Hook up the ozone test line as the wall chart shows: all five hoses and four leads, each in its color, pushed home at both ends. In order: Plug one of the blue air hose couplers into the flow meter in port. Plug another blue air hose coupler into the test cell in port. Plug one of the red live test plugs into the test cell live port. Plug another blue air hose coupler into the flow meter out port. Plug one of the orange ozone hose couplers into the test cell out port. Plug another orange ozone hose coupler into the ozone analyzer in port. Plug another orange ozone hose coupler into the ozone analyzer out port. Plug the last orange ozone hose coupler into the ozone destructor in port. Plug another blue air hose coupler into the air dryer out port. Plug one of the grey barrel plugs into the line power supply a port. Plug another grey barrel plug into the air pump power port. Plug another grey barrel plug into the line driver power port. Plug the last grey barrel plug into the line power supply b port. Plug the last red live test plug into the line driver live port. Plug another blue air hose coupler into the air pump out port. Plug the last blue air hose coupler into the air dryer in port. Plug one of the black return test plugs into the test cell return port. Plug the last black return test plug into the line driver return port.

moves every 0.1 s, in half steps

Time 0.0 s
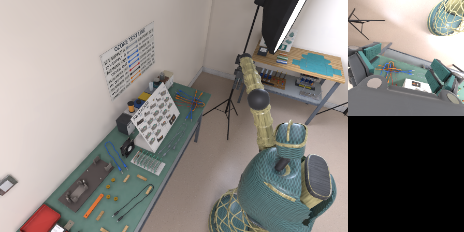C546 R634734568499600500460500409112e619669448

hold
R500496500
R500490500e500492500
R501484498e500482500
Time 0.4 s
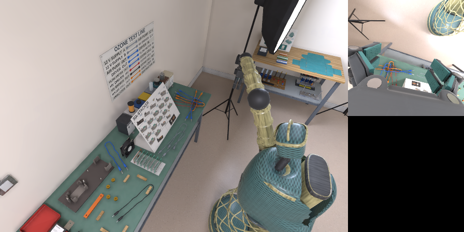C546 R634733569499600500460500409112e619668448

R499476497e500474500
R499468497e500468500
R500458500e500462500
R500452500e502458501
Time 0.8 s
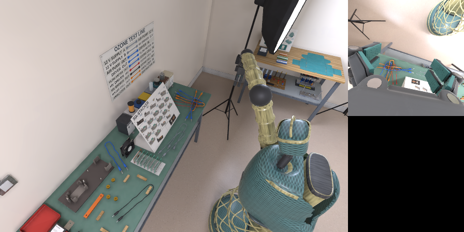C546 R634725568499600500460500409112e619662448

R501450498e503456499
R501452498e503456499
R500454500e500458500
R500458500e500460500
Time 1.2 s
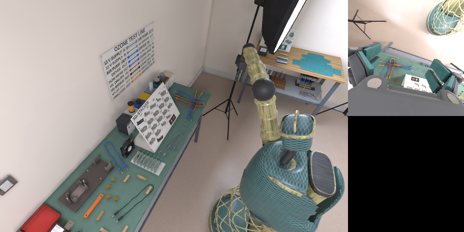C546 R634714568499600500460500409112e619652448

R500462500e500460500
R501462498e500460500
R501458498e500458500
R498458499e500458500
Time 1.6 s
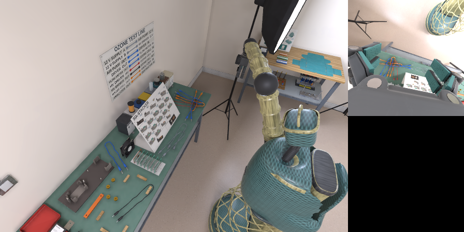C546 R634706568499600500460500409112e619643448

R498458499e500458500
R500460500e500460500
R501460498e500460500
R501458498e500460500
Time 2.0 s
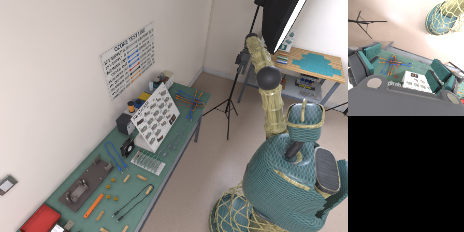C546 R634697568499600500460500409112e619634448

R501458498e500460500
R500460500e500460500
R500462500e500460500
R500458500e500460500
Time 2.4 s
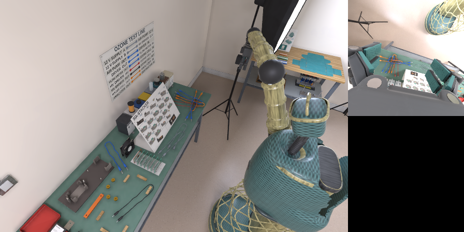C546 R634688569499600500460500409112e619625448

R499460497e500460500
R499460497e500460500
R501460498e500460500
R500460500e500460500
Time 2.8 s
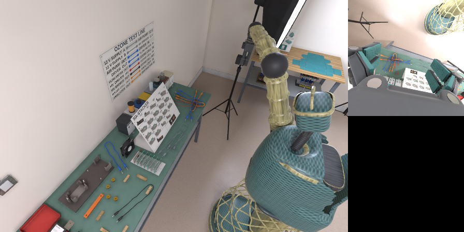C546 R634679568499600500460500409112e619617448

R500458500e500460500
R500460500e500460500
R501460498e500460500
R499460497e500460500
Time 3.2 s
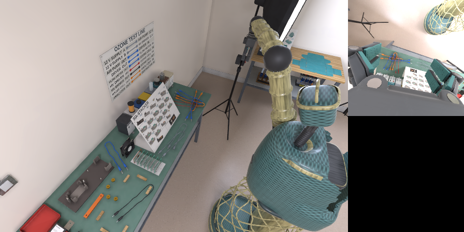C546 R634670568499600500460500409112e619608448

R498460499e500460500
R500462500e500460500
R501462498e498460499
R501466498e497460501
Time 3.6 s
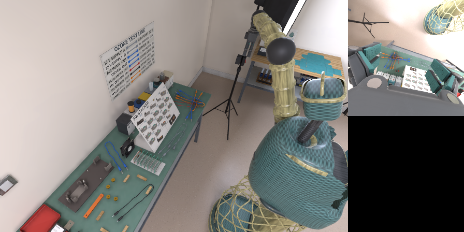C546 R634662568499600500460500409112e619599448

R500474500e497466501
R500482500e497478501
R498490499e498490499
hold
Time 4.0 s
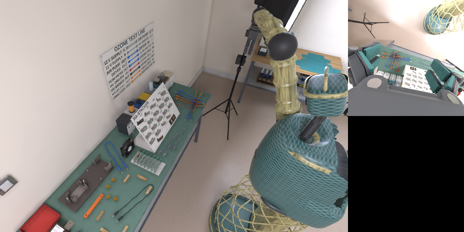C546 R634659569499600500460500409112e619594448

hold
R501498498
hold
R499504497499500497500
R497512497498500495500e499500502
R493522497496498492500e502500505
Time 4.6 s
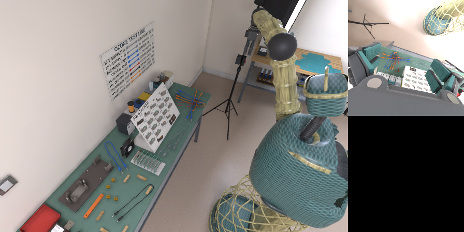C546 R634660568501600499460500409112e618594449

R491530497495498490500e499500508
R487538495494498487500e497502509
R484546492493498485500e497502509
R483552489492496480500e496504511
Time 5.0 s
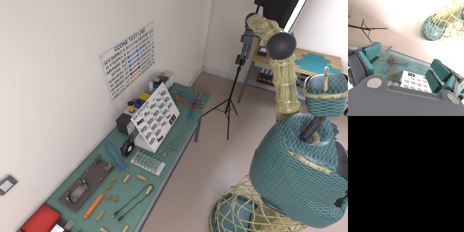C546 R631669567510599495461499408112e618594451

R479558488491494478500e495504513
R477562487492492476500e496504516
R475566486495490475500e496502516
R473568486495486473500e494502517
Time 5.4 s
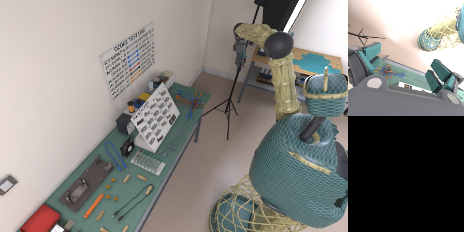C546 R626683565529595490466501406112e617595454

R470568483496484471500e494504517
R464572482498482471500e495506519
R461580483501482475500e495506530
R459594489502484477500e495508547
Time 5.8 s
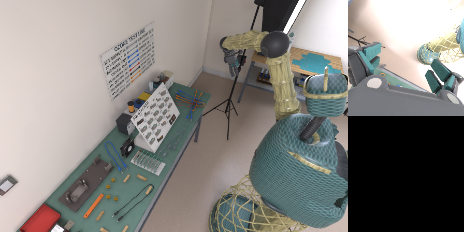C546 R619700561550586494479505402112e615597459

R456608492501486479500e496514569
R454620491502490484500e497518584
R451622488503490491500e499520589
R448620479506490496500e503524591
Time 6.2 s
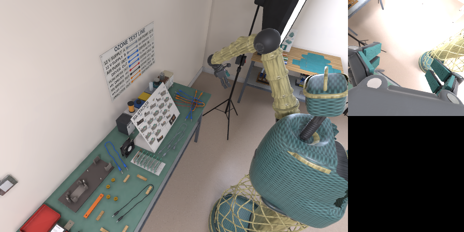C546 R609725559562579500489509401112e613601476

R445616469506490500500e507526590
R441612463504490506500e510530589
R437606457505490510500e512532588
R435598452503490514500e515532587
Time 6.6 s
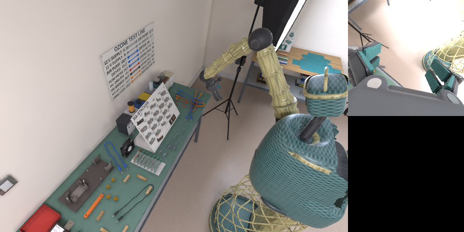C546 R596750552561579508496513401112e613608495

R431588444501492520500e515534585
R429580439502494524500e519536582
R428568435501496526500e523538577
R428556435498498527500e524538573
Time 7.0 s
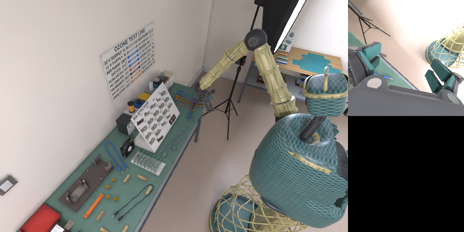C546 R583766541550586512499515401112e616616512

R428546435496500528500e525540571
R428536435496502528500e524538567
R432526436496502528500e526538563
R436516438493504530500e527536559
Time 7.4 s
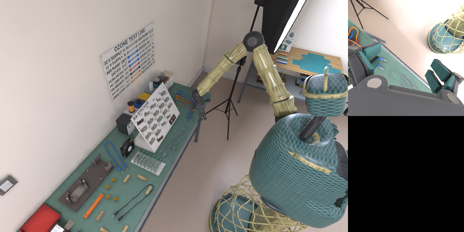C546 R565777525531595511496513401112e619625525

R440508444492506527500e527534553
R446502450491506524500e526532546
R452496457492506522500e523528541
R459492461492506521500e521524536
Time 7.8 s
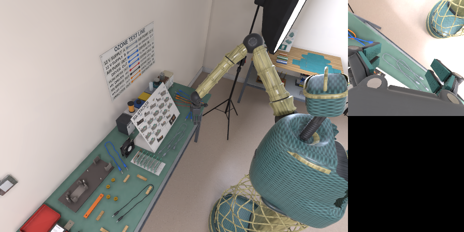C546 R553778514513599505490507401112e624632535

R463492467493506519500e520522531
R471492474494504515500e518520526
R478492479496504511500e514516520
R485494484495502509500e510512514
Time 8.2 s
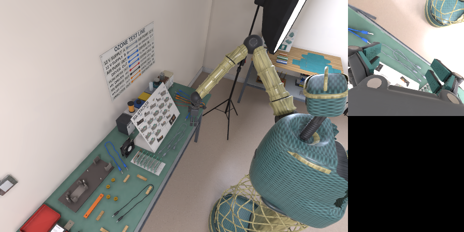C546 R546776508503600501486502401112e626636540

R491496490496502505500e507508509
Re504504506
R499498497
hold
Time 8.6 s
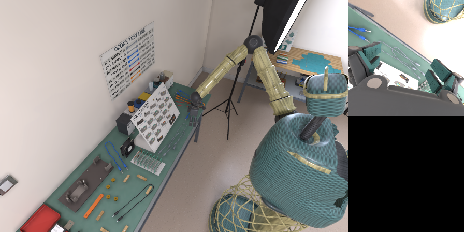C546 R545775507500600500485500401112e627637541

R500500500
R500500500
B500500497
B501500490
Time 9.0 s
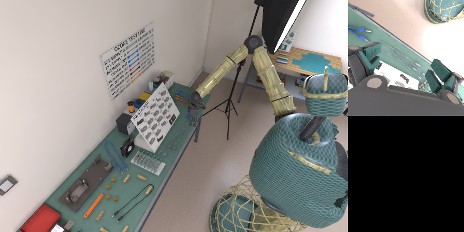C546 R545775508500600500485500401112e628637541

B502500480
R502500501 B502500471
R504500501 B503500462
R504498501 B504500454
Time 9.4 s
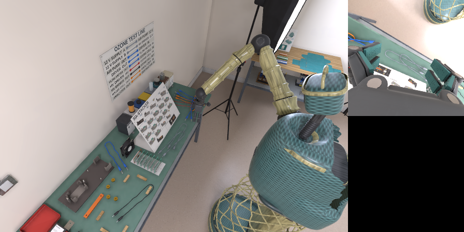C546 R557775520500600500475500403112e640637545

B505500446
B505500439
R502500501 B506500433
B506500428
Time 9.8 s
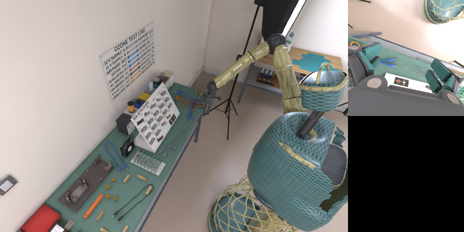C546 R582775541500600500457500410112e667637549

B506500424
B507499422
B507499419
B507499419
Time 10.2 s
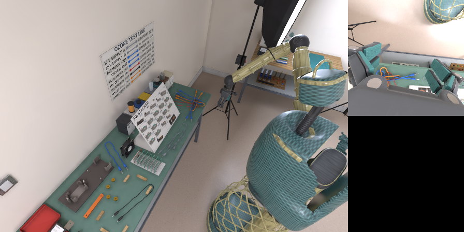C546 R619775559500600499437500423112e703637547

B507499419
B506499421
B506499424
B506499429
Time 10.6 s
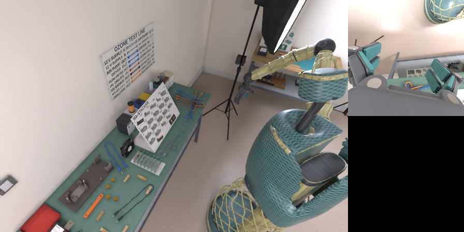C546 R658775568500600499420500440112e737637537

B506499434
B505500439
B504500446
B504500454
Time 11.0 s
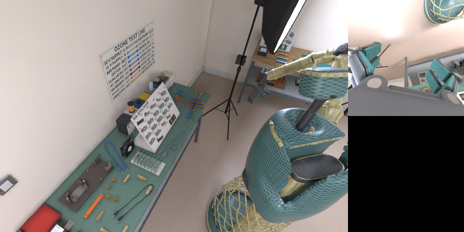C546 R688775569500600499411499455112e762637523

R496498499 B503500462
B502500470
R496500500 B502500479
B501500489
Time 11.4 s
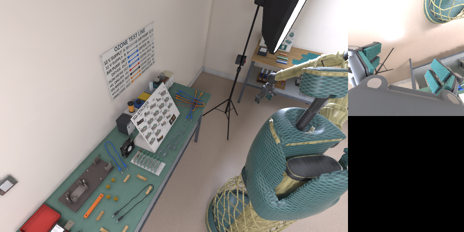C546 R702775567500600500408500462112e773637515

R496500500 B502500500
B508500511
B517500524
B525501536
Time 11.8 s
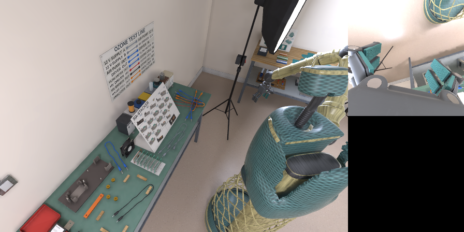C546 R693775574500600500409500458112e769637521

R495504507 B533501548
R492502504 B540502556
B546503564
B550503570
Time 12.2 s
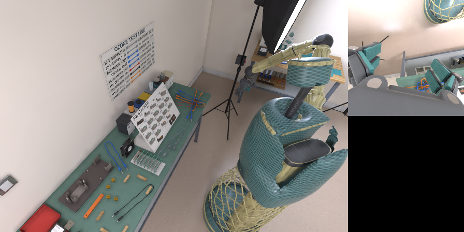C546 R657775594500600500418500442112e743637554

B553503572
R498500499502498501500 B556504577
B556504578
R494500498 B554504573
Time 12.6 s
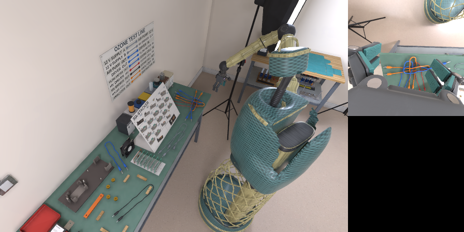C546 R612776609500600500432500426112e699637590

B551503569
B547503564
B541502556
R501498498 B534502546
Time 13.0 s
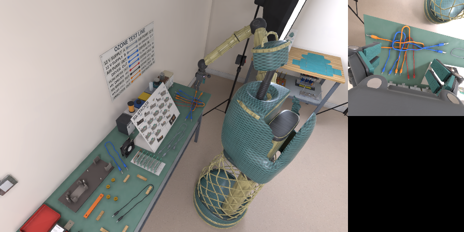C546 R564776615500600500449500414112e657637613

B527501537
R506496496500502500500 B518501524
B509501512
R507496498
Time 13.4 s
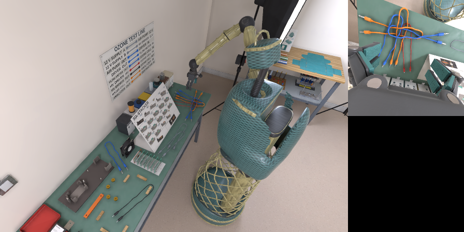C546 R549776615500600500454500411112e638637620

hold
hold
hold
hold
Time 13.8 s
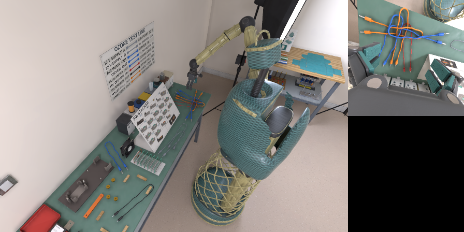C546 R550776615500600500454500411112e639637620

hold
R502506490500490500460 B500500500
R501518481500476500460
R498532465500456500460
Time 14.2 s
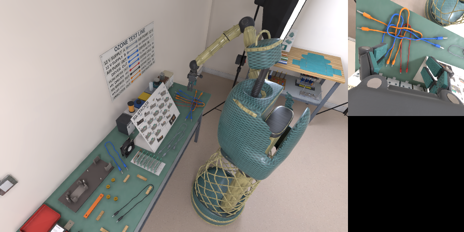C546 R550778612500600500466500406081e638638621

R498542452500440500468e478528513
R502550443502430501500e471534515
R503554439502426501500e465534515
R501556439500424500500e457534512
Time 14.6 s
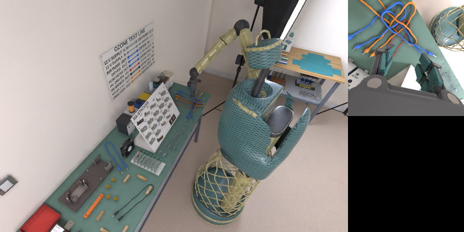C546 R550789600500600500519500402062e631644623

R499556440500424500500e454534509
R500556438500424500500e451536505
R501554439500424500500e448534502
R503554441500424500500e445534499
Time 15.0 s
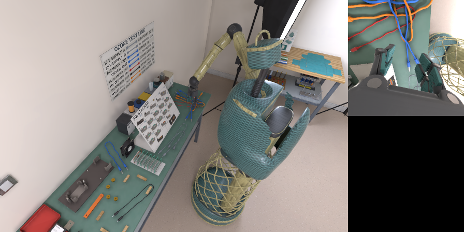C546 R550802587500600500570500429062e620651624

R501554439500424500500e443534498
R501554439500426500500e437532492
R501550445499432502500e440530488
R501542451499442502500e448526489
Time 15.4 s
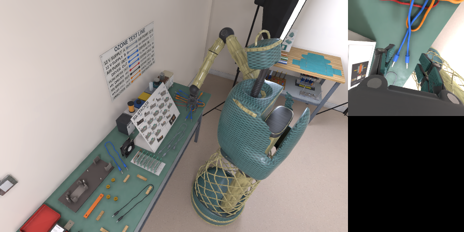C546 R551813574500600500597500475062e606659623

R502532460500452500500e459522491
R501522475500468500500
R502516484500480500500
R501506492500490500500
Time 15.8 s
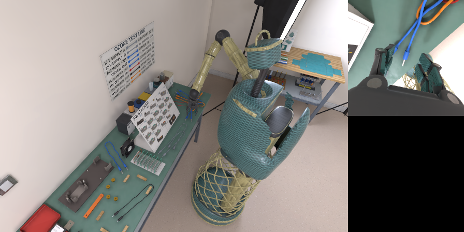C546 R551818569500600500600500497062e599662621

hold
hold
hold
R500510506500502500463
R501520513
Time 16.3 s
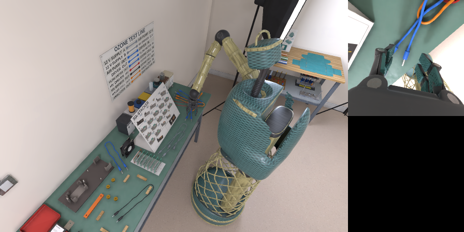C546 R551819570500600500600500497060e598663621

R505532515500502500500
R505540515500502500500
R503540510500502500500
R500532504e495532509
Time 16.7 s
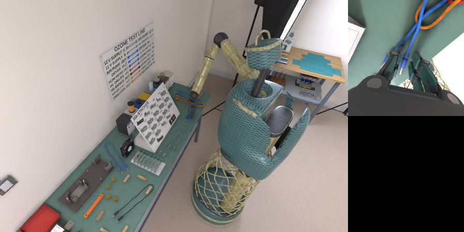C546 R552827573500600500600500496025e597669622

R500522500
R500514500
hold
R500506500500500500475
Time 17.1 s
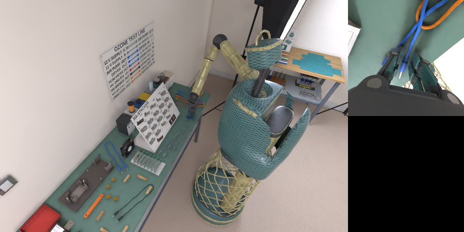C546 R552829573500600500600500496025e596672623

hold
hold
hold
hold
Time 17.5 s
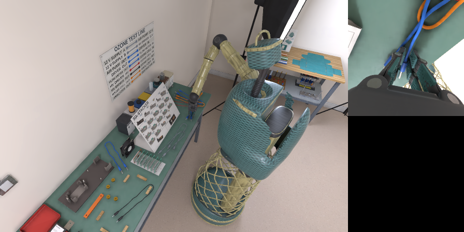C546 R551829573499600501600501496015e596672623

hold
R503490499
R503470499
R504438501498502499500e531448497
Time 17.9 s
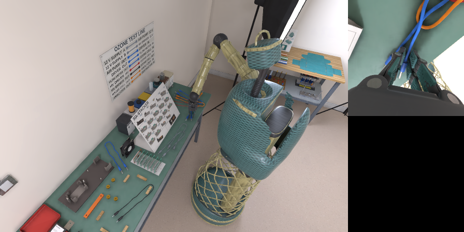C546 R552828573500600500600500496014e597669623

R509412505500502500500e551428495
R511398511500504500500e562418493
R513396511501504498500e569418492
R512394513501504498500e577424493
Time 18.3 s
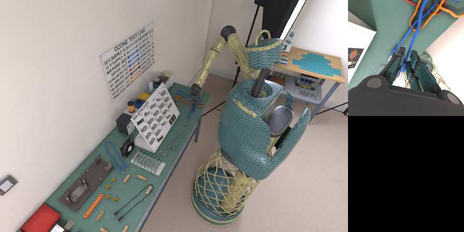C546 R554806575499600500600501493014e610652621

R513394516501504498500e584430491
R515392518499506497500e591436491
R515394523501508498500e593446492
R513394528501510498500e595452491
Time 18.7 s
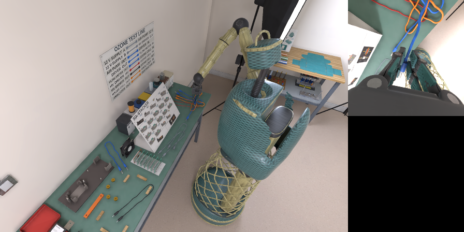C546 R557782579500600500599500489014e630638620

R512398532501512498500e595460491
R510398536500512500500e594466488
R511398538500514500500e588472486
R511398540501516498500e584476486
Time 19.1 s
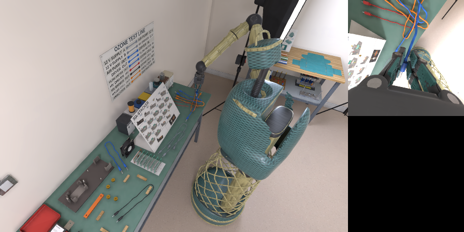C546 R559763585499600499598501481014e651631617

R511398540501516498500
R509398540501516498500
R509398540501516498500e563482479
R508396537501516498500e556484480
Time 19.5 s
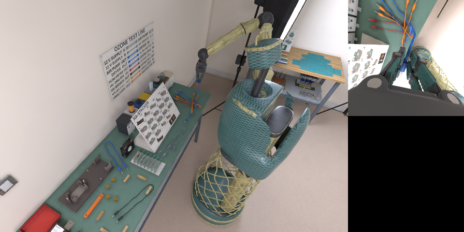C546 R561738595499600499595500468014e668627613

R505396534501516498500e547482477
R501396530501518498500e538476473
R501394526501518498500e532476471
R499392521501518498500e524472470
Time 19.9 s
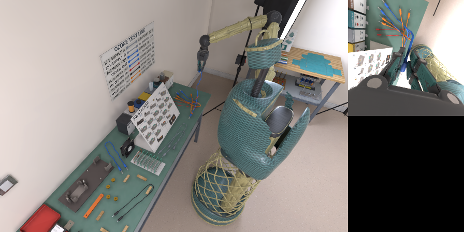C546 R562716601499600499590500457014e677623608

R497392520501520498500e516472468
R496394518501520498500e510476472
R493394514503520499500e510500497
R493392514502520501500e506520519
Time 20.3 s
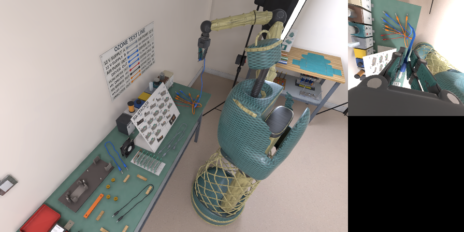C546 R561692605500600499583500444014e681619604

R494394517500520500500e501508509
R496398518498520499500e493484485
R493400512501520498500e489470472
R493412508503516499500
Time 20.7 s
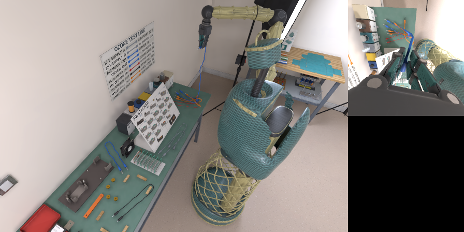C546 R561669609499600499574499432014e681618603

R495428507503512499500
R497452507500510500500
R500472506
R499488504
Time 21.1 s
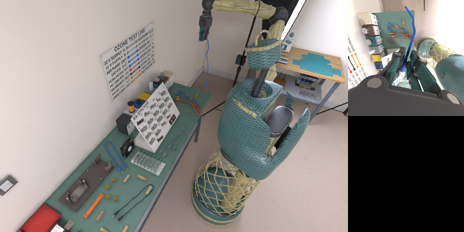C546 R560658611499600499569500427014e679614599

R498496499
hold
hold
hold
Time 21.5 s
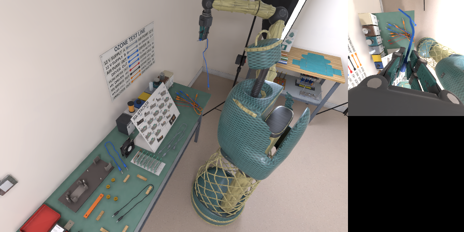C546 R560657611499600499569500427014e679614599

hold
hold
hold
hold
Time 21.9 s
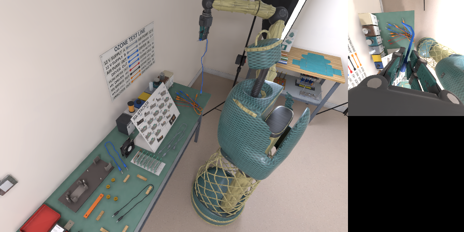C546 R560658611499600499569500427014e679614599

hold
hold
hold
hold
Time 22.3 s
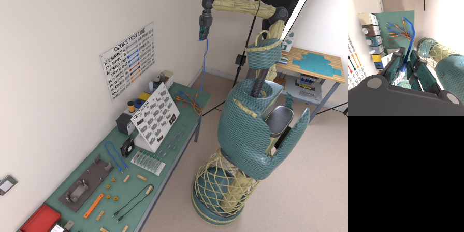C546 R560658611499600499569500427014e679614599

hold
hold
hold
hold
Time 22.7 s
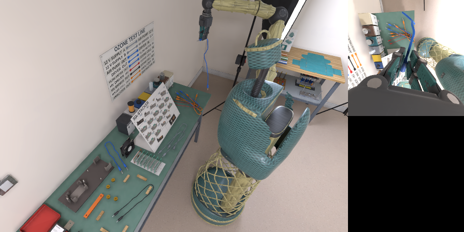C546 R560658611499600499569500427014e679614599

hold
hold
hold
hold
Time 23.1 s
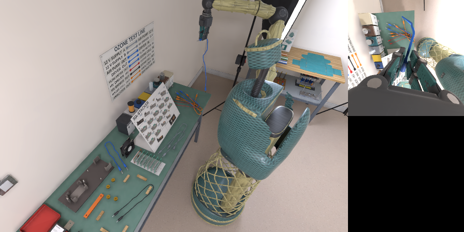C546 R560658611499600499569500427014e679614599

hold
hold
hold
hold
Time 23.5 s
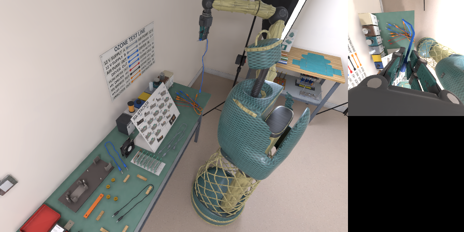C546 R560658611499600499569500427014e679614599

hold
hold
hold
hold
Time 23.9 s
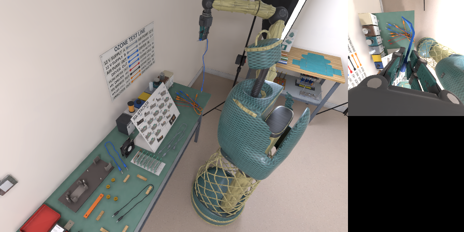C546 R560658611499600499569500427014e679614599

hold
hold
hold
hold
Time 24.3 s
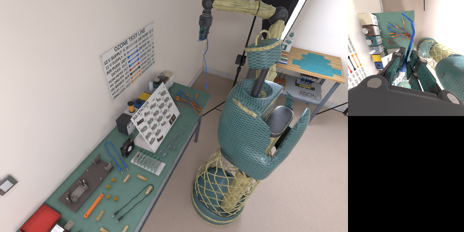C546 R560658611499600499569500427014e679614599

hold
hold
hold
hold
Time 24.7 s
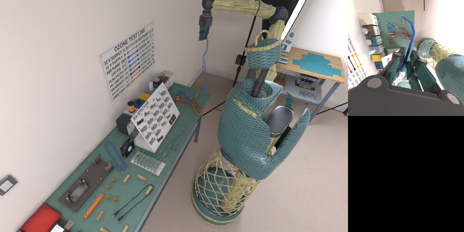C546 R560658611499600499569500427014e679614599

hold
hold
hold
hold
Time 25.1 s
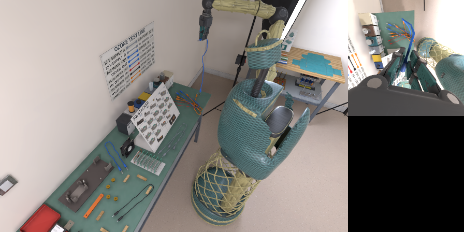C546 R560658611499600499569500427014e679614599

hold
hold
hold
hold
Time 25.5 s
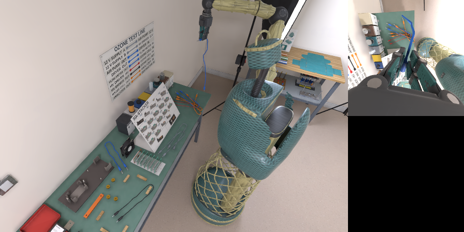C546 R560658611499600499569500427014e679614599

hold
hold
hold
hold
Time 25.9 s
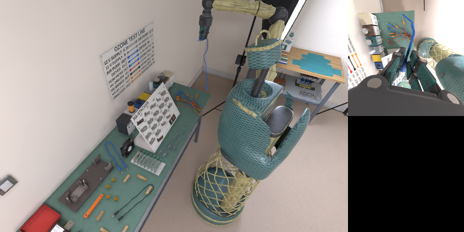C546 R560658611499600499569500427014e679614599

hold
hold
hold
hold
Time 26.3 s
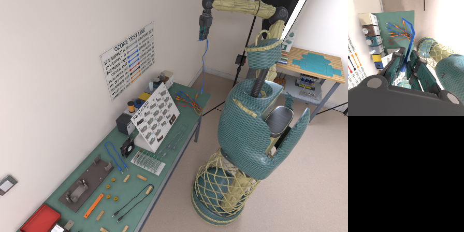C546 R560658611499600499569500427014e679614599

hold
hold
hold
hold
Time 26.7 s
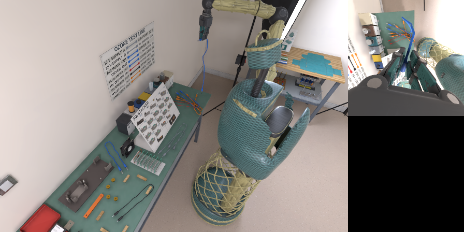C546 R560658611499600499569500427014e679614599

hold
hold
hold
hold
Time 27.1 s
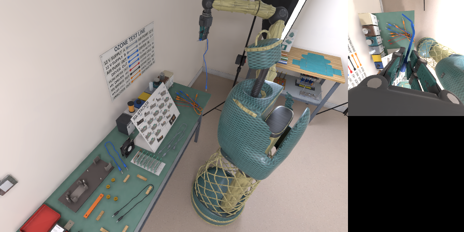C546 R560658611499600499569500427014e679614599

hold
hold
hold
hold
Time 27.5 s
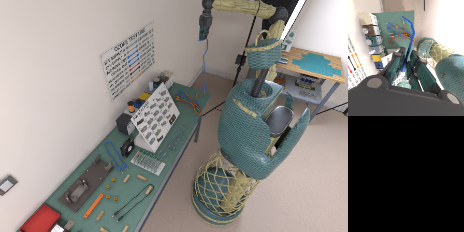C546 R560658611499600499569500427014e679614599

hold
hold
hold
hold
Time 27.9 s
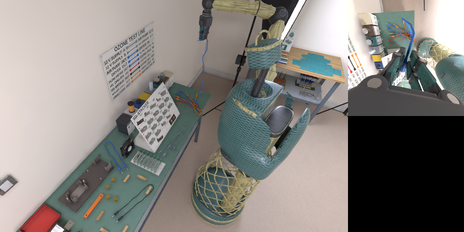C546 R560658611499600499569500427014e679614599

hold
hold
hold
hold
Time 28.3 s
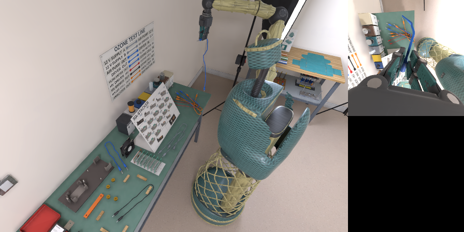C546 R560658611499600499569500427014e679614599

hold
hold
hold
R490500486501506498500
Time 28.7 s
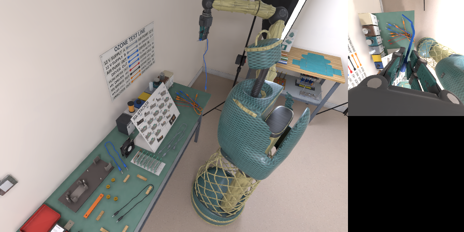C546 R560658611499600499569500427014e679614599

R480502469501510498500
R463504446500516500500e469492497
R450506428499522502500e459494502
R443508419500524500500e449478483
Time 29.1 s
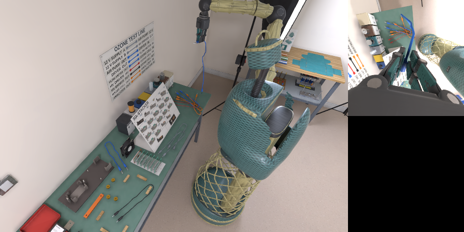C546 R553658600500600500559500419014e672611597

R440508414500526500500e445464465
R439510407500528500500e442460455
R439508407499528502500
R440508409499528502500
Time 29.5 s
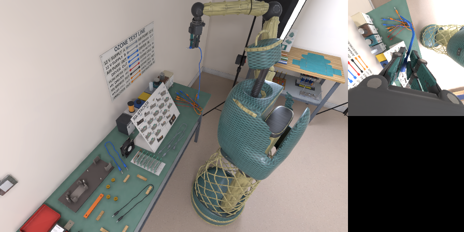C546 R539660581501600500541500409014e659602587

R441508412497528501500
R439508411497528501500e435470444
R437508411499528502500e435476450
R437508411499528502500e432490470
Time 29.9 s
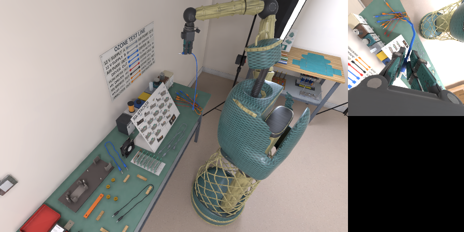C546 R526662562501600500521499402014e645595575

R439508411500528500500e432494470
R440510414497526501500
R441510412497526501500
R443508413499528502500
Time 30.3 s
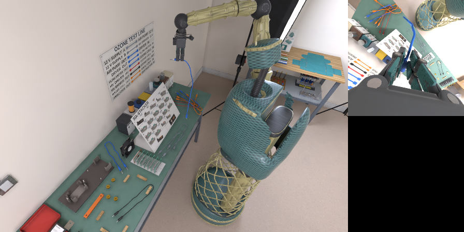C546 R513664544501600499501499400014e630593565

R445514420500528500500
R455528443500526500500e451496454
R471544474497524501500e466502477
R494558515497520501500e489504500
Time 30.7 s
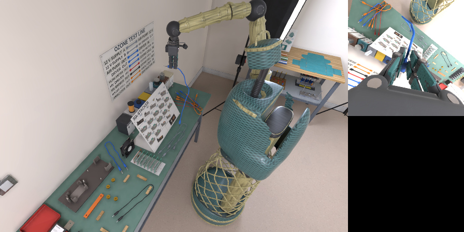C546 R503670530501600499481500402014e619591553

R515568546499514502500
R526572563499510502500
R530572569500508500500
R531572571500508500500
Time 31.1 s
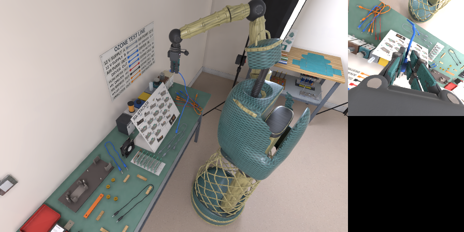C546 R508686542501600498472499404014e621593559

R529572571500508500500e514512542
R532572569501508498500e510514542
R532572569503508499500e509514538
R529570571502508501500
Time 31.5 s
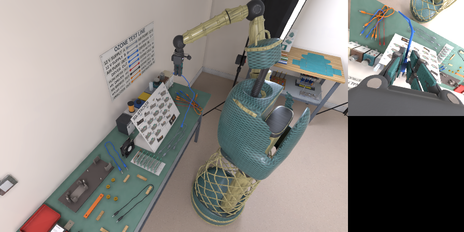C546 R514702558501600498466499406014e624596568

R530570569500508500500
R529572571500508500500
R529570571502508501500
R529572571502506501500
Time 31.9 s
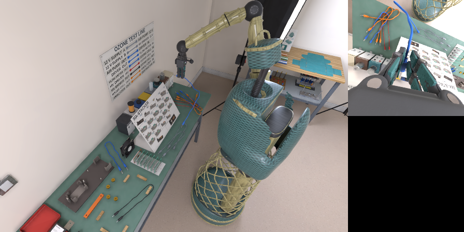C546 R521718574501600498460499408014e625600576

R528572568500506500500e498526540
R522576568501508498500e490530543
R512580566500508500500
R497584559497504501500
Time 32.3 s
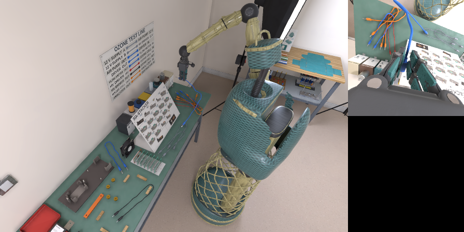C546 R526736589501600498455498411014e622607586

R485584552497502503500e458542538
R472586547494502504500e452552542
R461586541492502505500
R456588539492502505500
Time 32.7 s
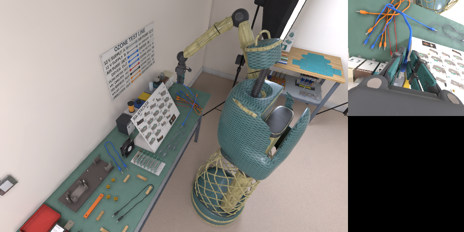C546 R522752598499600494454494411014e613619596

R454588538492500505500
R453586536493500508500
R451586533493500508500
R450588526492500505500e459590547
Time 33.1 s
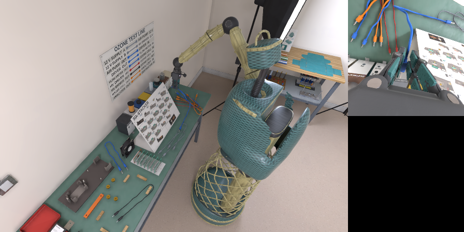C546 R511774608495599487454486412014e603636607

R450592520492500505500e459594542
R450592509493500506500e455588530
R449592498494500504500e452586521
R447592489494500504500
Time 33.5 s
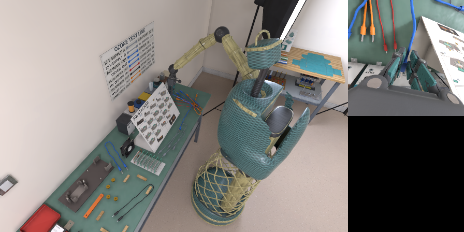C546 R501795611493598481455480413014e593656614

R446590484494500504500
R449590483496500505500
R451586484496500505500
R449564488496502505500
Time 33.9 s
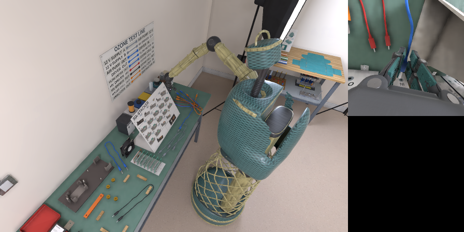C546 R490815608491597477455475414014e582675615

R450544492
R459524495499500502500
R472510496e488526498
R484500498e497512501
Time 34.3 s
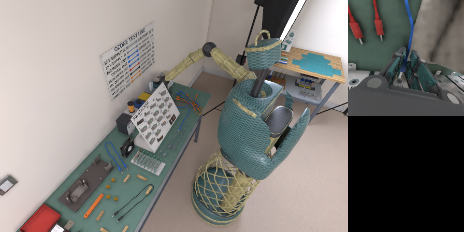C546 R482821607490597476456474414014e576684613

Re500502500
hold
hold
R495500502503500499500
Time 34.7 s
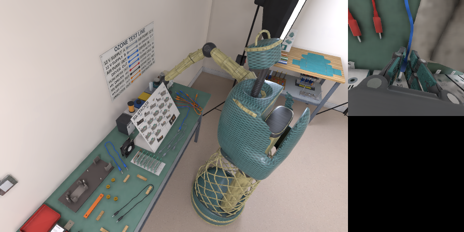C546 R481821607490597476456474414014e576685613

R490502505505500498500
R486502503508500496500
R489500502508500496500
R488498504507500498500
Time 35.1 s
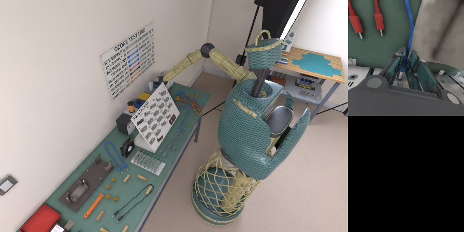C546 R479822607493598481455480413014e572684610

R485498505507500498500
R485498507
R484500509504500501500
hold
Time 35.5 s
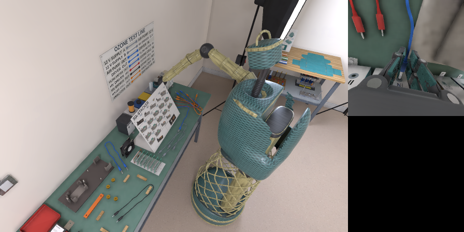C546 R479822607495598483455483412015e570684608

hold
R485498507
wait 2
R495498502498502506500
R505498498493502508500
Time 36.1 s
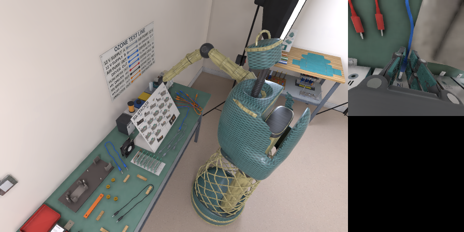C546 R479822607495598482455482413014e570683608

R507494498493500508500
R507492498
R503494499497500501500
R498498499
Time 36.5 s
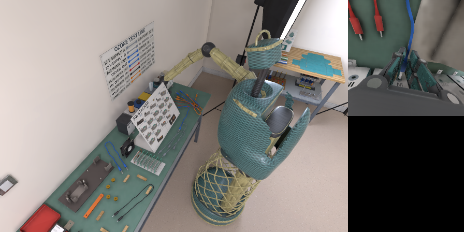C546 R480821607491597479455477414014e574683611

R493500502503500499500
R492500504505500498500
R492498504505500498500
R493498502505500498500
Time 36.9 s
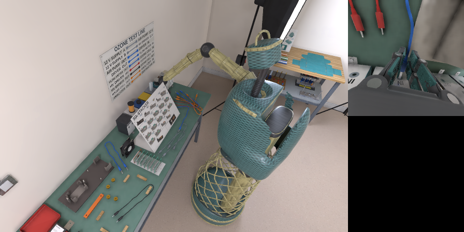C546 R479821608492598481455480413014e572683609

R495500502505500498500
hold
hold
R498498499
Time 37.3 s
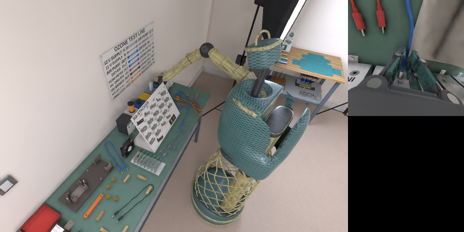C546 R478821608493598483455482412014e570682608

hold
hold
hold
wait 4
R498498499503500499500
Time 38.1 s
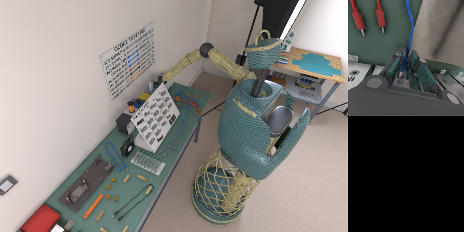C546 R478821608493598483455482413014e570682608

R493498502505500498500
R485498505510500495500
R478498509513500494500
R474498512
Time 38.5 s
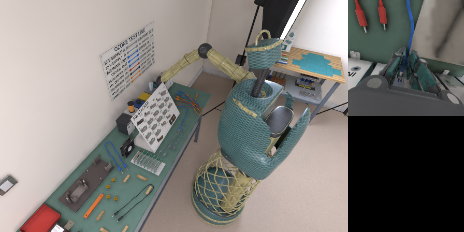C546 R476821609497599489454489412014e565682603

R474500512
R475500514
R476500512
R484500509
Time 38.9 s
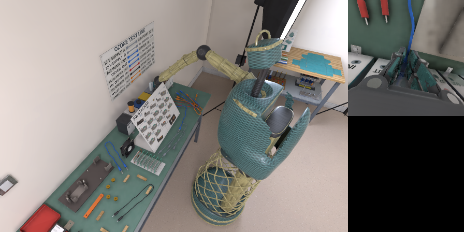C546 R472821611498599489455490411014e563685601

R485500507503502503500
hold
hold
R492500504
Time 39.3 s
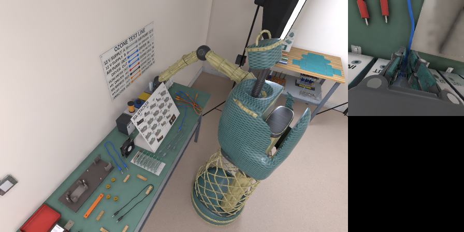C546 R472821611499599490454490412014e563685601

R497500501502500505512
R500500500
hold
R503498499500500500500
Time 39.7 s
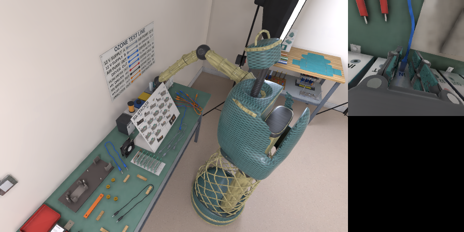C546 R472821611497600491455490411027e563683601

R502496501
R504488501
R511476504
R529462513e530464517
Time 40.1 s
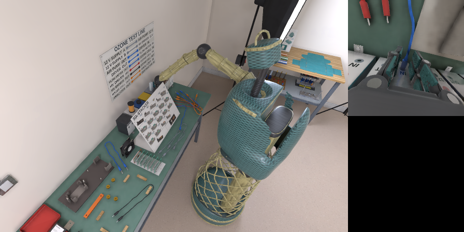C546 R473818611497600491455490411027e564681601

R547456524500502500535e542456526
R562468540503506499500e545456527
R571484556503508497500e545464527
R572496565503510497500
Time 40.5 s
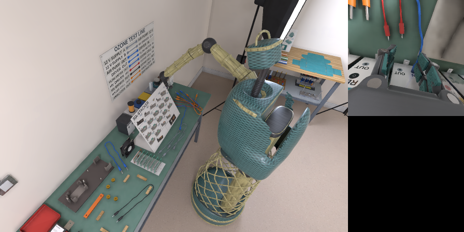C546 R486812620497600493451492413062e574672607

R572498570505512498500
R572498570505512498500
R573500568506512496500
R572500570506512496500e540486524
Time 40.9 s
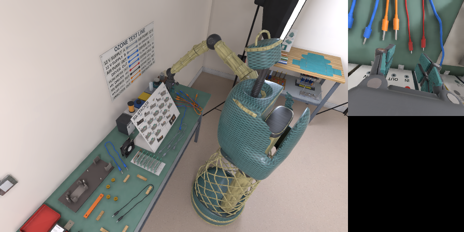C546 R502811635498600496443496418062e582666612

R570502569505512498500e542490526
R569506566505510498500e540492524
R563512560503508497500
R553518547
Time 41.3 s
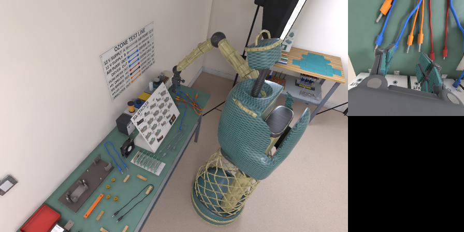C546 R517813649500600499437499422062e591666618

R542518537
R529516526
R518510515
R507504505
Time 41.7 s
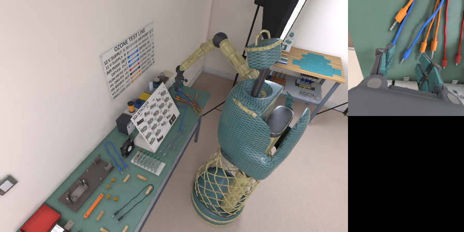C546 R524816655500600500437500423062e596668621

hold
hold
R500510494500510500463
R502522488500520500500
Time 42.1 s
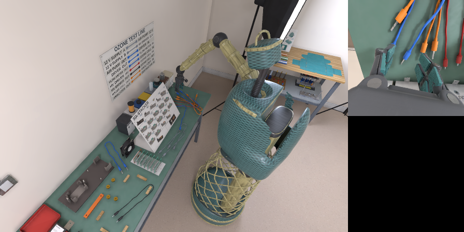C546 R524817655500600500435500424062e595668621

R502536484500524500500
R502542484500524500500
R500540489500516500500
R500534496500508500500
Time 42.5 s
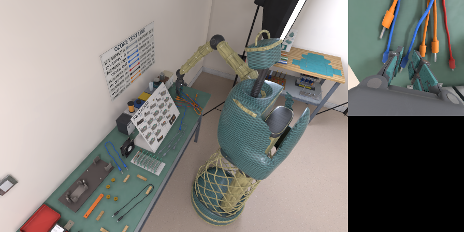C546 R525825652500600500424500435025e590672619

R501526498
R500514500
R500504500
hold
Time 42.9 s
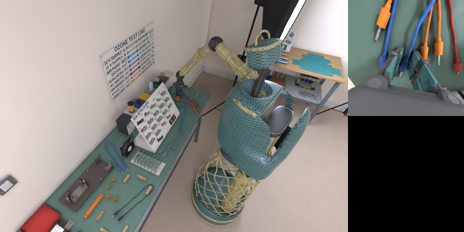C546 R525830652500600500423500437025e588675619

R501500498502500501475
Re503502503
R500498500500500500500
R500498500
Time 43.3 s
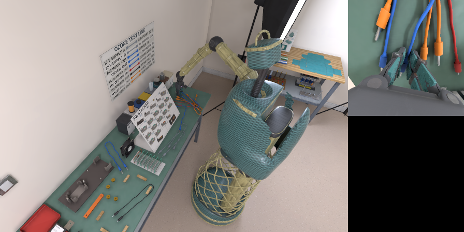C546 R525830652500600500423500437014e589675620

hold
hold
R497486497
R494472493500496500500
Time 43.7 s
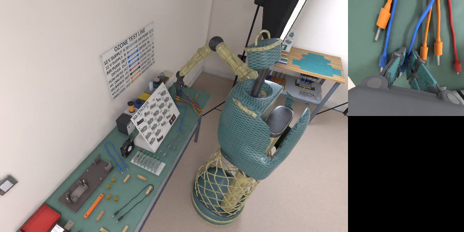C546 R524829652500600500423500437014e589674620

R476472478503490503500
R455480460508482507500
R436488442512474509500
R425490432511468511500
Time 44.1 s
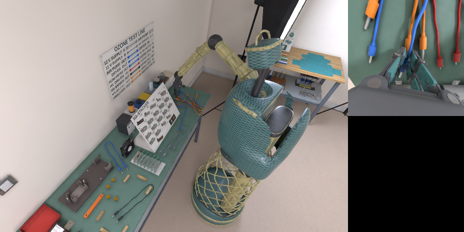C546 R516824644496600505432500427014e583669614

R423492431510468512500
R427494437508470514500
R435496450507474511500e472502477
R446496467505480508500e485508490
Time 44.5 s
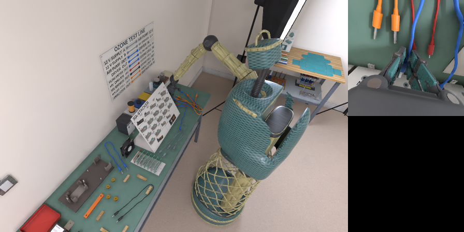C546 R500823631486599509450501414014e574667605

R460498487502490505500e491510497
R474498501e496510500
R488498504499498502500e499506502
hold
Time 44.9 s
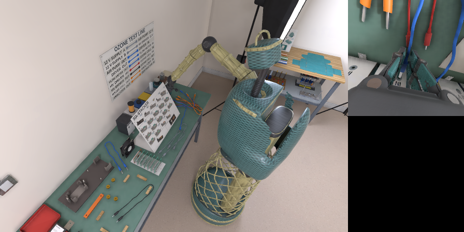C546 R493823630483598509454501411014e573669605

hold
hold
hold
R495502502
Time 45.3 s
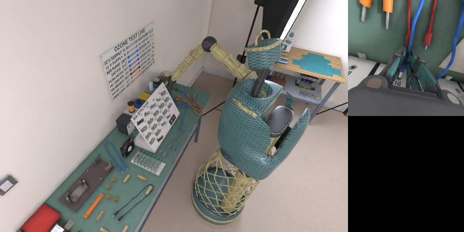C546 R494823630483598509454500411014e573669605

R490502505
R489500507
R490500505
R490498503
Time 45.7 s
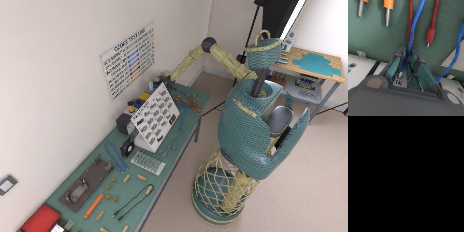C546 R492823631483598509454500411014e572671606

R490498503
R490498503
R490498505501502503500
hold
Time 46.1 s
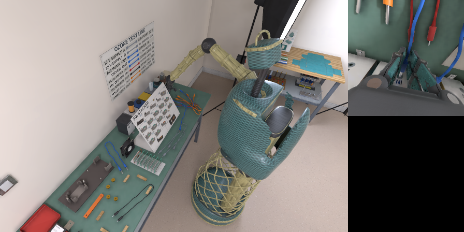C546 R490823632483598509454500411014e572672606

hold
hold
R500496500
R495496502
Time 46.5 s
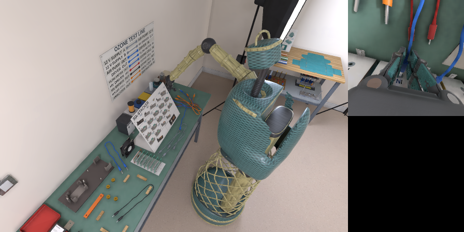C546 R490823632483598509454500411014e572672606

R486496508
R479496511
R471496515
R468498518
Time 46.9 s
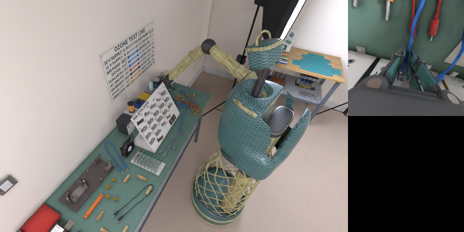C546 R488823633484598509454500411014e571675606

R471500515
R468500518
R476500512
hold
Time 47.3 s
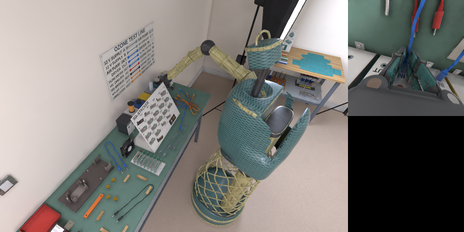C546 R485823635484598508454500411014e571677607

hold
R492500504
R497500501502500505513
R499500502
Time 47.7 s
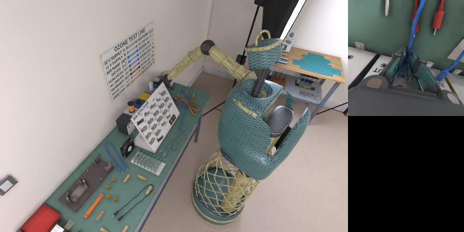C546 R485823635483598509454500411015e571676606

hold
R501500498
R501498496500500500500
R506488496
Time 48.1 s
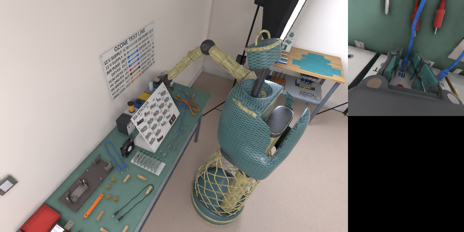C546 R484823635483598509454500411027e571676606

R509476493499500497500
R518462487
R525458477500496500535
R533468468498488493500e526462505
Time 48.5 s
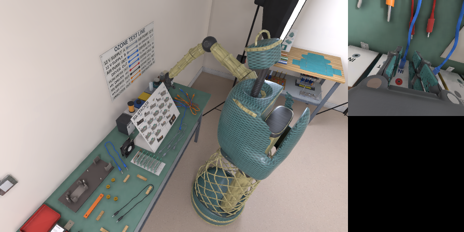C546 R487817633483598509454500411028e573667605

R541484460494478483500e525490518
R544498457491472478500
R545506455491470478500
R542510456496478483500
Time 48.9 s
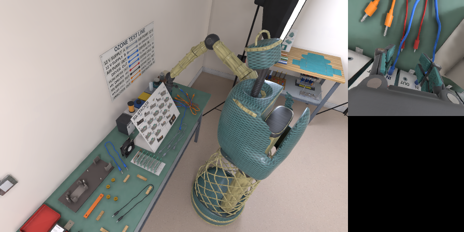C546 R497814623495600502472500404062e578665608

R538512461497486490500
R528512472498494495500
R519510484
hold
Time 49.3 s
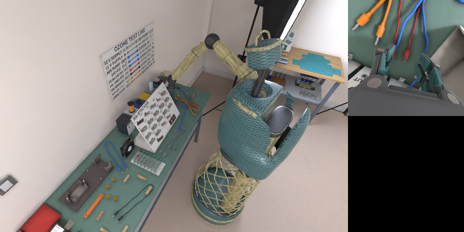C546 R504817616500600500478500402062e577664607

R501500496
hold
hold
R501512498500496500461
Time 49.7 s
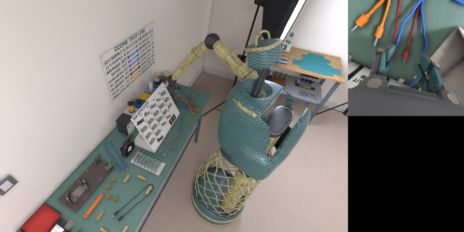C546 R504817616500600500478500402062e577664607

R503524497500494500500
R504538495500494500500
R504544495500494500500e489534507
R503542497e491534507
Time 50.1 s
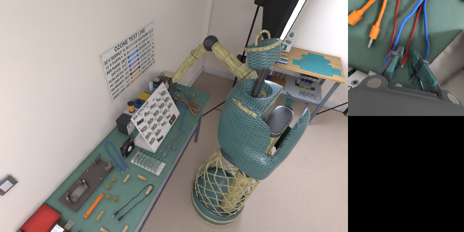C546 R505824615500600500483500401023e575669607

R500532500e490526503
R500522500e492516499
R501512498e494508498
R501506498e498504499
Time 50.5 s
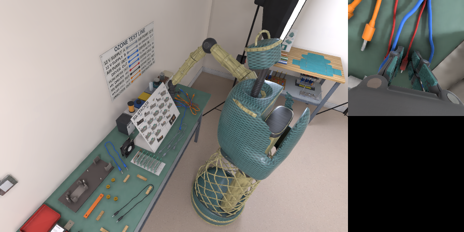C546 R505830615500600500483500401023e574673608

Re500500500
hold
R500500500500500500477
R499500497
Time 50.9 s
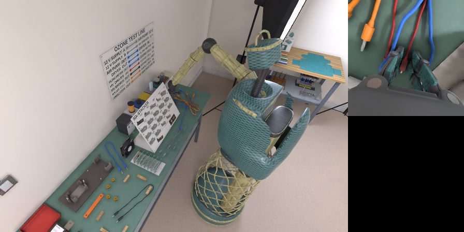C546 R505830615500600500483500401019e574673608

hold
hold
hold
hold
R500484500
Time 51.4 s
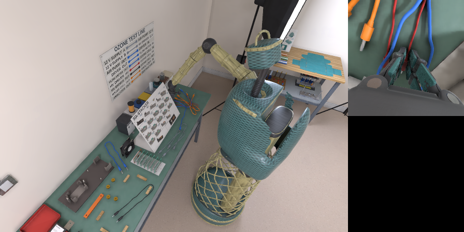C546 R505830615500600500483500401012e574673608

R502464501
R506436500500502500500
R511416500500506500500e533436497
R515402501500508500500e542426496
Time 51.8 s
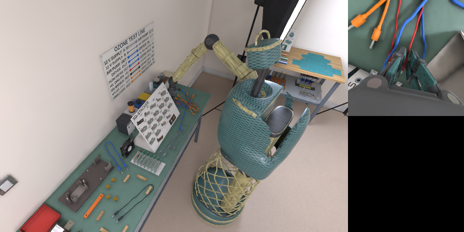C546 R506818615500600501481500402012e578663607

R520398503501510498500e546424496
R523394502501510498500
R523396502498510499500
R525396503498508499500
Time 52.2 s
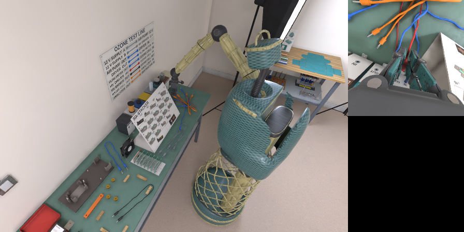C546 R510795616499600501474501403012e589646605

R526396503499508497500
R528398504499506497500e561436491
R529398502501506498500e567440491
R531396503501506498500e567442486
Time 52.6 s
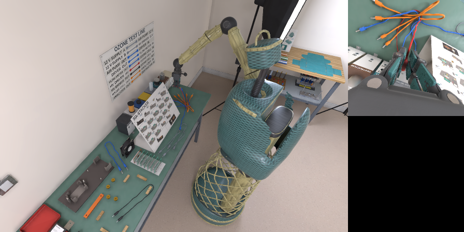C546 R516773616500600501469500405012e602631603

R531396503498506499500
R528396504498506499500
R529398502501506498500
R529398502501506498500e563454481
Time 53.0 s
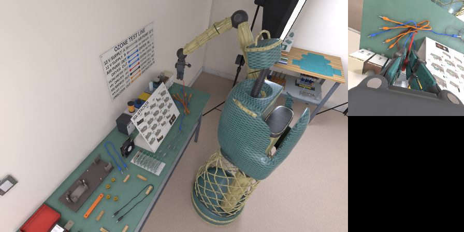C546 R523751617499600500465500406012e616619598

R527396502499506497500
R527396502
R525396501500504500500
R522394499500506500500e556466476
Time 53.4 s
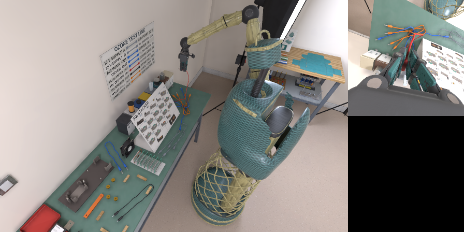C546 R529728617499600500462500408012e630610593

R520396497e551472478
R520396497499504497500e548472475
R520396499501504498500e544474474
R518394496501504498500e540476472
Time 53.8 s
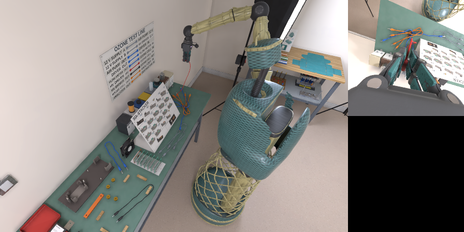C546 R533706617499600500459500409012e642603588

R517394494501504498500e538478472
R517394496498504499500
R518396496498504499500
R518398498501504498500
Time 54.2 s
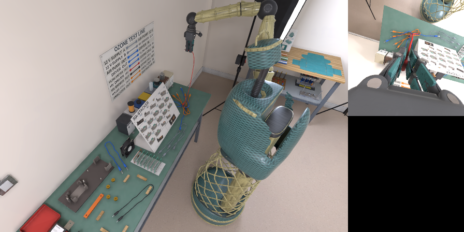C546 R537683616499600500456499410012e650599582

R517404496501504498500
R513418494e519488484
R510432495500502500500e515492488
R508456501
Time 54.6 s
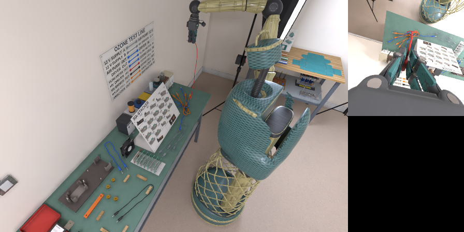C546 R540664615499600500454500411012e654596577

R506472500
R501486498
hold
R498500499
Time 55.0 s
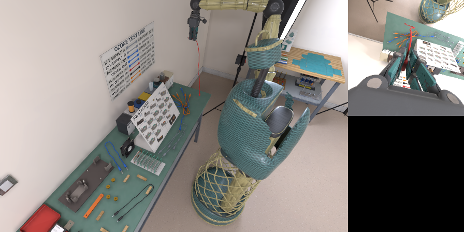C546 R541660615499600500454500411012e655595576

hold
hold
hold
hold
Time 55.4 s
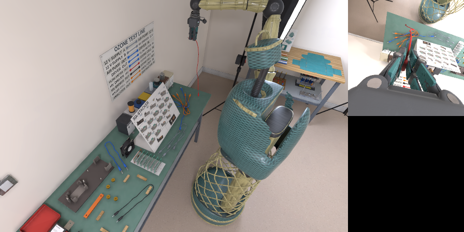C546 R541661615500600500454500411012e655595576

hold
hold
hold
hold
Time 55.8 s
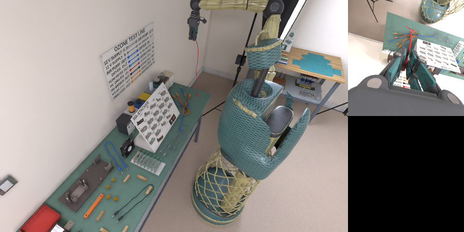C546 R541661615500600500454500411012e655595576

hold
hold
hold
hold
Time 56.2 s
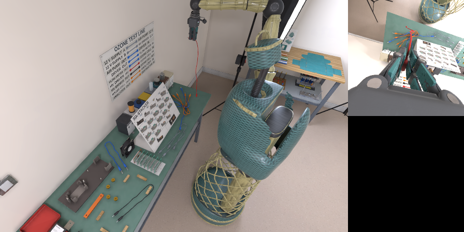C546 R541661615500600500454500411012e655595576

hold
hold
hold
hold
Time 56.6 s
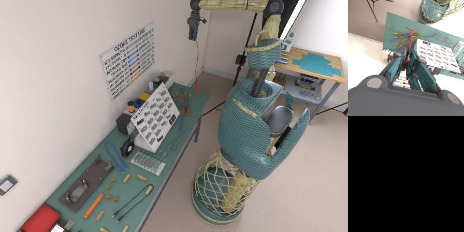C546 R541661615500600500454500411012e655595576

hold
hold
hold
hold
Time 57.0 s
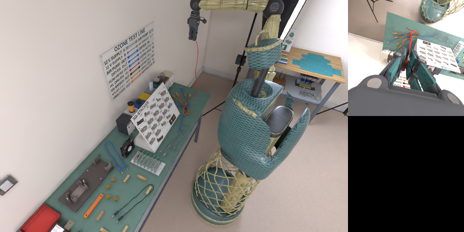C546 R541661615500600500454500411012e655595576

hold
hold
hold
hold
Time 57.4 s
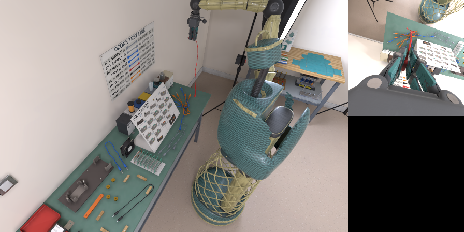C546 R541661615500600500454500411012e655595576

hold
hold
hold
hold
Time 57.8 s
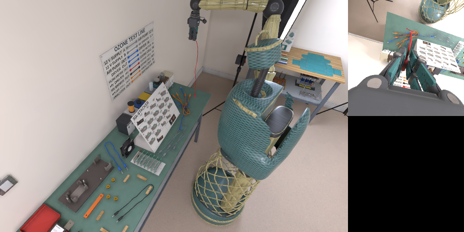C546 R541661615500600500454500411012e655595576

hold
hold
hold
R493500485
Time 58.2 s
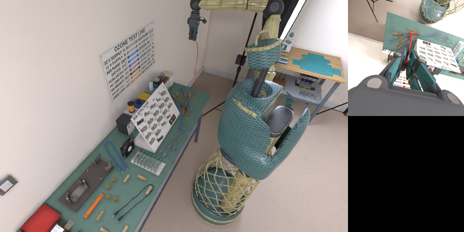C546 R541661615500600500454500411012e655595576

R484502468
R470504442
R456506422e470488472
R451510409e463486467
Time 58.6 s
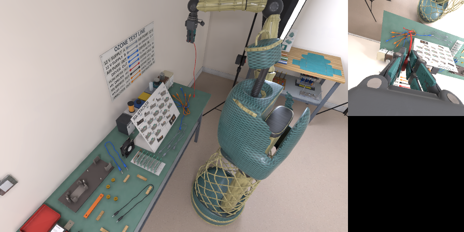C546 R535661604500600500454500411012e651593571

R450512405e460486464
R449510407e459486461
R449508407e456488462
R450508405e456490462
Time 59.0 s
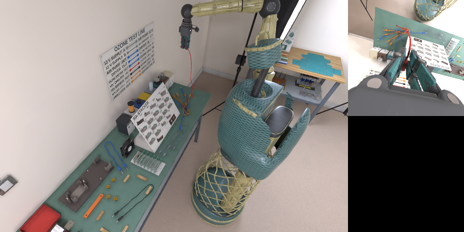C546 R524664584500600500454500411012e641590562

R450510405e455492460
R450510405e454494457
R449508407e452494457
R449508407e452496457
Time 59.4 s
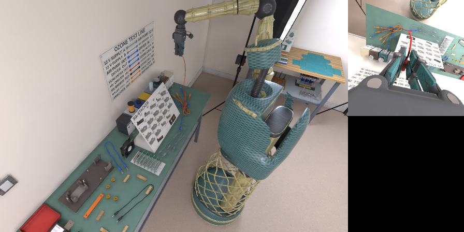C546 R513666563500600501454501411012e631588552

R449510407e452498457
R449510407e450500456
R451510407
R457516420
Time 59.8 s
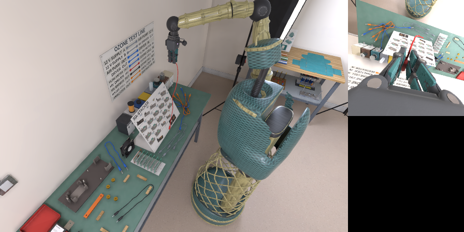C546 R503667545500600501454501411012e620588542

R467524439
R485542477
R502556511
R517566545
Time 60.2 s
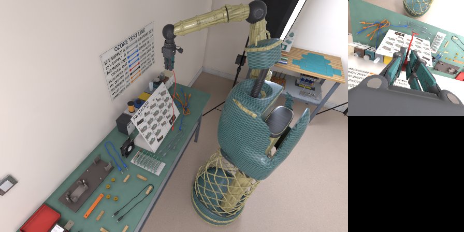C546 R497676536500600500454500411012e614589539

R529570566
R535572573e513508552
R536570571e513510552
R534568570
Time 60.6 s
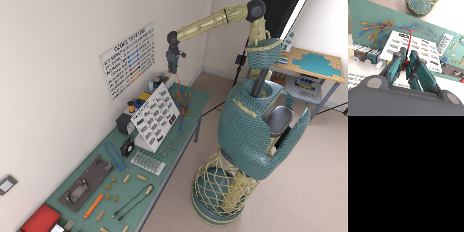C546 R504692551500600500454500411012e617591549

R531570571
R531572571
R532570569
R534570570
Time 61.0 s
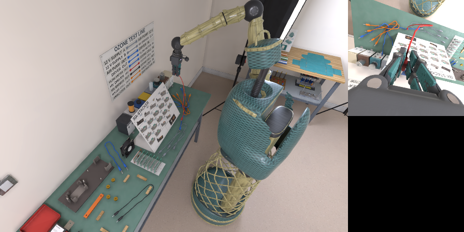C546 R511708566500600500454500411012e617594559

R534570570500500500500
R532570569e501522549
R529572571e496526550
R519574569e485528546
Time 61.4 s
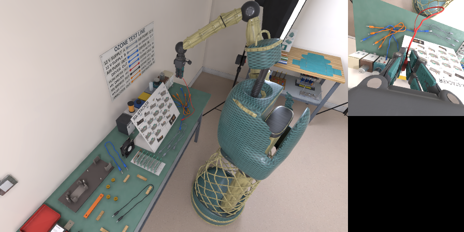C546 R518724582500600499454499411012e617599570

R510578566e474532546
R495584558e461540543
R482588553e449546539
R470588551e440552535
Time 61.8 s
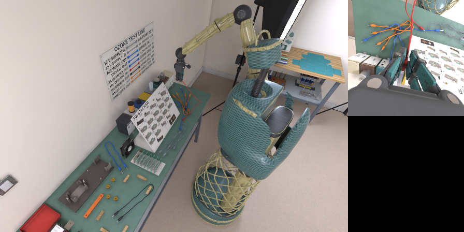C546 R518743595500600499454500411012e609608580

R464586546e438556535
R461588543e436562534
R461588543e438564535
R460588545e441568533
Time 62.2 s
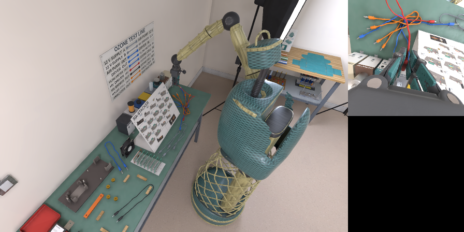C546 R511762606501600500454500411012e596621588

R460588545e445572533
R462588544
R462588546
R464588546
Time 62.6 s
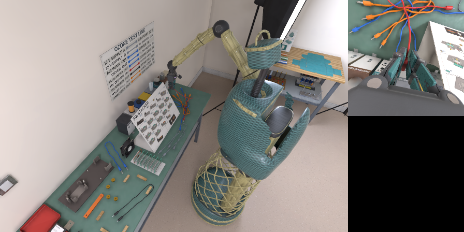C546 R503782616501600500454500411012e585638595

R464588546
R464586546
R464580544
R465566538e475576523
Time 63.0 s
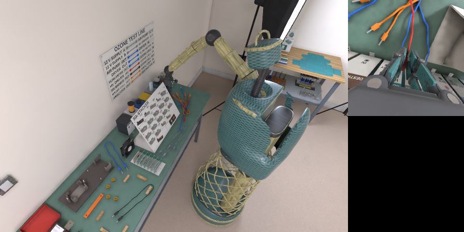C546 R497799625501600500454500411012e576657601

R465546532
R470526523
R478512513
R488504504
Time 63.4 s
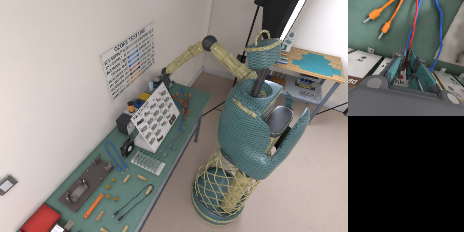C546 R490808632500600500454500411012e572667604

R496500500
hold
hold
hold
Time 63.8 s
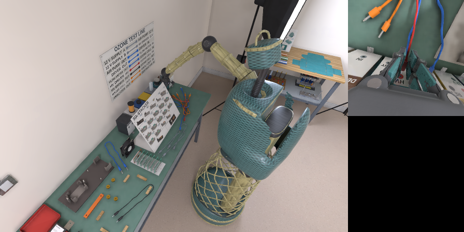C546 R489809632500600501454501411012e572667604

R493498502
R488498504
R487500506
R487500506
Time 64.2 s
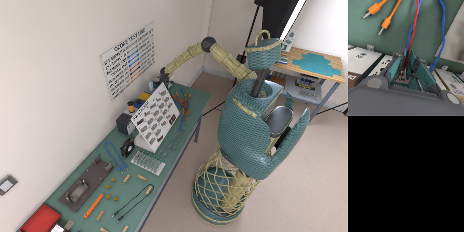C546 R487808633500600500454501411012e571669604

R487498506
R485500505
R482498508
R481498510
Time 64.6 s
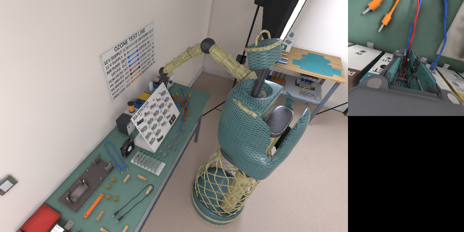C546 R485809634501600500454500411012e570672603

R482498508
R481498510
hold
hold
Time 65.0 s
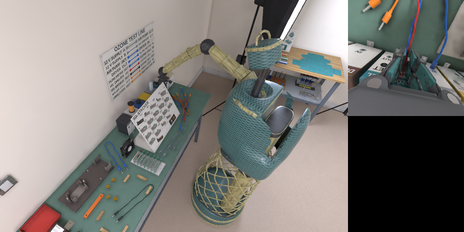C546 R484809635501600500454500411012e569673603

hold
R494498504
R499498502501500503513
hold
hold
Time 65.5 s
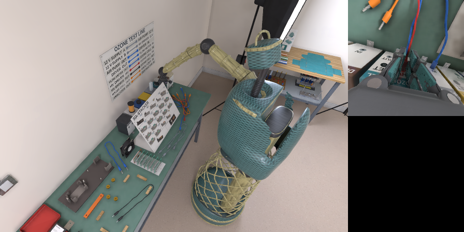C546 R484809635501600500454500411012e569672603

hold
hold
hold
hold
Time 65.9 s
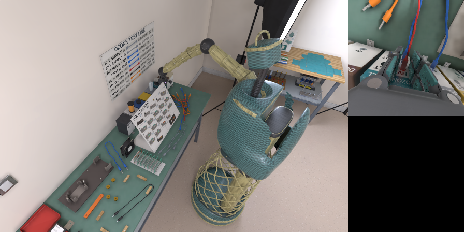C546 R483808635500600500454500411025e569672603

hold
R503496499
R505486498
R511474498
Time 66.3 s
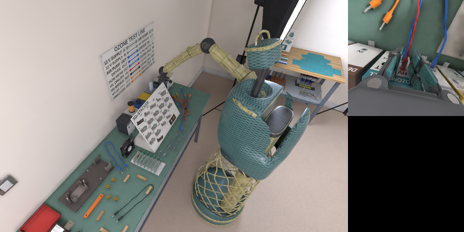C546 R484807635500600500454500411025e570671603

R526462510500502500500
R547460524500506500537
R565470543500524500500
R575488556500542500500e547470524
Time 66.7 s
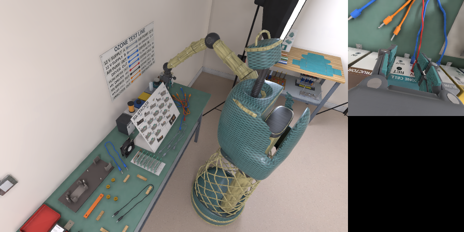C546 R496800642500600501443501418063e577662605

R578496561498554499500
R577500563498560499500
R578500565500562500500
R577500563500562500500
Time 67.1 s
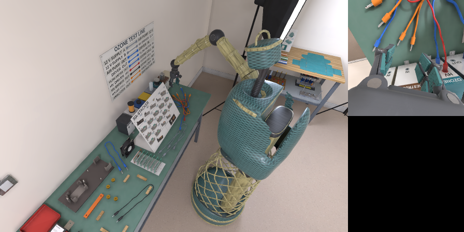C546 R510800654500600500416500446062e585658610

R577508563500558500500
R574520559501550498500
R564542552501534498500
R549558540500516500500
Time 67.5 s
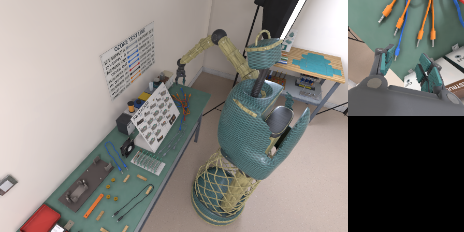C546 R528806668500600500402500481062e590659614

R538560529500506500500e514544531
R528552521e511538523
R519534513e505526515
R512520507
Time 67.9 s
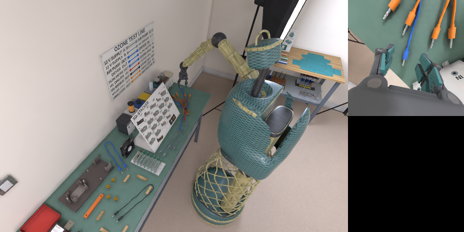C546 R533816672500600500401500483062e593667619

R504506501
hold
R498500499
hold
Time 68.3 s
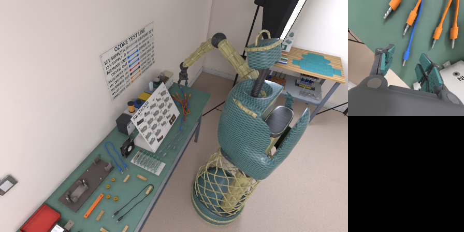C546 R534817672500600500402500483062e593668620

R501502498500500500463
R500510496500498500500
R496520492
R495534492500498500500
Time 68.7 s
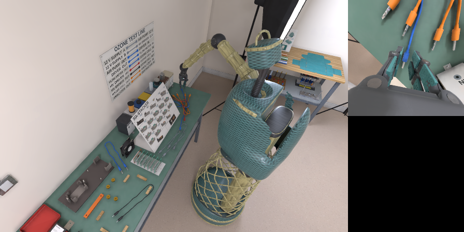C546 R533820671500600500402500482025e592669620

R495542492500496500500
R498542493
R501532496
R500520500
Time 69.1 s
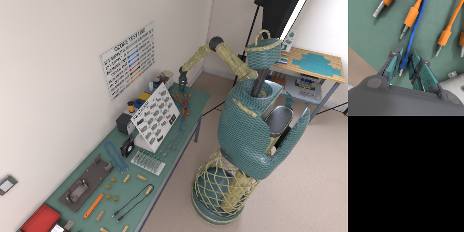C546 R533828670500600500402500480025e589676620

R500514500
hold
hold
R501498498500500500475
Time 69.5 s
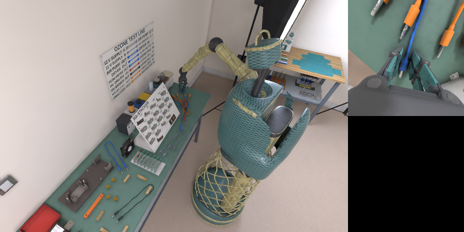C546 R533830670500600500402500480025e589677621

hold
hold
hold
hold
hold
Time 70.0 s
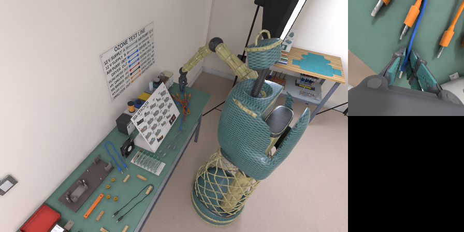C546 R533830670500600500402500480014e589677621

R498484499
R499464497
R495434490
R491416479
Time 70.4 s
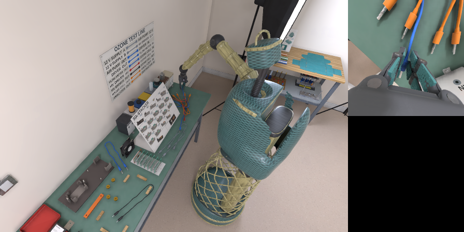C546 R532820669500600500402500480014e590671619

R483404470500498500500e512424474
R477408459500492500500e510428472
R461436443500478500500e499448474
R446466427497466501500e491472479
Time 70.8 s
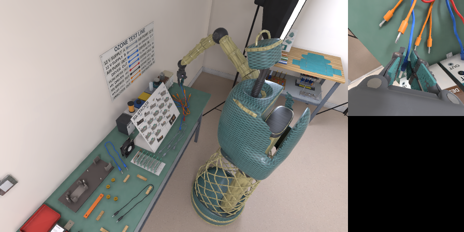C546 R526803659499600501405499469014e592656613

R437488417497458503500
R436496414496456505500
R434498414496454505500
R434498414496454505500
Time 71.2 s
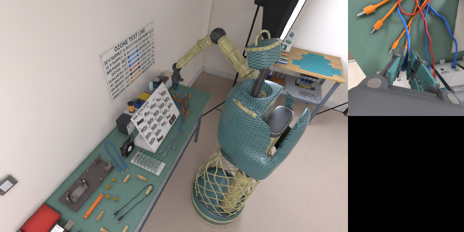C546 R511803640496600497421495439014e587654609

R434498414496454505500
R435500412494454504500
R438508415494456504500e477526498
R441520425494462504500e475536499
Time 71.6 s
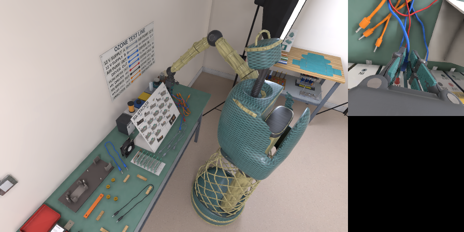C546 R497804622495600492446491416014e581658607

R451546448497474503500e465552498
R462572469497486501500e460566498
R471576487e464566499
R475560499e473554498
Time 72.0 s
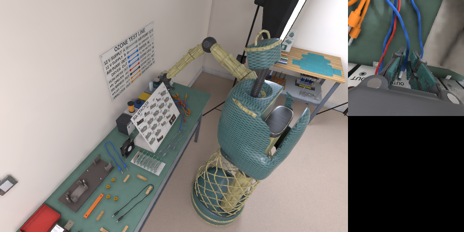C546 R489818616496599490454489412014e573670606

R477536504502500501500e481542499
R480512508e490522498
hold
R497500501
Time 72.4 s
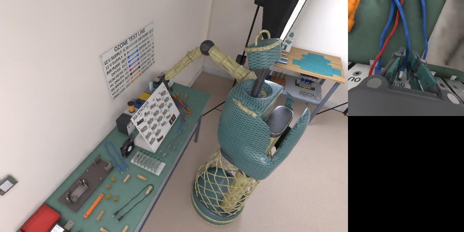C546 R486821617496599491454490412014e570676606

hold
hold
R497500503
R492500504503500499500
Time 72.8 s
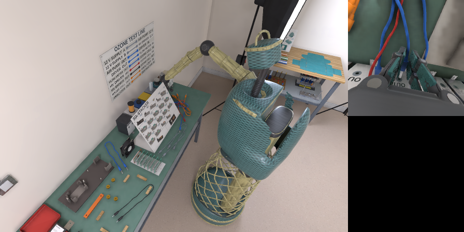C546 R485821618496600491454490412014e570677606

R490500505505500498500
R488500504505502498500
R486500503505502498500
R483500506505500498500
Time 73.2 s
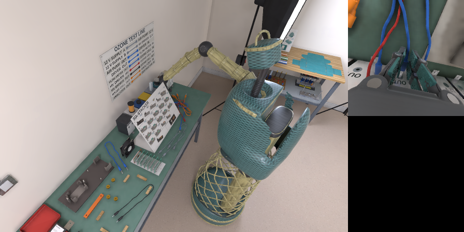C546 R483821619498600495454494412014e567677603

R479498511508500496500
R477498511508500496500
R474498512
R476500512
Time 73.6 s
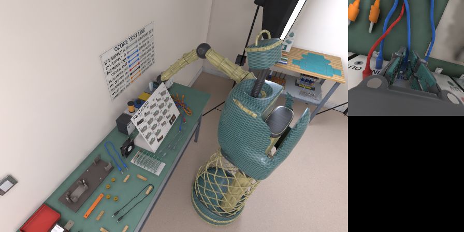C546 R479821620501600498454499411014e562680599

R475500514
R477500515
R486500510
hold
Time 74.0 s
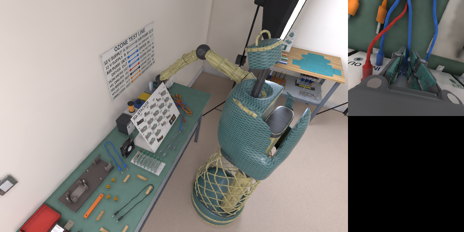C546 R477821622500600498454498411014e562682599

hold
R494500504
R497500501501500503513
R499498502
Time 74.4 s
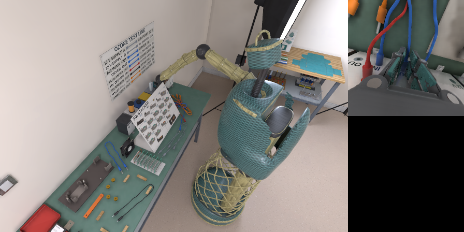C546 R477821622500600498454498411014e562681599

hold
hold
R501498498
R503486497
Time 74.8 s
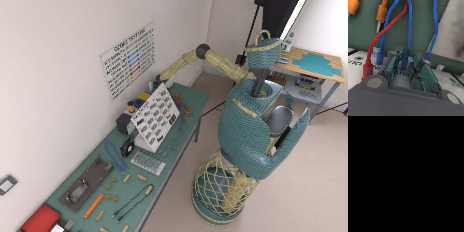C546 R477821622499600498454498411027e562681599

R508470495499500497500
R519444494
R533426493500502500535
R549426501502506501500e542420507
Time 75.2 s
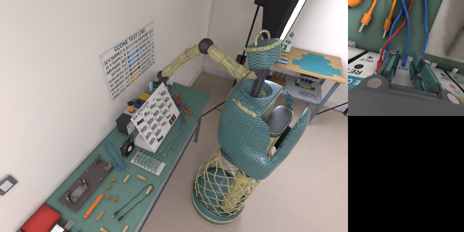C546 R482808621500600499453499412037e566670599

R562442510502512501500
R573468527500522500500
R579494536501526498500
R570514535501522498500
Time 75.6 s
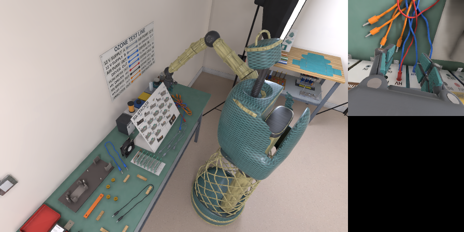C546 R498803627499600500440500420062e575657601

R553522524501514498500
R536520513
R521516506
R508508501
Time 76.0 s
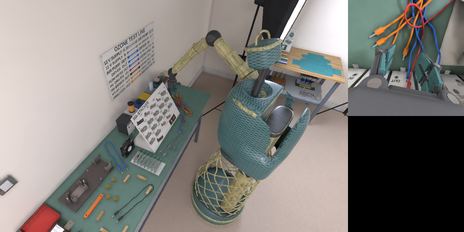C546 R505807629500600500436500423062e578657603

hold
hold
R501512498500500500460
R503528497
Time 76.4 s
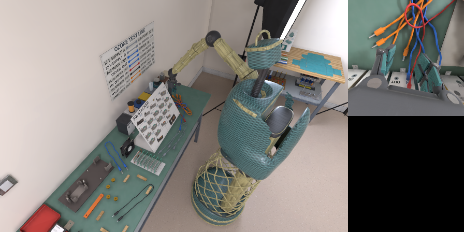C546 R505809629500600500436500423051e577657603

R504550495500502500500
R505564493
R505564493e483544506
R504556495500502500500e486542508
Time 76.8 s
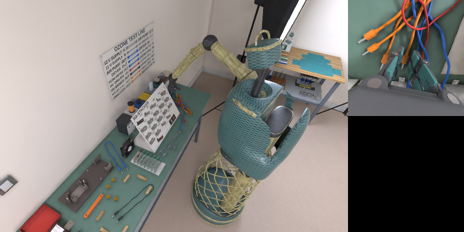C546 R506822628500600500436500424022e574665604

R503546499
R501536498
R501524498
R501518498
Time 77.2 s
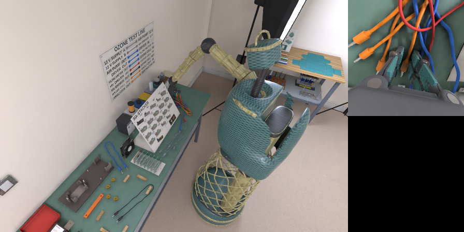C546 R506829628500600500435500424022e571672605

hold
hold
R499498497500500500478
R499500497
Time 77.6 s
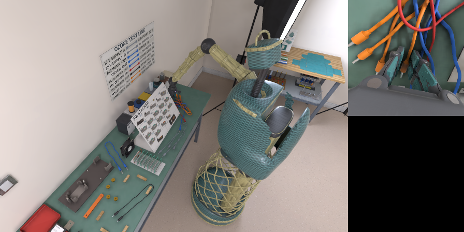C546 R506830628500600500435500424016e571673605

hold
hold
hold
R500500500
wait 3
R500484500
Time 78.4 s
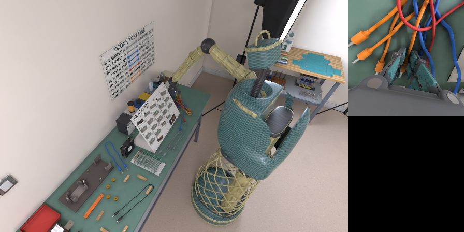C546 R506830628500600500435500424014e571673605

R500464500
R501434503
R503412503
R504406508500498500500
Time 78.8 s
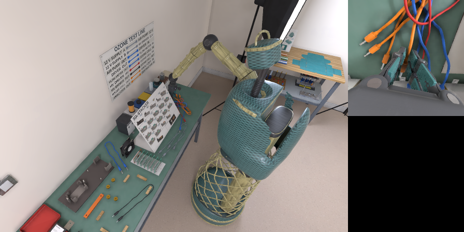C546 R506817628500600500435500424014e575662604

R503418510500494500500e535448502
R497440518503488503500e533464508
R495464526506480507500
R491492529508476512500
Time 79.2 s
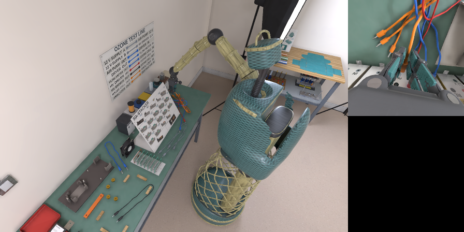C546 R506804631498600502440500420014e581654605

R489516530508476514500
R488548526505484508500
R486574520503490503500
R484578515
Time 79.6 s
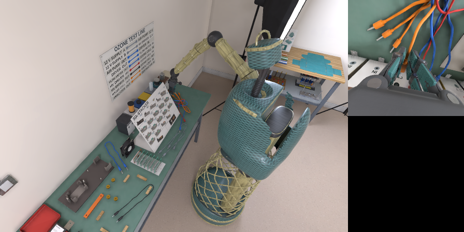C546 R504813638490599505454500411014e581662609

R481564512
R481536510
R482512508
R488500504
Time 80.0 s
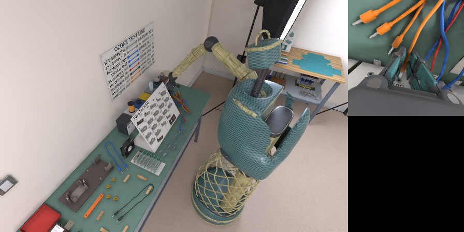C546 R500822641490599506454501411014e577671610

R496500500
hold
hold
hold
hold
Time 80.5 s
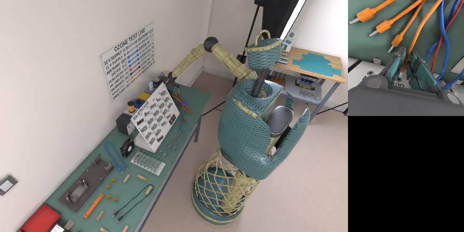C546 R499822641490599506454501411014e577672610

R495500502
R490500505
R487500506
R489498507
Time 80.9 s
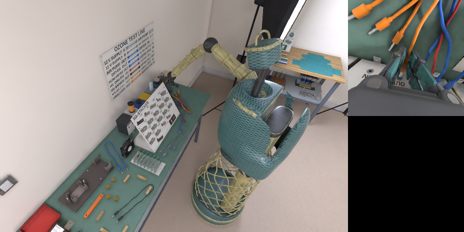C546 R497822642490599506454501411014e576673610

R492500504
R492500504
R493500502
R493498502
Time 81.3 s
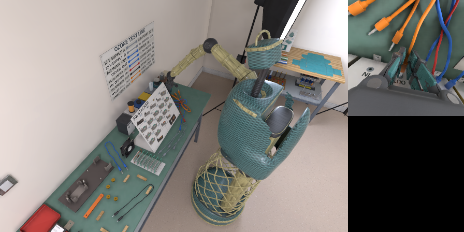C546 R496822642490599506454501411014e576674610

hold
R500500500
hold
hold
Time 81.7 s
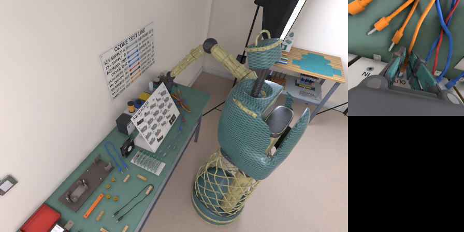C546 R496822643490599506454501411014e576674610

hold
hold
R497500501
R493500502
R487500506e502514507
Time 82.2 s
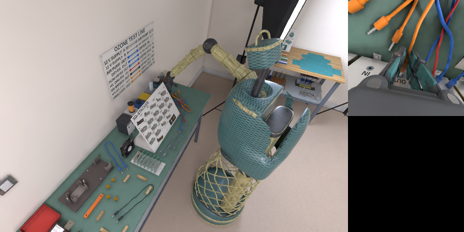C546 R495822643490599506454501411014e576675610

R479500509e502518507
R474500514e496518500
R471498515
R474498514
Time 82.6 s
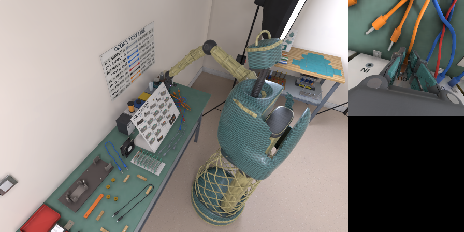C546 R492822644491599505454500411014e575678611

R474498514501502503500
R481498512
hold
hold
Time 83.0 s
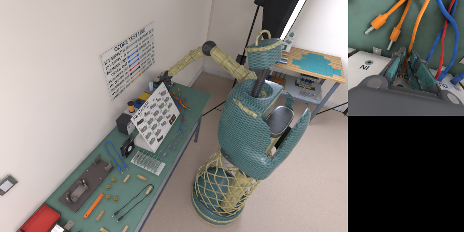C546 R490822645491599505454500411014e574680611

R494496504
R497496501501500503513
R499496502
hold
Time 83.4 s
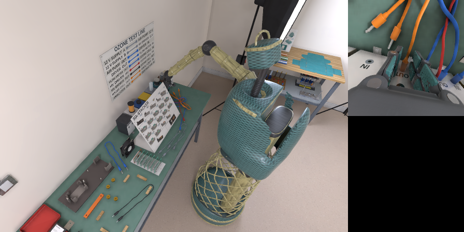C546 R490822645490599505454500411027e575679611

hold
R501496498
R504486495
R510468495501500498500
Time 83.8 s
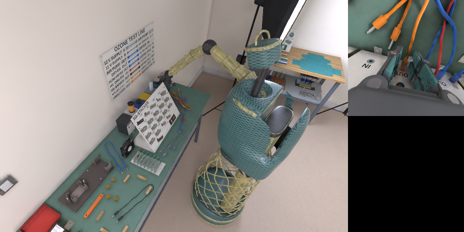C546 R491820645490599506454500411027e575678611

R523442502
R533422510498504499535
R545428523498524499500
R554448533497548497500
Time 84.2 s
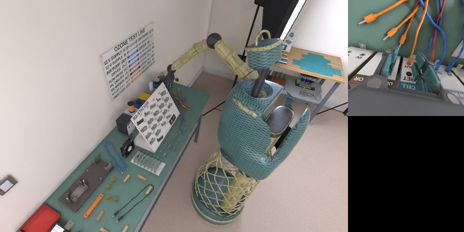C546 R497807647490599506448500415043e581665610

R554472537494566493500e512466492
R553490537492576493500e504484495
R554500539492582493500e500494496
R557506541491580495500
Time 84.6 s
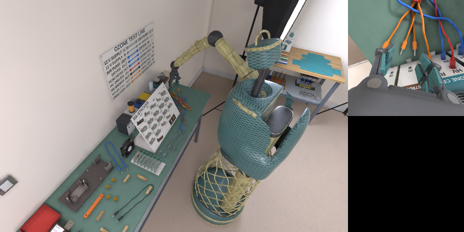C546 R510803657498600504407500462062e583660609

R562524540491570497500
R562540540494556498500
R551552534496532499500
R538550525
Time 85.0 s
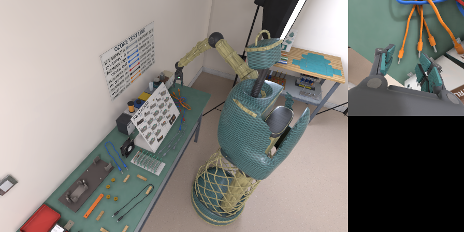C546 R522812665500600499400500495062e585664613

R527538514
R514522507502500501500
R506508502
R503502499
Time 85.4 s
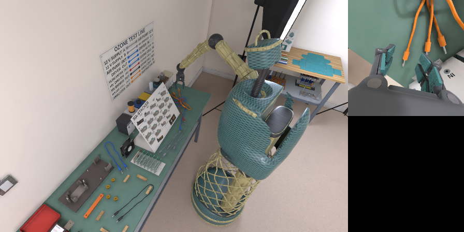C546 R525817666500600500400500496062e586668615

hold
hold
R497510497501500498463
R496524494500498500500
R495536492
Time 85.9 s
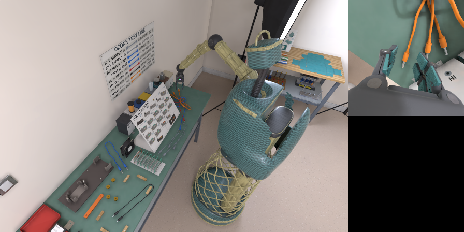C546 R525819666500600500400500495039e585670615

R496542494500498500500
R498540495
R499532497
R499522497
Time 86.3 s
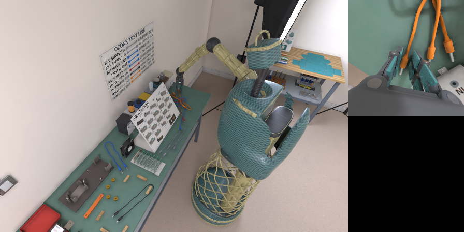C546 R524828665500600500400500494025e583676616

R501514498
hold
hold
R500498500500500500475
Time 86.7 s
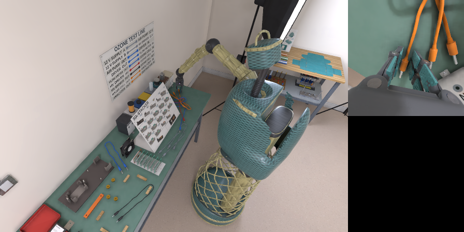C546 R525830665500600500400500494025e582678616

hold
hold
hold
hold
hold
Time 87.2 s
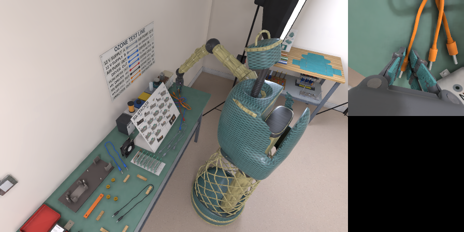C546 R525830665500600500400500494014e582678616

R500486500500496500500
R499474504500488500500e517484506
R495470513500466500500
R492474521500446500500
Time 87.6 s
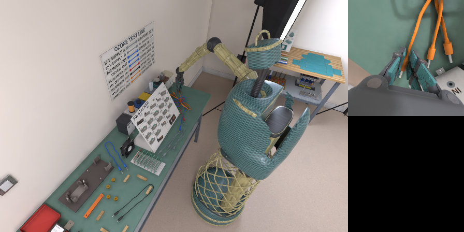C546 R524825666500600500402500481014e585676618

R490482528498434499500
R489488530498426499500
R489490530500426500500
R487490529500430500500
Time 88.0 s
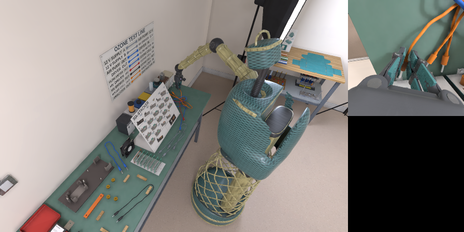C546 R522823672501600499421500439014e592680623

R486492527501440498500
R483492523500454500500
R480496518500472500500e505526508
R482498513500488500500
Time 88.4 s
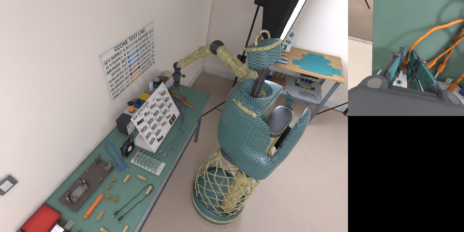C546 R518821678502600499452500412014e594686626

R490498505502496501500
hold
hold
hold
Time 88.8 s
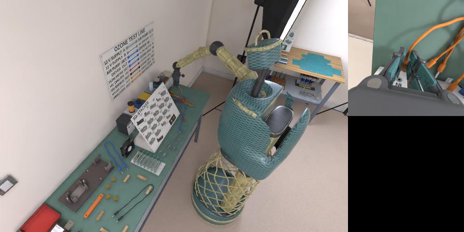C546 R517821678501600500454500411014e593687626

R495502502
R490502503498500499500
R489500502
R489498507
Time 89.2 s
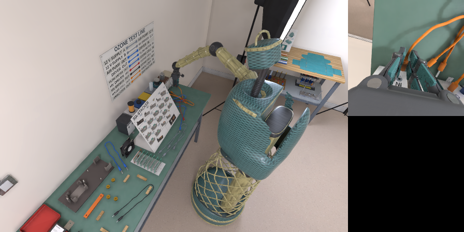C546 R516821679502600499454500411014e592689625

R487498506
R485498507
R479500509
R476500512
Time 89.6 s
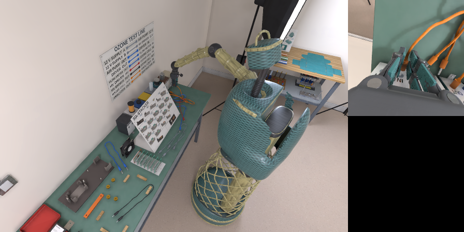C546 R512821681502600499454500411014e590692625

R474500512
R474500512
R476500512
R476500512
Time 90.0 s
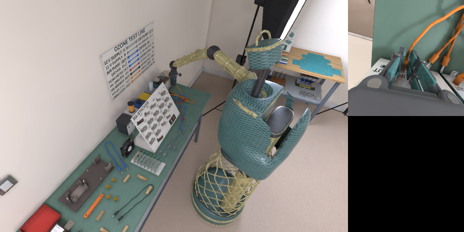C546 R509821682502600498454499411014e587696623

hold
hold
hold
R495500502502500501500
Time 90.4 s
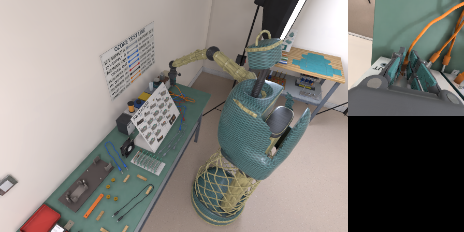C546 R508821683502600498454499411014e586697623

R497500501502500501513
R500500500
hold
hold
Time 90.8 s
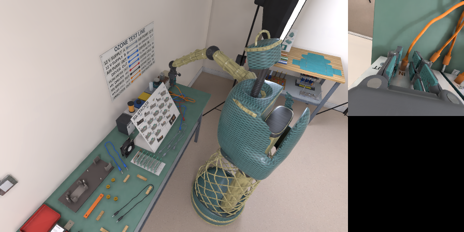C546 R508821683502600499454500411027e587696623

R501496498
R503482497
R507468492500500500535
R512458474500504500500
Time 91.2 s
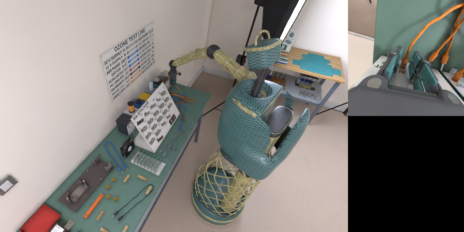C546 R509818682502600499454500411027e588692623

R514460452500510500500
R501474428501524503500
R488492412501536503500e484442475
R484510417500532500500e476466474
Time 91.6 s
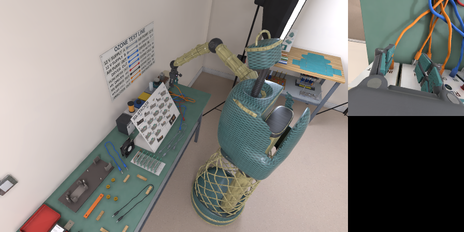C546 R509813668500600500440500420062e588678620

R488520434500520500500
R495520456
R499514474
R502508488
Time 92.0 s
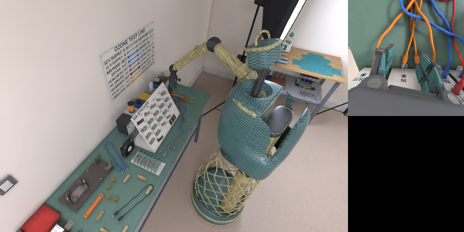C546 R508816658500600500433500426062e584675616

hold
hold
R498500499500502500500
hold
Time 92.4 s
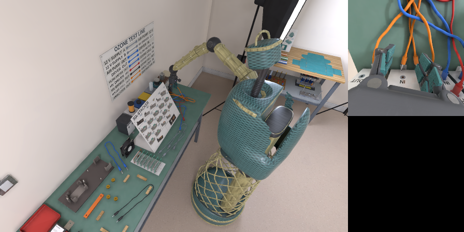C546 R508817657500600500432500426062e584675616

hold
R495510502500498500463
R492522505500496500500
R489536507
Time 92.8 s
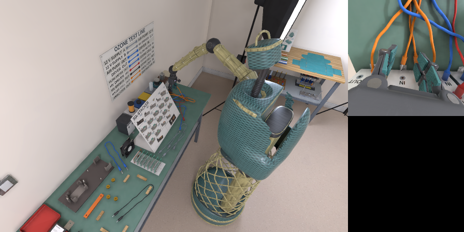C546 R507819658500600500433500425041e583678616

R488542508500498500500
R492542504
R496532500
R498522499
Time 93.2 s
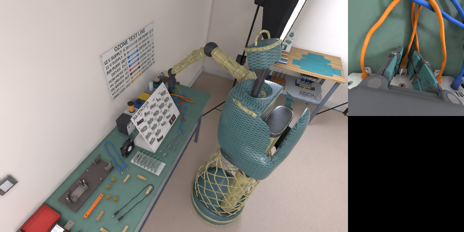C546 R505828659501600500434500425025e580686617

R501512498
R501506498
hold
hold
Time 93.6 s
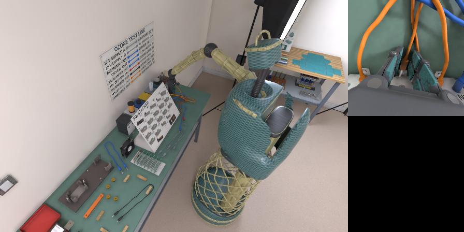C546 R505829659500600500434500425025e580687617

R501506498500498500475
hold
R502506501
hold
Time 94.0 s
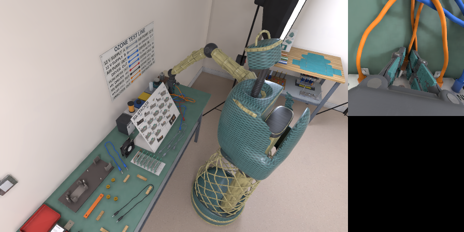C546 R505829659500600499435499424015e580688617

hold
hold
R510494497
R520480497
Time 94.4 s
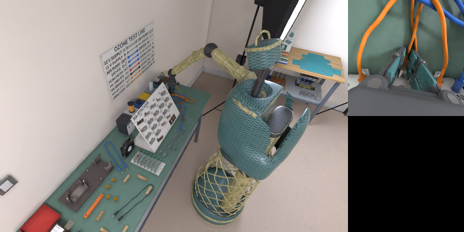C546 R505829659500600499435500424015e580686617

R530456505
R538436518
R547440541500492500500e553460524
R552458560499484497500e560484533
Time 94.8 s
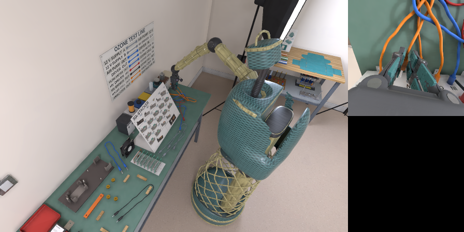C546 R513818663500600500436500423015e588676620

R555480576499480497500
R553496582500476500500
R543508574500478500500
R529510564500482500500
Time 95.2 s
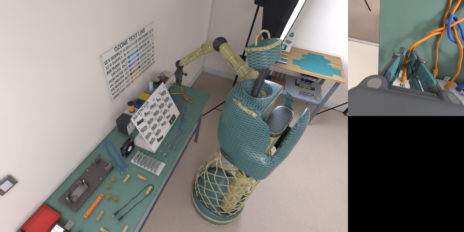C546 R524816680500600499450499414015e599680627

R509520550
R489526536503496499500
R479518522
R480504514
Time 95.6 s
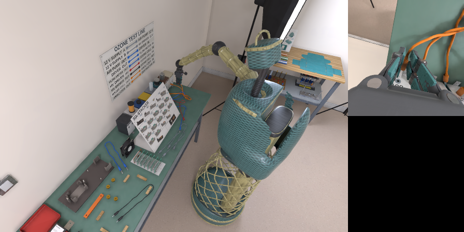C546 R524821688501600499454500411015e598689629

R490498505
hold
hold
hold
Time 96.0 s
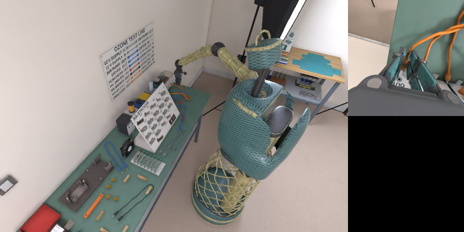C546 R523821689501600500454500411015e597690628

hold
hold
R495498502
R490498505
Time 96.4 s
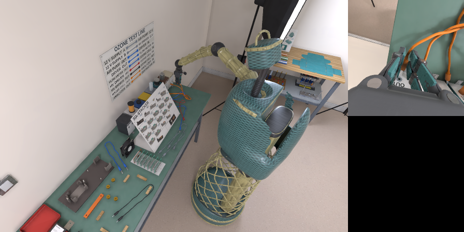C546 R522820689501600500454500411015e597691628

R488500504
R488500504
R487498506
R485498507
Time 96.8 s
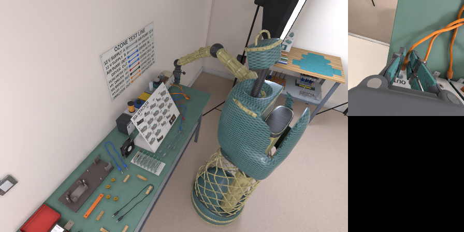C546 R520821690501600500454500411015e595693628

R479498509
R476498512
R474498512
R476498512
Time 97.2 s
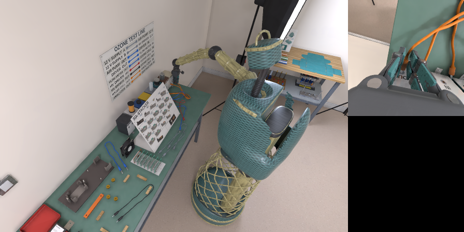C546 R516820692502600499454500411015e591698626

R476500512
R476500512
R484500509
hold
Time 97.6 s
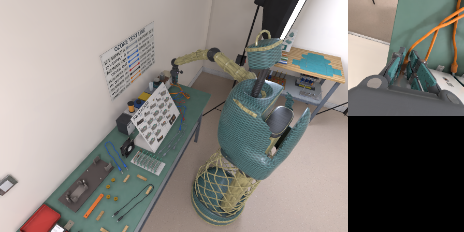C546 R514820693502600499455500411015e589701625

hold
R494498504
R499500502501502503512
hold
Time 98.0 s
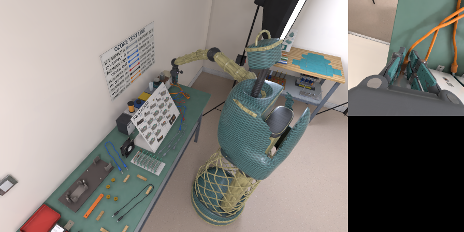C546 R513820694501600499454500411018e590700626

R500500500
hold
R501496498
R504484495e511486506
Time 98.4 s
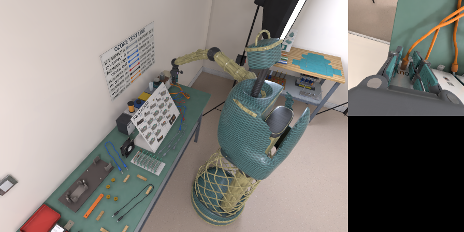C546 R513821694501600499454500411027e590700626

R506470489501498498535
R510460472500496500500
R509458448499490502500
R498470425500470500500
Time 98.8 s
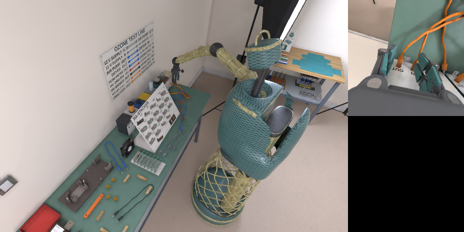C546 R515813688500600500457500410062e594688627

R485486407500448500500
R479502401500440500500
R480510405500444500500e498476493
R483516419498462499500
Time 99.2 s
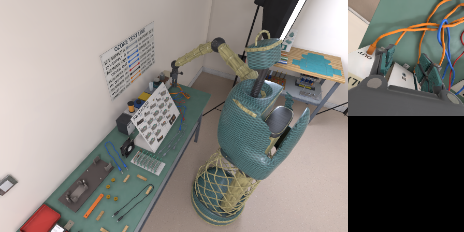C546 R512813668500600501496501400062e595679624

R490522436498482499500
R494520457498494499500
R497514473
hold
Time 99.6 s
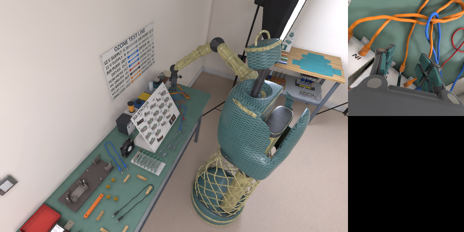C546 R510816658501600500505500400062e592678623

hold
R501500498
hold
hold
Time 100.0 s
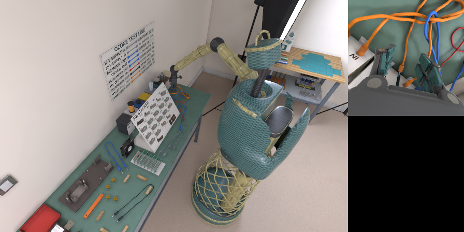C546 R510817657501600500504500400062e592678623

hold
R490508498500502500463
R480518497
R474534495500504500500
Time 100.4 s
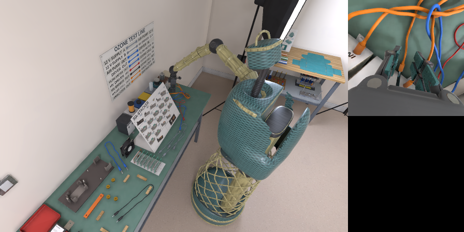C546 R508819657501600499504499400036e590681622

R474542497
R482544497502504501500
R492536499
R498524499
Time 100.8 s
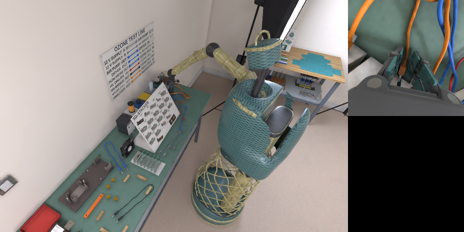C546 R504829657501600500501500400025e585688621

R501514498
R501506498
hold
hold
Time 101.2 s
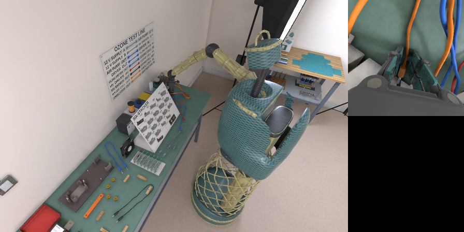C546 R504830656500600500501500400025e584690621

R500500500500500500475
hold
hold
hold
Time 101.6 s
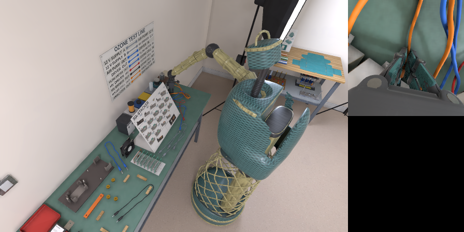C546 R504830657500600500501500400008e584690621

hold
hold
R515498499
R533494497
R546486491500504500500e534464513
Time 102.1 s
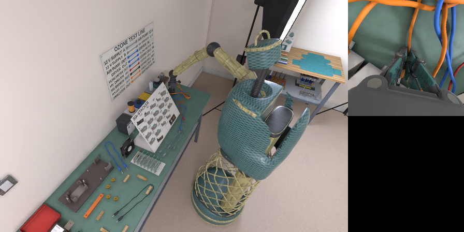C546 R509829656500600500500500400008e586688622

R548474486500512500500
R538472491498532499500
R522470498498552499500
R505476504498556499500
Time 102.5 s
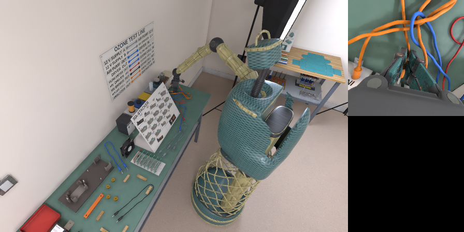C546 R515823655500600500473500404008e590678622

R495482509499550497500
R488488510501532498500
R482494508500514500500
R490498505
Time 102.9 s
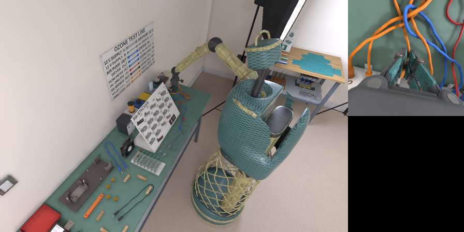C546 R513822657500600500454500411008e587677619

R497498501
hold
hold
R493498502
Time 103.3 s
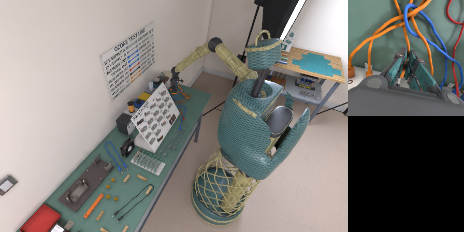C546 R513821657500600500454500411008e587677619

R488498504
R487500506
R490500505
R490500503
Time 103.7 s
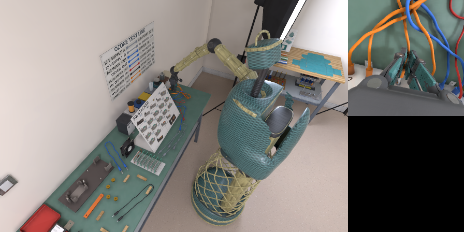C546 R510821659500600499454500411008e586679619

R492498504
R493498502
R496500500
hold
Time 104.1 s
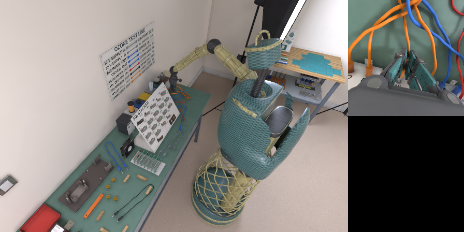C546 R509821659500600500454500411008e585679619

hold
R487498506
R477498511
R472500513
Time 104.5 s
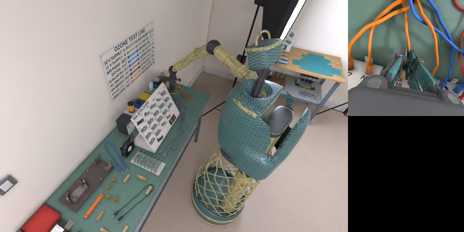C546 R507821660501600499454500411008e584682619

R474500512
R474498512
R474498514
R481498510
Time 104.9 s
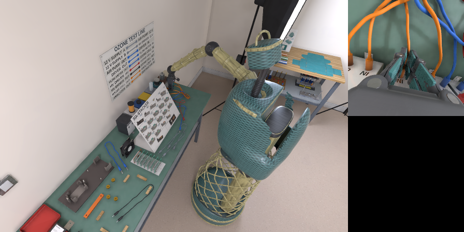C546 R504821662502600499454500411008e582685618

Re503504503
hold
hold
R493498502
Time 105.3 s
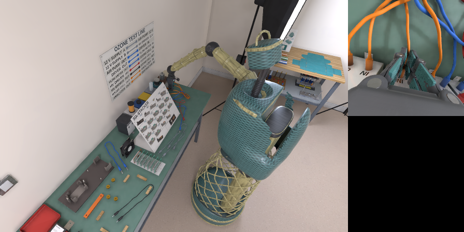C546 R504821662502600499454500411008e582685618

R497498501503500503518
hold
R498498499
hold
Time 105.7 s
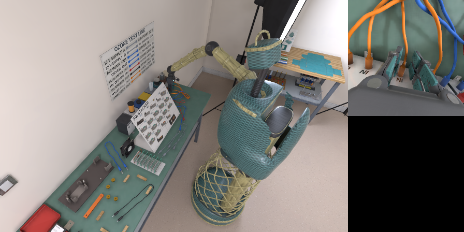C546 R503821662501600500454500411026e582684618

R503496499
R505484498
R510466495498500499500
R520440486
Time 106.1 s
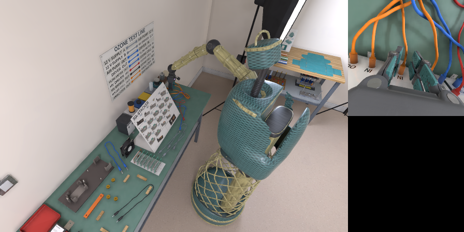C546 R505816661501600499454500411026e584681618

R530420477500500500536
R533406469500494500500e543410494
R528402466498486499500e546418496
R511398464493476495500e542434496
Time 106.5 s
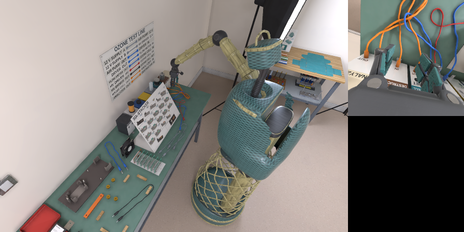C546 R511796655500600499461499408062e593662617

R494400457488464493500
R484402456486458491500
R483402455486456491500
R481400454489454489500
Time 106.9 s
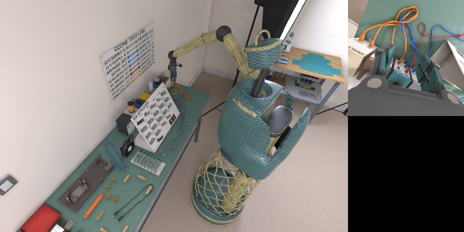C546 R508775645507599491491492401062e598652616

R481400454489454489500
R476404450490454488500e490480481
R470412444490452488500
R460426436485450490500
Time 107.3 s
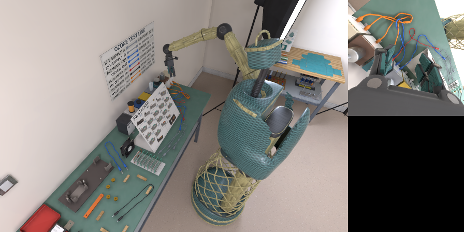C546 R502755634518598488525484404062e597647611

R451438426481448493500
R441458416479450494500
R436472414476452495500
R434482414474452495500e434544477
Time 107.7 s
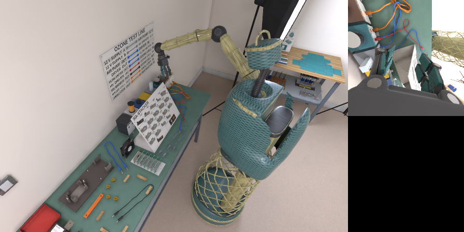C546 R490745617527594481557468424062e586649606

R433484411475454493500e426548470
R435488410478458490500e419550459
R437490411479460488500
R439494407483466489500
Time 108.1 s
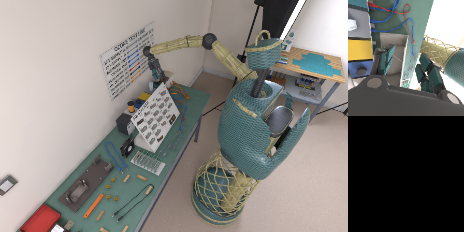C546 R476743598541588476574453451062e570660597

R441498406486474493500
R446504403491482495500
R451506401497488497500
R453510402e456518445
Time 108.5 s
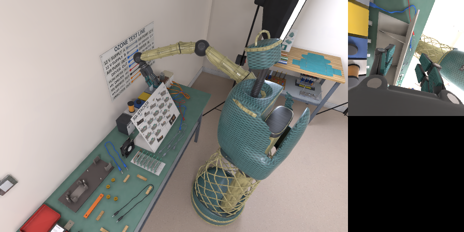C546 R465743580546586477577448463062e555666583

R455510402e463518450
R457512403e462520447
R459512408e463520446
R464512418e468520450
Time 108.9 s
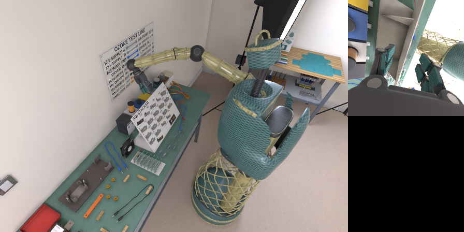C546 R454746557547586478577448463062e546670572

R471508434e477516459
R481506454e485512471
R488502474e489510483
R495502490
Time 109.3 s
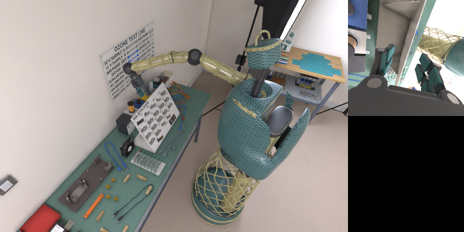C546 R450747548547586478577448463062e542674564

hold
R500500500
hold
R501500498500500500467
R508508495
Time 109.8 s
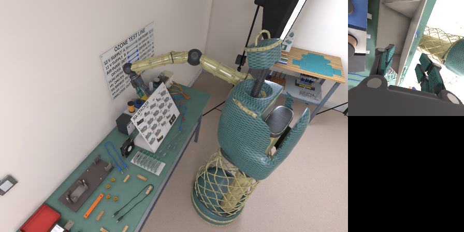C546 R450747548547586478577448463058e542674564

R516518491
R524530488501500503500
R530540483
R529544485500500500500
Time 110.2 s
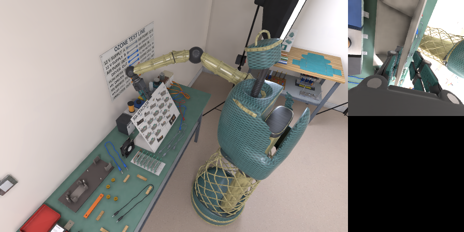C546 R455753545546586478578449463029e544671568

R526542488
R519536490
R515528493
R510520495
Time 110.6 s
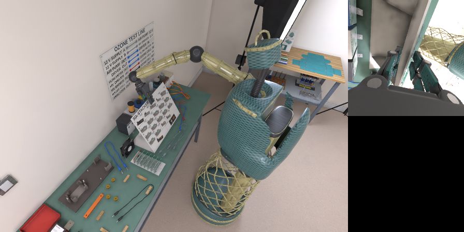C546 R460762543546586478577449463029e545671571

R508512496
hold
hold
hold
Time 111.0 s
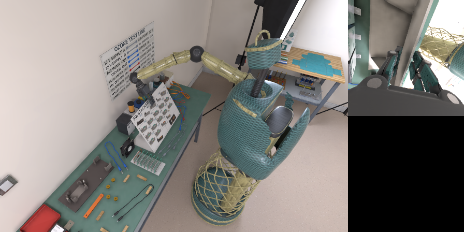C546 R461763542546586478577449463029e546671571

R500500500500500500470
R500500500
hold
hold
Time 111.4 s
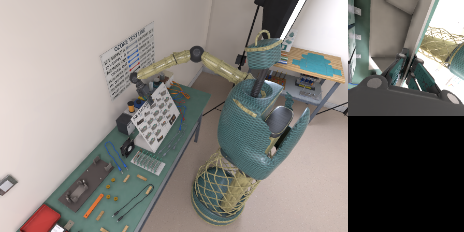C546 R461763542546586478577449463002e546671571

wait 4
R500494500
R500490500
R500486500
R501484498
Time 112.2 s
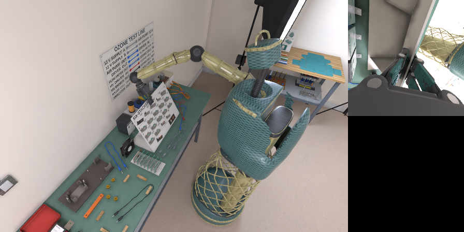C546 R461763542546586478578449463003e546670571

R501484498
R500486500
R500488500
R500492500
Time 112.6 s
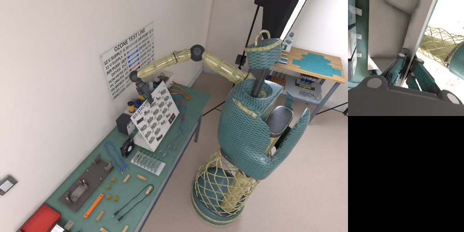C546 R461760542546586478578449463003e546669571

hold
R500498500499500497500
hold
hold
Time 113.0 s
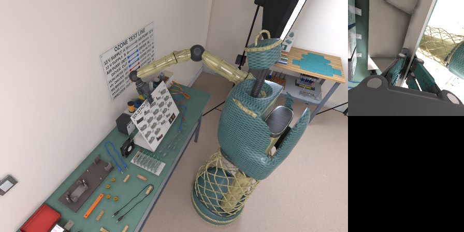C546 R460760542546586478577449463003e546669571

hold
hold
R503496499
hold
hold
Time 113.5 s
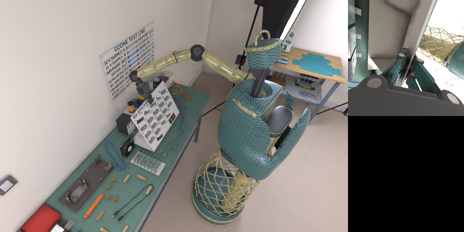C546 R461759542546586478578449463003e546669571

hold
R508492496
R515484495
R525470490e520472514
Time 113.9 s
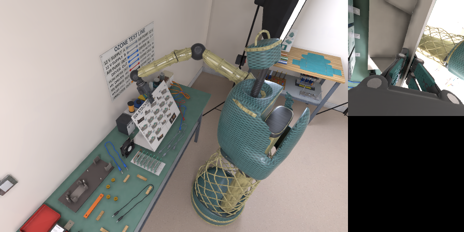C546 R463758542546586478578449463003e548667572

R536458488e529460519
R553446490e540446525
R570444496499498497500
R580452519499496497500
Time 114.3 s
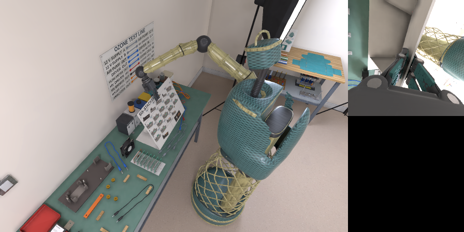C546 R475747540546586479578449463003e556655577

R588466544499496497500
R588482561499496497500
R588490569499496497500
R587494571500494496500e572476559
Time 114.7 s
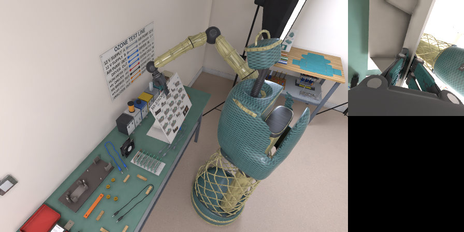C546 R494744553546586480579449466003e572645589

R585494570499494497500e574480559
R584496572499496497500e575482556
R584496574499496497500e577484552
R582496577500494496500e576488548
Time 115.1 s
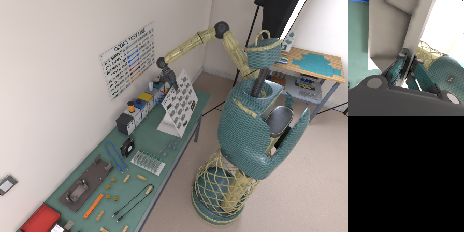C546 R513744568547586482581449470003e588640601

R578496578499494497500e575492545
R574498581499496497500e576494543
R576500584499496497500e575498541
R570500586499496497500e573500540
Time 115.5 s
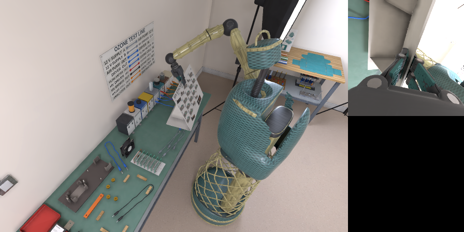C546 R527744584548586483582449473003e605639610

R568502587499496497500e572504537
R565502590499496497500e568508534
R563504589e567510531
R562502591501496498500e565510531
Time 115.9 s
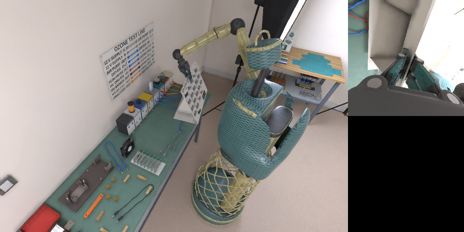C546 R544745605549586485583449476003e621640618

R562504591501496498500e564512528
R562504591499496497500e561514525
R562504591499496497500e562516523
R561504593501496498500e561516520
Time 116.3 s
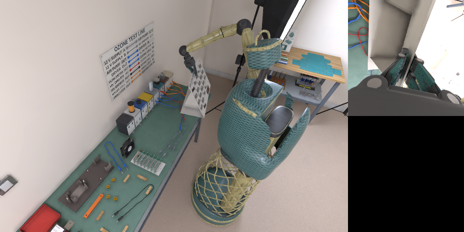C546 R556746623549586487583449479003e635643623

R560502591e557516519
R558504586499498497500
R552508579499496497500
R542522565
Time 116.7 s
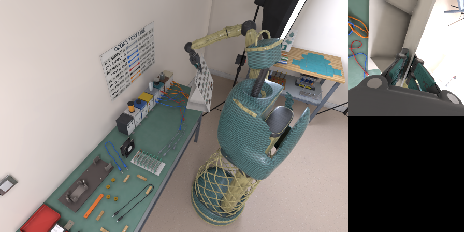C546 R569749643549586488584449482003e646646627

R532536550501498498500e520526516
R522546534
R512546519
R505540508
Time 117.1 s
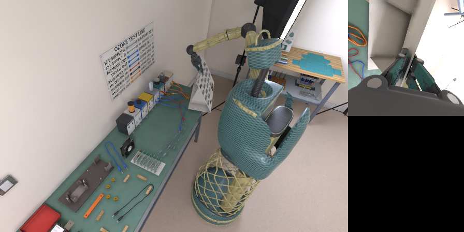C546 R574758650549586488584449482003e648652630

R500530504
R499520502
R502512501
hold
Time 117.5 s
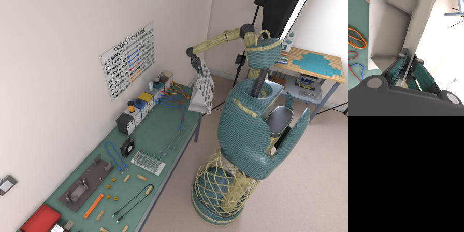C546 R574764651550586488584448482003e646654631

hold
hold
R501500498499500502530
hold
R500500500500500500500
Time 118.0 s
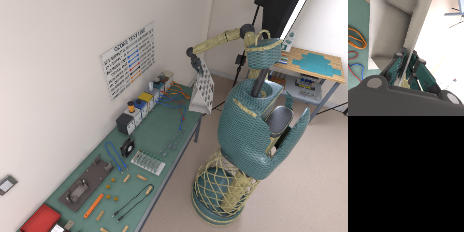C546 R574764650550586489584449482011e647654631

hold
hold
hold
R496492499
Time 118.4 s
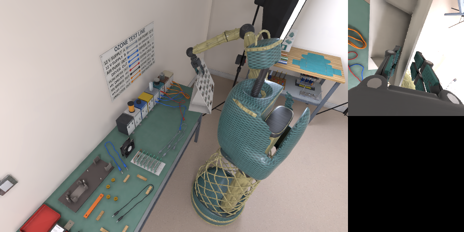C546 R574764651550586489584449482036e646654631

R489480500e501498498
R478464502
R469446503
R466436500501502503526
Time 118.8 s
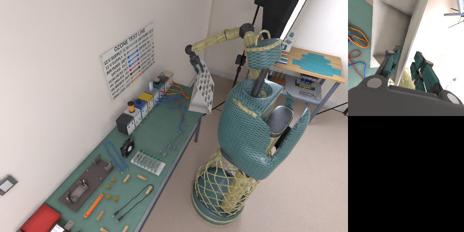C546 R570756652550586489584449482036e644652630

R473440492500508504500
R487450478503514510500e524480492
R503462463504522517500e557482496
R516472452507528522500e581482494
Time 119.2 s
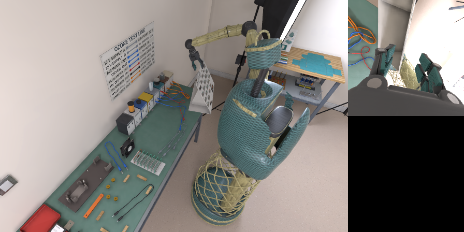C546 R567746647542590486585456472062e650647628

R518472445508532524500e589484490
R517472442511534523500e592484487
R517472442512534524500
R518474445513532522500
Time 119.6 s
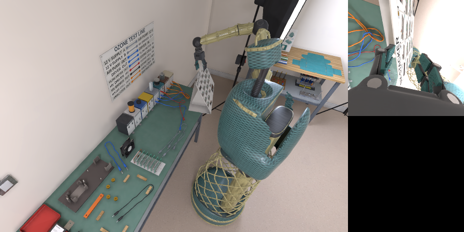C546 R570740635522597486582474448062e669643625

R521472444513534522500
R518472445514532520500
R517474449515530518500
R512480457512524513500
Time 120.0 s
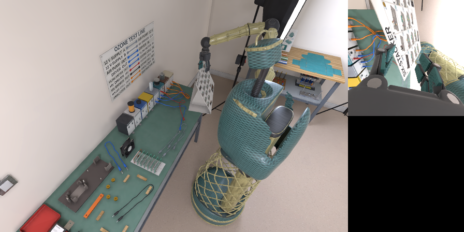C546 R574735624506600494570492429062e684639620

R500500500500500500500 B500500500
hold
hold
hold
hold
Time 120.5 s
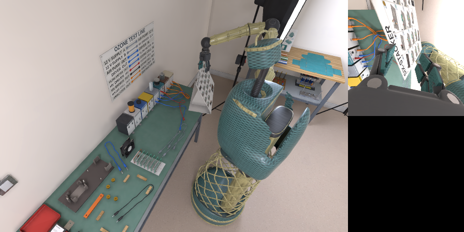C546 R574735624506600494570492429062e684639620

hold
B500500505
B500500515
B500500529
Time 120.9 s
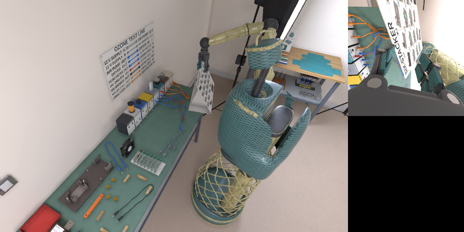C546 R569735623506600494573492432062e681639621

R493500497 B500500541
B500500552
B500500561
B500500568
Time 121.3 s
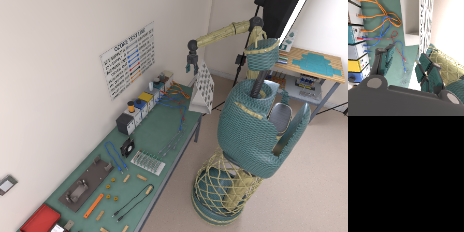C546 R543735610507600495583492445062e656639626

R499498497 B500500573
R497500497 B500500575
B500500576
B500500574
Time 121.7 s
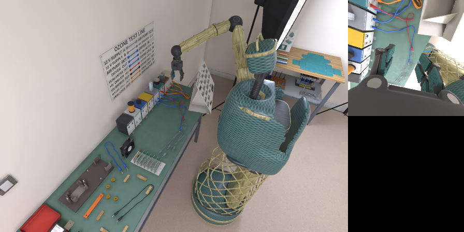C546 R511735586508600497593491465062e618639627

B500500569
B500500562
B500500553
B500500543
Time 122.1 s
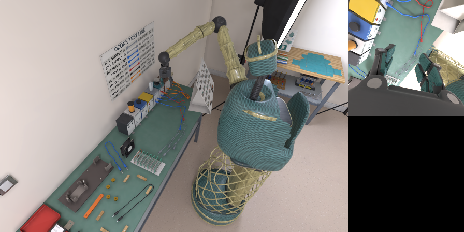C546 R491735562508600498598491482062e587639622

R502498501 B500500531
R504498501 B500500518
hold
R503500503
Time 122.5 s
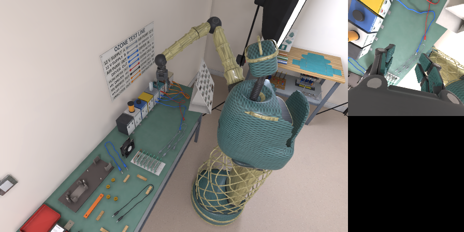C546 R487735556508600499599492486062e577639619

hold
hold
hold
R501498496
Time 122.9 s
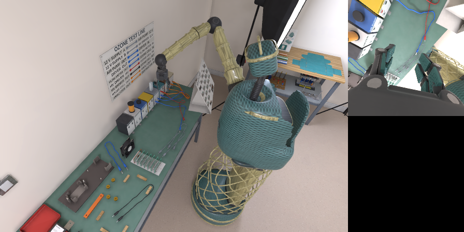C546 R487735556508600499599492486062e578639619

hold
hold
R500500500
hold
R503504497
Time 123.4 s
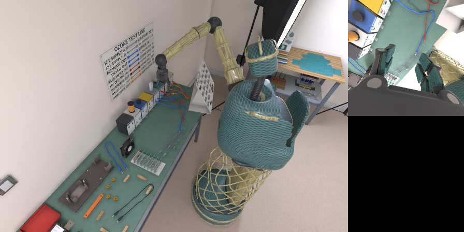C546 R487735556508600499599492486062e578639619

R509516493
R517536489500502500500
R527560484501504503500
R535578481501506503500e492518510
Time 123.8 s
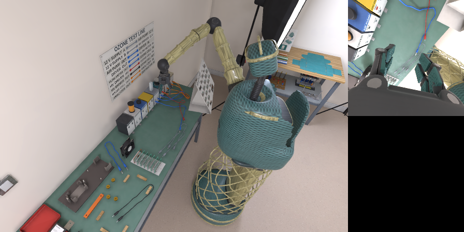C546 R492745554507600499598493484062e577640619

R540588479499506502500e488522510
R543592477499506504500e483520506
R543592477500506504500e478518502
R543592476501506503500e471518498
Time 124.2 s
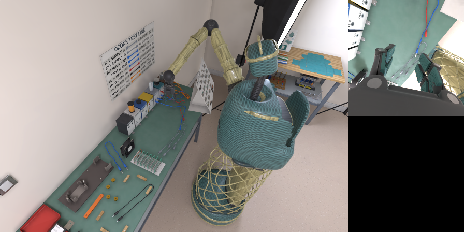C546 R500763550505600499598495480062e573644621

R543592476499506502500e465520496
R543592477499508502500e460520494
R543592477499508502500e453522489
R543592476499506502500e448528489
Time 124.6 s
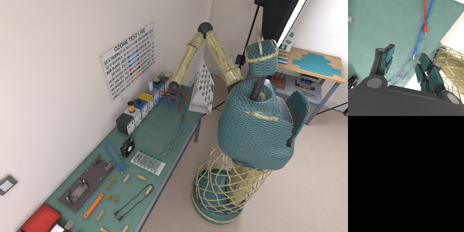C546 R510786544504600500596496474062e563649618

R543592476500506504500e445534488
R543592477500506504500e441542487
R543590477499506502500e442552489
R538582478499506502500e448558496
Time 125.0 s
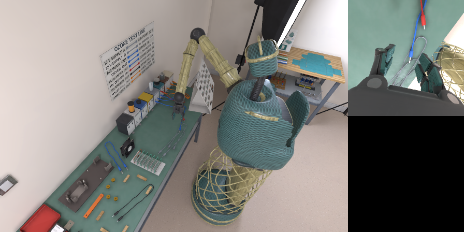C546 R520806540502600501595498469062e550658615

R534570483499504502500
R525552486499504502500
R517534489
R511518493
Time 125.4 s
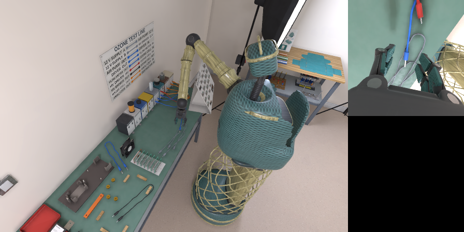C546 R524817537501600501594499467062e542668614

R505508498
hold
hold
hold
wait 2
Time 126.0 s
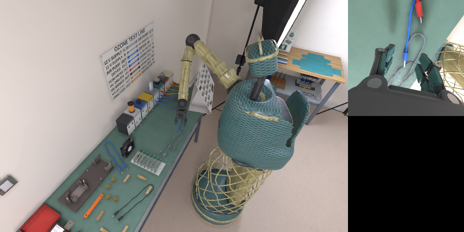C546 R525817537501600501594499467062e542669614

R499500497
hold
hold
hold
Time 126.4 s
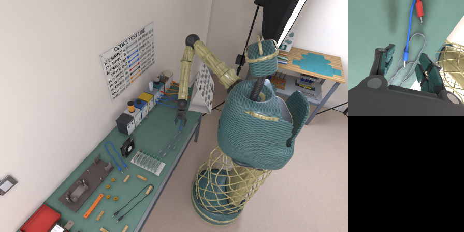C546 R524817537501600501594499467062e541669614

R502510501500492500463
R501522503500482500500
R500534504500478500500
R500542504500478500500
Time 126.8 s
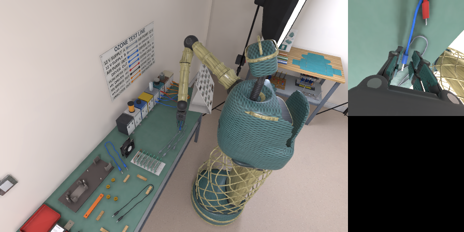C546 R525823538502600501598499479025e538671613

R501542503500484500500
R499532502e487530500
R500522500
R502514501
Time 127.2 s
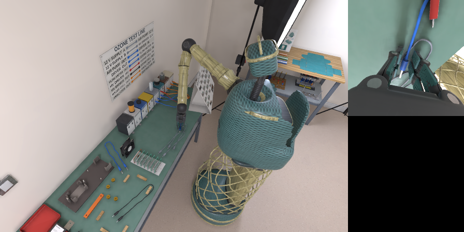C546 R525830538502600501599498484025e535677612

R500506500
hold
hold
R500502500502498501475
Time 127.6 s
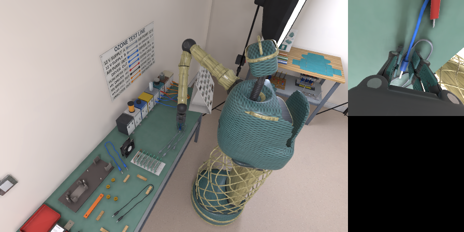C546 R525830538501600500599499485025e535678612

hold
hold
hold
hold
hold
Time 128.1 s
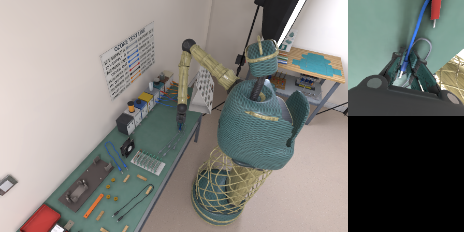C546 R525830538500600501599500485014e535678612

R498488499501504498500
R492474499501508498500
R466472500500526500500
R439480503500546500500
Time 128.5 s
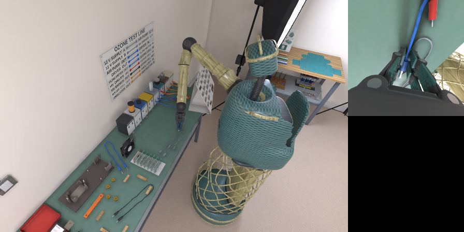C546 R521826538501600501597499476014e536674612

R413488504500564500500e499506502
R398494505500576500500e494516500
R394494505500580500500e486516493
R395494506500580500500e483514489
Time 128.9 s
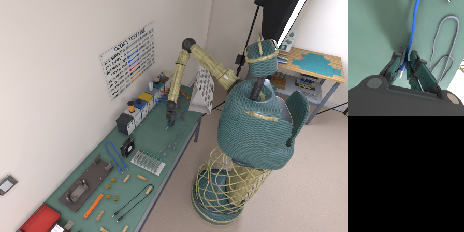C546 R501824540502600501571499429014e534676611

R394494505499580502500e480514486
R394494505501580503500e473518479
R394494505502580501500e470514476
R395494506500580500500e468512471
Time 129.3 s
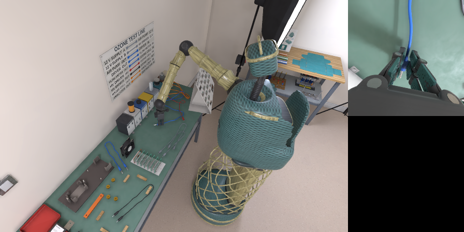C546 R477823541503600501517500402014e529680606

R395494506500578500500e467512468
R400494505500574500500e467514468
R417496505499560502500e472514472
R433496507499542502500e480510480
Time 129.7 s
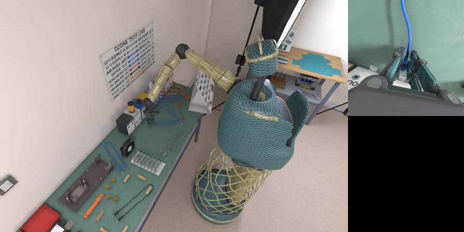C546 R456822543503600500464501407014e522683600

R454498509499524502500e489510489
R473498509
R489500507
R497498501502500501500
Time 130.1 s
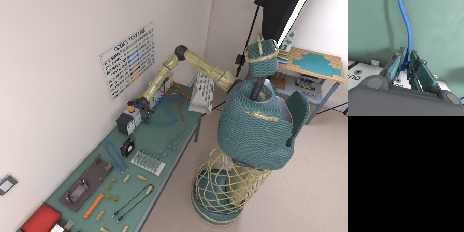C546 R449822545503600499454500411014e520684598

hold
hold
hold
hold
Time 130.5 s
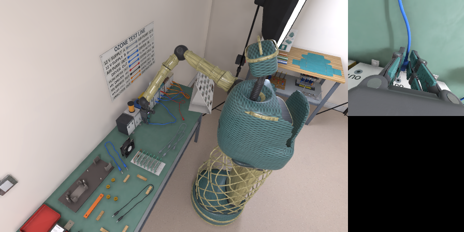C546 R449822544503600500454501411014e520684598

R496500505
R491500507
R489500507
R490500505
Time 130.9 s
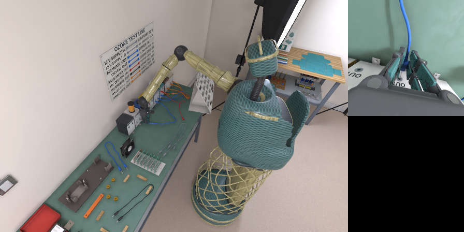C546 R447822546503600500454501411014e520685598

R492498504
R493498502
R495498502
R496500500
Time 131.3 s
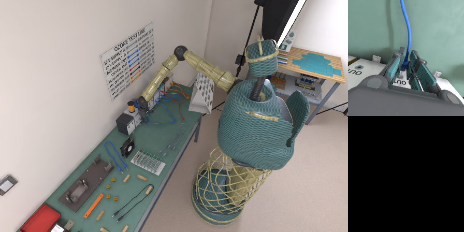C546 R446822547503600500454501411014e519685598

hold
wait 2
R498500499
R495500502
R487500506
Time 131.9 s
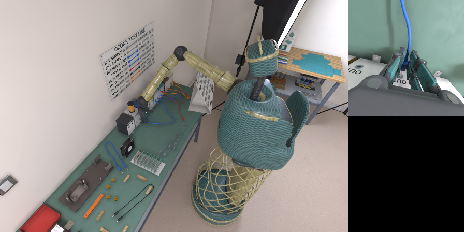C546 R445822547503600500454501411014e519685597

R479500509
R474500512500500500500e497514501
R472498513e497514501
R472500513
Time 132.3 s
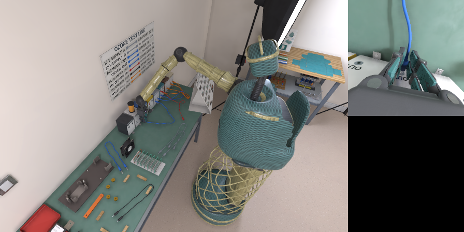C546 R443822548505600499454501411014e519688598

R469500514
hold
R485500507
hold
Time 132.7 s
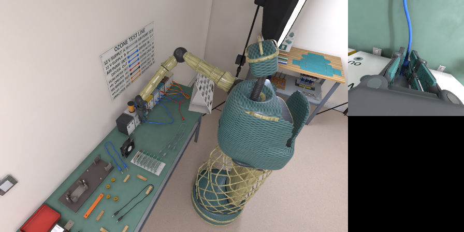C546 R440822549503600499454501411014e518688597

hold
hold
hold
hold
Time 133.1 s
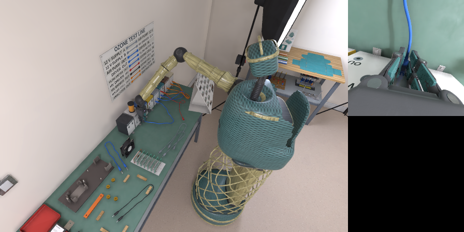C546 R440822550503600499454500411014e518688597

hold
hold
hold
hold
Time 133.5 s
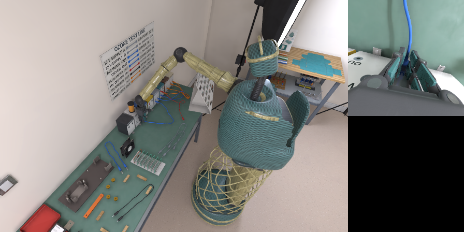C546 R440822550503600499454500411014e518688597

hold
hold
hold
hold
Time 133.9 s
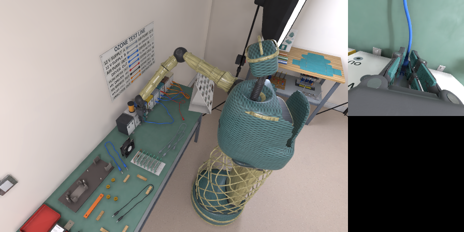C546 R440822550503600499454500411014e518688597

hold
hold
hold
hold
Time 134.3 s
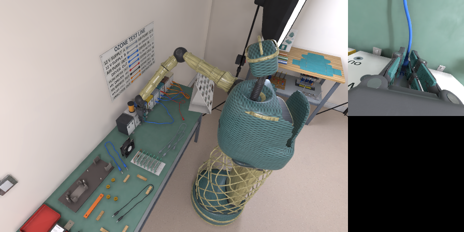C546 R440822550503600499454500411014e518688597

R495500502
R498500499501500498513
hold
R500500500
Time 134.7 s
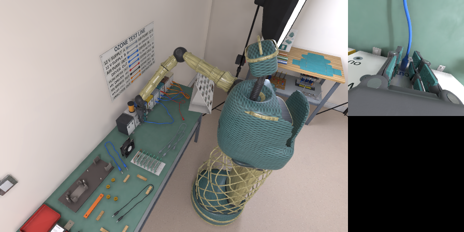C546 R440822549502600499454500411027e518688597

hold
R500496500
R503484497
R510470491500500500535
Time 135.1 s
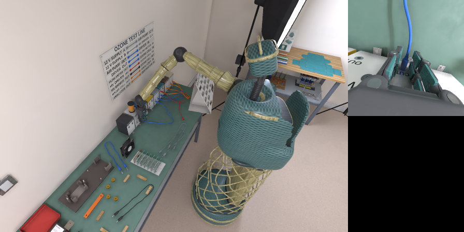C546 R440821549503600499454501411027e519687597

R526462476500496500500e512472507
R543462458500488500500e513468505
R556472440500468500500e507470498
R570488428501446498500e502478494
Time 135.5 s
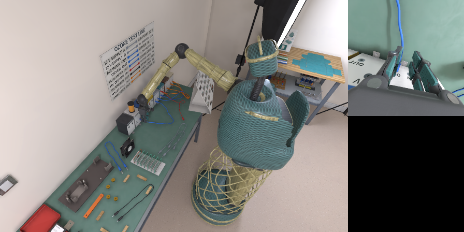C546 R448814541502600500465500406027e521680598

R574496423500434500500e497484490
R575500423500430500500e494488487
R577498424500428500500e491490484
R577500424500428500500e488490481
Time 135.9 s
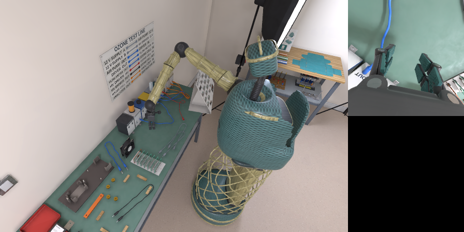C546 R465813525502600501517500401062e520676595

R575500423500430500500e484490475
R575500423500430500500e481490470
R575500423500430500500e478494466
R575500423498432499500e476494461
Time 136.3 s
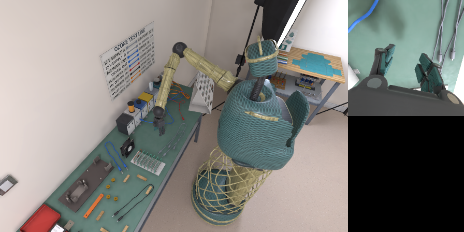C546 R481813508501600502565501424062e516674589

R575504425499440497500e472498455
R571510430501450498500e470502455
R560514441500470500500
R545516453498486499500
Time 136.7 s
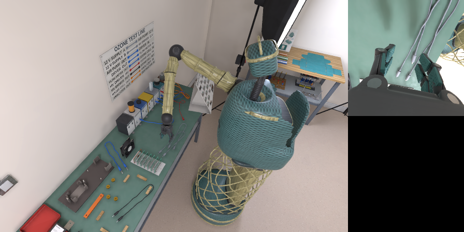C546 R496815493501600502588500452062e509674578

R532514467
R522510481
R510504491
hold
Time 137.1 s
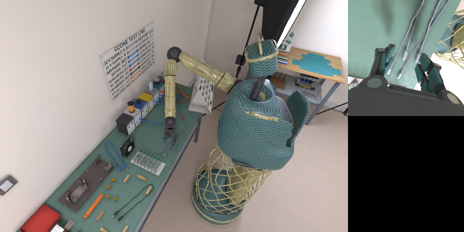C546 R501817488501600501589500454062e507676574

hold
R500500500
R499500497
R489500489500504500500
R475500480500508500500e492508488
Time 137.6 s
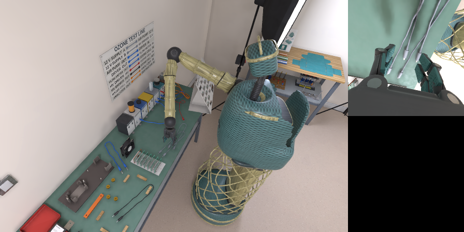C546 R500817488501600501588499453062e506676573

R458500465500512500500e485512477
R442500455500516500500e480512463
R443500453500516500500e480512463
R453500461500514500500e483512466
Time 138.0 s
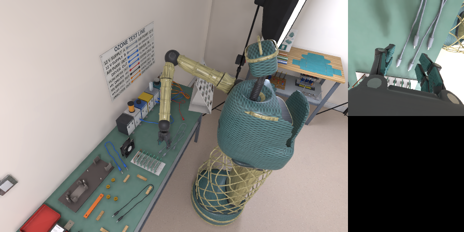C546 R490817480501600501584499445062e502679566

R466500472499510502500e488508474
R477500483499506502500e493506485
R490500492e496506492
R497498497500502500500
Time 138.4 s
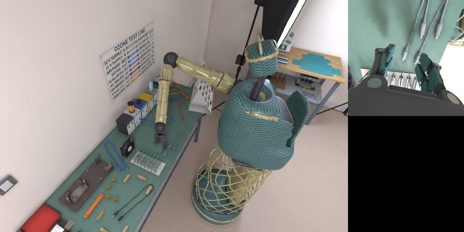C546 R483817475501600501580500440062e501680563

hold
hold
R503512503500500500460
R504524506
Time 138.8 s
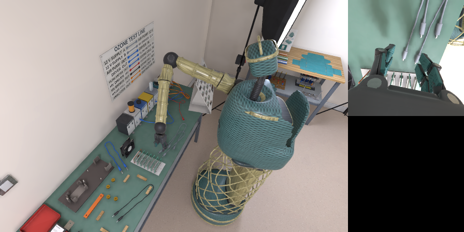C546 R484818475501600501579500439059e500680562

R506538507
R504542506499502502500e493530497
R502540505e494530500
R501532503e494524498
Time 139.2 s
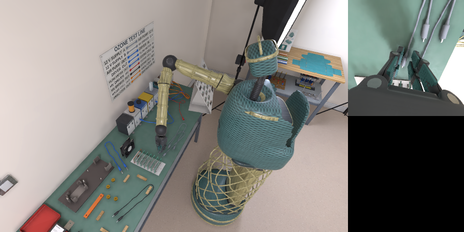C546 R484827476501600501579500438022e499686562

R500522500
R500514500
hold
hold
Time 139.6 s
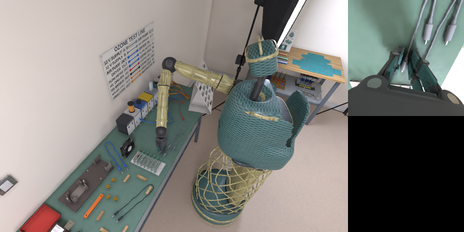C546 R484830477501600501579500438022e498689561

hold
R500500500500500500478
hold
hold
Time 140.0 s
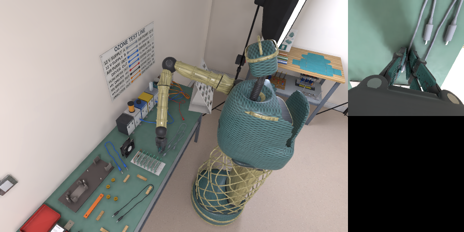C546 R484830477501600501579500438011e498689561

hold
hold
hold
R498486499
R495472502500504500500
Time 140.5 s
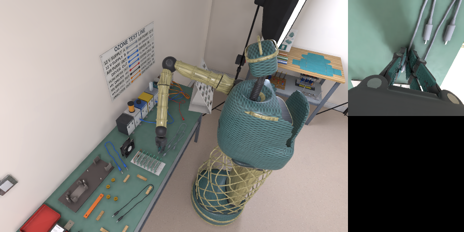C546 R484828477501600501579500438011e498688561

R475466514500518500500
R453468528500534500500e515486533
R433472541501548498500e517494540
R424476549501556498500e516494536
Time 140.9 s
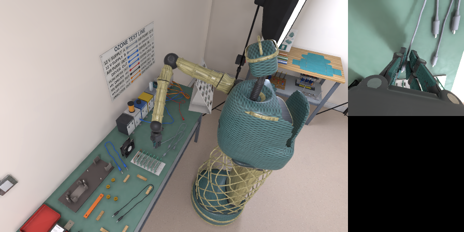C546 R473822484501600501558500418011e501684567

R417474550500560500500e515490529
R417474550501560503500e514492526
R417474550501560503500e511494521
R419476551499560502500e509496516
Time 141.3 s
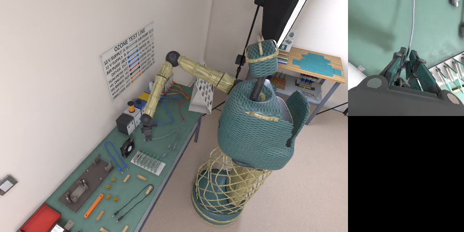C546 R455817495501600501516500401011e504683573

R417474550499562502500e508494514
R420474549502560501500e504500508
R422476548502558501500
R426480545500554500500
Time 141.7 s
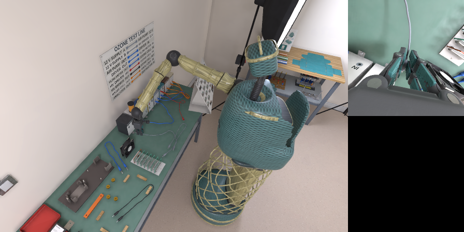C546 R438811506501600500471501404011e505683575

R437482538499542502500
R450488531501528503500e498506499
R465492519502514501500
R477498511
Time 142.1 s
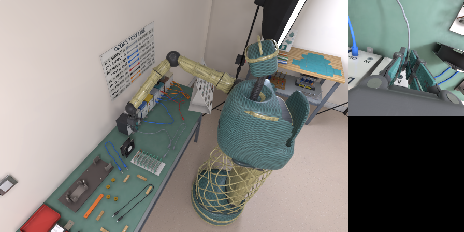C546 R428809512501600500454501411011e505684575

R490500505
hold
hold
hold
hold
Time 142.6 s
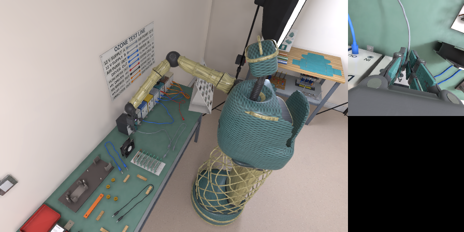C546 R427809512501600501454501411011e505685574

R495500502
R490498505
R490498505
R490500505
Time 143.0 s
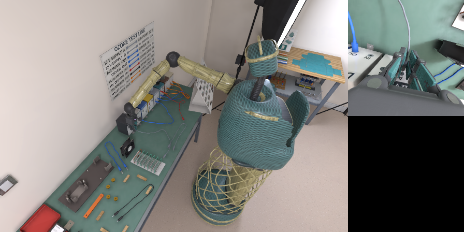C546 R426809513501600501454501411011e504685574

R487500506
R487500506
R485500507499500502500
R482500508
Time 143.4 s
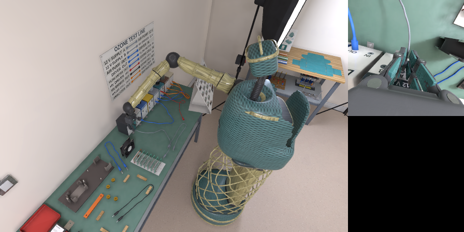C546 R424809514502600500454501411011e504686574

R479500509
R480500508
R485500507
hold
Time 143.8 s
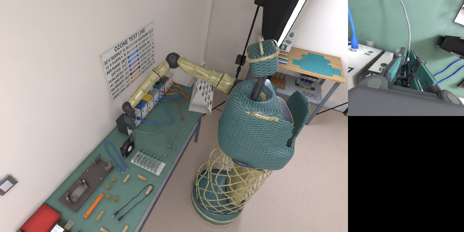C546 R423809514502600500454501411011e504687573

hold
R492500504e502502505
R497500501501500503513
R498500499
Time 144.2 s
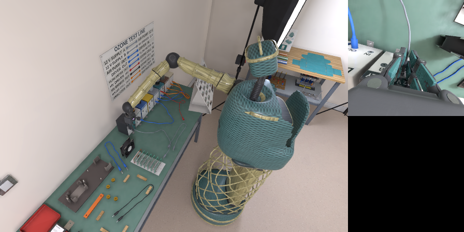C546 R423809514502600500454501411011e504687574

hold
hold
hold
hold
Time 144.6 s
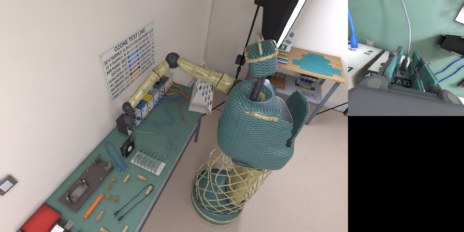C546 R422809515501600500454501411024e504687574

R503496499
R505484498
R509472493500500500538
R523462483500498500500
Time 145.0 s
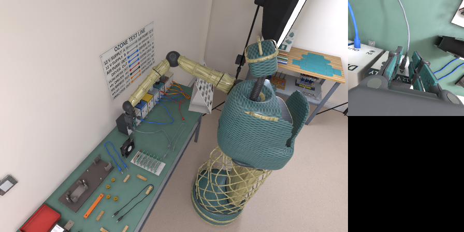C546 R424805513501600500454501411032e505684574

R542462473500492500500e513468511
R560470460500474500500e514470514
R576486451500452500500e511478511
R582494445500438500500e509482505
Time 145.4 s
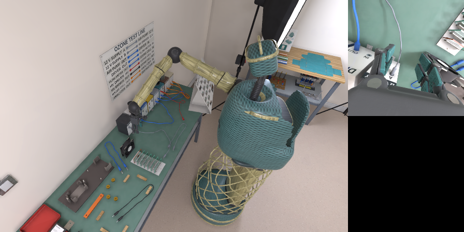C546 R436800506500600500473501404062e507677577

R583500443501434498500e506488502
R583500443501432498500e503490499
R585500444501430498500e501492498
R584500446501432498500e499496497
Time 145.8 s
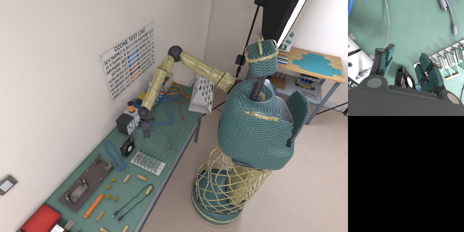C546 R456800492500600501530501405062e508675576

R584500446501432498500
R585500444499432497500
R583502443499432497500e492496482
R582510445500436500500e488504476
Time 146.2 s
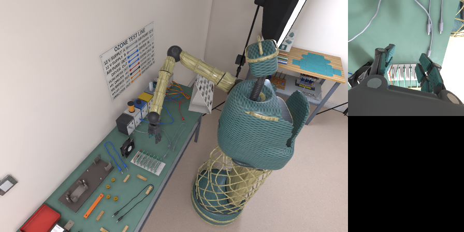C546 R474800480501600501574500432062e507673573

R579522448500446500500e483510470
R567542457501466498500e477522464
R554558464501482498500e475532465
R538558473
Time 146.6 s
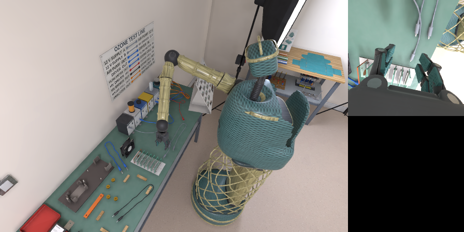C546 R488810471501600501587500451062e502677565

R530550481
R519534488
R514522492
R506510496
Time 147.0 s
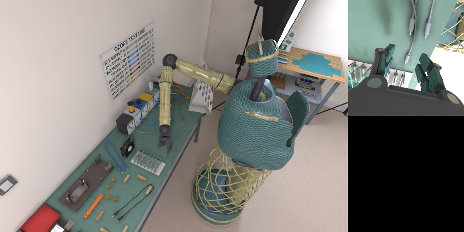C546 R491817469501600502587500451062e499682560

hold
hold
hold
R503510497500502500460
R507522494500504500500e493522495
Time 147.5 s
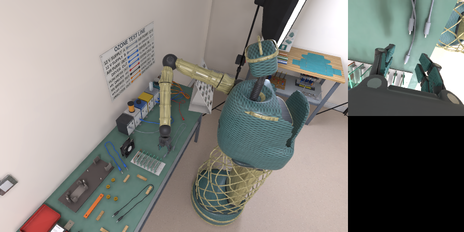C546 R492818469501600501587500450061e499683559

R508536490500504500500
R508544490498504499500
R505542493
R501534498
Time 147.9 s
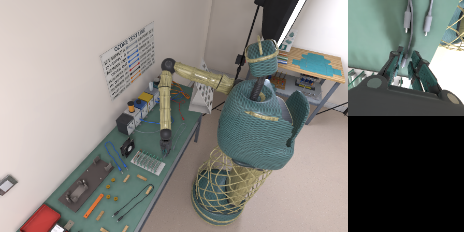C546 R493827467501600501585499448022e497689556

R500522500
R503512499e498514499
R503506499
R500502500
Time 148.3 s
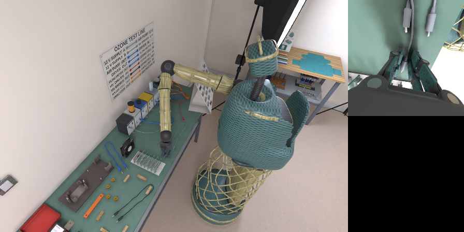C546 R494830467501600501585499448022e496692556

hold
R500500500502500501478
hold
R501500498500500500500
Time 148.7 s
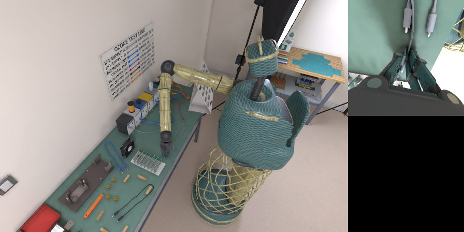C546 R493830467501600501586500448012e496692555

hold
hold
hold
R500484500
R501464503
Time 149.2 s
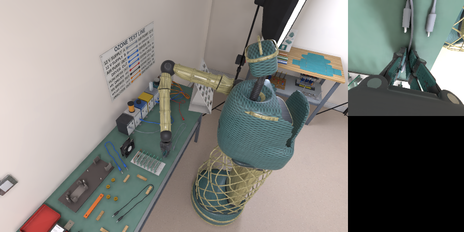C546 R493829467501600501585500448011e496691556

R505438508e516456527
R508418518e524444539
R509408529500504500500e532434546
R504412536500508500500e537436550
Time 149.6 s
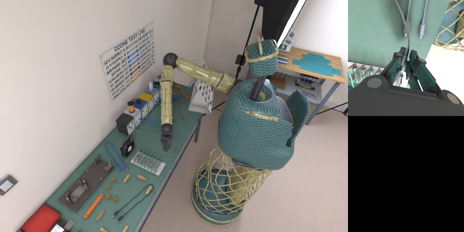C546 R495813471500600501585500447011e501679563

R488436555501522498500e541454562
R471464577501536498500e543474574
R458486591501544498500e542494577
R454496596500550500500e542498575
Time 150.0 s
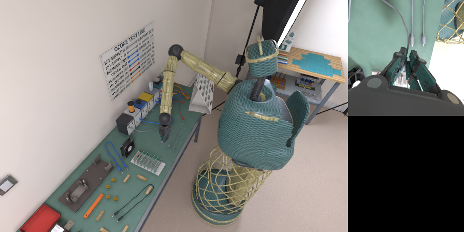C546 R490803486501600500570500429011e510673579

R452500595500552500500e543500569
R453498593502550501500e542502565
R454500594502550501500e542504560
R454500596500550500500e541504556
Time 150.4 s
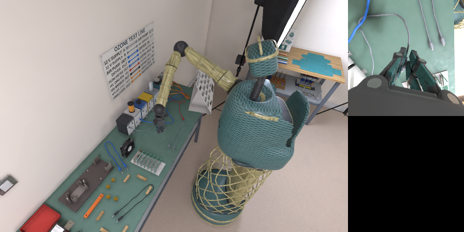C546 R480803507501600500538500407011e520673594

R452500595500550500500e541504551
R453498593502550501500e538504546
R453498593502550501500e534508540
R454498596502550501500e533506538
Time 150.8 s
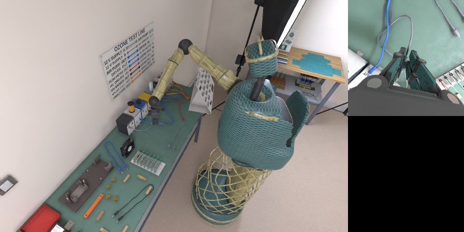C546 R469803528501600500501500400011e528675604

R454500596502550501500e532508535
R454500594500550500500e527510529
R456506588500546500500e519512522
R462512580502538501500e515514518
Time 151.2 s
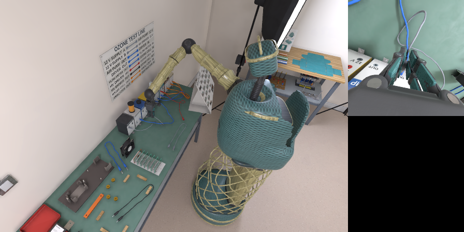C546 R460804549502600499464500407011e535677611

R468522563502524501500
R473528545
R476520525
R481508512
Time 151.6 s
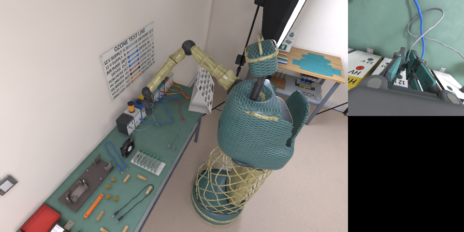C546 R454809559502600500454501411011e534681613

R490500505
hold
hold
hold
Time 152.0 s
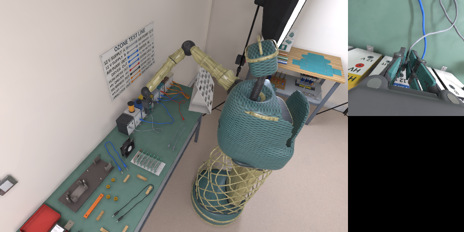C546 R452809560501600500455501411011e534681612

hold
hold
R496500500
R490500505500502500500
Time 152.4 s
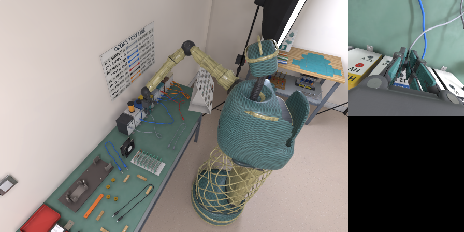C546 R452809560501600500455501411011e534681612

R487500506
R488500504
R488498504
R487500506e497510501
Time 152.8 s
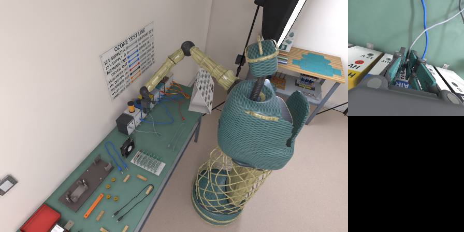C546 R449809562502600500454501411011e533682611

R485500507
R482500508
R482500508
R485500507
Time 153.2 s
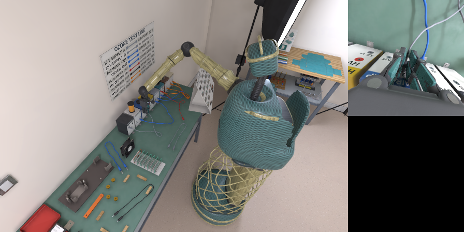C546 R448809562503600499454501411011e532683611

hold
hold
R492500504
R497500501501500503512
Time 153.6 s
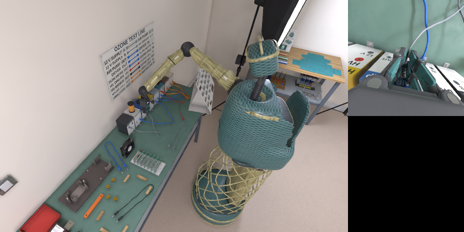C546 R448809562503600499454501411011e532683611

R498500499
hold
hold
R503496499
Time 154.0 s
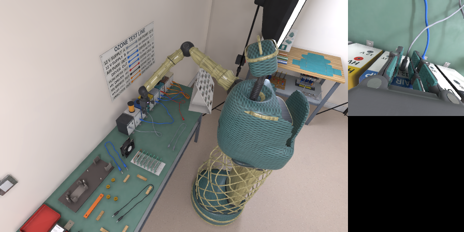C546 R447809562502600500454501411023e532683611

R506484496
R510472491500500500539
R521462473500496500500e513478505
R535458453500488500500e514474503
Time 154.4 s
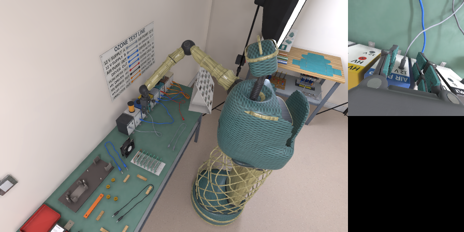C546 R450804560502600500455500411060e534680612

R547470432502470501500e507478498
R556486418502450501500
R562498414500438500500
R562500412498432499500e490492488
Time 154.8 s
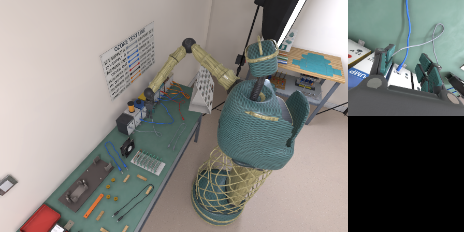C546 R461800544501600501487501401062e534675610

R562500412501432498500e483496483
R564500415501434498500e479494477
R564500413500434500500e477492475
R562500412498432499500e473492469
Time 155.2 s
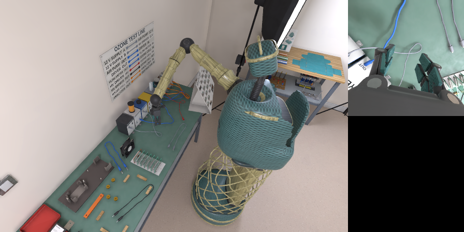C546 R475800525501600501537501407062e530673605

R562498414499432497500e470492465
R564500413501432498500e464496459
R564506415500436500500e462498454
R561516416498442499500e457504448
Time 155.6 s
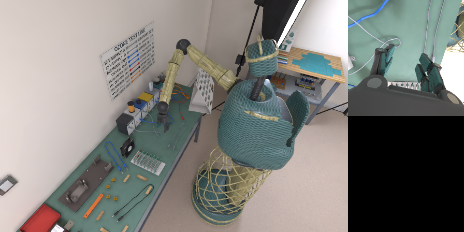C546 R488800506501600501578500437062e522672596

R553538426499460497500e452520446
R544560439500478500500e449536443
R531564456500490500500e457542454
R523554468498498499500
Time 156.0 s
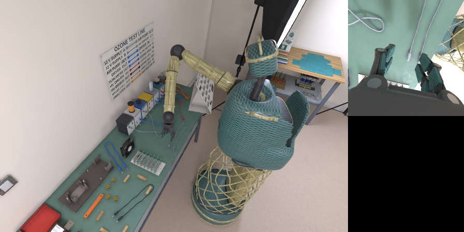C546 R498811493501600502589500455062e512678584

R516538480
R511524487
R505510493
hold
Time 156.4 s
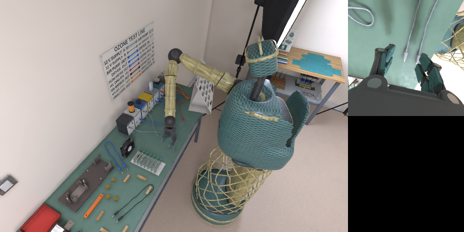C546 R500817489501600501589500455062e508682581

R500500500
hold
R500502500500498500460
R501512503500496500500
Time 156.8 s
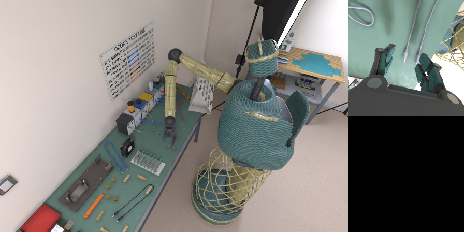C546 R500818490501600501589500455058e508682581

R503524503500492500500
R502536505500490500500e493526497
R502542505500490500500e492532499
R500540504e491530495
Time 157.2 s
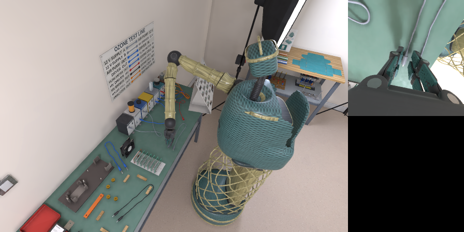C546 R501825491501600501592499461022e507687580

R501532503e493524495
R500522500e495518496
R503514499
hold
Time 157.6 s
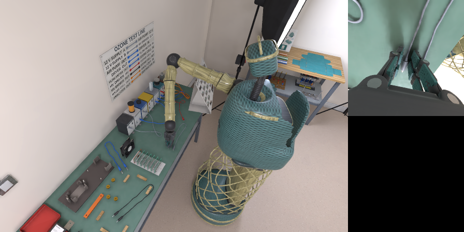C546 R501830491501600501592499462022e506691579

hold
hold
R500500500500498500478
hold
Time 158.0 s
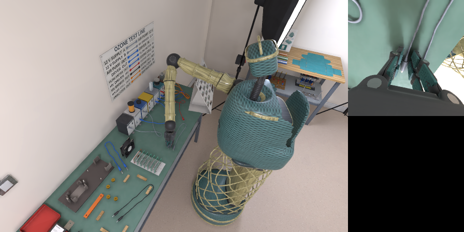C546 R501830491501600501593499462018e506691579

R500500500500500500500
hold
hold
hold
R501486498
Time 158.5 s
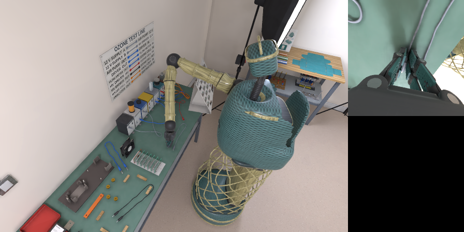C546 R501830491501600501593499462011e506691579

R500466500
R504440508e520458520
R509422516e531446531
R510410525500502500500e542436541
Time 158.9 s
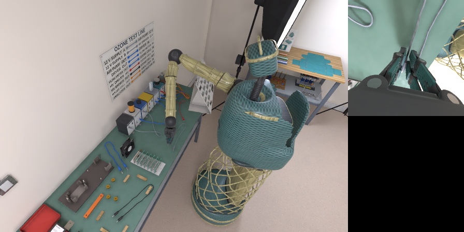C546 R502819493501600501593500462011e510682583

R505412532500508500500e548438543
R494434551501522498500e554456556
R479460573501536498500e558476567
R465484587501546498500e559494571
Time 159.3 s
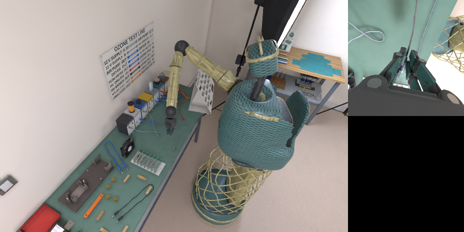C546 R501804504501600500586499448011e522673596

R459494594500554500500e560504569
R461500594502556501500e557508564
R459498594502556501500e556508557
R458498595502556501500e553508552
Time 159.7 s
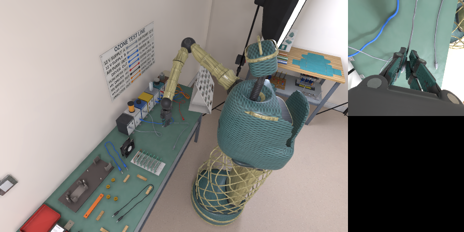C546 R492803524501600500558499418011e535674610

R458500595500556500500e551508547
R458500595500556500500e549510542
R459500594502554501500e542512535
R459498594502556501500e541510532
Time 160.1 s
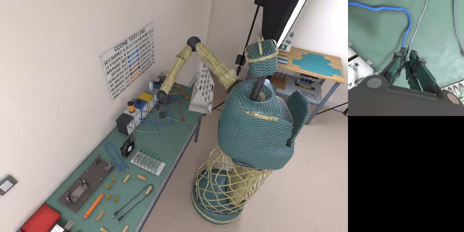C546 R483804545501600500519499402011e546676620

R459498594502556501500e536512528
R461500594502554501500
R461502594500554500500
R461510588500552500500e520514516
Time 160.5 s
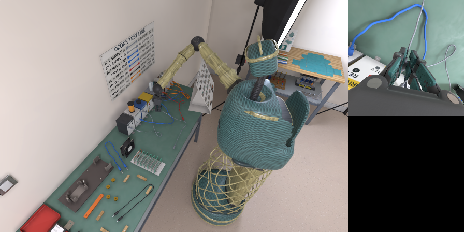C546 R474804566501600499477500403011e553679626

R464522580502546501500e510522512
R473548560502530501500
R483570541502514501500
R486572527
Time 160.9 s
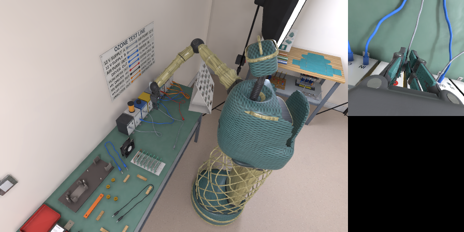C546 R468814580502600500454501411011e552684627

R485556518501500503500e481532495
R482530513e485520494
R484510509e493510497
R490500503e496506499
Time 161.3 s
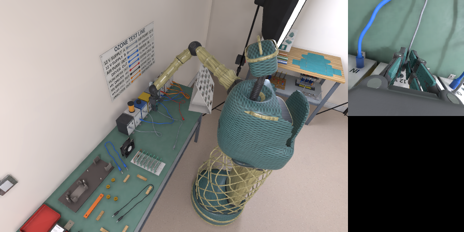C546 R465822584501600500454501411011e549689625

R498500499500500500500e500500500
hold
hold
R496500500
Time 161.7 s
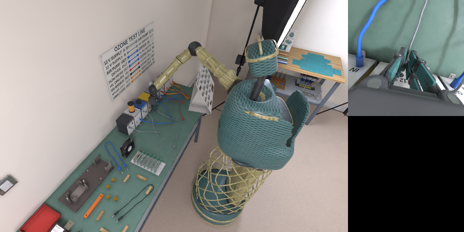C546 R464822584501600500454500411011e548689625

R490498503
R488498504
R490498503
R490498503
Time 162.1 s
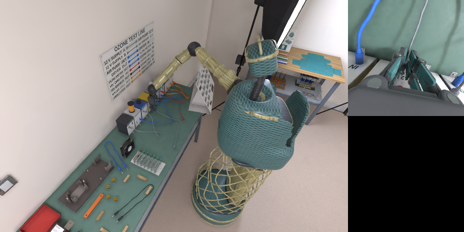C546 R462822585502600500454501411011e547689625

R485498505
R483498506
R482498508
R482498508
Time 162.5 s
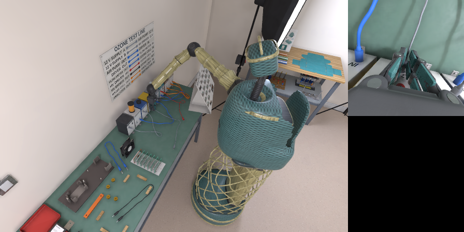C546 R460822586502600500454501411011e546690624

R485498507
hold
hold
R492498504
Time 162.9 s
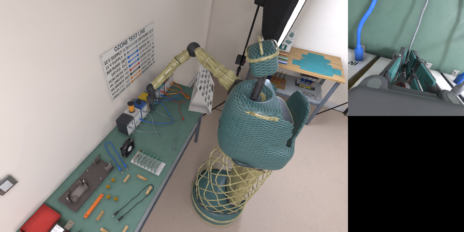C546 R460822586503600499454501411011e546690623

R497498501501500503513
R498498499
hold
hold
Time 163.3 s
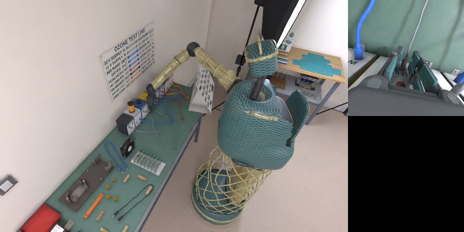C546 R460822586502600500454501411024e546689623

R503496499
R505484498
R507468492e516488508
R512442479e522478510
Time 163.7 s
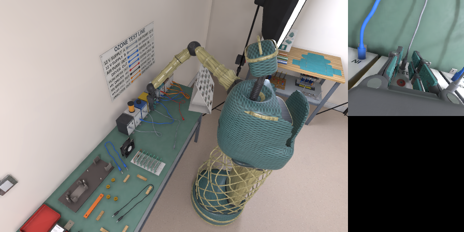C546 R461818586501600500454500411024e548688625

R518426464500496500538e526466510
R527430444500484500500e518462503
R536452426500470500500e508470496
R541474413500456500500e496480492
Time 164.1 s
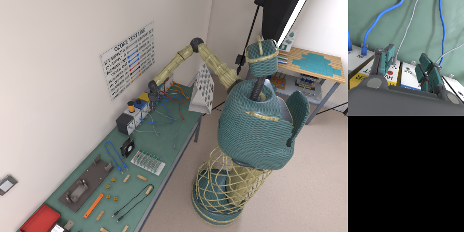C546 R466805575501600500465500406062e552680626

R547492407501446498500e487488489
R551500404501442498500e478490483
R550500401500440500500e472486477
R547498402500442500500e470486476
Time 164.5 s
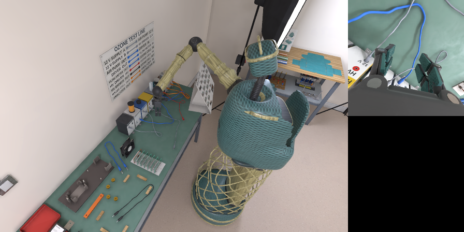C546 R475804557501600501501501400062e548677622

R549500403501442498500e464492472
R551500404499442497500e459492466
R551500404498440499500e458490463
R550500406498442499500e457492461
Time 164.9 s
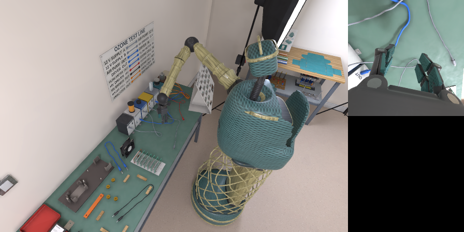C546 R486804536501600501544500410062e539675614

R549500403500442500500e450492451
R549500403500442500500e447492446
R549500403499442497500e445492441
R551502404499442497500e443494436
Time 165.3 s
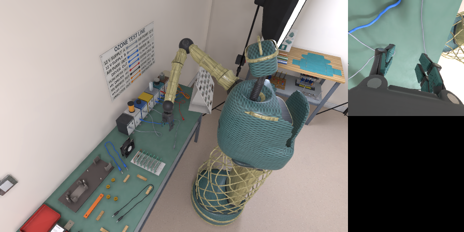C546 R497804512501600501582500443062e527673602

R550506406500446500500e441500429
R545526414500460500500e439514428
R539544423498472499500e439530428
R530550441498486499500e449540441
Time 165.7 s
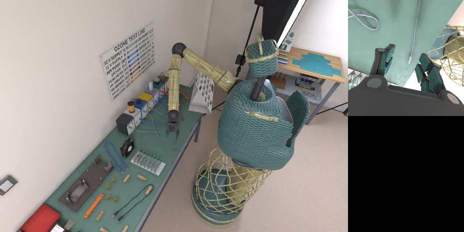C546 R507809494501600502596500472062e514676586

R522548457e462542458
R514536473
R510522485
R505510493
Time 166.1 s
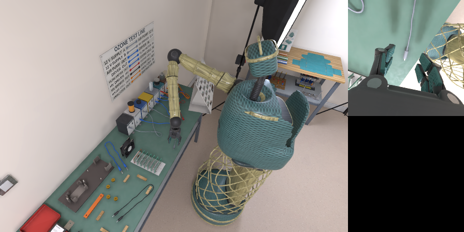C546 R511817487501600501596500473062e507682579

hold
hold
hold
R500510504500498500460
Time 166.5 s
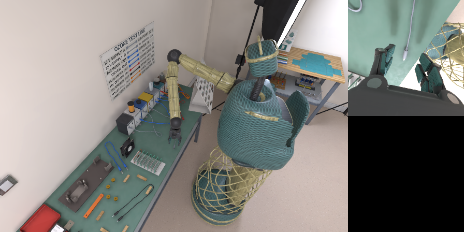C546 R511817487501600501596500473062e507683579

R501522509500494500500
R500536511500494500500
R500544511500494500500e494532504
R502540507
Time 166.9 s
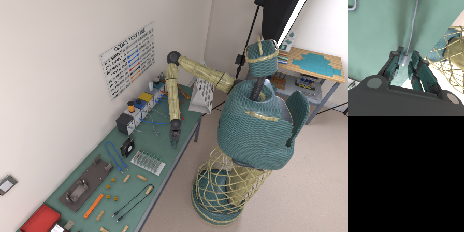C546 R511825489501600501597499478022e506688579

R501532503
R500522500
R501514498
R500506500
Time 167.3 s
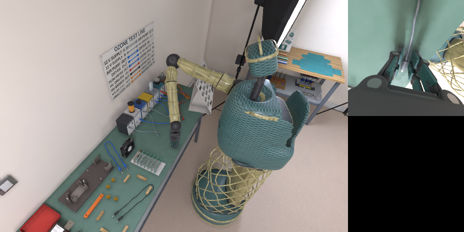C546 R511830489501600501598499478022e505692578

hold
hold
R501500498500500500478
hold
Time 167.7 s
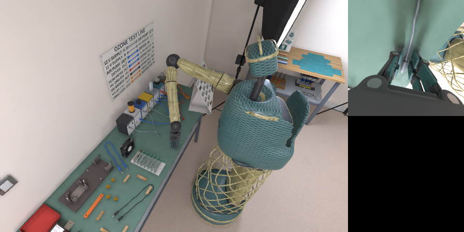C546 R511830489501600501598499478020e505692578

hold
hold
R500498500
hold
hold
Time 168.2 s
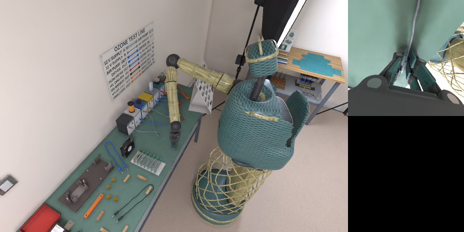C546 R511830489501600501598499478011e505692578

hold
R497486501
R490472503500506500500
R468468512500522500500e516480525
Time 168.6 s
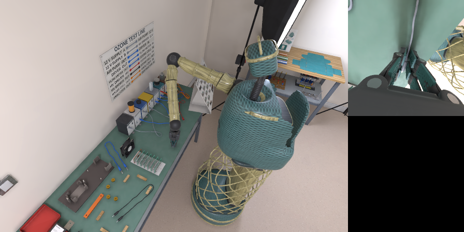C546 R510827490501600501597500476011e506689579

R444472524500540500500e523488536
R421474535500554500500e526492539
R410478537500562500500e524494539
R406478540500566500500e522496534
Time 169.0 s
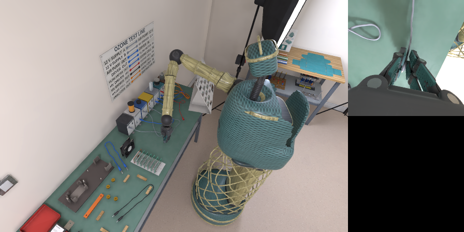C546 R492821497501600501578499437011e511687587

R404478539500568500500e518496526
R404478539499568502500e514500520
R404480539499566502500e510498514
R404480539499566502500e507496509
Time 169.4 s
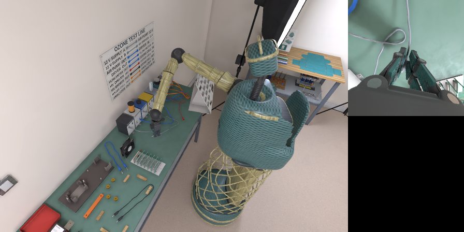C546 R471817506501600500537499407011e514687592

R406478540502566501500e503498503
R406478540502566501500e499498497
R405478537500566500500e496498494
R407480538500566500500e493504491
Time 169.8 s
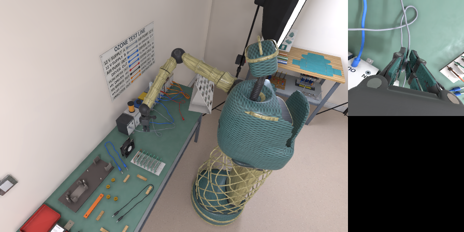C546 R450812515502600500487500401011e514687591

R411480537501562503500e493504491
R424484532501548503500
R442488525502534501500
R460494517502518501500
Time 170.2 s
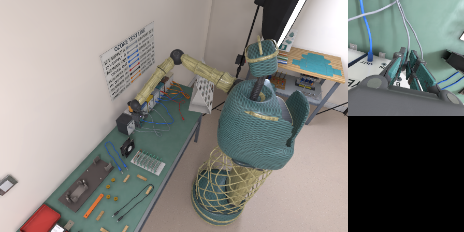C546 R435809522502600500455501411011e512688588

R475498510499506502500
R487498506
hold
hold
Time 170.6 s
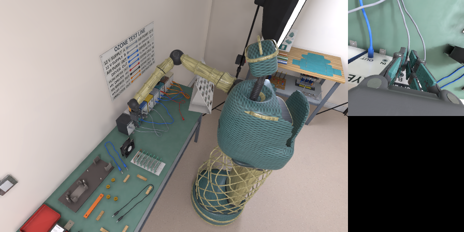C546 R433809523501600500454500411011e511688588

hold
R496500500
R492500504
R490500505e498508499
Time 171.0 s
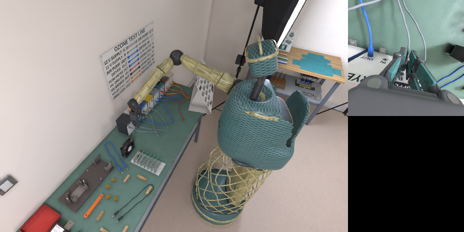C546 R431809523501600500454500411011e511689587

R490500505e499510502
R490500505
R487498506
R485498505
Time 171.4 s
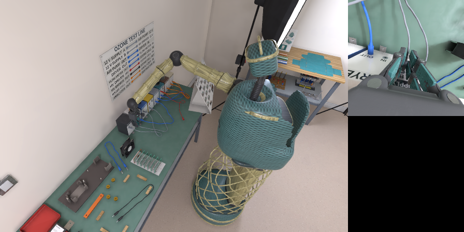C546 R430809525502600499454500411011e511690587

R483498506
R482498508
R482498508501500503500
hold
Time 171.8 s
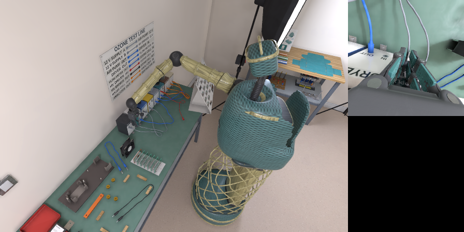C546 R428809525502600500454501411011e510691587

hold
R493498502
R498498499501500503513
hold
hold
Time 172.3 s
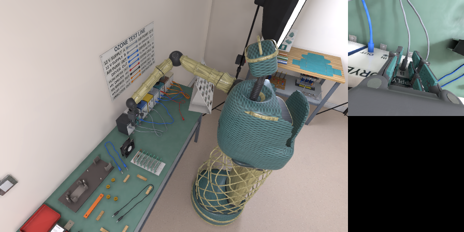C546 R428809525502600500454501411024e510690587

R503498499
R503496499
R505486498
R511474498500500500538e510488512
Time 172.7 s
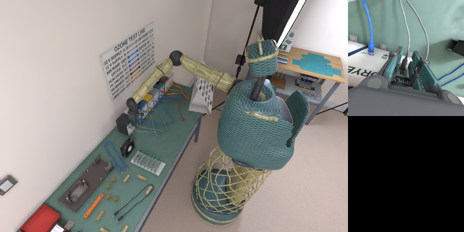C546 R428808525501600500454501411024e511689587

R530462507500496500500
R551460517500488500500
R571470526500464500500e547472556
R585488529500440500500e555484565
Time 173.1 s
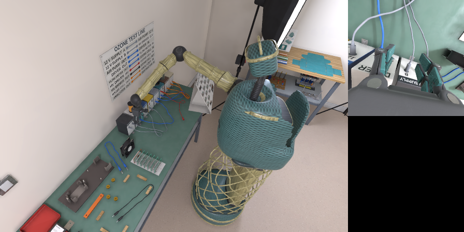C546 R436801527501600500461501408062e518683595

R591498532500426500500e557494566
R589500531500422500500e556498561
R587500530501422498500e556498557
R588500528501422498500e558498556
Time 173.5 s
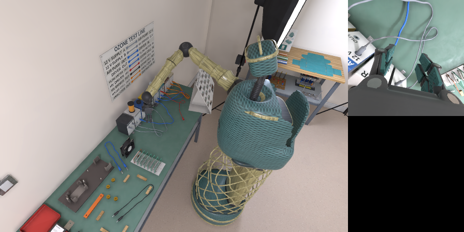C546 R458800535500600500523500403062e531682609

R588498528501422498500e559504554
R590500529503420499500e561504553
R587500530503420499500e561506548
R587502530501424498500
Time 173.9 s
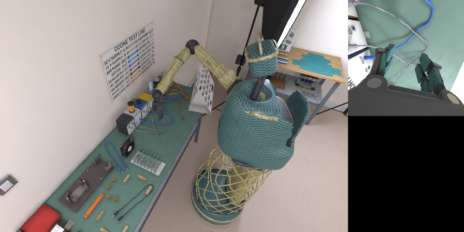C546 R477800541500600500574500433062e544683621

R589504531501432498500
R589508531501444498500e569510545
R576512524501466496500e555516535
R561514520501484498500
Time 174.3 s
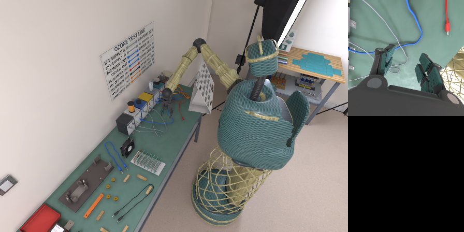C546 R494801547501600500594499466062e559685631

R540512513
R524508505
R512504502501500498500
hold
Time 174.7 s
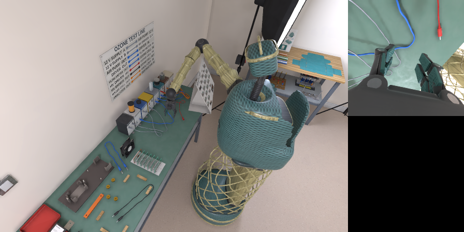C546 R502804550501600500596499470062e564687634

hold
hold
Re495490496
Re486468486
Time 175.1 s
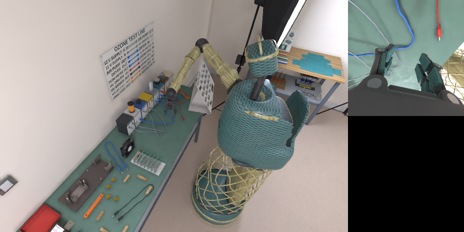C546 R502804550502600500595498470062e563686633

Re479452477
Re476446472
R501498496e475444469
Re474442467
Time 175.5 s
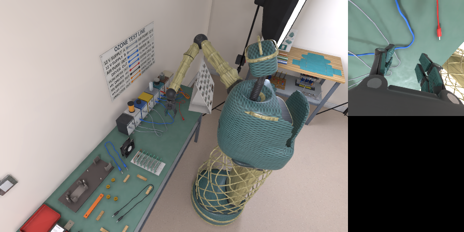C546 R502804550501600500595499470062e559675628

Re472442462
R501500498e469440457
R501500498e468442454
Re469442452
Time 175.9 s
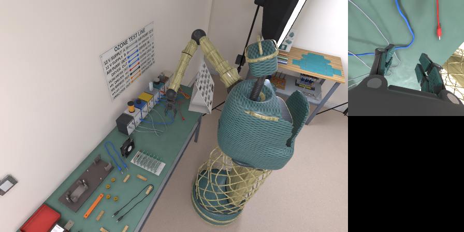C546 R502804550501600500595499470062e552662619

R501498498501500498500e468444448
R503500499e468446443
Re468446441
Re469448439
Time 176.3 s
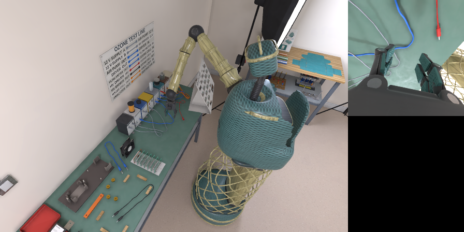C546 R502804550502600500595499470062e546650607

Re468452437
Re475464448
hold
hold
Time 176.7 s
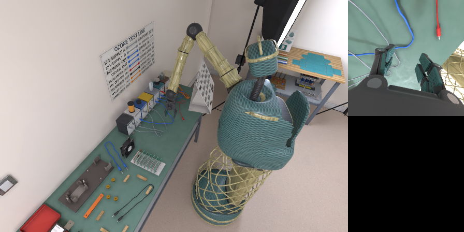C546 R502804550501600500595499470062e541642597

hold
hold
hold
R511500504500490500500
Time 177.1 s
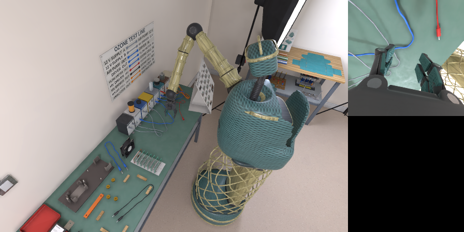C546 R502804550501600500596499471062e541642597

R525500514500480500500
R546500526500464500500
R561500536500450500500
R572502542500444500500e551492536
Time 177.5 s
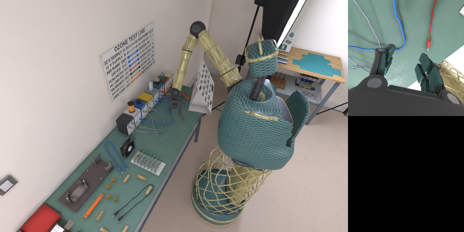C546 R513804556501600500600499501062e547641602

R577510546500442500500e548498537
R568528540502456501500e529512532
R556544534502472501500e512530532
R540548524
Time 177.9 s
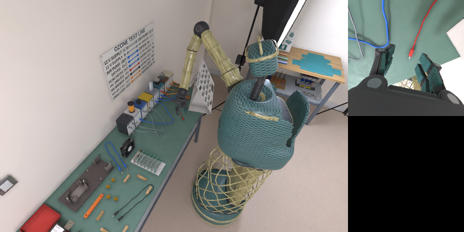C546 R526810564500600500596499529062e554644610

R529544515500496500500
R518532509
R511518506
R504508501
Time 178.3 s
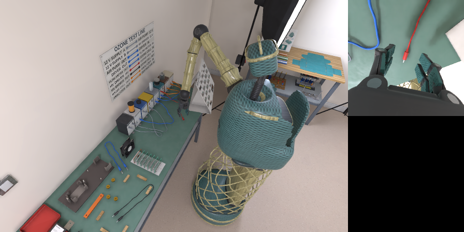C546 R531817567501600500595499530062e555652615

hold
hold
hold
R501510503500502500461
R500522504
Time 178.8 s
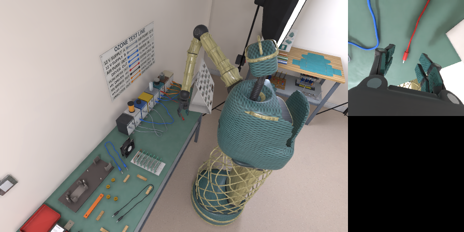C546 R531818567501600500595499530059e555653616

R500536506501502498500
R500544506
R501540503
R502532501
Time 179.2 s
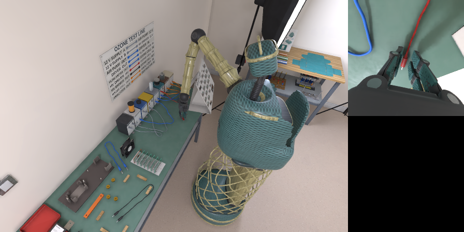C546 R531827568502600501596498529023e551661618

R500522500
R500512500
R501504498
hold
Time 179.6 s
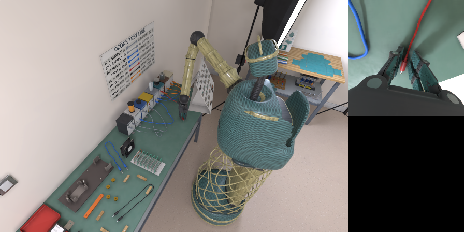C546 R531830568502600501596498529023e551665619

hold
R500500500500502500477
hold
hold
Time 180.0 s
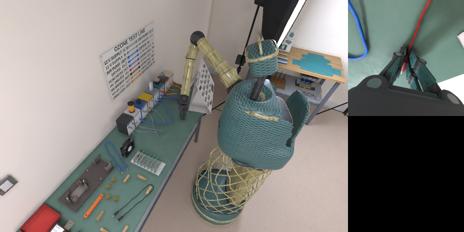C546 R531830568502600501596498528012e551665620

hold
hold
hold
R499484497
R500466496e515468495
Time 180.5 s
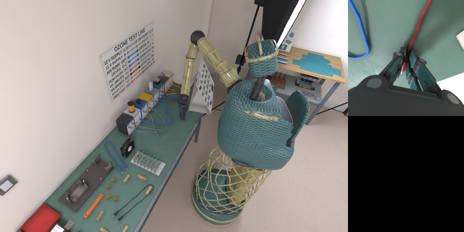C546 R531828568501600501596499528012e551664619

R497442490
R492424486500502500500
R479422488500514500500
R464434493500530500500
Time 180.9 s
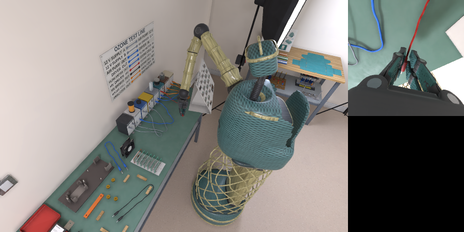C546 R527813566500600500598499521012e555649614

R450460503501550498500e509472488
R438482513500568500500e504502506
R431496519499576502500e498514510
R430498521499576502500e492516504
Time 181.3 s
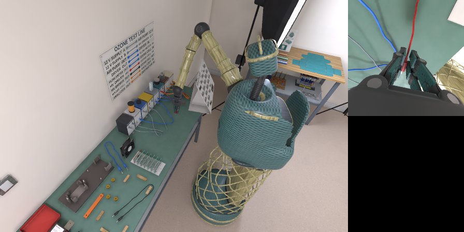C546 R514809569501600500596499471012e556647613

R429498518500578500500e487516500
R430498517500578500500e481514495
R431500519499576502500e478510492
R429500518499576502500e473508486
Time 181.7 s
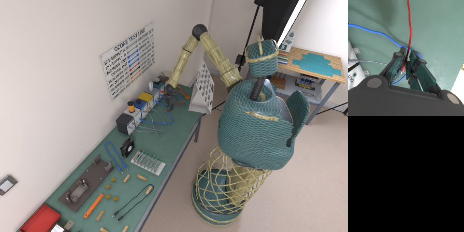C546 R499809573501600500563499422012e552650612

R431498519500576500500e470506483
R432498517502576501500e467506479
R429498518501578503500
R431500519499578502500
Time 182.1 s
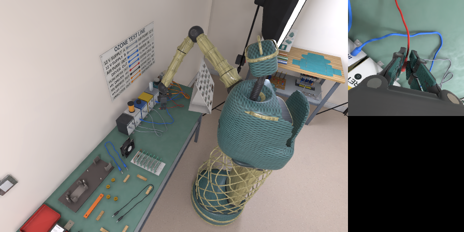C546 R483809578501600500509500400012e545652608

R431498519500576500500
R436498517500570500500e465508474
R442498517500558500500e473510481
R449500515500544500500e478512485
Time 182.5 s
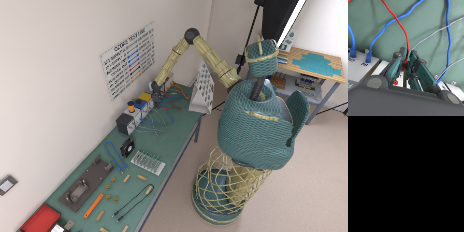C546 R470809582502600500461500408012e538653603

R461498513501526503500e485510490
R475498510501510503500
R490498505
hold
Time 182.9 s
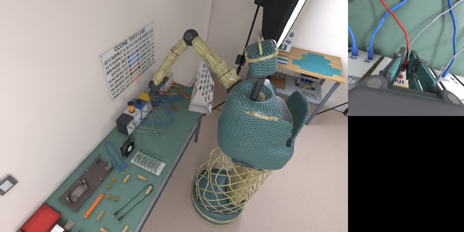C546 R465809584501600500454500411012e536655602

hold
hold
R495500502
R492500505
R490500505
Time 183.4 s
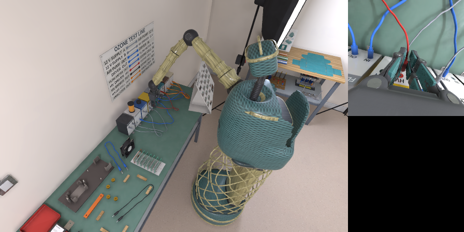C546 R464809584501600500454500411012e536656602

R490498505
R487498506
R485498505
R482498508
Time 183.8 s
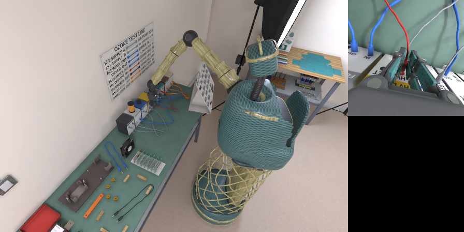C546 R462809586501600500454500411012e535658602

R480498508
R482498508
R482498508
hold
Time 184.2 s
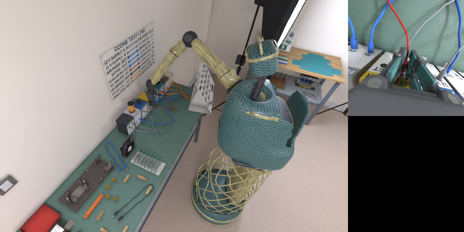C546 R460809587502600499454500411012e534659603

hold
R487498506
R485500507
hold
hold
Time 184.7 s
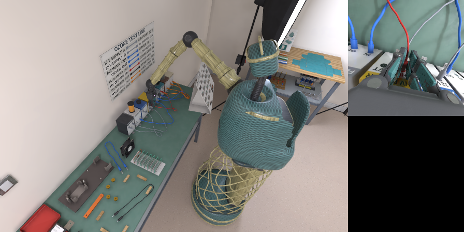C546 R460809587502600499454500411012e534659603

R490500503
R498500499501500503513
hold
R503500499
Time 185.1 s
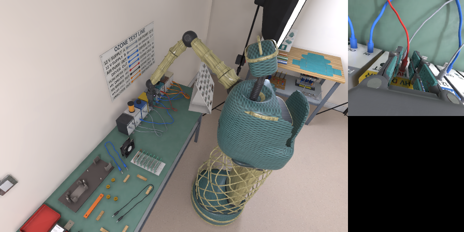C546 R459809587501600500454500411025e534658602

hold
R503494497
R504484495e511492506
R508470490501498498500
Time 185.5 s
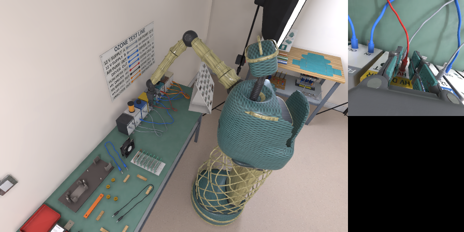C546 R460808586501600500454500411025e535657603

R521450473501494498500
R527436450500488500529
R520444424500472500500e514458484
R503460405500458500500e494476476
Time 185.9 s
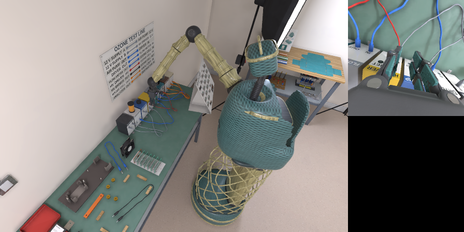C546 R464796576501600500465500406039e539648600

R482482399500450500500e473494469
R467494398500444500500e460510464
R466498398500442500500e456518464
R466496396500442500500e456520464
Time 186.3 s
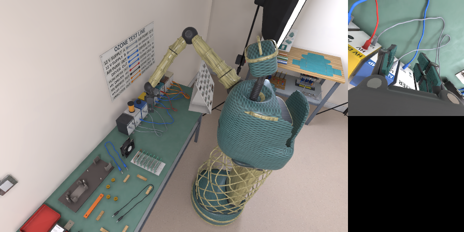C546 R458794554501600501505501400054e532648592

R466496396500442500500e454520462
R466496398498442499500e455522460
R464496397497442501500e456524458
R466498398499442502500e457526456
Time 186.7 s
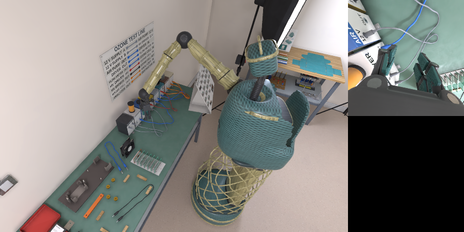C546 R451793532501600500547500412054e522653583

R466498398499442502500e457528454
R466496398500442500500e458528452
R466498396500442500500e457530448
R466498398500442500500e460530447
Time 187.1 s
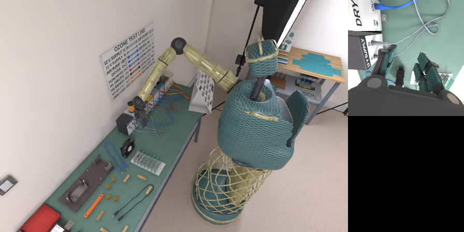C546 R443793510501600501581500441054e512659572

R465498399499442502500e460534447
R466496398497444501500e463534446
R466496398498444499500e463534439
R463498399500444500500e464536435
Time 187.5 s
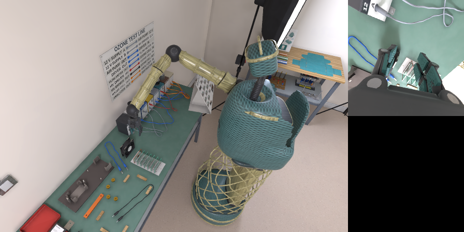C546 R435792487501600500598499481054e503667559

R460500400499446502500e465540434
R460502402499450502500e468540431
R455502404499454502500e470544427
R450504405499458502500e471550423
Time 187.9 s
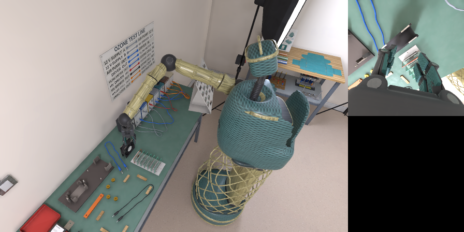C546 R426792466501600500598499520054e496676543

R448506406499462502500e475550418
R445506407499462502500e478552411
R444508409499464502500e481558408
R448516415499468502500e487558408
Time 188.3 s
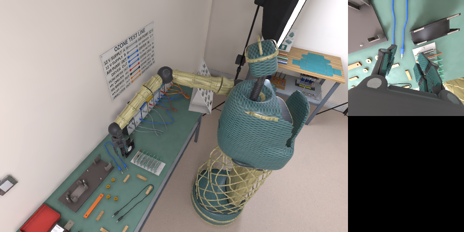C546 R414793445502600500588498547054e491689524

R458538435501476503500e493564423
R469560458501486503500
R481570482499494502500
R489566496
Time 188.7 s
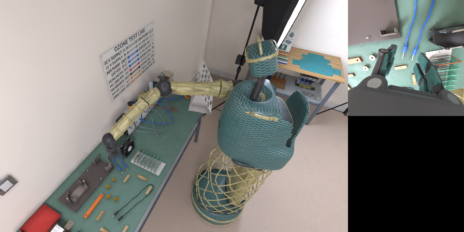C546 R407805435502600500581498559054e490703509

R494548500
R496528499
R497512501
R499504502
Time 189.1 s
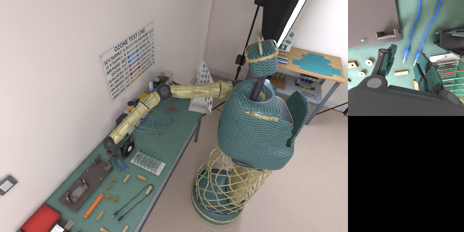C546 R406812435501600500581499558054e489708507

hold
hold
R501514503500498500468
R500534506
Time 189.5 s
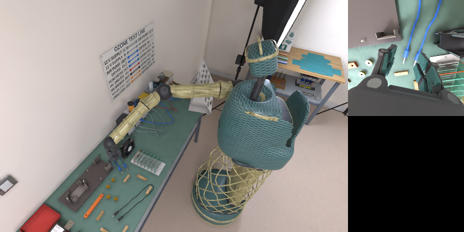C546 R406813435501600500581499559054e489709507

R499554508500498500500
R498562510500498500500e500546494
R500556506e503544497
R501546503e504534495
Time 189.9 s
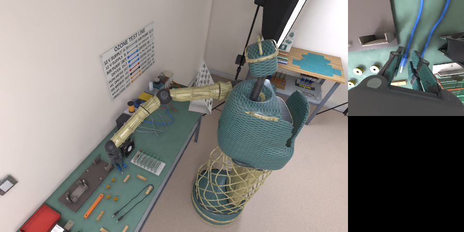C546 R406824437501600500580499560022e490718506

R502530501e502520494
R503520499e501516496
R500508500
hold
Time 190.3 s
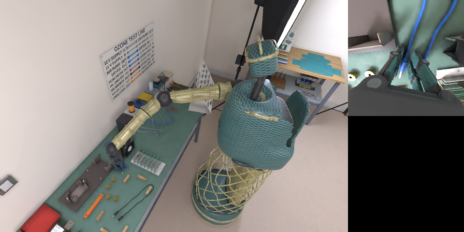C546 R406830437501600500580499560022e490721505

hold
R500498500500498500478
hold
hold
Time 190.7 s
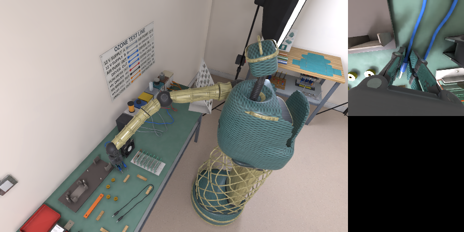C546 R406830437501600500580499561015e490721505

hold
hold
hold
R500486500
R500466500
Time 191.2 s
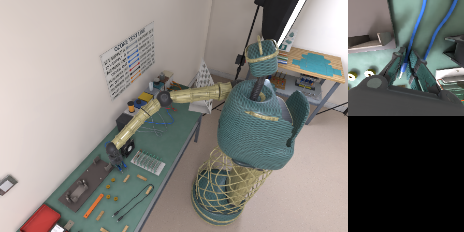C546 R406830437501600500580499561014e490720505

R500436500
R503416499
R504400500e498430523
R504396500e501434526
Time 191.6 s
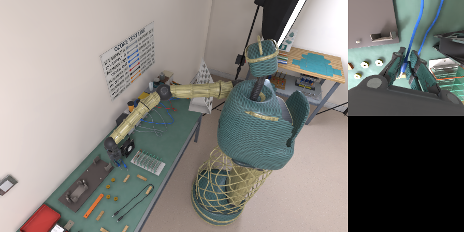C546 R406813437501600500580499561014e489707509

R504394501e502432522
R504392500e504432517
R504394500e507436515
R504396500e508438512
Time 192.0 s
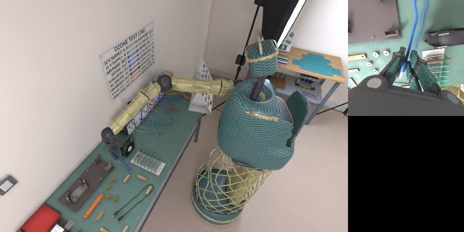C546 R407790437501600500580499561014e490693514

R507394498e510438512
R510396497e511442511
R512396496e514440509
R513394494e514442507
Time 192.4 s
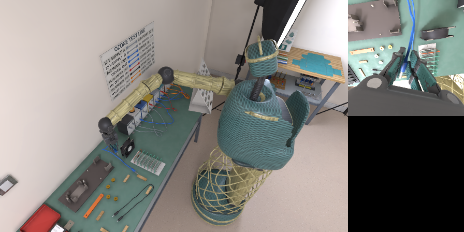C546 R408767437501600500580499561014e493679516

R515396495e516442504
R517398496e518444504
R515394493e518446503
R515396493e520448499
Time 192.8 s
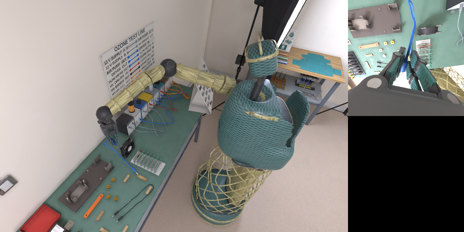C546 R412744435501600500580499561014e496666518

R515396495e520450499
R517398496e520452497
R517396496e521454495
R517394494e521454491
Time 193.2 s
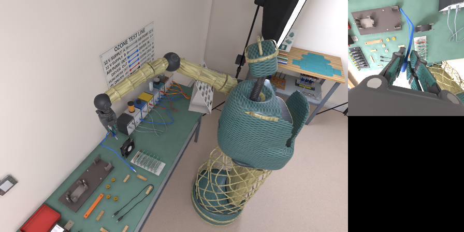C546 R415721434501600499580499561014e501656517

R515396493e521456489
R515400495e520460486
R514404497e520464486
R514408497e520466486
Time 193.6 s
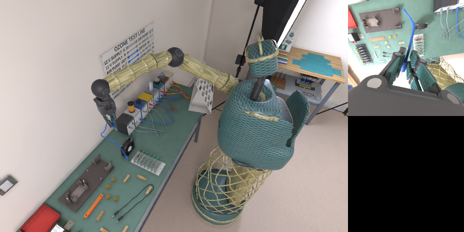C546 R418699433501600499579499561014e506646515

R515406499e521466484
R515400499e522466481
R515398499e522468476
R515402501e521470473
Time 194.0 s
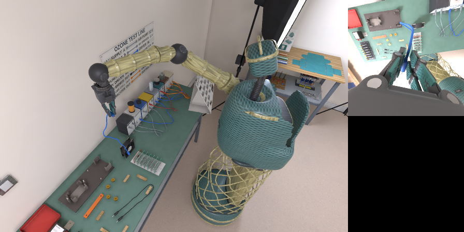C546 R421677433501600499579500561014e510639511

R513420500502500501500e518476475
R508436501e515484478
R506456500
R504474500
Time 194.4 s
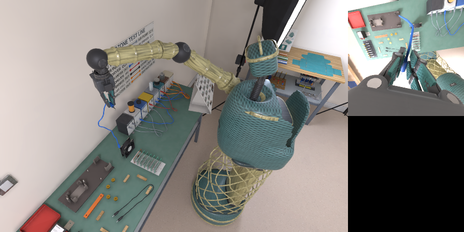C546 R423662433501600499579500561014e513635507

R502488501
hold
hold
hold
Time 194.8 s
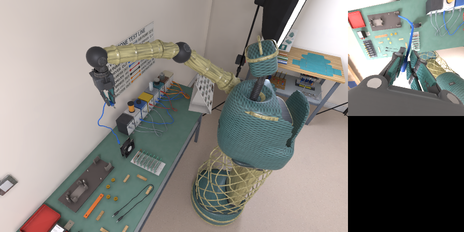C546 R424661433501600500579499561014e514634506

hold
hold
hold
hold
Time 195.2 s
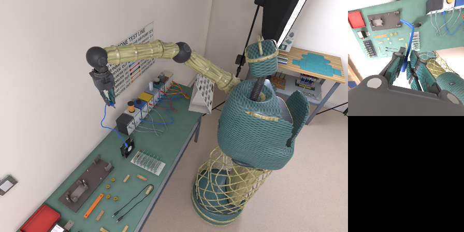C546 R424661433501600500579499561014e514634506

hold
hold
hold
hold
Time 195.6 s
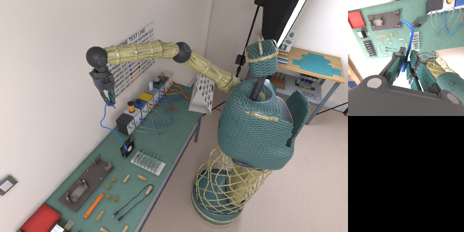C546 R424661433501600500579499561014e514634506

hold
hold
hold
hold
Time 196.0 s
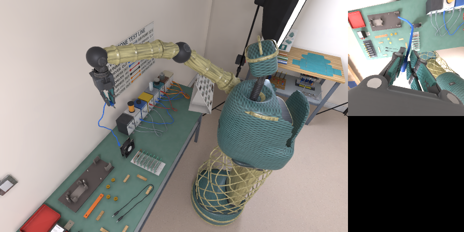C546 R424661433501600500579499561014e514634506

hold
hold
hold
hold
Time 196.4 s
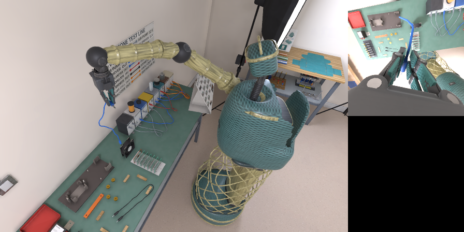C546 R424661433501600500579499561014e514634506

hold
hold
hold
hold
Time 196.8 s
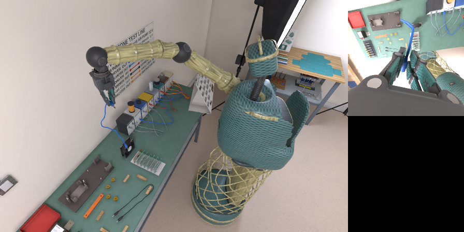C546 R424661433501600500579499561014e514634506

hold
hold
hold
hold
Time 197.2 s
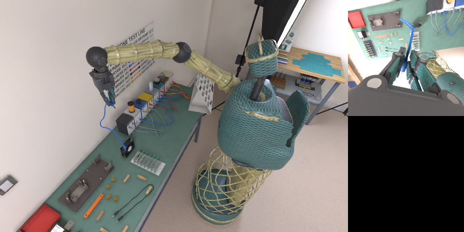C546 R424661433501600500579499561014e514634506

hold
hold
hold
hold
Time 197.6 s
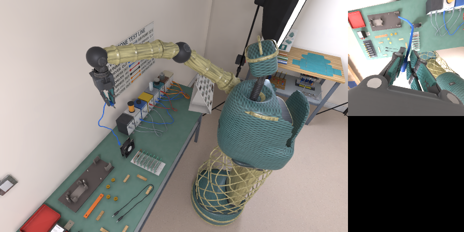C546 R424661433501600500579499561014e514634506

hold
hold
hold
hold
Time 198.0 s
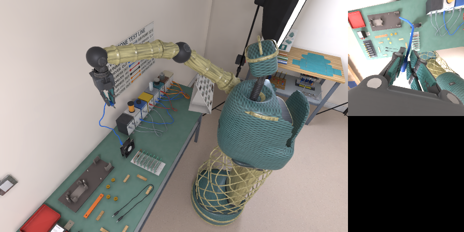C546 R424661433501600500579499561014e514634506

hold
hold
hold
hold
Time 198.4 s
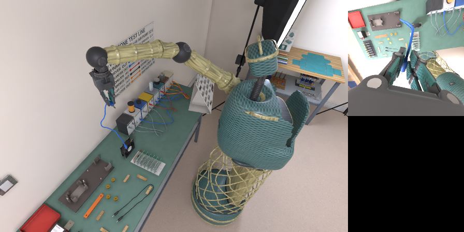C546 R424661433501600500579499561014e514634506

hold
hold
hold
hold
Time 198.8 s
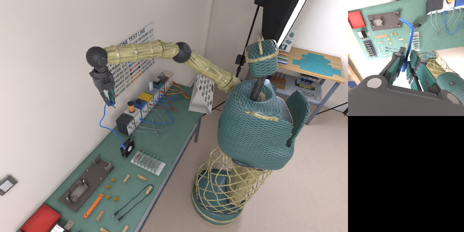C546 R424661433501600500579499561014e514634506

hold
hold
hold
hold
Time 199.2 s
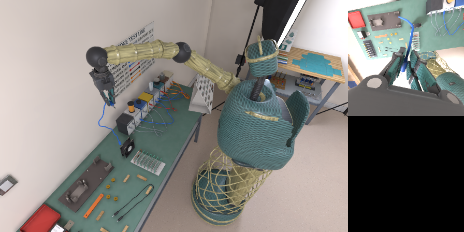C546 R424661433501600500579499561014e514634506

hold
hold
hold
hold
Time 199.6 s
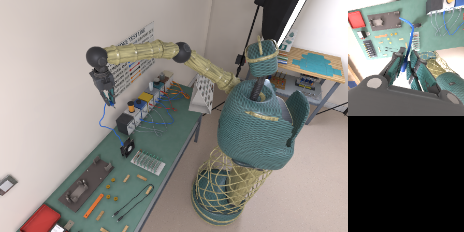C546 R424661433501600500579499561014e514634506

hold
hold
hold
hold
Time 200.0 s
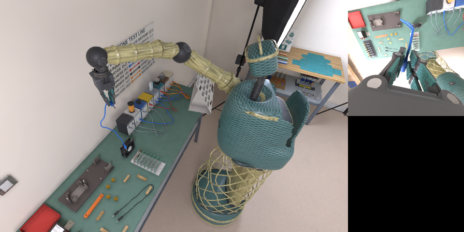C546 R424661433501600500579499561014e514634506

hold
hold
hold
hold
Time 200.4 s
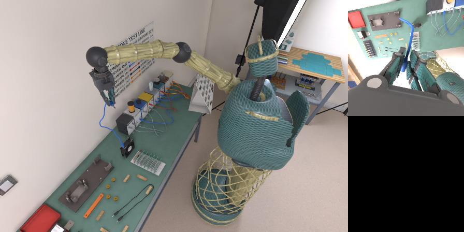C546 R424661433501600500579499561014e514634506

hold
hold
hold
hold
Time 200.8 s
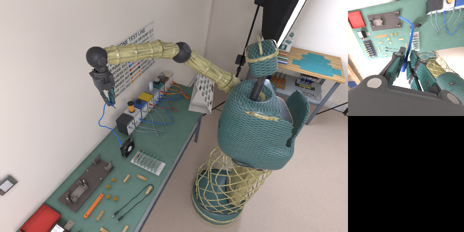C546 R424661433501600500579499561014e514634506

hold
hold
hold
hold
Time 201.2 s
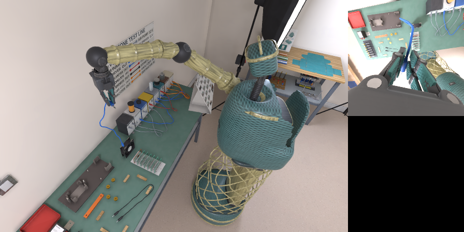C546 R424661433501600500579499561014e514634506

hold
R513498500500512500500
R525496503500528500500
R546492509500548500500
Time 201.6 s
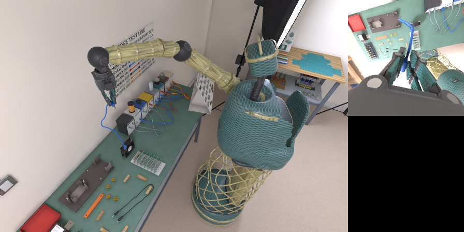C546 R426661433501600500585499553014e515632508

R561490514500566500500
R570488519500576500500e543448557
R569492521500578500500e546450555
R563496526500578500500e548450548
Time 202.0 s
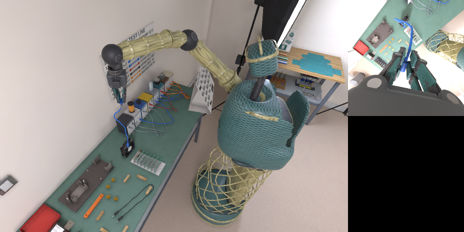C546 R440659437500600500600500501014e524621520

R558498528499576497500
R556500534499576497500
R553502541500578500500
R553504547500580500500e564452541
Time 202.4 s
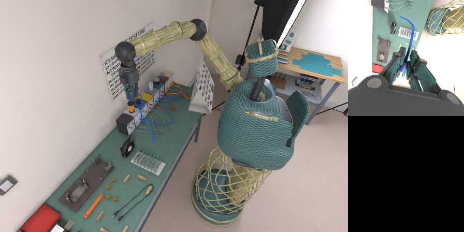C546 R452660445501600500584499445014e537610529

R551506553500580500500e564456539
R547510558500582500500e568456534
R546512560501582498500e569458528
R546514560501580498500e571460522
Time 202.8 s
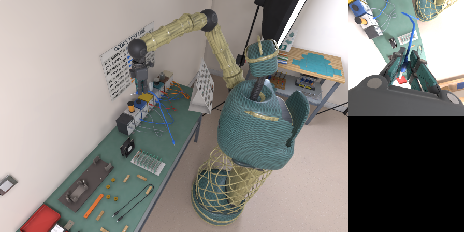C546 R463662457501600500536499407014e552600537

R546520560501580498500e572464518
R544534559500574500500e568468517
R540550558502566501500e559474513
R532570550503550499500
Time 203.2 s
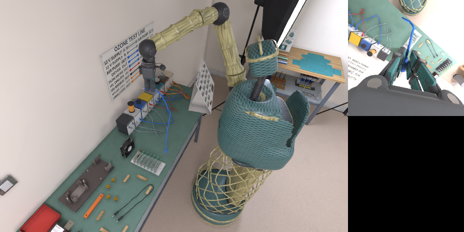C546 R471668468501600499487499401014e567593541

R526586544501536498500
R521594540500528500500
R523594543500522500500e507500515
R527588548500516500500e504504523
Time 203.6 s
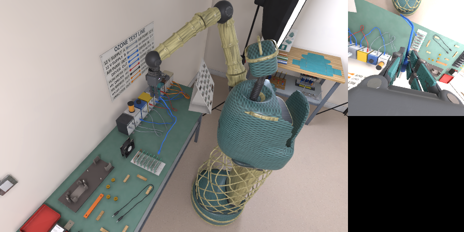C546 R477687478501600500460500408014e571592544

R529582554500510500500e507504528
R532578559e509504533
R535576562e509506540
R536574565e508508541
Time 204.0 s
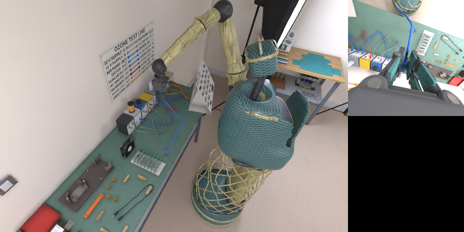C546 R484708492501600500455500411014e572593551

R537576567
R534576568
R535576566
R536574565e499514536
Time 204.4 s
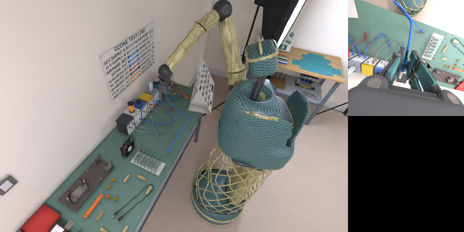C546 R492725507501600500455500411014e573595559

R536574565
R535576566
R535576566
R531574565e486518527
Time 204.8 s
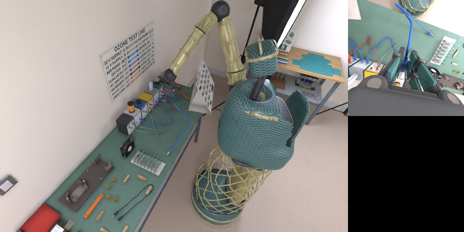C546 R500742522501600500455500411014e572598566

R523576564e477522528
R507580567500500500500e461528520
R491582565e449534515
R471580560
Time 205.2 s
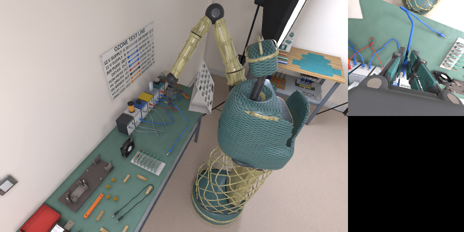C546 R502759536502600499455500411014e564605572

R458578555
R452578555
R450576554e435560525
R449576551e438564528
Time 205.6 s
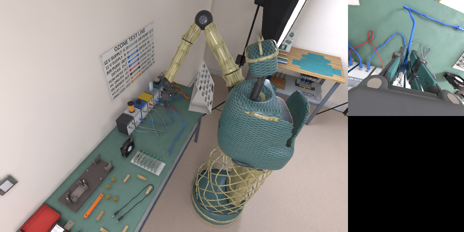C546 R493777549502600500455501411014e549617576

R449578551e439566522
R447582544e438570518
R444584537e438572513
R444586530e436574506
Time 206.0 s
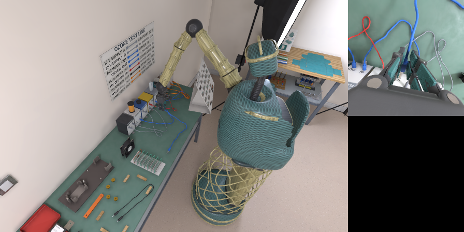C546 R482795559502600500455501411014e536633582

R446588525499502502500e437578502
R447588523e442580502
R446582520e449578505
R448566519e461570507
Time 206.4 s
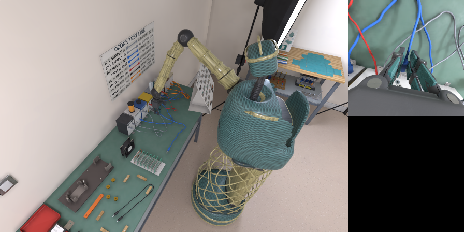C546 R471814565502600500454501411014e524650583

R453548519501500503500e473556509
R463526514e486536508
R476512508
R489504502
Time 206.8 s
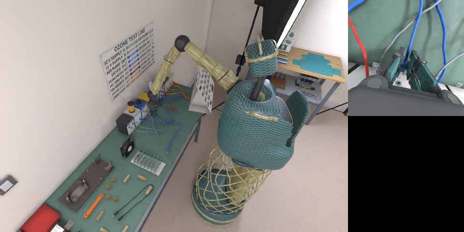C546 R463822569501600500454501411014e520660585

hold
hold
hold
R492496504
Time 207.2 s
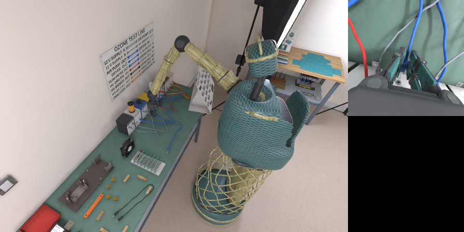C546 R462822569501600500454501411014e520660585

R485494505
R485496505499500502500
R487498506
R487500506
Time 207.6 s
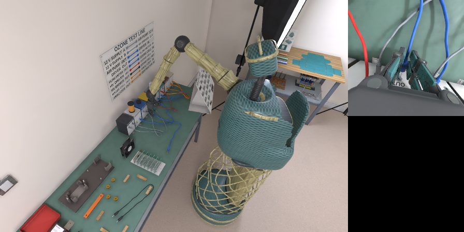C546 R460822570500600500454500411014e520661586

R485500507
R479498509
R477498511
R474498512
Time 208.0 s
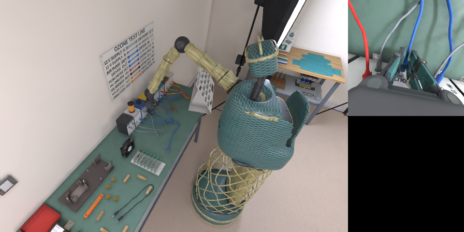C546 R456822572501600500454500411014e520663588

R474498512
R474500512
R477500511
R485500507
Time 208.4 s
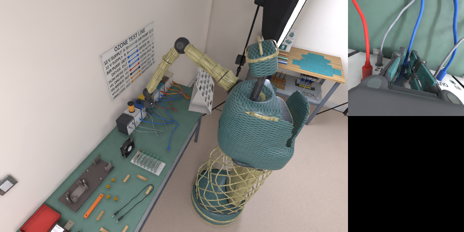C546 R453821573501600500454500411014e520665589

hold
hold
R493500502
R498500499501500503513
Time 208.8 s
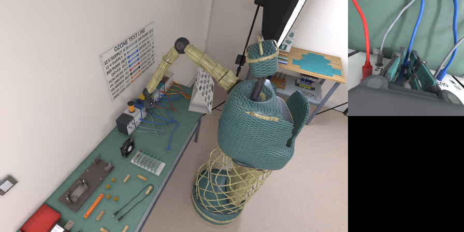C546 R453821573501600500454500411014e520665589

hold
hold
R503498499
R503496499
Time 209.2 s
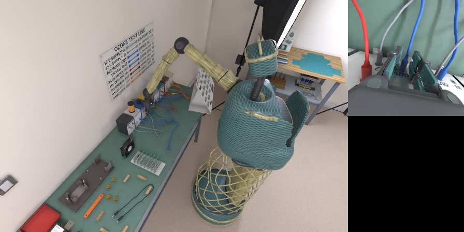C546 R452822573500600500454500411027e519664588

R505484498501500498500
R508468495e516478508
R519444488
R535426481500500500535
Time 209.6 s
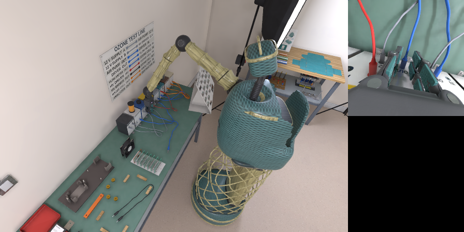C546 R455815572501600500454501411027e523659589

R541422470500494500500
R541434458500482500500
R543462437500462500500e518458485
R542486415501446498500e501476479
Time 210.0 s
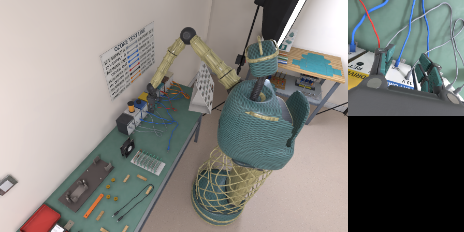C546 R464801563500600500468500405062e529645586

R542498405501436498500e490486475
R541498402500434500500e487488472
R543500403500434500500e484492468
R543500403500434500500e483494466
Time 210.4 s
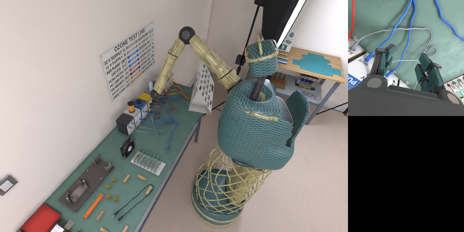C546 R473801542500600501516501401062e526642579

R543500403501432498500e480496463
R543500403501432498500e480496463
R543498403498434499500
R543498403498434499500
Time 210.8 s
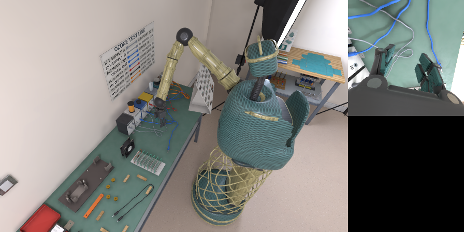C546 R482801521500600501563501422062e522641569

R543500403498434499500e475502452
R543502403500434500500e474506450
R542502405500434500500
R541504406500436500500
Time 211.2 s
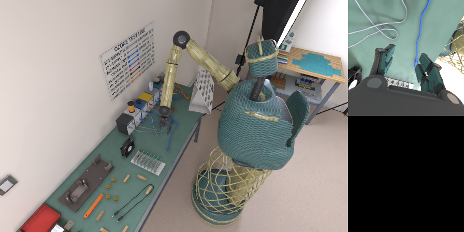C546 R491801500500600501593501463062e516641557

R537524418498448499500e465522438
R529548434499464497500e458538440
R518560458498482499500e460544447
R510558478
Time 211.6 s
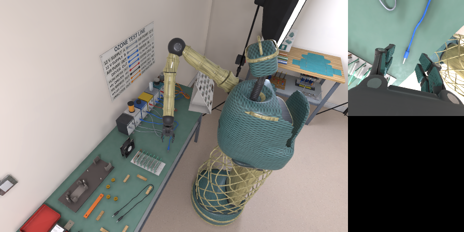C546 R497810485500600501600500491062e508647543

R509542488
R505526493500500500500
R501512496
R500504500
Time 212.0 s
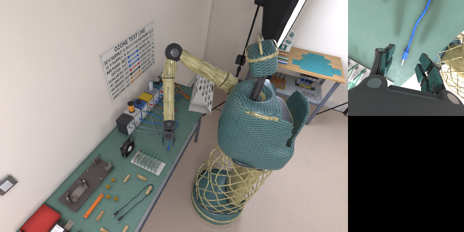C546 R498817483500600501600500492062e504652538

hold
hold
R501510503500502500463
R502524507500504500500
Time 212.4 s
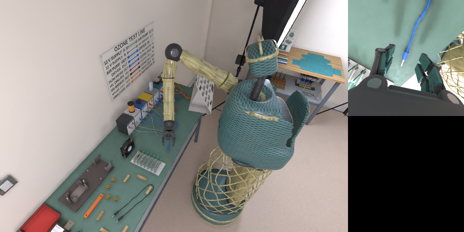C546 R498818484500600501600500491058e504653538

R504538508500506500500
R504544508500506500500e482538496
R503542503
R501534503
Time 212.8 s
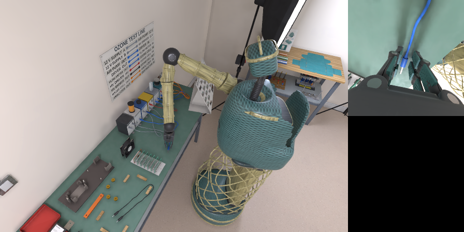C546 R499826485500600501599500487025e500660536

R500522500
R500514500
hold
hold
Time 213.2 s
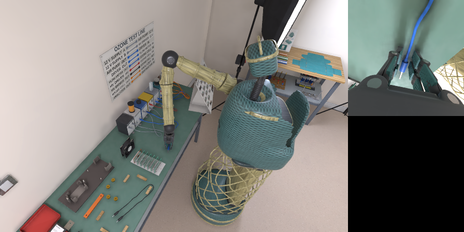C546 R499830486500600501599500487025e499663535

R501500498500500500475
R501500498
hold
hold
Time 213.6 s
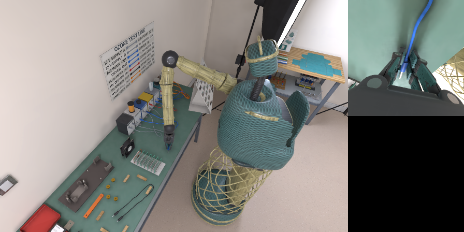C546 R499830486500600501599500487014e499663535

hold
hold
R499486502
R497468507500502500500
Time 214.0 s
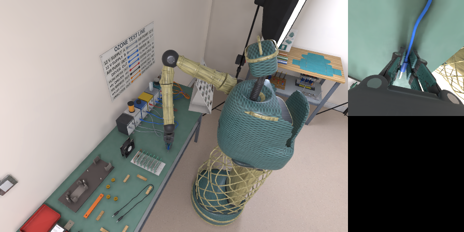C546 R498828486500600501599500487014e500662536

R490450515500514500500e523458530
R481440527500530500500e529454547
R470450540501550498500e529462554
R460466549501568498500e524476551
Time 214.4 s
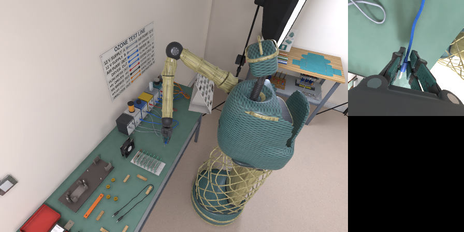C546 R493817493501600501591500459014e505653544

R456478550500576500500e521486548
R454482549500578500500e517488540
R457484548500576500500e516488532
R453482551502576501500e517488530
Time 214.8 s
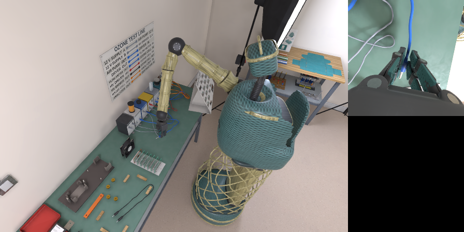C546 R484813504501600500554500416014e509650554

R453484551502578501500e516490527
R448488553500578500500
R438494558500576500500
R428500561500572500500
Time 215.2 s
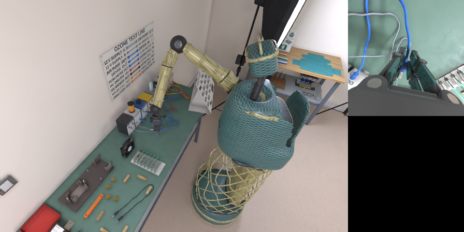C546 R471811516501600500498500400014e512649560

R423508559502564501500e497526526
R419516557502556501500e491536524
R418524553501544503500e487542519
R425528547499534502500e484546515
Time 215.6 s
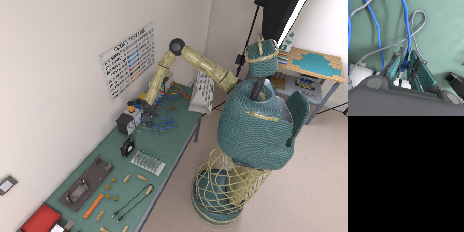C546 R454815528501600500460501408014e510657566

R437530536499520502500e483546511
R452530525501508503500e485542507
R468526516e489532502
R480516508e492520499
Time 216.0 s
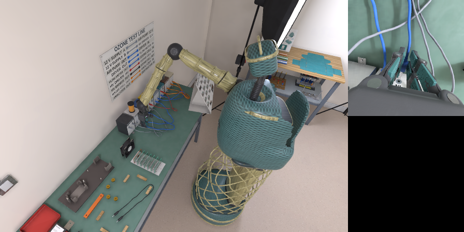C546 R445821534501600500454501411014e507666568

R490506503e496508499
R498500499500500500500
hold
hold
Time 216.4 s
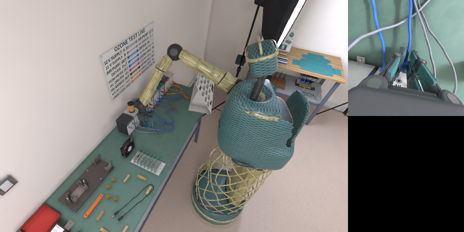C546 R444822534501600500454501411014e507667568

R495500502
R490498505
R490498505
R490500505
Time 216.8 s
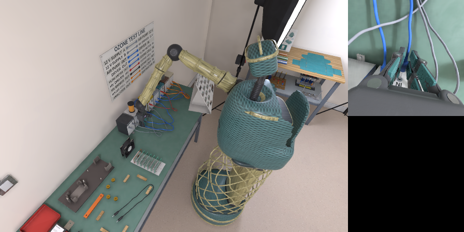C546 R442822535501600500454501411014e507668569

R487500506
R485498507
R480498508
R477500511
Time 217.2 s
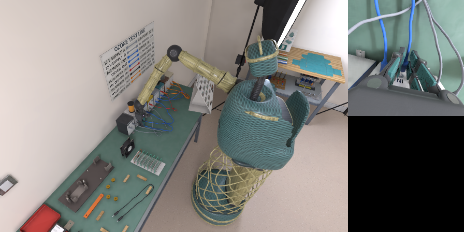C546 R439822537501600500454501411014e506670570

R476498512
R476500512
R474500512
R477500511
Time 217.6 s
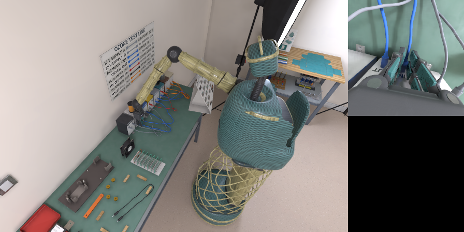C546 R435822539502600500454501411014e506673571

R485500507
hold
hold
R495500502
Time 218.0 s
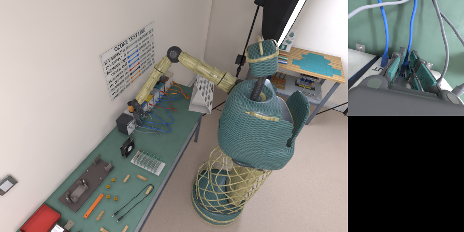C546 R435822539502600500454501411014e506673571

R497500501501500503513
R500500500
hold
hold
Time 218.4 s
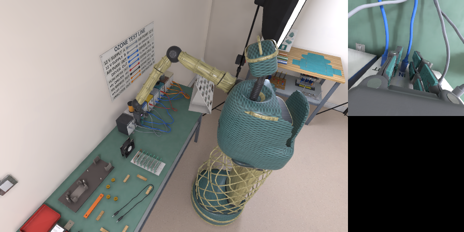C546 R435822539501600501454501411027e506672570

R501496498
R503484497e507492509
R508466495499500497500
R518440492
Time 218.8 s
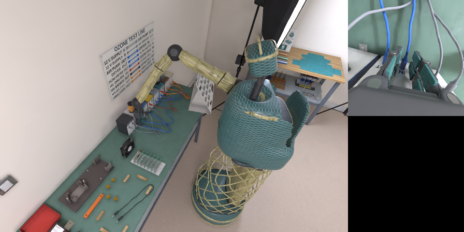C546 R436817538502600500454501411027e507670572

R527418484500498500535
R538410472501488503500e537424505
R547414460500474500500
R554434446500456500500
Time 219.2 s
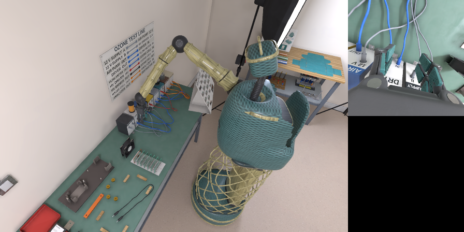C546 R443800532500600500463500407063e515655573

R556454435501440498500
R552468436501440498500e513476500
R544474446501450498500e509486503
R530484464501466498500
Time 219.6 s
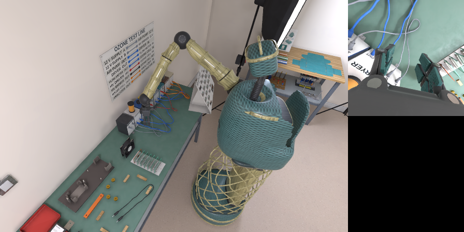C546 R455792519500600501507501400062e519647572

R519490477498480499500
R509496488498490499500
hold
hold
hold
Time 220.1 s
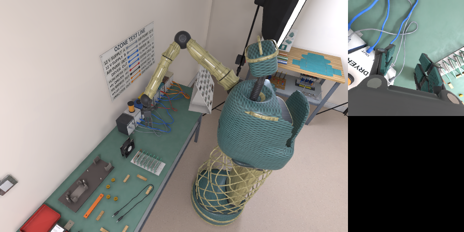C546 R457791517501600500513500401062e519647572

B500500504
B500500515
B500500531
R498500495 B500500545
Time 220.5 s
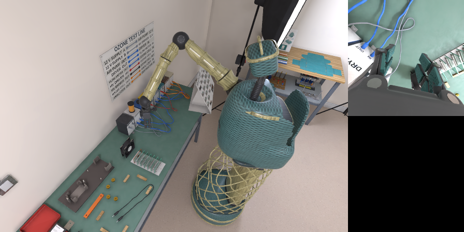C546 R454791509501600500517500402062e514647567

R498500493 B500500557
B500500565
B500500568
R501498498 B500500569
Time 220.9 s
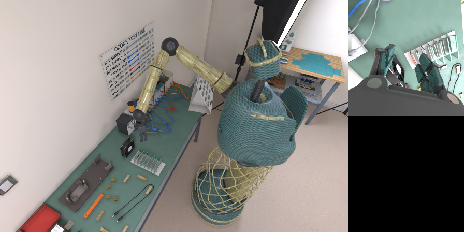C546 R448791474501600500536500407062e496647543

R501500498500498500500 B500500564
B500500555
B500500543
R500498504 B500500527
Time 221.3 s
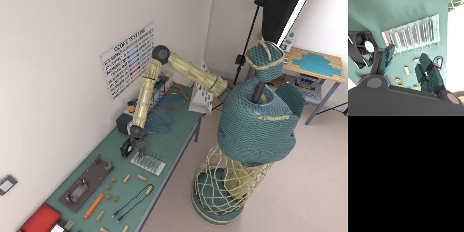C546 R449791443501600501551500414062e484647519

B500500512
R500498506500502500500
hold
hold
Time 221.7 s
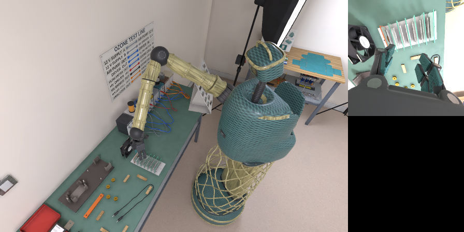C546 R449791440501600501553500415062e483647516

hold
R499502485500498500500
R495504468
R490508445500494500500
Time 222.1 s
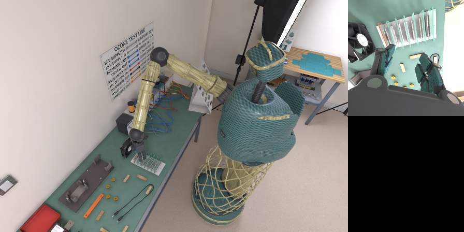C546 R449791438501600500553500415062e483648513

R486510422500492500500e485528443
R484512406500492500500e483534436
R483512402500490500500e484538428
R484512400499490502500e487538425
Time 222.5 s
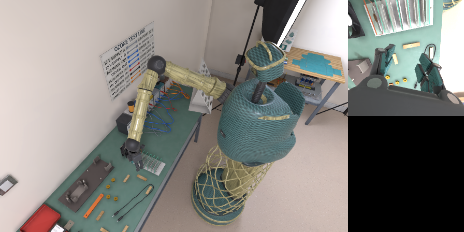C546 R445794418501600501559500419062e479655500

R484512400499490502500e491540426
R484512398499490502500e494542425
R482514399497490501500
R481514401497490501500
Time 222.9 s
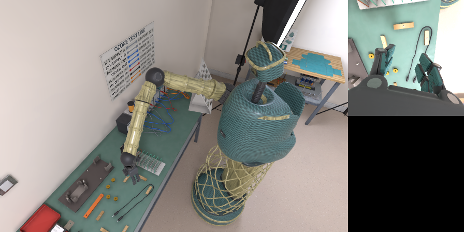C546 R441797396501600501565500424062e478665483

R482516404499490502500
R481520401499492502500e503558424
R480528405499494502500e501570428
R476538410e506574426
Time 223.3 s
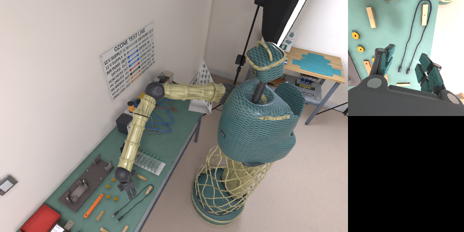C546 R437801375501600501570500428062e478678466

R474544414497496501500
R475548418
R475548424499500502500
R478542439
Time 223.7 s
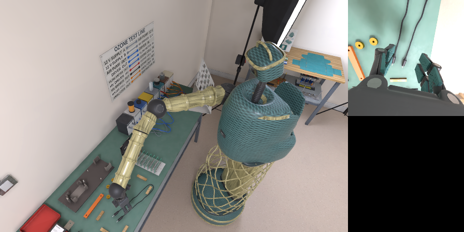C546 R431811357502600501571499429062e482696449

R482534451
R486524469
R492514480
R495506492
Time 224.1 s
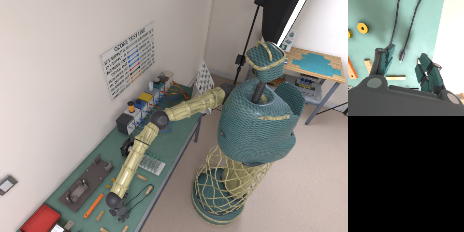C546 R429817349501600501571500429062e486707441

hold
hold
hold
hold
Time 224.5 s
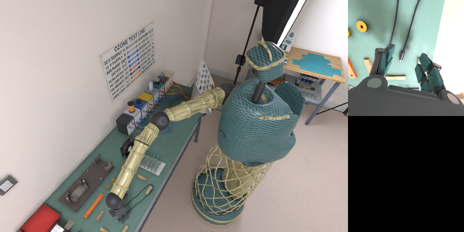C546 R428817349501600500571500429062e486707440

R497510503500500500461
R495524507500502500500
R495538509
R495544509500502500500
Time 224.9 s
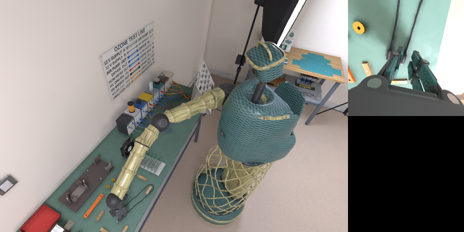C546 R427823350501600500570500429023e486710440

R496540505e503534499
R499532504e501530498
R499522502e503518499
R500514500e501514496
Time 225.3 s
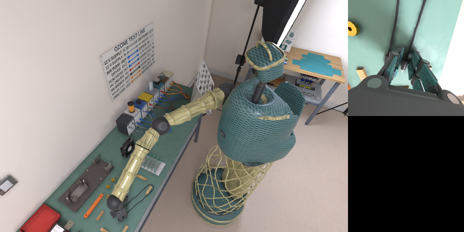C546 R427829351501600500570500428023e486717440

R502506501
R502502501
hold
R500500500500500500477
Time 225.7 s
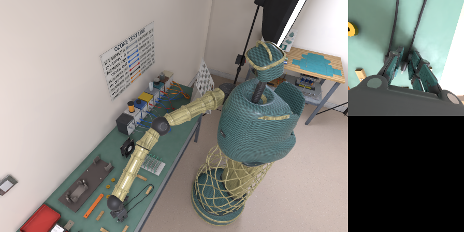C546 R427830351501600500570500428023e486717440

hold
hold
hold
hold
hold
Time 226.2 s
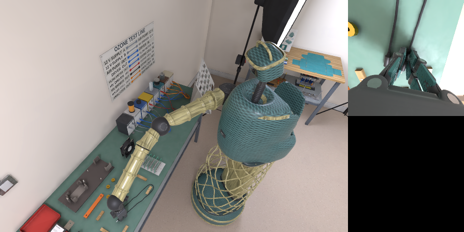C546 R427830351501600500570500428012e486718440

R500482500
R502462501
R507436509
R518418520
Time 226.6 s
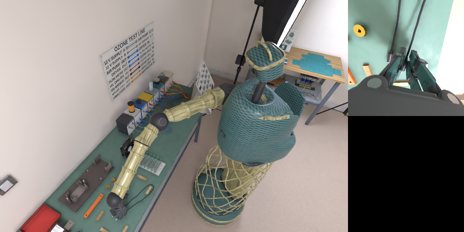C546 R428820352500600500570500428012e485710442

R524404528e479400550
R528400534
R531400537
R532402540
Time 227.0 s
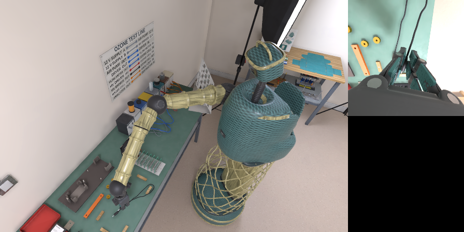C546 R434799359500600500569500428012e482686452

R533402542e499406555
R535404545e502412558
R535406545e506416558
R535406545e511418557
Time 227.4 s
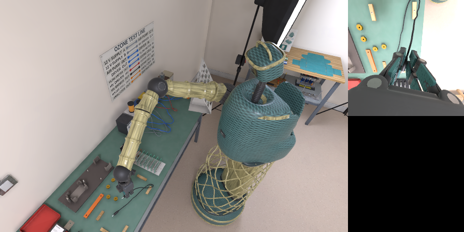C546 R441779369500600500569500428012e482666465

R535406545e515420557
R536406546e517424558
R533404542e520428556
R528400538e523432553
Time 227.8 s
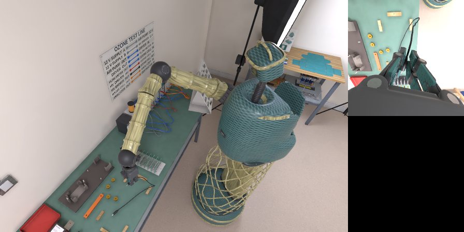C546 R449758378500600500569500428012e486649477

R521398529e524440545
R515396518e525448535
R505392508e524456526
R499392502e523462517
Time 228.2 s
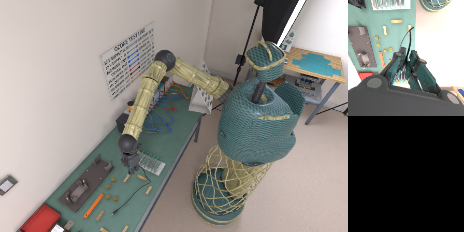C546 R451735382501600500570499428012e492637486

R497392497e524464511
R495390496e522466508
R497390497e523468506
R497392497e524470505
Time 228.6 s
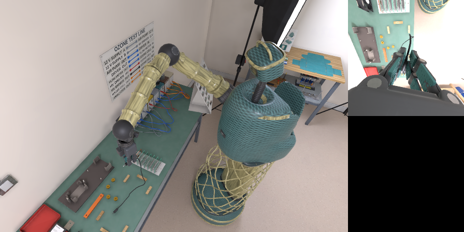C546 R450714381501600500570499428012e497629489

R497392497e523472500
R499394497e525474496
R503394497e527472495
R515394495e528472493
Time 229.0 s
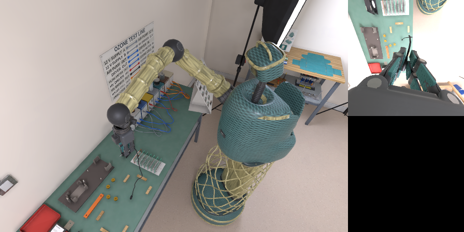C546 R450688381501600500570499428012e502623488

R530400494e531468497
R545412493e535466498
R562422493e537462503
R577430493e540462506
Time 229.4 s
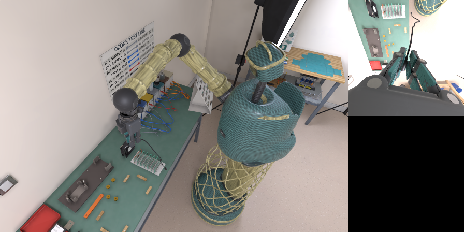C546 R461669379501600500570499428012e510615488

R589442490e542462507
R594452488500502500500e543464505
R593464485e542466503
R594476484501504498500e540470500
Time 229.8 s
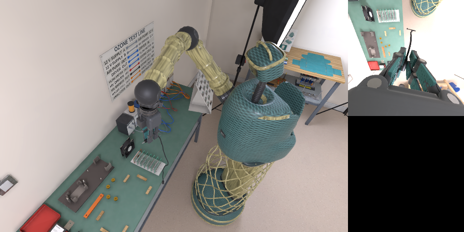C546 R479660377500600500569500428012e520607490

R599488481501506498500e539472498
R604494479500506500500e542472496
R608498478501506498500
R608498478501506498500
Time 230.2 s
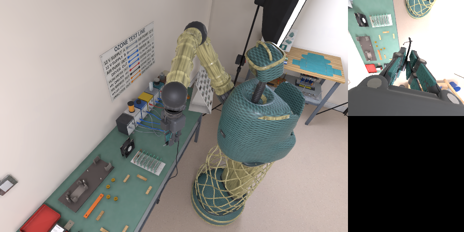C546 R504658372501600500565500424012e529600489

R605500477501506498500
R599502479500506500500e540478489
R584500482498506499500
R567500486499504497500
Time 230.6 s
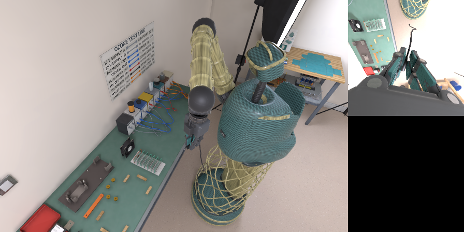C546 R524658368500600500562500421012e539595487

R548500490
R530500494501502498500
R512500496
R503500499
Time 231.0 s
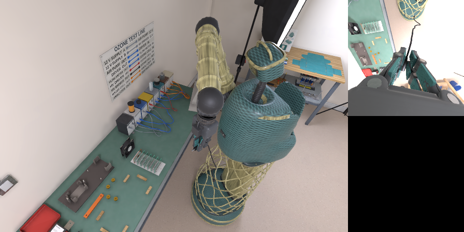C546 R530658366501600500561500421012e543594485

hold
hold
hold
hold
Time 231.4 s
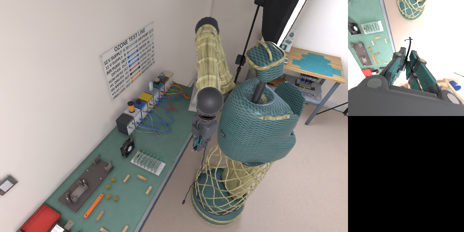C546 R530658366501600500561499421012e543594485

hold
hold
hold
hold
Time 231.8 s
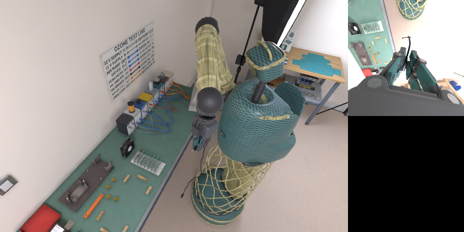C546 R530658366501600500561499421012e543594485

R500500500 B500500496
B500500488
B500500478
R499498504 B500500468
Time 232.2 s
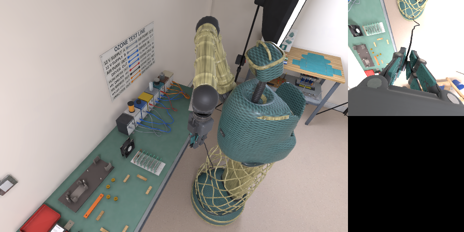C546 R525658371501600500557500418012e543594488

B500500460
B500500452
B500500445
R499500502 B500500438
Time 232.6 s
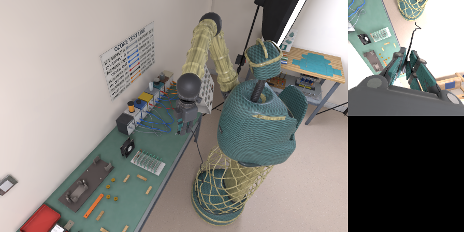C546 R513658389502600500544499410012e548594501

B500500432
B500500427
B500500423
R502498501499502502500 B500500421
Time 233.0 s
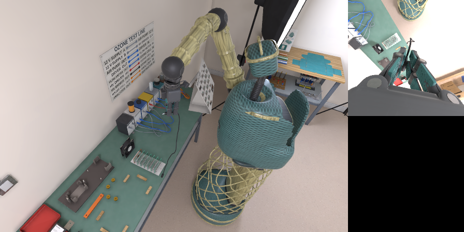C546 R501658414502600500526499403012e559594518

B500500419
R502498501500500500500 B500500419
B500500419
B500500421
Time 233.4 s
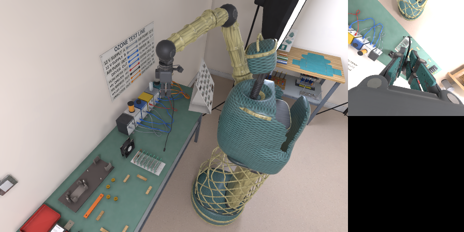C546 R493658451501600499498499400012e575593535

R501500498 B500500423
B500500426
B500500431
B500500438
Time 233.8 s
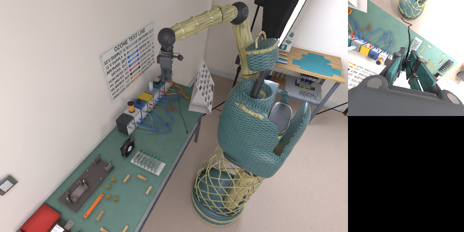C546 R494658482501600499476499403012e593593545

R499500497 B500500444
B500500451
B500500459
R499500497 B500500467
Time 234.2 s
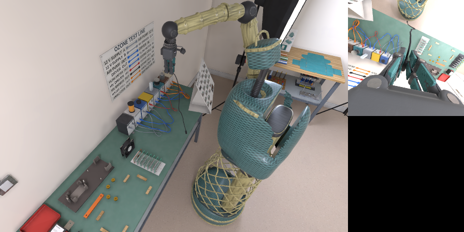C546 R498658501501600499463499407012e606593550

R499500497 B500500477
B500500486
R498500495
hold
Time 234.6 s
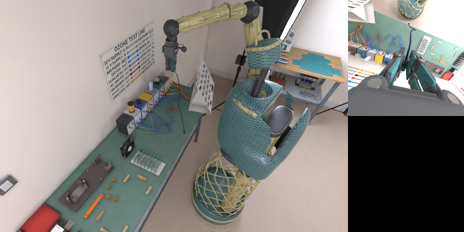C546 R500658505501600499459499409012e610593551

hold
hold
hold
hold
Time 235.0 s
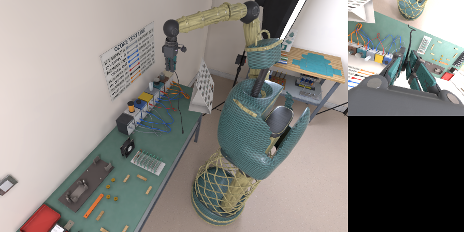C546 R500658505501600499459499409012e610593551

hold
hold
hold
hold
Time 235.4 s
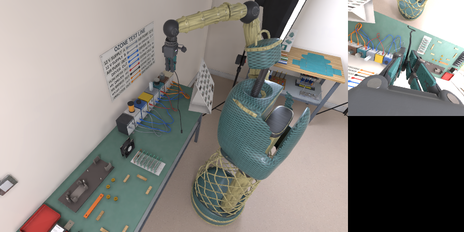C546 R499658505501600499459499409012e610593551

hold
hold
hold
hold
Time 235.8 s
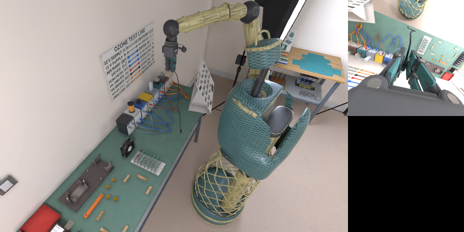C546 R499658505501600499459499409012e610593551

hold
hold
hold
hold
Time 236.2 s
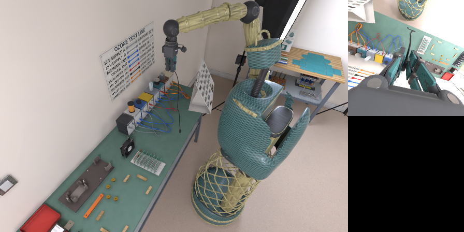C546 R499658505501600499459499409012e610593551

hold
hold
hold
hold
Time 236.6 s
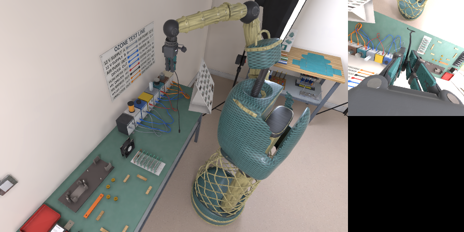C546 R499658505501600499459499409012e610593551

hold
hold
hold
hold
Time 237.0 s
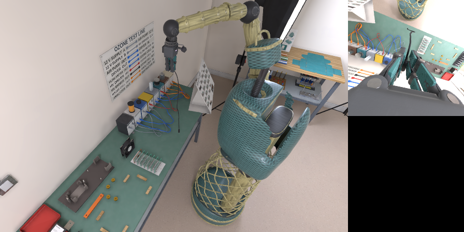C546 R499658505501600499459499409012e610593551

hold
hold
hold
hold
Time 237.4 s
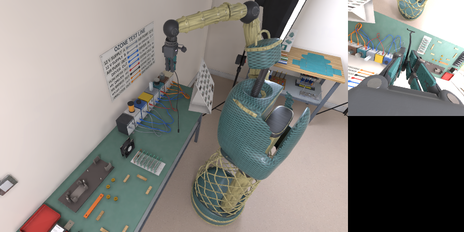C546 R499658505501600499459499409012e610593551

hold
hold
hold
hold
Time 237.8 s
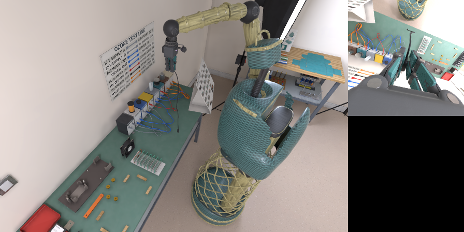C546 R499658505501600499459499409012e610593551

hold
hold
hold
hold
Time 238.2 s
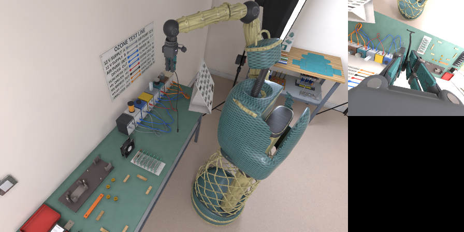C546 R499658505501600499459499409012e610593551

hold
hold
hold
hold
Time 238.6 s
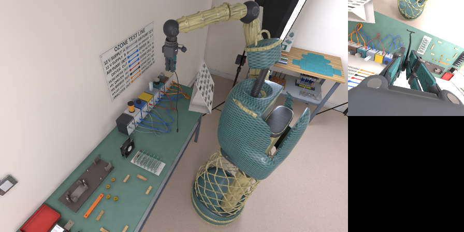C546 R499658505501600499459499409012e610593551

hold
hold
hold
hold
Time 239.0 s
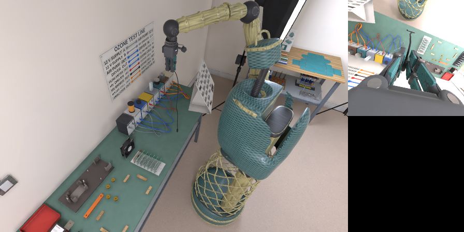C546 R499658505501600499459499409012e610593551

hold
hold
R501506513
R502514529500502500500
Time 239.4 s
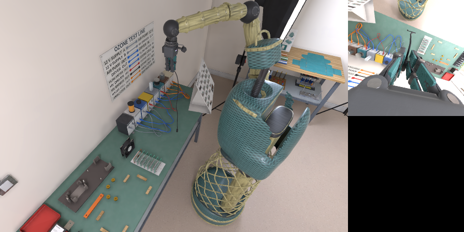C546 R500659506501600499459499409012e610593551

R504526553500504500500
R504538574500504500500
R507546584500506500500e515514552
R509550584500506500500
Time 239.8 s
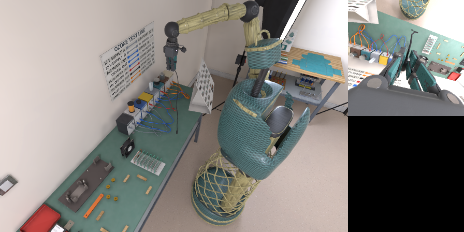C546 R501668522501600499456499410012e613596560

R508556576
R510560564500502500500
R514570554e509516540
R517580553e506518541
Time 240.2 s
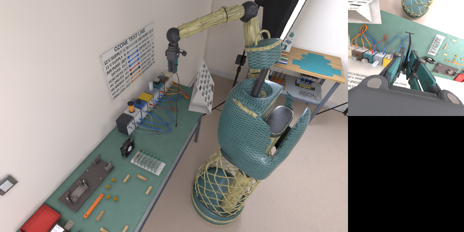C546 R504683536501600498454499411012e616599570

R517580553e505518538
R518578554e505520538
R518576556e507522539
R518576560e504522540
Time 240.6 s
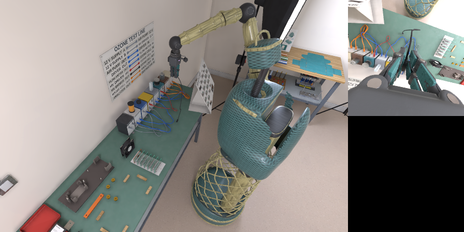C546 R507700549501600498454499411012e617604579

R518576562e504524540
R519578565e504526542
R520578567e504528540
R518576566e504528540
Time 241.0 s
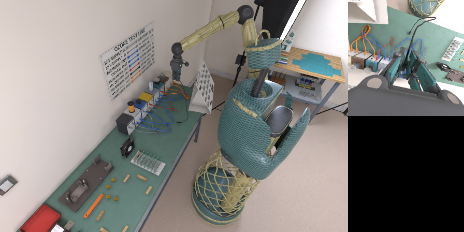C546 R512718563501600498454499411012e618609588

R519576565e502530539
R519576565e501530539
R517576564e499532536
R514576565e498534535
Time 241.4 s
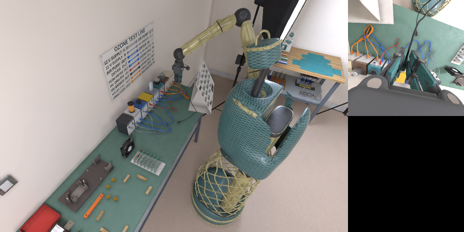C546 R516735577501600498454499411012e618617597

R511574568e495536537
R508574569e492538538
R502574569e489542536
R500574570e485546535
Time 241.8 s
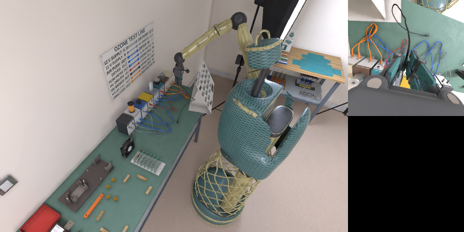C546 R517750591501600498454499411012e616626605

R494572573e483548534
R492570574e482550532
R490570573e482552532
R490572573e482554532
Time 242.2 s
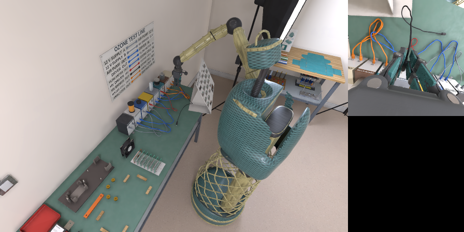C546 R516768609501600498454499411012e612637613

R490570573e483556530
R487572574e481558529
R482572570e477562528
R476574566e470564523
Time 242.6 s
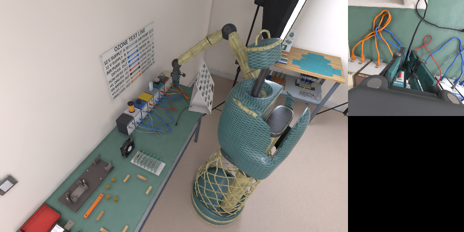C546 R513784625501600498454499411012e608650620

R465576560e460570517
R455576552e453572510
R451574546e450576507
R448568543e452574503
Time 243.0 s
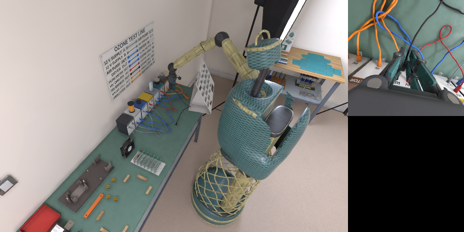C546 R504801637502600499454499411012e599667623

R449556534e454564498
R452540525e460552494
R462522516e472536494
R476510508e482520496
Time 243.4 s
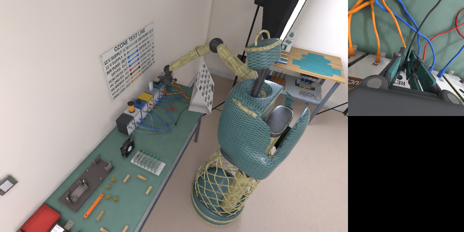C546 R496809642501600499454500411012e590679623

R489502502e493506497
Re498502499
hold
hold
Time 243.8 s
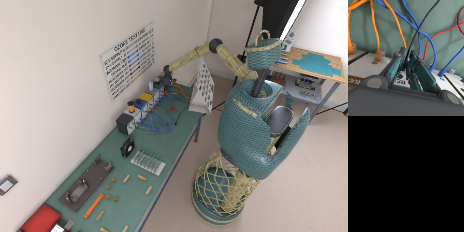C546 R495809642501600499454500411012e589680622

R495498502
R491500507500502500500
R489500507
R489500507
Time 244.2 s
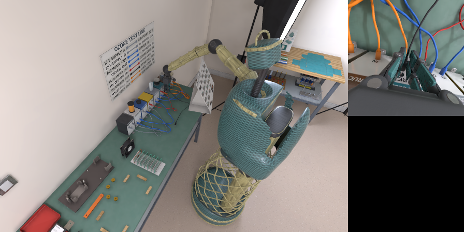C546 R493809643501600499453500412012e588681622

R487498506
R485498505
R483498511
R479498509
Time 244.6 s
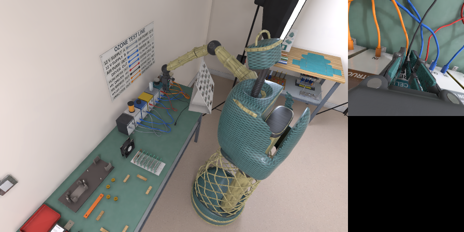C546 R490809645502600499454499411012e586684621

R481498510
R479498509
R486498508
R486498508503500503500
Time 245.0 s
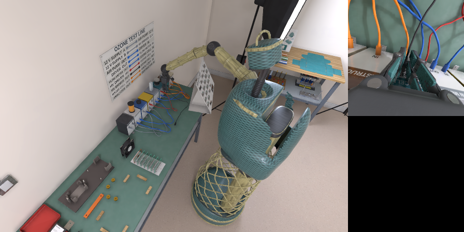C546 R489809645502600499454500411012e585685620

hold
hold
R492498504
R497498501501500503513
R497498501501500503500
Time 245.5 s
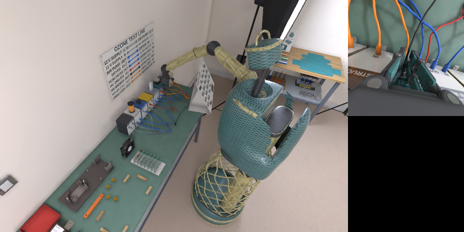C546 R489809645502600499454500411014e585684620

hold
R503500499
R504496500
R507486498
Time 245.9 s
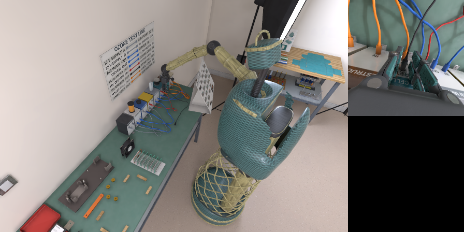C546 R489809645501600499454500411025e585684621

R509470493498500499500
R517452477500496500500e524458505
R525444456500490500537e533444504
R528454431500474500500e532444501
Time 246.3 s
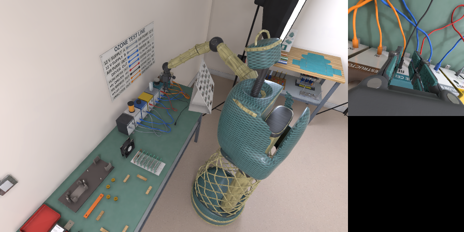C546 R493800641501600499457500410030e591675621

R528474412500458500500e522454498
R524494402500448500500e513466494
R520504401500442500500e504480495
R521508399501440498500e500488496
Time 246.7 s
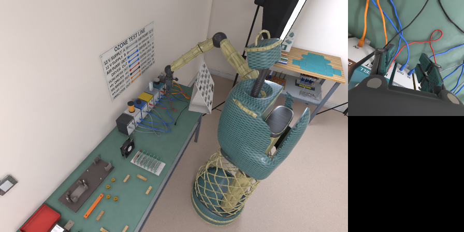C546 R498797620500600500493500400062e594667620

R521508399501440498500
R519510398498440499500
R519508398498440499500e490496492
R519508398500440500500e487494489
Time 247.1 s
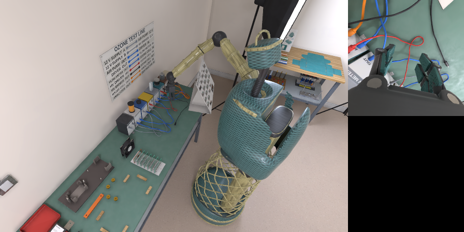C546 R502799598500600500538500407062e592664618

R519508398500442500500e481496487
R519508398498442499500e478498485
R520510401498442499500e476500485
R521518403500444500500e469504480
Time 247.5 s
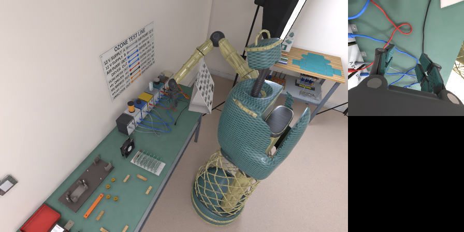C546 R506801576500600500574500433062e587663615

R522528406500448500500e463512478
R523540415499456497500e459520478
R523550425498464499500e458528480
R520550439500472500500e462526482
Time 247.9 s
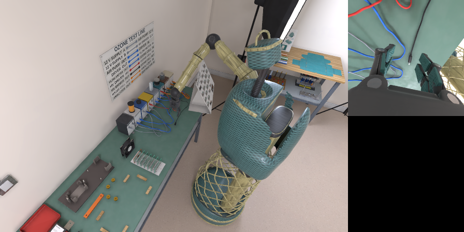C546 R511810558501600500593499462062e578667609

R517542455500480500500
R514530469500488500500
R509518482500494500500
R503508493
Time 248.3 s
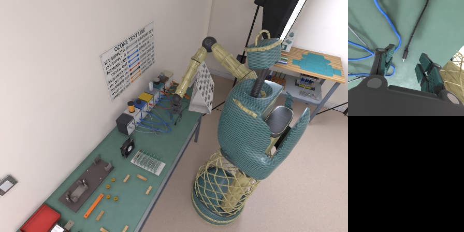C546 R514817550501600501596500472062e573670606

hold
hold
hold
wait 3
R502500501
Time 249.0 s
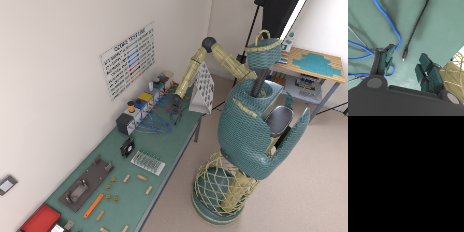C546 R514817550501600501596500472062e572670606

hold
hold
hold
R499510504500498500461
R499524508
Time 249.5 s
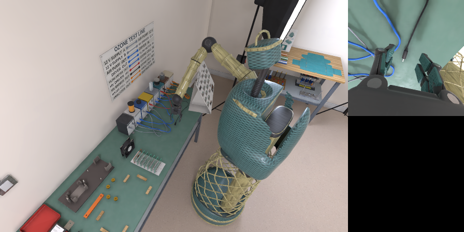C546 R514818551501600501596500473060e572671606

R500538511498498499500e495532509
R500544511e493536508
R501542509500498500500e490532503
R501534503e490526498
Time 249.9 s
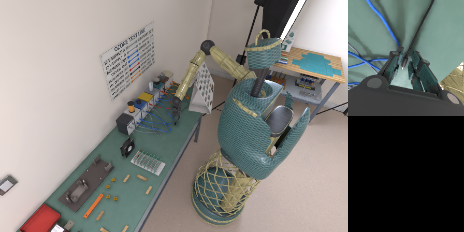C546 R514827553501600500597499474023e571678607

R501522498
R501514498
R500506500
hold
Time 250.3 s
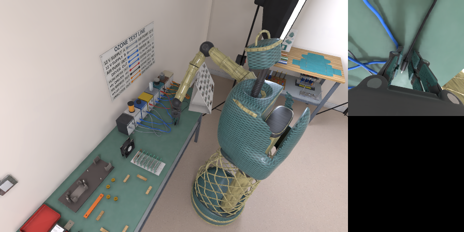C546 R515830553501600500597499475023e569680607

hold
R500504500500500500477
hold
hold
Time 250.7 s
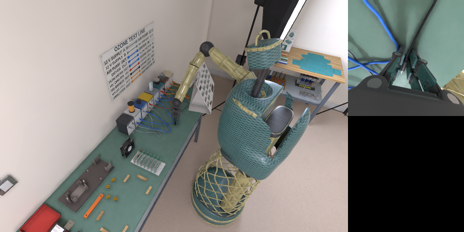C546 R515830553500600501597500475015e569680607

hold
hold
hold
R500488500
R499470502500502500500
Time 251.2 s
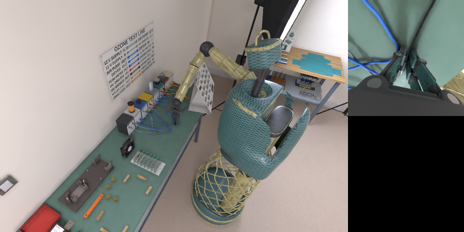C546 R515829553501600500597499475012e570679607

R497444509500512500500e524464509
R490428520500528500500e535456515
R481436534498550499500
R469452542498568499500
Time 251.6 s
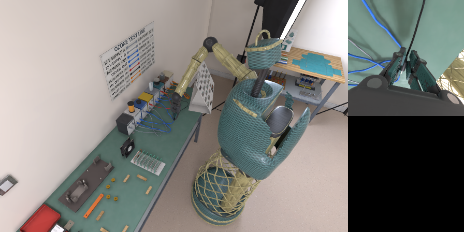C546 R512816557500600500589500455012e576670609

R463464548501576498500e516478504
R463468548501578498500e509482499
R464470546500578500500e506480496
R462470550500580500500e504480495
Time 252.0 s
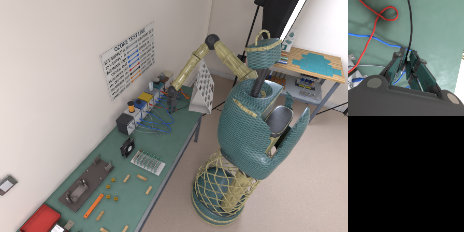C546 R504809568501600500549499413012e578666609

R457472552500578500500e500486494
R448478553502578501500e492492488
R435486555502574501500e480506486
R423492559500570500500
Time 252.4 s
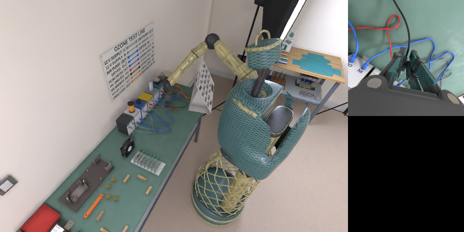C546 R495804578501600500499500400012e577665607

R420502560500560500500
R422510554502548501500e463540484
R432516541501530503500
R444520530501516503500
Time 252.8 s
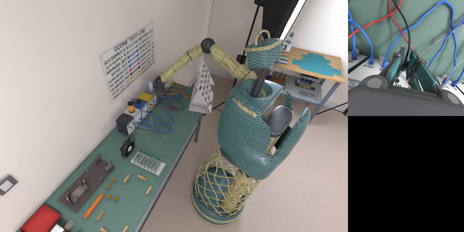C546 R476805591502600499456500410012e569673604

R463518520
R477514511
hold
hold
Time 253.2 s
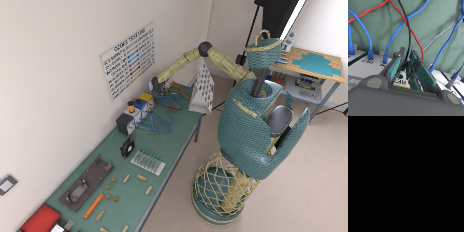C546 R471809594501600500454500411012e566678603

hold
R500500500
R497500501500502500500
R493500502
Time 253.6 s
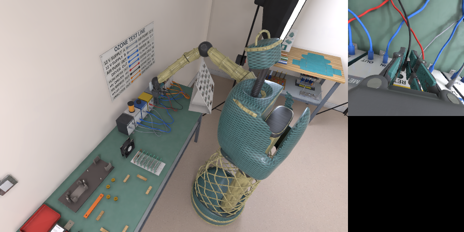C546 R471809595501600500454500411012e566678603

R490498503
R488498504
R489500507
R486500508
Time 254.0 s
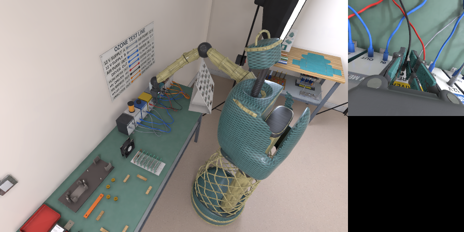C546 R468808596501600500453500412012e565679602

R486500508
R482498508
R481498510
R481498510
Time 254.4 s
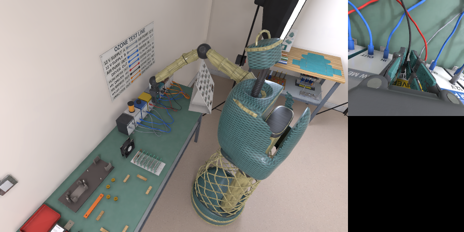C546 R466809597502600499453500411012e563682601

R479500511
hold
hold
R492500505e504502506
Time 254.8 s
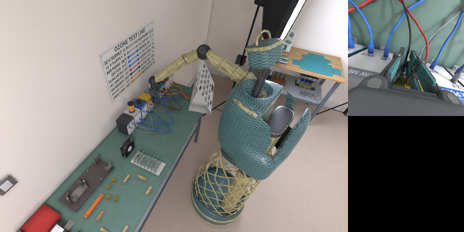C546 R465808597502600499454500411012e562683601

R497500501500500504512
hold
R498500499501500503500
R501498498502500501500
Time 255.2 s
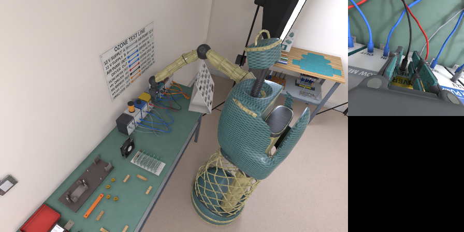C546 R465809597501600499454499411025e563683602

R504494501
R506484500
R511470498499500497500
R525444495499496497500
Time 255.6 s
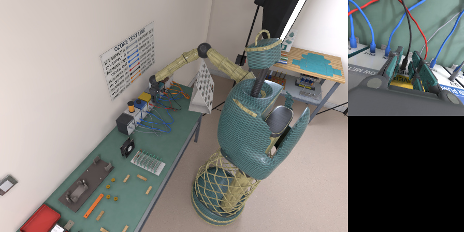C546 R466805597501600499454500411024e565679602

R543426494500492500537
R554418503497482503500e568436536
R564420517490472505500e588452556
R568426536485464505500e602474570
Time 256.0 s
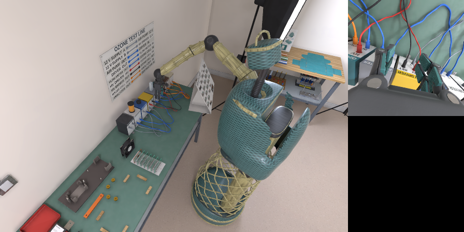C546 R477789598499600497466496406062e578666609

R568430547482456504500e608498576
R567434548478452502500
R569432551477452500500
R569434551477452498500
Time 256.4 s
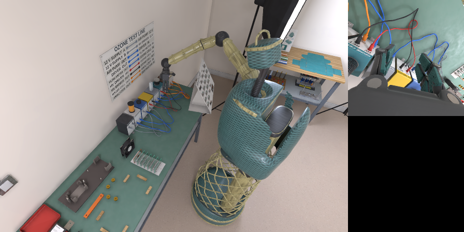C546 R492774608500598481499481402061e601666624

R570434552478452496500e575520541
R571436550477452494500e560522533
R569436549478452492500e545516523
R569434551478452490500e533510514
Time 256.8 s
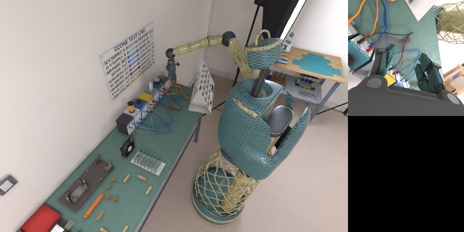C546 R507759619511594467532465412061e615669631

R571436550479452488500e524504509
R577444550482452485500e519504507
R582454554484450486500e519502507
R585470553491452490500e529498509
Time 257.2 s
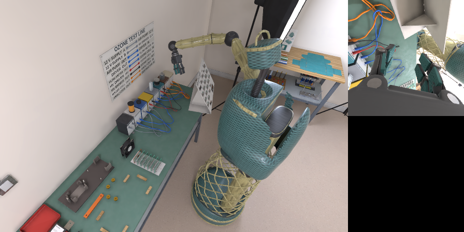C546 R524747630531587462557451434062e621670633

R589480552496452494500e550492510
R596494553500454496500
R596502553501458498500e557472502
R593506549501458498500e551456494
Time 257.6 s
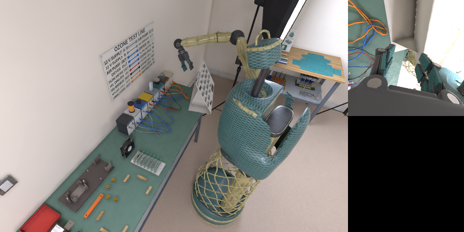C546 R544745641543586473575449457062e633667635

R588506545501460498500e550456491
R576506541501466498500e550476497
R562504534501472498500e546492502
R546504526501480498500e539500504
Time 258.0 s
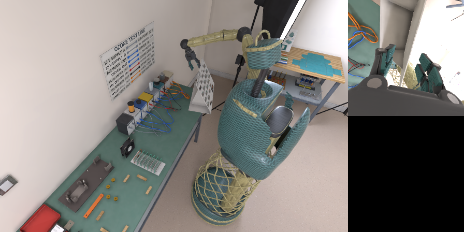C546 R560746650549586485583449478061e644661634

R528502517501488498500
R511502506501494498500
hold
R499498497
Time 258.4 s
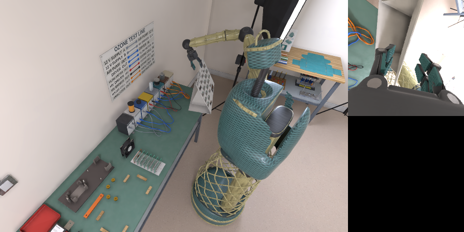C546 R564747652550586488584449482061e647661635

hold
hold
R499500497
hold
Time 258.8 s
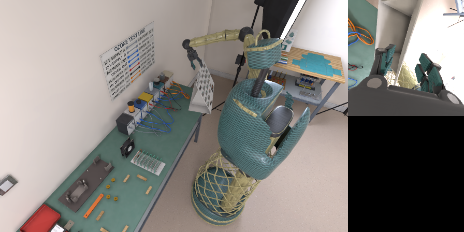C546 R564747652550586488584449482061e647661635

R498500495
hold
hold
hold
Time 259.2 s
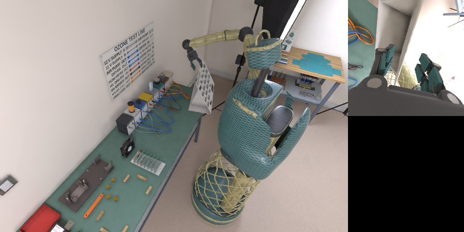C546 R564747652550586488584449482062e647661635

R505508498500500500468
R512520496
R521536495
R528546493
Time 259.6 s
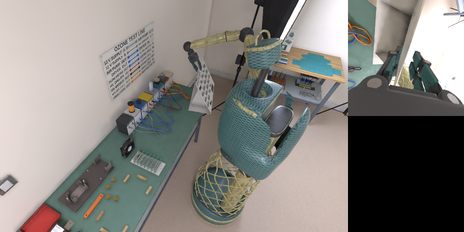C546 R567753651550586488584448483030e649662635

R528548493e524522509
R525544495e522522508
R519534494e517516506
R515526495
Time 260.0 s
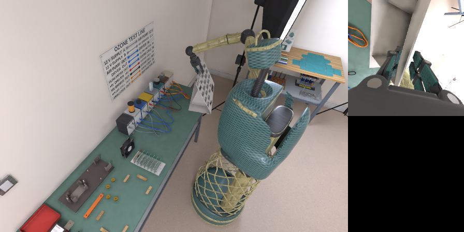C546 R573762650550586488584448482029e653667637

R510518495
R510510497
R505504498
hold
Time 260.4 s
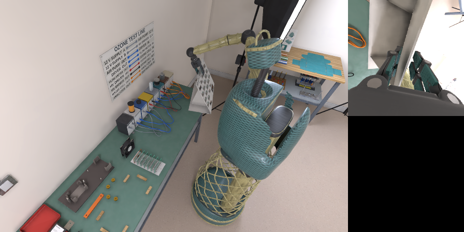C546 R574764650550586488584448482029e654668637

R496498499
R496498499502500501470
hold
hold
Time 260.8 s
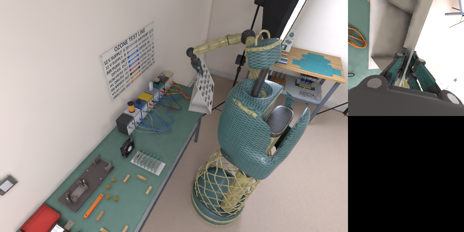C546 R574764650550586488584449482002e654667637

hold
hold
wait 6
R500498500
hold
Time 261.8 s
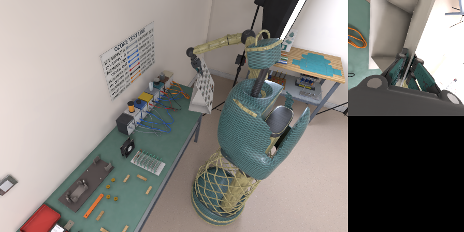C546 R574764650550586488584449482003e654667637

R501498498
R501498498
R501496498
R501490498
R499480497
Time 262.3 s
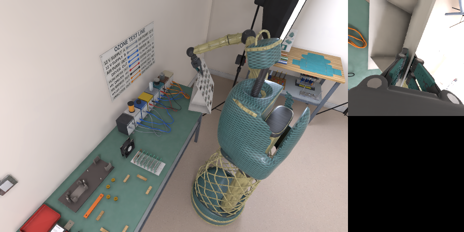C546 R574763650549586488584449482003e655667637

R498464493
R499452485499502497500e507484494
R492452463501504498500e503480493
R484464439501506498500e494482493
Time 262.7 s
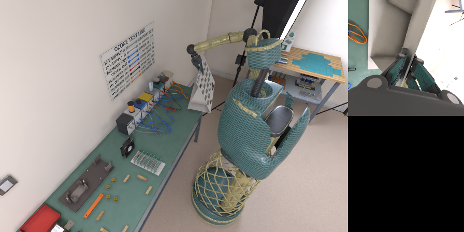C546 R573754645549586487584449480003e657664636

R477478419501508498500
R474490405499510497500
R472494398499510497500e470486493
R470496397499510497500
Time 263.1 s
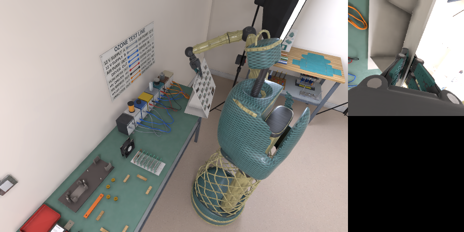C546 R567752624548586483582449473003e653660635

R468498396499508497500
R466498398500506500500e454486491
R463498399501506498500
R461498398499506497500
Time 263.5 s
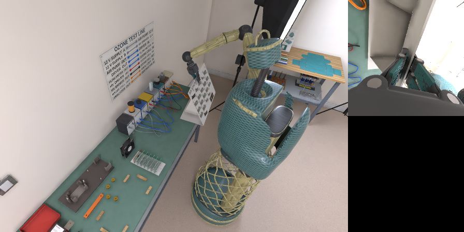C546 R560752603548586481580449469003e643657632

R456500400e433486484
R453502402500502500500e430490482
R455502402e427488479
R455500402499502497500e424488476
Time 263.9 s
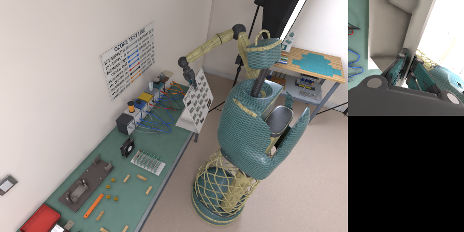C546 R551753584547586480580449467003e629654629

R455502402499502497500e421490473
R453502402e419492470
R453502403500502500500e420492468
R455502404501504498500e420494464
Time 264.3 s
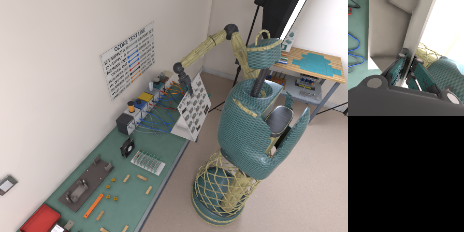C546 R540753561546586479579449465003e612652622

R455502404e418496461
R453500403498502499500e420498457
R453500403498502499500e422498456
R456502405e424500452
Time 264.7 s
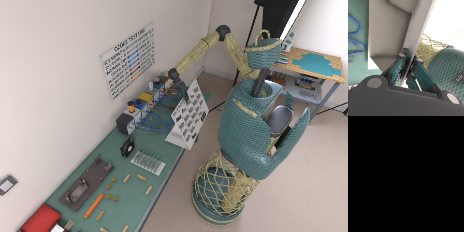C546 R531754540546586478578449464003e596651614

R459502410501502498500e428502452
R460502417
R465504427498502499500
R469510439498502499500
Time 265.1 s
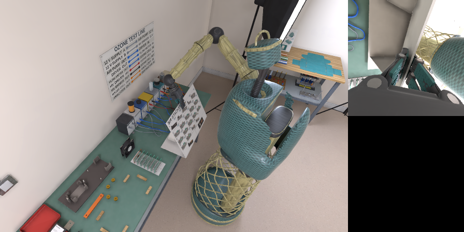C546 R523755524546586477577448462003e582651603

R473520452
R479526464e461522479
R483526477e470524489
R485522490
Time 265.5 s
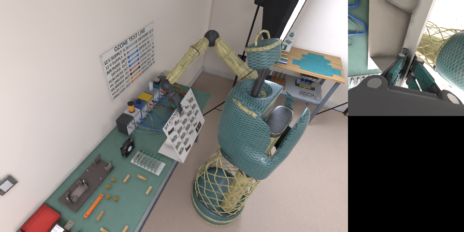C546 R518760517546586478577449462003e573654598

R488516498
R494510500
R496502500
hold
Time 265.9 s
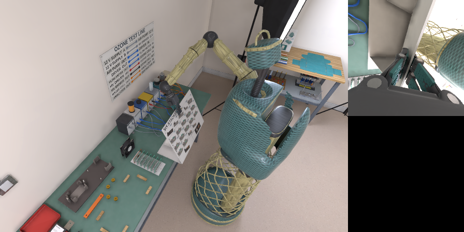C546 R517763517546586478577449462003e571656597

hold
hold
hold
R497498503499502497500
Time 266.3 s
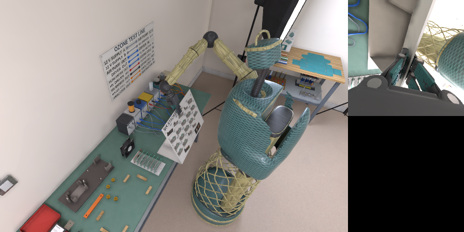C546 R517763517546586477577449462003e571656598

R489498507
R479498511
R472498513
R461498518
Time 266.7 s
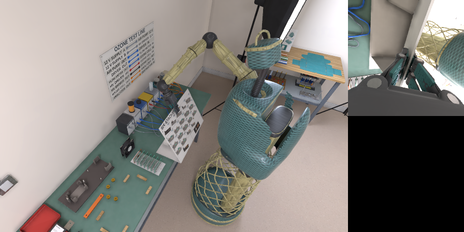C546 R512763520547585476576447462003e570658597

R454498521e487514495
R449498524501500503500e485518494
R448500525
R452500525
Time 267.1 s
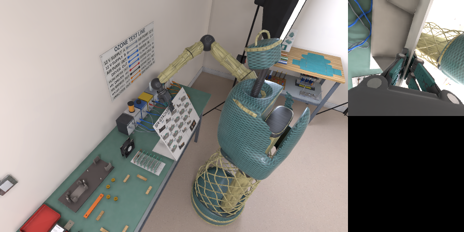C546 R501763525548584476575446462003e566662596

R453498523
R459500519
R467500515
R479498511
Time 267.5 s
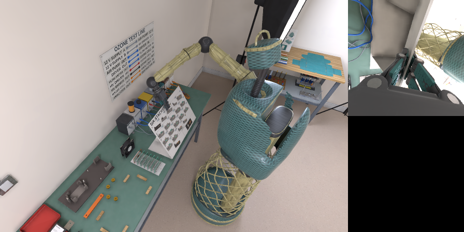C546 R493763529548585476576447462003e563665594

R486498508
hold
hold
R498498499
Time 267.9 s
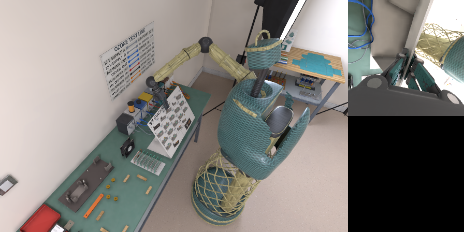C546 R492763530547585476576447462003e563665593

hold
hold
hold
hold
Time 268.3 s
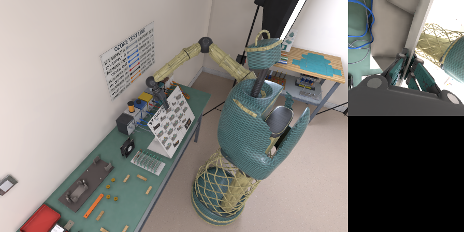C546 R492763530547585476576447462003e563665593

hold
hold
hold
hold
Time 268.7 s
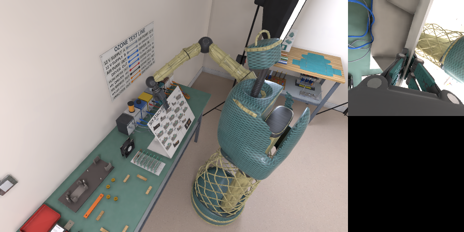C546 R492763530547585476576447462003e563665593

hold
hold
hold
R495496502
R487496506
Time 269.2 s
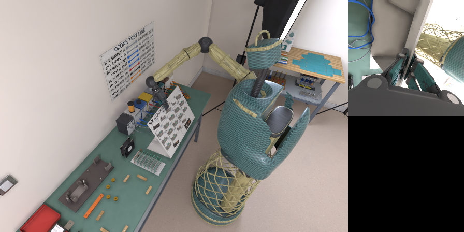C546 R492763530547585476576447462003e562665593

R479498509e496510500
R472498513
R463498518
R455496524
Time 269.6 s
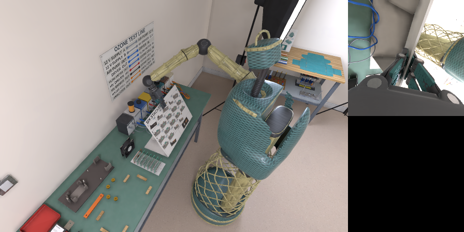C546 R485763533547585476576447462003e560668592

R452496525
R453496523
R454498521
R454496521e478524483
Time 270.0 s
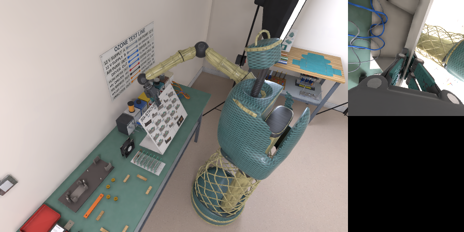C546 R475763539547585476576448462003e556671588

R460496517
R466496517
R474498514
R479496509
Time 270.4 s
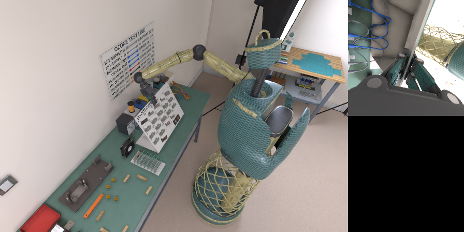C546 R468763542546586476577448462003e552676585

R485496507
R490496505
hold
hold
hold
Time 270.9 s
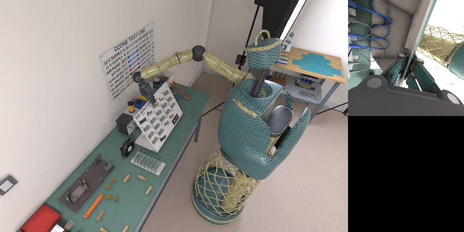C546 R466763543546586477577449462003e551677583

R503498497
R506498496
R507498498
R505500498500500500530
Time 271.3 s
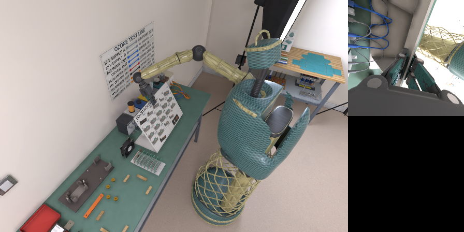C546 R467763542546586477577449462003e551676584

hold
R501500498
hold
hold
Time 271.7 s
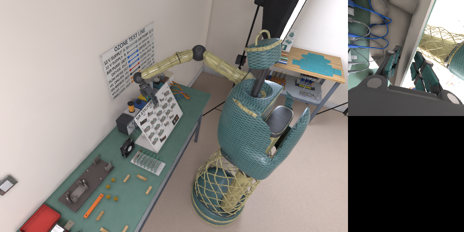C546 R467763542546586477577449462036e551676584

hold
hold
hold
R494486504
R485470507
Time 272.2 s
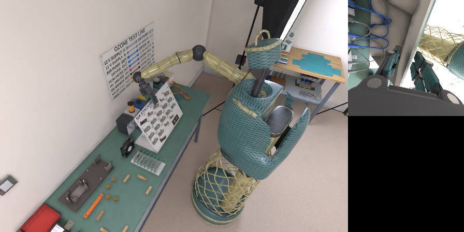C546 R466761543546586477577449462036e551676584

R472446513
R466428522502500501534e491486479
R482422538503500503500
R504430557505500510500
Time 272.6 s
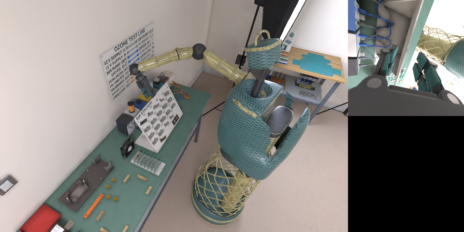C546 R461747549544587478578451461062e551672581

R524436573507500515500
R538442580508500518500
R541444579508500518500e575442558
R538448576509500516500e572452552
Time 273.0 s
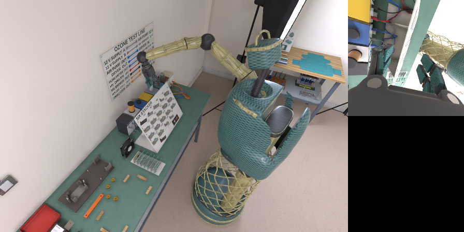C546 R469734566532593483584464459070e565658592

R533454566508500514500e563460543
R527464553505500510500
R518476537504500508500
R511484523
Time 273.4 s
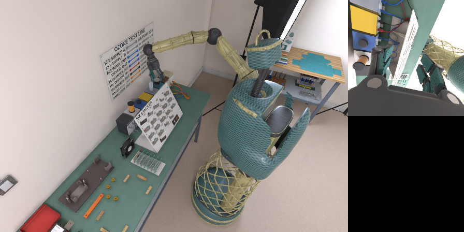C546 R474727577524596487586472457070e577651599

R505492510502500501500
hold
hold
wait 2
R499500497
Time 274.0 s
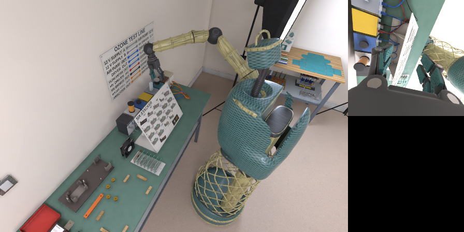C546 R475727578524596487586472457070e578650600

hold
R499500497
hold
R500500500
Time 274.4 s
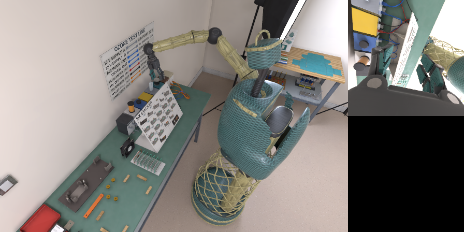C546 R474727577524596487586472457070e578650600

hold
hold
hold
hold
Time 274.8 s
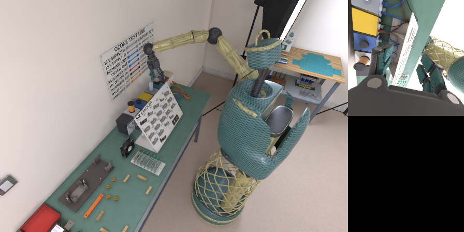C546 R474727577524596487586472457070e577650600

hold
hold
hold
hold
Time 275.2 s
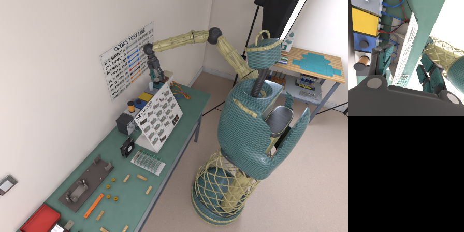C546 R474727577524596487586472457070e577650600

done
